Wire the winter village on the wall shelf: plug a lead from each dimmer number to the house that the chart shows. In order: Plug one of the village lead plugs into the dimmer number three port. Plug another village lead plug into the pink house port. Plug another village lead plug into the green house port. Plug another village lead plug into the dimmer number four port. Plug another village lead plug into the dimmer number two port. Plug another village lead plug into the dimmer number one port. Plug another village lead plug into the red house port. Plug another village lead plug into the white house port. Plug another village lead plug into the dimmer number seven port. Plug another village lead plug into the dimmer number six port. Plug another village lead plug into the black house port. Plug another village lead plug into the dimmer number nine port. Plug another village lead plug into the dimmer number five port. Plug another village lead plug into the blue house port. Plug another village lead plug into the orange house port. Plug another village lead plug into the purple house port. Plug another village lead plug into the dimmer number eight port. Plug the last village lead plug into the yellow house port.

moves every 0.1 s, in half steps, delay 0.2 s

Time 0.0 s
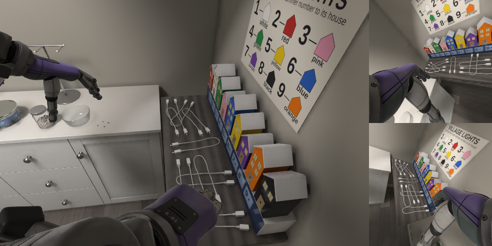C543 R497578278500600500560500580096t515488623i521606624m504606625r487607622e488542184 L432575350500600500440500420096t515512623i521394624m504394625r487393622e363574351

hold
R500494500 L500494500
R499478498e499484498 L499478498e499480498
R498460499e497466497 L499460498e498464494
R498452499502500499500e495456497 L499450498502500499500e500456494
R500452500e495454497 L500452500e503458495
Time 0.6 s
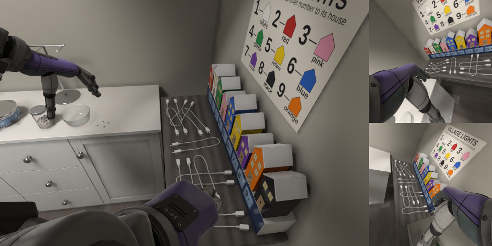C543 R497573278500600500560500580096t515488623i521606624m504606625r487607622e488538183 L432570349500600500440500420096t515512623i521394624m504394625r487393622e363569350

R502450499e494452500 L500450500e502456493
R501462502e496456501 L501462502e501464496
R501476502498500501500e501458502 L501478502498500501500e495472497
R502494501 L501494502
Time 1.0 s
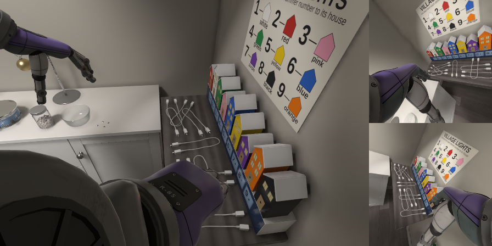C543 R497563278500600501560499580096t515488623i521606624m504606625r487607622e487528183 L432560349500600501440501420096t515512623i521394624m504394625r487393622e363560349

L501502502
hold
hold
hold
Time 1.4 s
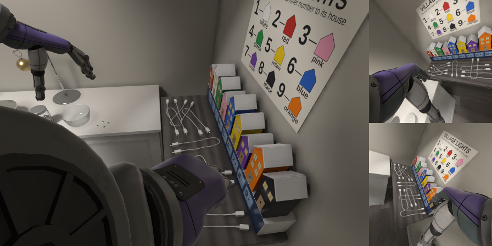C543 R497563278500600500560500580096t515488623i521606624m504606625r487607622e487525183 L432559350500600500440500420096t515512623i521394624m504394625r487393622e363559349

hold
R497500503503500503500
R488502503508502512500
R479504506514506525500e502510487
R471502509519508536500e501514481
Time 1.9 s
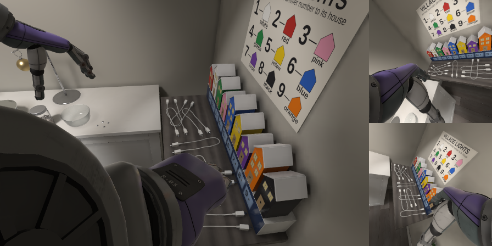C543 R496563278498600502560500580096t515488623i521606624m504606625r487607622e488526183 L432559350500600500440500420096t515512623i521394624m504394625r487393622e363559349

R462496513527512548500e503522476
R455488517532514559500e509532472
R451476519538518572500e512540469
R450460521541520584500e513546467
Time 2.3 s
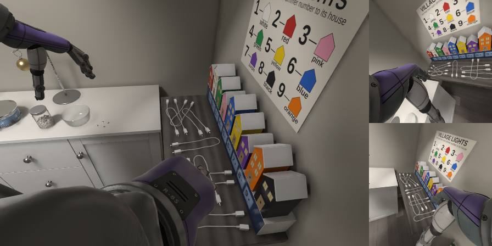C543 R488562281469593519565506575096t515488623i521606624m504606625r487607622e488531178 L432559350500600500440500420096t515512623i521394624m504394625r487393622e363559349

R456442521543524598500e516554468
R470424519542524608500e517560472
R489412514540524620500e518566476
R515406508536524629500e520568482
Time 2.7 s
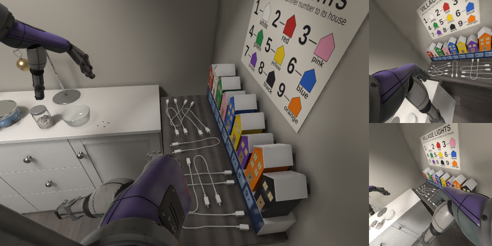C543 R477550287427545551566529570096t515488623i521606624m504606625r487607622e492542171 L432559349500600500440500420096t515512623i521394624m504394625r487393622e363559349

R540410503532522637500e523574487
R566426499528520644500e524578495
R587454499521514648500e524578503
R595488505513508649500
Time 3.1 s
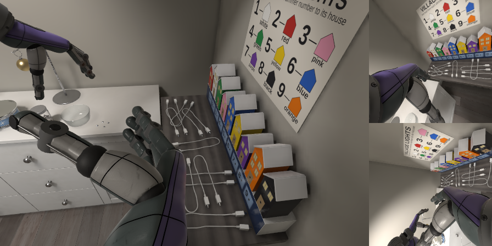C543 R482527289438455564531561573096t515488623i521606624m504606625r487607622e496557169 L432559349500600500440500420096t515512623i521394624m504394625r487393622e363559349

R594524516504504649500
R581562528497500645500
R561592538489496641500
R530614545481494633500
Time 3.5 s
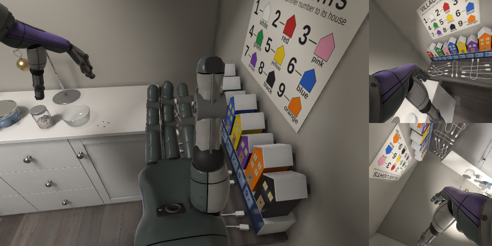C543 R505526291518423562465554577096t515488623i521606624m504606625r487607622e501572172 L432559349500600500440500420096t515512623i521394624m504394625r487393622e363559349

R500626548472492619500
R473632543464492604500
R454630534459492587500e515526544
R440618522455492567500e514516540
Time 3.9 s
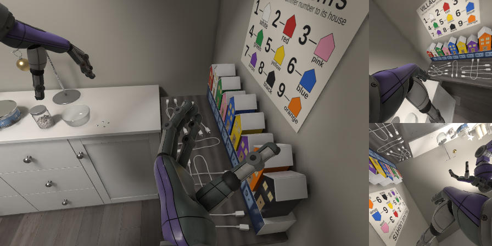C543 R512553301566479572429512569096t515488623i521606624m504606625r487607622e506584182 L432559349500600500440500420096t515512623i521394624m504394625r487393622e363559349

R434608511453492553500e513514538 L500500500
R434592501456490540500e510510535
R444570494463490530500e508506527
R453556491471492521500e506504519
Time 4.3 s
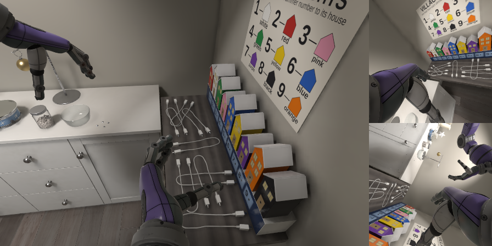C543 R499581305559535573423498564096t515488623i521606624m504606625r487607622e508587190 L432559350500600500440500420096t515512623i521394624m504394625r487393622e363559349

R467538493479494514500e505504515
R482518495488496508500
R493508498
R498502499498500501500
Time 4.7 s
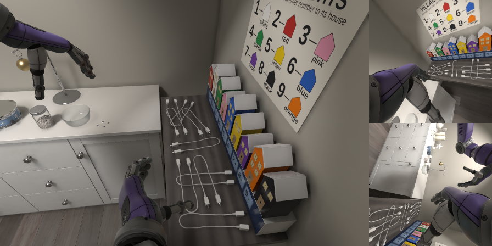C543 R489592303549556567420499560096t515488623i521606624m504606625r487607622e509587193 L432559350500600500440500420096t515512623i521394624m504394625r487393622e363559349

R500500500
hold
hold
hold
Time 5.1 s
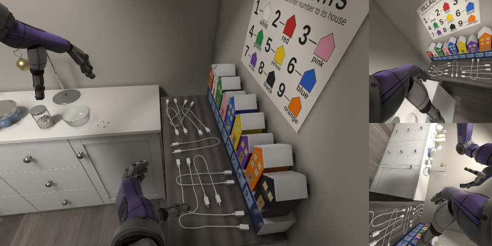C543 R489593303548558566420499560096t515488623i521606624m504606625r487607622e509588193 L432559350500600500440500420096t515512623i521394624m504394625r487393622e363559349

B500501499
B502503496
B504506492
B507510488
B509513484
B512517479
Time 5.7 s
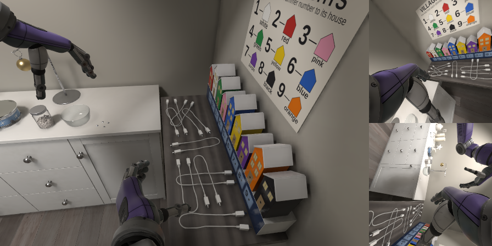C543 R489593303549557565421499561096t515488623i521606624m504606625r487607622e508588193 L434559350500600500438500421096t515512623i521394624m504394625r487393622e364559352

B514520474
B516523471
B518525468
B520528464
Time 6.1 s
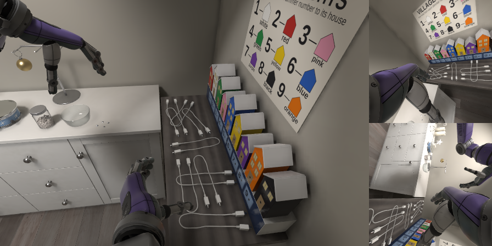C543 R491593305554557562425499566096t515488623i521606624m504606625r487607622e502588194 L439559356500600500433500426096t515512623i521394624m504394625r487393622e370559363

B521530461
B522532459
B524534457
B526536454
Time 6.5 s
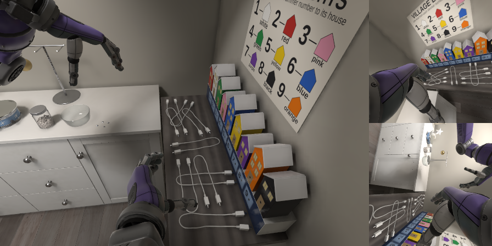C543 R494593308560557555433499574096t515488623i521606624m504606625r487607622e492588196 L448559364500600500425500433096t515512623i521394624m504394625r487393622e382559379

B527537452
B526537453
B527537452
B528538451
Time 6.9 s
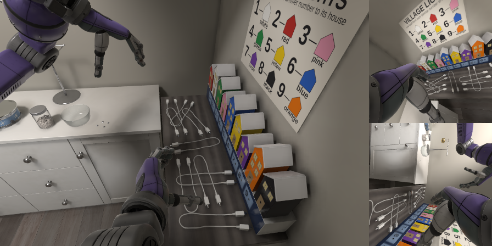C543 R499593311567558546444499583096t515488623i521606624m504606625r487607622e481588200 L461559373500600500417500444096t515512623i521394624m504394625r487393622e397559397

B527537452
B527537452
B526537452
B525535455
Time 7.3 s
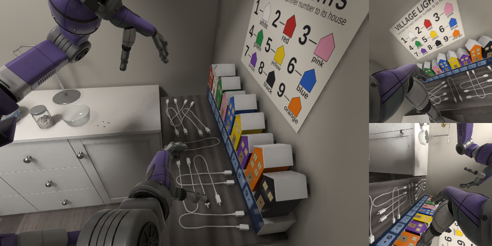C543 R505593313573557536456499590096t515488623i521606624m504606625r487607622e471588206 L476559380500600500410500457096t515512623i521394624m504394625r487393622e417559413

B525535456
B523533458
B521530461
B520528464
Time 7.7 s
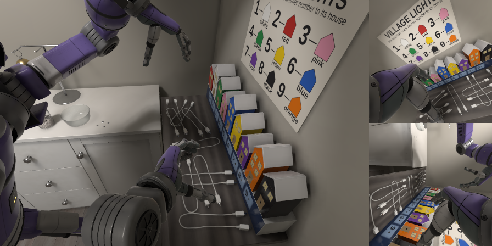C543 R510593314578557526469499595096t515488623i521606624m504606625r487607622e462588213 L491559384500600500405500470096t515512623i521394624m504394625r487393622e436559425

B518526467
B516522471
B514520474
B511517479
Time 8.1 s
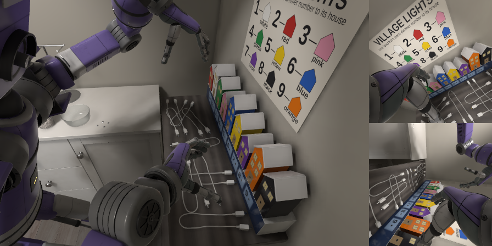C543 R514593314580558517479499598096t515488623i521606624m504606625r487607622e456588218 L502559386500600500402500480096t515512623i521394624m504394625r487393622e451559432

B509514483
B507510487
B505507491
hold
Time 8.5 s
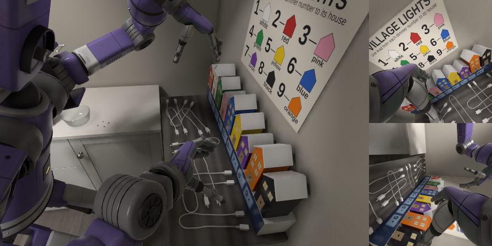C543 R516593314581557512486499599096t515488623i521606624m504606625r487607622e453588222 L509559387500600500401500486096t515512623i521394624m504394625r487393622e460559435

hold
hold
hold
hold
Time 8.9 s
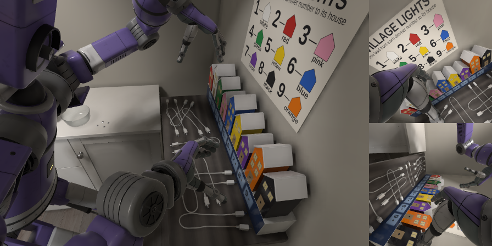C543 R517593314581558511487499599096t515488623i521606624m504606625r487607622e453588222 L510559387500600500401500487096t515512623i521394624m504394625r487393622e461559436

hold
Lm500503500
Li498500500m500520498r500513502
Li496500500m500547483r501546492
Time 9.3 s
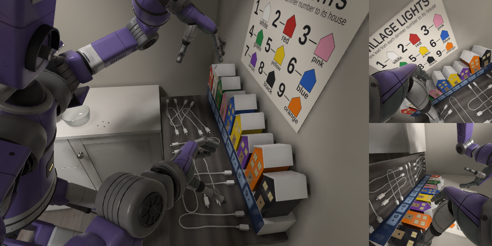C543 R517593314581558511487499599096t515488623i521606624m504606625r487607622e453588222 L510559387500600500401500487096t515512623i521394624m504394625r487393622e461559436

Li495500500m502555459r502561468
Lm502539454r502549450
Li498500500m502515468r502521458
hold
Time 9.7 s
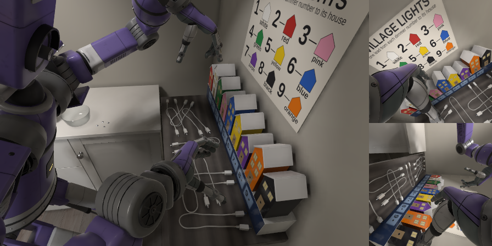C543 R517593314581558511487499599096t515488623i521606624m504606625r487607622e453588222 L510559387500600500401500487075t515512623i517395624m505450596r488450602e461559436

Lm500500496r500501493
Lr500499495
Rm500497500 Lr500499496
Ri498500500m500480498r500487501
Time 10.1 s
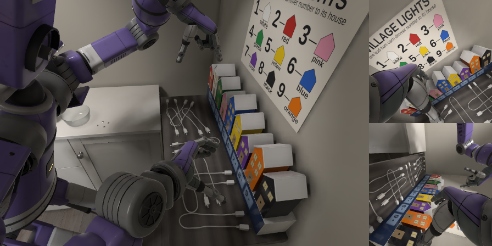C543 R517593314581558511487499599096t515488623i521606624m504606625r487607622e453588222 L510559387500600500401500487072t515512623i515395624m506456575r490461570e461559436

Ri496500500m500453483r500460494
Ri495500500m502445459r502439468
Rm502461454r503450451
Ri498500500m502485468r503477453
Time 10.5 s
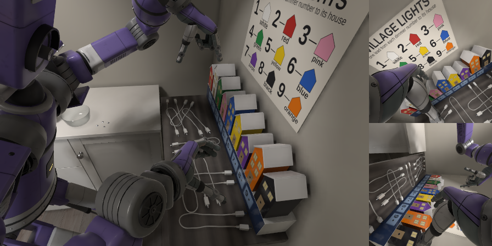C543 R517593314581558511487499599085t515488623i518605624m504570616r487577620e453588222 L510559387500600500401500487072t515512623i515394624m506456574r490460566e461559436

hold
Rm500500496r500500491
Rt500501500i500499500 Lt500499500i500501500
R500512500t500506501i500493501 L501510504503510497500t500494502i500506502e489504514
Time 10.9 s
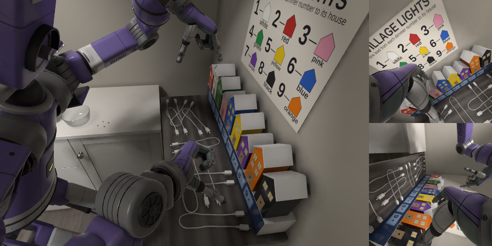C543 R517593314581557511487499599072t515488623i515605624m506544575r490540567e453588222 L510559386500600500401500487072t515512623i515394624m506456574r490460566e461559436

R501530498t500511501i500489501 L500522508506524492500t500488501i500511501e477516530
R503552497498500501500t500515501i500486501 L500532513507532488500t500485501i500515501
R505570494t500513500i500486500 L500534515507534488500i500512500
R505568494498500501500t500512500i500487500 L500530515505534488500t500490500i500511500
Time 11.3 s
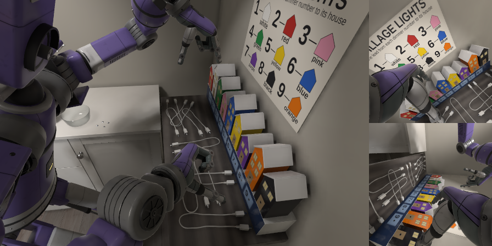C543 R517597314581558511487499599059t515496624i515596625m506544574r490540566e451589221 L511562388504600503400504499058t515503625i515404626m506456574r490460566e457562441

R503560495t500513500i500488500 L500532513505534488500t500488500i500512500
R501540498t500514500i500487500 L500534513507534488500t500488500i500511500
Rt500511500i500488500 L502532514507532488500t500490500i500511500
Rt500509500i500489500 L502532514507534489500t500491500i500511500
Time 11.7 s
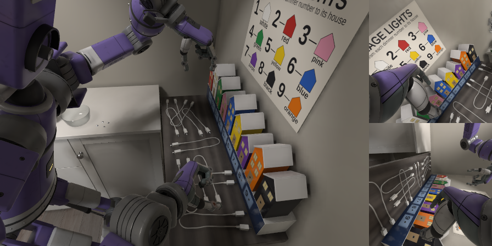C543 R518611313581558511486500599034t515513624i516579625m506544574r490540566e447591220 L511569391515599505404513525036t515489625i516420626m506456574r490460566e450571448

Rt500508500i500496500 L500532515507534488500t500491500i500505500
Rt500502500i500496500 L500534515507534488500t500499500
Rt500503500i499498500 L501532516505534488500t501491498i501513497m500500499r500500498
Ri500498500 L500534515505534490500t500497500i499503500m501500500r500500499
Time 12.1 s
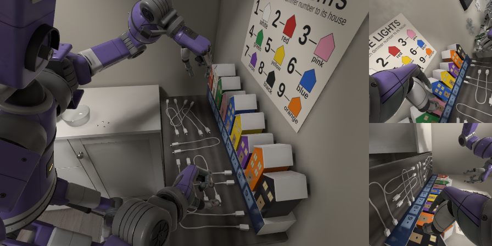C543 R518612313581558511486500599017t515524624i516568625m506544574r490540566e447591220 L512576394525597506415519549019t515477625i516430626m506456574r490460566e442577454

Rt501511498i501490498m500500498r500500498 L500532515507532488500t500491498i500507498
Rt500502500i500499500m501500500r500500499 L502532514507534488500t499501501i499495501m500500501r500500501
Rm500500501 L503534516507534488500
Rt499497501r500500501 L501534516507534489500
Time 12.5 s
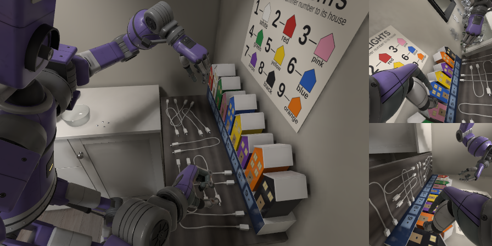C543 R518611313581558511486500599008t516530624i516562625m506544573r490540565e447591220 L512583397535594503432523570010t515471624i516437624m507456574r490460565e434583457

L501534516507534489500t500501500
L503534516507534488500e475510507
L503534516507534488500e477508507
L501532516507534488500
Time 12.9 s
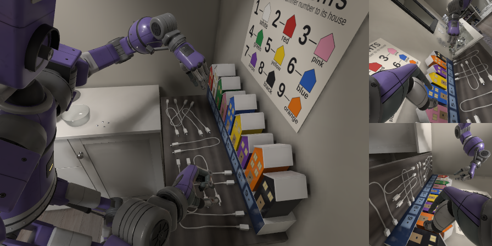C543 R518611313581558511487500599012t515528625i516565625m506544575r490540566e447591220 L513590400543590498454524586015t515474625i515433625m506456575r490460566e428586459

L501534516507534488500
L503534516507534488500
L503532516507534488500
L503532516509532489500
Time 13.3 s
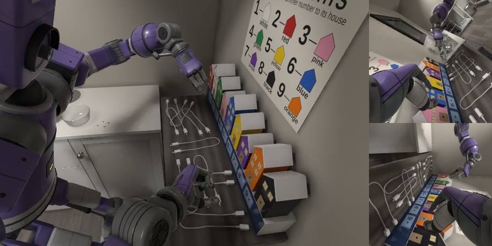C543 R518611313581558511487500599012t515528625i516565625m506544575r490540566e447591220 L513597403550586490480523595015t515474624i515433625m506456575r490460566e425589460

L503534516509532489500
L503534516507534488500
L503534516507534488500
L503532516509534489500
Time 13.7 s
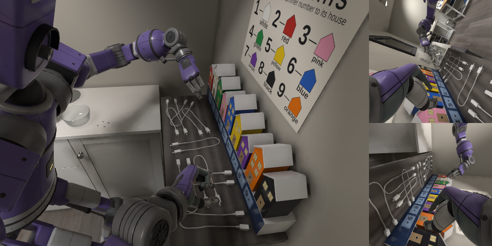C543 R518611313581558511487500599012t515528625i516565625m506544575r490540566e447591220 L514604406554582482506518598015t515474624i515433625m506456575r490460566e427593458

L503532516509534489500
L505532515507534488500
L505530515507532488500
L504528513509534489500
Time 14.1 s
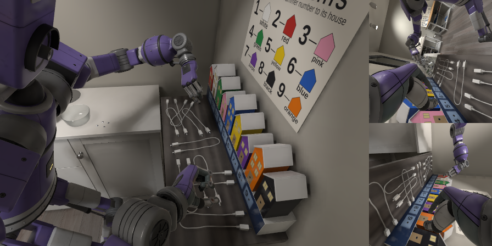C543 R518611313581558511487500599012t515528625i516565625m506544575r490540566e447591220 L515611410555578472532511594015t515474624i515433625m506456575r490460566e431597456

L503524510509534489500e528502488
L507540510507526489500e522504489
L512562511505518494500
L517578508503510497500
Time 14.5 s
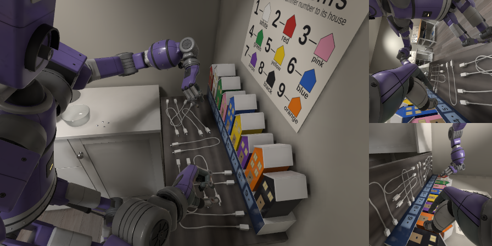C543 R518612313581558511487500599012t515528625i516565625m506544575r490540566e447592220 L515617412554575462555502583015t515474624i515433625m506456575r490460566e436598453

L521584500
L520576496
L515558495
L508532498
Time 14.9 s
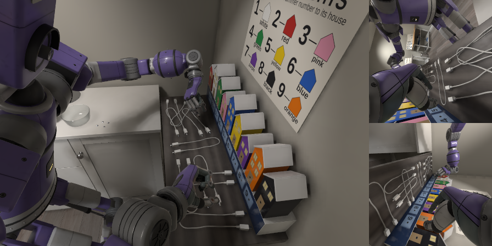C543 R518611313581558511487500599012t515528625i516565625m506544575r490540566e447592220 L519634413553574459561500580015t515474624i515433625m506456575r490460566e440604448

hold
hold
hold
L500500500
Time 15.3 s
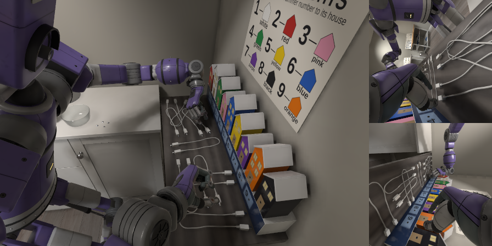C543 R518611313581558511487500599012t515528625i516565625m506544575r490540566e447592220 L521640412553574460560500580015t515474624i515433625m506456575r490460566e441606447

L504504499
L516518491
L525530484498498501500
L522536483
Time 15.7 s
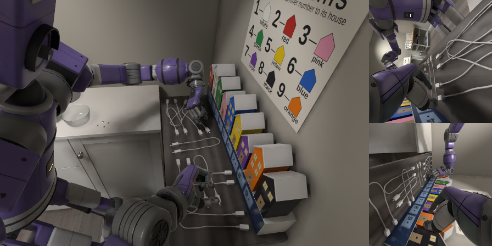C543 R518611313581558511487500599012t515528625i516565625m506544575r490540566e447592220 L522641412553574460560500580015t515474624i515433625m506456575r490460566e442607446

L517534487t500495500i500504500
R500500500 L510528493t500494500i500505500
L505518496i500505500
L502510499t500495500i500505500
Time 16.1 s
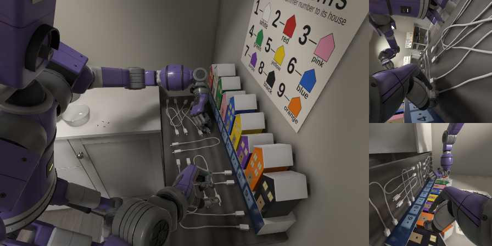C543 R518611313581558511487500599012t515528625i516565625m506544575r490540566e447592220 L526648409554574460560501580010t515471624i515435625m506456574r490460566e446609442

Lt500496500i500505500
Lt500495500i501505500
Lt500498499i500503499
Lt501493497i501508497m500500498r500500499
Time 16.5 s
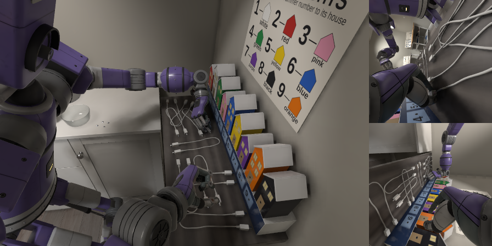C543 R518611313581558511487500599012t515528625i516565625m506544575r490540566e447592220 L526650409554574460559501580004t515467625i515439626m506456574r490460566e446610441

Lt501488495i502513495m500500497r500500497
Lt501486495i502513495m500500497
L500496500m500500497r500500497
L498480501i502513495m500500497r500500497
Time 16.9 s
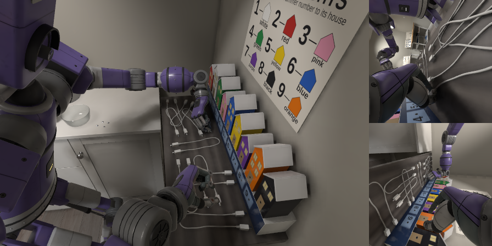C543 R518612313581558511487500599012t515528625i516565625m506544575r490540566e447592220 L526650409554574460559500580001t515465623i516442625m506456572r490460564e446610441

L499468502500498500500t502486496m500500497e494484514
L498472507500486500500m500500497r500500497
L499480511500474500500
L501488512500468500500m500500497r500499497
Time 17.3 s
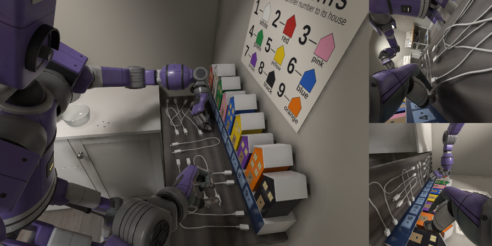C543 R518612312581558511487500599012t515528625i516565625m506544575r490540566e447592220 L526645409555574462556500583001t515465624i516442625m506456568r490460560e444608444

L502492514500466500500
L502494514500466500500m500500497r500499498
L503494516499466498500
L505494515499466498500m500499497r500499499
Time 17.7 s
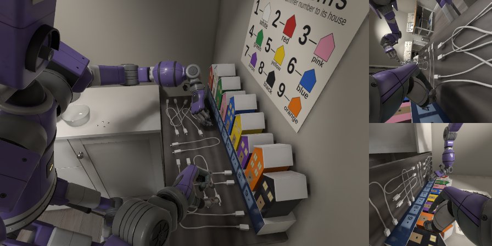C543 R518611313581558511487500599012t515528625i516565625m506544575r490540566e447592220 L527643413562575478534500594001t515465624i516442625m507456565r490459557e436608449

L505492515500464500500
L505492515500464500500
L504494513499466498500
L504494513499466498500e475482516
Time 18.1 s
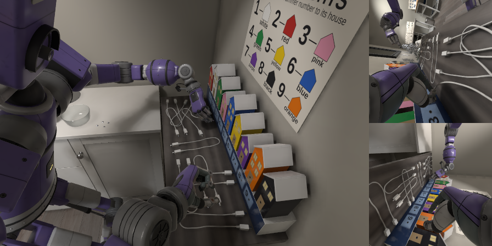C543 R518612312581558511487500599012t515528625i516565625m506544575r490540566e447592220 L528641417566575495508500600001t515465624i516442625m507455563r490458556e429606453

L504494513500470500500
L502496508500482500500
hold
hold
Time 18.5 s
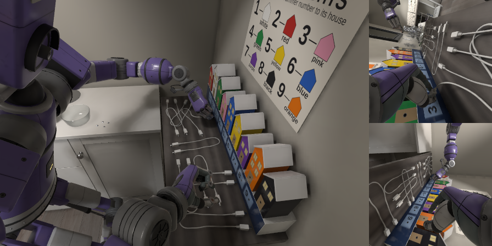C543 R518612313581558511487500599012t515528625i516565625m506544575r490540566e447591220 L529640420566574509487500599001t515465624i516442625m507455563r490458556e425603455

hold
hold
hold
hold
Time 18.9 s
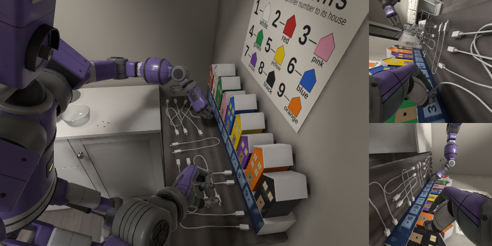C543 R518612313581558511487500599012t515528625i516565625m506544575r490540566e447592220 L529640420566574509487500599001t515465624i516442625m507455563r490458556e425603455

L502498501499494502500
L505498503499490504500
L506498500499494504500
L508500500
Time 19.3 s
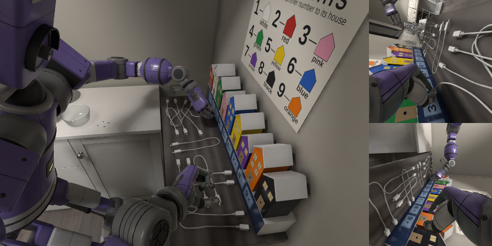C543 R518611313581558511487500599012t515528625i516565625m506544575r490540566e447591220 L529640420565575511483500599001t515465624i516442625m507455563r490458556e425603455

L509500502t503486495r500499499
L509500503
L509500503i502512496
L509500502
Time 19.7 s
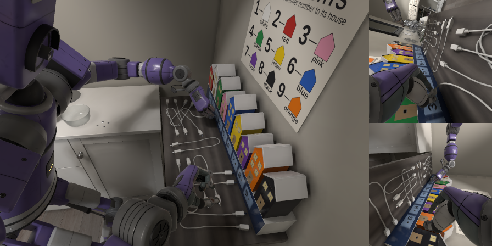C543 R518611313581558511487500599012t515528625i516565625m506544575r490540566e447591220 L531640421564576511482500598001t515465624i516442625m507455563r490457556e427604455

hold
hold
hold
hold
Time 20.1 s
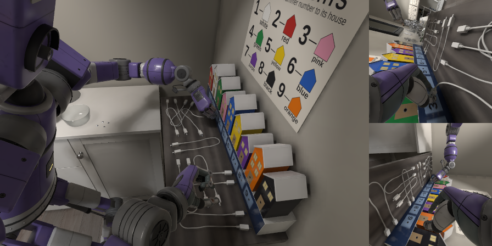C543 R518611312581558511487500599012t515528625i516565625m506544575r490540566e447591220 L532640420564576511483500598001t515464624i516441625m507455563r490457555e428604454

hold
hold
hold
hold
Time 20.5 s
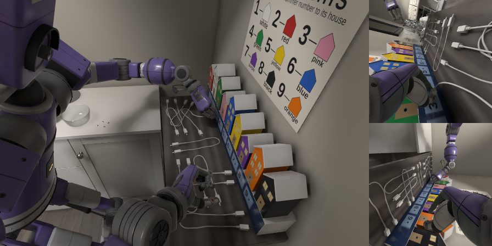C543 R518611312581558511487500599012t515528625i516565625m506544575r490540566e447591220 L532640420564576511483500598001t515464624i516441625m507455563r490457555e428604454

hold
hold
Lt504480492i504521491m500500501r500500501
L503500503501500498500t505475489i505525488
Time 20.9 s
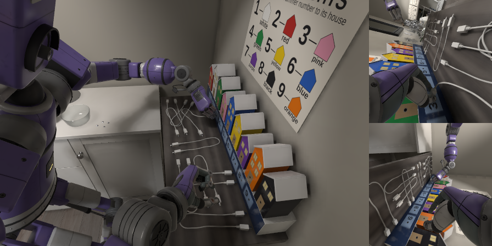C543 R518611312581558511487500599012t515528625i516565625m506544575r490540566e447591220 L532640420564576511483500598001t515464624i516441625m507455563r490457555e428604454

Lt504473488i503527487
L505502503t505473488
L507500504500500500500m500500499r500500499
L509500503
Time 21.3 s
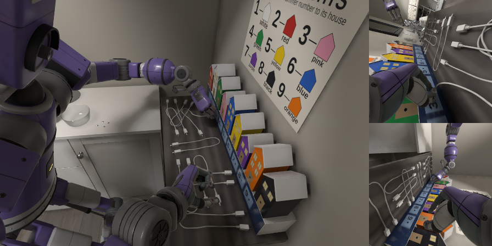C543 R518611312581558511487500599012t515528625i516565625m506544575r490540566e447591220 L532640421565575511483500599000t514464623i517442625m507455563r490457556e428604454

L512500505
L514500506
L516500506
L517500508
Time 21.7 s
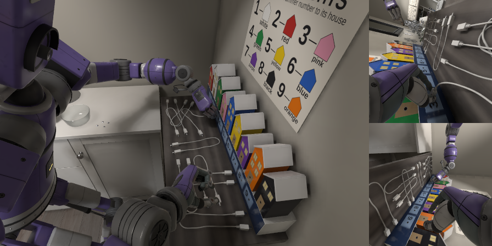C543 R517611312581558511487500599012t515528625i516565625m506544575r490540566e447591220 L533640421564576511483500599000t515463623i518442625m507455562r490457555e429605453

hold
L512502505
hold
L508500506
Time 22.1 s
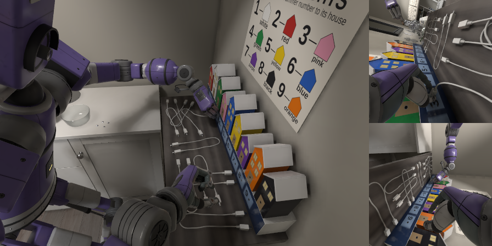C543 R518611312581558511487500599012t515528625i516565625m506544575r490540566e447591220 L535640421564576511483500599000t516463623i518442625m507455562r490457555e430605453

Lt504480492i502521491
L505500503t501493498i500507498
L500500500500500500500t500501500i501500500
Lt500501500i501499500
L500500500t500502500i500499500
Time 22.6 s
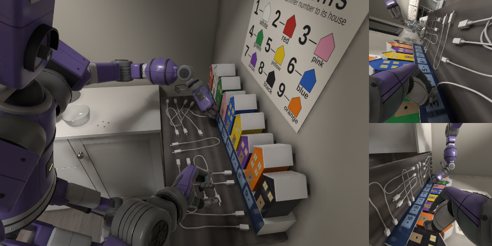C543 R518611312581558511487500599012t515528625i516565625m506544575r490540566e447591220 L534640421564576511483500599001t516464624i517441625m507455562r490457555e430605453

Lt500502500i500498500
L496498499t500506500i500495500m500501502r500501502
L480492496t500507500i499493499m500501506r500501505
L465486494500504500500i498495500r500501505
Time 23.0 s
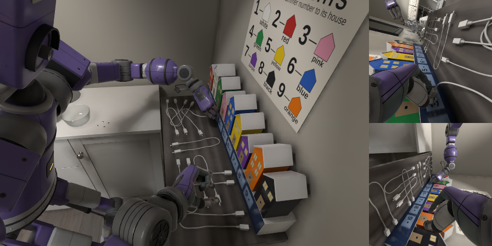C543 R518612313581558511487500599012t515528625i516565625m506544575r490540566e447591220 L534640421564576511483500599005t516466624i518438626m507455562r490457555e430605453

L467488493500514500500i498498500m500500506r500501505
L472494491500526500500m500500506r500501505
L478500490499536498500t499501501r500501504
L480502489499538498500i499500500r500501503
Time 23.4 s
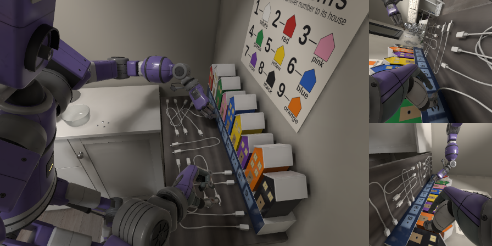C543 R518611313581558511487500599012t515528625i516565625m506544575r490540566e447591220 L528637419565576506490500600013t516473624i516432625m507456570r490458562e426603455

L481502487498538501500m500500502r500501502
L482504489500538500500
L482504489500540500500
L482504489500538500500e524500491
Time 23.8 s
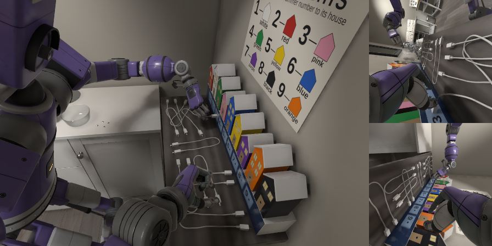C543 R518611312581558511487500599012t515528625i516565625m506544575r490540566e447591220 L523638416565575487519500598014t515474625i515432625m507456574r490460566e428605454

L481504487500538500500e526498490
L482504489500538500500
L484504488500538500500
L483506486500538500500
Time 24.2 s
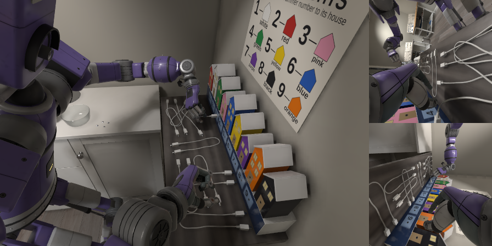C543 R518611313581558511487500599012t515528625i516565625m506544575r490540566e447591220 L519639413559575469546500589014t515474625i515432625m507456574r490460566e434605451

L483504486500538500500
L484504488500536500500
L491502492500522500500
hold
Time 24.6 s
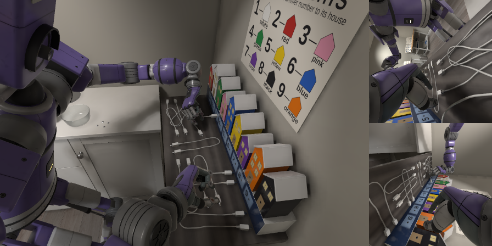C543 R518611313581558511487500599012t515528625i516565625m506544575r490540566e447592220 L515639410548574453570500572014t515474625i515432625m507456574r490460566e440606447

hold
L508516491
L515532481
L517538478
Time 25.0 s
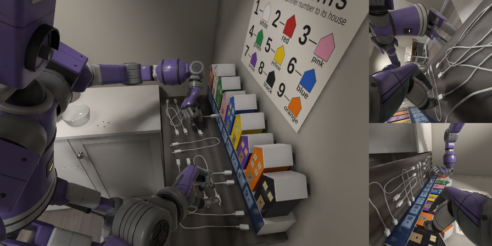C543 R518611313581558511487500599012t515528625i516565625m506544575r490540566e447591220 L514640409545574450574500567014t515474625i515432625m507456574r490460566e442606446

L513536486502498499500t500496500i500503500
L508530491t500494500i500505500
L505520494t500494500i500505500
L503510497t500494500i500505500
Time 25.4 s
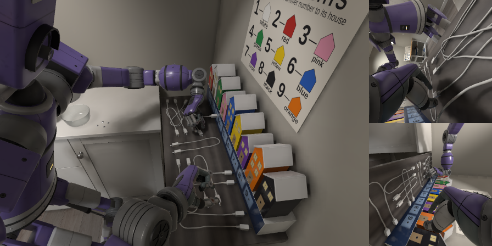C543 R518612312581558511487500599012t515528625i516565625m506544575r490540566e447592220 L517648405545574451574500568012t515472625i515434626m507456574r490460566e444610443

Lt500495500i501505500
Lt500495500i501506500
Lt500498499i500503499
Lt501493497i501508497m500500499r500500499
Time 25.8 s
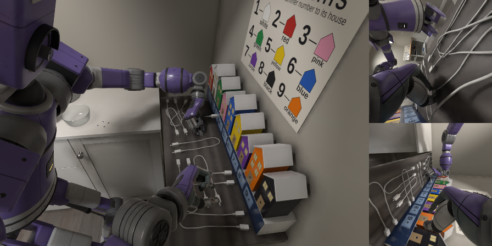C543 R518611312581558511487500599012t515528625i516565625m506544575r490540566e447591220 L518650404546574451574500568003t515466625i515438626m507456574r490460566e445610442

Lt501488495i502512495m500500497r500500497
Lt501489497i502510497
L500498500t500494498i501506498m500500497r500500497
L498484501m500500497r500500497
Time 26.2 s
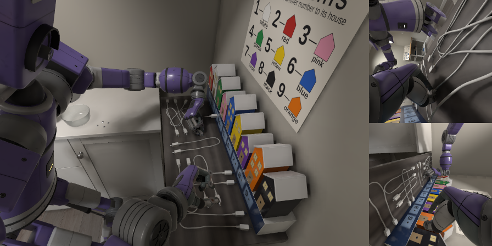C543 R518612313581558511487500599012t515528625i516565625m506544575r490540566e447591220 L518650404546574451574500568001t515464624i516440625m507456573r490460564e445610442

L498464501i501507498m500500497
L502442499m500500497r500500497e504474513
L506430500500496500500
L506444500501484502500m500500497r500499498
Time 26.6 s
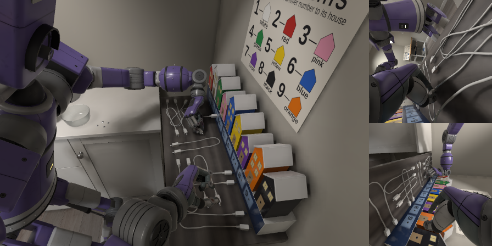C543 R518612313581558511487500599012t515528625i516565625m506544575r490540566e447592220 L518644404546574451574500568001t515464624i516440625m507456569r490460561e445607444

L506468498498472501500
L506480498498466501500t500492498i501508497m500500497r500499499
L506482498500464500500t501493498r500499499
L508482498500464500500t501494499i501507498
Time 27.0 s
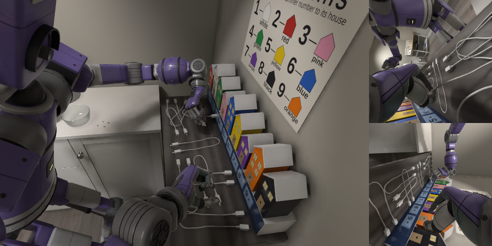C543 R518611313581558511487500599012t515528625i516565625m506544575r490540566e447592220 L519634405552575458563500578001t515464624i516440625m507456566r490459558e440605448

L508484500498464499500t500493498r500499499
L510484499498464499500
L512484499500464500500t500494498
L512484499500466500500e479484514
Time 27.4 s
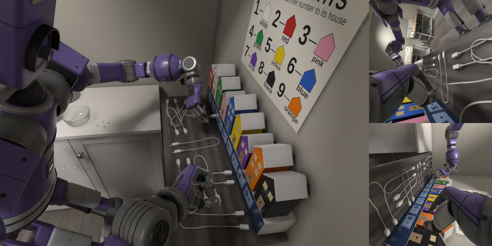C543 R518612313581558511487500599012t515528625i516565625m506544575r490540566e447592220 L522631405561575474539500592001t515464624i516440625m507456564r490458557e433604452

L510484499500466500500
L510482499500464500500t500492498i501509497
L512484497500464500500t501494498i501507498
L512484497499464498500
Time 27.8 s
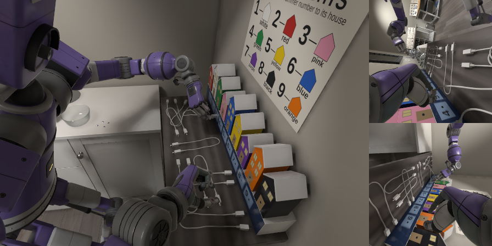C543 R518611313581558511487500599012t515528625i516565625m506544575r490540566e447591220 L524627405566575491514500599001t515464624i516440625m507456564r490458557e430601455

L512488499499466498500
L519490501500478500500
L526492503
L520496503
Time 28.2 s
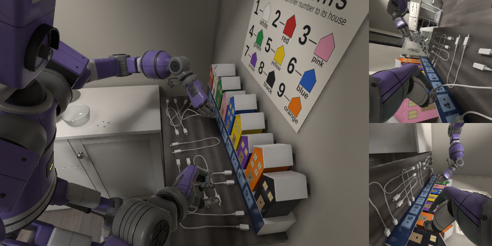C543 R518612313581558511487500599012t515528625i516565625m506544575r490540566e447591220 L527624406566574508488500599001t516464624i516440625m507456564r490458557e430600455

L509500502
L500500500499500498500
L500500500
hold
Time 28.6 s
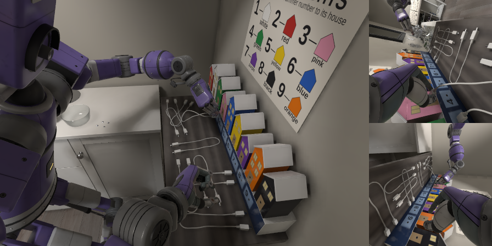C543 R518612313581558511487500599012t515528625i516565625m506544575r490540566e447591220 L531623406566575509487500599001t516464624i516440625m507456564r490458557e432600454

hold
hold
L500498500499490502500
L500498500499482504500
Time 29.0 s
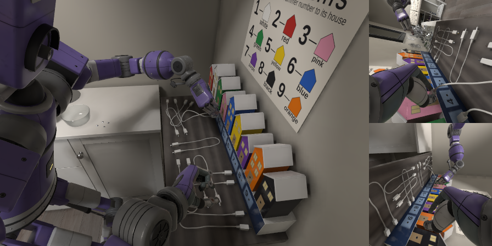C543 R518612313581558511487500599012t515528625i516565625m506544575r490540566e447591220 L531623406566574508487500599001t516464624i516440625m507456564r490458557e432600454

L500498500501478504500
L502500501501480502500
L504500501498488501500
L508500500
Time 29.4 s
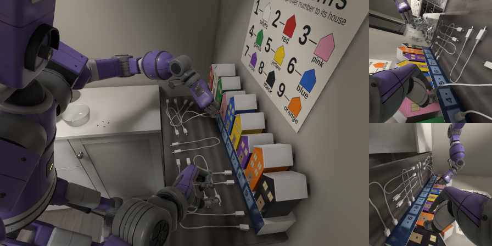C543 R518612312581558511487500599012t515528625i516565625m506544575r490540566e447591220 L531623406563576518473500596001t516464624i516440625m507456564r490458557e432600454

L511500501500498500500
L511500503t499494499
L509500503
L507500502
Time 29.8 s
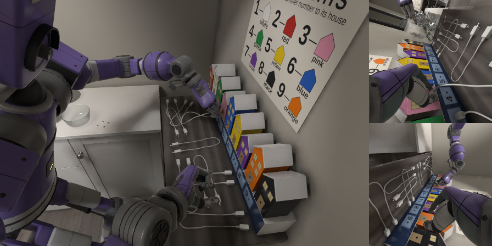C543 R518612313581558511487500599012t515528625i516565625m506544575r490540566e447591220 L533623407562576519471501596002t515465624i516440625m507456564r490458557e434601453

hold
L504500501t501492497i501508497
Lt501490497i501510497m500499499
L502500501t502489496i502511496r500499499
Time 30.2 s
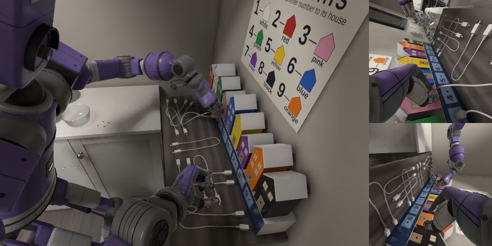C543 R518611313581558511487500599012t515528625i516565625m506544575r490540566e447591220 L533623407562576519471501596001t514465624i516441625m507456564r490458557e434601453

Lt502485495i502514495
L502500501502498499500t503477491i504522491
L502502499501496498500t503476490i504523490
L504502501
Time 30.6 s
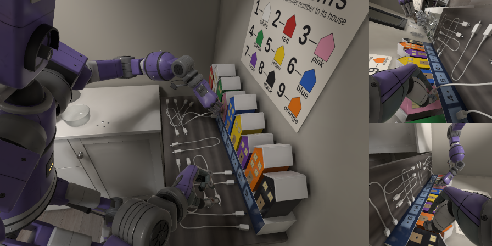C543 R518611312581558511487500599012t515528625i516565625m506544575r490540566e447591220 L534623407562576519470500595001t515464624i516441625m507455563r490457556e434601453

hold
L507500504m500500499
L511500503
L514502504
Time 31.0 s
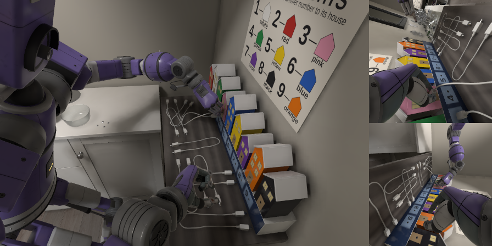C543 R518611312581558511487500599012t515528625i516565625m506544575r490540566e447591220 L534623407563575520469500595000t515463624i516441625m507455563r490457556e435601453

L514502506
L517502508
L519502507
L517502508
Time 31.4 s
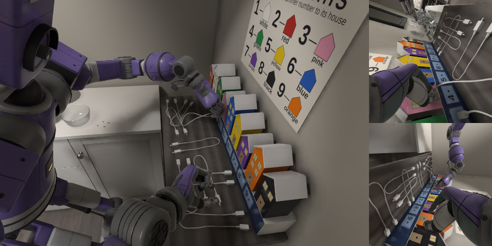C543 R517611312581558511487500599012t515528625i516565625m506544575r490540566e447591220 L535623407562576520470501595000t517463624i516441625m507455563r490457556e436601452

hold
hold
L505500503t500482494i502518493
L502500501500500500500t500494498i501506498
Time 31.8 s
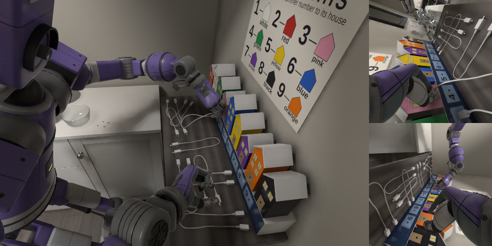C543 R517611312581558511487500599012t515528625i516565625m506544575r490540566e447591220 L536623407562576520470500595000t517463624i516441625m507455563r490457556e436601452

L502500501t501500500i501500500
Lt501501500i501498500
Lt500501500i500498500
L498498501t500502500i500498500
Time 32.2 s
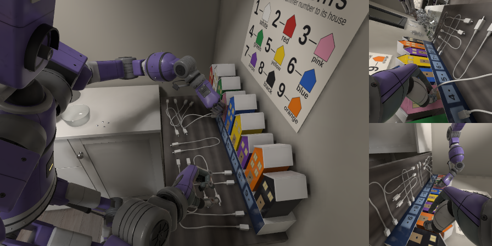C543 R518611312581558511487500599012t515528625i516565625m506544575r490540566e447591220 L536623407562576520470500595003t517465624i517440625m507455563r490457556e436601452

L480492497t499507500i499495500m500501502r500501501
L465484496500502500500i499494500m500501506r500502505
L463486496500512500500t499505500i499496500r500503507
L470494496500524500500m499500506r500502506
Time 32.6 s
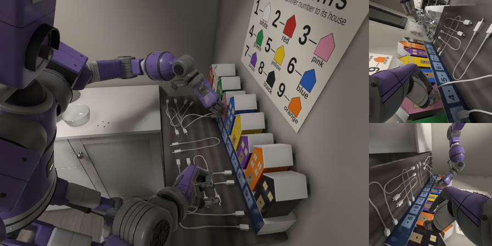C543 R518612313581558511487500599012t515528625i516565625m506544575r490540566e447591220 L532621407563576519470500595011t516471624i516435625m507456565r490458558e434600453

L475500499498532501500m499500503r500501505
L479502500498536501500
L477502500500538500500m500500502
L477502499500538500500
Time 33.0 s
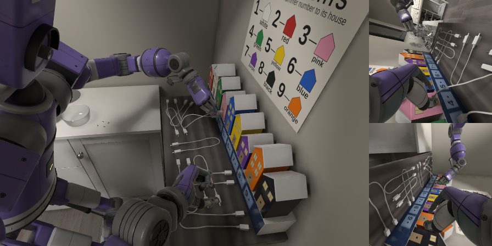C543 R518612313581558511487500599012t515528625i516565625m506544575r490540566e447591220 L526621406565575505491501600013t516473624i515433625m506456570r490460565e430599455

L477502499500538500500m500500502e502496501
L479504498500536500500m500500502
L479504500500536500500m500500502
L479502498500538500500m500500502
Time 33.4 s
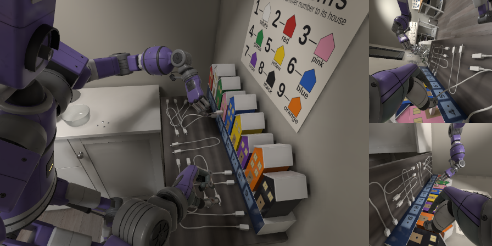C543 R518612313581558511487500599012t515528625i516565625m506544575r490540566e447592220 L521621405565575487519501598013t516473624i515433625m506456572r490460566e430599456

L479504498500536500500
L481504499500536500500
L481504499500538500500
L483504499502538499500
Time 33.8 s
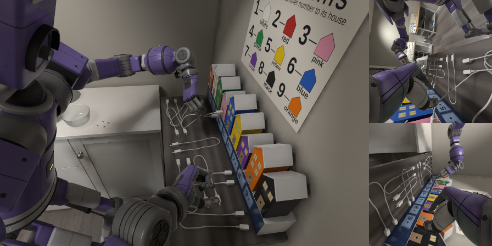C543 R518611313581558511487500599012t515528625i516565625m506544575r490540566e447592220 L516622404559575469546501589013t516473624i515433625m506457574r490460566e433600454

L483506499502536499500
L485506500500536500500
L485510500500536500500
L483518499500532500500
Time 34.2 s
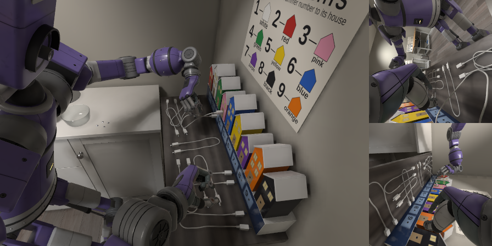C543 R518611312581558511487500599012t515528625i516565625m506544575r490540566e447592220 L512623403549574454569500573013t516473624i515433625m506457574r490460566e439601451

L473544500500520500500
L465568502e468516512
L470564505
L480550504
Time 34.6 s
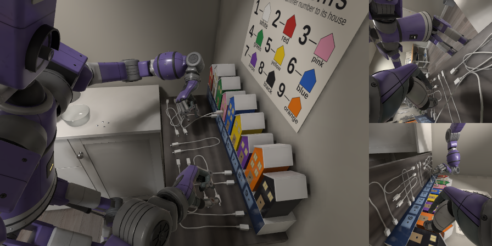C543 R518612312581558511487500599012t515528625i516565625m506544575r490540566e447592220 L507632403541574447579500561013t516473624i515433625m506457574r490460566e438604450

L492528500
L498508501
hold
hold
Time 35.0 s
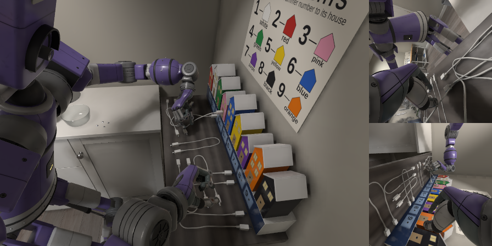C543 R518612312581558511487500599012t515528625i516565625m506544575r490540566e447592220 L504639403541574447579500561013t516473624i515433625m506457574r490460566e434606451

L498520501
L496540501
L491544505
L488540510502500499500t500498500i500502500
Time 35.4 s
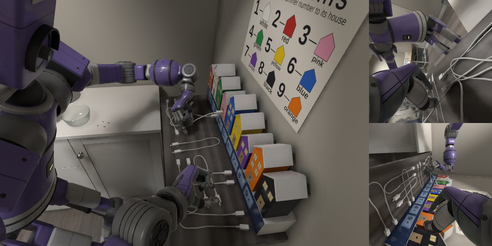C543 R518612312581558511487500599012t515528625i516565625m506544575r490540566e447592220 L503642403541574447579500561013t516473624i515433625m506457574r490460566e434607450

L491530513t500495500i500504500
L493518511
L495508506t500496500i500504500
Lt500496500i500504500
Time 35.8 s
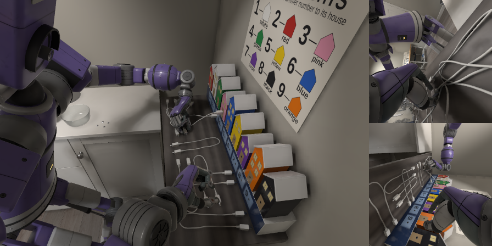C543 R518611313581558511487500599012t515528625i516565625m506544575r490540566e447592220 L502649406541574448579499561008t515469624i516436625m506457574r490460566e432609451

Lt500496500i500504500
Lt499496500i500504500
Lt499500500i500501500
Lt500494498i501507498m500500499
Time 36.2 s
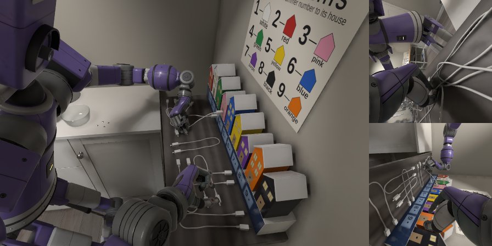C543 R518612313581558511487500599012t515528625i516565625m506544575r490540566e447592220 L501649406541574448579499561003t515466625i515439626m506456574r490460566e431609451

Lt501488496i502513496m500500497r500500497
L498492501t502483494i503516494
L496474501m500500497r500500497
L497464503500492500500m500500497r500500497
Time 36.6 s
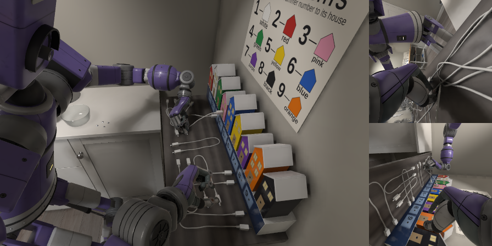C543 R518612313581558511487500599012t515528625i516565625m506544575r490540566e447592220 L501649406541574448579499561000t515464624i516441625m506456572r490460563e431608451

L496472501500478500500m500500497
L496480501498468501500m500500497r500500497
L497482503498464501500e455474524
L499480504500462500500i502515494m500500497r500499497
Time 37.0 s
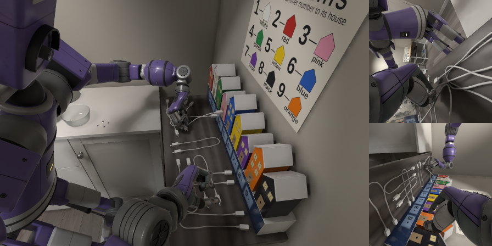C543 R518611313581558511487500599012t515528625i516565625m506544575r490540566e447592220 L501643406548575454569500572000t515464624i517441625m506456568r490460560e425605454

L499480502500462500500
L499480502498464501500m500500497r500499498
L499480502498464499500
L499480502499462498500
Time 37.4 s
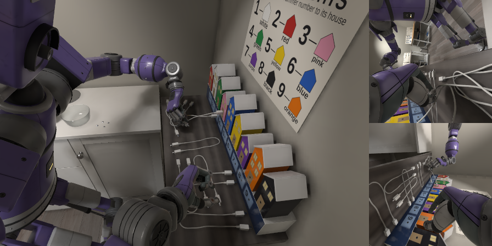C543 R518612312581558511487500599012t515528625i516565625m506544575r490540566e447591220 L501638408559575469547500588000t515464624i516441625m507456565r490459557e416599459

L499480502500464500500m500499498r500498499
L501480504500464500500
L503482503499464498500
L503484503498462499500
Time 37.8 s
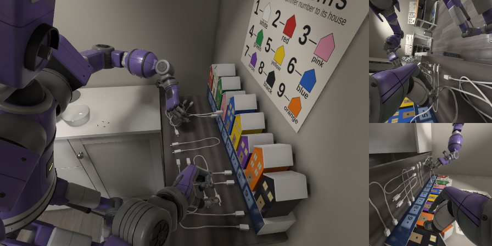C543 R518612313581558511487500599012t515528625i516565625m506544575r490540566e447591220 L501634409565575487520500598001t515464624i516441625m507455563r490457556e408591462

L504484505498462501500
L512478511500468500500
L528468523500476500500
L547462538500486500500
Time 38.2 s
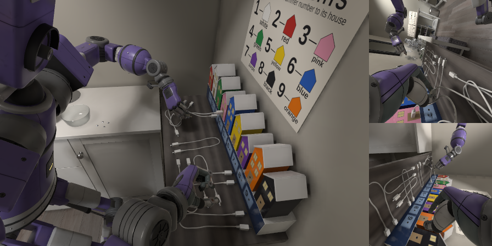C543 R518611312581558511487500599012t515528625i516565625m506544575r490540566e447591220 L503630411567574504493500600001t515464624i516441625m507455563r490457556e405584463

L567462551500494500500
L578472552e559544487
L578488539
L570498525
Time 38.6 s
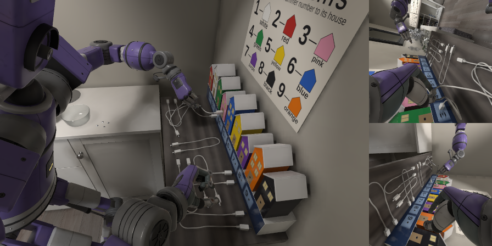C543 R518612313581558511487500599012t515528625i516565625m506544575r490540566e447591220 L516623421566575508487501599001t515464624i516441625m507455563r490457556e413591462

L554504513
L533504507
L514502504
L502500501
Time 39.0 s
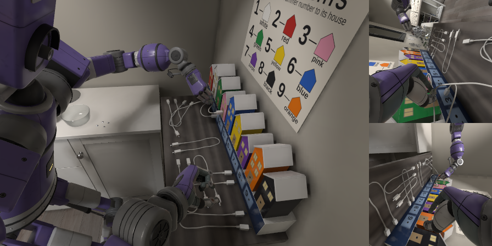C543 R518612313581558511487500599012t515528625i516565625m506544575r490540566e447591220 L527623425566575508487501599001t515464624i516441625m507455563r490457556e424598458

hold
hold
L500502500501484498500
L502502499501472496500
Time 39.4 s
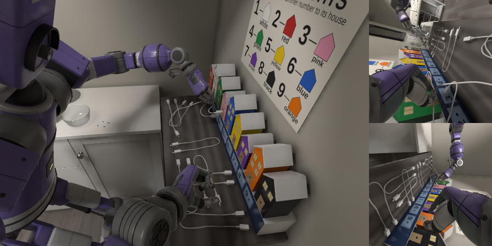C543 R518611313581558511487500599012t515528625i516565625m506544575r490540566e447591220 L528623425566574508487500599001t515464624i516441625m507455563r490457556e425598458

L506500498501478496500
L508498500
L511500501
L511500503
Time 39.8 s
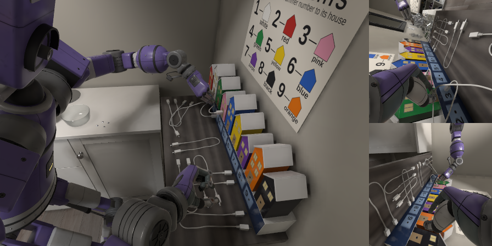C543 R518611312581558511487500599012t515528625i516565625m506544575r490540566e447591220 L529623425566573518473500596001t515464624i516441625m507455563r490457556e423597458

L509500502
L507500502
hold
L504500501
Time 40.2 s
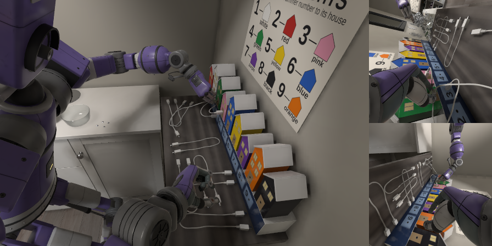C543 R518611312581558511487500599012t515528625i516565625m506544575r490540566e447591220 L531623426566573518473500596001t515464624i516441625m507455563r490457556e425598457

hold
hold
L502502501499500498500t502482493i503518493
Lt503476490i504523490
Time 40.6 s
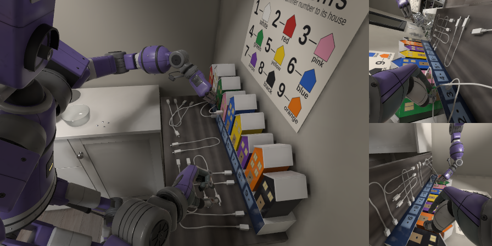C543 R518611312581558511487500599012t515528625i516565625m506544575r490540566e447591220 L531623426566573518473500596001t515464624i516441625m507455563r490457556e425598457

L505502503499500498500t502476490i503524489
Li504524489
L509500503
L511500503
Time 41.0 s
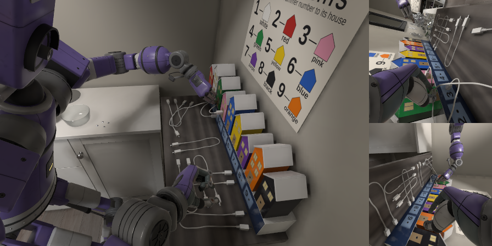C543 R518611312581558511487500599012t515528625i516565625m506544575r490540566e447591220 L531623426567572518473501596000t515463624i518441625m507455563r490457556e425598457

L514500504
L516502506
L519502507
L519502507
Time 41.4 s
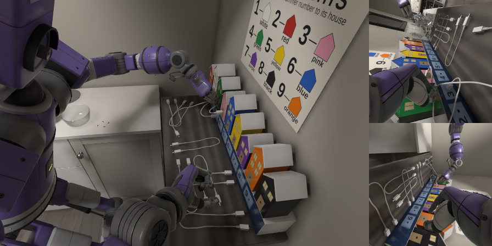C543 R517611312581558511487500599012t515528625i516565625m506544575r490540566e447591220 L532623426567573517474501596000t516464624i516442625m507455562r490457556e426599457

hold
hold
hold
L503502503
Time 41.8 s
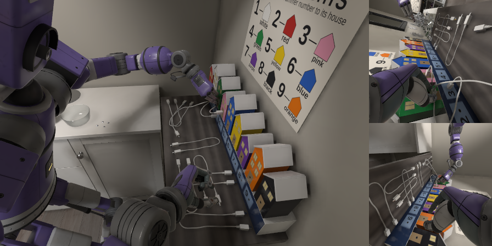C543 R517611312581558511487500599012t515528625i516565625m506544575r490540566e447591220 L533623426567573517474501597000t517464624i516442625m507455562r490457556e427599456

L496502501
L494502500
L491500498
L489498499
L487498498
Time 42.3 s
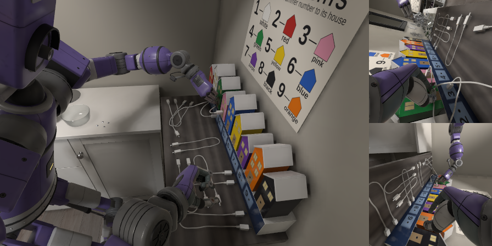C543 R518612313581558511487500599012t515528625i516565625m506544575r490540566e447591220 L532623425567572518473501596000t515464624i516442625m507455562r490457556e425598457

L480498496
L476496497
L479488498
L483482499
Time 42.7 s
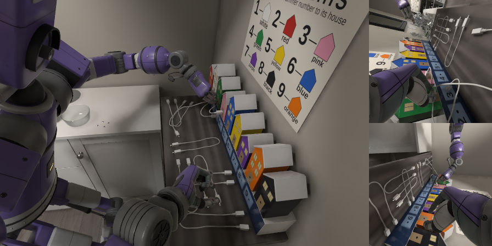C543 R518611313581558511487500599012t515528625i516565625m506544575r490540566e447591220 L529623425567572518473501596000t514463624i516442625m507455562r490457556e422597458

L487480500
L489482499
L494488500
hold
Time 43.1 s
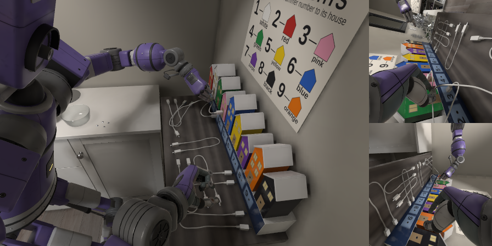C543 R518611313581558511487500599012t515528625i516565625m506544575r490540566e447591220 L525619425567572518473501596000t514463624i516442625m507455562r490457556e419594460

hold
hold
hold
hold
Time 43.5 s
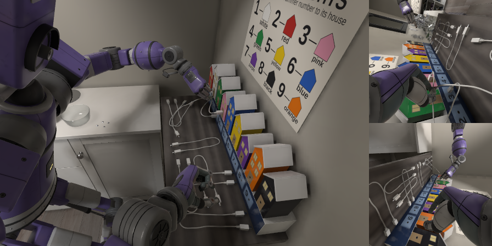C543 R518612313581558511487500599012t515528625i516565625m506544575r490540566e447591220 L525618425567572518473501596000t514463624i516442625m507455562r490457556e419594460

hold
L484498501502506487500t503477491i504523490
L466496499507510473500t503479492i504521492
L458496498507512467500t503481493i503519493
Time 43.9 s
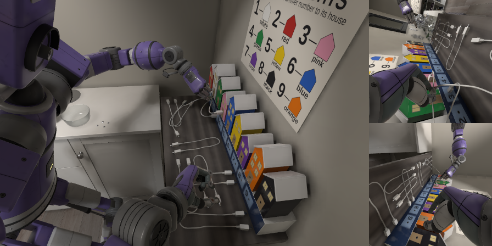C543 R518612312581558511487500599012t515528625i516565625m506544575r490540566e447591220 L524618425570570517475501597000t514463624i516442625m507455562r490457556e417593461

L460496497507512467500t503483494i499518493
L468498499506510471500t505485495
L476498497504510478500t506485495i501517493
L480498497503508482500
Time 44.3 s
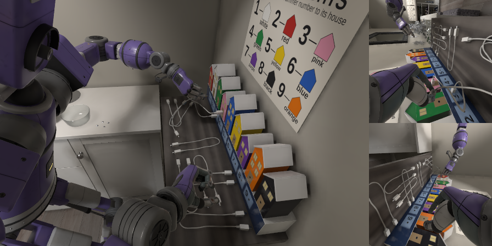C543 R518611313581558511486500599012t515528625i516565625m506544575r490540566e447591220 L516616424585550514483501599000t513463624i516441625m507455562r490457556e403582464

L484500503504504486500i503516494
hold
Lt501484494
hold
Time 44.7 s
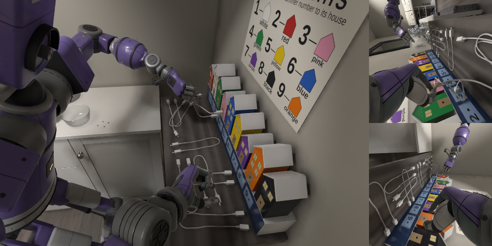C543 R518611312581558511487500599012t515528625i516565625m506544575r490540566e447591220 L513616424590541512486500599000t516464624i517441625m507455562r490457556e400574464

Li502515494
Lt502485495
hold
hold
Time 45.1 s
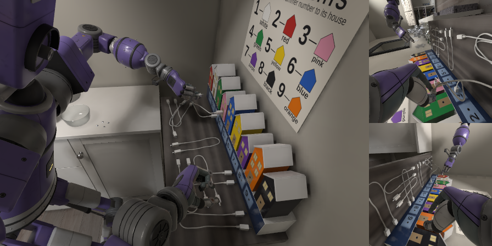C543 R518612313581558511487500599012t515528625i516565625m506544575r490540566e447591220 L513616424590541512487500599000t515464624i517441625m507455562r490457556e400575464

L500500500499500498500
hold
L500500500
hold
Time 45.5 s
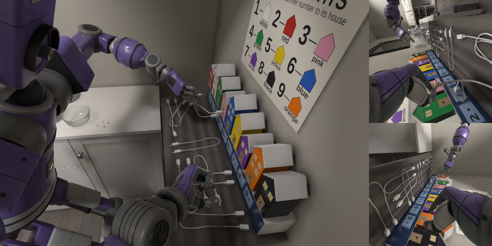C543 R518611313581558511487500599012t515528625i516565625m506544575r490540566e447591220 L513616424591541512487500599001t515464624i517441625m507455562r490457556e400575464

hold
L490494501500500506500
L478486504500500513500
L468478505499500517500
L464476504497500520500e481450493
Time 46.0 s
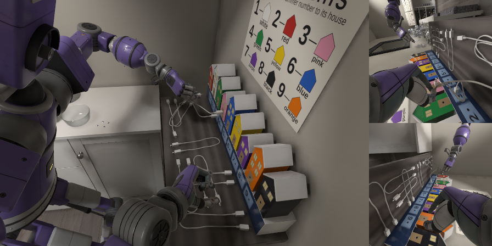C543 R518612313581558511487500599012t515528625i516565625m506544575r490540566e447591220 L511615425589545512487500599001t515464624i517441625m507455562r490457556e399570464

L466478506497500520500
L473484506498500515500
L484492503498500509500
hold
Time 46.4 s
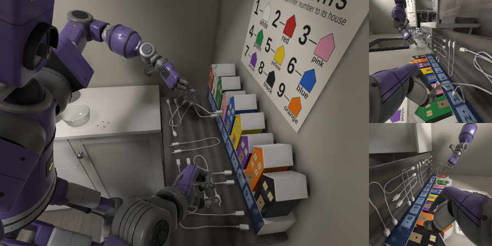C543 R518612313581558511487500599012t515528625i516565625m506544575r490540566e447591220 L504611426582556511487500599001t515464624i517441625m507455562r490457556e395560462

hold
hold
hold
L506524500e506526505
L512548499e513546509
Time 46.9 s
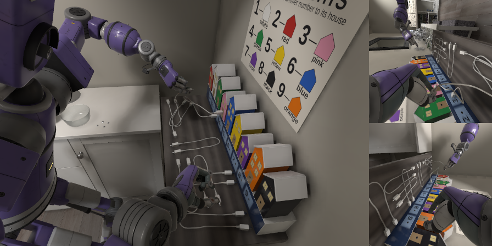C543 R518612313581558511487500599012t515528625i516565625m506544575r490540566e447591220 L503610426581557511487500599001t515464624i517441625m507455562r490457556e394559462

L516560497
L515560495
L512562492
L514562490
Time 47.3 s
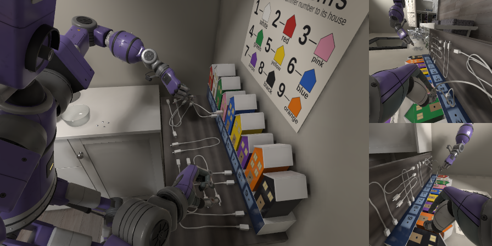C543 R518611313581558511487500599012t515528625i516565625m506544575r490540566e447592220 L506622425581557511487500599001t515464624i517441625m507455562r490457556e398570464

L513558488
L511556488
L508550491
L507534494
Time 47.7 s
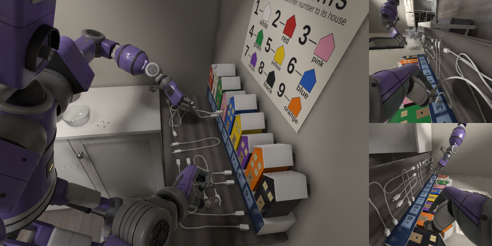C543 R518612313581558511487500599012t515528625i516565625m506544575r490540566e447592220 L509635423581557511487500599001t515464624i517441625m507455562r490457556e402583464

L505500496499500504500
L504468501498500507500
L507440504499500511500
L514424504498502515500
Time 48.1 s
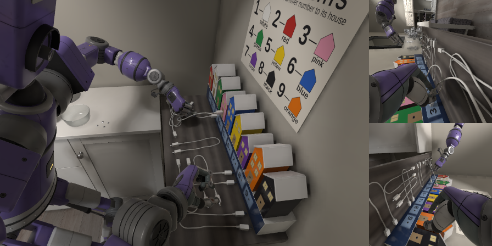C543 R518611313581558511487500599012t515528625i516565625m506544575r490540566e447592220 L510636422580559511487500599001t515464624i517441625m507455562r490457556e403585463

L536430508497500520500
L560446512496500522500
L568474511497500518500
L563498508498500513500
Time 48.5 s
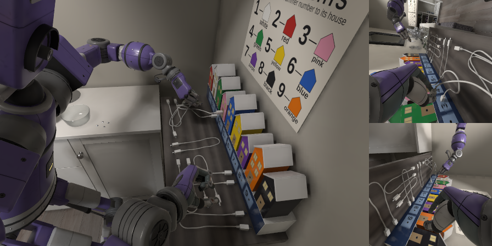C543 R518611312581558511487500599012t515528625i516565625m506544575r490540566e447592220 L517622424571570509487500599001t515464624i517441625m507455562r490457556e412591462

L545510505500500508500
L530510502
L513508500
L504502501
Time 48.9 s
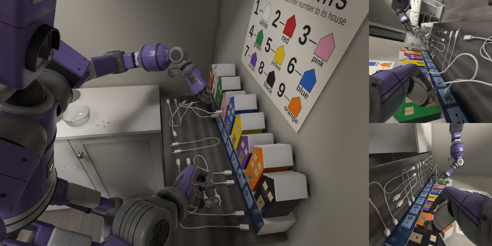C543 R518612313581558511487500599012t515528625i516565625m506544575r490540566e447592220 L528623425566575508488500599001t515464624i517441625m507455562r490457556e425598457

hold
L500500500
L500500500499498498500
L502500499499488498500
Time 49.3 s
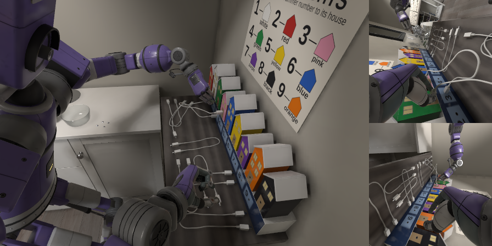C543 R518611313581558511487500599012t515528625i516565625m506544575r490540566e447592220 L528623425566574509487500599001t515464624i517441625m507455562r490457556e425599457

L501498498499480498500
L503498497499486498500
L508500500
L511502501
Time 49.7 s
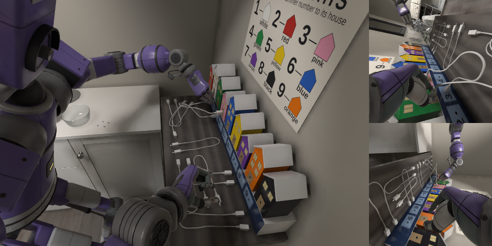C543 R518611312581558511487500599012t515528625i516565625m506544575r490540566e447592220 L529623425566574515478501597001t515464624i517441625m507455562r490457556e423598458

L511500501
L509500502
L507500502
L507500502
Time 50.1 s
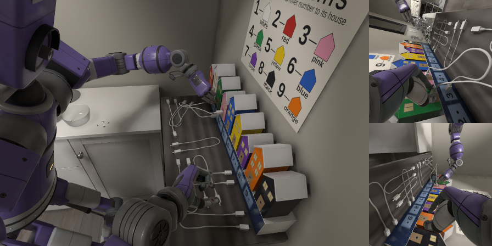C543 R518611313581558511487500599012t515528625i516565625m506544575r490540566e447592220 L531623425566574515478501597001t515464624i517441625m507455562r490457556e425599457

hold
hold
hold
Lt501477490i503523490m500500501
Lt502472488i504527487
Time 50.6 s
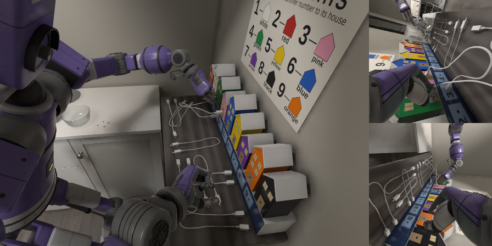C543 R518611312581558511487500599012t515528625i516565625m506544575r490540566e447592220 L531623425566574515478501598001t516464624i517441625m507455562r490457556e426599457

L504500501t503472487i504528486
L506500500
L509500502m500500499
L512502505
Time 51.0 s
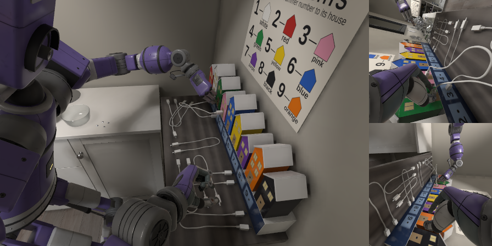C543 R518611312581558511487500599012t515528625i516565625m506544575r490540566e447592220 L531623425566574515478501598000t515463624i516442625m507455563r490457556e426599457

L514502506
L516500506
L519502507
L519502509t500473488
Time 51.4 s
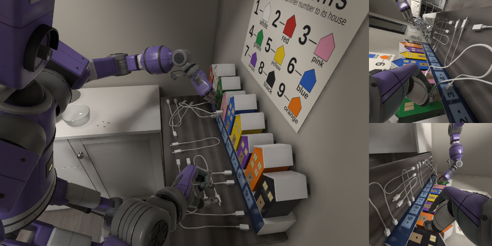C543 R517611312581558511487500599012t515528625i516565625m506544575r490540566e447592220 L532623425566574514478501598000t517463624i516442625m507455562r490457556e428600456

L519502509t501473488
L517502509501498498500
hold
hold
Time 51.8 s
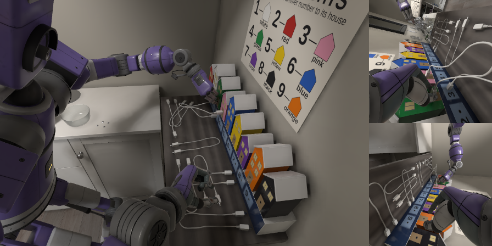C543 R517611312581558511487500599012t515528625i516565625m506544575r490540566e447592220 L533623425566574514478501598000t520463624i516442625m507455562r490457556e428600456

hold
L503502503t499474489i505526488
L492500500500498500500t498478491i504523490
L483502499498500501500t499480492i504521491
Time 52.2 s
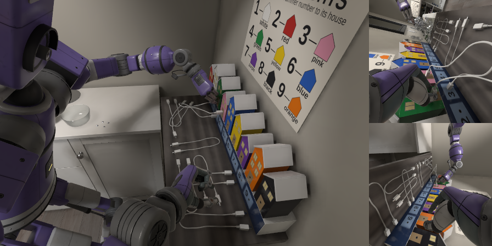C543 R517611312581558511487500599012t515528625i516565625m506544575r490540566e447592220 L532623425566574515478500598000t519463624i516442625m507455562r490457556e428600456

L476500497t500481493i503520492
L482500495t501482493i501519492
Lt502483494i500518493
hold
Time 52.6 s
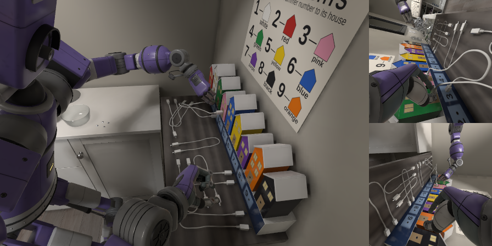C543 R518611313581558511487500599012t515528625i516565625m506544575r490540566e447592220 L529623425566574514478501598000t517463624i518441626m507455562r490457556e424598458

Lt503484494i500517493
hold
Li502516494
hold
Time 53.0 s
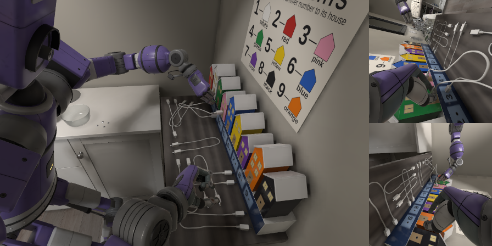C543 R518611313581558511487500599012t515528625i516565625m506544575r490540566e447592220 L529623425566574514478501598000t518463624i516441625m507455562r490457556e424598458

hold
L503500503500510500500
L507500508501522498500e515500495
L509500508501520498500
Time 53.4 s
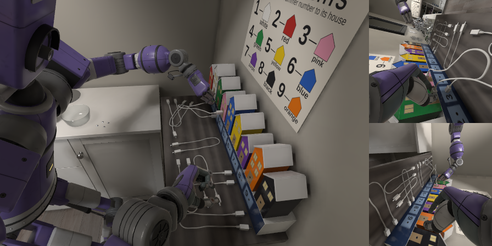C543 R518611312581558511487500599012t515528625i516565625m506544575r490540566e447592220 L529623425566574512481501598000t519463624i517441626m507455562r490457556e425599457

L509500503500510500500
L509500502
L509500502t501485494
L507500502
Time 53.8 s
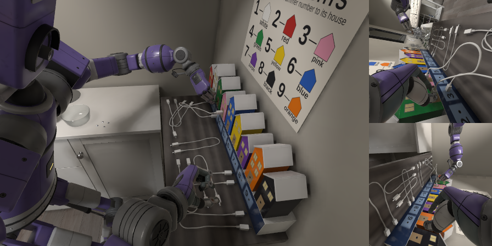C543 R518612312581558511487500599012t515528625i516565625m506544575r490540566e447592220 L531623426568573506491501600000t519463624i517441626m507455562r490457556e428599456

hold
hold
L502502501499498498500
Lt502478491i503523490m500500501
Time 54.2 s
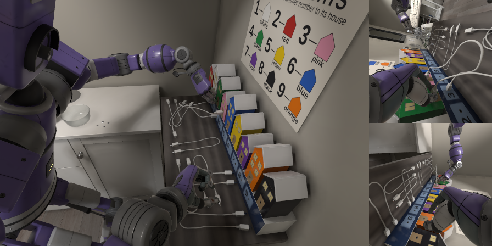C543 R518611312581558511487500599012t515528625i516565625m506544575r490540566e447592220 L532623426568573506491501600000t520463624i517441626m507455562r490457556e428599456

L505502503501500498500t502473488i504528487
Lt503473488
L507502504
L512502505t501474488i505528486
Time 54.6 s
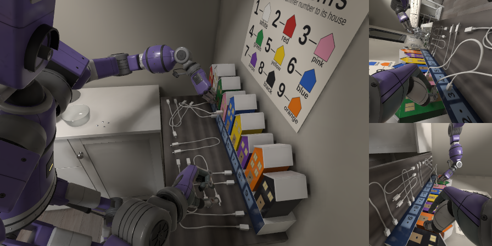C543 R518611312581558511487500599012t515528625i516565625m506544575r490540566e447592220 L532623426569572506491501600000t521462624i516441626m507455563r490457556e428600456

L514502506
L515502510
L517502509
L520504511t497477489i505529486m500500499
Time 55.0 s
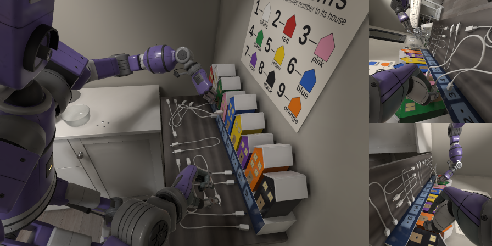C543 R517611312581558511487500599012t515528625i516565625m506544575r490540566e447592220 L533623425568573505491501600000t524460623i516440626m507455563r490457556e430600455

hold
Lt493477490
hold
hold
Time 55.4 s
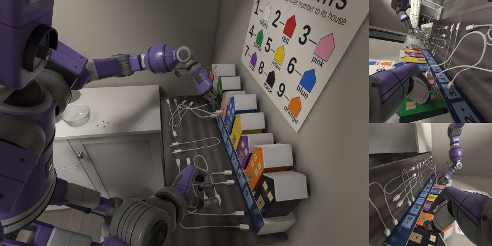C543 R517611312581558511487500599012t515528625i516565625m506544575r490540566e447592220 L534622426569573505492501600000t527456621i515439626m507455562r490457556e431600455

hold
Lt491483492
hold
hold
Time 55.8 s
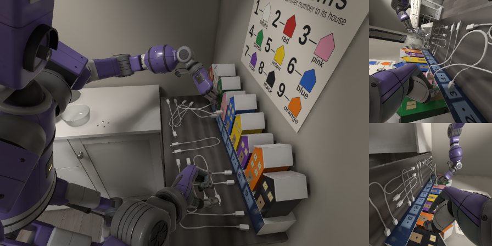C543 R517611312581558511487500599012t515528625i516565625m506544575r490540566e447592220 L534622426569573505491501600000t528453621i515437626m507455562r490457556e431600455

L509508510t489488495i505528488
L505508509t489492496i505525490
L503508510t489494498i504523492
L502510508t489494498i501523492
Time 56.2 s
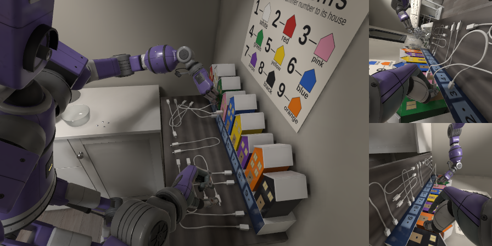C543 R517611312581558511487500599012t515528625i516565625m506544575r490540566e447592220 L534622426569572505491501600000t528455621i518436626m507455562r490457556e430600455

L497506503t495489496i497520493
L494500502t500488496i501517494
L488500503t502488496i503515495
L481500506
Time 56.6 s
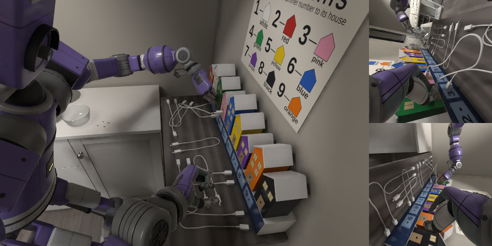C543 R518611312581558511487500599012t515528625i516565625m506544575r490540566e447592220 L533623426569572506491501600000t519461624i515439626m507455562r490457556e429600455

L483500505t503488495i502514495
Li501513496
hold
hold
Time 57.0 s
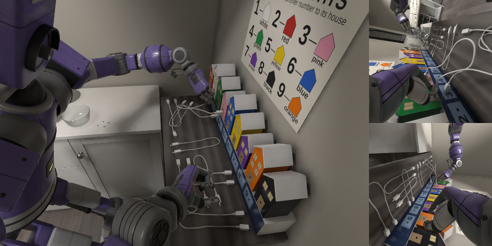C543 R518611313581558511487500599012t515528625i516565625m506544575r490540566e447592220 L530623427569572506490501600000t522461624i515439626m507455562r490457556e426599457

hold
Li502513496
L498500499
L491500498
L485502500
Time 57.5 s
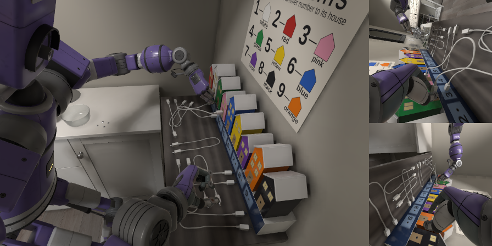C543 R518611313581558511487500599012t515528625i516565625m506544575r490540566e447592220 L530623427569572506490501600000t523460623i515439626m507455562r490457556e426599457

L484506509500502500500t500488496i502514496
L485514519498504501500
L490526536499506502500
L495538554501508504500
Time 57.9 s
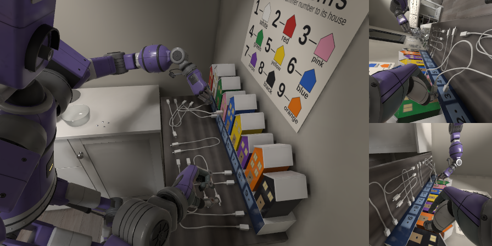C543 R518611312581558511487500599012t515528625i516565625m506544575r490540566e447592220 L527624428569572506491501600000t523460623i515439626m507455562r490457556e422599458

L498552565501512504500
L500562563501512504500
L501566539501506502500
L500564515
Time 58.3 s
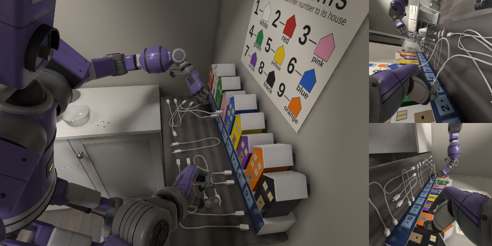C543 R518611313581558511487500599012t515528625i516565625m506544575r490540566e447592220 L526634440567574500499501600000t524460623i515439626m507455562r490457556e424602456

L498550501e503512495
L500538500
L500526500
L500520500t499492497i501510497
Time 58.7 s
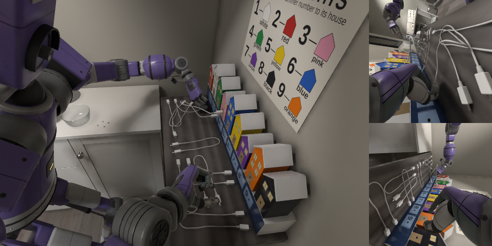C543 R518611312581558511487500599012t515528625i516565625m506544575r490540566e447591220 L526646443567574499501501600000t524460623i515439626m507455562r490457556e425606454

L500508500t500498499i501503499
Lt501501500i500499500
L500506500t501502500
Lt501503500i500499499
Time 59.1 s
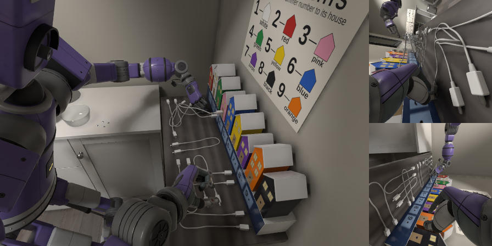C543 R518611312581558511487500599012t515528625i516565625m506544575r490540566e447591220 L526648443567574500500500600000t523460623i515437626m507455562r490457556e425607454

Lt501504500i500499499
Lt500510501i500496499m500500502r500501502
Lt496513502m500500504r500501505
Lt494514503i500499500m500501508r500501505
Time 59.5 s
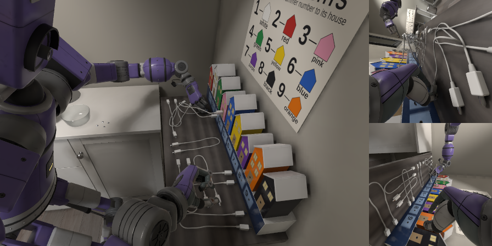C543 R518612312581558511487500599012t515528625i516565625m506544575r490540566e447591220 L526649443567574500500500600001t522461622i515435626m507455562r490457556e425607454

Lt493512502i500501500m500502508r500501505
Lt494508501i500502500m500502505r500501505
Lt497501500m500501503r500501504
Lt500496500m500500502r500501503
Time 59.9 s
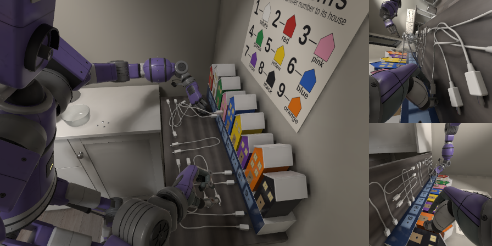C543 R518612313581558511487500599012t515528625i516565625m506544575r490540566e447591220 L526649443567574500500500600016t515476625i515433626m507457571r490458562e425607454

hold
hold
Lt501498500m499499501
hold
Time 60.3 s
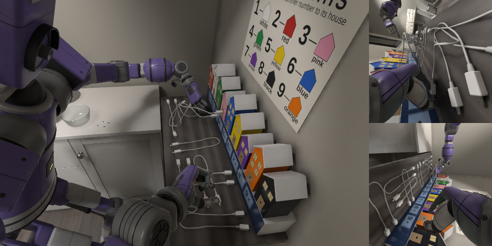C543 R518611313581558511487500599012t515528625i516565625m506544575r490540566e447591220 L526649443567574500500500600013t514474625i515433626m507458573r490460566e425607454

hold
L494484500t500501500i500499500
L487466498
L482458495501496498500
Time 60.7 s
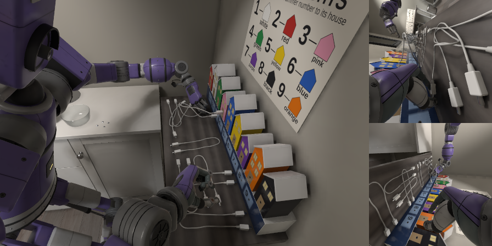C543 R518612313581558511487500599012t515528625i516565625m506544575r490540566e447591220 L526649443567574500500500600012t515472625i515433626m506457574r490460566e425606454

L481460493501488496500
L483474491502478491500
L488490489503472489500
L492500488504470486500
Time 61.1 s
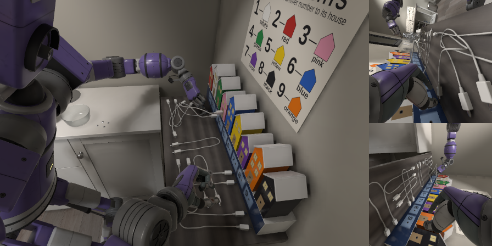C543 R518611313581558511487500599012t515528625i516565625m506544575r490540566e447591220 L522640442569573505494499600014t515473625i515432626m506457574r490460566e416601458

L492502488504468486500
L493502490502468487500
L492500488502468487500
L494502485503472489500
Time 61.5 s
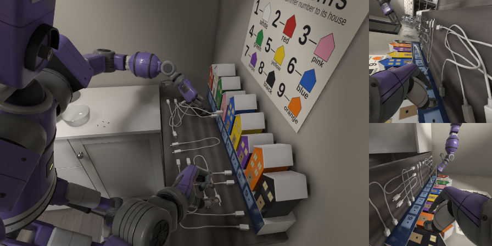C543 R518612313581558511487500599012t515528625i516565625m506544575r490540566e447591220 L520640440572566524470498595014t515473625i515432626m506457574r490460566e408595461

L495502485503478489500
L497500490501480489500
L497498497500486494500
hold
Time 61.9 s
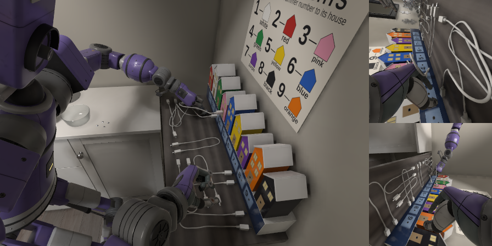C543 R518612312581558511487500599012t515528625i516565625m506544575r490540566e447591220 L519640438571559539453499588014t515473625i515432626m506457574r490460566e405595461

L501500502
hold
L504504501i499501500
L517518501
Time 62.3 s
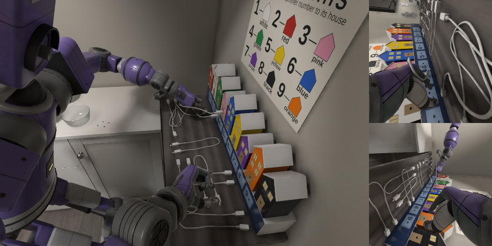C543 R518611313581558511487500599012t515528625i516565625m506544575r490540566e447591220 L519640438570558542449500586014t515473625i515432626m506457574r490460566e404596461

L529530500i500501500
L529536500
L521536502502498499500t500494500i500505500
L511528503t500493500i500506500
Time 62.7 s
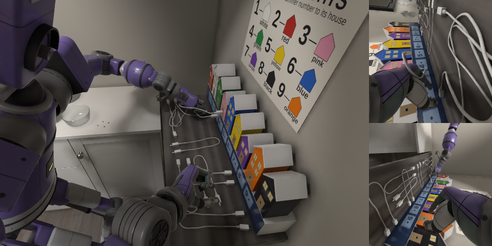C543 R518612313581558511487500599012t515528625i516565625m506544575r490540566e447591220 L523644438570558542449500586014t515473625i515433626m506457574r490460566e408603459

L505520503t500493500i500506500
Lt500494500i501507500
Lt500494500i501507500
Lt500497499i500503499
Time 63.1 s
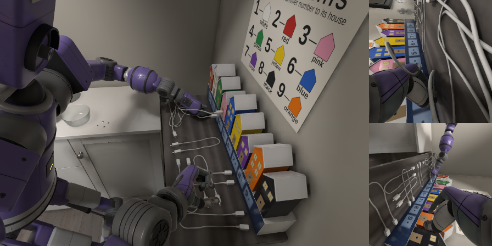C543 R518611313581558511487500599012t515528625i516565625m506544575r490540566e447591220 L525650439570557543448500585004t515467625i515439626m506457574r490460566e410606457

Lt501490497i501510497m500500499r500500499
Lt502484495i503516495m500500497r500500497
Lt502481494i503518494
L500496500t502480493i503519493m500500497r500500497
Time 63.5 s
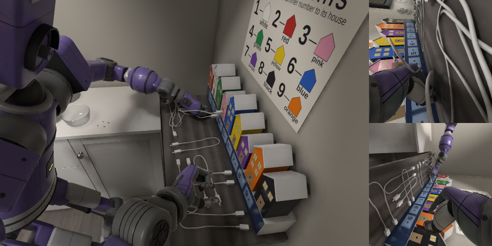C543 R518611313581558511487500599012t515528625i516565625m506544575r490540566e447591220 L525650439570557543448500585001t515465625i516441626m506457573r490460565e410606457

L498480501m501500497r500500497
L496464499500504500500m501500497
L496458499498516501500m500500497r500500497
L496462501498524501500
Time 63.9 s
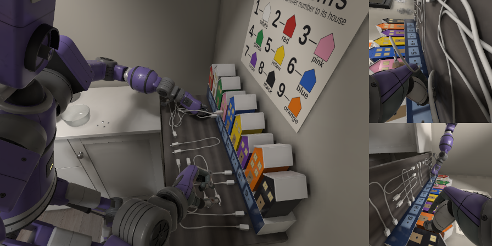C543 R518612313581558511487500599012t515528625i516565625m506544575r490540566e447591220 L525647439570557543448499586000t514464625i516442626m506456569r490460561e409603458

L497464509500524500500m500500497r500499497
L498464509500524500500
L499462504500526500500
L498458501498532501500m500499497r500499499
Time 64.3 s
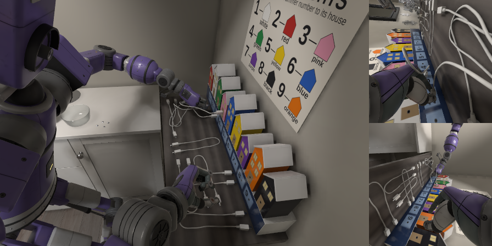C543 R518611313581558511487500599012t515528625i516565625m506544575r490540566e447591220 L524639439576557531463499593000t514464625i516442626m506456566r490459558e410592462

L498452494498532501500
L500440479498524499500
L503440462499512498500r500499499
L507464448500504500500
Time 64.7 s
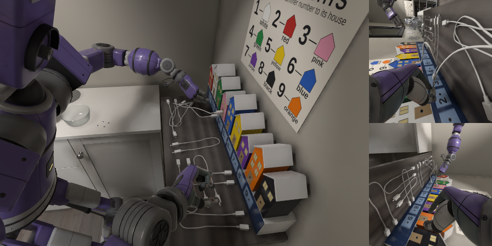C543 R518612313581558511487500599012t515528625i516565625m506544575r490540566e447591220 L524629438581558514483500599001t514464625i516442626m507455563r490458557e411592462

L513490444
L519502459
L518506478
hold
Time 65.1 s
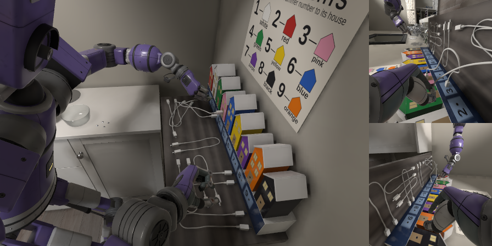C543 R518612312581558511487500599012t515528625i516565625m506544575r490540566e447591220 L526623427581558511487500599001t514464625i516442626m507455563r490457556e415593461

L503502497
hold
L500500500
hold
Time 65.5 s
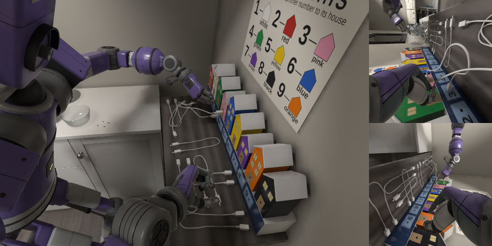C543 R518611313581558511487500599012t515528625i516565625m506544575r490540566e447591220 L528623425581557511486501599001t514464625i516442626m507455563r490457556e416594460

hold
L501500502501512502500
L501500504501522504500
L505500503499516502500
L508500500
L511500501
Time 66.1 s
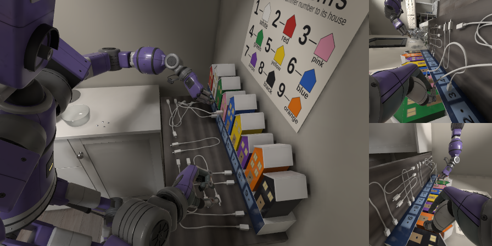C543 R518612313581558511487500599012t515528625i516565625m506544575r490540566e447591220 L528623425581559503496500600001t514464625i516442626m507455563r490457556e419596459

L511500501
L509500502
L507500502
L507500502
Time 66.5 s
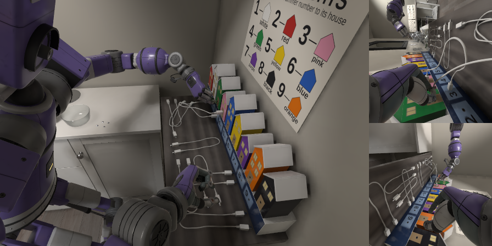C543 R518612312581558511487500599012t515528625i516565625m506544575r490540566e447591220 L530623425581559502497501600001t514464625i516442626m507455563r490457556e421597459

hold
hold
hold
Lt504473489i505526488
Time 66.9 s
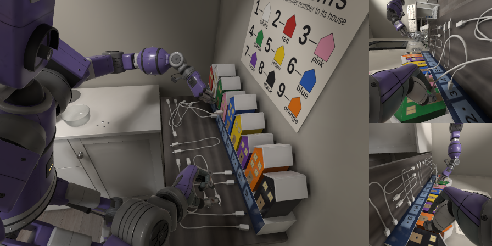C543 R518611313581558511487500599012t515528625i516565625m506544575r490540566e447591220 L531623426581559502497501600000t514464625i516442626m507455563r490457556e421598458

L504502501501500498500t504468486i506531485
Lt504468485i506531484
L507502502t504467485i506531484
L509500502
L511500503
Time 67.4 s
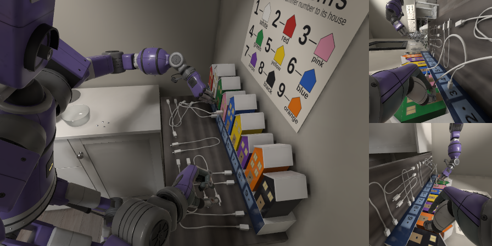C543 R518611313581558511487500599012t515528625i516565625m506544575r490540566e447591220 L531623426581558502497500600000t514464625i516442626m507455563r490457556e421598458

L516502504
L518502503
L518502505
L520502504
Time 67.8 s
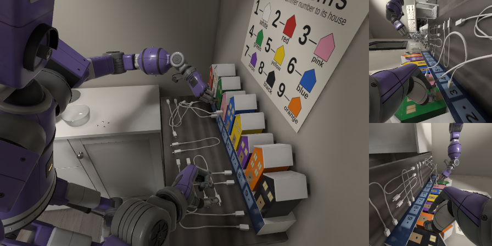C543 R517611312581558511487500599012t515528625i516565625m506544575r490540566e447591220 L532623426581558502498500600000t514464625i516443626m507455563r490457556e423598458

L516502504
hold
hold
hold
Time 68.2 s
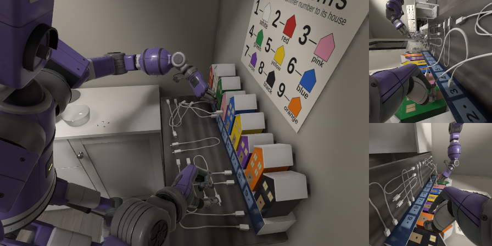C543 R517611312581558511487500599012t515528625i516565625m506544575r490540566e447591220 L533623426581559502498500600000t515463625i516442626m507455563r490457556e424599457

L507500502500500500500t502483494i503517494
L501500502t499500500i500501500
L500500500t500501500i499499500
Lt500502500i499499500
Lt500502499i500499499
L496500501i500498499
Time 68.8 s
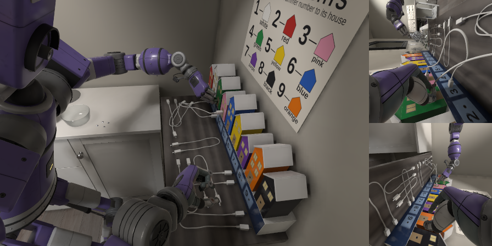C543 R518612313581558511487500599012t515528625i516565625m506544575r490540566e447591220 L533623426581559502498500600003t515465625i516440627m507455563r490457556e423599458

L482492497t500507500i499493499m500501504r500501504
L467484495500502500500t500508500i499491499r500501505
L460484491500512500500t500506500i499495500m500502505r500501505
L457488490500522500500m500500506r500501505
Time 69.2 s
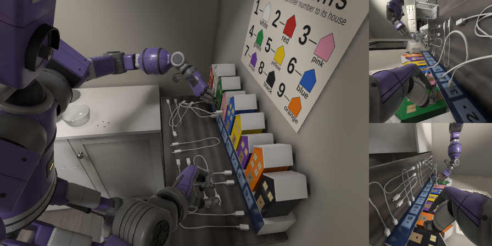C543 R518612313581558511487500599012t515528625i516565625m506544575r490540566e447591220 L530622426581559502498500600009t515470625i516435626m507456565r490458558e420597459

L454496486500530500500i500501500m500500506r500501505
L454498484500534500500r500501504
L454498484500534500500e488494503
L454498484500536500500m499500502e495490504
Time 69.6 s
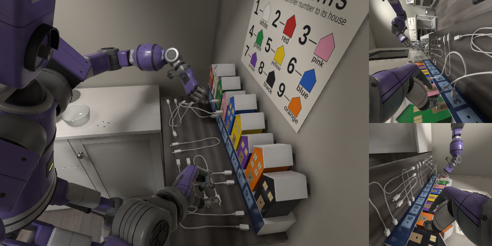C543 R518612313581558511487500599012t515528625i516565625m506544575r490540566e447591220 L520620422580558488515500599014t515474624i515432626m507457572r490459565e415595460

L453498483498536501500e496496501
L453496483498536499500
L453498483500538500500
L453500483500538500500
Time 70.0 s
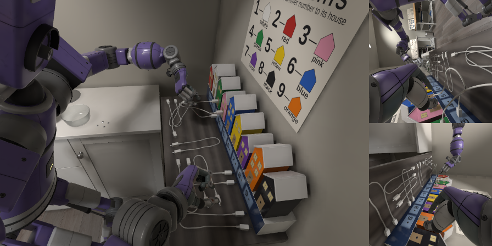C543 R518611313581558511487500599012t515528625i516565625m506544575r490540566e447591220 L510619418575558467540500592014t515474624i515432625m506457574r490460566e414594461

L455498482500536500500
L455500482500536500500
L462502484500536500500
L466508485500536500500
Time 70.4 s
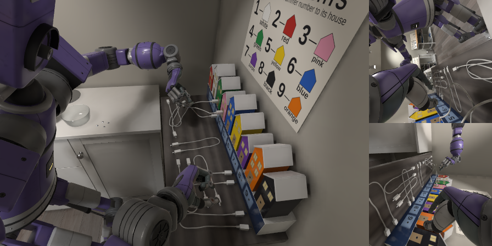C543 R518612313581558511487500599012t515528625i516565625m506544575r490540566e447591220 L499619414564557448563500577014t515474624i515432625m506457574r490460566e415595460

L466528483501528502500
L465550479501518502500
L471570479e485510500
L483578484e487514498
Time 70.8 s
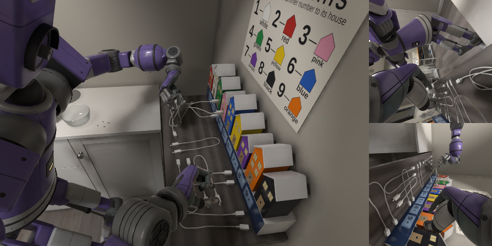C543 R518612312581558511487500599012t515528625i516565625m506544575r490540566e447591220 L491623409550557435579500561014t515474624i515432625m506457574r490460566e416598459

L491568490500500500500e493516496
L496550493
L497528497
hold
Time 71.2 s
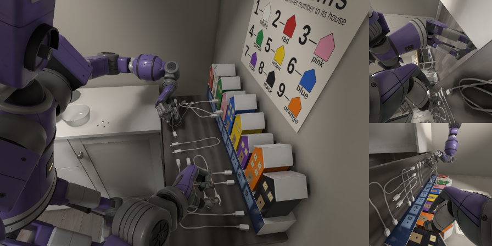C543 R518612313581558511487500599012t515528625i516565625m506544575r490540566e447591220 L487638406548557434581500559014t515474624i515432625m506457574r490460566e414601459

hold
L499500498
L501502498
L505516488
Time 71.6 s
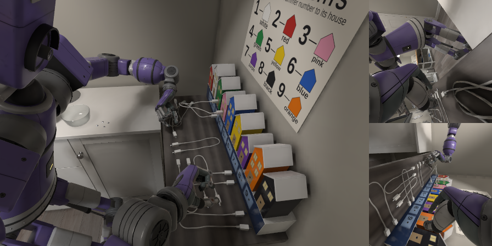C543 R518611313581558511487500599012t515528625i516565625m506544575r490540566e447591220 L487640406549557434581500559014t515474624i515432625m506457574r490460566e414601459

L511530480
L510538478
L509534483500498500500t500497500i499502500
L507528489t500495500i500505500
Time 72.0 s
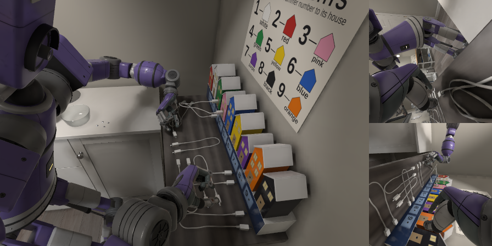C543 R518612312581558511487500599012t515528625i516565625m506544575r490540566e447591220 L489645402548557434581500559014t515474624i515432625m506457574r490460566e416606457

L505522494t500495500
Lt500495500i500505500
Lt500496500i500505500
Lt500496500i500505500
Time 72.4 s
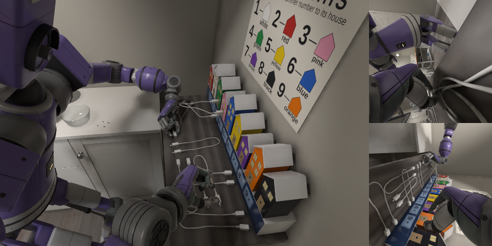C543 R518612313581558511487500599012t515528625i516565625m506544575r490540566e447591220 L490650401549557434580500560007t515469624i516437626m506457574r490460566e417608455

L500500500t500495500i501506500
Lt500497499i500504499
Lt500492497i501508497m500500498r500500498
L500498500t501487495i502513495m501500497r500500497
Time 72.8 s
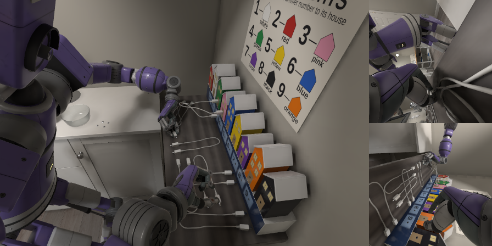C543 R518611313581558511487500599012t515528625i516565625m506544575r490540566e447591220 L490650401549557434580500560003t515466625i516440626m506457574r490460566e417608455

L502482499t502485494i503515494
L501468498500496500500t502485495i503515494m500500497r500500497
L503474495500484500500m500500497r500500497
L505488494500470500500m500500497
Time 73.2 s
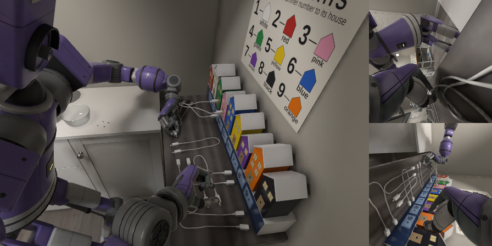C543 R518612313581558511487500599012t515528625i516565625m506544575r490540566e447591220 L490646401550557435579500561000t516465624i516442625m507457571r490459562e417607456

L509494495499464498500m500500497r500500497e463470517
L511496495499464498500
L513496494500464500500m500500497r500499497
L515494494500464500500
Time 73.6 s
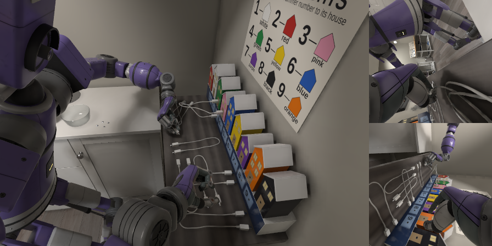C543 R518612313581558511487500599012t515528625i516565625m506544575r490540566e447591220 L493644400564557449563499578001t516465624i517442625m506457568r490459559e410601459

L515494494500464500500m500500497r500499498
L514496492500464500500
L514496492500464500500
L514496492500464500500m500499498r500499499
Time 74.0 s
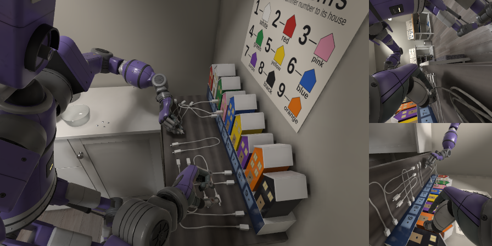C543 R518611313581558511487500599012t515528625i516565625m506544575r490540566e447591220 L496643399575558468539499592001t516465624i517442625m507456564r490458556e405596461

L517496493500464500500
L517496495499464498500
L515496495499468498500
L511496495500474500500
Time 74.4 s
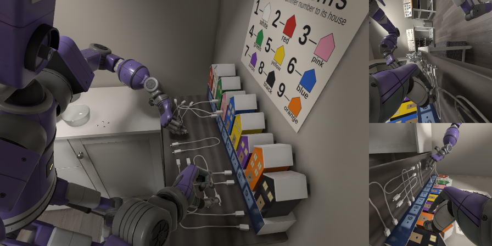C543 R518612313581558511487500599012t515528625i516565625m506544575r490540566e447591220 L500643398581558490513499599001t516465624i517442625m507455563r490457555e404593462

L510496493500478500500
L523496493500478500500
L539494497500476500500
L567494507499482498500
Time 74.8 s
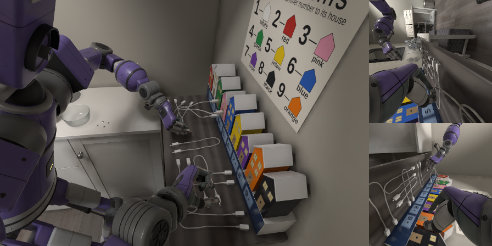C543 R518611313581558511487500599012t515528625i516565625m506544575r490540566e447591220 L503642398582557505495499600001t516465624i517442625m507455562r490457555e406595461

L590494515
L593494518500498500500
L581496520
L561496517
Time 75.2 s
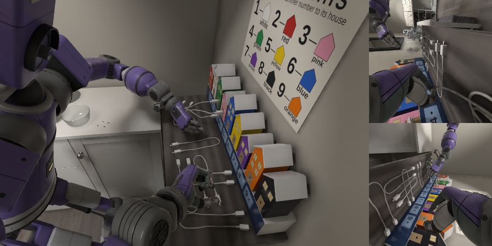C543 R518612313581558511487500599012t515528625i516565625m506544575r490540566e447591220 L521641400581557511487500599001t516464624i517442625m507455562r490457555e417605457

L541498513
L523500508
hold
hold
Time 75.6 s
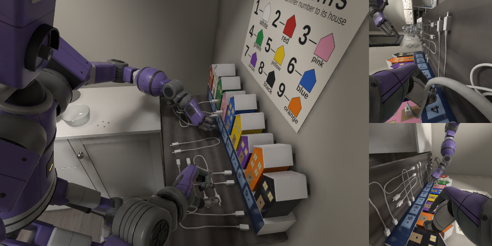C543 R518611313581558511487500599012t515528625i516565625m506544575r490540566e447591220 L531640403581557511487500599001t516464624i517442625m507455562r490457555e424607454

hold
hold
L503500503499492504500
L506500505500484506500
L509498502499486504500
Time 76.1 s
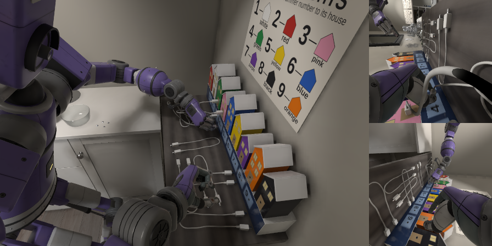C543 R518611313581558511487500599012t515528625i516565625m506544575r490540566e447591220 L531640403580558513485500599001t516464624i517442625m507455562r490457555e424607454

L509498502
L511498501
L511500503
L509500503
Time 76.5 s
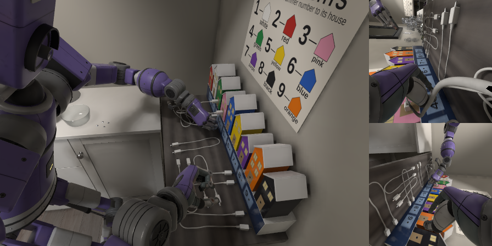C543 R518612313581558511487500599012t515528625i516565625m506544575r490540566e447591220 L533640404578560517479500598001t516464624i517442625m507455562r490457555e426609453

L507500502
hold
L504500501
hold
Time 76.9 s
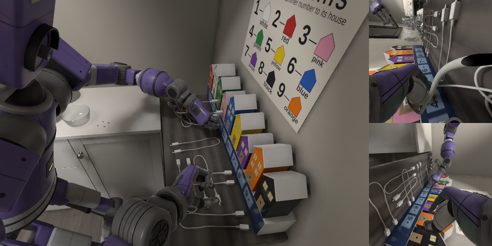C543 R518611312581558511487500599012t515528625i516565625m506544575r490540566e447591220 L534640404578560517479500598001t516465624i517442625m507455562r490457555e427609452

hold
L504502499500496500500t501482494i502518493
L503502497501494498500t502474489i504526488m500500501r500500501
L506502498t502473488i505527487
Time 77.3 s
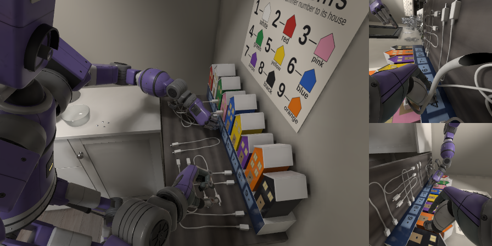C543 R518611313581558511487500599012t515528625i516565625m506544575r490540566e447591220 L534640404578560518478500597001t516465624i516442625m507455562r490457555e427609452

L506500500t502473488i505528487
L509500502m500499500
L511500503
L514500504
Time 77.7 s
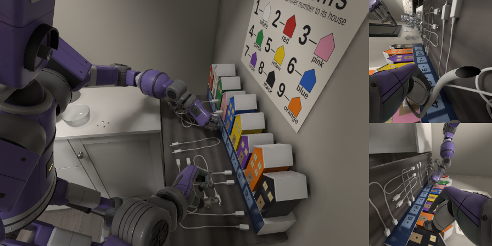C543 R517611313581558511487500599012t515528625i516565625m506544575r490540566e447591220 L534640404578559520476499597000t516464624i517442625m507455563r490457556e427610452

L516500504
L518502505
L519502507
L516502506
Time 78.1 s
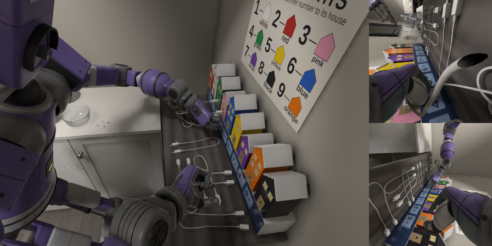C543 R517611312581558511487500599012t515528625i516565625m506544575r490540566e447591220 L536640404578559519476499597000t517463623i517442626m507455563r490457556e428610451

hold
hold
L507500502i504528486r500500499
L501500502500500500500t500481493i502521491m500500502r500501502
L501500502t499496498i500505497m500501504r500502506
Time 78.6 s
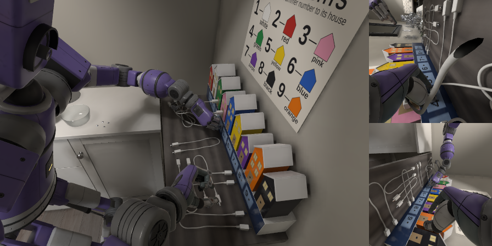C543 R517611312581558511487500599012t515528625i516565625m506544575r490540566e447591220 L536640404578559519477499597000t517463623i517442626m507455563r490457556e429610451

Lt499507501i500494500m500502509r500502508
Lt499509501i499493500m500501505
L498498501t499509501i499493500r500501505
L482492497t499505500m500500502r500500503
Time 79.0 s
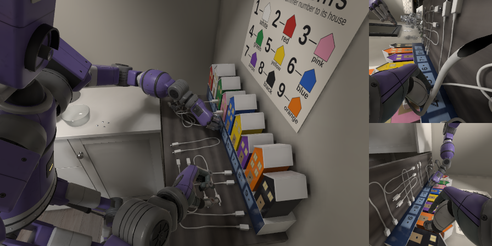C543 R518611312581558511487500599012t515528625i516565625m506544575r490540566e447591220 L536640405578559519477499597004t516467624i516438625m507456569r490459563e428610451

L464486492t500501500
L445480485i500500501
L433474478i500501500m499500502
L428458484
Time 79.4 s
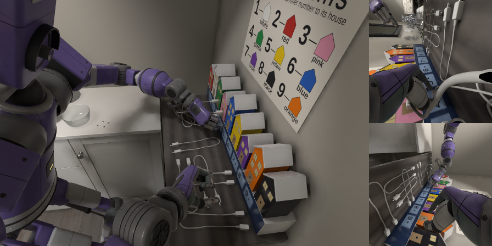C543 R518612313581558511487500599012t515528625i516565625m506544575r490540566e447591220 L531638403578559519476499597013t515473624i515433625m507457572r490460566e423608454

L431440493i500501500m500500502
L438426508m500500501
L446422522
L455440547500494500500
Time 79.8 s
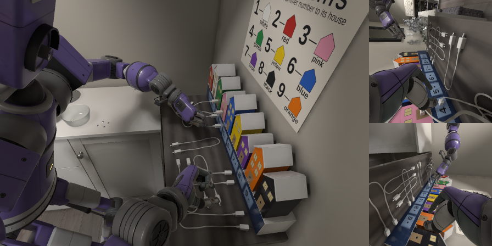C543 R518612313581558511486500599012t515528625i516565625m506544575r490540566e447591220 L516627401578559519476499597012t515473624i515434625m506457574r490460566e413598460

L465458571500484500500
L474482587500480500500
L483500591499478498500
L487508598499476498500
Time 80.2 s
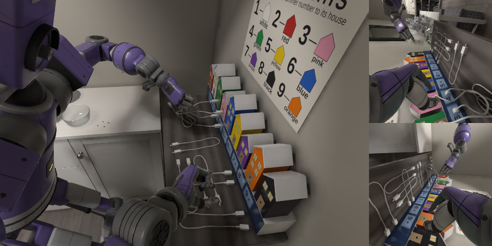C543 R518611313581558511486500599012t515528625i516565625m506544575r490540566e447591220 L507616413577559525469499595012t515473624i515434626m506457574r490460566e401576464

L488508595500478500500
L487508598500478500500
L486508594501478498500
L489506583501480498500
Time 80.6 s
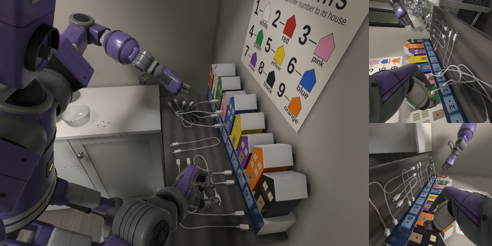C543 R518612312581558511487500599012t515528625i516565625m506544575r490540566e447591220 L503617434572558538454500589012t515473624i515434626m506457574r490460566e393562462

L493506567500484500500
L496504535500490500500
L499502511
hold
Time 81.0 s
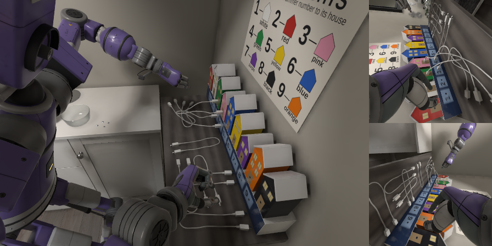C543 R518611313581558511487500599012t515528625i516565625m506544575r490540566e447591220 L501619450567558546443500582012t515473624i515434626m506457574r490460566e389561461

L500500500
L500502500500498500500
L504516499500492500500
L508534498501484502500
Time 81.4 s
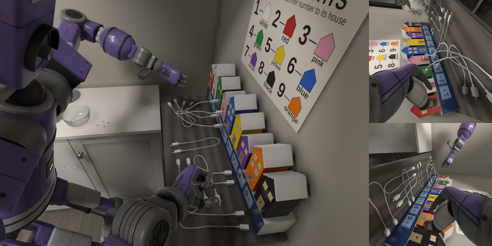C543 R518612312581558511487500599012t515528625i516565625m506544575r490540566e447591220 L501619451567557547442500581012t515473624i515434626m506457574r490460566e389561461

L512546497502476501500
L513552496502472499500
L515556495499478498500
L514558498500486500500
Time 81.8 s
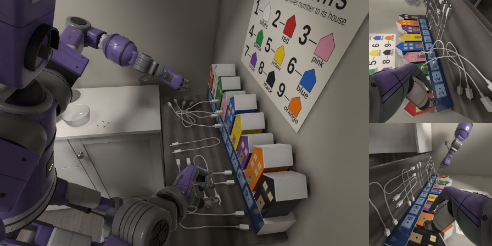C543 R518611313581558511487500599012t515528625i516565625m506544575r490540566e447591220 L502626451559558556431499573012t515473624i515434626m506457574r490460566e393572463

L510554499
L508540498
L504524499
hold
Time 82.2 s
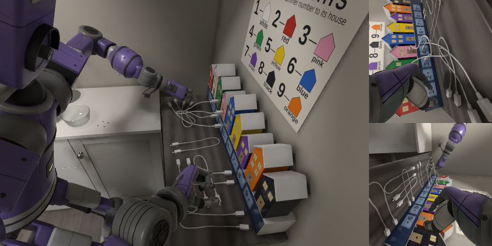C543 R518612313581558511487500599012t515528625i516565625m506544575r490540566e447591220 L505638450554557561425500566012t515473624i515434626m506457574r490460566e400578464

hold
hold
L507514508
L515530516499500498500
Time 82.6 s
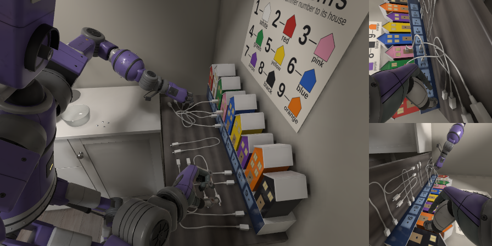C543 R518611313581558511487500599012t515528625i516565625m506544575r490540566e447591220 L505640450554557561425500566012t515473624i515434626m506457574r490460566e400578464

L515538516
L512538513t500497500i500504500
L507528508t500495500i500506500
L504520505t500495500i500506500
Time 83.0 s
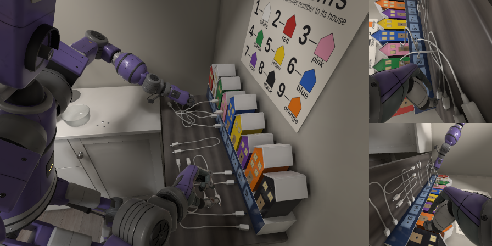C543 R518612313581558511487500599012t515528625i516565625m506544575r490540566e447591220 L508647454555557561425500566011t515472624i515434626m506457574r490460566e403582464

Lt500495500i501506500
Lt500496500i501506500
Lt500496500i501507500
Lt501496499i501505498r500500499
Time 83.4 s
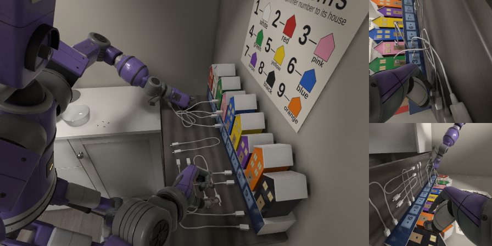C543 R518611313581558511487500599012t515528625i516565625m506544575r490540566e447591220 L509650454555557561425500566003t515467625i516441626m506457574r490460566e404583463

Lt501491497i501509496m500500497r500500497
Li501508496
Lt501493498i501505498m500500497r500500497
L502496499i501506498m500500497r500500497
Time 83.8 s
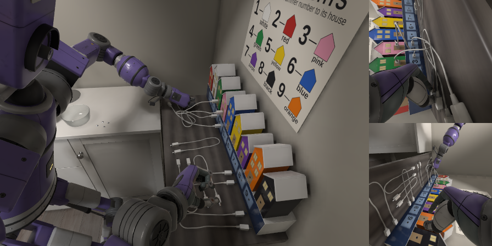C543 R518612313581558511487500599012t515528625i516565625m506544575r490540566e447591220 L509650454555557561425500566002t515467624i516443625m506457572r490460564e404583463

L501482498t501493498m500500497r500500497
L502468493500506500500m500500497r500500497
L504474493500518500500
L510486491500530500500m500500497r500499498
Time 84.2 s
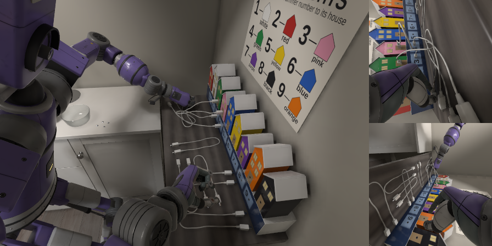C543 R518612313581558511487500599012t515528625i516565625m506544575r490540566e447591220 L509646454556557560426500567002t515466624i516442625m506456569r490459560e403582464

L514494490501536502500
L515494487501536502500t501492498i501507498m500500497r500499498
L513496488500526500500t501491497i501509497m500499498r500499498
L510496491499518498500t502489496i502510496m500499498e509496502
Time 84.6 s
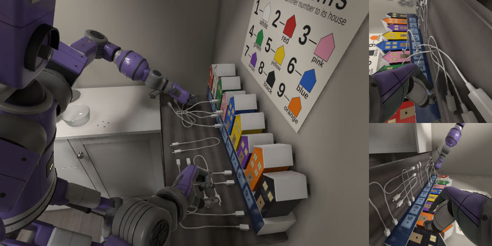C543 R518612313581558511487500599012t515528625i516565625m506544575r490540566e447591220 L512644451568558546444499583002t515466624i516442625m506456566r490458558e403581464

L507496496500512500500t501493498i501506498r500499499e509492502
L509496495498512499500e515486502
Re499502498 L507500489498512501500e523478500
Re499500498 L505498494501514502500e523470500
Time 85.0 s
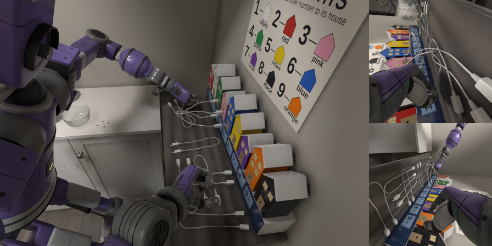C543 R518612313581558511487500599012t515528625i516565625m506544575r490540566e447591220 L514643449573557538453501588003t515466624i516442625m506455564r490457557e405579464

L506492500502516499500
L510492499502522499500e520482496
L513496496501526502500e524490497
L512502490501530504500e532492497
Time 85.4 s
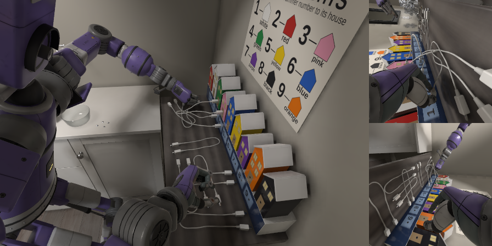C543 R518611312581558511487500599012t515528625i516565625m506544575r490540566e447591220 L516641448578556529464500593003t515466624i516442625m506455564r490457557e409575464

L515496487501534502500e536496494
L523494472500526500500e534500494
L534492452e538502493
L534492454500502500500e529504493
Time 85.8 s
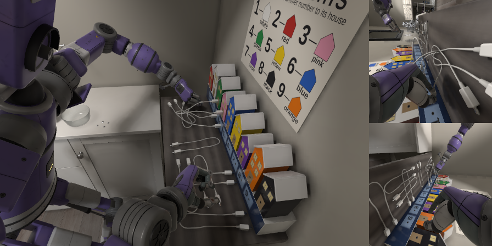C543 R518612313581558511487500599012t515528625i516565625m506544575r490540566e447591220 L520641443581557512486500599003t515466624i516442625m506455564r490457557e416574463

L529496471e526506495
L517498487
L507498496
hold
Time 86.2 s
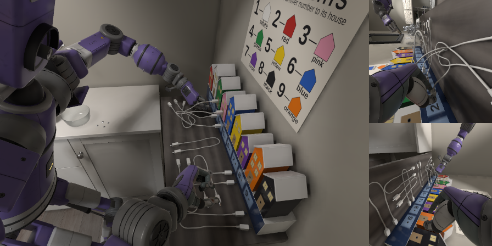C543 R518612313581558511487500599012t515528625i516565625m506544575r490540566e447591220 L526640436581557511487500599003t515466624i516442625m506455564r490457557e422575462

hold
L501502502499514502500
L501502504499524504500e517504495
L505502503499518502500
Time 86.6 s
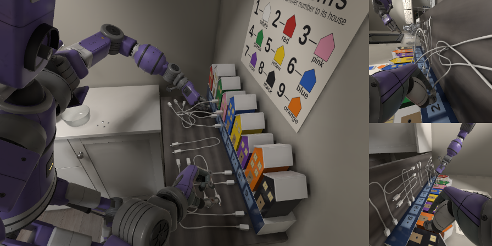C543 R518611312581558511487500599012t515528625i516565625m506544575r490540566e447591220 L526640436581558508490500600003t515466624i516442625m506455564r490457557e423574461

L509500502
L511498501
L511500501
L509500502
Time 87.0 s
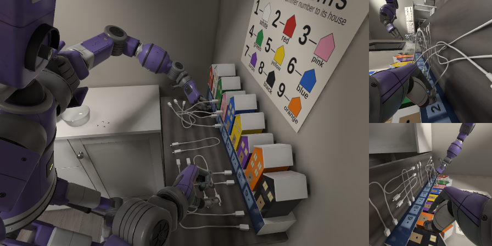C543 R518611312581558511487500599012t515528625i516565625m506544575r490540566e447591220 L528640436581559501498500600003t515466624i516442625m506455564r490457557e426575461

L509500502
hold
Lt500492498i501509497
Lt501490497i502511496
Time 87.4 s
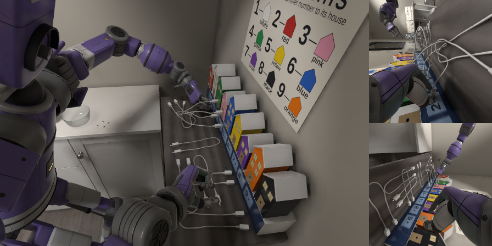C543 R518611313581558511487500599012t515528625i516565625m506544575r490540566e447591220 L529640437581559501498500600002t515466624i516442625m506455564r490457557e427576460

Lt501489497i502512496m500500499
Lt501485495i503515494
Lt502477491i504522490
L505500503501500502500t502475490i504524489
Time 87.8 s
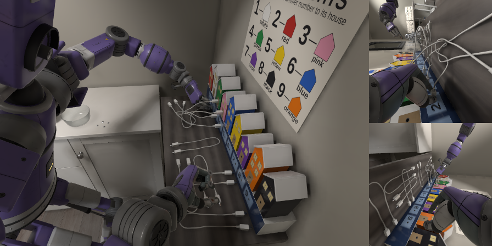C543 R518611313581558511487500599012t515528625i516565625m506544575r490540566e447591220 L529640437581559501498500600002t515466624i516443625m506455563r490457557e427576460

Lr500500499
L507500502
L509500502t503476490
L511500503
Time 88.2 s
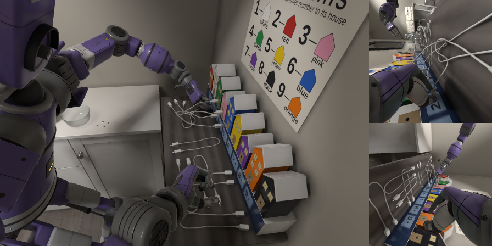C543 R518611312581558511487500599012t515528625i516565625m506544575r490540566e447591220 L529640437580559501499500600001t515465624i517444625m506455563r490457556e428575460

L515500502
L518500503
L518500503
L520500504
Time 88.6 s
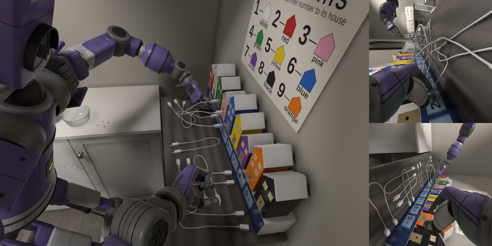C543 R517611312581558511487500599012t515528625i516565625m506544575r490540566e447591220 L530640437580560501499500600001t515465624i517443625m506455563r490457556e429575460

hold
hold
hold
hold
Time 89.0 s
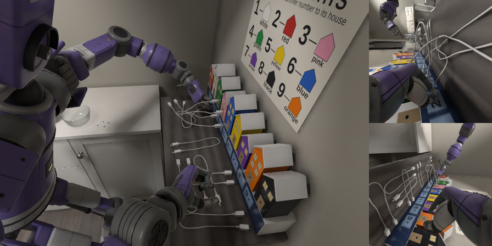C543 R517611312581558511487500599012t515528625i516565625m506544575r490540566e447591220 L531640437580560501499501600000t516464623i517443625m506455563r490457556e430576459

hold
Le498520501
Le494530502
Le492526500
Le496526499
Le496528499
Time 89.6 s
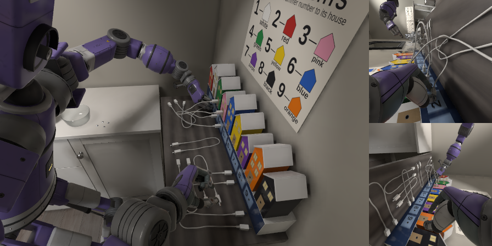C543 R517611312581558511487500599012t515528625i516565625m506544575r490540566e447591220 L531640437580560501499500600000t516464623i517443625m506455563r490457556e428580460

Le498530499
Lt502478491e495528497
Le497528497
L512502505501500498500e499530496
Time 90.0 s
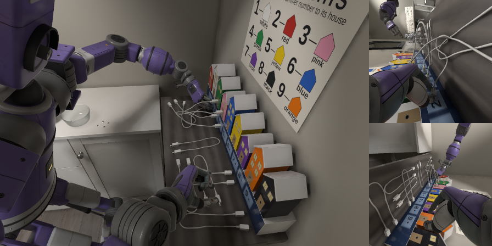C543 R517611312581558511487500599012t515528625i516565625m506544575r490540566e447591220 L531640437580560501499500600000t516464623i517443625m506455563r490457556e426585460

Le498530494
Le500530494
Le502530493
Le500534492
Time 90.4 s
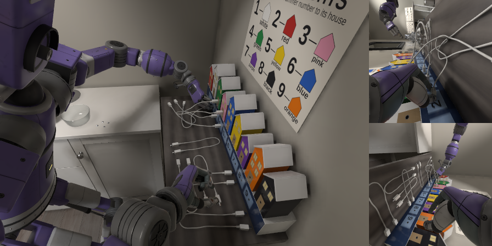C543 R517611312581558511487500599012t515528625i516565625m506544575r490540566e447591220 L531640437580559500500500600000t516464623i517443625m506455563r490457556e425591459

Le499536490
Le501536489
Le502540487
L511502503t501481493i503522490e502540485
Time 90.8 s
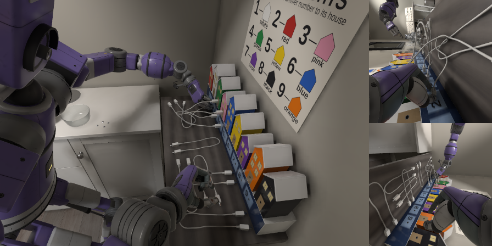C543 R517611312581558511487500599012t515528625i516565625m506544575r490540566e447591220 L531640437580560500499500600000t516464623i517443625m506455563r490457556e423598458

L507502502500498500500t500492498i501509497e500530487
L500502500498498501500t500501500i499500500e496518495
L500502500i499499500
Lt501501500i500498500
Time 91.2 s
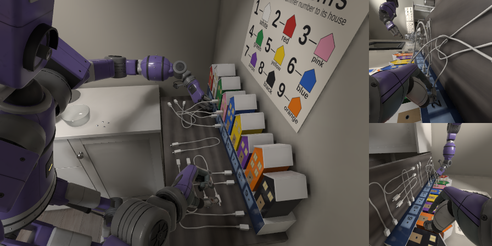C543 R517611312581558511487500599012t515528625i516565625m506544575r490540566e447591220 L531640437580560501499500600001t516465624i517442626m506455563r490457556e422603456

L500500500t500502500i500498500
L498500499t500504500i500496500m500500501r500500501
L485492498t499507500i499493500m500499504r500502505
L468484499t500505500m500500505r500501505
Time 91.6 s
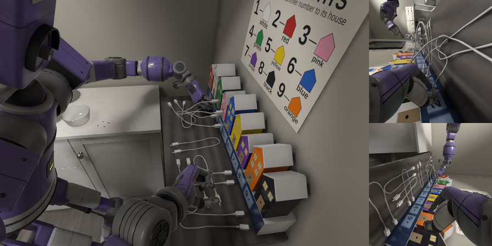C543 R518611313581558511487500599012t515528625i516565625m506544575r490540566e447591220 L531640437580560501499501600005t516468624i517439626m506455563r490457556e422604456

L458482506500490500500t500503501m500501508r500501505
L454488514500478500500i499499500r500501505
L451490519501470498500m500500502r500501505
L450492521501466498500m500500502
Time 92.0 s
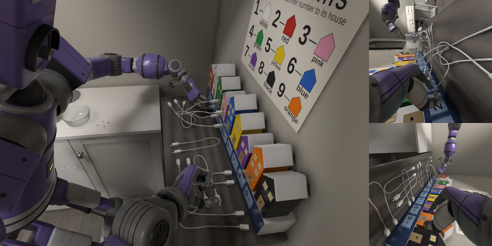C543 R518611313581558511487500599012t515528625i516565625m506544575r490540566e447591220 L524637438580560505493501600014t516473624i516433626m506456570r490459561e412597460

L449492524499464498500
L449492525499464498500
L450494527501462498500m500500502
L454496522501464498500
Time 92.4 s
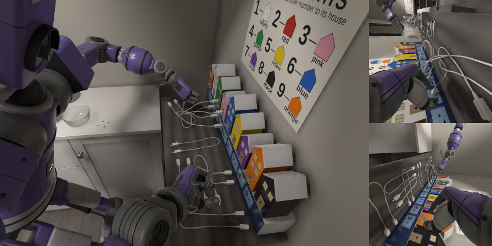C543 R518612313581558511487500599012t515528625i516565625m506544575r490540566e447591220 L513635444577559526468501595014t516473625i515433626m507456573r490460566e400578464

L462496511501464498500e520400490
L467500508500462500500e535408485
L473504502500462500500e542436486
L477504500502462499500e537462491
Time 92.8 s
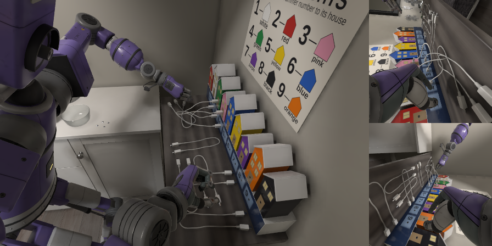C543 R518611313581558511487500599012t515528625i516565625m506544575r490540566e447591220 L503634448568557546443501582014t516473625i515433626m507456574r490460566e403558462

L481502499502462499500e536478494
L483506499500464500500e532496497
L484506496500464500500
L484504494500462500500
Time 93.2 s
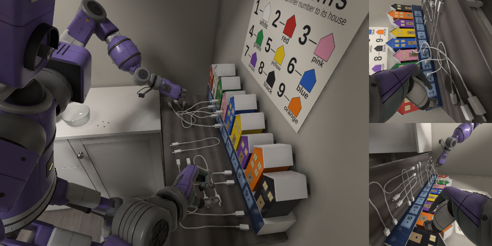C543 R518612312581558511487500599012t515528625i516565625m506544575r490540566e447591220 L498635449552557564422501563014t516473625i515433626m507456574r490460566e411553460

L484508494501462502500
L484506496501462502500e539522499
L484506496500462500500e552510493
L486506494502462499500
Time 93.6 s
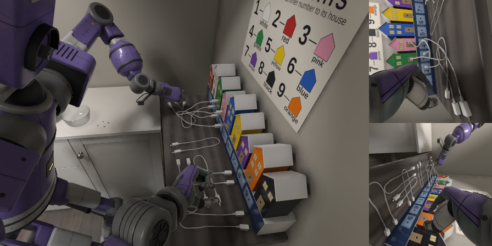C543 R518612313581558511487500599012t515528625i516565625m506544575r490540566e447591220 L494637448532558575408500539014t516473625i515433626m507456574r490460566e417557461

L486506494502464499500
L486508494500464500500
L486506496500462500500
L486506496500462500500e564498471
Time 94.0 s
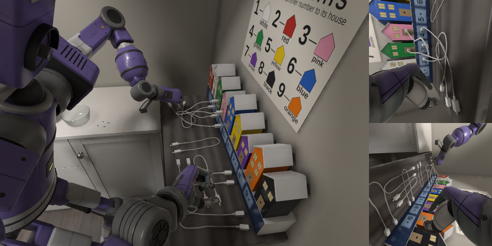C543 R518612312581558511487500599012t515528625i516565625m506544575r490540566e447591220 L489638448510557581401500512014t516473625i515433626m507456574r490460566e430559457

L486508496500462500500e560500470
L487506498502464499500e546506478
L489504497500476500500e527506486
L496502499500490500500e512504492
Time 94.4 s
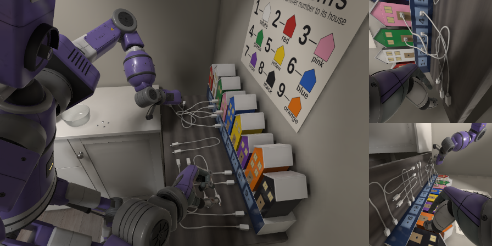C543 R518612312581558511487500599012t515528625i516565625m506544575r490540566e447591220 L485640447487558581401500484014t516473625i515433626m507456574r490460566e442560452

hold
hold
L497512511
L494530521499498502500
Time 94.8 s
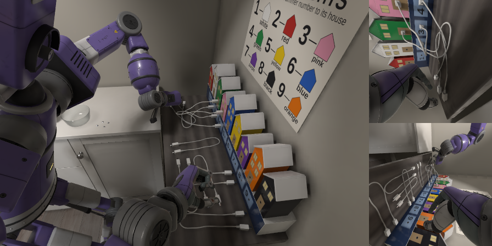C543 R518611313581558511487500599012t515528625i516565625m506544575r490540566e447592220 L484640446481557580403501476014t516473625i515433626m507456574r490460566e444560451

L492536523
L495534518500500500500t499496500i500504500
L497526511t499494500i500506500
L498520507t499494500i500507500
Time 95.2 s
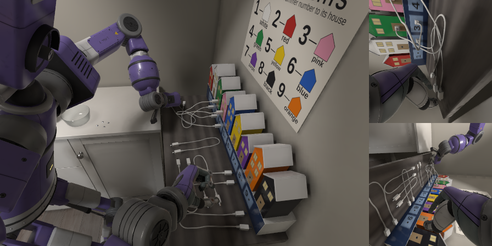C543 R518611313581558511487500599012t515528625i516565625m506544575r490540566e447592220 L483646450479558579403500475014t516473625i515433626m507456574r490460566e443564452

Lt500494500i501507500
Lt500494500i501507500
Lt501498500
Lt501494498i501507498m500500499
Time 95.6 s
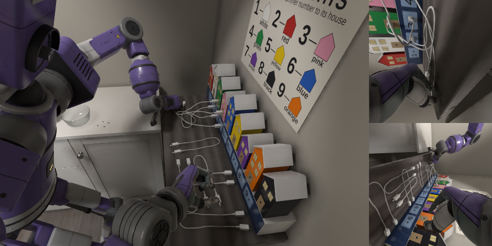C543 R518611313581558511487500599012t515528625i516565625m506544575r490540566e447592220 L483649452480557579403500476003t515467625i516440626m507456574r490460566e444565452

Lt501488495i502512495m500500497r500500497
Lt502483494i503515494
Lm500500497r500500497
Lt502483494i502515494m500500497r500500497
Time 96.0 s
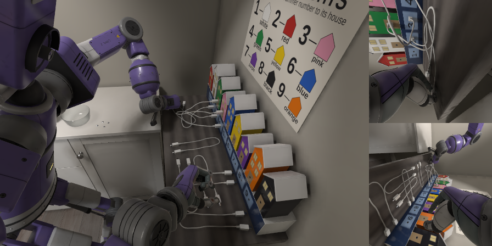C543 R518612313581558511487500599012t515528625i516565625m506544575r490540566e447592220 L483649451480557579403500476002t515466625i516443626m507456572r490459564e444565452

Li502516494m500500497e508490493
Lt503483494m500500497r500500497e522482481
L502500499e527474478
L499490498m500500497r500499497e506484492
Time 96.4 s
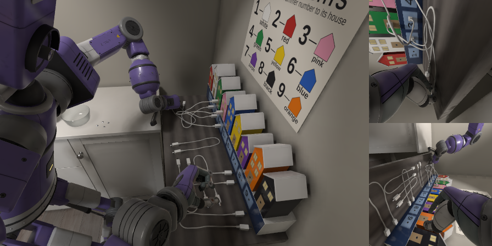C543 R518611313581558511487500599012t515528625i516565625m506544575r490540566e447591220 L482649452480557579403500476001t514465624i516443626m507456569r490459561e446563450

L499472498500502500500e483484507
L500468500500512500500m500500497r500499498
L502478499500526500500
L504488499500534500500m500499498r500499499
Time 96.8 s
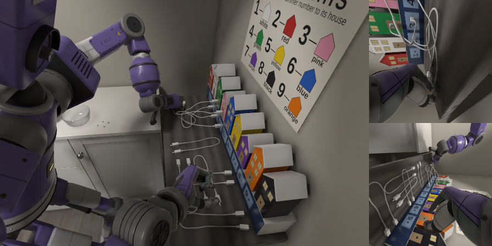C543 R518611313581558511487500599012t515528625i516565625m506544575r490540566e447591220 L483645451482557580403500477001t514465624i517443626m507456566r490459557e444559451

L506490500500536500500
L508490500500536500500
L510492499500536500500
L511492501500538500500t504483495m500500499r500499499e455478511
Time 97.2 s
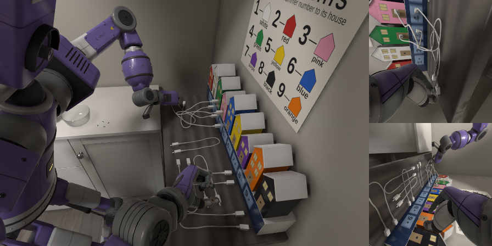C543 R518612313581558511486500599012t515528625i516565625m506544575r490540566e447591220 L484643451501557582400500502001t514465624i517443626m507455563r490458556e435555455

L513490500500538500500e459474508
L515490502500536500500e462478505
L515494502500536500500e466480504
L517498501498536501500e468482503
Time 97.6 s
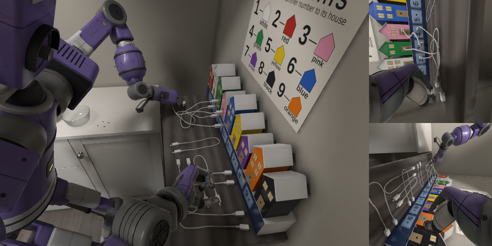C543 R518611312581558511487500599012t515528625i516565625m506544575r490540566e447591220 L488640451524557578404500530001t515465625i517443626m507455563r490457555e426550456

L520496504498536501500e473486500
L522498504500536500500e472492504
L524500503499536498500e473502506
L526500505499536498500t505483494e466512512
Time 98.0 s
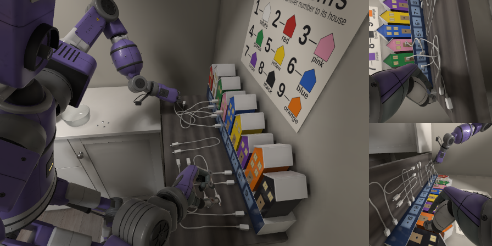C543 R518612313581558511487500599012t515528625i516565625m506544575r490540566e447591220 L493640451544557569416500554001t515465625i517442626m507455563r490457555e419547457

L526500505500536500500e464520513
L528498504500538500500e457534517
L528500504498538501500e454552520
L528498502498534501500e460556518
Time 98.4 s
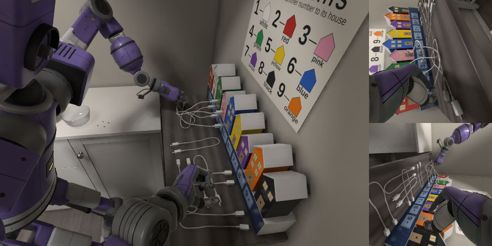C543 R518612313581558511487500599012t515528625i516565625m506544575r490540566e447591220 L499640451562557554434500575001t516465625i517442626m507455563r490457555e412552460

L523502506500528500500t502483494e474546512
L519500509502524499500e503518503
L521498508502526499500e546482493
L526500505500534500500e578456481
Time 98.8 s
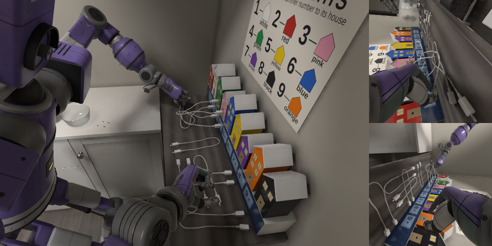C543 R518612313581558511487500599012t515528625i516565625m506544575r490540566e447591220 L505640452572557539453500588001t517465625i517442626m507455563r490457555e407560462

L527504500498538501500
L525502501498538501500
L534498502500530500500
L552500501501516502500
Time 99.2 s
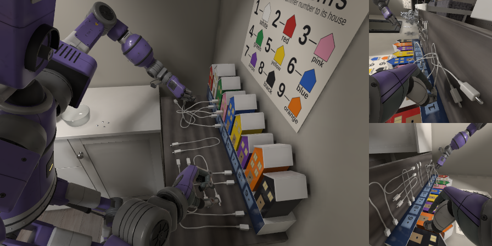C543 R518612313581558511487500599012t515528625i516565625m506544575r490540566e447591220 L511640453580557520476500597001t516465625i517442626m507455563r490457555e424553458

L558500499
L548500500
L530500502
hold
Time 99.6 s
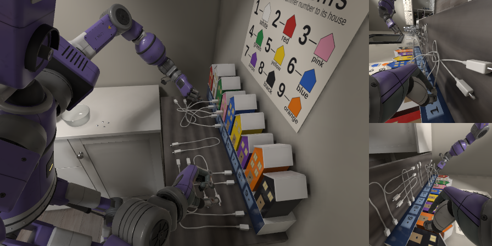C543 R518612312581558511487500599012t515528625i516565625m506544575r490540566e447591220 L521640452581558511487500599001t516465625i517442626m507455563r490457555e437555454

hold
hold
hold
hold
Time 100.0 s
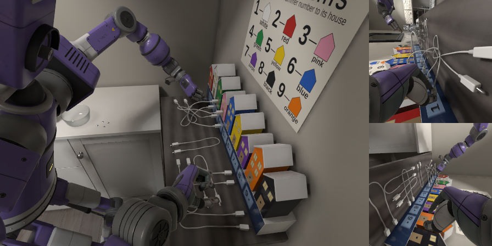C543 R518611313581558511487500599012t515528625i516565625m506544575r490540566e447591220 L524640452581558511487500599001t516465625i517442626m507455563r490457555e438556453

L501498504499508498500
L501498504499518498500
L503498503500522500500
L503498503500520500500
L505498503500512500500
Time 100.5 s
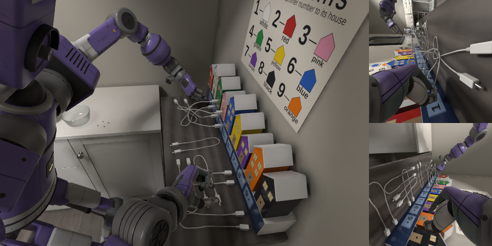C543 R518611313581558511487500599012t515528625i516565625m506544575r490540566e447591220 L524640453582557504495500600001t516465625i517442626m507455563r490457555e441557452

L509500502500504500500
L511500503
L511500503
L511500503
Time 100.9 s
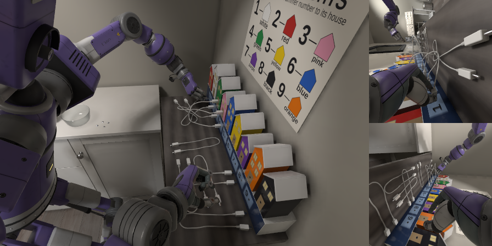C543 R518611312581558511487500599012t515528625i516565625m506544575r490540566e447591220 L525639453582557498503500600001t516465625i517442626m507455563r490457555e444560451

L509500502
hold
hold
hold
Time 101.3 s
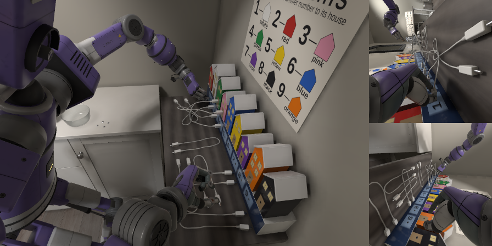C543 R518611312581558511487500599012t515528625i516565625m506544575r490540566e447591220 L527639453582557498503500600001t516465625i517442626m507455563r490457555e445560450

hold
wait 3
L502502501501498498500t503481493i502520492
L504502499t503475490i503525489
L504500501501498498500t503474489i504525488
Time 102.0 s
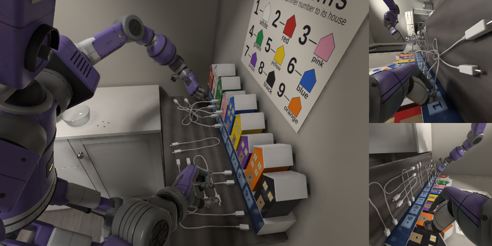C543 R518611312581558511487500599012t515528625i516565625m506544575r490540566e447591220 L527639453582557498503500600001t517465625i517442626m507455563r490457555e445560450

L507500502i505525488
L509502502
L511500503
L514500504
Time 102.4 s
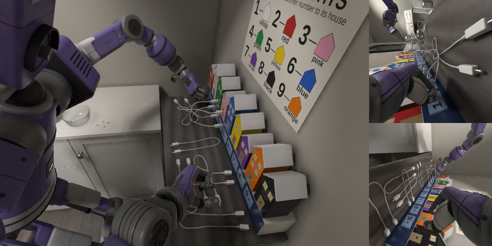C543 R518611312581558511487500599012t515528625i516565625m506544575r490540566e447591220 L527639453583556499502499600000t517464624i517443626m507455563r490457555e445561450

L516500504
L518500505500498500500
L520500504
L518502505t501476490i505526488
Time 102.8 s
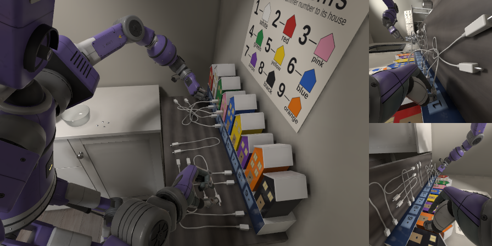C543 R517611312581558511487500599012t515528625i516565625m506544575r490540566e447591220 L528639454583556499502499600000t517464624i516442626m507455563r490457555e446561450

hold
hold
L505500503t500482493i504520492
L501500502500500500500t500494498i501507498
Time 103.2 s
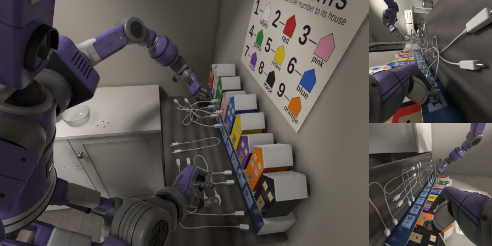C543 R517611312581558511487500599012t515528625i516565625m506544575r490540566e447591220 L529639454583556499501500600000t518463624i516442626m507455563r490457555e447562449

Lt500501500i499500500
L501502502t500501500i497499500
L500500500t500502500i499499499
L498498499t500502500i499499499
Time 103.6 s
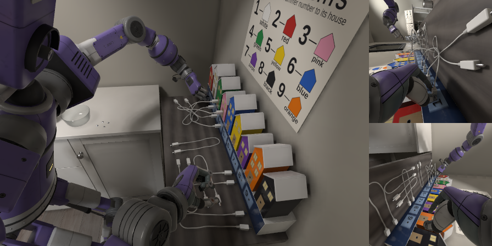C543 R518611312581558511487500599012t515528625i516565625m506544575r490540566e447591220 L529639454582557499502500600002t518464624i517440626m507455563r490457555e447561449

L483490499t500506500i499496499m500500502r500501502
L466482499500498500500t499508500i499493500r500501505
L463480503497488505500t498507500m500501507r500501505e453464518
L468484505497478509500t498504500i500497500m500503506r500501505e455464516
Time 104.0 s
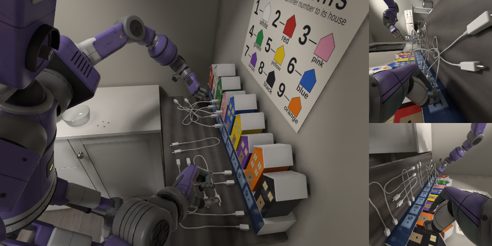C543 R518612313581558511487500599012t515528625i516565625m506544575r490540566e447591220 L527638454583556499501500600008t518469624i515437625m507455564r490457557e443558451

L473486508497472511500t498501500m500501507r500501505
L474488510496468514500m499500505r500501504
L474486512496468514500r500501503
L475486514496466514500r500501502e474460495
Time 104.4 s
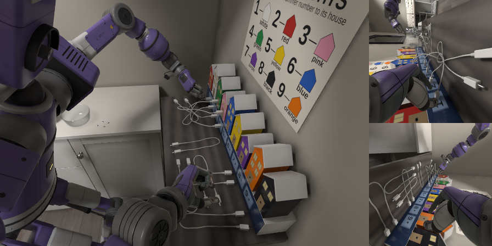C543 R518612313581558511487500599012t515528625i516565625m506544575r490540566e447591220 L520635456578562512484501599014t516474624i515432625m507457571r490459563e434550453

L476488511496466514500m500500501e484458488
L478490511496468514500e485466490
L481496508497466511500e474476497
L485498505497466509500e466490506
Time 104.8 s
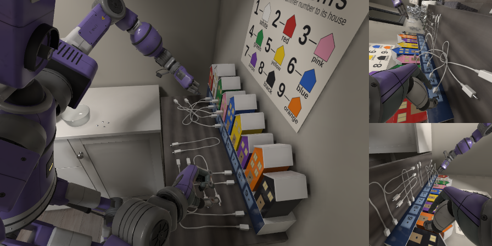C543 R518612313581558511487500599012t515528625i516565625m506544575r490540566e447591220 L514632459566570528459502591014t515474624i515432625m506457573r490460566e429541452

L488502501498472507500
L494500500501476502500e455522524
L498500499502478499500e461524522
L496504493498478501500e507488494
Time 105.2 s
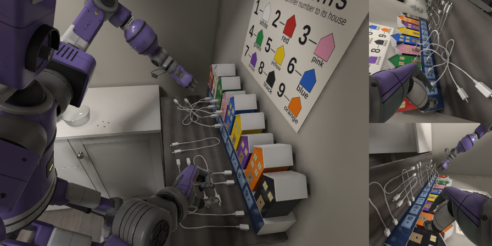C543 R518611313581558511487500599012t515528625i516565625m506544575r490540566e447591220 L511632460554574541439500579014t515474624i515432625m506457574r490460566e420542455

L493508492498474501500e565444452
L495506497500466500500
L496506499502462499500e581452434
L496506499502462499500e567470445
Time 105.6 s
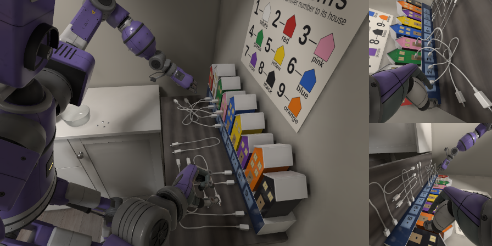C543 R518612313581558511487500599012t515528625i516565625m506544575r490540566e447592220 L509633459545574549426501567014t515474624i515432625m506457574r490460566e429535448

L495508497500462500500e557482454
L496508495500462500500e549490461
L499508496500462500500e537498470
L499510496500462500500e525506484
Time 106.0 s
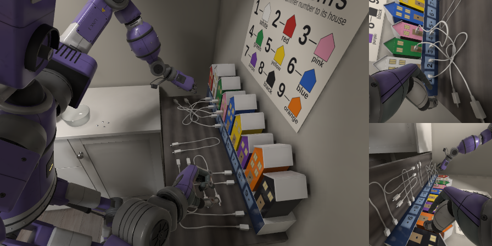C543 R518611313581558511487500599012t515528625i516565625m506544575r490540566e447591220 L508634459530574560410501544014t515474624i515432625m506457574r490460566e442531438

L496510495500462500500e519510492
L494510495501462502500e518512497
L497510497501464502500e518514497
L497508497500464500500e520516496
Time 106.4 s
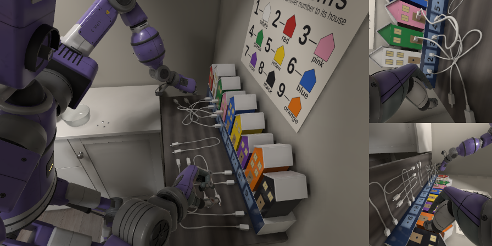C543 R518611313581558511487500599012t515528625i516565625m506544575r490540566e447591220 L506637459512574566401501517014t515474624i515432625m506457574r490460566e446533435

L497510497500462500500e520518496
L497506497500470500500e516516497
L498504499500484500500
L500500500
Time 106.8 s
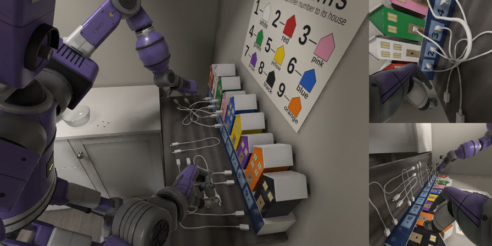C543 R518612312581558511487500599012t515528625i516565625m506544575r490540566e447592220 L505639458493574567401500490014t515474624i515432625m506457574r490460566e450536435

hold
hold
L499518504e497522520
L497538509e496542535
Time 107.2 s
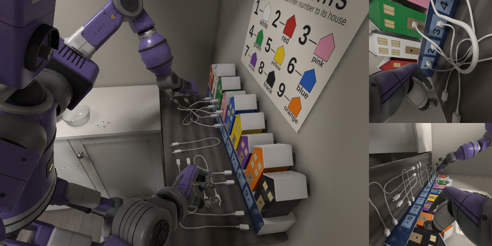C543 R518611313581558511487500599012t515528625i516565625m506544575r490540566e447591220 L505639458491574566401500486014t515474624i515432625m506457574r490460566e451536435

L496544514e492550538
L497538511500500500500t500498500i500503500e489546534
L498528507t500495500i500505500e490538528
L500520506i500505500e493526519
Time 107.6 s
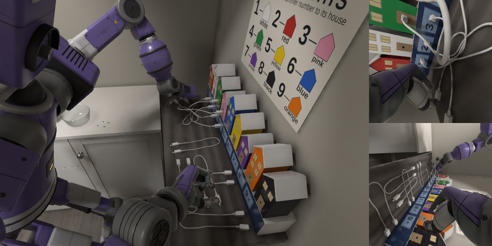C543 R518612313581558511487500599012t515528625i516565625m506544575r490540566e447592220 L504647460490574566401500486014t515473624i515432626m506457574r490460566e449546442

L499512504t500496500i500505500e497514509
Lt500496500i500505500
Lt500496500i500506500
Lt500496500i501507500
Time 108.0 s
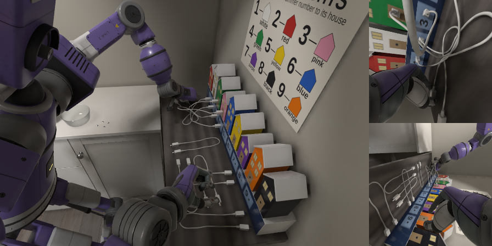C543 R518612312581558511487500599012t515528625i516565625m506544575r490540566e447591220 L504650461490574566401500486006t515468624i515438626m506457574r490460566e449549444

Lt500498500
Lt500495498i501507497r500500499
L498500501t501490496i502512495m500500497r500500497
L496484501t502484494i503516493e481494512
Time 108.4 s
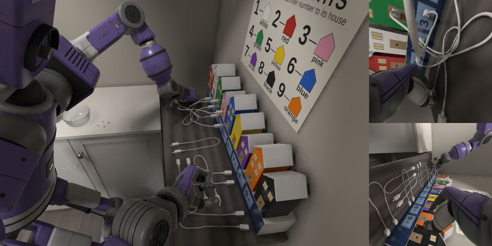C543 R518612312581558511487500599012t515528625i516565625m506544575r490540566e447591220 L504650461491574566401500486003t515467625i516441626m506457574r490460566e448549444

L496466499500502500500t502486496i502512496m500500497r500500497e463488521
L496464499500514500500t502491498i501506498m500500497r500500497e453484524
L496470501500528500500t501493498i500504498m500500497
L496474501500536500500i501505498m500500497r500500497
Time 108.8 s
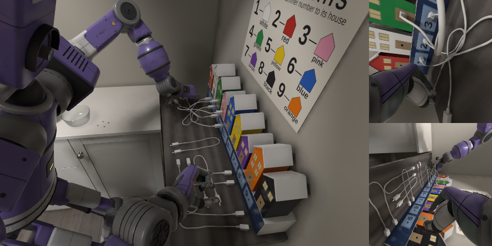C543 R518612313581558511486500599012t515528625i516565625m506544575r490540566e447591220 L503644461493574567401500490001t515466624i516443625m506457570r490460562e442547448

L498476501500536500500i501507498m500500497
L501474502498536501500t501491498i501509498m500500497r500499497
L501474502499536502500t502490497i502510497m500500497
L503476503500536500500t502488496i502512496m500500497r500499498
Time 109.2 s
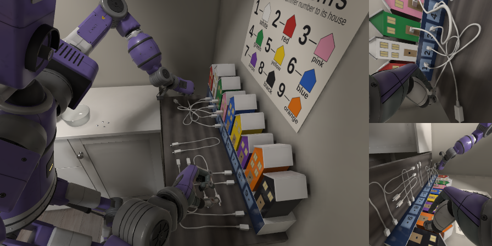C543 R518611313581558511486500599012t515528625i516565625m506544575r490540566e447591220 L504639461511575566401500517002t515466624i516442625m506456567r490459559e429545453

L505480503500536500500t502486495i502513495m500499498r500499499
L507482502500536500500t502485495i502514495m500499498r500499499
L507486502500534500500r500499499
L507488504500536500500
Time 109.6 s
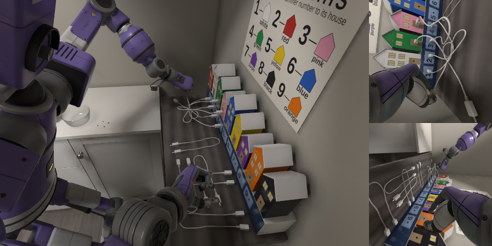C543 R518611313581558511486500599012t515528625i516565625m506544575r490540566e447591220 L505634461529574560410500543001t515465624i516442625m506455564r490458557e419544456

L507488504500536500500
L509488503500534500500
L512488505498536501500
L512488505498536501500
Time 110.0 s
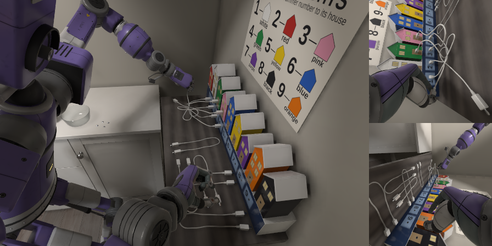C543 R518611313581558511487500599012t515528625i516565625m506544575r490540566e447591220 L508631461543574551424499565001t515465624i516442625m506455563r490457556e412547458

L512488505500536500500
L514488504500536500500
L514486504500536500500
L512488505500536500500e503538510
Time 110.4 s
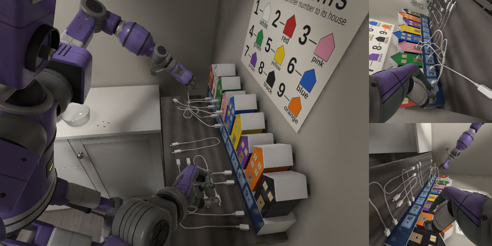C543 R518611313581558511487500599012t515528625i516565625m506544575r490540566e447591220 L511629462555575537445499584001t515465624i516442625m506455563r490457556e410553461

L512488507500536500500e511536507
L511490507500536500500e526524503
L514490506500536500500e539510497
L522488504500530500500e548502492
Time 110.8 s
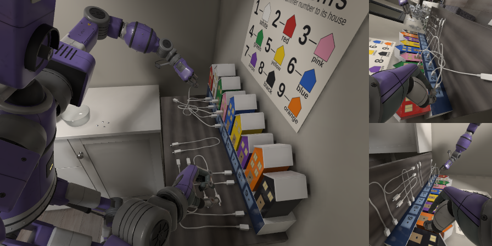C543 R518611313581558511487500599012t515528625i516565625m506544575r490540566e447591220 L514626463563575521470499595001t515465624i516442625m506455563r490457556e413560462

L530488502498520501500t503488496i502512496e555494488
L534490501498512501500t502493498i501507498
L534494501t502494498i501506498
L521498500m500500501
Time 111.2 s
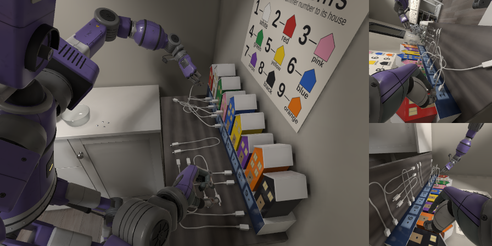C543 R518611313581558511487500599012t515528625i516565625m506544575r490540566e447591220 L520623463566575509486500599002t516465624i516442626m506455563r490457556e424559460

Lr500500501
L500500500501498498500
hold
L500500500500500500500
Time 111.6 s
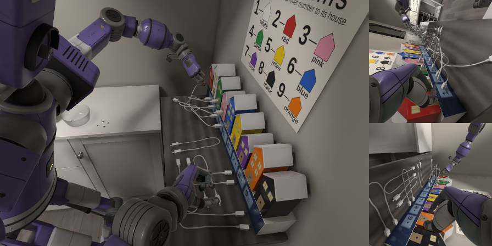C543 R518612313581558511487500599012t515528625i516565625m506544575r490540566e447591220 L522623463566574510486500599002t516466624i516442626m506455564r490457557e426559459

hold
L500500500
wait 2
L501500504500514500500
L504498505501526502500
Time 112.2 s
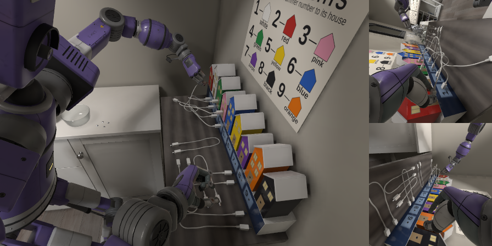C543 R518611313581558511487500599012t515528625i516565625m506544575r490540566e447591220 L522623463566574510486500599002t516466624i516442626m506455564r490457557e426559459

L506500507501532502500
L507500504500530500500
L507500502498518501500t500493498
L509500502t500494499
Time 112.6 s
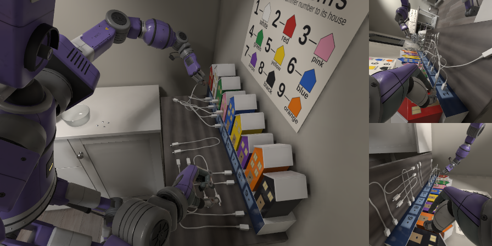C543 R518612312581558511487500599012t515528625i516565625m506544575r490540566e447591220 L523623463566575497505499600002t517466624i516441626m506455564r490457557e437563455

L511500501
L511500501502500499500
L509500502
L509500502
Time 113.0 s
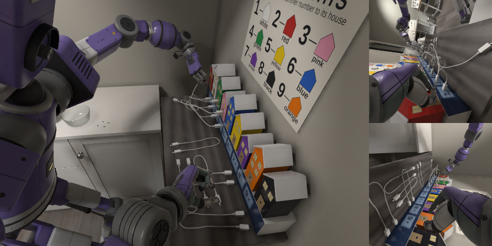C543 R518611312581558511487500599012t515528625i516565625m506544575r490540566e447591220 L525623463566575493510500600002t516466624i516442626m506455564r490457557e441564454

hold
Lt500493497i501508497
Lt499491497i501510497
Lt499490496i501511496m500500499r500500499
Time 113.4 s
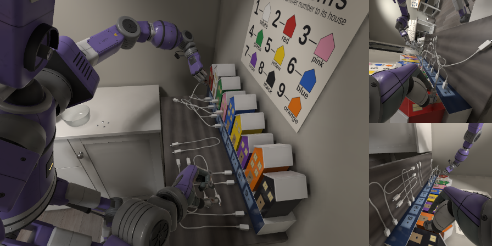C543 R518611313581558511487500599012t515528625i516565625m506544575r490540566e447591220 L526623464566575494510500599002t517465624i516441626m506455564r490457557e442565453

Lt500486495i502515494
L502500499499496498500t502477491i505524489
L504502499499494498500t502473489i505527487
Lt502473488
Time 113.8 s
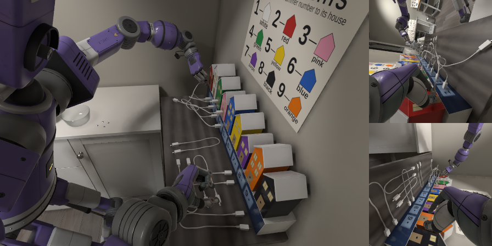C543 R518611312581558511487500599012t515528625i516565625m506544575r490540566e447591220 L526623464566575494510500600001t516465624i516442625m506455563r490457556e441565453

L506500500
L508500500i505527487
L511500501
L513500502
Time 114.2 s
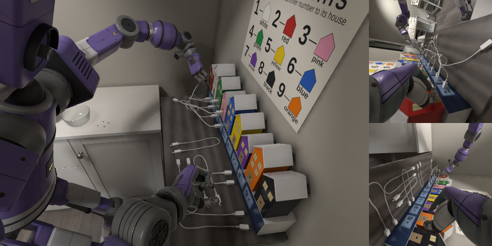C543 R518611313581558511487500599012t515528625i516565625m506544575r490540566e447591220 L526623464566575495507500600000t517464623i517442625m506455563r490457556e441565453

L515502502
L518502503
L520500503
Lt500476489
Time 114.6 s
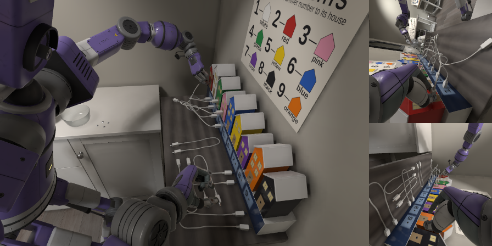C543 R517611312581558511487500599012t515528625i516565625m506544575r490540566e447591220 L527623464566575495508500600000t517463623i516442625m506455563r490457556e443566452

hold
hold
L505500503t499482493i504522491
L501500502500500500500t499494498i501508498
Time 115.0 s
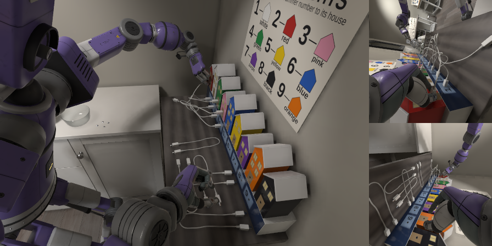C543 R517611312581558511487500599012t515528625i516565625m506544575r490540566e447591220 L529623464566575495508500600000t518463623i516441625m506455563r490457556e445566452

Lt500501500i499500500
Lt500501500i499499500
L500500500t500502500i500499500
L496498499t500502500i500499499
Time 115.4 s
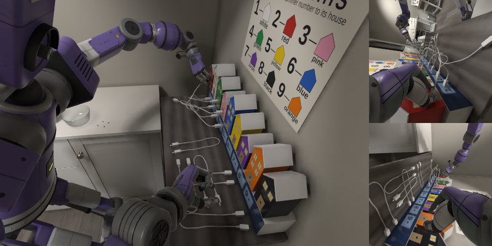C543 R518611312581558511487500599012t515528625i516565625m506544575r490540566e447591220 L528623464566575494508500600002t518464623i515439626m506455563r490457556e444566452

L481490499t500506500i500495499m500500502r500501502
L466484498499498502500t498507500i499493499r500501505
L462484497497488505500t498506501m500501507r500502506
L468492499498476507500t498504501i500498500m500501504r500501506
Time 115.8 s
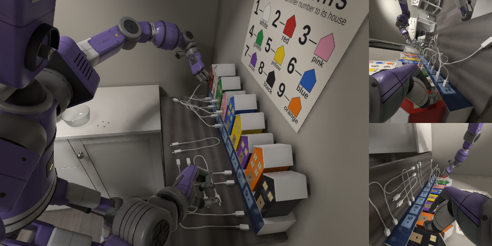C543 R518612313581558511487500599012t515528625i516565625m506544575r490540566e447591220 L526622464566575495508500600007t518468623i515436625m506455564r490458557e439563454

L475496499497468509500m500502505r500501505
L477498499495466510500t499501500m500501504
L475500501495464510500r500500502
L473500502495464510500m500500502
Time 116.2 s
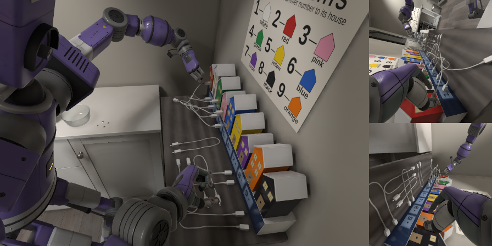C543 R518612313581558511487500599012t515528625i516565625m506544575r490540566e447591220 L519620464562578505489502599014t516474624i515432625m507457570r490460565e425557459

L473498502495462510500m500499502
L478498502497464509500
L478500502497464511500
L478500502495464512500m500499501
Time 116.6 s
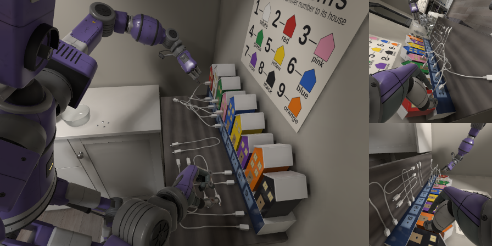C543 R518612313581558511487500599012t515528625i516565625m506544575r490540566e447591220 L513620465553583518461504592014t515474624i515432625m507457573r490460566e415553460

L477502500495464510500
L477504500497464509500
L480504502497464511500
L482506501495464510500
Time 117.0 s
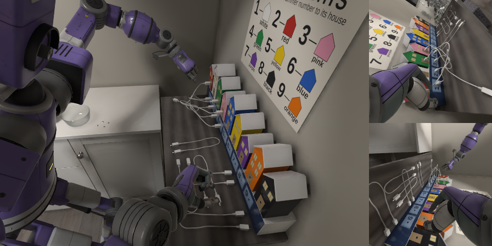C543 R518612312581558511487500599012t515528625i516565625m506544575r490540566e447591220 L508621465540587528438503578014t515474624i515432625m507456574r490460566e412545457

L483508499496462507500
L483510499497462505500
L485510498499462502500
L487512498501462502500
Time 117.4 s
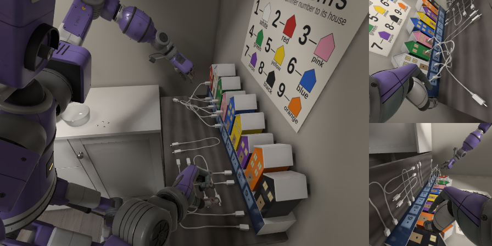C543 R518612313581558511487500599012t515528625i516565625m506544575r490540566e447591220 L503622466525590534418501558014t515474624i515432625m507456574r490460566e414535452

L488512495502462501500
L490512495500464500500
L491514497500464500500
L491516497500462500500
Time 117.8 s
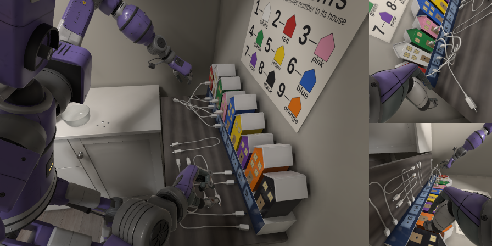C543 R518612312581558511487500599012t515528625i516565625m506544575r490540566e447591220 L500625465514591540405500532014t515474624i515432625m507456574r490460566e420528446

L492516494500462500500
L492516494500462500500
L490518495500462500500e536498481
L491518497500462500500e527506492
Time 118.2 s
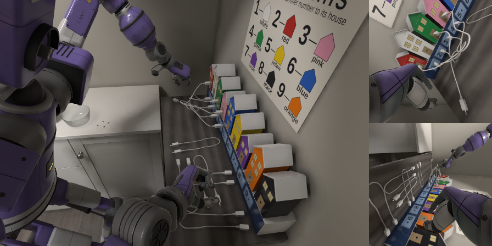C543 R518611313581558511487500599012t515528625i516565625m506544575r490540566e447591220 L498628465502591542400501504014t515474624i515432625m507456574r490460566e430524439

L491518497501462502500e521512500
L491518497501462502500e518518505
L491518497500462500500e512522511
L491518497500462500500e510528518
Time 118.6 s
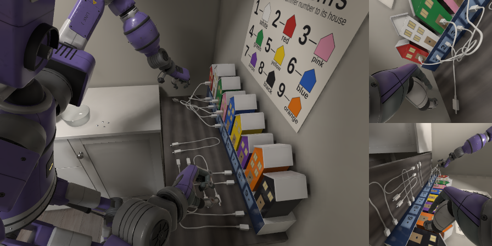C543 R518612313581558511487500599012t515528625i516565625m506544575r490540566e447591220 L495632464490591541403500475014t515474624i515432625m507456574r490460566e434527439

L491518497500464500500e507534523
L491518497500462500500e506540527
L491518497500462500500e506544527
L493516498502464499500e507542523
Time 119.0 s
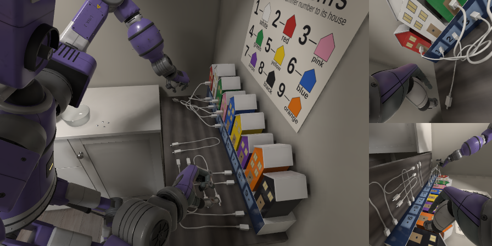C543 R518611313581558511487500599012t515528625i516565625m506544575r490540566e447591220 L493636463479591536414500449014t515474624i515432625m507456574r490460566e436534444

L496510499500478500500e504528513
hold
hold
hold
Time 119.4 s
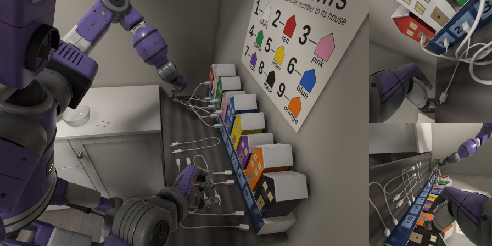C543 R518612313581558511487500599012t515528625i516565625m506544575r490540566e447591220 L491639462472591531427500432014t515474624i515432625m507456574r490460566e437540447

L501518496502500501500
L500536494
L499542498
L498536501t500498500i500502500
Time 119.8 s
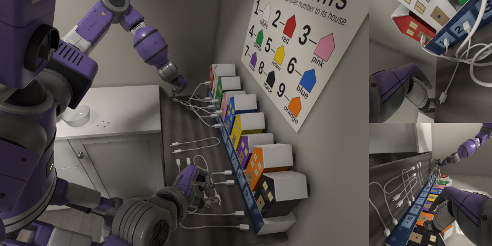C543 R518611312581558511487500599012t515528625i516565625m506544575r490540566e447591220 L491641462471590532427500432014t515474624i515432625m507456574r490460566e439542447

L495528504t500496500i500504500
L495520504
Lt500496500i500504500
L500502500t499497500i500504500
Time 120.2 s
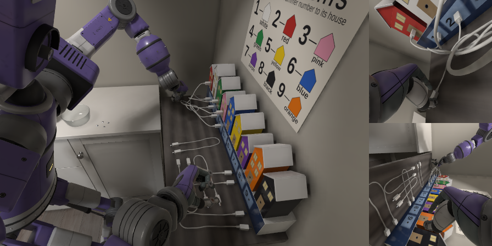C543 R518611313581558511487500599012t515528625i516565625m506544575r490540566e447591220 L490648462471590532427500432011t516471624i515435625m507456574r490460566e442546447

L500500500t499497500i500504500
Lt499497500i500504500
Lt500496500i500504500
Lt501500500i500501500
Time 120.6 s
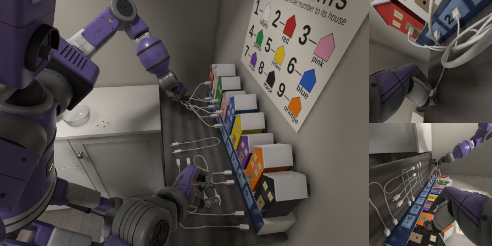C543 R518611313581558511487500599012t515528625i516565625m506544575r490540566e447591220 L490649462471590532426501432005t515468624i515439625m507456574r490460566e442546448

Lt501495498i501505498m500500499
L500492500500508500500t501491497i501510497m500500497r500500497
L500478500498522501500t501490497i502510497
L499474498498532501500i501508498m500500497r500500497
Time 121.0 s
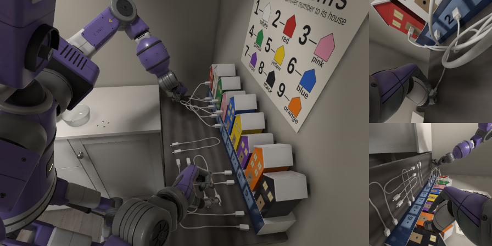C543 R518612313581558511487500599012t515528625i516565625m506544575r490540566e447591220 L490649462472590532426500433003t515467624i516441625m507456574r490460566e441546448

L497484497500536500500t501492498i501507498m500500497r500500497
L499494496500536500500i501506498m500500497e466492512
L499498498500536500500m500500497r500500497
L499498498500534500500t501493498m500500497r500500497
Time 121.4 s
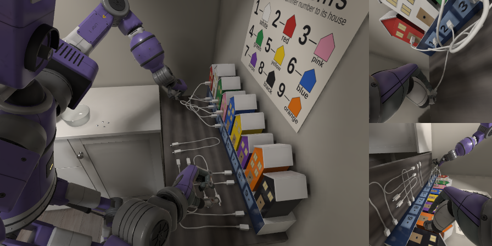C543 R518611313581558511487500599012t515528625i516565625m506544575r490540566e447591220 L490645462480591537412500452002t515466624i516442625m507456570r490460561e432543451

L499500498500534500500m500500497
L499500498498536501500i501506498m500500497r500499498
L498500499498536501500
L498500499500536500500r500499499e469500509
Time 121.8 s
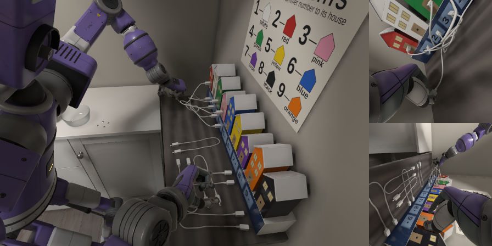C543 R518611313581558511487500599012t515528625i516565625m506544575r490540566e447591220 L491645461490590541403500477002t515466624i516442625m507456566r490459558e425543454

L499500498500536500500r500499499
L499500498500536500500t502494498
L498502499499534498500i500505498
L498500499499534498500
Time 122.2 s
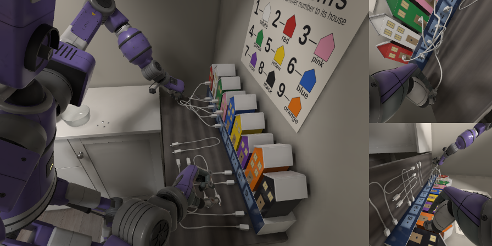C543 R518611312581558511487500599012t515528625i516565625m506544575r490540566e447591220 L491645461501591542400499505002t515466624i516442625m507456565r490458557e418543456

L498500501500534500500
L500504500500536500500
L500510500498536501500
L498516501500532500500
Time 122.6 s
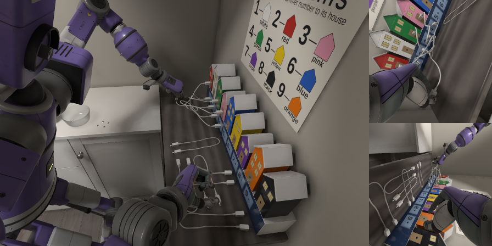C543 R518611313581558511487500599012t515528625i516565625m506544575r490540566e447591220 L491645461513590541405500530002t515466624i516442625m507456565r490458557e412546458

L496522501500528500500
L496522499507522496500
L498514499518510490500
L499504496527502484500
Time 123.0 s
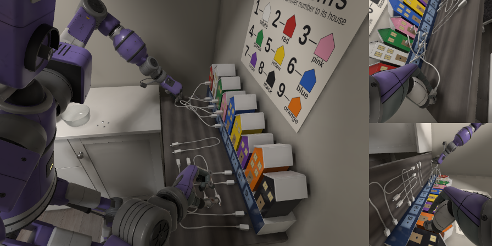C543 R518612313581558511487500599012t515528625i516565625m506544575r490540566e447591220 L491649461522590537414500552002t515466624i516442625m507456565r490458557e408552460

L496504495530500481500
L496504495530500481500
L499506496530500481500e490536507
L499506496530500481500
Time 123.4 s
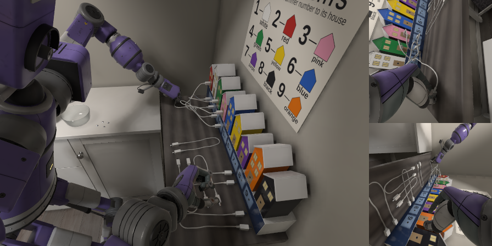C543 R518612312581558511486500599012t515528625i516565625m506544575r490540566e447591220 L491649460534578553416500554002t515466624i516442625m507456565r490458557e402560462

L497506497528500481500
L497504497523498485500
hold
hold
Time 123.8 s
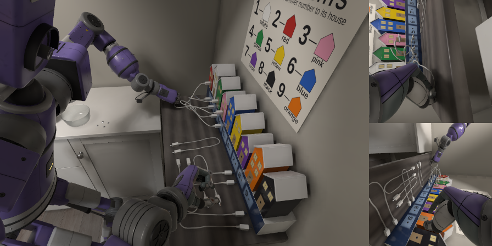C543 R518612313581558511487500599012t515528625i516565625m506544575r490540566e447591220 L491650460543560567416500554002t516466624i516442625m507456565r490458557e401568464

hold
L499482498t500492498i501507498r500500501
L499460498500504500500t501487496i502512496
L506446498500516500500t501486495i502514495m500499499r500499500
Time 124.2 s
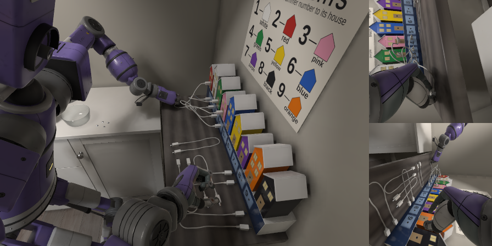C543 R518612313581558511487500599012t515528625i516565625m506544575r490540566e447591220 L490649460544558569415500553002t516466624i516442625m507456565r490458557e401567463

L512444499500530500500t501486496
L518440499500538500500r500499499
L516444499500536500500m500500499
L511460501500524500500
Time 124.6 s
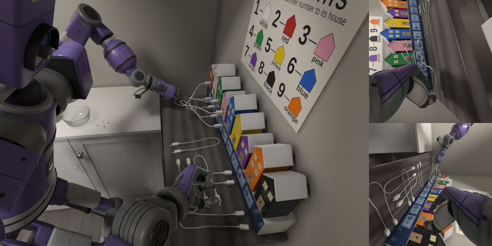C543 R518611312581558511487500599012t515528625i516565625m506544575r490540566e447591220 L493638459554557562425500566002t515465624i516442625m507455564r490457557e399553461

L508478500500514500500
L506488500500510500500
L506486498500508500500
L506486498500508500500
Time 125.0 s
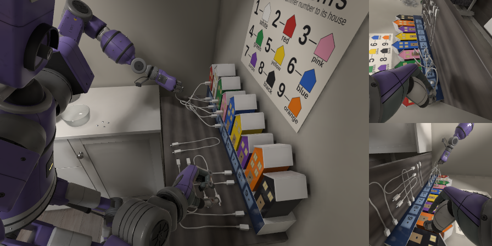C543 R518612313581558511487500599012t515528625i516565625m506544575r490540566e447591220 L495630459563557552437500578001t515465624i516442625m507455563r490457556e393554460

L504488501500508500500
L502488506500506500500
L501486504500506500500
L506488498500508500500e468558505
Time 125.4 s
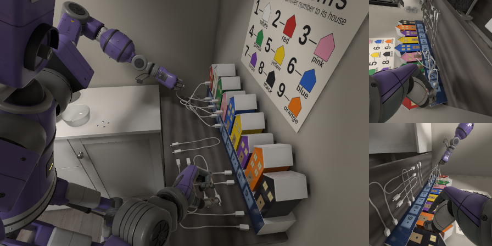C543 R518612312581558511487500599012t515528625i516565625m506544575r490540566e447591220 L496627459566557548442499581001t515465624i516442625m507455563r490457556e389557461

L513488494500512500500e476572505
L520482490500518500500
L524478489500520500500
L524482489500520500500
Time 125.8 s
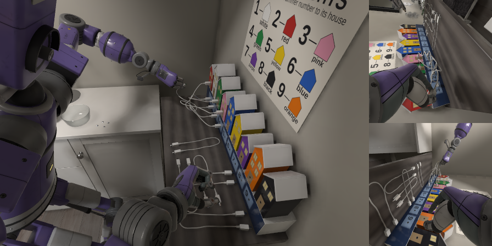C543 R518611313581558511486500599012t515528625i516565625m506544575r490540566e447591220 L498625458570557543448499585001t515465624i516442625m507455563r490457556e385569462

L532482482500524500500
L546486472500532500500t503486495
L555488469499536498500
L555492469499538498500
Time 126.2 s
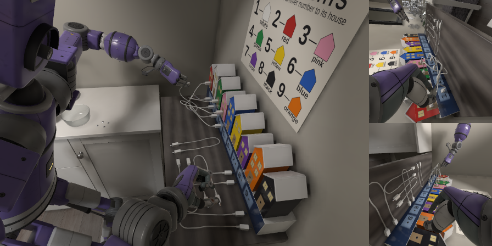C543 R518611312581558511487500599012t515528625i516565625m506544575r490540566e447591220 L505621454576558530464499593001t514465624i516442625m507455563r490457556e391574463

L559502468500528500500
L562514471500512500500
L556520479500504500500
L542516488
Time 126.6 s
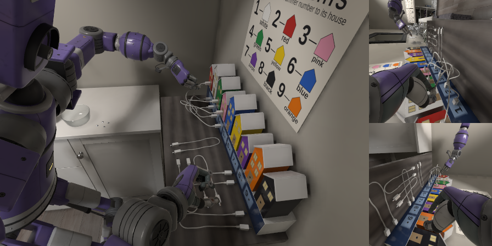C543 R518611313581558511487500599012t515528625i516565625m506544575r490540566e447591220 L518620446581557512486499599001t515465624i516442625m507455563r490457556e407577464

L526508495
hold
hold
hold
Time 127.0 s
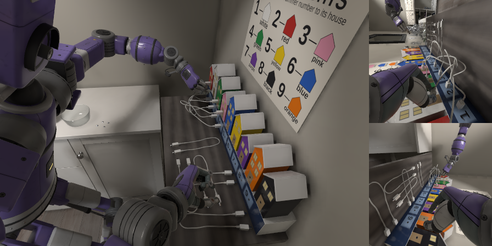C543 R518612313581558511487500599012t515528625i516565625m506544575r490540566e447591220 L526623444581557511487499599001t515465624i516442625m507455563r490457556e414579463

hold
L501506502500508500500
L501512502502516499500
L505510503502512499500
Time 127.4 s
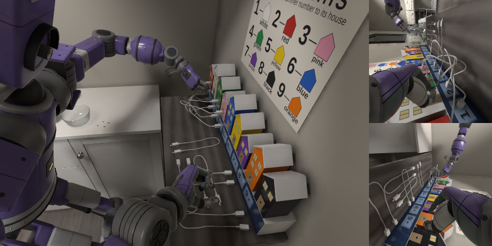C543 R518611313581558511487500599012t515528625i516565625m506544575r490540566e447591220 L525623444581557510488499599001t515465624i516442625m507455563r490457556e414579463

L509504502
L509500502
L511500501
L511500501
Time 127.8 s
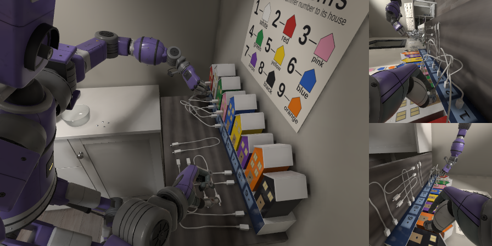C543 R518612313581558511487500599012t515528625i516565625m506544575r490540566e447591220 L527625444582557505495499600001t515465624i516442625m507455563r490457556e417580463

L509500502
L505496503500500500500
L503494503
L502492501
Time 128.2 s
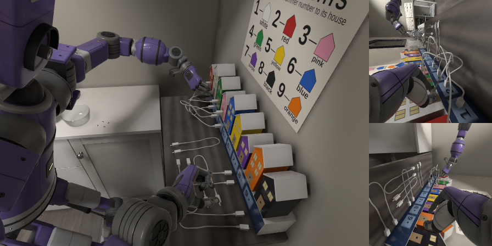C543 R518611312581558511487500599012t515528625i516565625m506544575r490540566e447591220 L528625444582557505495499600001t515465624i516442625m507455563r490457556e418581462

L504492501
hold
hold
hold
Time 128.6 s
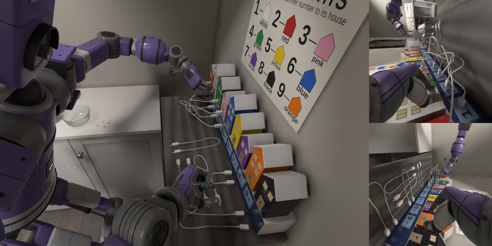C543 R518611312581558511487500599012t515528625i516565625m506544575r490540566e447591220 L528624444582557505495499600001t516465624i516442625m507455563r490457556e418580462

L505494503499500504500t502479492i504519492
L506492505498500509500t502477491i504522491
L505494503500500506500t502477490i503522490
L506498500i501523490
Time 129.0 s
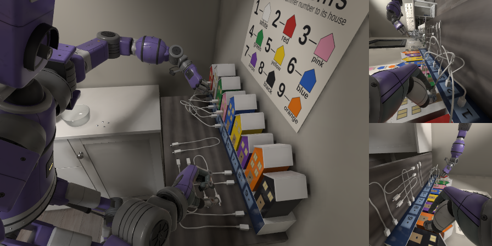C543 R518611313581558511487500599012t515528625i516565625m506544575r490540566e447591220 L528623445580559504495499600001t516464624i519442625m507455563r490457556e419580462

L509498502i503522490
L513498502
L516498504
L516498506
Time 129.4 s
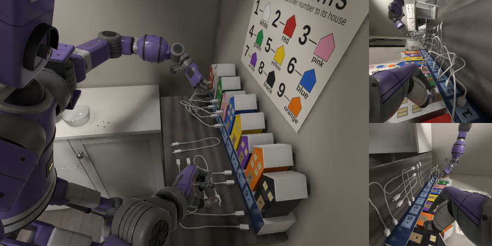C543 R517611312581558511487500599012t515528625i516565625m506544575r490540566e447591220 L529623445579561504496499600000t515464623i516442625m507455563r490457556e421580462

L519498507
L521498506
hold
hold
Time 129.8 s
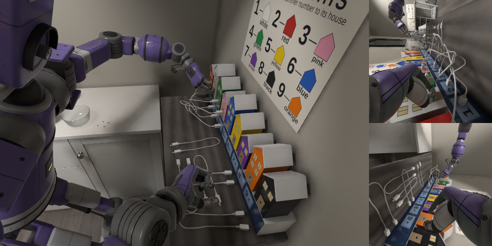C543 R517611312581558511487500599012t515528625i516565625m506544575r490540566e447591220 L530623445579561504496499600000t517463623i516442625m507455563r490457556e422580461

Lt500479492
hold
R503502503 Lt499484494i503518493
R501500518500502500500 L505500503500500500500t500494498i501506498
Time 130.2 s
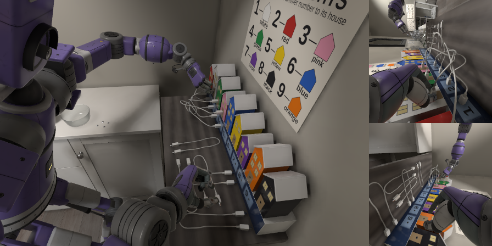C543 R517611312581558511487500599012t515528625i516565625m506544575r490540566e447591220 L531623445579561504496499600000t518463623i516442625m507455563r490457556e423580461

R496500537498504501500 L501502502t500501500i500499500
R492500559498504501500 Lt500501500i500499500
R487500577500504500500 L500502500t500502500i500499500
R487498589500506500500 Lt500502500i500499500
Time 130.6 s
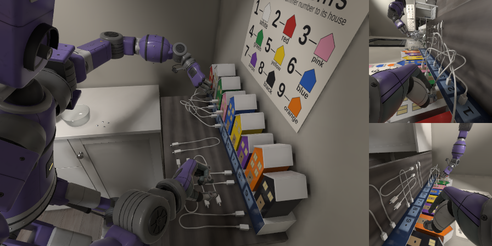C543 R517611320581558509489501599012t515528625i516565625m506544575r490540566e454597226 L531623445579562504496499600003t518465623i516439625m507455563r490457556e422580461

R487498596500508500500 L496498499t500504500i499496500
R491506597500508500500 L485490498
R501518587500506500500 L469482495m500500502r500501502
R521542563 L454470478t499502501m500503504r500502506
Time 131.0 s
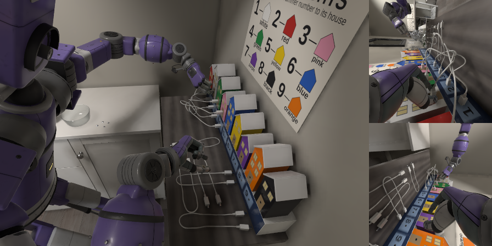C543 R514612340581558504494501600012t515528625i516565625m506544575r490540566e470610246 L529622445579561504496499600008t517469623i515436625m507455563r490457556e421580462

R540564536 L447462461t498502501i500499500m499500505r500503507
R552578520500500500500 L447462441499498498500t498502501m500502506r500502506
R556580513 L453470424499496498500m499500507r500501504
R553576509 L459482412499494498500t499501500
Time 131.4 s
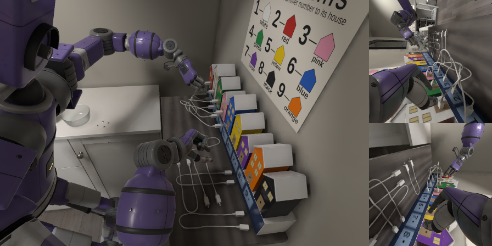C543 R522624350581559503496501600012t515528625i516565625m506544575r490540566e472618256 L519615437579561505495499600011t516471624i515434625m506457568r490460563e409577464

R548568507 L465490410499494496500
R539556505 L468492405499494496500m500499502
R526538503 L470494413499494496500
R515520500 L475494424497494497500
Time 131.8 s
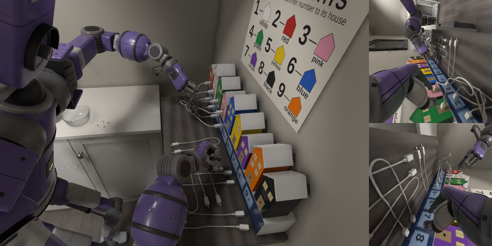C543 R532638352581559503495501600012t515528625i516565625m506544575r490540566e470622259 L511612418580559509490499599011t515472625i515434625m506457573r490460565e403576464

R504506499 L482496445497496497500
L488498468
hold
L500500500
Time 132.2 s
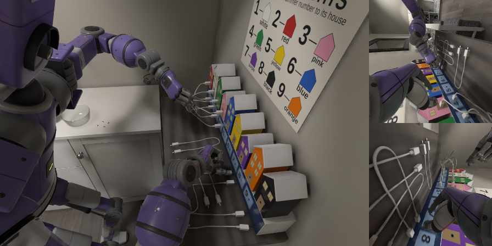C543 R534641352581558503495501600012t515528625i516565625m506544575r490540566e469622259 L506611405581557511487500599012t515472624i515434625m506457574r490460565e404576464

hold
R502504499
R513516502499502498500
R522528504501502498500
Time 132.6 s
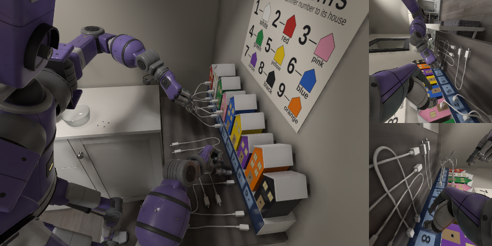C543 R534641352581558503495501600012t515528625i516565625m506544575r490540566e469622259 L506611405581557510487500599012t515472624i515434625m506457574r490460565e404576464

R522534504
R520534503t500504500i500497500
R513528500t500506500i500495500
R506520500t500506500i500495500
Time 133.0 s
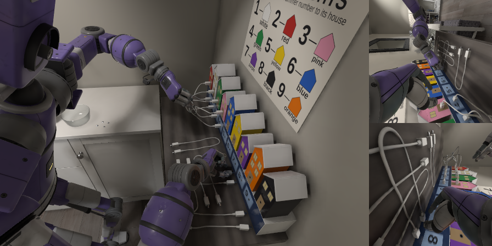C543 R538648353582558503496501600011t515529625i516565625m506544575r490540566e469624262 L506611405581557510487500599012t515472624i515434625m506457574r490460565e404576464

R502510501t500506500i500495500
Rt500505500i500495500
Rt500501500i500498500
Rt501506498i501494498m500500499r500500499
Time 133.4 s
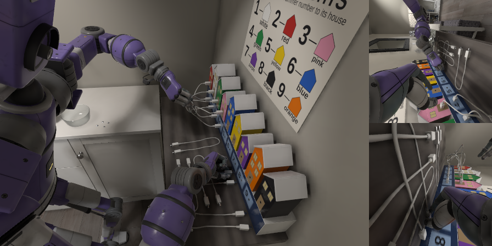C543 R539650353582557503496501600003t515534625i516560626m506544575r490540566e468625262 L506611405581557510487500599012t515472624i515434625m506457574r490460565e404576464

Rt501512496i502489496m500500497r500500497
Rt501511496i502490496
R499500498m500500497r500500497
R493490498t501506498i501494498m500500497r500500497
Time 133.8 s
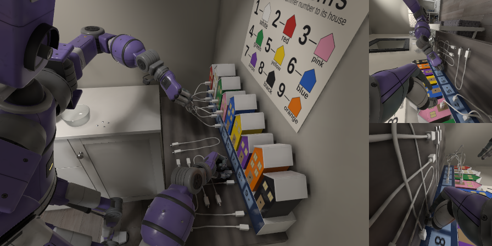C543 R539650353582557503496501600001t515535624i516559626m506544572r490540564e468625262 L506611405581557510487500599012t515472624i515434625m506457574r490460565e404576464

R489478499m500500497
R488466501500496500500m500500497r500500497
R488464503500492500500m500500497
R494468508500488500500
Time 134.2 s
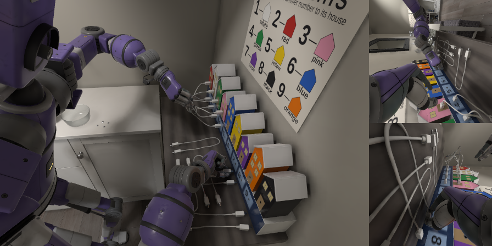C543 R537646353582558504495500600002t515535624i516559625m506544569r490540560e469624261 L506611405581557510487500599012t515472624i515434625m506457574r490460565e404576464

R500476508500488500500m500500497r500501498
R502486506500492500500
hold
R500500500m500500499r500501499
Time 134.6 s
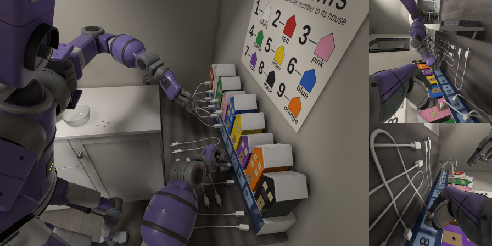C543 R537641354581557510488501599002t515535624i516559625m506544566r490541558e472620259 L506611405581557510487500599012t515472624i515434625m506457574r490460565e404576464

hold
R502500499
R506500498500496500500
R510500499501494502500
R513498500
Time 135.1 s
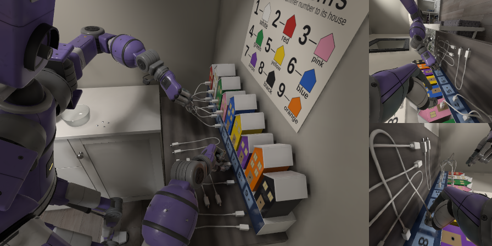C543 R537641354581558511486501599002t515535624i516559625m506544565r490542557e472619259 L506611405581557510487500599012t515472624i515434625m506457574r490460565e404576464

R513498500
R511500501
R508500500
Rt501508497i501492497m500500499
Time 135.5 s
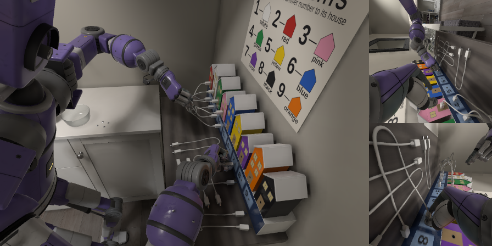C543 R540641355580558512485500599002t515535624i516559625m506544565r490542557e474617259 L506611405581557510487500599012t515472624i515434625m506457574r490460565e404576464

Rt500510497i501490497r500501499
Rt501511496i502489496
R504500499t501513496i502487496m500501499
Rt502517494i503483493
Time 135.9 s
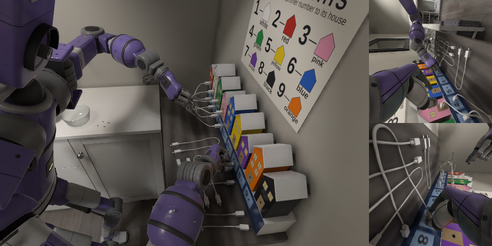C543 R540641355580558513484500599001t515535624i516559625m506544564r490543556e474617259 L506611405581557510487500599012t515472624i515434625m506457574r490460565e404576464

R504500501500502500500t503526489i505474488
R504500501500504500500t503527488i505473487
R504500501t503528488
R506500500
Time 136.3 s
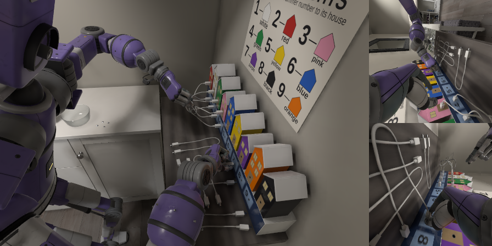C543 R540641355580558512486500599000t515536624i516558625m506545563r490543556e474617260 L506611405581557510487500599012t515472624i515434625m506457574r490460565e404576464

R510500499
R512500499
R516498497
R518500499
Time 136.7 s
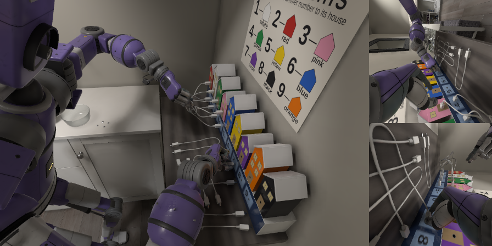C543 R540641355580559511486500599000t516537624i516558625m506545563r490543556e474617260 L506611405581557510487500599012t515472624i515434625m506457574r490460565e404576464

R520500498
R522500498
hold
hold
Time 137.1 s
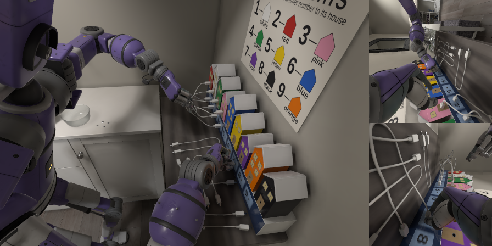C543 R542641355580559512486500599000t517537624i516558625m506545563r490543556e475617261 L506611405581557510487500599012t515472624i515434625m506457574r490460565e404576464

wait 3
R508500498t500517494i503483493
R501500498500500500500t500503499i501497499
Rt500499500i500501500
R502500499t500499500i500501500
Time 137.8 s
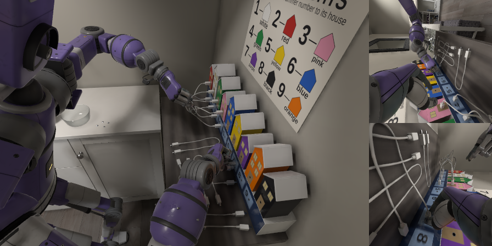C543 R542641355580559512486500599001t517536624i516559625m506545563r490543556e475617260 L506611405581557510487500599012t515472624i515434625m506457574r490460565e404576464

Rt500498500i499501500
R498500499t500497500i499501500
R482492497t499492500i499506500m500499503r500499503
R467484495500498500500i500508499m500500504r500498506
R463486496500488500500i500505500m500499507r500497507
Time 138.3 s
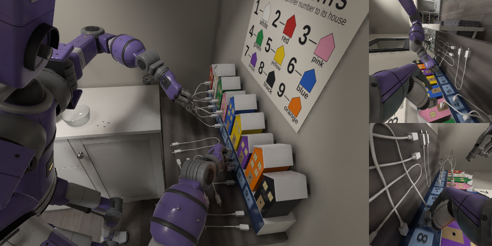C543 R541640355580559512486500599006t517533624i515562626m506545563r490543556e474617260 L506611405581557510487500599012t515472624i515434625m506457574r490460565e404576464

R468492497500478500500m500500504r500499505
R472498498500470500500m500498505r500500504
R470504498500464500500i500499500m500499504
R472504498500462500500r500500502
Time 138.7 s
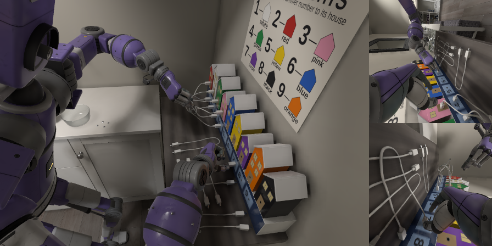C543 R534638354578559521475500597015t516527624i515568625m506544570r490540564e474612254 L506611405581557510487500599012t515472624i515434625m506457574r490460565e404576464

R474502497500462500500m500500502
R474502497501462502500
R474504497501464502500
R475502499500464500500m500501501e502500499
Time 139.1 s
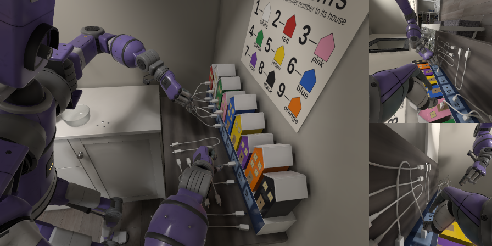C543 R527638355570558541449500586014t516526624i515568625m507543573r490541566e475604249 L506611405581557510487500599012t515472624i515434625m506457574r490460565e404576464

R475502501500462500500e502508506
R473502502500462500500e501512510
R473504502500462500500
R475504501500464500500
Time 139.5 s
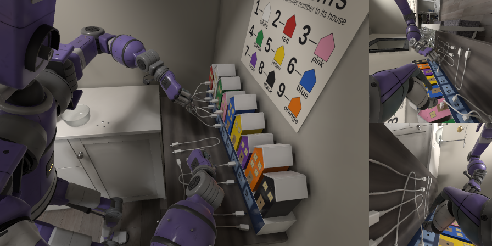C543 R521639355556558559428500569014t516526624i515568625m507544574r490541566e475605249 L506611405581557510487500599012t515472624i515434625m506457574r490460565e404576464

R475502501500464500500
R475502501500464500500
R475504501500462500500
R473504502500462500500
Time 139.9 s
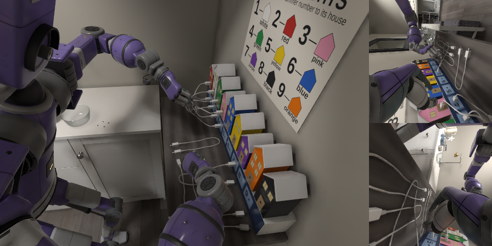C543 R515639356538558572412500547015t516526624i515568625m507544575r490541566e477607254 L506611405581557510487500599012t515472624i515434625m506457574r490460565e404576464

R476502503500464500500e517496528
R476502503500464500500e519492530
R478502502500468500500
R486502502500478500500
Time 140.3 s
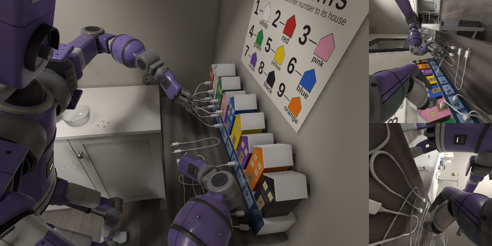C543 R508640356517557580402500520015t516526624i515568625m507544575r490541566e480607260 L506611405581557510487500599012t515472624i515434625m506457574r490460565e404576464

hold
R500500500
hold
R499504502
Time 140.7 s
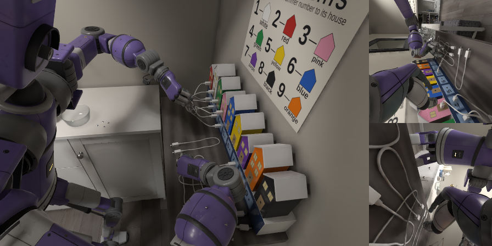C543 R505640357506557582400500507015t516526624i515568625m507544575r490541566e481607263 L506611405581557510487500599012t515472624i515434625m506457574r490460565e404576464

R498516513498502501500
R497530524
R499536523498502501500
R499536519t500502500i500497500
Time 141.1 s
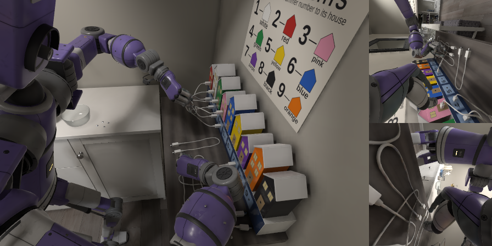C543 R505643359506558581400500508015t516526624i515568625m507544575r490541566e481609265 L506611405581557510487500599012t515472624i515434625m506457574r490460565e404576464

R500532513t499504500i500495500
R500522508i500495500
Rt499504500i500495500
R498508501t500504500i501495500
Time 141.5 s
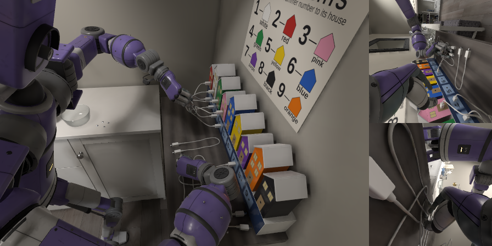C543 R505649362507558581400499509009t515530624i515563625m507544575r490541566e481612268 L506611405581557510487500599012t515472624i515434625m506457574r490460565e404576464

R498506499i500496500
Rt500499500i500499500
Rt501505498i501495498m500500499r500500499
Rt501511497i502489496m500500497r500500497
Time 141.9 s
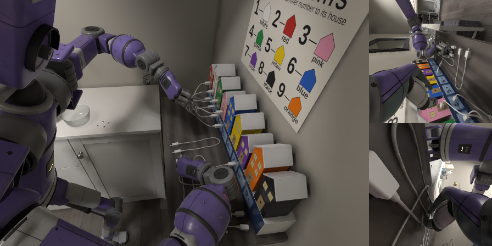C543 R505650362507558581400499509005t515532624i516559626m507544575r490541566e481612268 L506611405581557510487500599012t515472624i515434625m506457574r490460565e404576464

Rt502515496i503486495
Rm500500497r500500497
Rt501513496i502486495m500500497r500500497
R500490500499502498500t501513496i502485495m500500497
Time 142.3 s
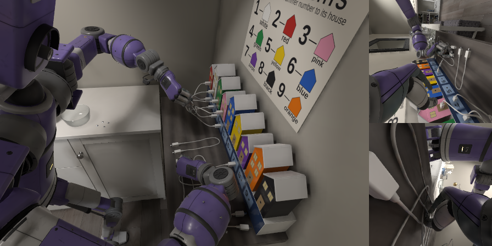C543 R505650362507558581400500509001t515535624i517558625m507544572r490541563e481612268 L506611405581557510487500599012t515472624i515434625m506457574r490460565e404576464

R500474500499504498500i502485494m500500497r500500497
R500468500500514500500t501510497i502489496m500500497e499484475
R502476501500526500500t501505499i501494498m500500497r500501497
R507484502502534499500m500500497
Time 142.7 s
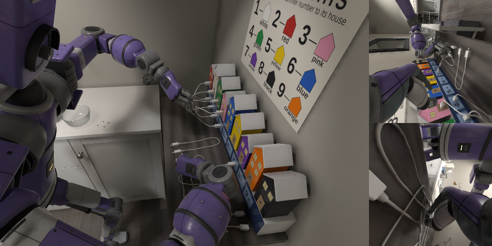C543 R505646362511559580401500514002t515534624i516557625m507544568r490541559e481610265 L506611405581557510487500599012t515472624i515434625m506457574r490460565e404576464

R512488505502534499500t501507498i501492498m500500497
R514490506502536499500i501493498r500501499
R514494506502536499500t500507498i500494498
R514496506500536500500t500506498e495488476
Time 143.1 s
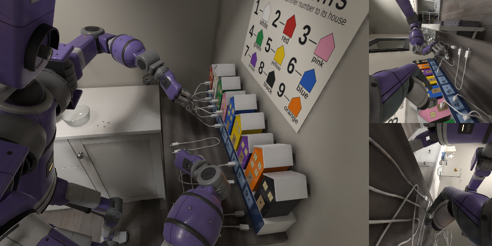C543 R508643363532558575408501538002t515534624i516558626m507544564r490542557e478610258 L506611405581557510487500599012t515472624i515434625m506457574r490460565e404576464

R517496508500536500500t500508498i501492497
R521496508499536498500t500506499i501493498
R522496510499536498500t501508498i502492497
R522496510500536500500t501506498i501494498
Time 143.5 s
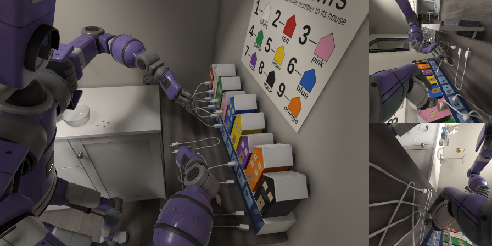C543 R513643364551558563421501562003t515534624i516558625m507544564r490542557e477607255 L506611405581557510487500599012t515472624i515434625m506457574r490460565e404576464

R520496511502536499500t501508497i501492497
R520496511502534499500t501509497i501490497m500501499
R520496513500534500500t500508498i501492498r500501499
R520498513500536500500t500506499i501494498
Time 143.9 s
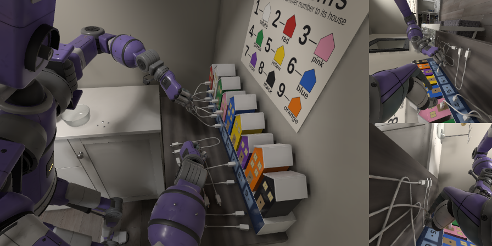C543 R518642366566558548440501580002t515534624i516558625m507545564r490542557e479605255 L506611405581557510487500599012t515472624i515434625m506457574r490460565e404576464

R522496512502538499500t500507498i501492497
R524496510500538500500t501509497i502490496
R521498508500538500500t501511496i502489496
R531500512499534498500t501513496i502488496e494536543
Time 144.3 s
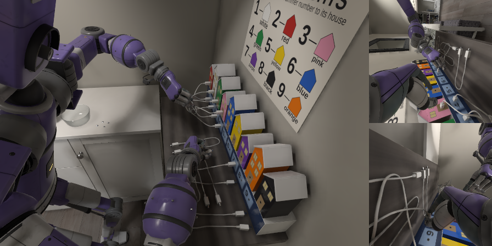C543 R523641368576558529464501593003t515534624i516557625m507545563r490543556e476615262 L506611405581557510487500599012t515472624i515434625m506457574r490460565e404576464

R546500516499530498500t502514496i502487495
R548500515500522500500t502512496i502488495
R539502511500514500500t502513496i503486495
R523502508500508500500t501512496i502487495
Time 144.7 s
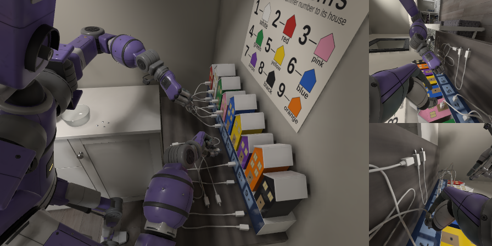C543 R532641370581558513484501599002t515534624i516557625m507545563r490543556e476620271 L506611405581557510487500599012t515472624i515434625m506457574r490460565e404576464

Rt501508498i501492498m500500499
Rt501505498i500494498m499500500
Rm500500501r500499501
hold
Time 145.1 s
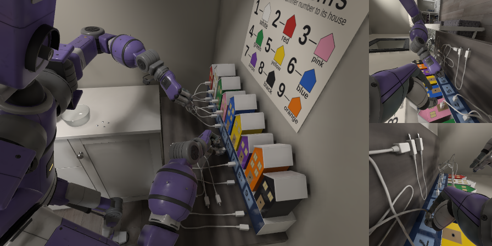C543 R535641371581558510488501599003t515534624i516558626m507545563r490543556e477621274 L506611405581557510487500599012t515472624i515434625m506457574r490460565e404576464

hold
R502498499499510502500
R502496499499520504500
R504496501499516502500t501507499
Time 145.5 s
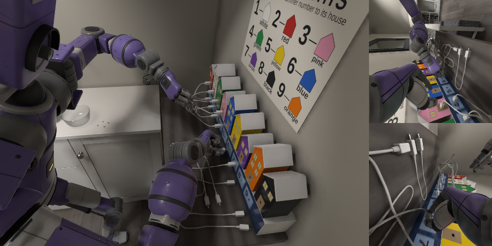C543 R535641371581558507490501600003t515533624i516557625m507545564r490542557e477621274 L506611405581557510487500599012t515472624i515434625m506457574r490460565e404576464

R507498502
R511500501m500499501
R511500501
R511500501
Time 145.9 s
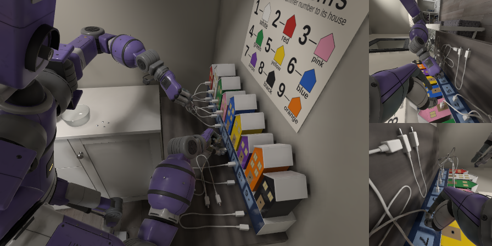C543 R536641371581559501497502600003t515534624i516558625m507545564r490542557e477622277 L506611405581557510487500599012t515472624i515434625m506457574r490460565e404576464

R509500502
hold
R504500499t500508498i501492498m500501499
Rt500510497i501491497
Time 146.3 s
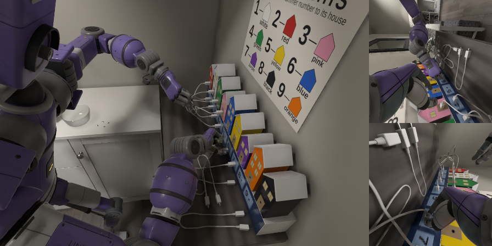C543 R537640371581559502497501600003t516534624i516557625m507544565r490542557e477622278 L506611405581557510487500599012t515472624i515434625m506457574r490460565e404576464

Rt500511496i501489496r500501499
Rt501513496i502488496m500500499
Rt501514495i502487495
Rt501516495i503485494
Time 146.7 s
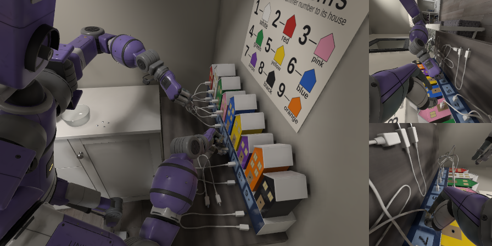C543 R538640371581559502497501600002t515534624i516557625m507545563r490543556e477622278 L506611405581557510487500599012t515472624i515434625m506457574r490460565e404576464

R504502499t502523491i504478490
R504502499501502498500t502524490i504477489
R504502501i504477489
R506502500
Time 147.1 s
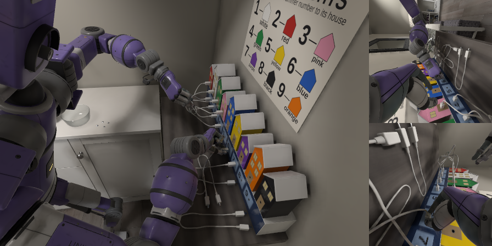C543 R538641371581559502497501600001t515535624i517557625m507545563r490543556e477622278 L506611405581557510487500599012t515472624i515434625m506457574r490460565e404576464

R508502500
R512500499
R514500498
R518500497
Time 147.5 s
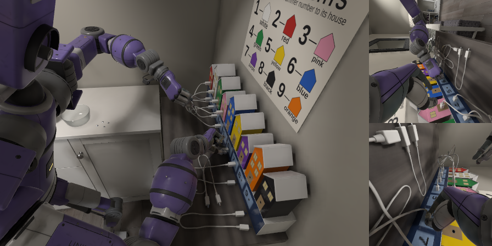C543 R538641372581558502498501600001t515535623i516557625m507545563r490543556e477622278 L506611405581557510487500599012t515472624i515434625m506457574r490460565e404576464

R520502496
R522502496499502498500
R520502496
hold
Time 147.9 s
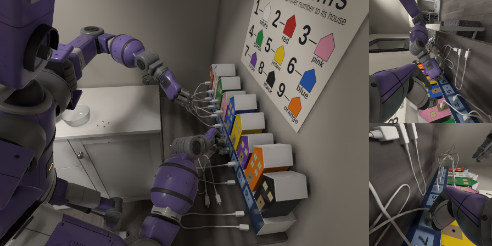C543 R539641372581558502498501600001t515535623i516557625m507545563r490543556e477622279 L506611405581557510487500599012t515472624i515434625m506457574r490460565e404576464

hold
R508500498t501516495i503484494
R502500499500500500500t500504499i500496499
R502500499t500499500i500501500
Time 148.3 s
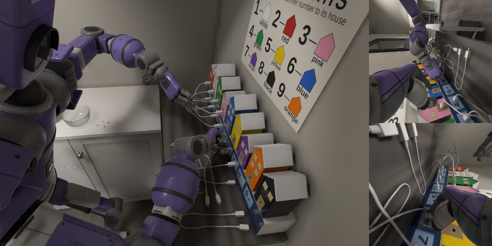C543 R540641372581558501498501600001t515535624i516557625m507545563r490543556e477622279 L506611405581557510487500599012t515472624i515434625m506457574r490460565e404576464

Rt500499500i500501500
R501500498t500499500i500502500
R498500499t500498500i500502500
R484492496t500495500i499506500m500500502r500499502
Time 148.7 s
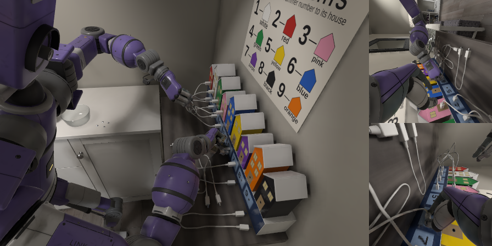C543 R540640372581558502498500600005t515532624i516559625m507545563r490543556e477622279 L506611405581557510487500599012t515472624i515434625m506457574r490460565e404576464

R469482488t500496500i499506500m500497504r500498506
R466474462499494498500m499500505r500497507
R474472435499488496500m500498505r500498506
R488482412499490498500m499500507r500499504
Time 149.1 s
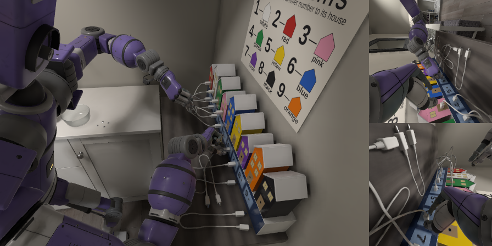C543 R534637368582558503496501600011t515528624i515565625m507543567r490541561e476622274 L506611406581557510487501599012t515472624i515434625m506457574r490460565e404576464

R502494399r500500503
R506502394m500501504
R507502396
R507502398
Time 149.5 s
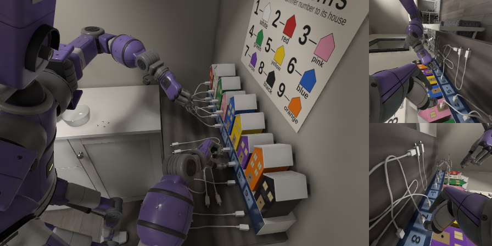C543 R534635348582557506492501600012t515528624i515566625m506543573r490540566e471616253 L506611405581557510487501599012t515472624i515434625m506457574r490460565e404576464

R509502395
R509510403
R512520413
R512524436
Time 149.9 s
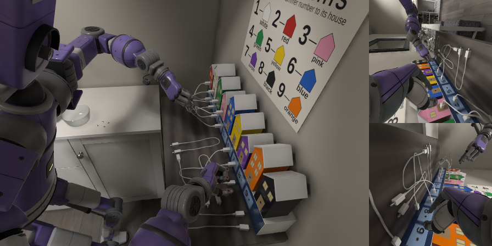C543 R535636326582557506492501600012t515528624i515566625m507543574r490540566e461607235 L506611405581557510487501599012t515472624i515434625m506457574r490460565e404576464

R512522455
R507514475
R502504491
hold
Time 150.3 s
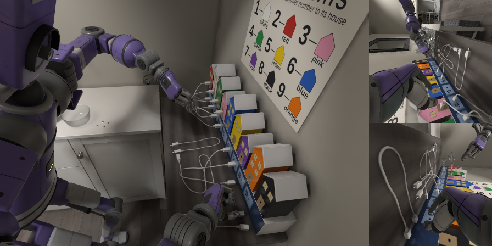C543 R537640315582557507492501600012t515528624i515566625m507543574r490540566e457603230 L506611405581557510487500599012t515472624i515434625m506457574r490460565e404576464

hold
R510516505500502500500
R521534506
R523542506
R518536503500502500500t500501501i500497500
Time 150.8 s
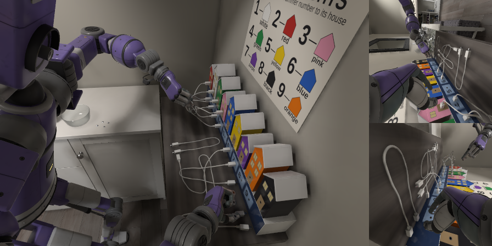C543 R538642316582557506492501600012t515528624i515566625m507543574r490540566e458605232 L506611405581557510487500599012t515472624i515434625m506457574r490460565e404576464

R511530501t500504500i500495500
R506520500t500504500i500495500
R502512501t500505500i501495500
R502504499t500504500i501495500
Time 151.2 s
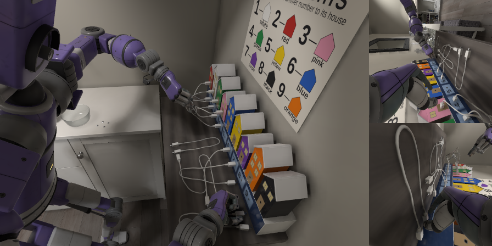C543 R542649316582557505493501600008t515530624i515563626m507543574r490540566e459608234 L506611405581557510487500599012t515472624i515434625m506457574r490460565e404576464

Rt500504500i501495500
Rt500504500i501494500
Rt500503499i500495498
Rt501509497i502490496m500500498r500500498
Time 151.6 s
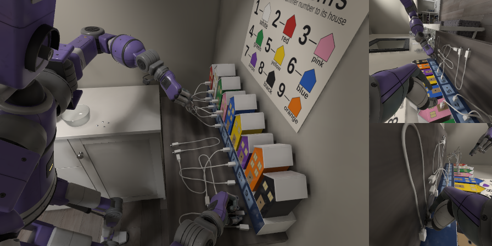C543 R542650316582557505493501600003t515534625i516559626m507543574r490540566e459608234 L506611405581557510487500599012t515472624i515434625m506457574r490460565e404576464

R500498500t501511496i502489495m500500497r500500497
R498482501t500507498i501493498m500500497
R498460499m500500497r500500497
R497436497500498500500t501506498m500500497r500500497
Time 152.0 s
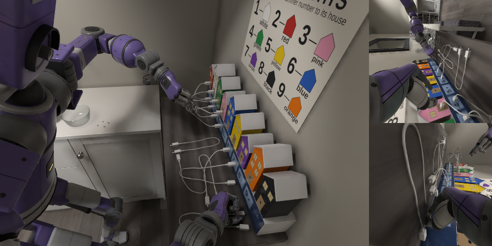C543 R542650316582557505493501600001t515534624i516558625m507544572r490540564e459608234 L506611405581557510487500599012t515472624i515434625m506457574r490460565e404576464

R496420493m500500497
R499418488500494500500m500500497r500500497e504444480
R503422482500492500500
R505444482501492502500t501509498i502492497m500500497r500501498
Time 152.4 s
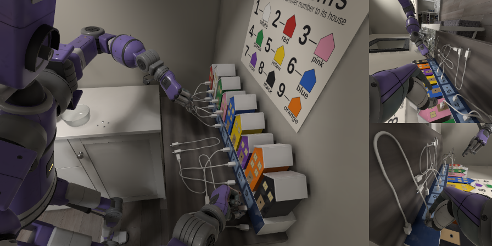C543 R541635315582557506492501600002t515534624i516558626m507544568r490540560e460599230 L506611405581557510487500599012t515472624i515434625m506457574r490460565e404576464

R504462486501494502500t501507498i501494498m500500497r500501498
R502478493m500501498r500501499
Rr500501499
hold
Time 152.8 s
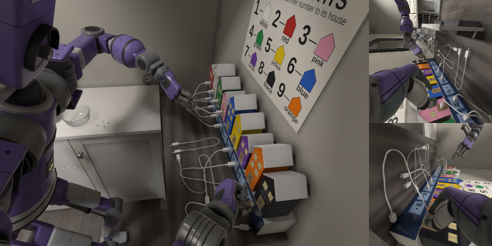C543 R542624312581558510487501599002t515534624i516558626m507544565r490541557e460592228 L506611405581557510487500599012t515472624i515434625m506457574r490460565e404576464

hold
hold
hold
R506500498500496500500
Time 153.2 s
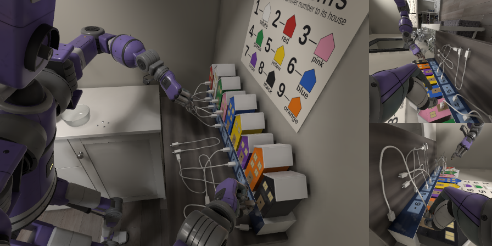C543 R542624312581558510487501599002t515534624i516558626m507545564r490542557e460592228 L506611405581557510487500599012t515472624i515434625m506457574r490460565e404576464

R510502499500492500500
R513500500
R511500501
R511500501
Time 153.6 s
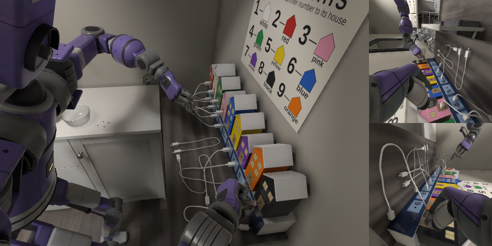C543 R543624312581558513484501599002t515534624i516558626m507545564r490542557e461592228 L506611405581557510487500599012t515472624i515434625m506457574r490460565e404576464

R509500502
Rt500507498i501493497
Rt500509498i501491497m500500499
R504500499t500510497i502489496r500501499
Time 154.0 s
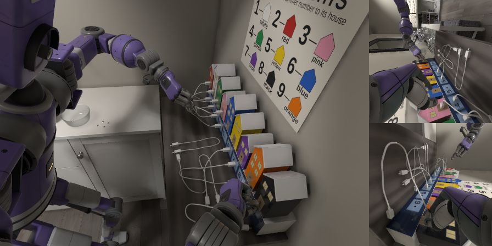C543 R545624312580558513483501599002t516534624i516558626m507545564r490542557e461593229 L506611405581557510487500599012t515472624i515434625m506457574r490460565e404576464

Rt500512496i502488496
Rt500513495i502487495m500500499
Rt500514495i502485494
Rt501515495i503484494
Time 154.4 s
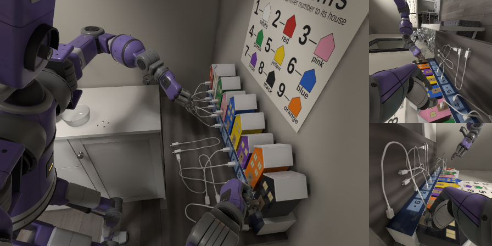C543 R545624312580558513483501599002t516535624i516558625m507545564r490543556e461592229 L506611405581557510487500599012t515472624i515434625m506457574r490460565e404576464

Rt502524491i504476490
R504498501501500502500t503527488i505473487
Rt503527488
R506498500t503527488i504472486
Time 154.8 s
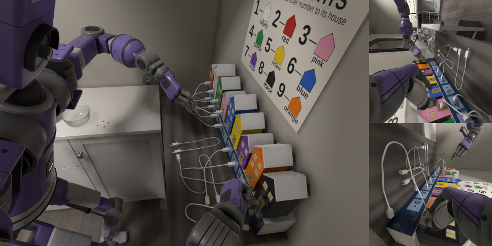C543 R545624312580558513483501599001t516536624i518557625m507545563r490543556e462592229 L506611405581557510487500599012t515472624i515434625m506457574r490460565e404576464

R508500500
R511500501
R515500500
R516500499
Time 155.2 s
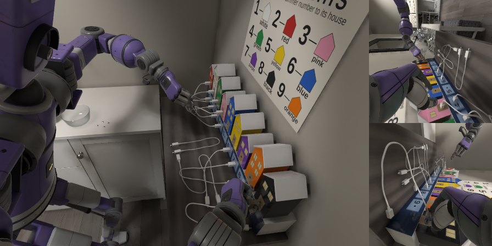C543 R545624312580559514483500599000t516536624i516557625m507545563r490543556e462593230 L506611405581557510487500599012t515472624i515434625m506457574r490460565e404576464

R518500499
R520500498
R520500498
hold
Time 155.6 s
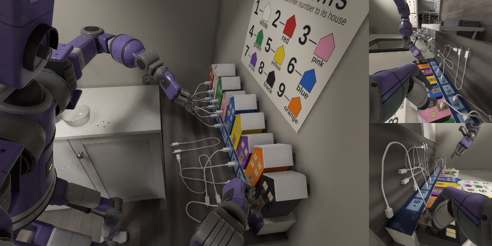C543 R547624312580559514483500599000t517536624i516557625m507545563r490543556e463593231 L506611405581557510487500599012t515472624i515434625m506457574r490460565e404576464

hold
hold
R508500498t500518493i503481492
R502500499500500500500t500504499i501495499
R502500499t500499500i500501500
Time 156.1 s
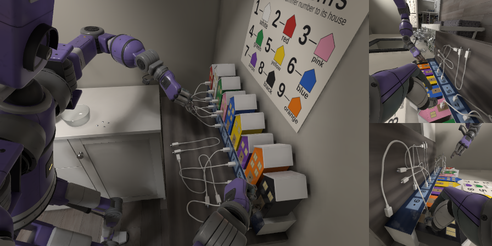C543 R547624313580559514483500599000t517536624i516557625m507545563r490543556e463593231 L506611405581557510487500599012t515472624i515434625m506457574r490460565e404576464

Rt500499500i500501500
R502500499t500499500i500502500
R496498501t500498500
R481490499t499493500i499507499m500500502r500499502
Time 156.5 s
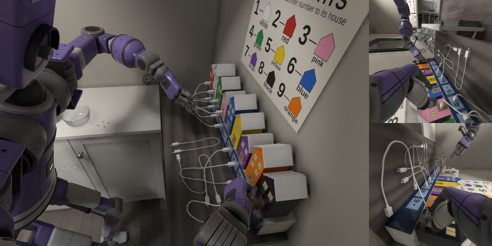C543 R547624312579559514483500599004t517534624i516560626m507545563r490543556e463593230 L506611405581557510487500599012t515472624i515434625m506457574r490460565e404576464

R467484501500502500500t499492500m500497504r500498506
R464486513499514498500t499495500i499506500m500499507r500497507
R467490529499528498500m500500504r500498506
R473494537499534498500m499500503r500499504
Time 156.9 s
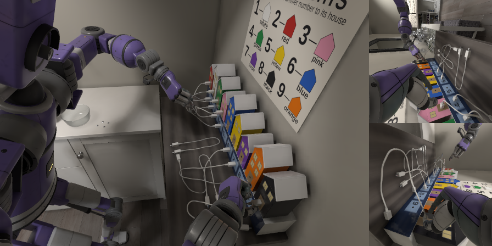C543 R542621313580559510487501599014t516526624i515567625m507543567r490541561e461592228 L506611405581557510487500599012t515472624i515434625m506457574r490460565e404576464

R476498540499538498500m499500502e527538534
R479502535501540498500r500500502
R482506530501540498500m500500502
R483512528499540498500i500499500m500500502
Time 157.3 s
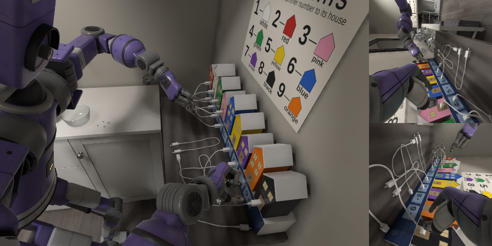C543 R536621320581558488514501599014t515526624i515568626m506543570r490540565e465599235 L506611405581557510487500599012t515472624i515434625m506457574r490460565e404576464

R484516530500538500500m500500502
R484516530500538500500m500500502
R482518530498540501500
R483518528498538501500m500501502
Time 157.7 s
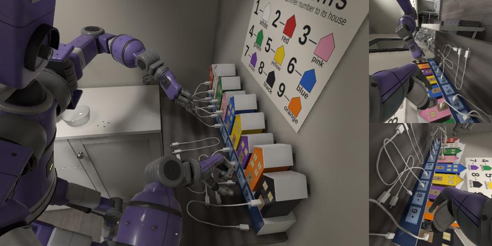C543 R532624326574558466542500591014t515526624i515568626m506543572r490540566e472610249 L506611405581557510487500599012t515472624i515434625m506457574r490460565e404576464

R485520527498538501500
R486522525498538499500
R488528524499538498500e515522579
R492540521500538500500e506520571
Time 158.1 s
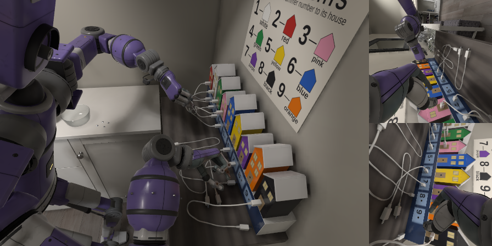C543 R529628330562557446566500575014t515526624i515567626m506543574r490540566e477617267 L506611405581557510487500599012t515472624i515434625m506457574r490460565e404576464

R494548516498538501500e499524567
R495548512498534501500e494524558
R496546507500530500500e493520548
R499526504500518500500
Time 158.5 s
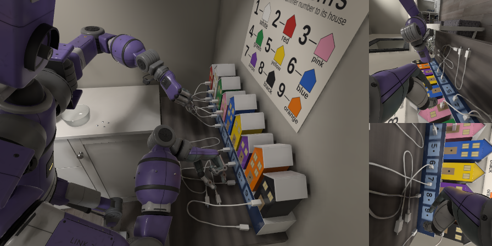C543 R527637333544557431584501554014t515526624i515567626m506543574r490540566e477622281 L506611405581557510487500599012t515472624i515434625m506457574r490460565e404576464

hold
hold
hold
R505516488502502499500
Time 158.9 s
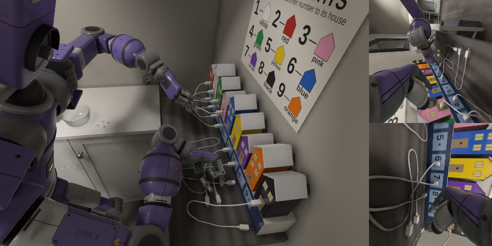C543 R526640334538557427588500547014t515526624i515567626m506543574r490540566e477623285 L506611405581557510487500599012t515472624i515434625m506457574r490460565e404576464

R510530478
R512536476500502500500
R509536483500502500500t499501501i500496500
R505528490t500504501i501494500
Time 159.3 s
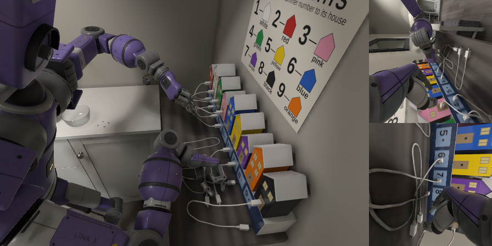C543 R528646330537557427589500545014t515526624i515567626m506543574r490540566e475625282 L506611405581557510487500599012t515472624i515434625m506457574r490460565e404576464

R504520493t500504500i501494500
R501512496t500506500i500494500
Rt500506500i500494500
R500502500i500494500
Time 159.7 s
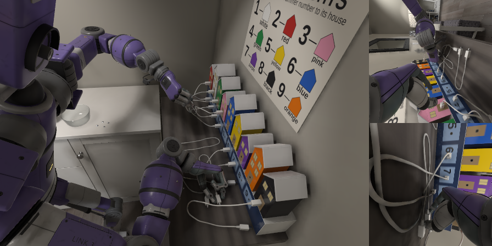C543 R529650329537557427589500545007t514531624i516561626m506544574r490540566e474626280 L506611405581557510487500599012t515472624i515434625m506457574r490460565e404576464

Rt502501499i501497499
Rt502506498i501493497m500500499r500500499
Rt503512496i502488495m500500497r500500497
Rt503516495i502486495
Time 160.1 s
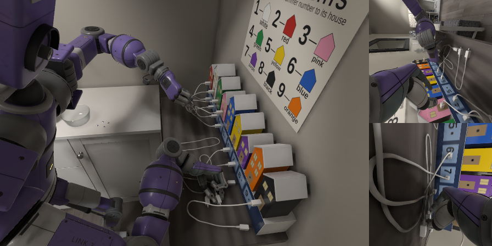C543 R529650329537557427589500545004t513532624i516558626m506544574r490540566e474626280 L506611405581557510487500599012t515472624i515434625m506457574r490460565e404576464

Rm500500497r500500497
Ri502486495m500500497r500500497
R498486501t504515495m500500497r500500497
R496470499500496500500m500500497r500500497
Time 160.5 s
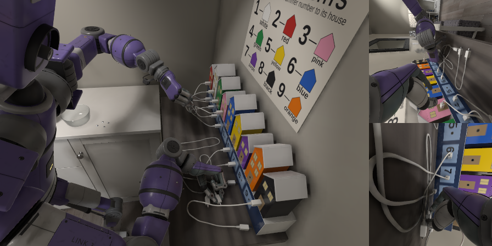C543 R529650329537557427589500545002t513534624i516557625m506544570r490540562e474626280 L506611405581557510487500599012t515472624i515434625m506457574r490460565e404576464

R498468499500486500500t503512497i502490497m500500497r500501497
R499480496500474500500t502507498i501494498m500500497
R502486493500466500500m500500497r500501498
R504490493500466500500r500501499e497480440
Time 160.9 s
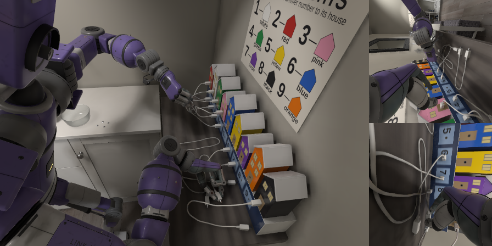C543 R528645328544557431584500554002t514533624i516557626m506544567r490541558e474625275 L506611405581557510487501599012t515472624i515434625m506457574r490460565e404576464

R506492492500466500500t502508498m500501498r500501499
R504494493500464500500i501494498r500501500
R504496493501464502500
R504498493501464502500t501509497i501492497
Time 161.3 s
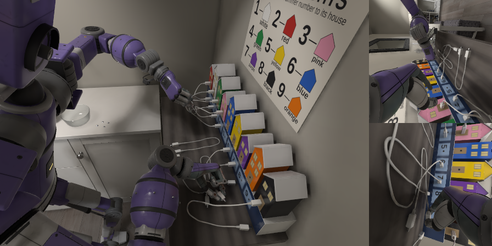C543 R530643327561557445567500574003t514533624i516557625m506545564r490542557e473620262 L506611405581557510487501599012t515472624i515434625m506457574r490460565e404576464

R505496490502464499500t501511497i501490497r500501499
R507496489502466499500t502512496i502489496m500500499
R507496489500464500500t502514496i502488496
R507498489500464500500t503515495i503486494
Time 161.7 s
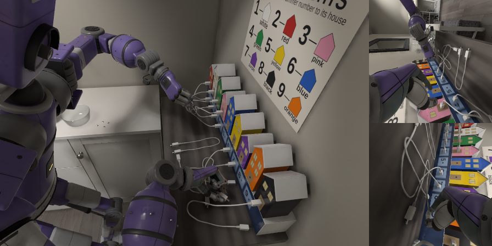C543 R532642326573558463545500589003t514534624i516557625m506545564r490543557e469615250 L506611405581557510487501599012t515472624i515434625m506457574r490460565e404576464

R507498489500464500500t503516495
R507498489500464500500i502486494
R508498491501466502500i501486495
R510496491501466502500
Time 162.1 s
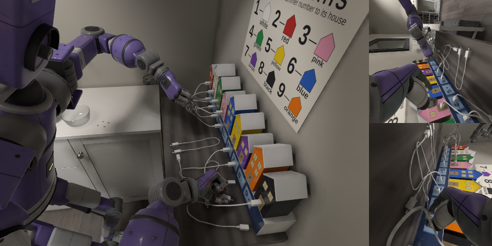C543 R533642325580557483520501598002t514534624i517556625m507545563r490543556e466608240 L506611405581557510487500599012t515472624i515434625m506457574r490460565e404576464

R515498487500466500500e498448471
R520496484500466500500i503484494
R527496486502474501500
R532498488502484501500
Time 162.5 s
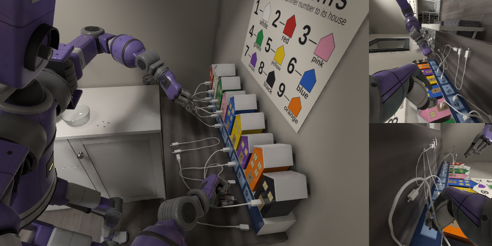C543 R536641323582558504495501600002t514534624i516557625m507545563r490543556e465597234 L506611405581557510487500599012t515472624i515434625m506457574r490460565e404576464

R523500493500492500500t502512497i501488496r499500499
R510498497t502507499i500493498
Rt502507498r499500500
Rt502509498i501492498m500500501r500500501
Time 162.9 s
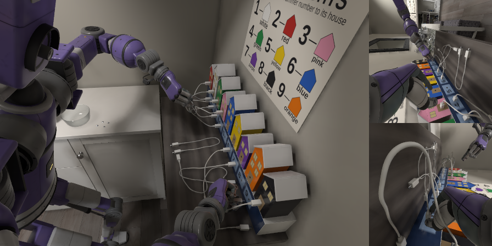C543 R541641322581557511487500599003t513533624i516557626m507545563r489543556e467591234 L506611405581557510487500599012t515472624i515434625m506457574r490460565e404576464

hold
hold
hold
Ri502490497
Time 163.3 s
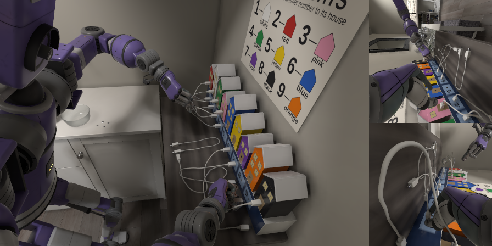C543 R541641322581558510487500599003t514533625i516557626m507545564r489543557e467591234 L506611405581557510487500599012t515472624i515434625m506457574r490460565e404576464

hold
R500502500500494500500
R502502499500486500500
R504500499501482498500
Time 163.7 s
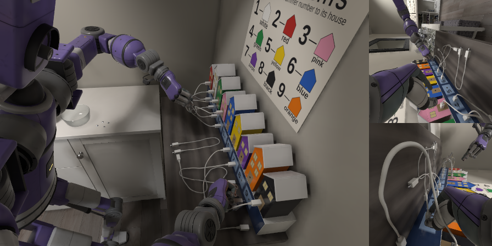C543 R541641322581558512486500599003t514533625i517556626m507545564r489543557e467590234 L506611405581557510487500599012t515472624i515434625m506457574r490460565e404576464

R504500501501480498500t502511497i501490497
R508500498500486500500t502510497i501491497
R511498495t502511497i501490496
R510502499i501491497
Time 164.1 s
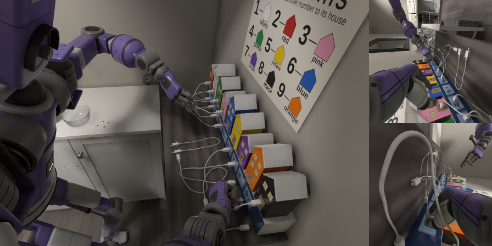C543 R542641322580556522473500596003t514533625i516556626m507545564r489543557e472578236 L506611405581557510487500599012t515472624i515434625m506457574r490460565e404576464

R511500501500500500500t502510497
R509500502
R509500502
R506500500
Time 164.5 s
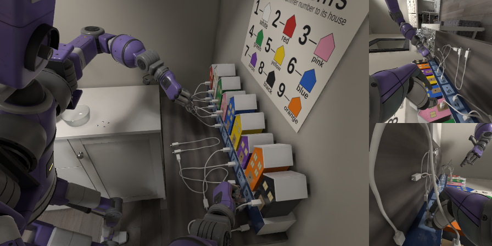C543 R544641322579556522473500596003t514533625i516557626m507545564r489543557e474575238 L506611405581557510487500599012t515472624i515434625m506457574r490460565e404576464

hold
Rt502511497i502488496
Rt502513497i502487496
Rt502515496i503485495m500500499
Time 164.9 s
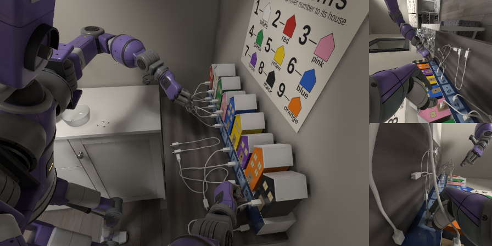C543 R544641322579557522473500596002t514534624i516557626m507545564r489543557e474574239 L506611405581557510487500599012t515472624i515434625m506457574r490460565e404576464

Rt503523492i504478490
R504498501499502502500t504531486i506469484
R505498503499504504500t504532486i505469484
Rt505532486r500500499
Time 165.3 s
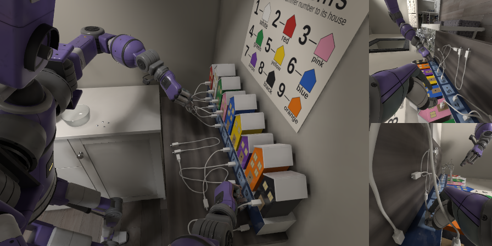C543 R545641322579557522474500596001t513534625i517555626m507545563r489543557e475574239 L506611405581557510487500599012t515472624i515434625m506457574r490460565e404576464

R507500502500500500500
R509500502
R513500502
R515500502
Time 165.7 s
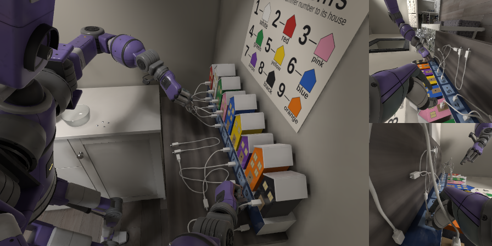C543 R545641322579558521474500597001t513534625i516555626m507545563r489543556e475573239 L506611405581557510487500599012t515472624i515434625m506457574r490460565e404576464

R517500501
R521500502e513486517
Re510488514
hold
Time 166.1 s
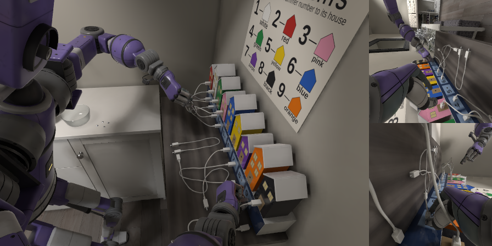C543 R546641322578558521474500597001t514535625i517556626m507545563r489543556e476571241 L506611405581557510487500599012t515472624i515434625m506457574r490460565e404576464

hold
hold
hold
R506502500 L499506496504514505500
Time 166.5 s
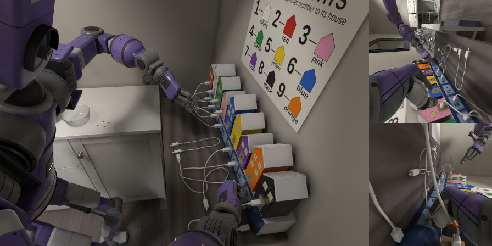C543 R546640322578558521474500597000t515535624i516556626m507545563r489543556e477571241 L506611405581557510487500599012t515472624i515434625m506457574r490460565e404576464

R502502499500498500500t503525490i504475488m500499502r500499502 L495510491507528510500
R500500500t501509496i501492495m500498504r500499505 L494510487507534510500
R501500502500500500500t501495500i499506499m500497507r501496507 L492510488505536511500
Rt501492500i498509499m500500508r501498507 L492508486505536511500e531498499
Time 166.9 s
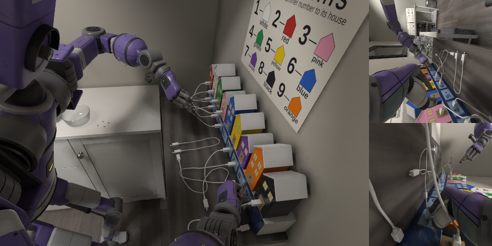C543 R546641322578559522474500596001t514535624i517557626m507544565r489542558e477570241 L505613403579561499504496600012t515472624i515434625m506457574r490460565e406576464

R496498499t501492501i499509500r500499506 L492508486506538513500e539496497
R482492497t500493500m500501504 L494508487508536512500e539496497
R466482498t500497500i500501500 L494510487507534510500
R454464505t500501500 L492508486505534511500
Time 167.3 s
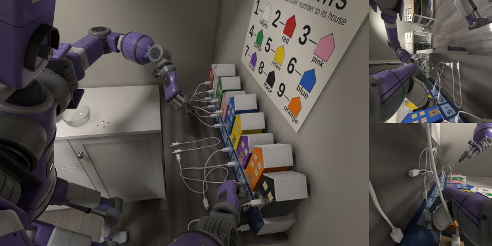C543 R545640322578558521474500597013t515527624i515567625m507544573r490540566e475572240 L503615400571568482531493595012t515472624i515434625m506457574r490460565e413576463

R445446512i500499500 L492510486506536513500
R442432502500502500500 L494510487508536512500
R438422489500506500500 L494510487507536510500
R434424480500512500500 L494510485507534510500
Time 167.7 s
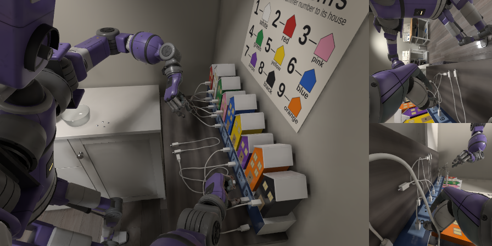C543 R534629323578558521475500597012t515528624i515566625m507543574r490540566e467575231 L501617396558575468556493583012t515472624i515434625m506457574r490460565e423576461

R433432478499514498500 L494510485508534512500
R446448480499514498500 L495510485508534512500
R460460485500512500500 L498510486508536512500
R479478492500506500500 L498512486507536510500
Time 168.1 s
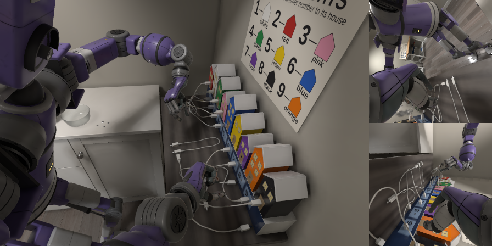C543 R520614318581558513484500599012t515528624i515566625m507543574r490540566e455574222 L499619393542581458576494565012t515472624i515434625m506457574r490460565e434577458

R493494498 L497512484507534510500
L497514484509534510500e550494471
L498512486511534507500
L497512484511536503500
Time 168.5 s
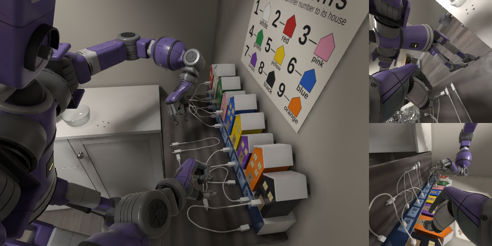C543 R517612317581558510487500599012t515528624i515566625m507543574r490540566e453574221 L497622389523586454591498542012t515472624i515434625m506457574r490460565e446577451

L497514482512534499500
R500500500 L497514482513534496500
L497514484513536496500
L498516486513534496500
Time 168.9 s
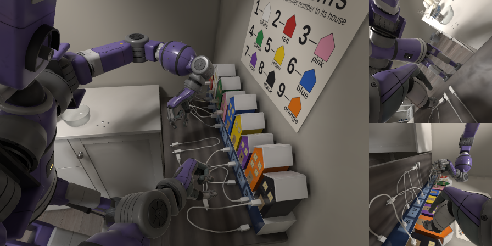C543 R517612317581558511487500599012t515528624i515566625m507543574r490540566e453574221 L496625386511590458598495517012t515472624i515434625m506457574r490460565e455576445

L497516484513534496500
L499516484513536496500
L499516484514536498500
L497516484514534498500e529486464
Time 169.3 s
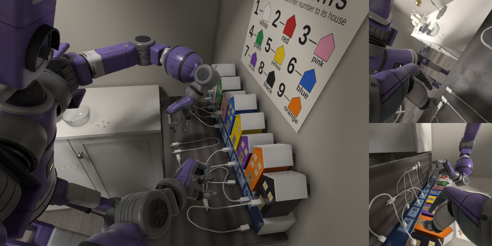C543 R517612317581558511487500599012t515528624i515566625m507543574r490540566e453574221 L495629383504593465599492489012t515472624i515434625m506457574r490460565e462576438

L497516484513534496500e529472462
L499516484513534496500e528472460
L497516484512534497500e526474461
L497516484512536497500e524472460
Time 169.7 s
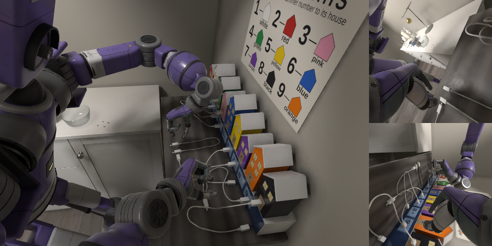C543 R517612317581558511487500599012t515528624i515566625m507543574r490540566e453574221 L495633380497597474593493463012t515472624i515434625m506457574r490460565e468572430

L497514484513536496500e524474455
L499516482513534496500e522474454
L497518482513534496500e519472453
L497516484513536496500e517476453
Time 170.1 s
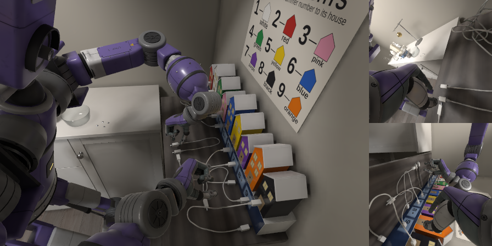C543 R517612317581558511487500599012t515528624i515566625m507543574r490540566e453574221 L494636377494599485580495440012t515472624i515434625m506457574r490460565e473566421

L498516486512532499500
L497510490508520498500
hold
L500500500
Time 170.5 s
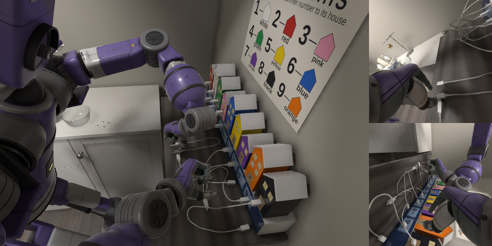C543 R517612317581558511487500599012t515528624i515566625m507543574r490540566e453574221 L493639374494600494564499423012t515472624i515434625m506457574r490460565e476564412

hold
L502502499
L508514506501500502500
L514530513
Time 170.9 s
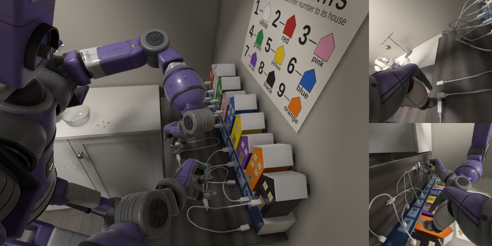C543 R517612317581558511487500599012t515528624i515566625m507543574r490540566e453574221 L494640374494600494564499423012t515472624i515434625m506457574r490460565e476564412

L512536511
L507534504500498500500t500497500i500503500
L502528501t500495500i500505500
L500520500t500495500i500505500
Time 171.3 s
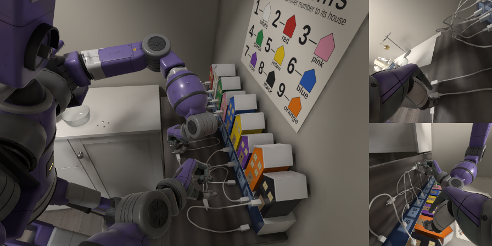C543 R517612317581558511487500599012t515528624i515566625m507543574r490540566e453574221 L496646376493600494564500424011t515472624i515435626m506457574r490460565e477568412

L500510500t500495500i501506500
Lt500495500i501506500
Lt500499499i500502499
Lt501494498i501507498m500500499
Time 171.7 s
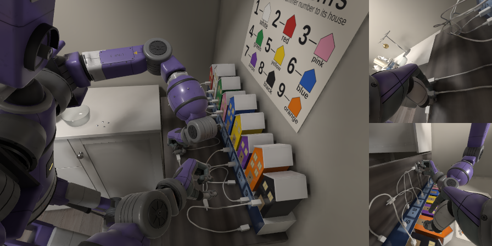C543 R517612317581558511487500599012t515528624i515566625m507543574r490540566e453574221 L496649376493600495565500424004t515467625i516440626m506456574r490460565e477570411

Lt502488496i502512496m500500497r500500497
Lt501486495i502514495
Lm500500497r500500497
Lt501486496i502513495m500500497r500500497
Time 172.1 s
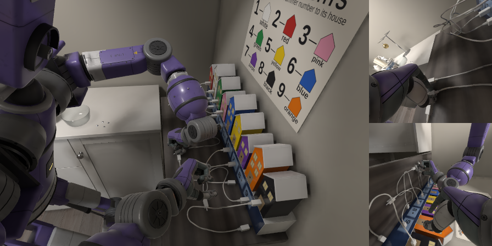C543 R517612317581558511487500599012t515528624i515566625m507543574r490540566e453574221 L496649376493600495565500424001t515465624i516442625m506456572r490460563e477570411

Lm500500497
Lm500500497r500500497
hold
Lm500500497r500499497
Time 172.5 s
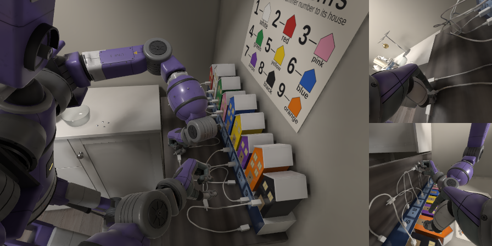C543 R517612317581558511487500599012t515528624i515566625m507543574r490540566e453574221 L496649376493600495565500424001t515465624i516442625m506456569r490460560e477570411

hold
hold
Lt502486495m500500497r500499499
hold
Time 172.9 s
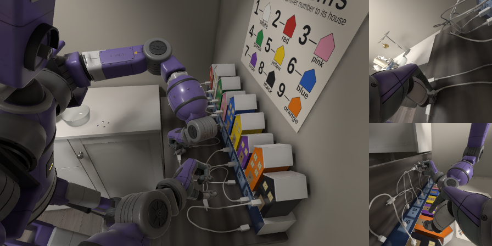C543 R517612317581558511487500599012t515528624i515566625m507543574r490540566e453574221 L496649376493600495565500424001t515465624i516442625m506456566r490459557e477570411

hold
Lm500499499r499499499
L500496500500496500500t501489496i502511496
L501486502500482500500t501491497i501510497
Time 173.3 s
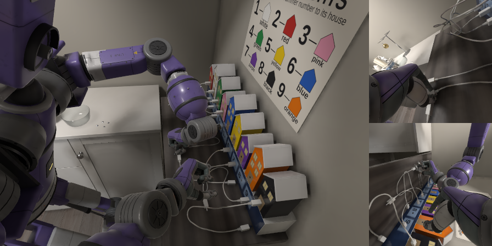C543 R517612317581558511487500599012t515528624i515566625m507543574r490540566e453574221 L496649376493600495565500424000t515464624i516442625m506456563r490458556e477570411

L503480503498468501500t501492498i501508498
L504482505498462501500t501493498
L506488507500462500500t501493498i501508497
L506492505500462500500t501493498
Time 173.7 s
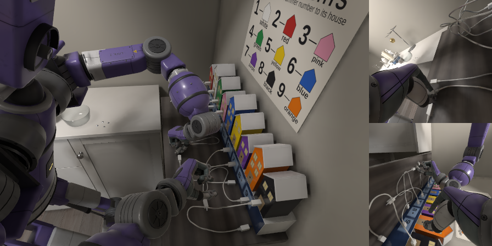C543 R517612317581558511487500599012t515528624i515566625m507543574r490540566e453574221 L497646377495600493578500438001t515464624i516442626m506455563r489457556e476569414

L506496505500462500500t501494498i501507497
L506498507500462500500i501507498
L506500507500462500500
L506500507500462500500m500500501r500500501
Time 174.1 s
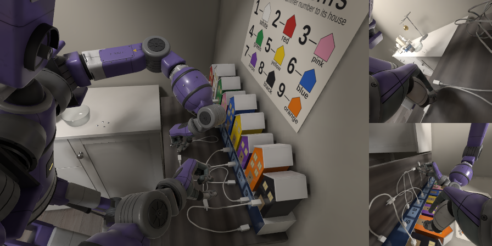C543 R517612317581558511487500599012t515528624i515566625m507543574r490540566e453574221 L498645378497600492593500463002t515465624i516442625m506455563r489457556e475570417

L506500507500464500500e494498514
L507500508498462501500i501507498
L508500506498462501500
L508500506500462500500
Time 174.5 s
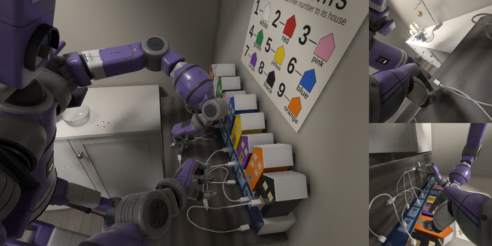C543 R517612317581558511487500599012t515528624i515566625m507543574r490540566e453574221 L499645379499600491599500490002t515465624i516441626m506455564r489457557e473571421

L506500507500464500500
L506500507500464500500
L508500506500462500500
L508500506500462500500
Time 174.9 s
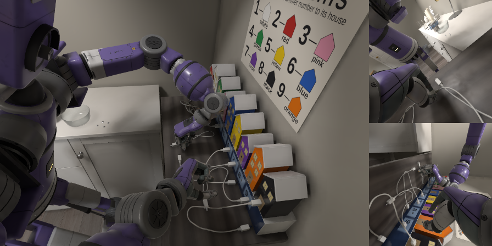C543 R517612317581558511487500599012t515528624i515566625m507543574r490540566e453574221 L501645380502600491598500518002t515465624i516441626m506455564r489457557e471572425

L507500508500462500500
L506500507500464500500
L506502505499462498500
L506502505498462499500
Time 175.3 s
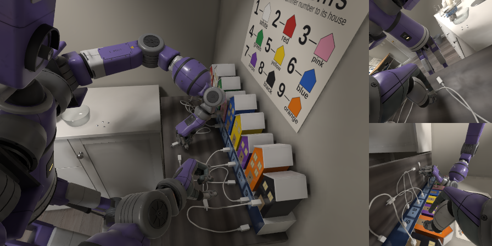C543 R517612317581558511487500599012t515528624i515566625m507543574r490540566e453574221 L503645382504600492589500545002t515465624i516441626m506455564r489457557e468572430

L506504505498464501500
L506508505500464500500e485496519
L504514505500462500500
L504518505500464500500
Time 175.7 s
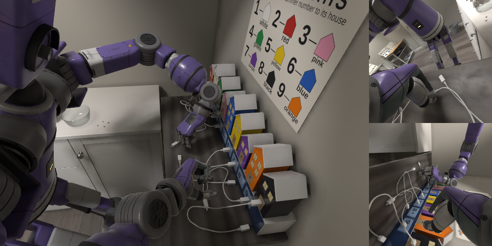C543 R517612317581558511487500599012t515528624i515566625m507543574r490540566e453574221 L504646383506600493573500568002t515465624i516441626m506455564r489457557e464572435

L501520504497470497500
L499512502490482486500
L495504504482496476500
L495500504481500472500
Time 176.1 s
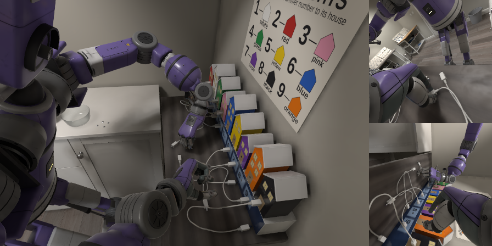C543 R517612317581558511487500599012t515528624i515566625m507543574r490540566e453574221 L505649384512599492557500582002t515465624i516441626m506455564r489457557e459573441

L495502504481500472500
L495504504481500472500
L495504504479500473500
L495504504479500473500
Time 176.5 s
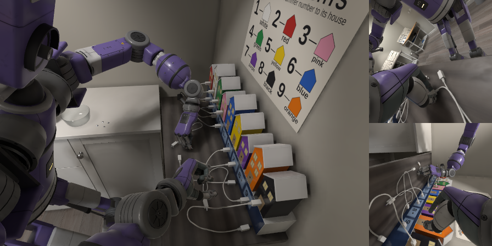C543 R517612317581558511487500599012t515528624i515566625m507543574r490540566e453574221 L504649384532592479556499583002t515465624i516441626m506455564r489457557e449577449

L497504503481500472500
L497504503481500472500
L496504501480502475500
L497504503479502473500
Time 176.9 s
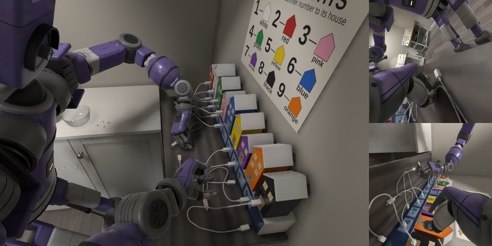C543 R517612317581558511487500599012t515528624i515566625m507543574r490540566e453574221 L504649384550580466556500583002t515465624i516442626m506455564r489457557e439582455

L495506504481500472500
L495506504481498472500
L497506503482500476500
L498504501490500486500
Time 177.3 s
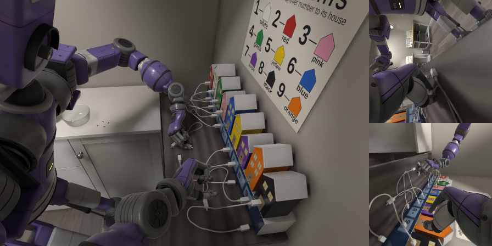C543 R517612317581558511487500599012t515528624i515566625m507543574r490540566e453574221 L504649384564563456557500582002t515465624i516441626m506455564r489457557e431588458

L500502500
hold
hold
hold
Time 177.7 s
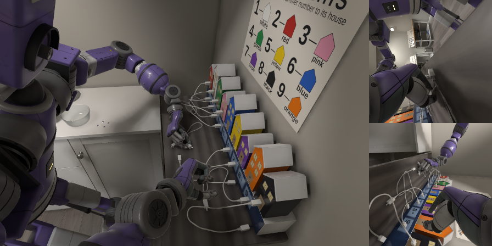C543 R517612317581558511487500599012t515528624i515566625m507543574r490540566e453574221 L504650384568557453556500583002t515465624i516441626m506455564r489457557e429589458

L502482499502500501500
L508466498504496505500t502490497i502511496m500501501
L527464498508488512500t502486496i503515494
L546470501512480519500t502485495i503516494m500500499
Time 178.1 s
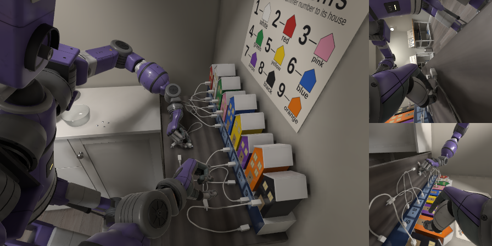C543 R517612317581558511487500599012t515528624i515566625m507543574r490540566e453574221 L504646384567558455556500583002t516465624i516442626m506455564r489457557e429588459

L550480500510474518500i502515494r500500499
L544488500505466511500e523472493
L538492501503462503500e515476495
L536494502500462500500e513474496
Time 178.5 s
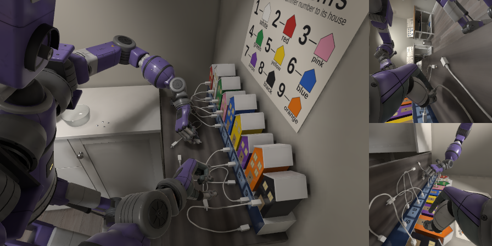C543 R518612317581558511487500599012t515528624i515566625m507543574r490540566e453574221 L514642385567569472539500592001t516465624i516442625m507455563r489457556e435582457

L536496502500462500500
L540496501500462500500
L543496498500462500500
L544496500500464500500
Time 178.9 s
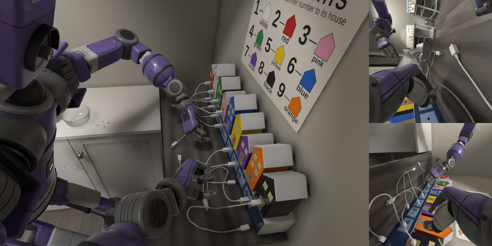C543 R517612317581558511487500599012t515528624i515566625m507543574r490540566e453574221 L523641386572569492511500599001t516465624i516442625m507455563r489457556e441574454

L545494505500470500500
L540498507502478499500
L522500504502488499500
hold
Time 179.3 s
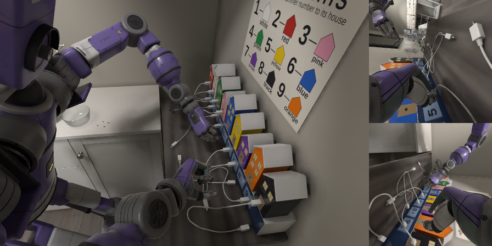C543 R517612317581558511487500599012t515528624i515566625m507543574r490540566e453574221 L532640387572569508489500599001t516465624i516442625m507455563r489457556e453558444

hold
hold
L500504500e501508502
L502508499e501516504
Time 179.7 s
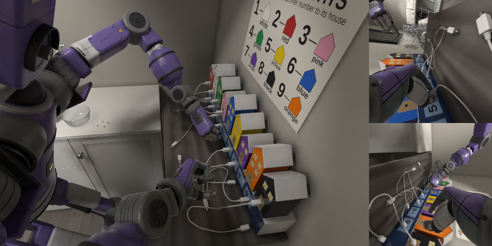C543 R517612317581558511487500599012t515528624i515566625m507543574r490540566e453574221 L533640387572569510487500599001t516465624i516442625m507455563r489457556e454556442

L504506501e499512504
L506502500e497508505
L509500502
L511500503
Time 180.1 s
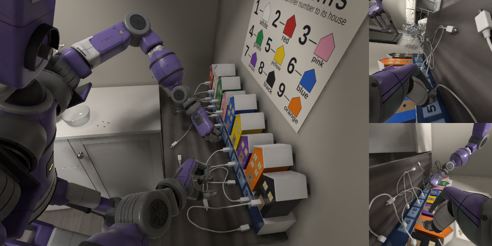C543 R517612317581558511487500599012t515528624i515566625m507543574r490540566e453574221 L534641387572569510487500599001t516465624i516442625m507455563r489457556e454559443

L511500503
L509500502
L506496500
L504494501
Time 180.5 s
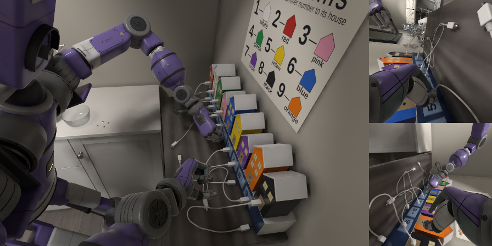C543 R517612317581558511487500599012t515528624i515566625m507543574r490540566e453574221 L536641388572569509487500599001t516465624i516443625m507455563r489457556e454560443

L502494501
L502494501
hold
hold
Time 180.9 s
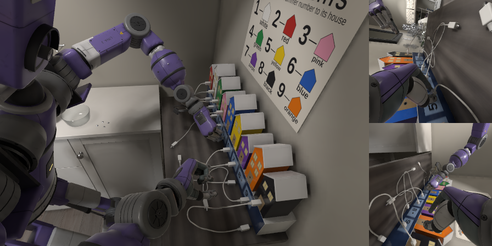C543 R517612317581558511487500599012t515528624i515566625m507543574r490540566e453574221 L536640388572569509487500599001t517465624i516443625m507455563r489457556e454560443

L504498501t500485495
hold
Lt500482494i503517493
L504496501501498502500t501477491i504522490
L506494500499498504500t501476490i505523489
L507496502499500502500i504524489
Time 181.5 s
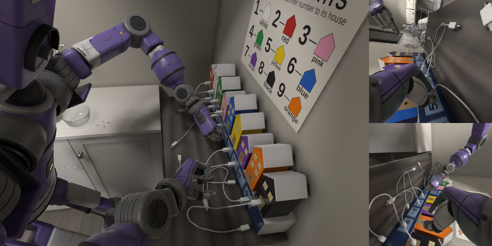C543 R517612317581558511487500599012t515528624i515566625m507543574r490540566e453574221 L536640388572569509487500599001t516465624i516443625m507455563r489457556e454559443

L507498502
L509498503
L511498503
L516498504
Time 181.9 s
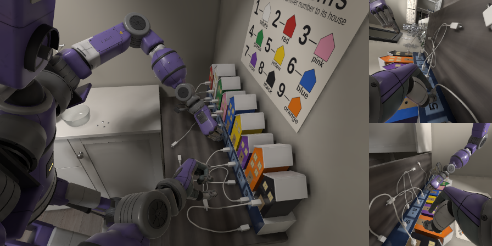C543 R517612317581558511487500599012t515528624i515566625m507543574r490540566e453574221 L536640388570571509487500599000t517464624i517443625m507455563r489457556e454560443

L518498505
L518498505
L521498506
hold
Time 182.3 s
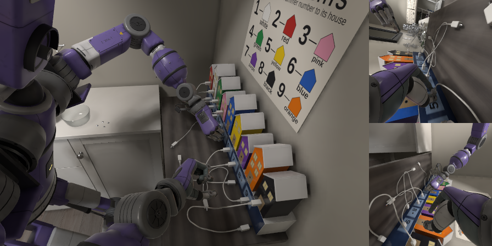C543 R517611317581557511487500599012t515528624i515566625m507543574r490540566e453574221 L537640388570571509488500599000t518464624i517442625m507455563r489457556e454561443

hold
hold
R494508514500488500500t500499500i500501500 L507500502t499483493i502519492
R487516527500476500500 L502500499500500500500t500494498i501507498
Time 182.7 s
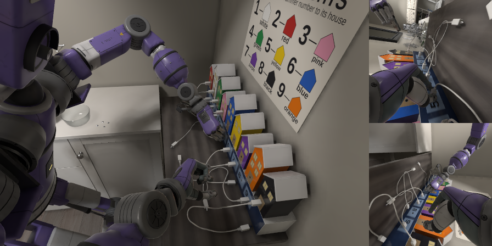C543 R517611317581557511487500599012t515528624i515566625m507543574r490540566e453574221 L538640388570571509488500599000t518464624i517442625m507455563r489457556e455561443

R483522534501468502500 L502500499t500501500i500499500
R481522535501464502500 L502500499i501498500
R480522537500464500500 L500500500t500501500i500498500
R480522537500466500500 L496500499t500502500i500498500
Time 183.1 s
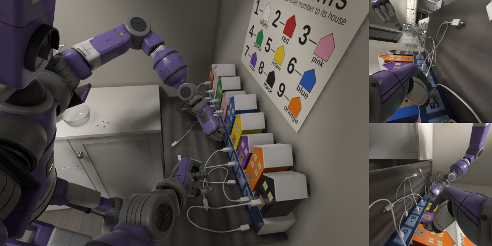C543 R514615323577558525469500595013t515527624i515567625m507543574r490540566e456573223 L538640388570571509488500599003t517466624i517441626m507455563r489457556e455561443

R482522537500466500500 L485492498t500505500i499495500m500500502r500501502
R482520537500464500500 L472482498t499505500m500501505r500501505
R483520534500468500500 L467472501t498504500i498496500m500500506
R484516530500472500500 L465466508m500501504r501501506
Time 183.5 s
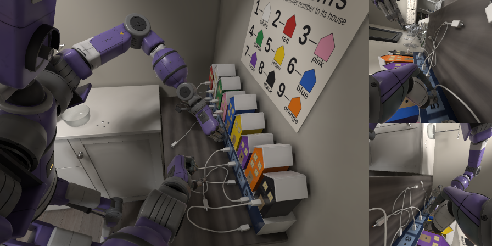C543 R509620332568558544445500584013t515527624i515567625m507543574r490540566e462574227 L536639388570571509488500599008t517470624i517437625m507455564r489458557e453557443

R486514525500476500500 L468464512m500500502r501501505e464474519
R491510517500482500500 L476470511m500500502r500501504e466486520
R495508512500488500500 L484480509m500499503e475494516
R498506509500492500500 L486486508m500500502r500500501e481498512
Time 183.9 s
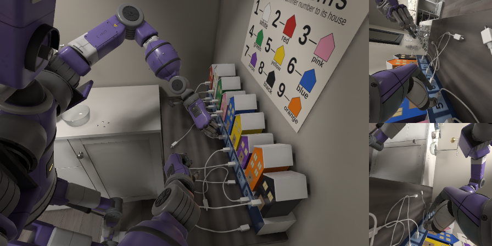C543 R506623338558558557430500571013t515527624i515567625m507543574r490540566e466579230 L528632389570571509487500599012t515472624i515434625m507456569r490459564e446552447

R497506509500492500500 L486484510m500500502r500500501e479500513
R496504507500492500500 L486484510m500500502e479502513
R496506507500492500500 L488484510e479500513
R496506507500490500500 L488484510e477500513
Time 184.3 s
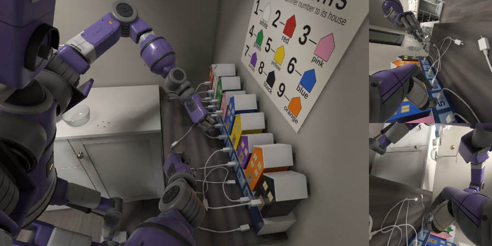C543 R505624341554558561425500566013t515527624i515567625m507543574r490540566e468581232 L525628391570571509487500599012t515472624i515434625m507456572r490459566e441551450

R497506509500490500500 L486484510m499501501e475500514
R493514519500484500500 L477480528501500496500e454512526
R487524533500476500500e529518533 L465470550501500489500e417532545
R483532541500470500500e536524544 L455468566502500487500e391562553
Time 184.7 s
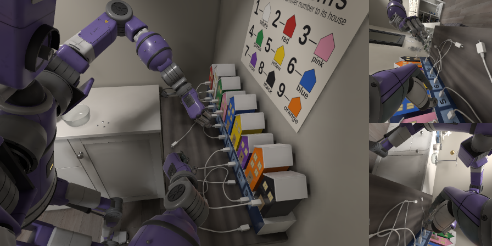C543 R504626343549558565420500560013t515527624i515567625m507543574r490540566e470583235 L522624394570571509488500599012t515472624i515434625m506456574r490459566e434552454

R483536542500466500500e538530549 L451468569502500487500e381588548
R485538542501464502500e537534556 L450470571500500487500e378598532
R487536541500464500500e535534561 L452468570502500487500
R489534539500466500500e526540559 L459474564503500489500
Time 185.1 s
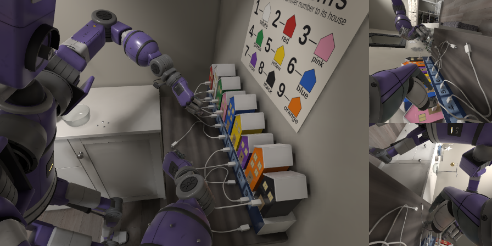C543 R500633352532558575408500540013t515527624i515567625m507543574r490540566e478589245 L513617408577564510487500599012t515472624i515434625m506457574r490459566e409569464

R487532535500470500500e521540556 L466478554502500491500e432540497
R491522526500480500500 L479486535
R497510511 L492496515502500499500
R501502502500498500500
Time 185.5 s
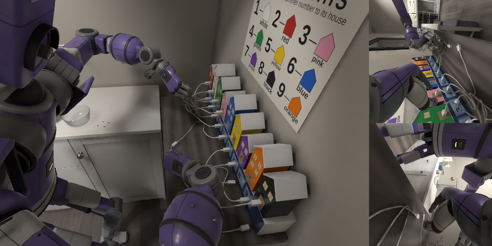C543 R496640360513558581401499517013t515527624i515567625m507543574r490540566e483597256 L504612420581558510487501599012t515472624i515434625m506457574r490459566e394579463

hold
L500502500
R500508506
R501524518
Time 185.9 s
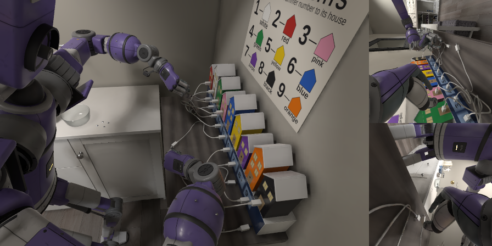C543 R496640361511558581401499515013t515527624i515567625m507543574r490540566e483597257 L504611421581557510487500599012t515472624i515434625m506457574r490459566e394579463

R503534524 L500500500
R502536522
R502530514t500505500i500496500
R500526508
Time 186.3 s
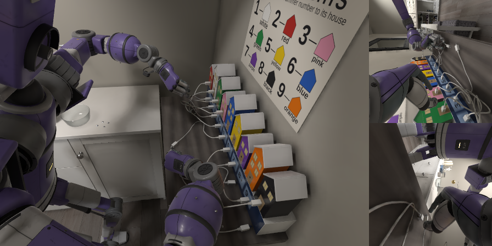C543 R496646364511558581401499515013t515527624i515567625m507543574r490540566e484601262 L504611421581557511487500599012t515472624i515434625m506457574r490459566e394579463

R501516504t500505500i500496500
Rt500505500i500496500
Rt500505500i500496500
Rt500505500i500495500
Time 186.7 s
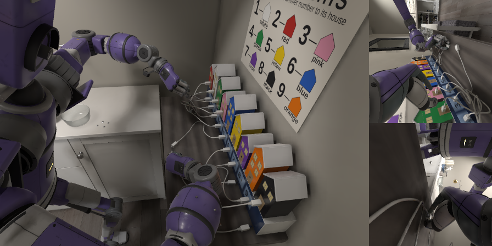C543 R497650366511558581401499515006t515532624i515563625m507543574r490540566e483603263 L504611421581557511487500599012t515472624i515434625m506457574r490459566e394579463

Ri500497500
Rt501505498i501495498r500500499
R501502502t502510496i502490496m500500497r500500497
Rt501506497i501493497e496510501
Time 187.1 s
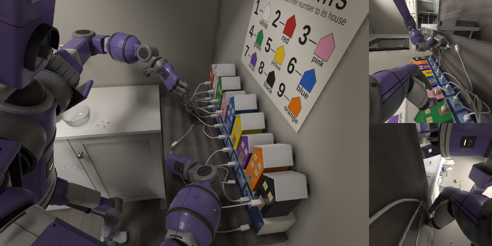C543 R497650366512558581401499515002t514535625i515561626m507543574r490540566e483603263 L504611421581557511487500599012t515472624i515434625m506457574r490459566e394579463

Rt501506498i501493498m500500497r500500497e490524501
Rt501508498i502491498m500500497r500500497e485532500
Rt501510497i502490497m500500497e484536503
R500496500t501512497i502487496m500500497r500500497e484532503
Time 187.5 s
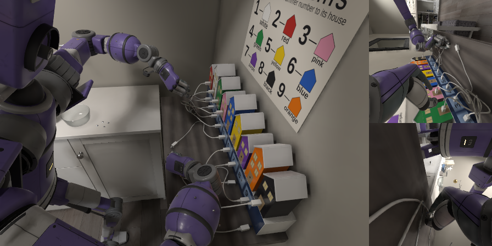C543 R497650366511558581401499515001t515536624i516560625m507544571r490540563e482607263 L504611421581557511487500599012t515472624i515434625m506457574r490459566e394579463

R498480501498504499500t501513496i502486495m500500497r500501497e489518497
R499464504499510498500t501510497i501489496m500500497
R504460507500522500500t501506498i501493498m500500497r500501498
R509466510500532500500m500500497r500501498
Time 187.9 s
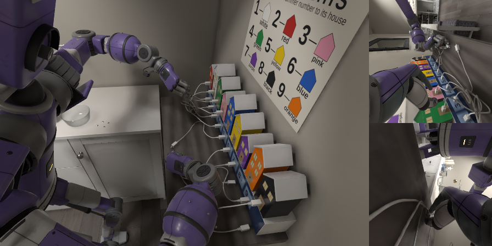C543 R496647366513558580401500517000t515536624i516560625m507544567r490541559e479611263 L504611421581557511487500599012t515472624i515434625m506457574r490459566e394579463

R515472514500538500500m500501498
R520476517500538500500r500501499
R525476520500538500500r500501500e508474491
R527478519500538500500e513468496
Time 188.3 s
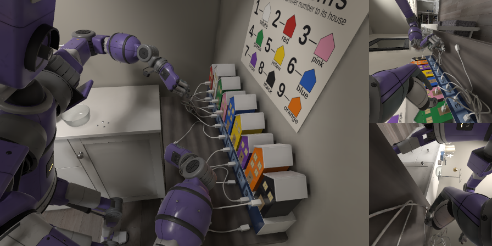C543 R500641369532559574408500540002t515536624i516560625m507545564r490542557e479608258 L504611421581557510487500599012t515472624i515434625m506457574r490459566e394579463

R527478521500540500500t500509497i501491497
R525480522500538500500t501510497i502489497
R526476524502538499500t501512497i502488496r500500499
R528478523502536499500t501513496i502486495m500500499
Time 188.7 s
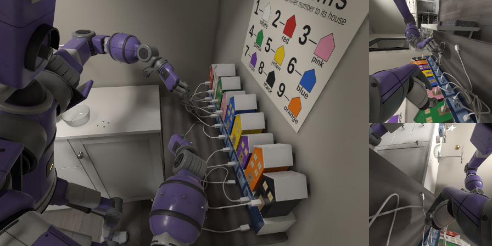C543 R506636373553559561424500565001t515536624i516560625m507545564r490543557e482601259 L504611421581557511487500599012t515472624i515434625m506457574r490459566e394579463

R528478525500538500500t501515495i502485494
R530478524500540500500t501513495i502486495
R532478524500540500500t502515495i503485495
R530480523500540500500
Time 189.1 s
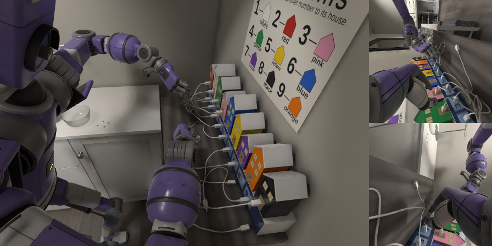C543 R513631378567559545444500583001t515536624i516559625m507545563r490543556e484604265 L504611421581557511487500599012t515472624i515434625m506457574r490459566e394579463

R527482519499542498500i503485494
R531484520499540498500
R548486528500532500500
R559488531500524500500
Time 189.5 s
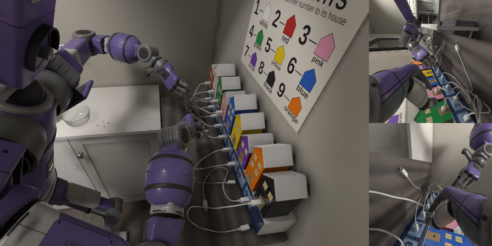C543 R520627381578558524470500596000t515537624i517559625m507545563r490543556e484611277 L504611421581557511487500599012t515472624i515434625m506457574r490459566e394579463

R555494523498516501500
R537498514498510501500
R518500505
Rt502511496i501488496
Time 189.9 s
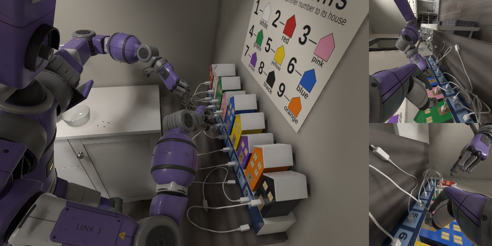C543 R531625387580559511486501599000t515537624i517559625m507545563r490543556e486610287 L504611421581557511487500599012t515472624i515434625m506457574r490459566e394579463

Rt501506498i500493498
hold
Rm499500501r500500501
R504498501500502500500
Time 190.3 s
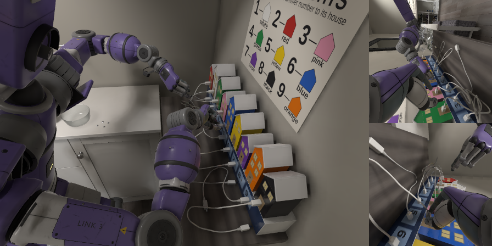C543 R532625387580559510487501599001t515536624i516560625m507545563r490543556e486610287 L504611421581557511487500599012t515472624i515434625m506457574r490459566e394579463

R511494501499506502500
R513494502499506504500
R513496502
R511500501
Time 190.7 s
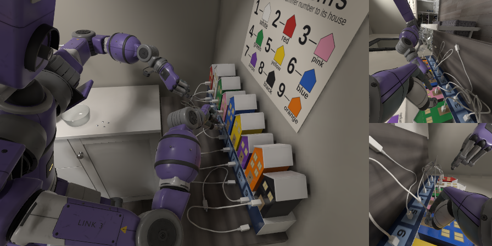C543 R534624387580560508490501599001t515536624i516560625m506545563r490543557e486609289 L504611421581557511487500599012t515472624i515434625m506457574r490459566e394579463

R508500500
R506500500
R506500500i501492497
Rt500508498i501490497
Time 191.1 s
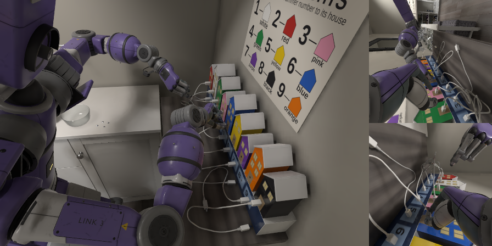C543 R535624387579560507490501600001t516536624i516560625m506545564r490543557e486608289 L504611421581557511487500599012t515472624i515434625m506457574r490459566e394579463

Rt500510497i502489496r500500499
Rt500512496i502487496m500500499
R504502499t501521492i504480492m501500500
R504504501501502496500t502528488i505473487
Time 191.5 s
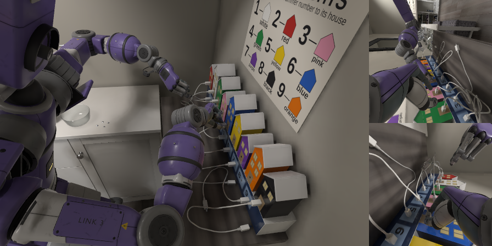C543 R536624387579560507490501600001t516536624i516559625m506545564r490543556e486608289 L504611421581557511487500599012t515472624i515434625m506457574r490459566e394579463

hold
R504502501t502527488i503472486
R508502500i505473487m499500499
R512502499
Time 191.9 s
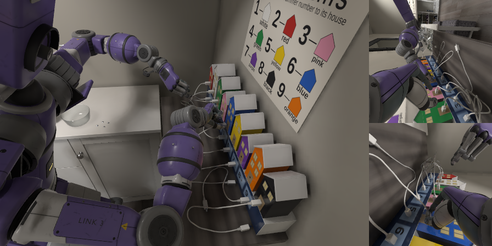C543 R536624387581559507491501600000t515537624i516559625m507545563r490543556e486609290 L504611421581557511487500599012t515472624i515434625m506457574r490459566e394579463

R514502498
R516500499
R520500498
R522502496
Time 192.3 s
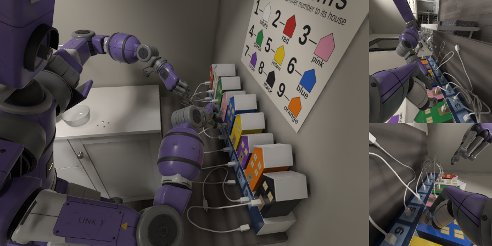C543 R536624388580559507491501600000t516537624i516559625m506545563r490543556e486609290 L504611421581557511487500599012t515472624i515434625m506457574r490459566e394579463

R522504496
hold
R513502496
hold
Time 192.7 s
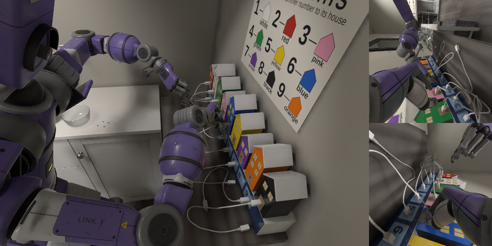C543 R538624388580559508490500600000t517537624i516559625m506545562r490543556e486608290 L504611421581557511487500599012t515472624i515434625m506457574r490459566e394579463

Rt500525489i505474488
R510502497t499513495i502487495
R504500499t500499500i499500500
R502500499i500501500
R502500499t500499500i500501500
Rt500499500i500502500
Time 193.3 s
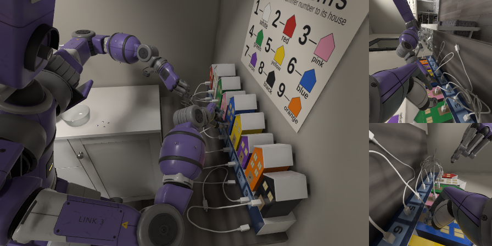C543 R538624388581559507491501600003t517535624i515560625m506545562r490543556e486608290 L504611421581557511487500599012t515472624i515434625m506457574r490459566e394579463

R498500501t500497500i500503500
R489494497t499491500i500507500m500500502r500499504
R473486493t498492500i499506500m500499507r500499505
R465482473500504500500i499503500m500499505r500499505
R465482446499510498500m500498505r500499505
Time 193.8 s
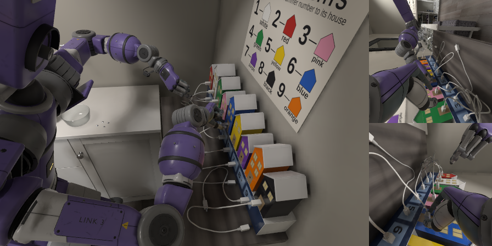C543 R535622387581559507491501600013t516528624i515567625m506544565r490542559e486608289 L504611421581557510487500599012t515472624i515434625m506457574r490459566e394579463

R469488424499516498500i500499500m500498504r500499505
R474494418499520498500
R479504429499526498500m500500502e486512460
R484508446499532498500m500501502
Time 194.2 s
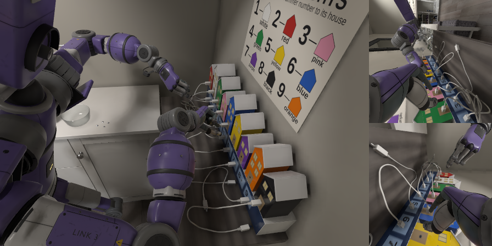C543 R528620372582558499501501600014t515526624i515568625m506541571r490541565e484611279 L504611421581557510487500599012t515472624i515434625m506457574r490459566e394579463

R487512456500536500500
R484514455500538500500
R483516451498538501500m500501501
R483516451498538501500m500501501
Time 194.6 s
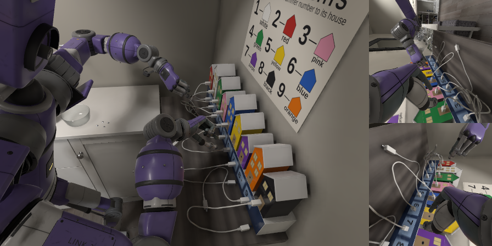C543 R525622361579557479526500597014t515526624i515568625m506542572r490541565e481615277 L504611421581557510487500599012t515472624i515434625m506457574r490459566e394579463

R485516450500538500500m500501501
R485518450500538500500m500501501
R485518450498538499500
R485516450498536499500
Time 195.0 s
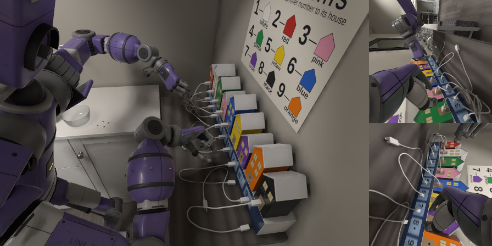C543 R521625349570557458551500586015t515526624i515568625m506543573r490541565e478620278 L504611421581557510487500599012t515472624i515434625m506457574r490459566e394579463

R486516454498536501500e497508509
R490516459500538500500
R493526462500538500500
R492542459498538501500e460552518
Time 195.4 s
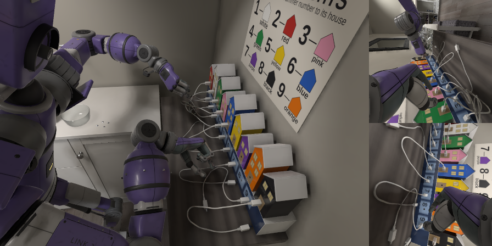C543 R518629338557557440573500569015t515526624i515568625m506544574r490541565e477622279 L504611421581557511487500599012t515472624i515434625m506457574r490459566e394579463

R493548462498534501500e440570522
R495546470498530501500e444558521
R499530484499520498500e467530514
R500514494
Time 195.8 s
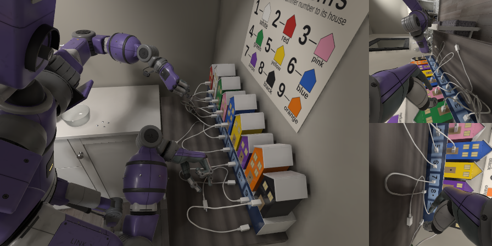C543 R516638330539557428588501548015t515526624i515568625m506544574r490541565e467633283 L504611421581557511487500599012t515472624i515434625m506457574r490459566e394579463

hold
hold
R500504500
R502518493501496502500e483514491
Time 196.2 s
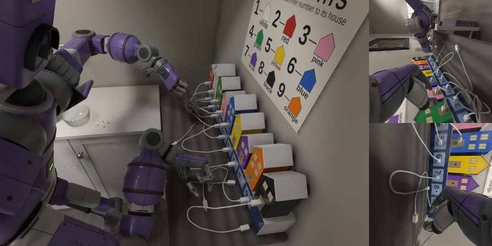C543 R516640329537557426589500545015t515526624i515568625m506544574r490541565e465635284 L504611421581557511487500599012t515472624i515434625m506457574r490459566e394579463

R504532486501494502500e466526483
R506538484e459528483
R506536486500498500500t500502500i500497500e463524488
R505532490t499504500i500495500e472516491
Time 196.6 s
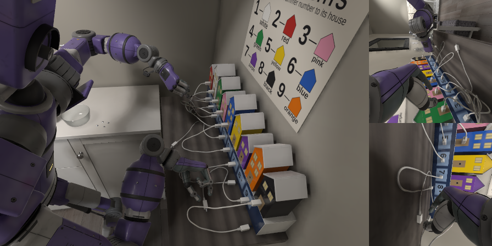C543 R517645327538557428588501547015t515526624i515568625m506544574r490541565e460639282 L504611421581557511487500599012t515472624i515434625m506457574r490459566e394579463

R503522495i500495500
R501510498t500504500i501495500
Rt500504500i500495500
Ri500494500
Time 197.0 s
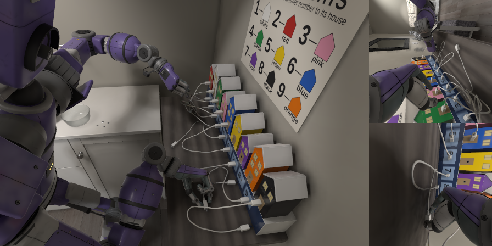C543 R517650325539557428588501548008t515530624i515563626m506544574r490541565e456641280 L504611421581557511487500599012t515472624i515434625m506457574r490459566e394579463

Rt500504500i501494500
Rt500501500i500497499
Rt501506498i501493497m500500499
R499498498t501511497i502489496m500500497r500500497
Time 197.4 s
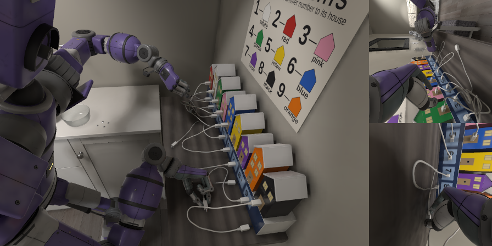C543 R517650325539557428588501548004t515532625i516559626m506544574r490541565e456641280 L504611421581557511487500599012t515472624i515434625m506457574r490459566e394579463

R498482499500498500500t501507498i501494498
R496466499500496500500t501507498m500500497r500500497e499502504
R497466497500484500500m500500497r500500497e489506491
R500472494500472500500m500500497e488502466
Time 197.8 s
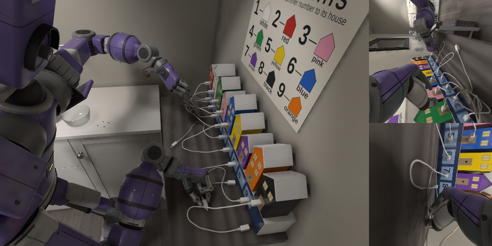C543 R517646325540557429587501549003t515533624i516557625m506544571r490541563e456641280 L504611421581557511487500599012t515472624i515434625m506457574r490459566e394579463

R504472493499466498500m500500497r500501497
R507472496499464498500t501508498i501493498m500500497r500501497
R510476497500464500500t501510497i501492497m500500497
R510478499500466500500t502511497i502490497m500500497r500501498
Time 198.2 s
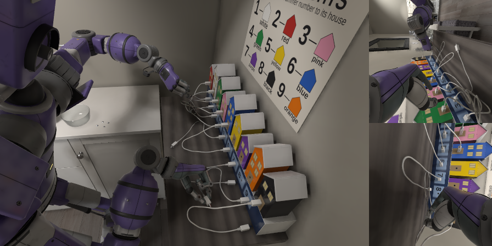C543 R518640324556557440573501569003t515533624i516557625m507544567r490542559e455640271 L504611421581557510487500599012t515472624i515434625m506457574r490459566e394579463

R513478500500464500500t502510497i501492497m500500497r500501498
R515478502500464500500t502511497i501491497m500501498
R516478504500464500500t502509497i501492497m500501498r500501499
R516476504500464500500t502511497i502491497
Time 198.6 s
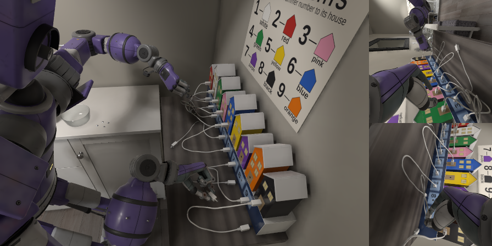C543 R521635325570557457552501585003t515533624i516557625m507544564r490543556e456635260 L504611421581557510487500599012t515472624i515434625m506457574r490459566e394579463

R517476501501464502500t502513496i502489496
R517478501501464502500t502514496i502488496
R517478501502464499500t502516495i502486495
R517478501502464499500
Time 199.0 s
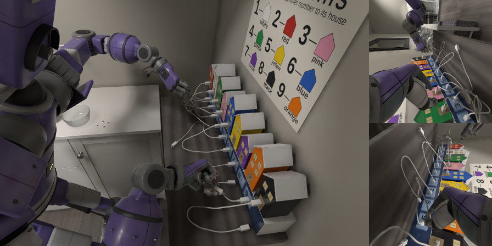C543 R525630327579557477527501596003t515534624i516557625m507545563r490543556e458627250 L504611421581557510487500599012t515472624i515434625m506457574r490459566e394579463

R516480499500464500500t502515495
R519484501501466502500
R535486506501468502500
R551486510500474500500
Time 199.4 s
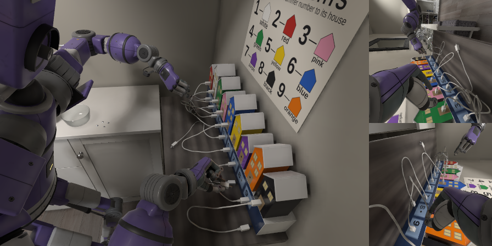C543 R529626328582557498502501600002t515534624i516557625m507545563r490543556e460617241 L504611421581557511487500599012t515472624i515434625m506457574r490459566e394579463

R549490511502482499500
R538494510502488499500
R520498504
Rt503510497i501491497
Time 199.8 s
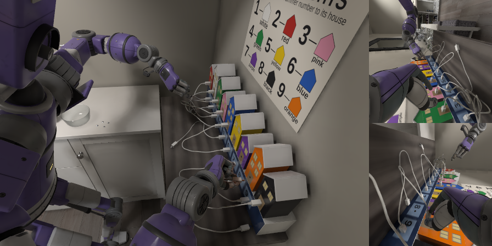C543 R539624330581557510487500599002t515534624i516557625m507545563r490543556e465611242 L504611421581557511487500599012t515472624i515434625m506457574r490459566e394579463

Rt502506498i500495498
Rm500500501
Rr500499501
hold
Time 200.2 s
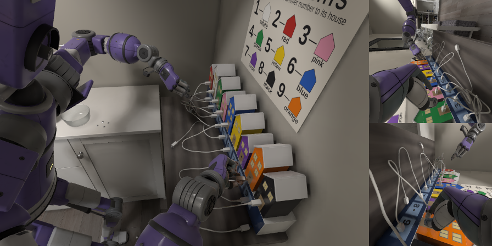C543 R539624331581557511486500599003t516533624i516558625m507545563r490543556e466611242 L504611421581557511487500599012t515472624i515434625m506457574r490459566e394579463

hold
hold
R500500500501488502500
R499502498499478502500
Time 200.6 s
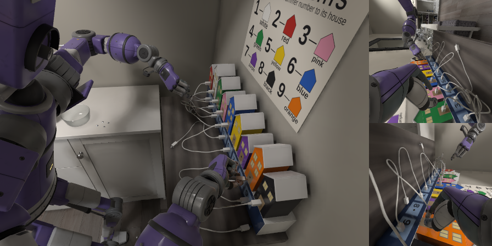C543 R539624331581557511486500599003t516533624i516558625m507545563r490542557e466611242 L504611421581557511487500599012t515472624i515434625m506457574r490459566e394579463

R501502496498474501500t501508498i501493498m500499501
R501500498500474500500t501507498i501494498
R506498498
R509500502
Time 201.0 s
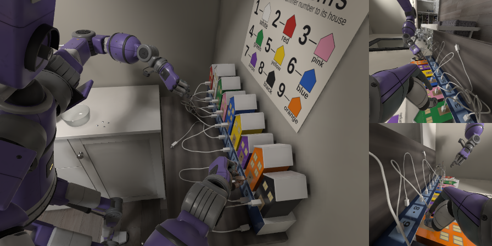C543 R539624331578558525469501595003t516534624i516558625m507544564r490542557e466607240 L504611421581557511487500599012t515472624i515434625m506457574r490459566e394579463

R509500502500498500500
R511500501
R511500501
R508500500
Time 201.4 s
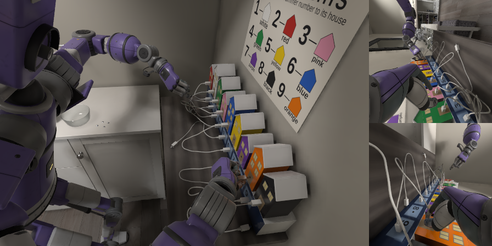C543 R541624331577558527467501594003t516534624i516558625m507544564r490542557e467607241 L504611421581557511487500599012t515472624i515434625m506457574r490459566e394579463

R506500498
R504500499t501507498
Rt501509498i501492498m500501499
Rt501507498i501493498
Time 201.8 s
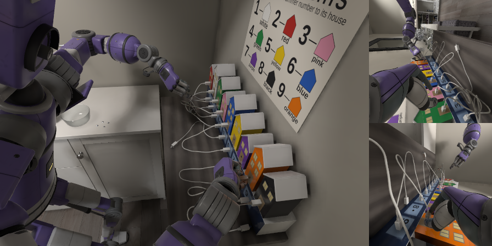C543 R542624331577558527467500594002t516534624i516558625m507544564r490542557e468607241 L504611421581557511487500599012t515472624i515434625m506457574r490459566e394579463

Rt501508498i501491498r500501499
Rt501509497i502489497
Rt501510497i502489496
Rt501512496i502487495
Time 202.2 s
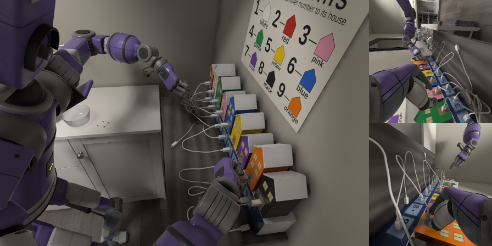C543 R542624331577558527467501594002t516534624i516558626m507545563r490543556e468607241 L504611421581557511487500599012t515472624i515434625m506457574r490459566e394579463

Rt501513496m500500499
Rt501515495i502486495
hold
hold
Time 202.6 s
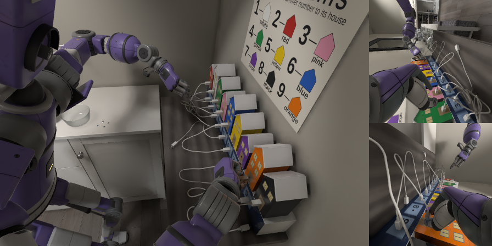C543 R542624331577558527467501594002t516534624i516557625m507545563r490543556e468607241 L504611421581557511487500599012t515472624i515434625m506457574r490459566e394579463

Rt501514495
R502500501501502502500t501518493i503481492
R503500503501504502500t502523491i505477490
R503500503501504502500i505476489
Rt502523490
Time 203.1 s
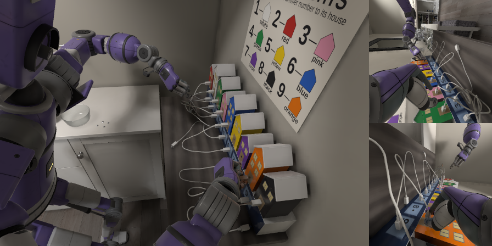C543 R542624331577558526468500595001t516535624i516557625m507545563r490543556e468607241 L504611421581557511487500599012t515472624i515434625m506457574r490459566e394579463

R504500501
R509500502
R511500501
R513500500
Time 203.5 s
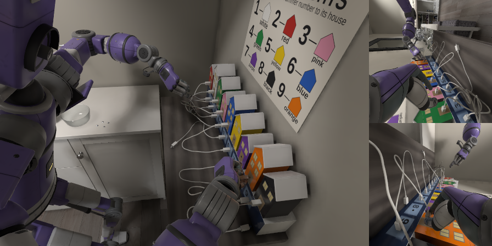C543 R543624331577559525469500595001t516536623i516557625m507545562r490543556e468607242 L504611421581557511487500599012t515472624i515434625m506457574r490459566e394579463

R516500499
R518502499
R518502499t500522491
R516502499
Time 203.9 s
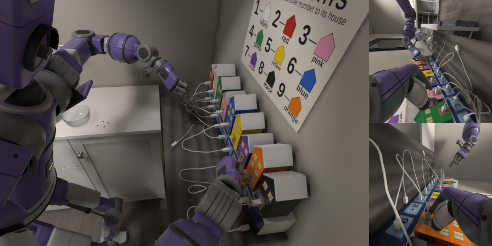C543 R544624331577559526469499595000t518536623i516557625m507545562r490543556e469607243 L504611421581557511487500599012t515472624i515434625m506457574r490459566e394579463

hold
hold
hold
R504502499t499514495i503483494
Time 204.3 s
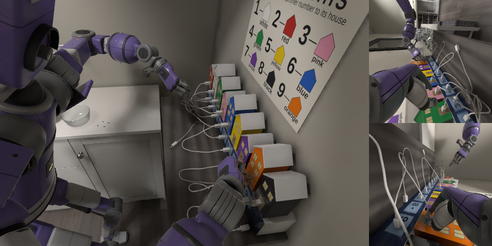C543 R545624331577559526469500595000t518536623i516558625m507545562r490543556e469607243 L504611421581557511487500599012t515472624i515434625m506457574r490459566e394579463

R500500500500500500500t500503499i501496499
Rt500499500i500501500
Ri500501500
R500502500t500499500i500502500
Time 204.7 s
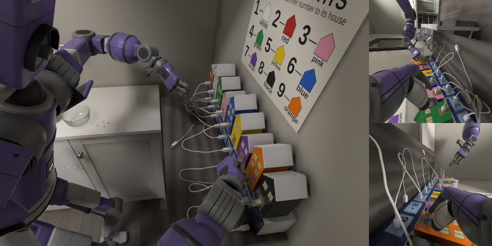C543 R545624331577559526469500595003t518535623i516559626m507545562r490543556e469607243 L504611421581557511487500599012t515472624i515434625m506457574r490459566e394579463

R496500499t500498500i500502500
R483492499t499494500i499506499m500500502r500499502e497490488
R471486500500502500500t498494500m500497504r500498506e493486483
R469486515500510500500t498496501m500500505r500497507
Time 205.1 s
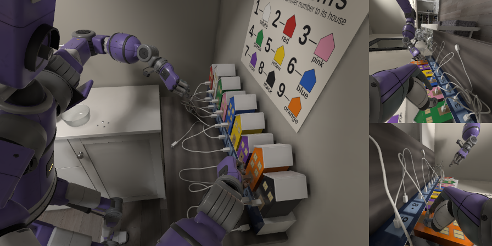C543 R543623331577559526469500595007t517532623i516562626m507545563r490543556e469606242 L504611421581557511487500599012t515472624i515434625m506457574r490459566e394579463

R472490533498520501500i500501500m500498505r500498506
R476496547498528499500m499500507r500499504
R481502549499532498500r500500503
R485522542501530498500m500501504
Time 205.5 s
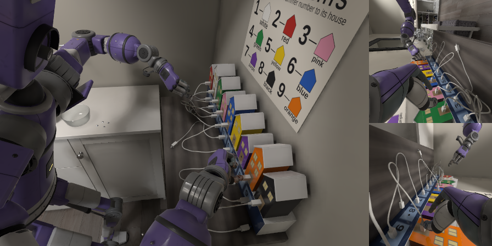C543 R537621337580559515481501598012t516528624i515566625m507543570r490540564e470608244 L504611421581557511487500599012t515472624i515434625m506457574r490459566e394579463

R489546533501522498500
R491568519
R495574506500504500500m500500501
R499566498
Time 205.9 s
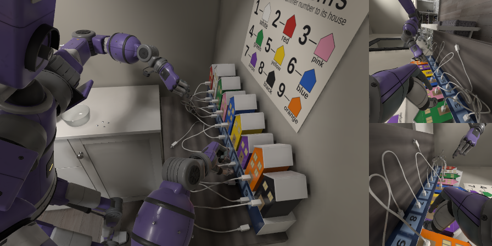C543 R535630343582558502497500600012t516528624i515566625m507544573r490540566e469618253 L504611421581557511487500599012t515472624i515434625m506457574r490459566e394579463

R499546498
R500526500
hold
hold
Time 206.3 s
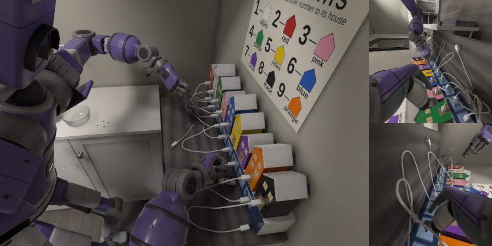C543 R535640343582558501498500600012t516528624i515566625m507543574r490540566e465623253 L504611421581557511487500599012t515472624i515434625m506457574r490459566e394579463

hold
R512514499
R522530498499498498500
R524536497
R518534497t500503500i500499500
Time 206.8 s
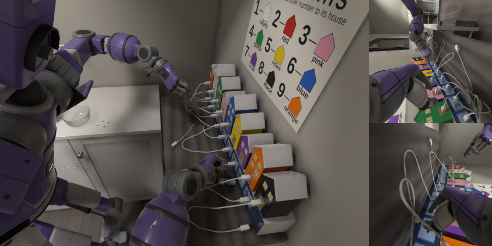C543 R536643343582558502498500600012t516528624i515566625m507543574r490540566e465623253 L504611421581557511487500599012t515472624i515434625m506457574r490459566e394579463

R512530499t500505500i500496500
R506522500t499505500
R502510499t499505500i500496500
Rt499505500i500496500
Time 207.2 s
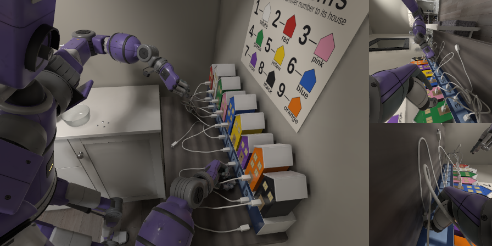C543 R540649343582557502497501600008t516531624i515564625m507543574r490540566e465624255 L504611421581557511487500599012t515472624i515434625m506457574r490459566e394579463

R500500500t500505500i500496500
Rt500503500i500496500
Rt501505498i501496498
Rt501510496i501491496m500500497r500500497
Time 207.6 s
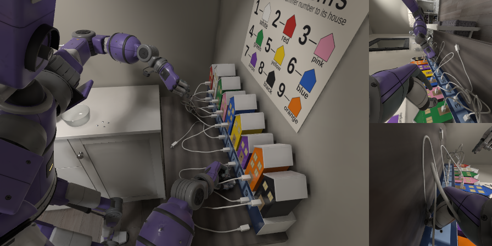C543 R540650343582557502497501600002t515535625i515561626m507543574r490540566e465625255 L504611421581557511487500599012t515472624i515434625m506457574r490459566e394579463

R500496500t502515494i503486495
R498480499m500500497r500500497
R494458500500498500500i502486495m500500497r500500497
R487432506500494500500m500500497
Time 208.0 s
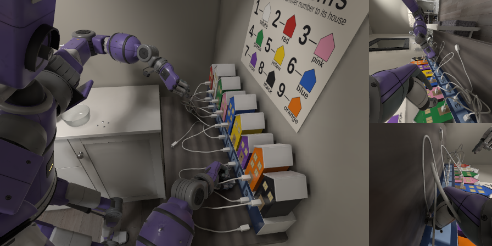C543 R540650343582557502497501600000t515537624i516560625m507544572r490540563e465624254 L504611421581557511487500599012t515472624i515434625m506457574r490459566e394579463

R481414514500490500500m500500497r500500497
R479410521500488500500
R483422522498488501500m500500497r500501497
R498444521501492502500
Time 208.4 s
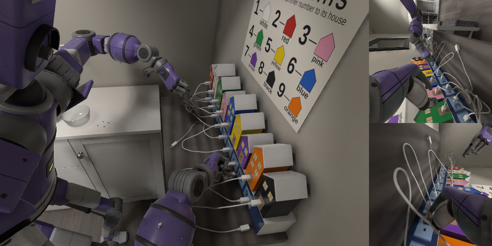C543 R537634345582557506492500600000t515537624i516559625m507544568r490540560e470617253 L504611421581557511487500599012t515472624i515434625m506457574r490459566e394579463

R512470519501496502500
R512488511m500500497r500501498
R506496505
hold
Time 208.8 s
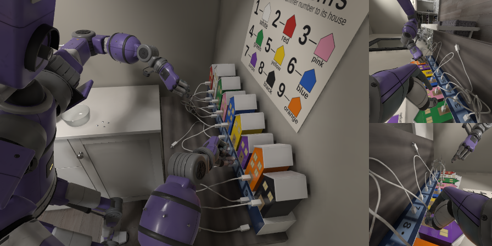C543 R537624349581558510487501599000t515537624i516559625m507544566r490541557e475613255 L504611421581557511487500599012t515472624i515434625m506457574r490459566e394579463

Rm500501499r500501499
hold
hold
hold
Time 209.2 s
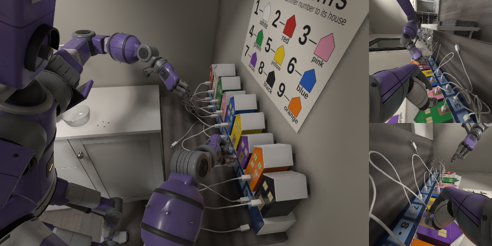C543 R537624349581558510487501599000t515537624i516559625m507544563r490543556e475613255 L504611421581557511487500599012t515472624i515434625m506457574r490459566e394579463

R504502499499496498500
R508502498501492498500
R510500499
R513500500500498500500
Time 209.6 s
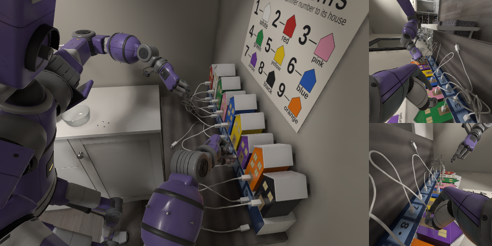C543 R538624349581557512485501599000t515537624i516559625m507545563r490543555e475612255 L504611421581557511487500599012t515472624i515434625m506457574r490459566e394579463

R511500501
R508500500
hold
hold
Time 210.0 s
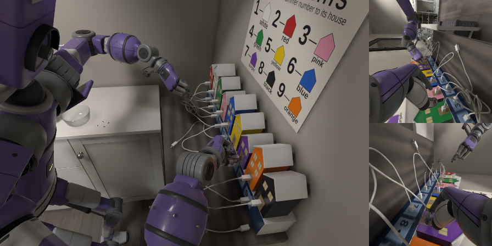C543 R540624349581557514483501599000t515537623i516558624m507545563r490543555e475611255 L504611421581557511487500599012t515472624i515434625m506457574r490459566e394579463

R502500501
hold
hold
hold
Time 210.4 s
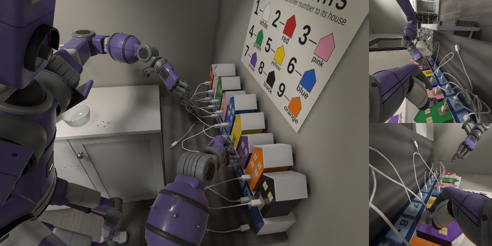C543 R540624349581557514483501599000t515537624i516559625m507545563r490543555e475611255 L504611421581557511487500599012t515472624i515434625m506457574r490459566e394579463

hold
R504498501500502500500t502521492i504480492r500500501
Rt502523491i504478491
R506500500i503477490
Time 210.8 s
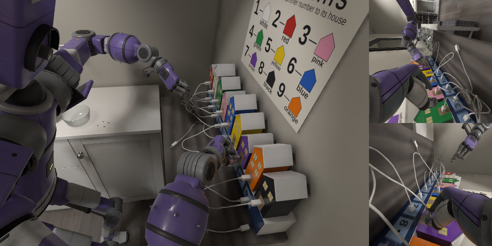C543 R540624349581557513483501599000t515537624i517559625m507545563r490543555e475611255 L504611421581557511487500599012t515472624i515434625m506457574r490459566e394579463

R508502500
R511502501t503522491
R513502500r500500499
R515502502
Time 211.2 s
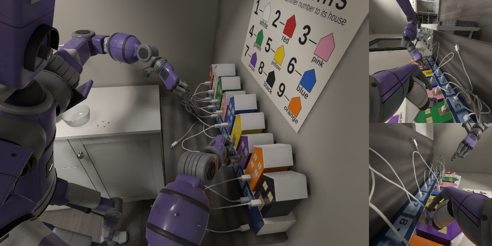C543 R541624349581557513484501599000t515537624i522558625m507545563r490543556e476611255 L504611421581557511487500599012t515472624i515434625m506457574r490459566e394579463

R519502501t504523490i498478489
R519502501
R519502501
R519502501500502500500t504522491
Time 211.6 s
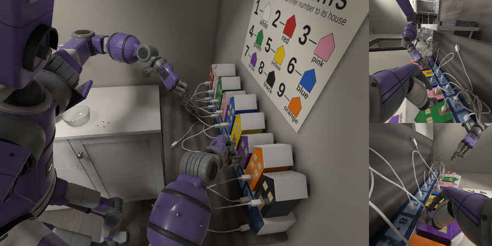C543 R542624349581557513483501599000t516538623i520559625m507545563r490543555e476611256 L503611421581557511487500599012t515472624i515434625m506457574r490459566e394579463

hold
hold
hold
hold
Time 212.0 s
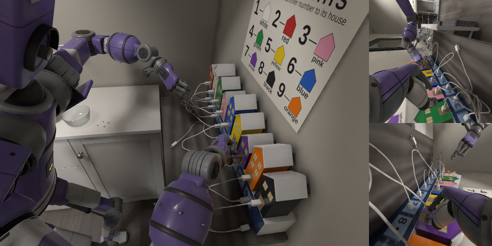C543 R543624350581557513484500599000t516538623i519559625m507545563r490543555e476611256 L504611421581557511487500599012t515472624i515434625m506457574r490459566e394579463

R506502498t503514495i500483494
R502500499t501503499i500496499
R500500500500500500500t500499500i500501500
Rt500499500
Rt500498500i500501500
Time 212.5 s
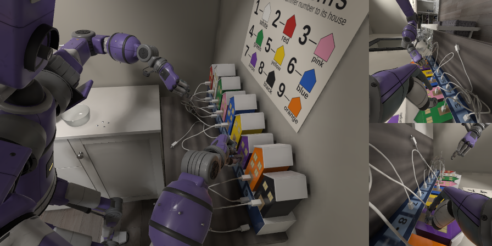C543 R542624350581557513484501599001t516537624i519561625m507545563r490543555e476611256 L504611421581557511487500599012t515472624i515434625m506457574r490459566e394579463

R498500499t500498500i500502500
R484492496t501496500i501503500
R472482490
R469474465500502500500t500496500i500501500m500500502r500499502
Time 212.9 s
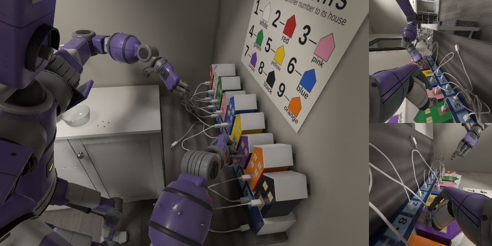C543 R541623349581557513484500599005t516534624i519564625m507545563r490543555e476611255 L504611421581557511487500599012t515472624i515434625m506457574r490459566e394579463

R476474438500504500500
R490482415t499497501i497500500m500499505r500499505
R501492404m499499507r500499505
R506498400500496500500t499498501i497501500m499499507r500499506
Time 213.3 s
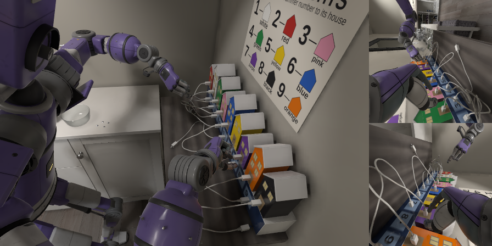C543 R536618337581557511486501599010t516530624i519565626m507544565r490542558e470607244 L504611421581557510487500599012t515472624i515434625m506457574r490459566e394579463

R508502400500494500500m500500505r500499505
R510502399500494500500m500500502r500499504
R510508401500494500500i499500500m500500502
R509534418500494500500
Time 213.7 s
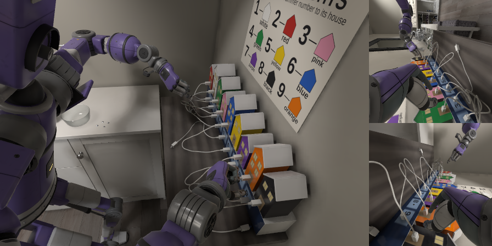C543 R537618315581557514482501598012t515528625i516566626m506543573r490540565e458598229 L504611421581557510487500599012t515472624i515434625m506457574r490459566e394579463

R507562438
R504578472500496500500
R502580493500496500500
R501568504500496500500e503522510
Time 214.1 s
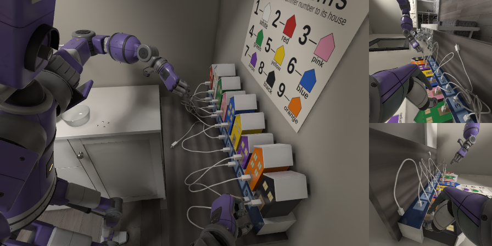C543 R539629302580557518479500598012t515528625i515566626m506543574r490540566e451597224 L504611421581557510487500599012t515472624i515434625m506457574r490459566e394579463

R499550504
R501524502
R500510500
hold
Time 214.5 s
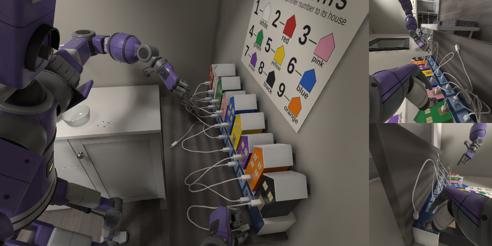C543 R539640303580557519477500597012t515528625i515566626m506543574r490540566e451601225 L504611421581557511487500599012t515472624i515434625m506457574r490459566e394579463

hold
R508514506499500502500
R518530511499502502500
R520538513
R515536510498502501500t500504500i500497500
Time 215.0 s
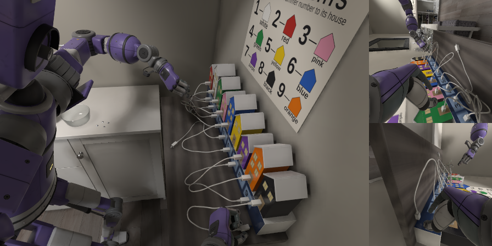C543 R540642304580558519477500597012t515528625i515566626m506543574r490540566e453603227 L504611421581557511487500599012t515472624i515434625m506457574r490459566e394579463

R509528508t500506500i500495500
R506518505t500506500i500494500
R502510501t500506500i501494500
Rt500506500i501494500
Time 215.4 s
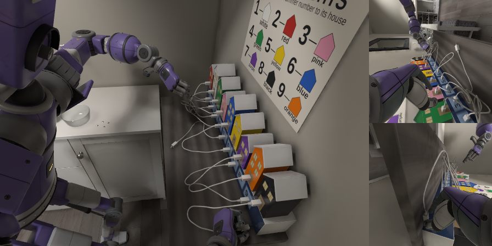C543 R543649306580558517478501598006t515532625i515563626m506543574r490540566e455607230 L504611421581557511487500599012t515472624i515434625m506457574r490459566e394579463

R500502500t500502499i500498499
Rt501507497i501493497m500500499r500500499
Rt501512495i502488495m500500497r500500497
Rt502515495i503485495
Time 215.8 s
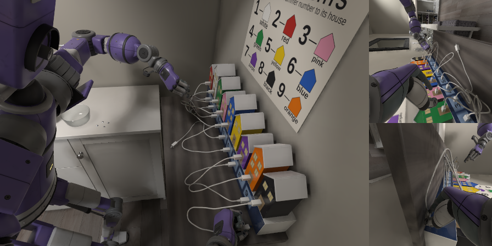C543 R543650306580558517478501598002t515535625i516560626m506543574r490540566e455607230 L504611421581557511487500599012t515472624i515434625m506457574r490459566e394579463

Ri502486495m500500497r500500497
R498496499m500500497r500500497
R495480497t502515495i502485495m500500497
R494458493502502499500m500500497r500501497
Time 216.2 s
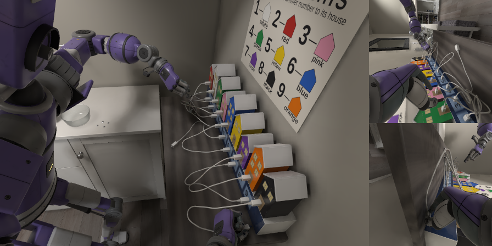C543 R543650306580558517478501598000t515536624i516559625m506544571r490540562e455607230 L504611421581557511487500599012t515472624i515434625m506457574r490459566e394579463

R491436484502504499500
R489418478502506499500i503484494m500500497r500501497
R489402484500508500500
R488398501500510500500t502516495m500500497r500501498
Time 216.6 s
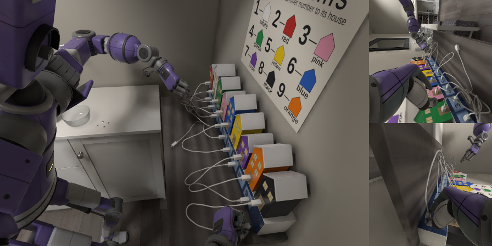C543 R542640303580558516480500598000t515536624i516558626m506544567r490541559e452600226 L504611421581557510487500599012t515472624i515434625m506457574r490459566e394579463

R487416535500508500500e515476500
R485442569500506500500e535498521
R484470594m500501498r500501499
R484492607
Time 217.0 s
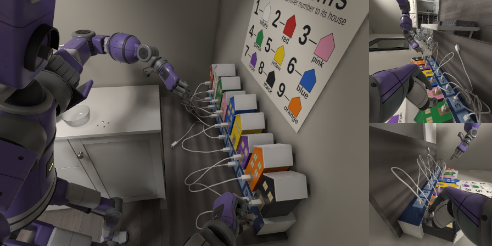C543 R539620306581558511486500599000t515536624i517558626m506544564r490542557e455595226 L504611421581557511487500599012t515472624i515434625m506457574r490459566e394579463

R484502609
R486510602
R490544578
R497578547
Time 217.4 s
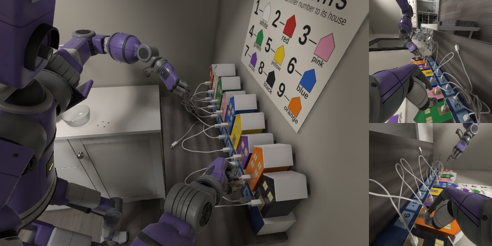C543 R536618329581558510487500599000t515536624i517558626m506545562r490543556e467605240 L504611421581557511487500599012t515472624i515434625m506457574r490459566e394579463

R502590520
R506584507
R515558500
R520532498
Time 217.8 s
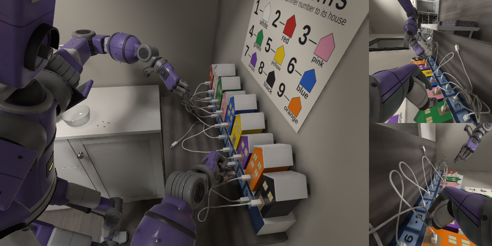C543 R535634338581558510488500599000t515536624i517558626m506545562r490543556e466614245 L504611421581557511487500599012t515472624i515434625m506457574r490459566e394579463

R516512497
R506504498
hold
hold
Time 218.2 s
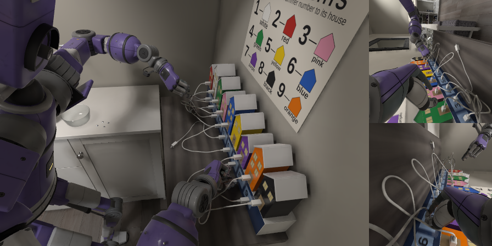C543 R539640338581558510487500599000t515536624i517558626m506545562r490543556e466615246 L504611421581557511487500599012t515472624i515434625m506457574r490459566e394579463

hold
hold
Rt502516494
hold
R502500501502502499500
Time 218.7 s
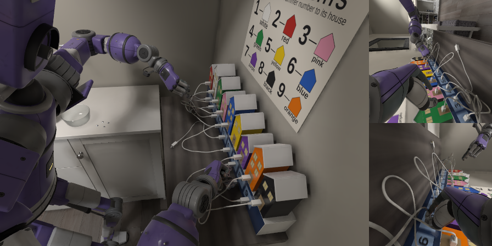C543 R539641338581558510487500599000t515536624i517558626m506545562r490543556e466615246 L504611421581557511487500599012t515472624i515434625m506457574r490459566e394579463

R506500505501506498500
R507500504
R511498503499502498500
R511498501
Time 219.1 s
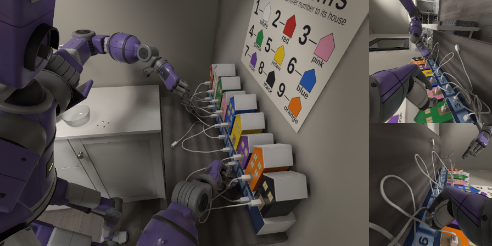C543 R540641338582557508490500599000t515536624i517558626m506545562r490543556e466617247 L504611421581557511487500599012t515472624i515434625m506457574r490459566e394579463

R509500502
R506500500
hold
R504500499
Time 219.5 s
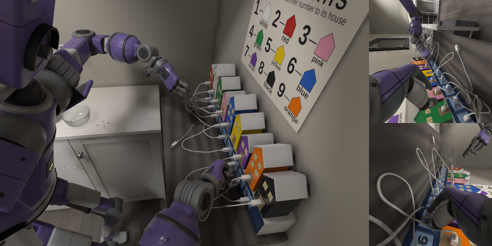C543 R541640338582556508490500600000t515536624i517558626m506545562r490543556e467617248 L504611421581557511487500599012t515472624i515434625m506457574r490459566e394579463

hold
Rt502517494i501483493
Rt503524490i503476489
R504500499t503525490i504475489
R506500498
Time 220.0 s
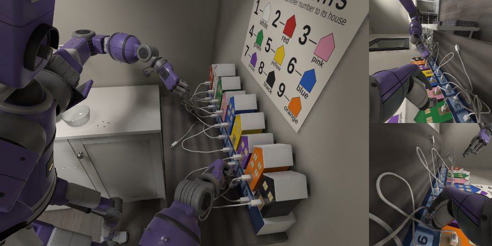C543 R541640338582556508490500600000t515536624i516558625m506545562r490543556e467616248 L504611421581557511487500599012t515472624i515434625m506457574r490459566e394579463

R508500498t503525489
R510500497
R512500499
R514500498
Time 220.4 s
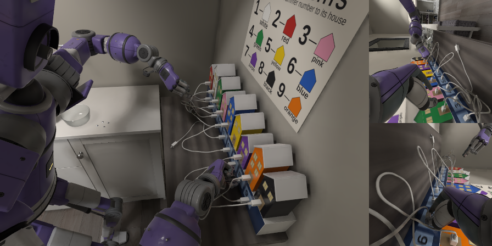C543 R541640338582557508490500599000t515537624i516558625m506545562r490543556e467616248 L504611421581557511487500599012t515472624i515434625m506457574r490459566e394579463

R518502497
R520502496
R522502498
hold
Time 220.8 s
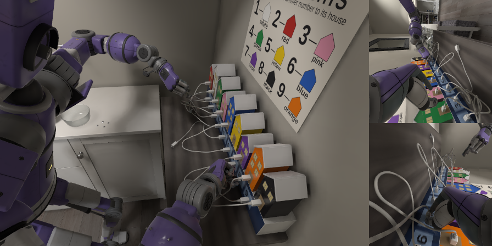C543 R542640339582557509490500599000t515537624i516559625m506545562r490543556e468616249 L504611421581557511487500599012t515472624i515434625m506457574r490459566e394579463

hold
hold
hold
hold
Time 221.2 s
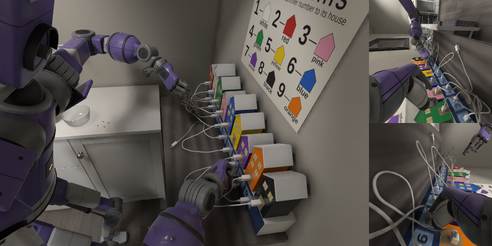C543 R543640339582557509490500599000t515537624i516558625m506545562r490543556e468616249 L504611421581557511487500599012t515472624i515434625m506457574r490459566e394579463

hold
R508500498500500500500t502523491i504477490m500500501r500500501 L496504495502514506500t500499500i500502500
R500500500t501512496i502487495m500499505r500499504 L492508488506528513500t500494499i501506499m500500498r500500498
Rt500497500i500501499m500499510r500499505 L491508484506536515500t500499500i499500500m501500500r500501500
R500502500t500491501i498507500m500500508r500497507 L489506483506536515500i499498500m500500501r500500501
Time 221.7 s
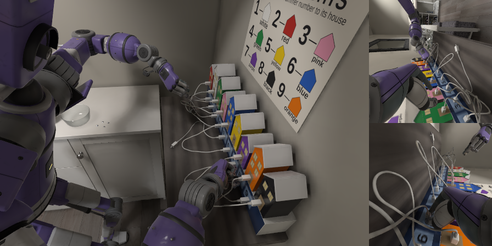C543 R543640339582557509489500599000t515537624i518559626m506545563r490543556e468616249 L503612420580559506494499600011t515472624i515435625m506457574r490459566e396578464

Rt500491500i498508500m500500506r500498507 L487506483506536515500r500500501
R496498499t500492500i498507500 L489506484505534515500i500499500
R482490497t500498500i499502500 L491506484505534515500
R468480497m500500501 L490508482506536515500t500501500
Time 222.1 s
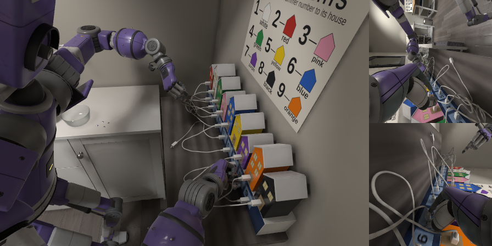C543 R543640339582557509490500599011t515528624i515565625m507544573r490540565e468616249 L500613416572568488521495598010t515471624i515435625m506457574r490460566e404573464

R463458503 L489508483506536515500
R468434505 L489508483506534515500
R476416495 L490508482506532515500
R479410479 L492508481506534515500
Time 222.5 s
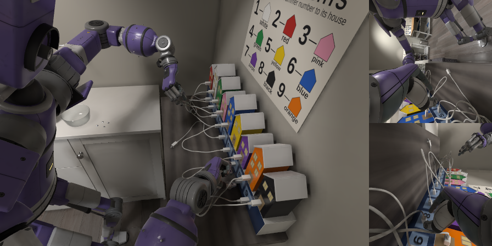C543 R537633339582557509490500599013t515528625i515566625m507544574r490540566e467614246 L497615412559576473547494588011t515472624i515435625m506457574r490460566e414569463

R466428456501498502500 L494508479506536515500
R453450433 L494512479506534515500
R446468422500496500500 L494514479508534512500e559494481
R446478422 L494514479508534512500e558498479
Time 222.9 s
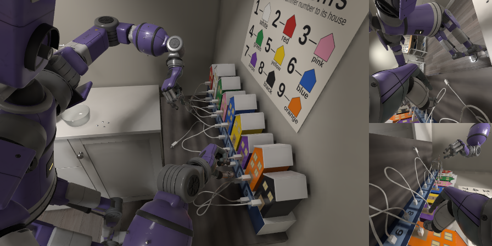C543 R530617332582557509489500599013t515528625i515566625m507544574r490540566e464604236 L495617407542583464569497573011t515472624i515435625m506457574r490460566e426565460

R453484433499498502500 L496514478511536509500e554498478
R464488450499498502500 L496516478514536504500e548494478
R482494474 L498520478515534502500e545492476
R495498491 L499520475517534501500e548488471
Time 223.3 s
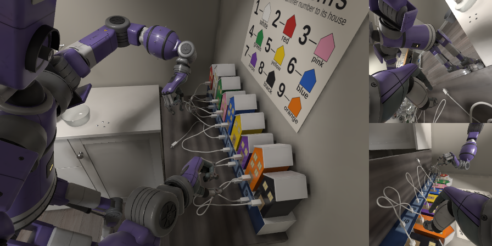C543 R519612317581557510487500599013t515528625i515566625m507544574r490540566e451593223 L493621402526588461585498552011t515472624i515435625m506457574r490460566e438564455

L499520475515534502500e549490469
L501522475515536500500e547492467
L501522475515536500500
L499524475515534502500
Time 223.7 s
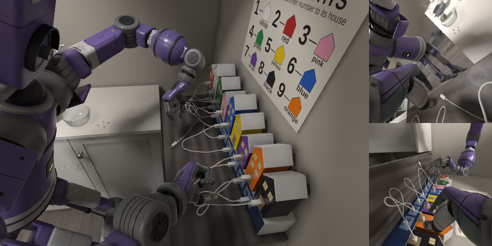C543 R518611315581558511487500599013t515528625i515566625m507544574r490540566e449592222 L492625397515593466596495528011t515472624i515435625m506457574r490460566e448562448

L499522475515534502500
L499522475515534502500
L501522475515534502500e543496456
L499524475515536502500e542494452
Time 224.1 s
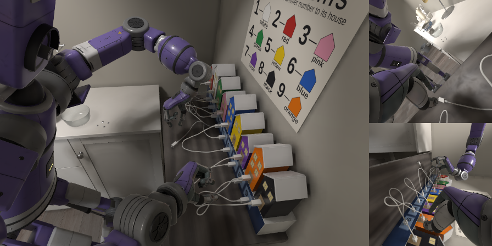C543 R518611315581558511487500599013t515528625i515566625m507544574r490540566e449592222 L491631392506596473600494501011t515472624i515435625m506457574r490460566e458562440

L498524473515536500500e542494450
L498522473515534500500e536498452
L498522473515534502500
L499522475515532502500
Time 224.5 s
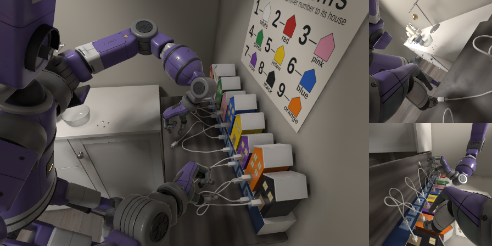C543 R518611315581558511487500599013t515528625i515566625m507544574r490540566e449592222 L491636387500599483596496474011t515472624i515435625m506457574r490460566e467561430

L500512485508520500500
L499504496
hold
L500500500500500500500
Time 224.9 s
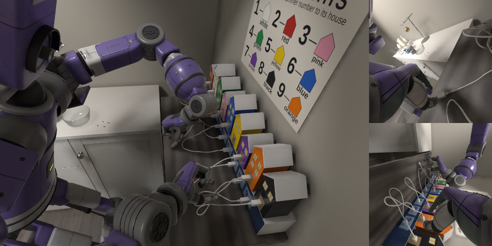C543 R518611315581558511487500599013t515528625i515566625m507544574r490540566e449592222 L491639383497600492590500456011t515472624i515435625m506457574r490460566e471562423

L500502500
L502516508
L505532515
L504538513
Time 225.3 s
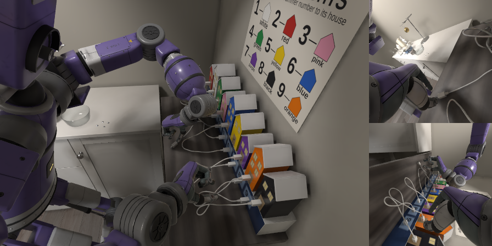C543 R518611315581558511487500599013t515528625i515566625m507544574r490540566e449592222 L491640383497600492590500456011t515472624i515435625m506457574r490460566e471563423

L504534507t500498500i500502500
L503528503t500496500i500504500
L501520502i500504500e506508492
L501510502t500496500i501505500
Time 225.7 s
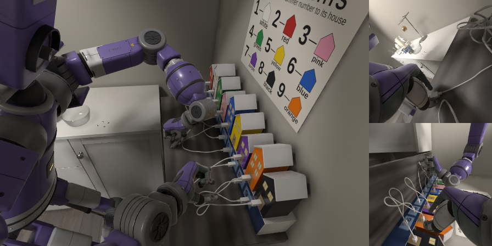C543 R518611315581558511487500599013t515528625i515566625m507544574r490540566e449592222 L492647386496600492590500456010t515471624i515436625m506457574r490460566e472568424

Lt500497500i501505500
Lt500497500i501505500
Lt500501500i500501500
Lt500495499i500506498m500500499r500500499
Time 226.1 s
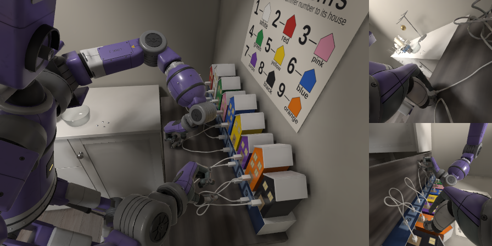C543 R518611315581558511487500599013t515528625i515566625m507544574r490540566e449592222 L492649386496600492590500456003t515467624i516441626m506457574r490460566e472568423

Lt501489497i502511496m500500497r500500497
L500500500500498500500t501487496i502512496
L500488500501486502500t501490496i502510496m500500497r500500497
L499478502501472502500t500490497i501510497m500500497r500500497
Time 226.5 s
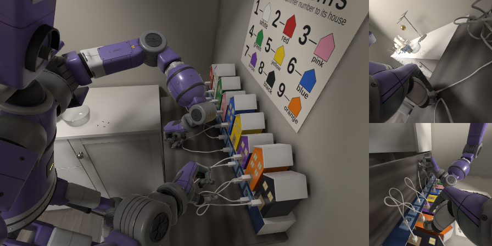C543 R518611315581558511487500599013t515528625i515566625m507544574r490540566e449592222 L492649386497600492590500456002t516466624i516442625m506457573r490460564e472568423

L497480505500464500500t500492498i501509497m500500497
L495486506500464500500m500500497r500500497e487494520
L497492505500466500500t501492498i501508497m500500497r500499497e485494521
L497496505500464500500i501507498m500500497e485496521
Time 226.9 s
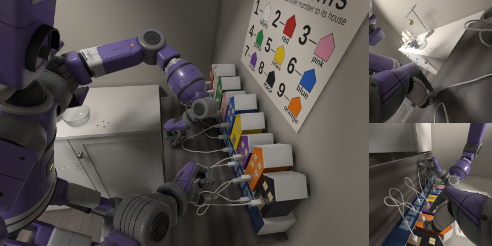C543 R518611315581558511487500599013t515528625i515566625m507544574r490540566e449592222 L491646387498600492597500476002t515466624i516442625m506457569r490460561e469567427

L496500507500464500500t501493498m500500497r500499498
L496500507500464500500m500500497r500499498
L495500506500464500500m500499498
L497500505498464501500
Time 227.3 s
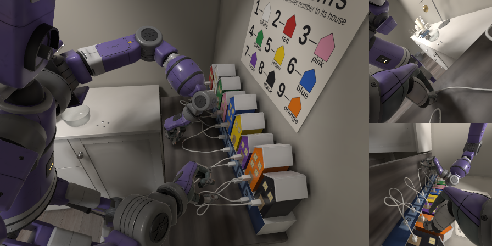C543 R518611315581558511487500599013t515528625i515566625m507544574r490540566e449592222 L491645388500600492600500502002t515466624i516442626m506456565r490458558e466567432

L498500507498464501500
L496500507500466500500e480494523
L496500507500464500500
L495500506500464500500
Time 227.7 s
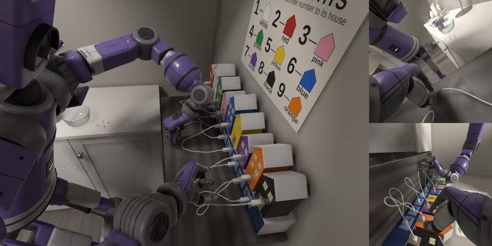C543 R518611315581558511487500599013t515528625i515566625m507544574r490540566e449592222 L490645389502600492596500529002t516466624i516442626m506455564r490458556e461567438

L495502506500464500500
L497500505500466500500
L498500507498466501500e467512531
L496500507498466501500
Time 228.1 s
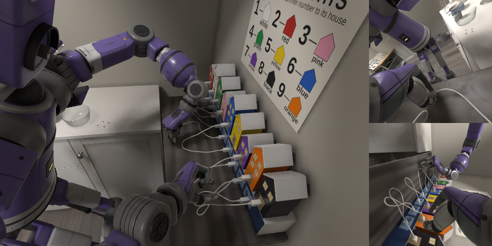C543 R518611315581558511487500599013t515528625i515566625m507544574r490540566e449592222 L489645391504600493584500554002t516466624i516442626m506455564r490458556e456568443

L495502506500464500500
L497502505500464500500
L497506505500464500500
L497512505500464500500
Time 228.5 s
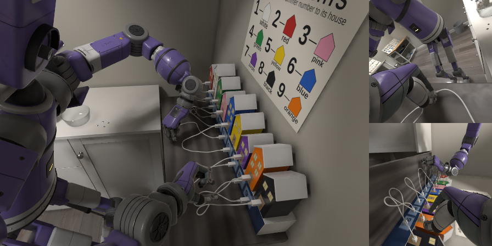C543 R518611315581558511487500599013t515528625i515566625m507544574r490540566e449592222 L489645392506600494567500574002t516466624i516442626m506455564r490458556e449570449

L497518505500466500500
L497520503497472497500
L496514501494482487500
L494506502489494476500
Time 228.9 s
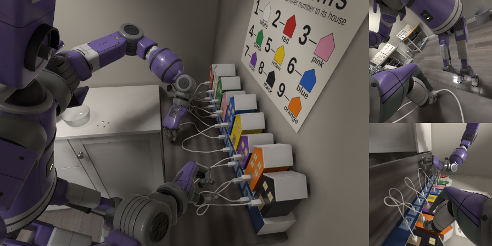C543 R518611315581558511487500599013t515528625i515566625m507544574r490540566e449592222 L488648393507600496546500589002t516466624i516442626m506455564r490458556e443572453

L495504504487500469500e449508525
L495504504487500469500
L495504504487500470500
L495506504487502470500
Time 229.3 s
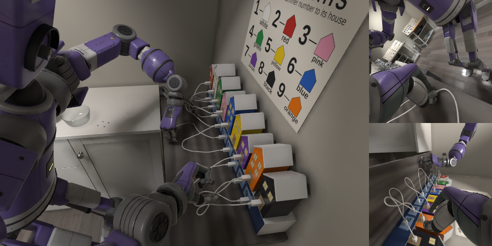C543 R518611315581558511487500599013t515528625i515566625m507544574r490540566e449592222 L488649393525596488541500591002t516466624i516442626m506455564r490458556e433574458

L497506503485502469500
L496506501485500469500
L494506502487500469500
L494506502487500469500
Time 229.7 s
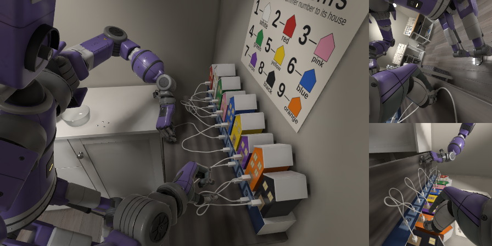C543 R518611315581558511487500599013t515528625i515566625m507544574r490540566e449592222 L488649393546586479542501591002t515466624i516443626m506455564r490458556e422577462

L496508501487502469500
L496508501487502469500
L496506501485500471500
L497506503488500472500
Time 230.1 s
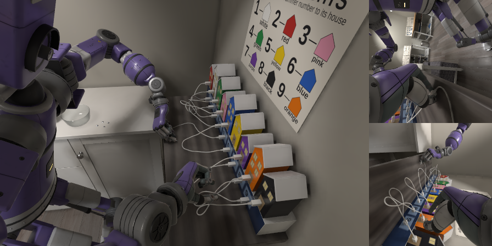C543 R518611315581558511487500599013t515528625i515566625m507544574r490540566e449592222 L487650393564571471542500591002t515466624i516443625m506455564r490458556e413581463

L499504502492500481500
hold
hold
hold
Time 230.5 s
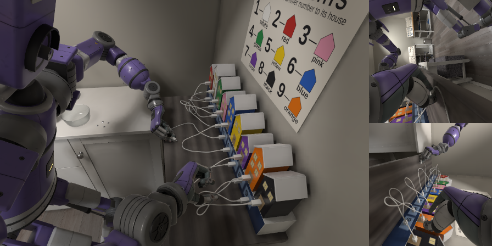C543 R518611315581558511487500599013t515528625i515566625m507544574r490540566e449592222 L487650394574558466541500591002t515466624i516443626m506455564r490458556e409582463

hold
hold
hold
hold
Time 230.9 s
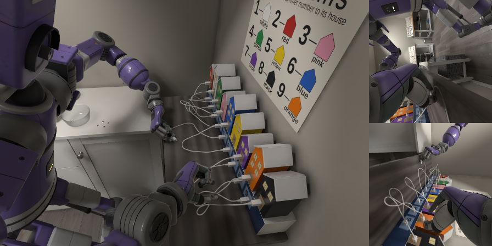C543 R518611315581558511487500599013t515528625i515566625m507544574r490540566e449592222 L487650394574558466541500591002t515466624i516443625m506455564r490458556e409582463

hold
hold
hold
hold
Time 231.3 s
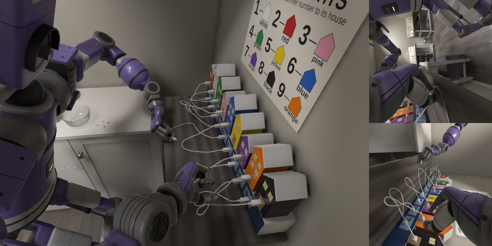C543 R518611315581558511487500599013t515528625i515566625m507544574r490540566e449592222 L487650394574558466541500591001t515465624i516443625m506455564r490458556e409582463

hold
L498482499t502492498i501507498m500500501r500500501
L497462497t503486496i502512496
L508438491502494501500t502485495i502514494m500500499r500499500
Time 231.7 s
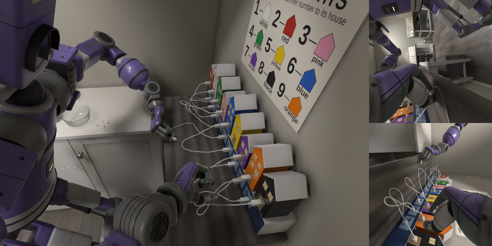C543 R518611315581558511487500599013t515528625i515566625m507544574r490540566e449592222 L487650394574558466542500591002t515466624i516443625m506455564r490458556e409582463

L522424483503486503500t502484495i502516494
L538428468501480504500r500499499
L550442456501476502500
L552452451500476500500
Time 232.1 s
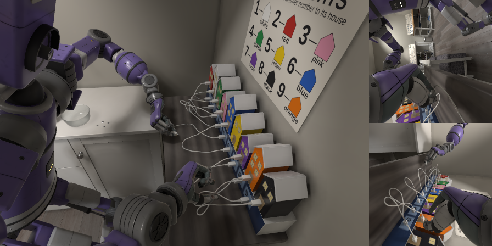C543 R518611315581558511487500599013t515528625i515566625m507544574r490540566e449592222 L490636391576559472535499594001t516465624i516443626m506455563r490457557e408579464

L548460452498478501500
L547466455498480501500e563496488
L553472455500480500500e566510485
L564474454500478500500e576526475
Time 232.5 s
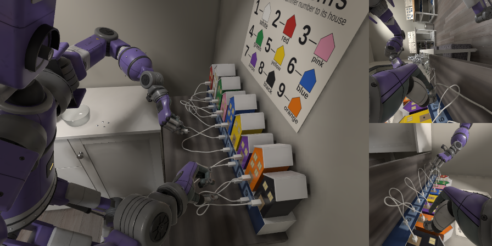C543 R518611315581558511487500599013t515528625i515566625m507544574r490540566e449592222 L501626381579560485519499598001t516465624i516442626m506455563r490457556e421577462

L577482458498474501500
L590498465498472501500
L591506471499474498500
L581508478499478498500
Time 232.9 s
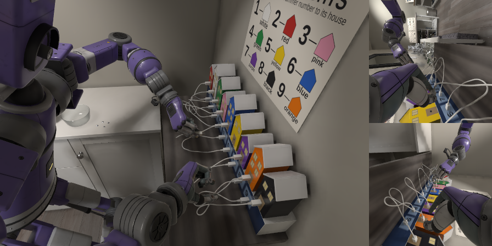C543 R518611315581558511487500599013t515528625i515566625m507544574r490540566e449592222 L516622372580560498503500600001t516465624i516442626m506455563r490457556e439583455

L564508485500484500500
L548508492500490500500
L529504498502494499500
L511502501
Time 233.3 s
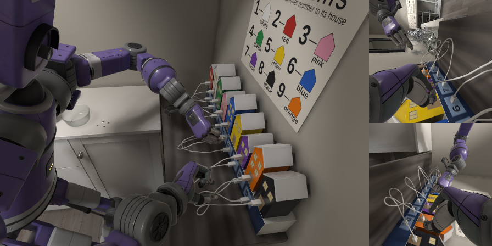C543 R518611315581558511487500599013t515528625i515566625m507544574r490540566e449592222 L532623368580560508489500599001t516465624i516442626m506455563r490457556e450588447

Lt501485495
hold
hold
hold
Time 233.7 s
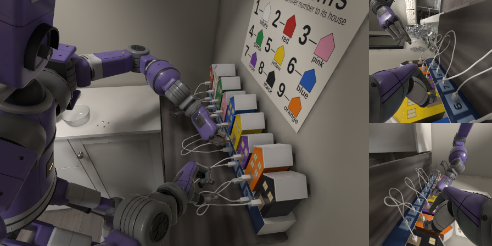C543 R518611315581558511487500599013t515528625i515566625m507544574r490540566e449592222 L535623368580560510487500599001t516465624i516442626m506455563r490457556e451588446

hold
hold
L503500503498504509500
L506500505497506518500
L509498503498504513500
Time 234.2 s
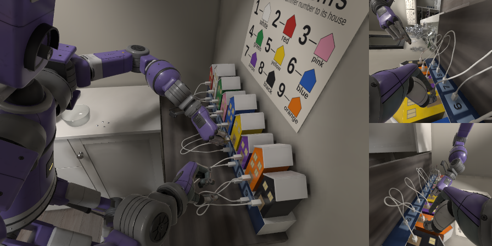C543 R518611315581558511487500599013t515528625i515566625m507544574r490540566e449592222 L535623368578562509489500599001t516465624i516442626m506455563r490457556e451587446

L511500501
L511500501
L509500503
L509500503
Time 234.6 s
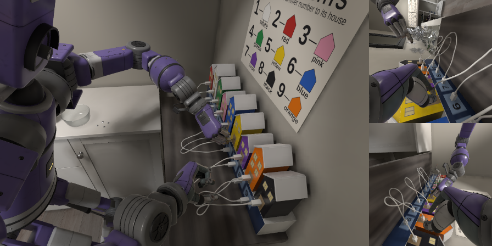C543 R518611315581558511487500599013t515528625i515566625m507544574r490540566e449592222 L537623369575566507490500600001t516465624i516442626m506455563r490457556e453583446

L509500502
L507500502
L505500503
hold
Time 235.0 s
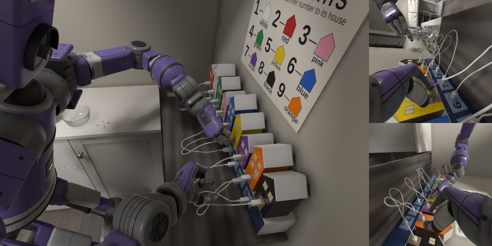C543 R518611315581558511487500599013t515528625i515566625m507544574r490540566e449592222 L538623369575566507491500600001t516465624i516442626m506455563r490457556e453583445

Lt500485495
Lt500482494i504519492
L505500503t501477491i505525489
L505500503501500502500t501476490i504525488
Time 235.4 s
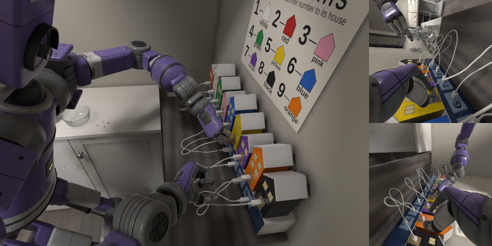C543 R518611315581558511487500599013t515528625i515566625m507544574r490540566e449592222 L538623369575566507490500600001t516465624i517442626m506455563r490457556e453583445

L504500501i502525488
L507500502
L509500503
L514500504
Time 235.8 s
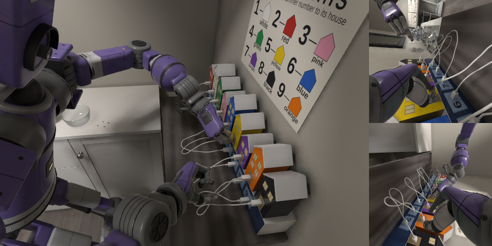C543 R518611315581558511487500599013t515528625i515566625m507544574r490540566e449592222 L538623369574567507491500600000t515464624i516443625m506455563r490457556e454583445

L516502506
L518502505
L521502506
L521502508
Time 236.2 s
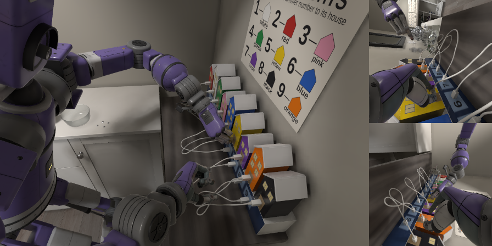C543 R517611315581558511487500599013t515528625i515566625m507544574r490540566e449592222 L539623369574567507491500600000t516464624i516443626m506455563r490457556e454582445

hold
hold
hold
L507500504t500482494i503520492
L501500502500500500500t500494498i501507498
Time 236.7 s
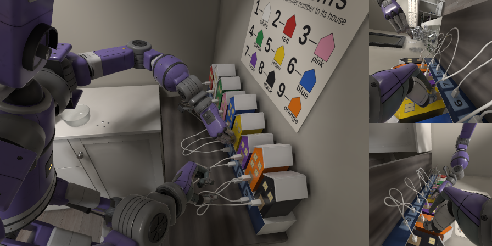C543 R517611315581558511487500599013t515528625i515566625m507544574r490540566e449592222 L540623369574567507491500600000t517464624i516443626m506455563r490457556e455582444

Lt500501500i500499500
L502500501i500499500
Lt500502500i500499500
L498500499t500502500i500499500
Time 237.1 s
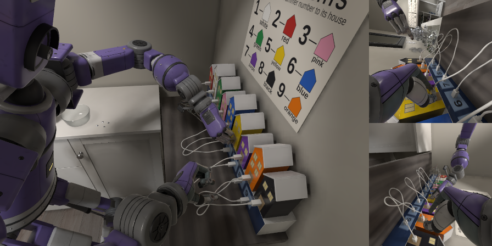C543 R518611315581558511487500599013t515528625i515566625m507544574r490540566e449592222 L540623369573568506491500600002t517465624i516440626m506455563r490457556e454582445

L482492497t500506500i500494499m500500502r500501501e492490509
L464480498t499511500i499488499m500501505r500502505
L446464508t499513500i499487499m500501504r500503507
L432456522t499509500m500501507r500502507
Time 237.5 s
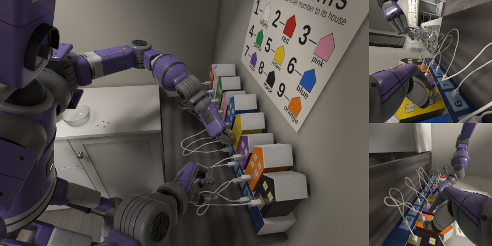C543 R518612315581558511487500599013t515528625i515566625m507544574r490540566e449592222 L537622369574567507491500600008t516470624i516437625m506456564r490457557e453581446

L428464544501498496500i500496500m500500506r500501505
L426476561501496489500m500500505
L427486572500496487500
L434490572501496489500m500500502
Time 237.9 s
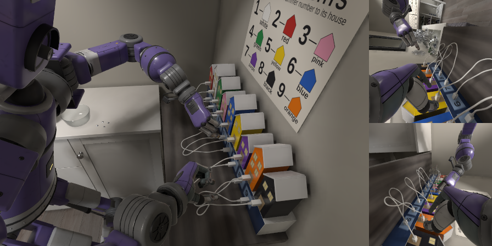C543 R518611315581558511487500599013t515528625i515566625m507544574r490540566e449592222 L523614376576565508490500599024t515480624i515426625m506457572r490460565e437578456

L445492562502496491500
L458494548502498491500
L478498525
L492500509
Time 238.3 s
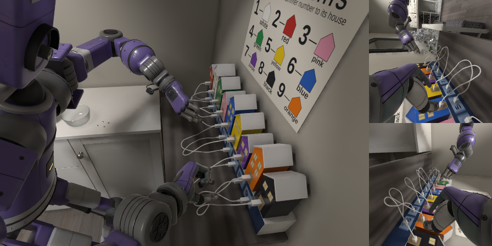C543 R518611315581558511487500599013t515528625i515566625m507544574r490540566e449592222 L510611390581558510487500599025t515481624i515425625m506457574r490460566e417577463

hold
L502500499500498500500
hold
hold
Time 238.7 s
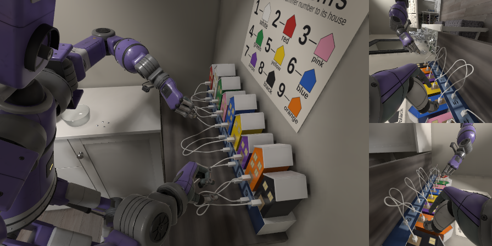C543 R518611315581558511487500599013t515528625i515566625m507544574r490540566e449592222 L508611392581557511487500599025t515481624i515425625m506457574r490460566e415577463

R516506504t500501500i500499500
R536512508500498500500i500498500
R556518515500496500500
R568524518499494498500
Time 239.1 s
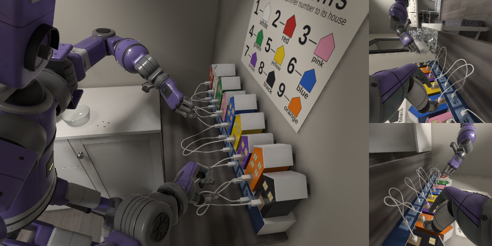C543 R520612315581558511487500599012t515528625i515566625m507544574r490540566e452594223 L508611392581557511486500599025t515481624i515425625m506457574r490460566e415577463

R570540519499494498500 L500500500
R566558518500496500500
R543568510
R522574504
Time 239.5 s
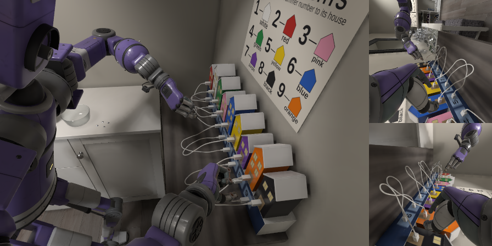C543 R534619319581557514482500598011t515529625i515565625m507544574r490540566e460601231 L508611392581557511486500599025t515481624i515425625m506457574r490460566e415577463

R511564501
R507548502
R502526501
R500508500
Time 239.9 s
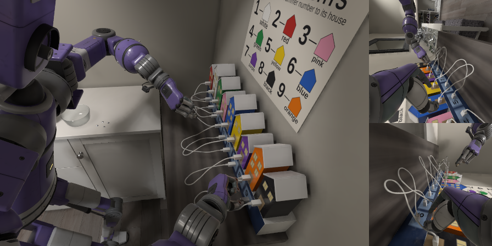C543 R539633321581558514482500598011t515529625i515565625m507544574r490540566e460606234 L508611392581557511486500599025t515481624i515425625m506457574r490460566e415577463

hold
hold
R512508505500502500500
R522514510500504500500
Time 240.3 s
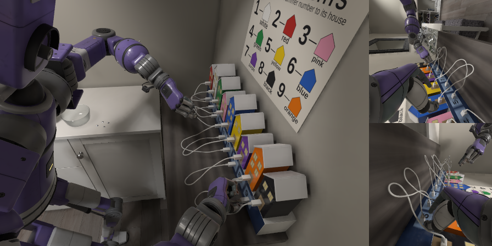C543 R540636321581557514482500598011t515529625i515565625m507544574r490540566e460607234 L508611392581557511486500599025t515481624i515425625m506457574r490460566e415577463

R521518508
R518520505500502500500t500503500i500497500
R513516502t500505500i501495500
R509512502t500505500i501495500
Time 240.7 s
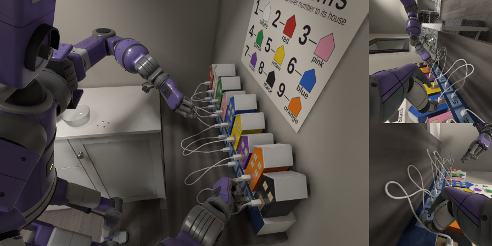C543 R544639322581557513484500599010t515529625i515564626m507544574r490540566e462609237 L508611392581557511486500599025t515481624i515425625m506457574r490460566e415577463

R504506501t500505500i501495500
Rt500505500i500495500
Rt500501500i500498500
Rt501511496i502489496m500500499r500500499
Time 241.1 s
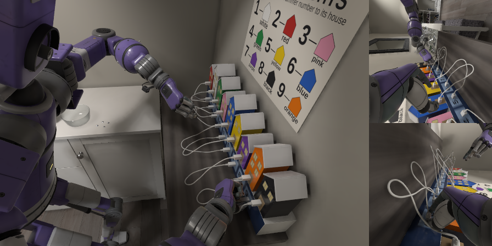C543 R545641322581557513484500599003t515534625i516559626m507544574r490540566e462610238 L508611392581557511486500599025t515481624i515425625m506457574r490460566e415577463

Rt502521493i504479492m500500497r500500497
Rt503527489i505474488
Rm500500497r500500497
Rm500500497r500500497
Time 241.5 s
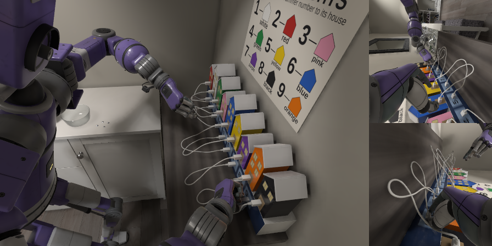C543 R545641322581557513485500599000t515536624i517558626m507544571r490540564e462610238 L508611392581557511486500599025t515481624i515425625m506457574r490460566e415577463

Ri505475489m500500497
Rm500500497r500500497
R502500499
R504500501m500500497r500501497
R506500500
R508500500m500500497r500501498
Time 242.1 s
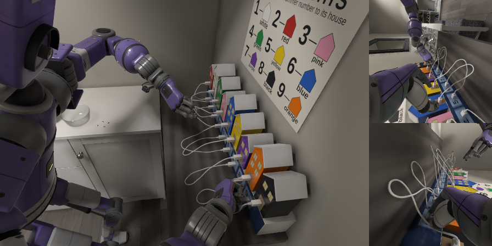C543 R545641322581558513484500599000t514536624i516558626m507544567r490540559e462610238 L508611392581557511486500599025t515481624i515425625m506457574r490460566e415577463

R511500501
R513500500
Rt503525490m500501498r500501499
hold
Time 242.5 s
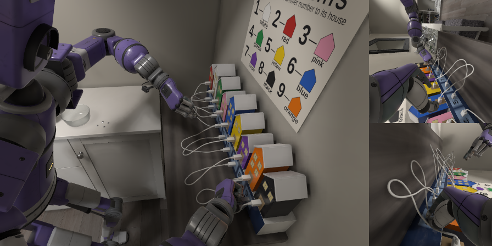C543 R545641322581558513484500599000t515536624i516558626m507544564r490541557e463610238 L508611392581557511486500599025t515481624i515425625m506457574r490460566e415577463

hold
R504500501t502522491i504478490m500500501r500501500
R500500500t501510496i502489495m499500504r500499504
R500502500t500497499i499502499m499499508r500498508
Rt500492500i498507500m500498507r500499507
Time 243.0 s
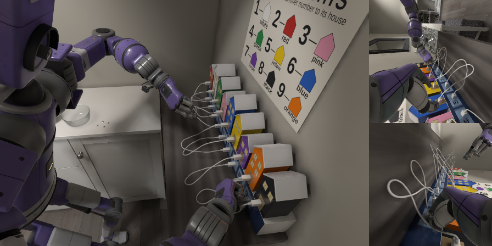C543 R545641322581558513484500599000t515536624i517558626m507545563r490543556e463610238 L508611392581557511486500599025t515481624i515425625m506457574r490460566e415577463

Rt500492500i498508500m500500503r500499506
R496498499t500493501i499506500m500500502
R482486497i500502500m500499503e494486487
R471470494t500500501m500499504e489480478
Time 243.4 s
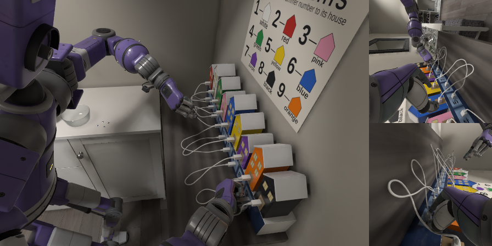C543 R545641322581557513485500599011t515529624i515565625m506544570r490540565e462610238 L508611392581557511486500599025t515481624i515425625m506457574r490460566e415577463

R467442493t500501500m500500502
R469420493t500499500i500502500m500501501
R465406487t500492499i500508500
R457412481t500492500
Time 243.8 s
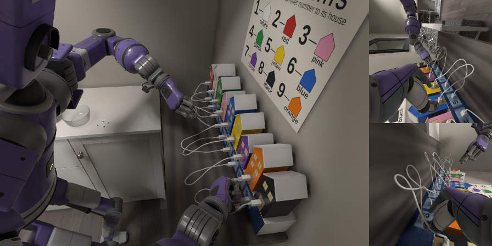C543 R539632321581557512485500599012t515527625i515566625m506543574r490540566e460604233 L508611392581557511486500599025t515481624i515425625m506457574r490460566e415577463

R440430468500502500500
R425456458
R427472459500502500500
R445482468500502500500
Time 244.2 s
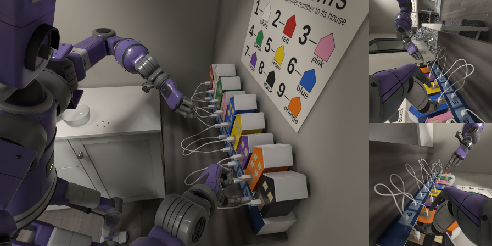C543 R528615315581557511486501599024t515520625i515574625m506544574r490540566e452594224 L508611392581557511486500599025t515481624i515425625m506457574r490460566e415577463

R470492482
R492498494
hold
hold
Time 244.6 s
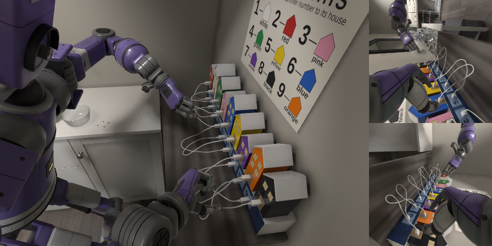C543 R518611310582557511487501599025t515519625i515574625m506544574r490540566e445588219 L508611392581557511486500599025t515481624i515425625m506457574r490460566e415577463

hold
hold
hold
hold
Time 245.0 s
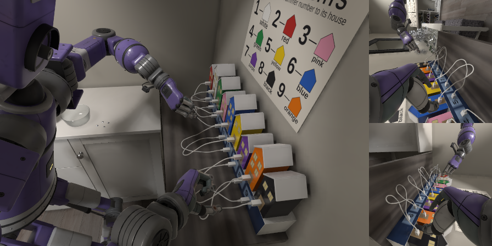C543 R518612310581557511487501599025t515519625i515574625m506544574r490540566e445588219 L508611392581557511486500599025t515481624i515425625m506457574r490460566e415577463

hold
hold
hold
hold
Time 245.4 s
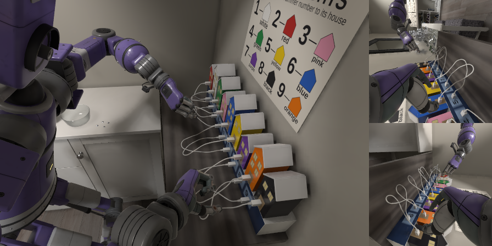C543 R518612310581557511487501599025t515519625i515574625m506544574r490540566e445588219 L508611392581557511486500599025t515481624i515425625m506457574r490460566e415577463

hold
hold
hold
hold
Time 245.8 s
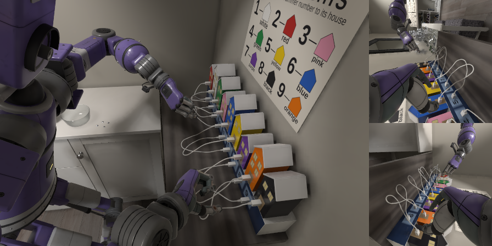C543 R518612310581557511487501599025t515519625i515574625m506544574r490540566e445588219 L508611392581557511486500599025t515481624i515425625m506457574r490460566e415577463

done
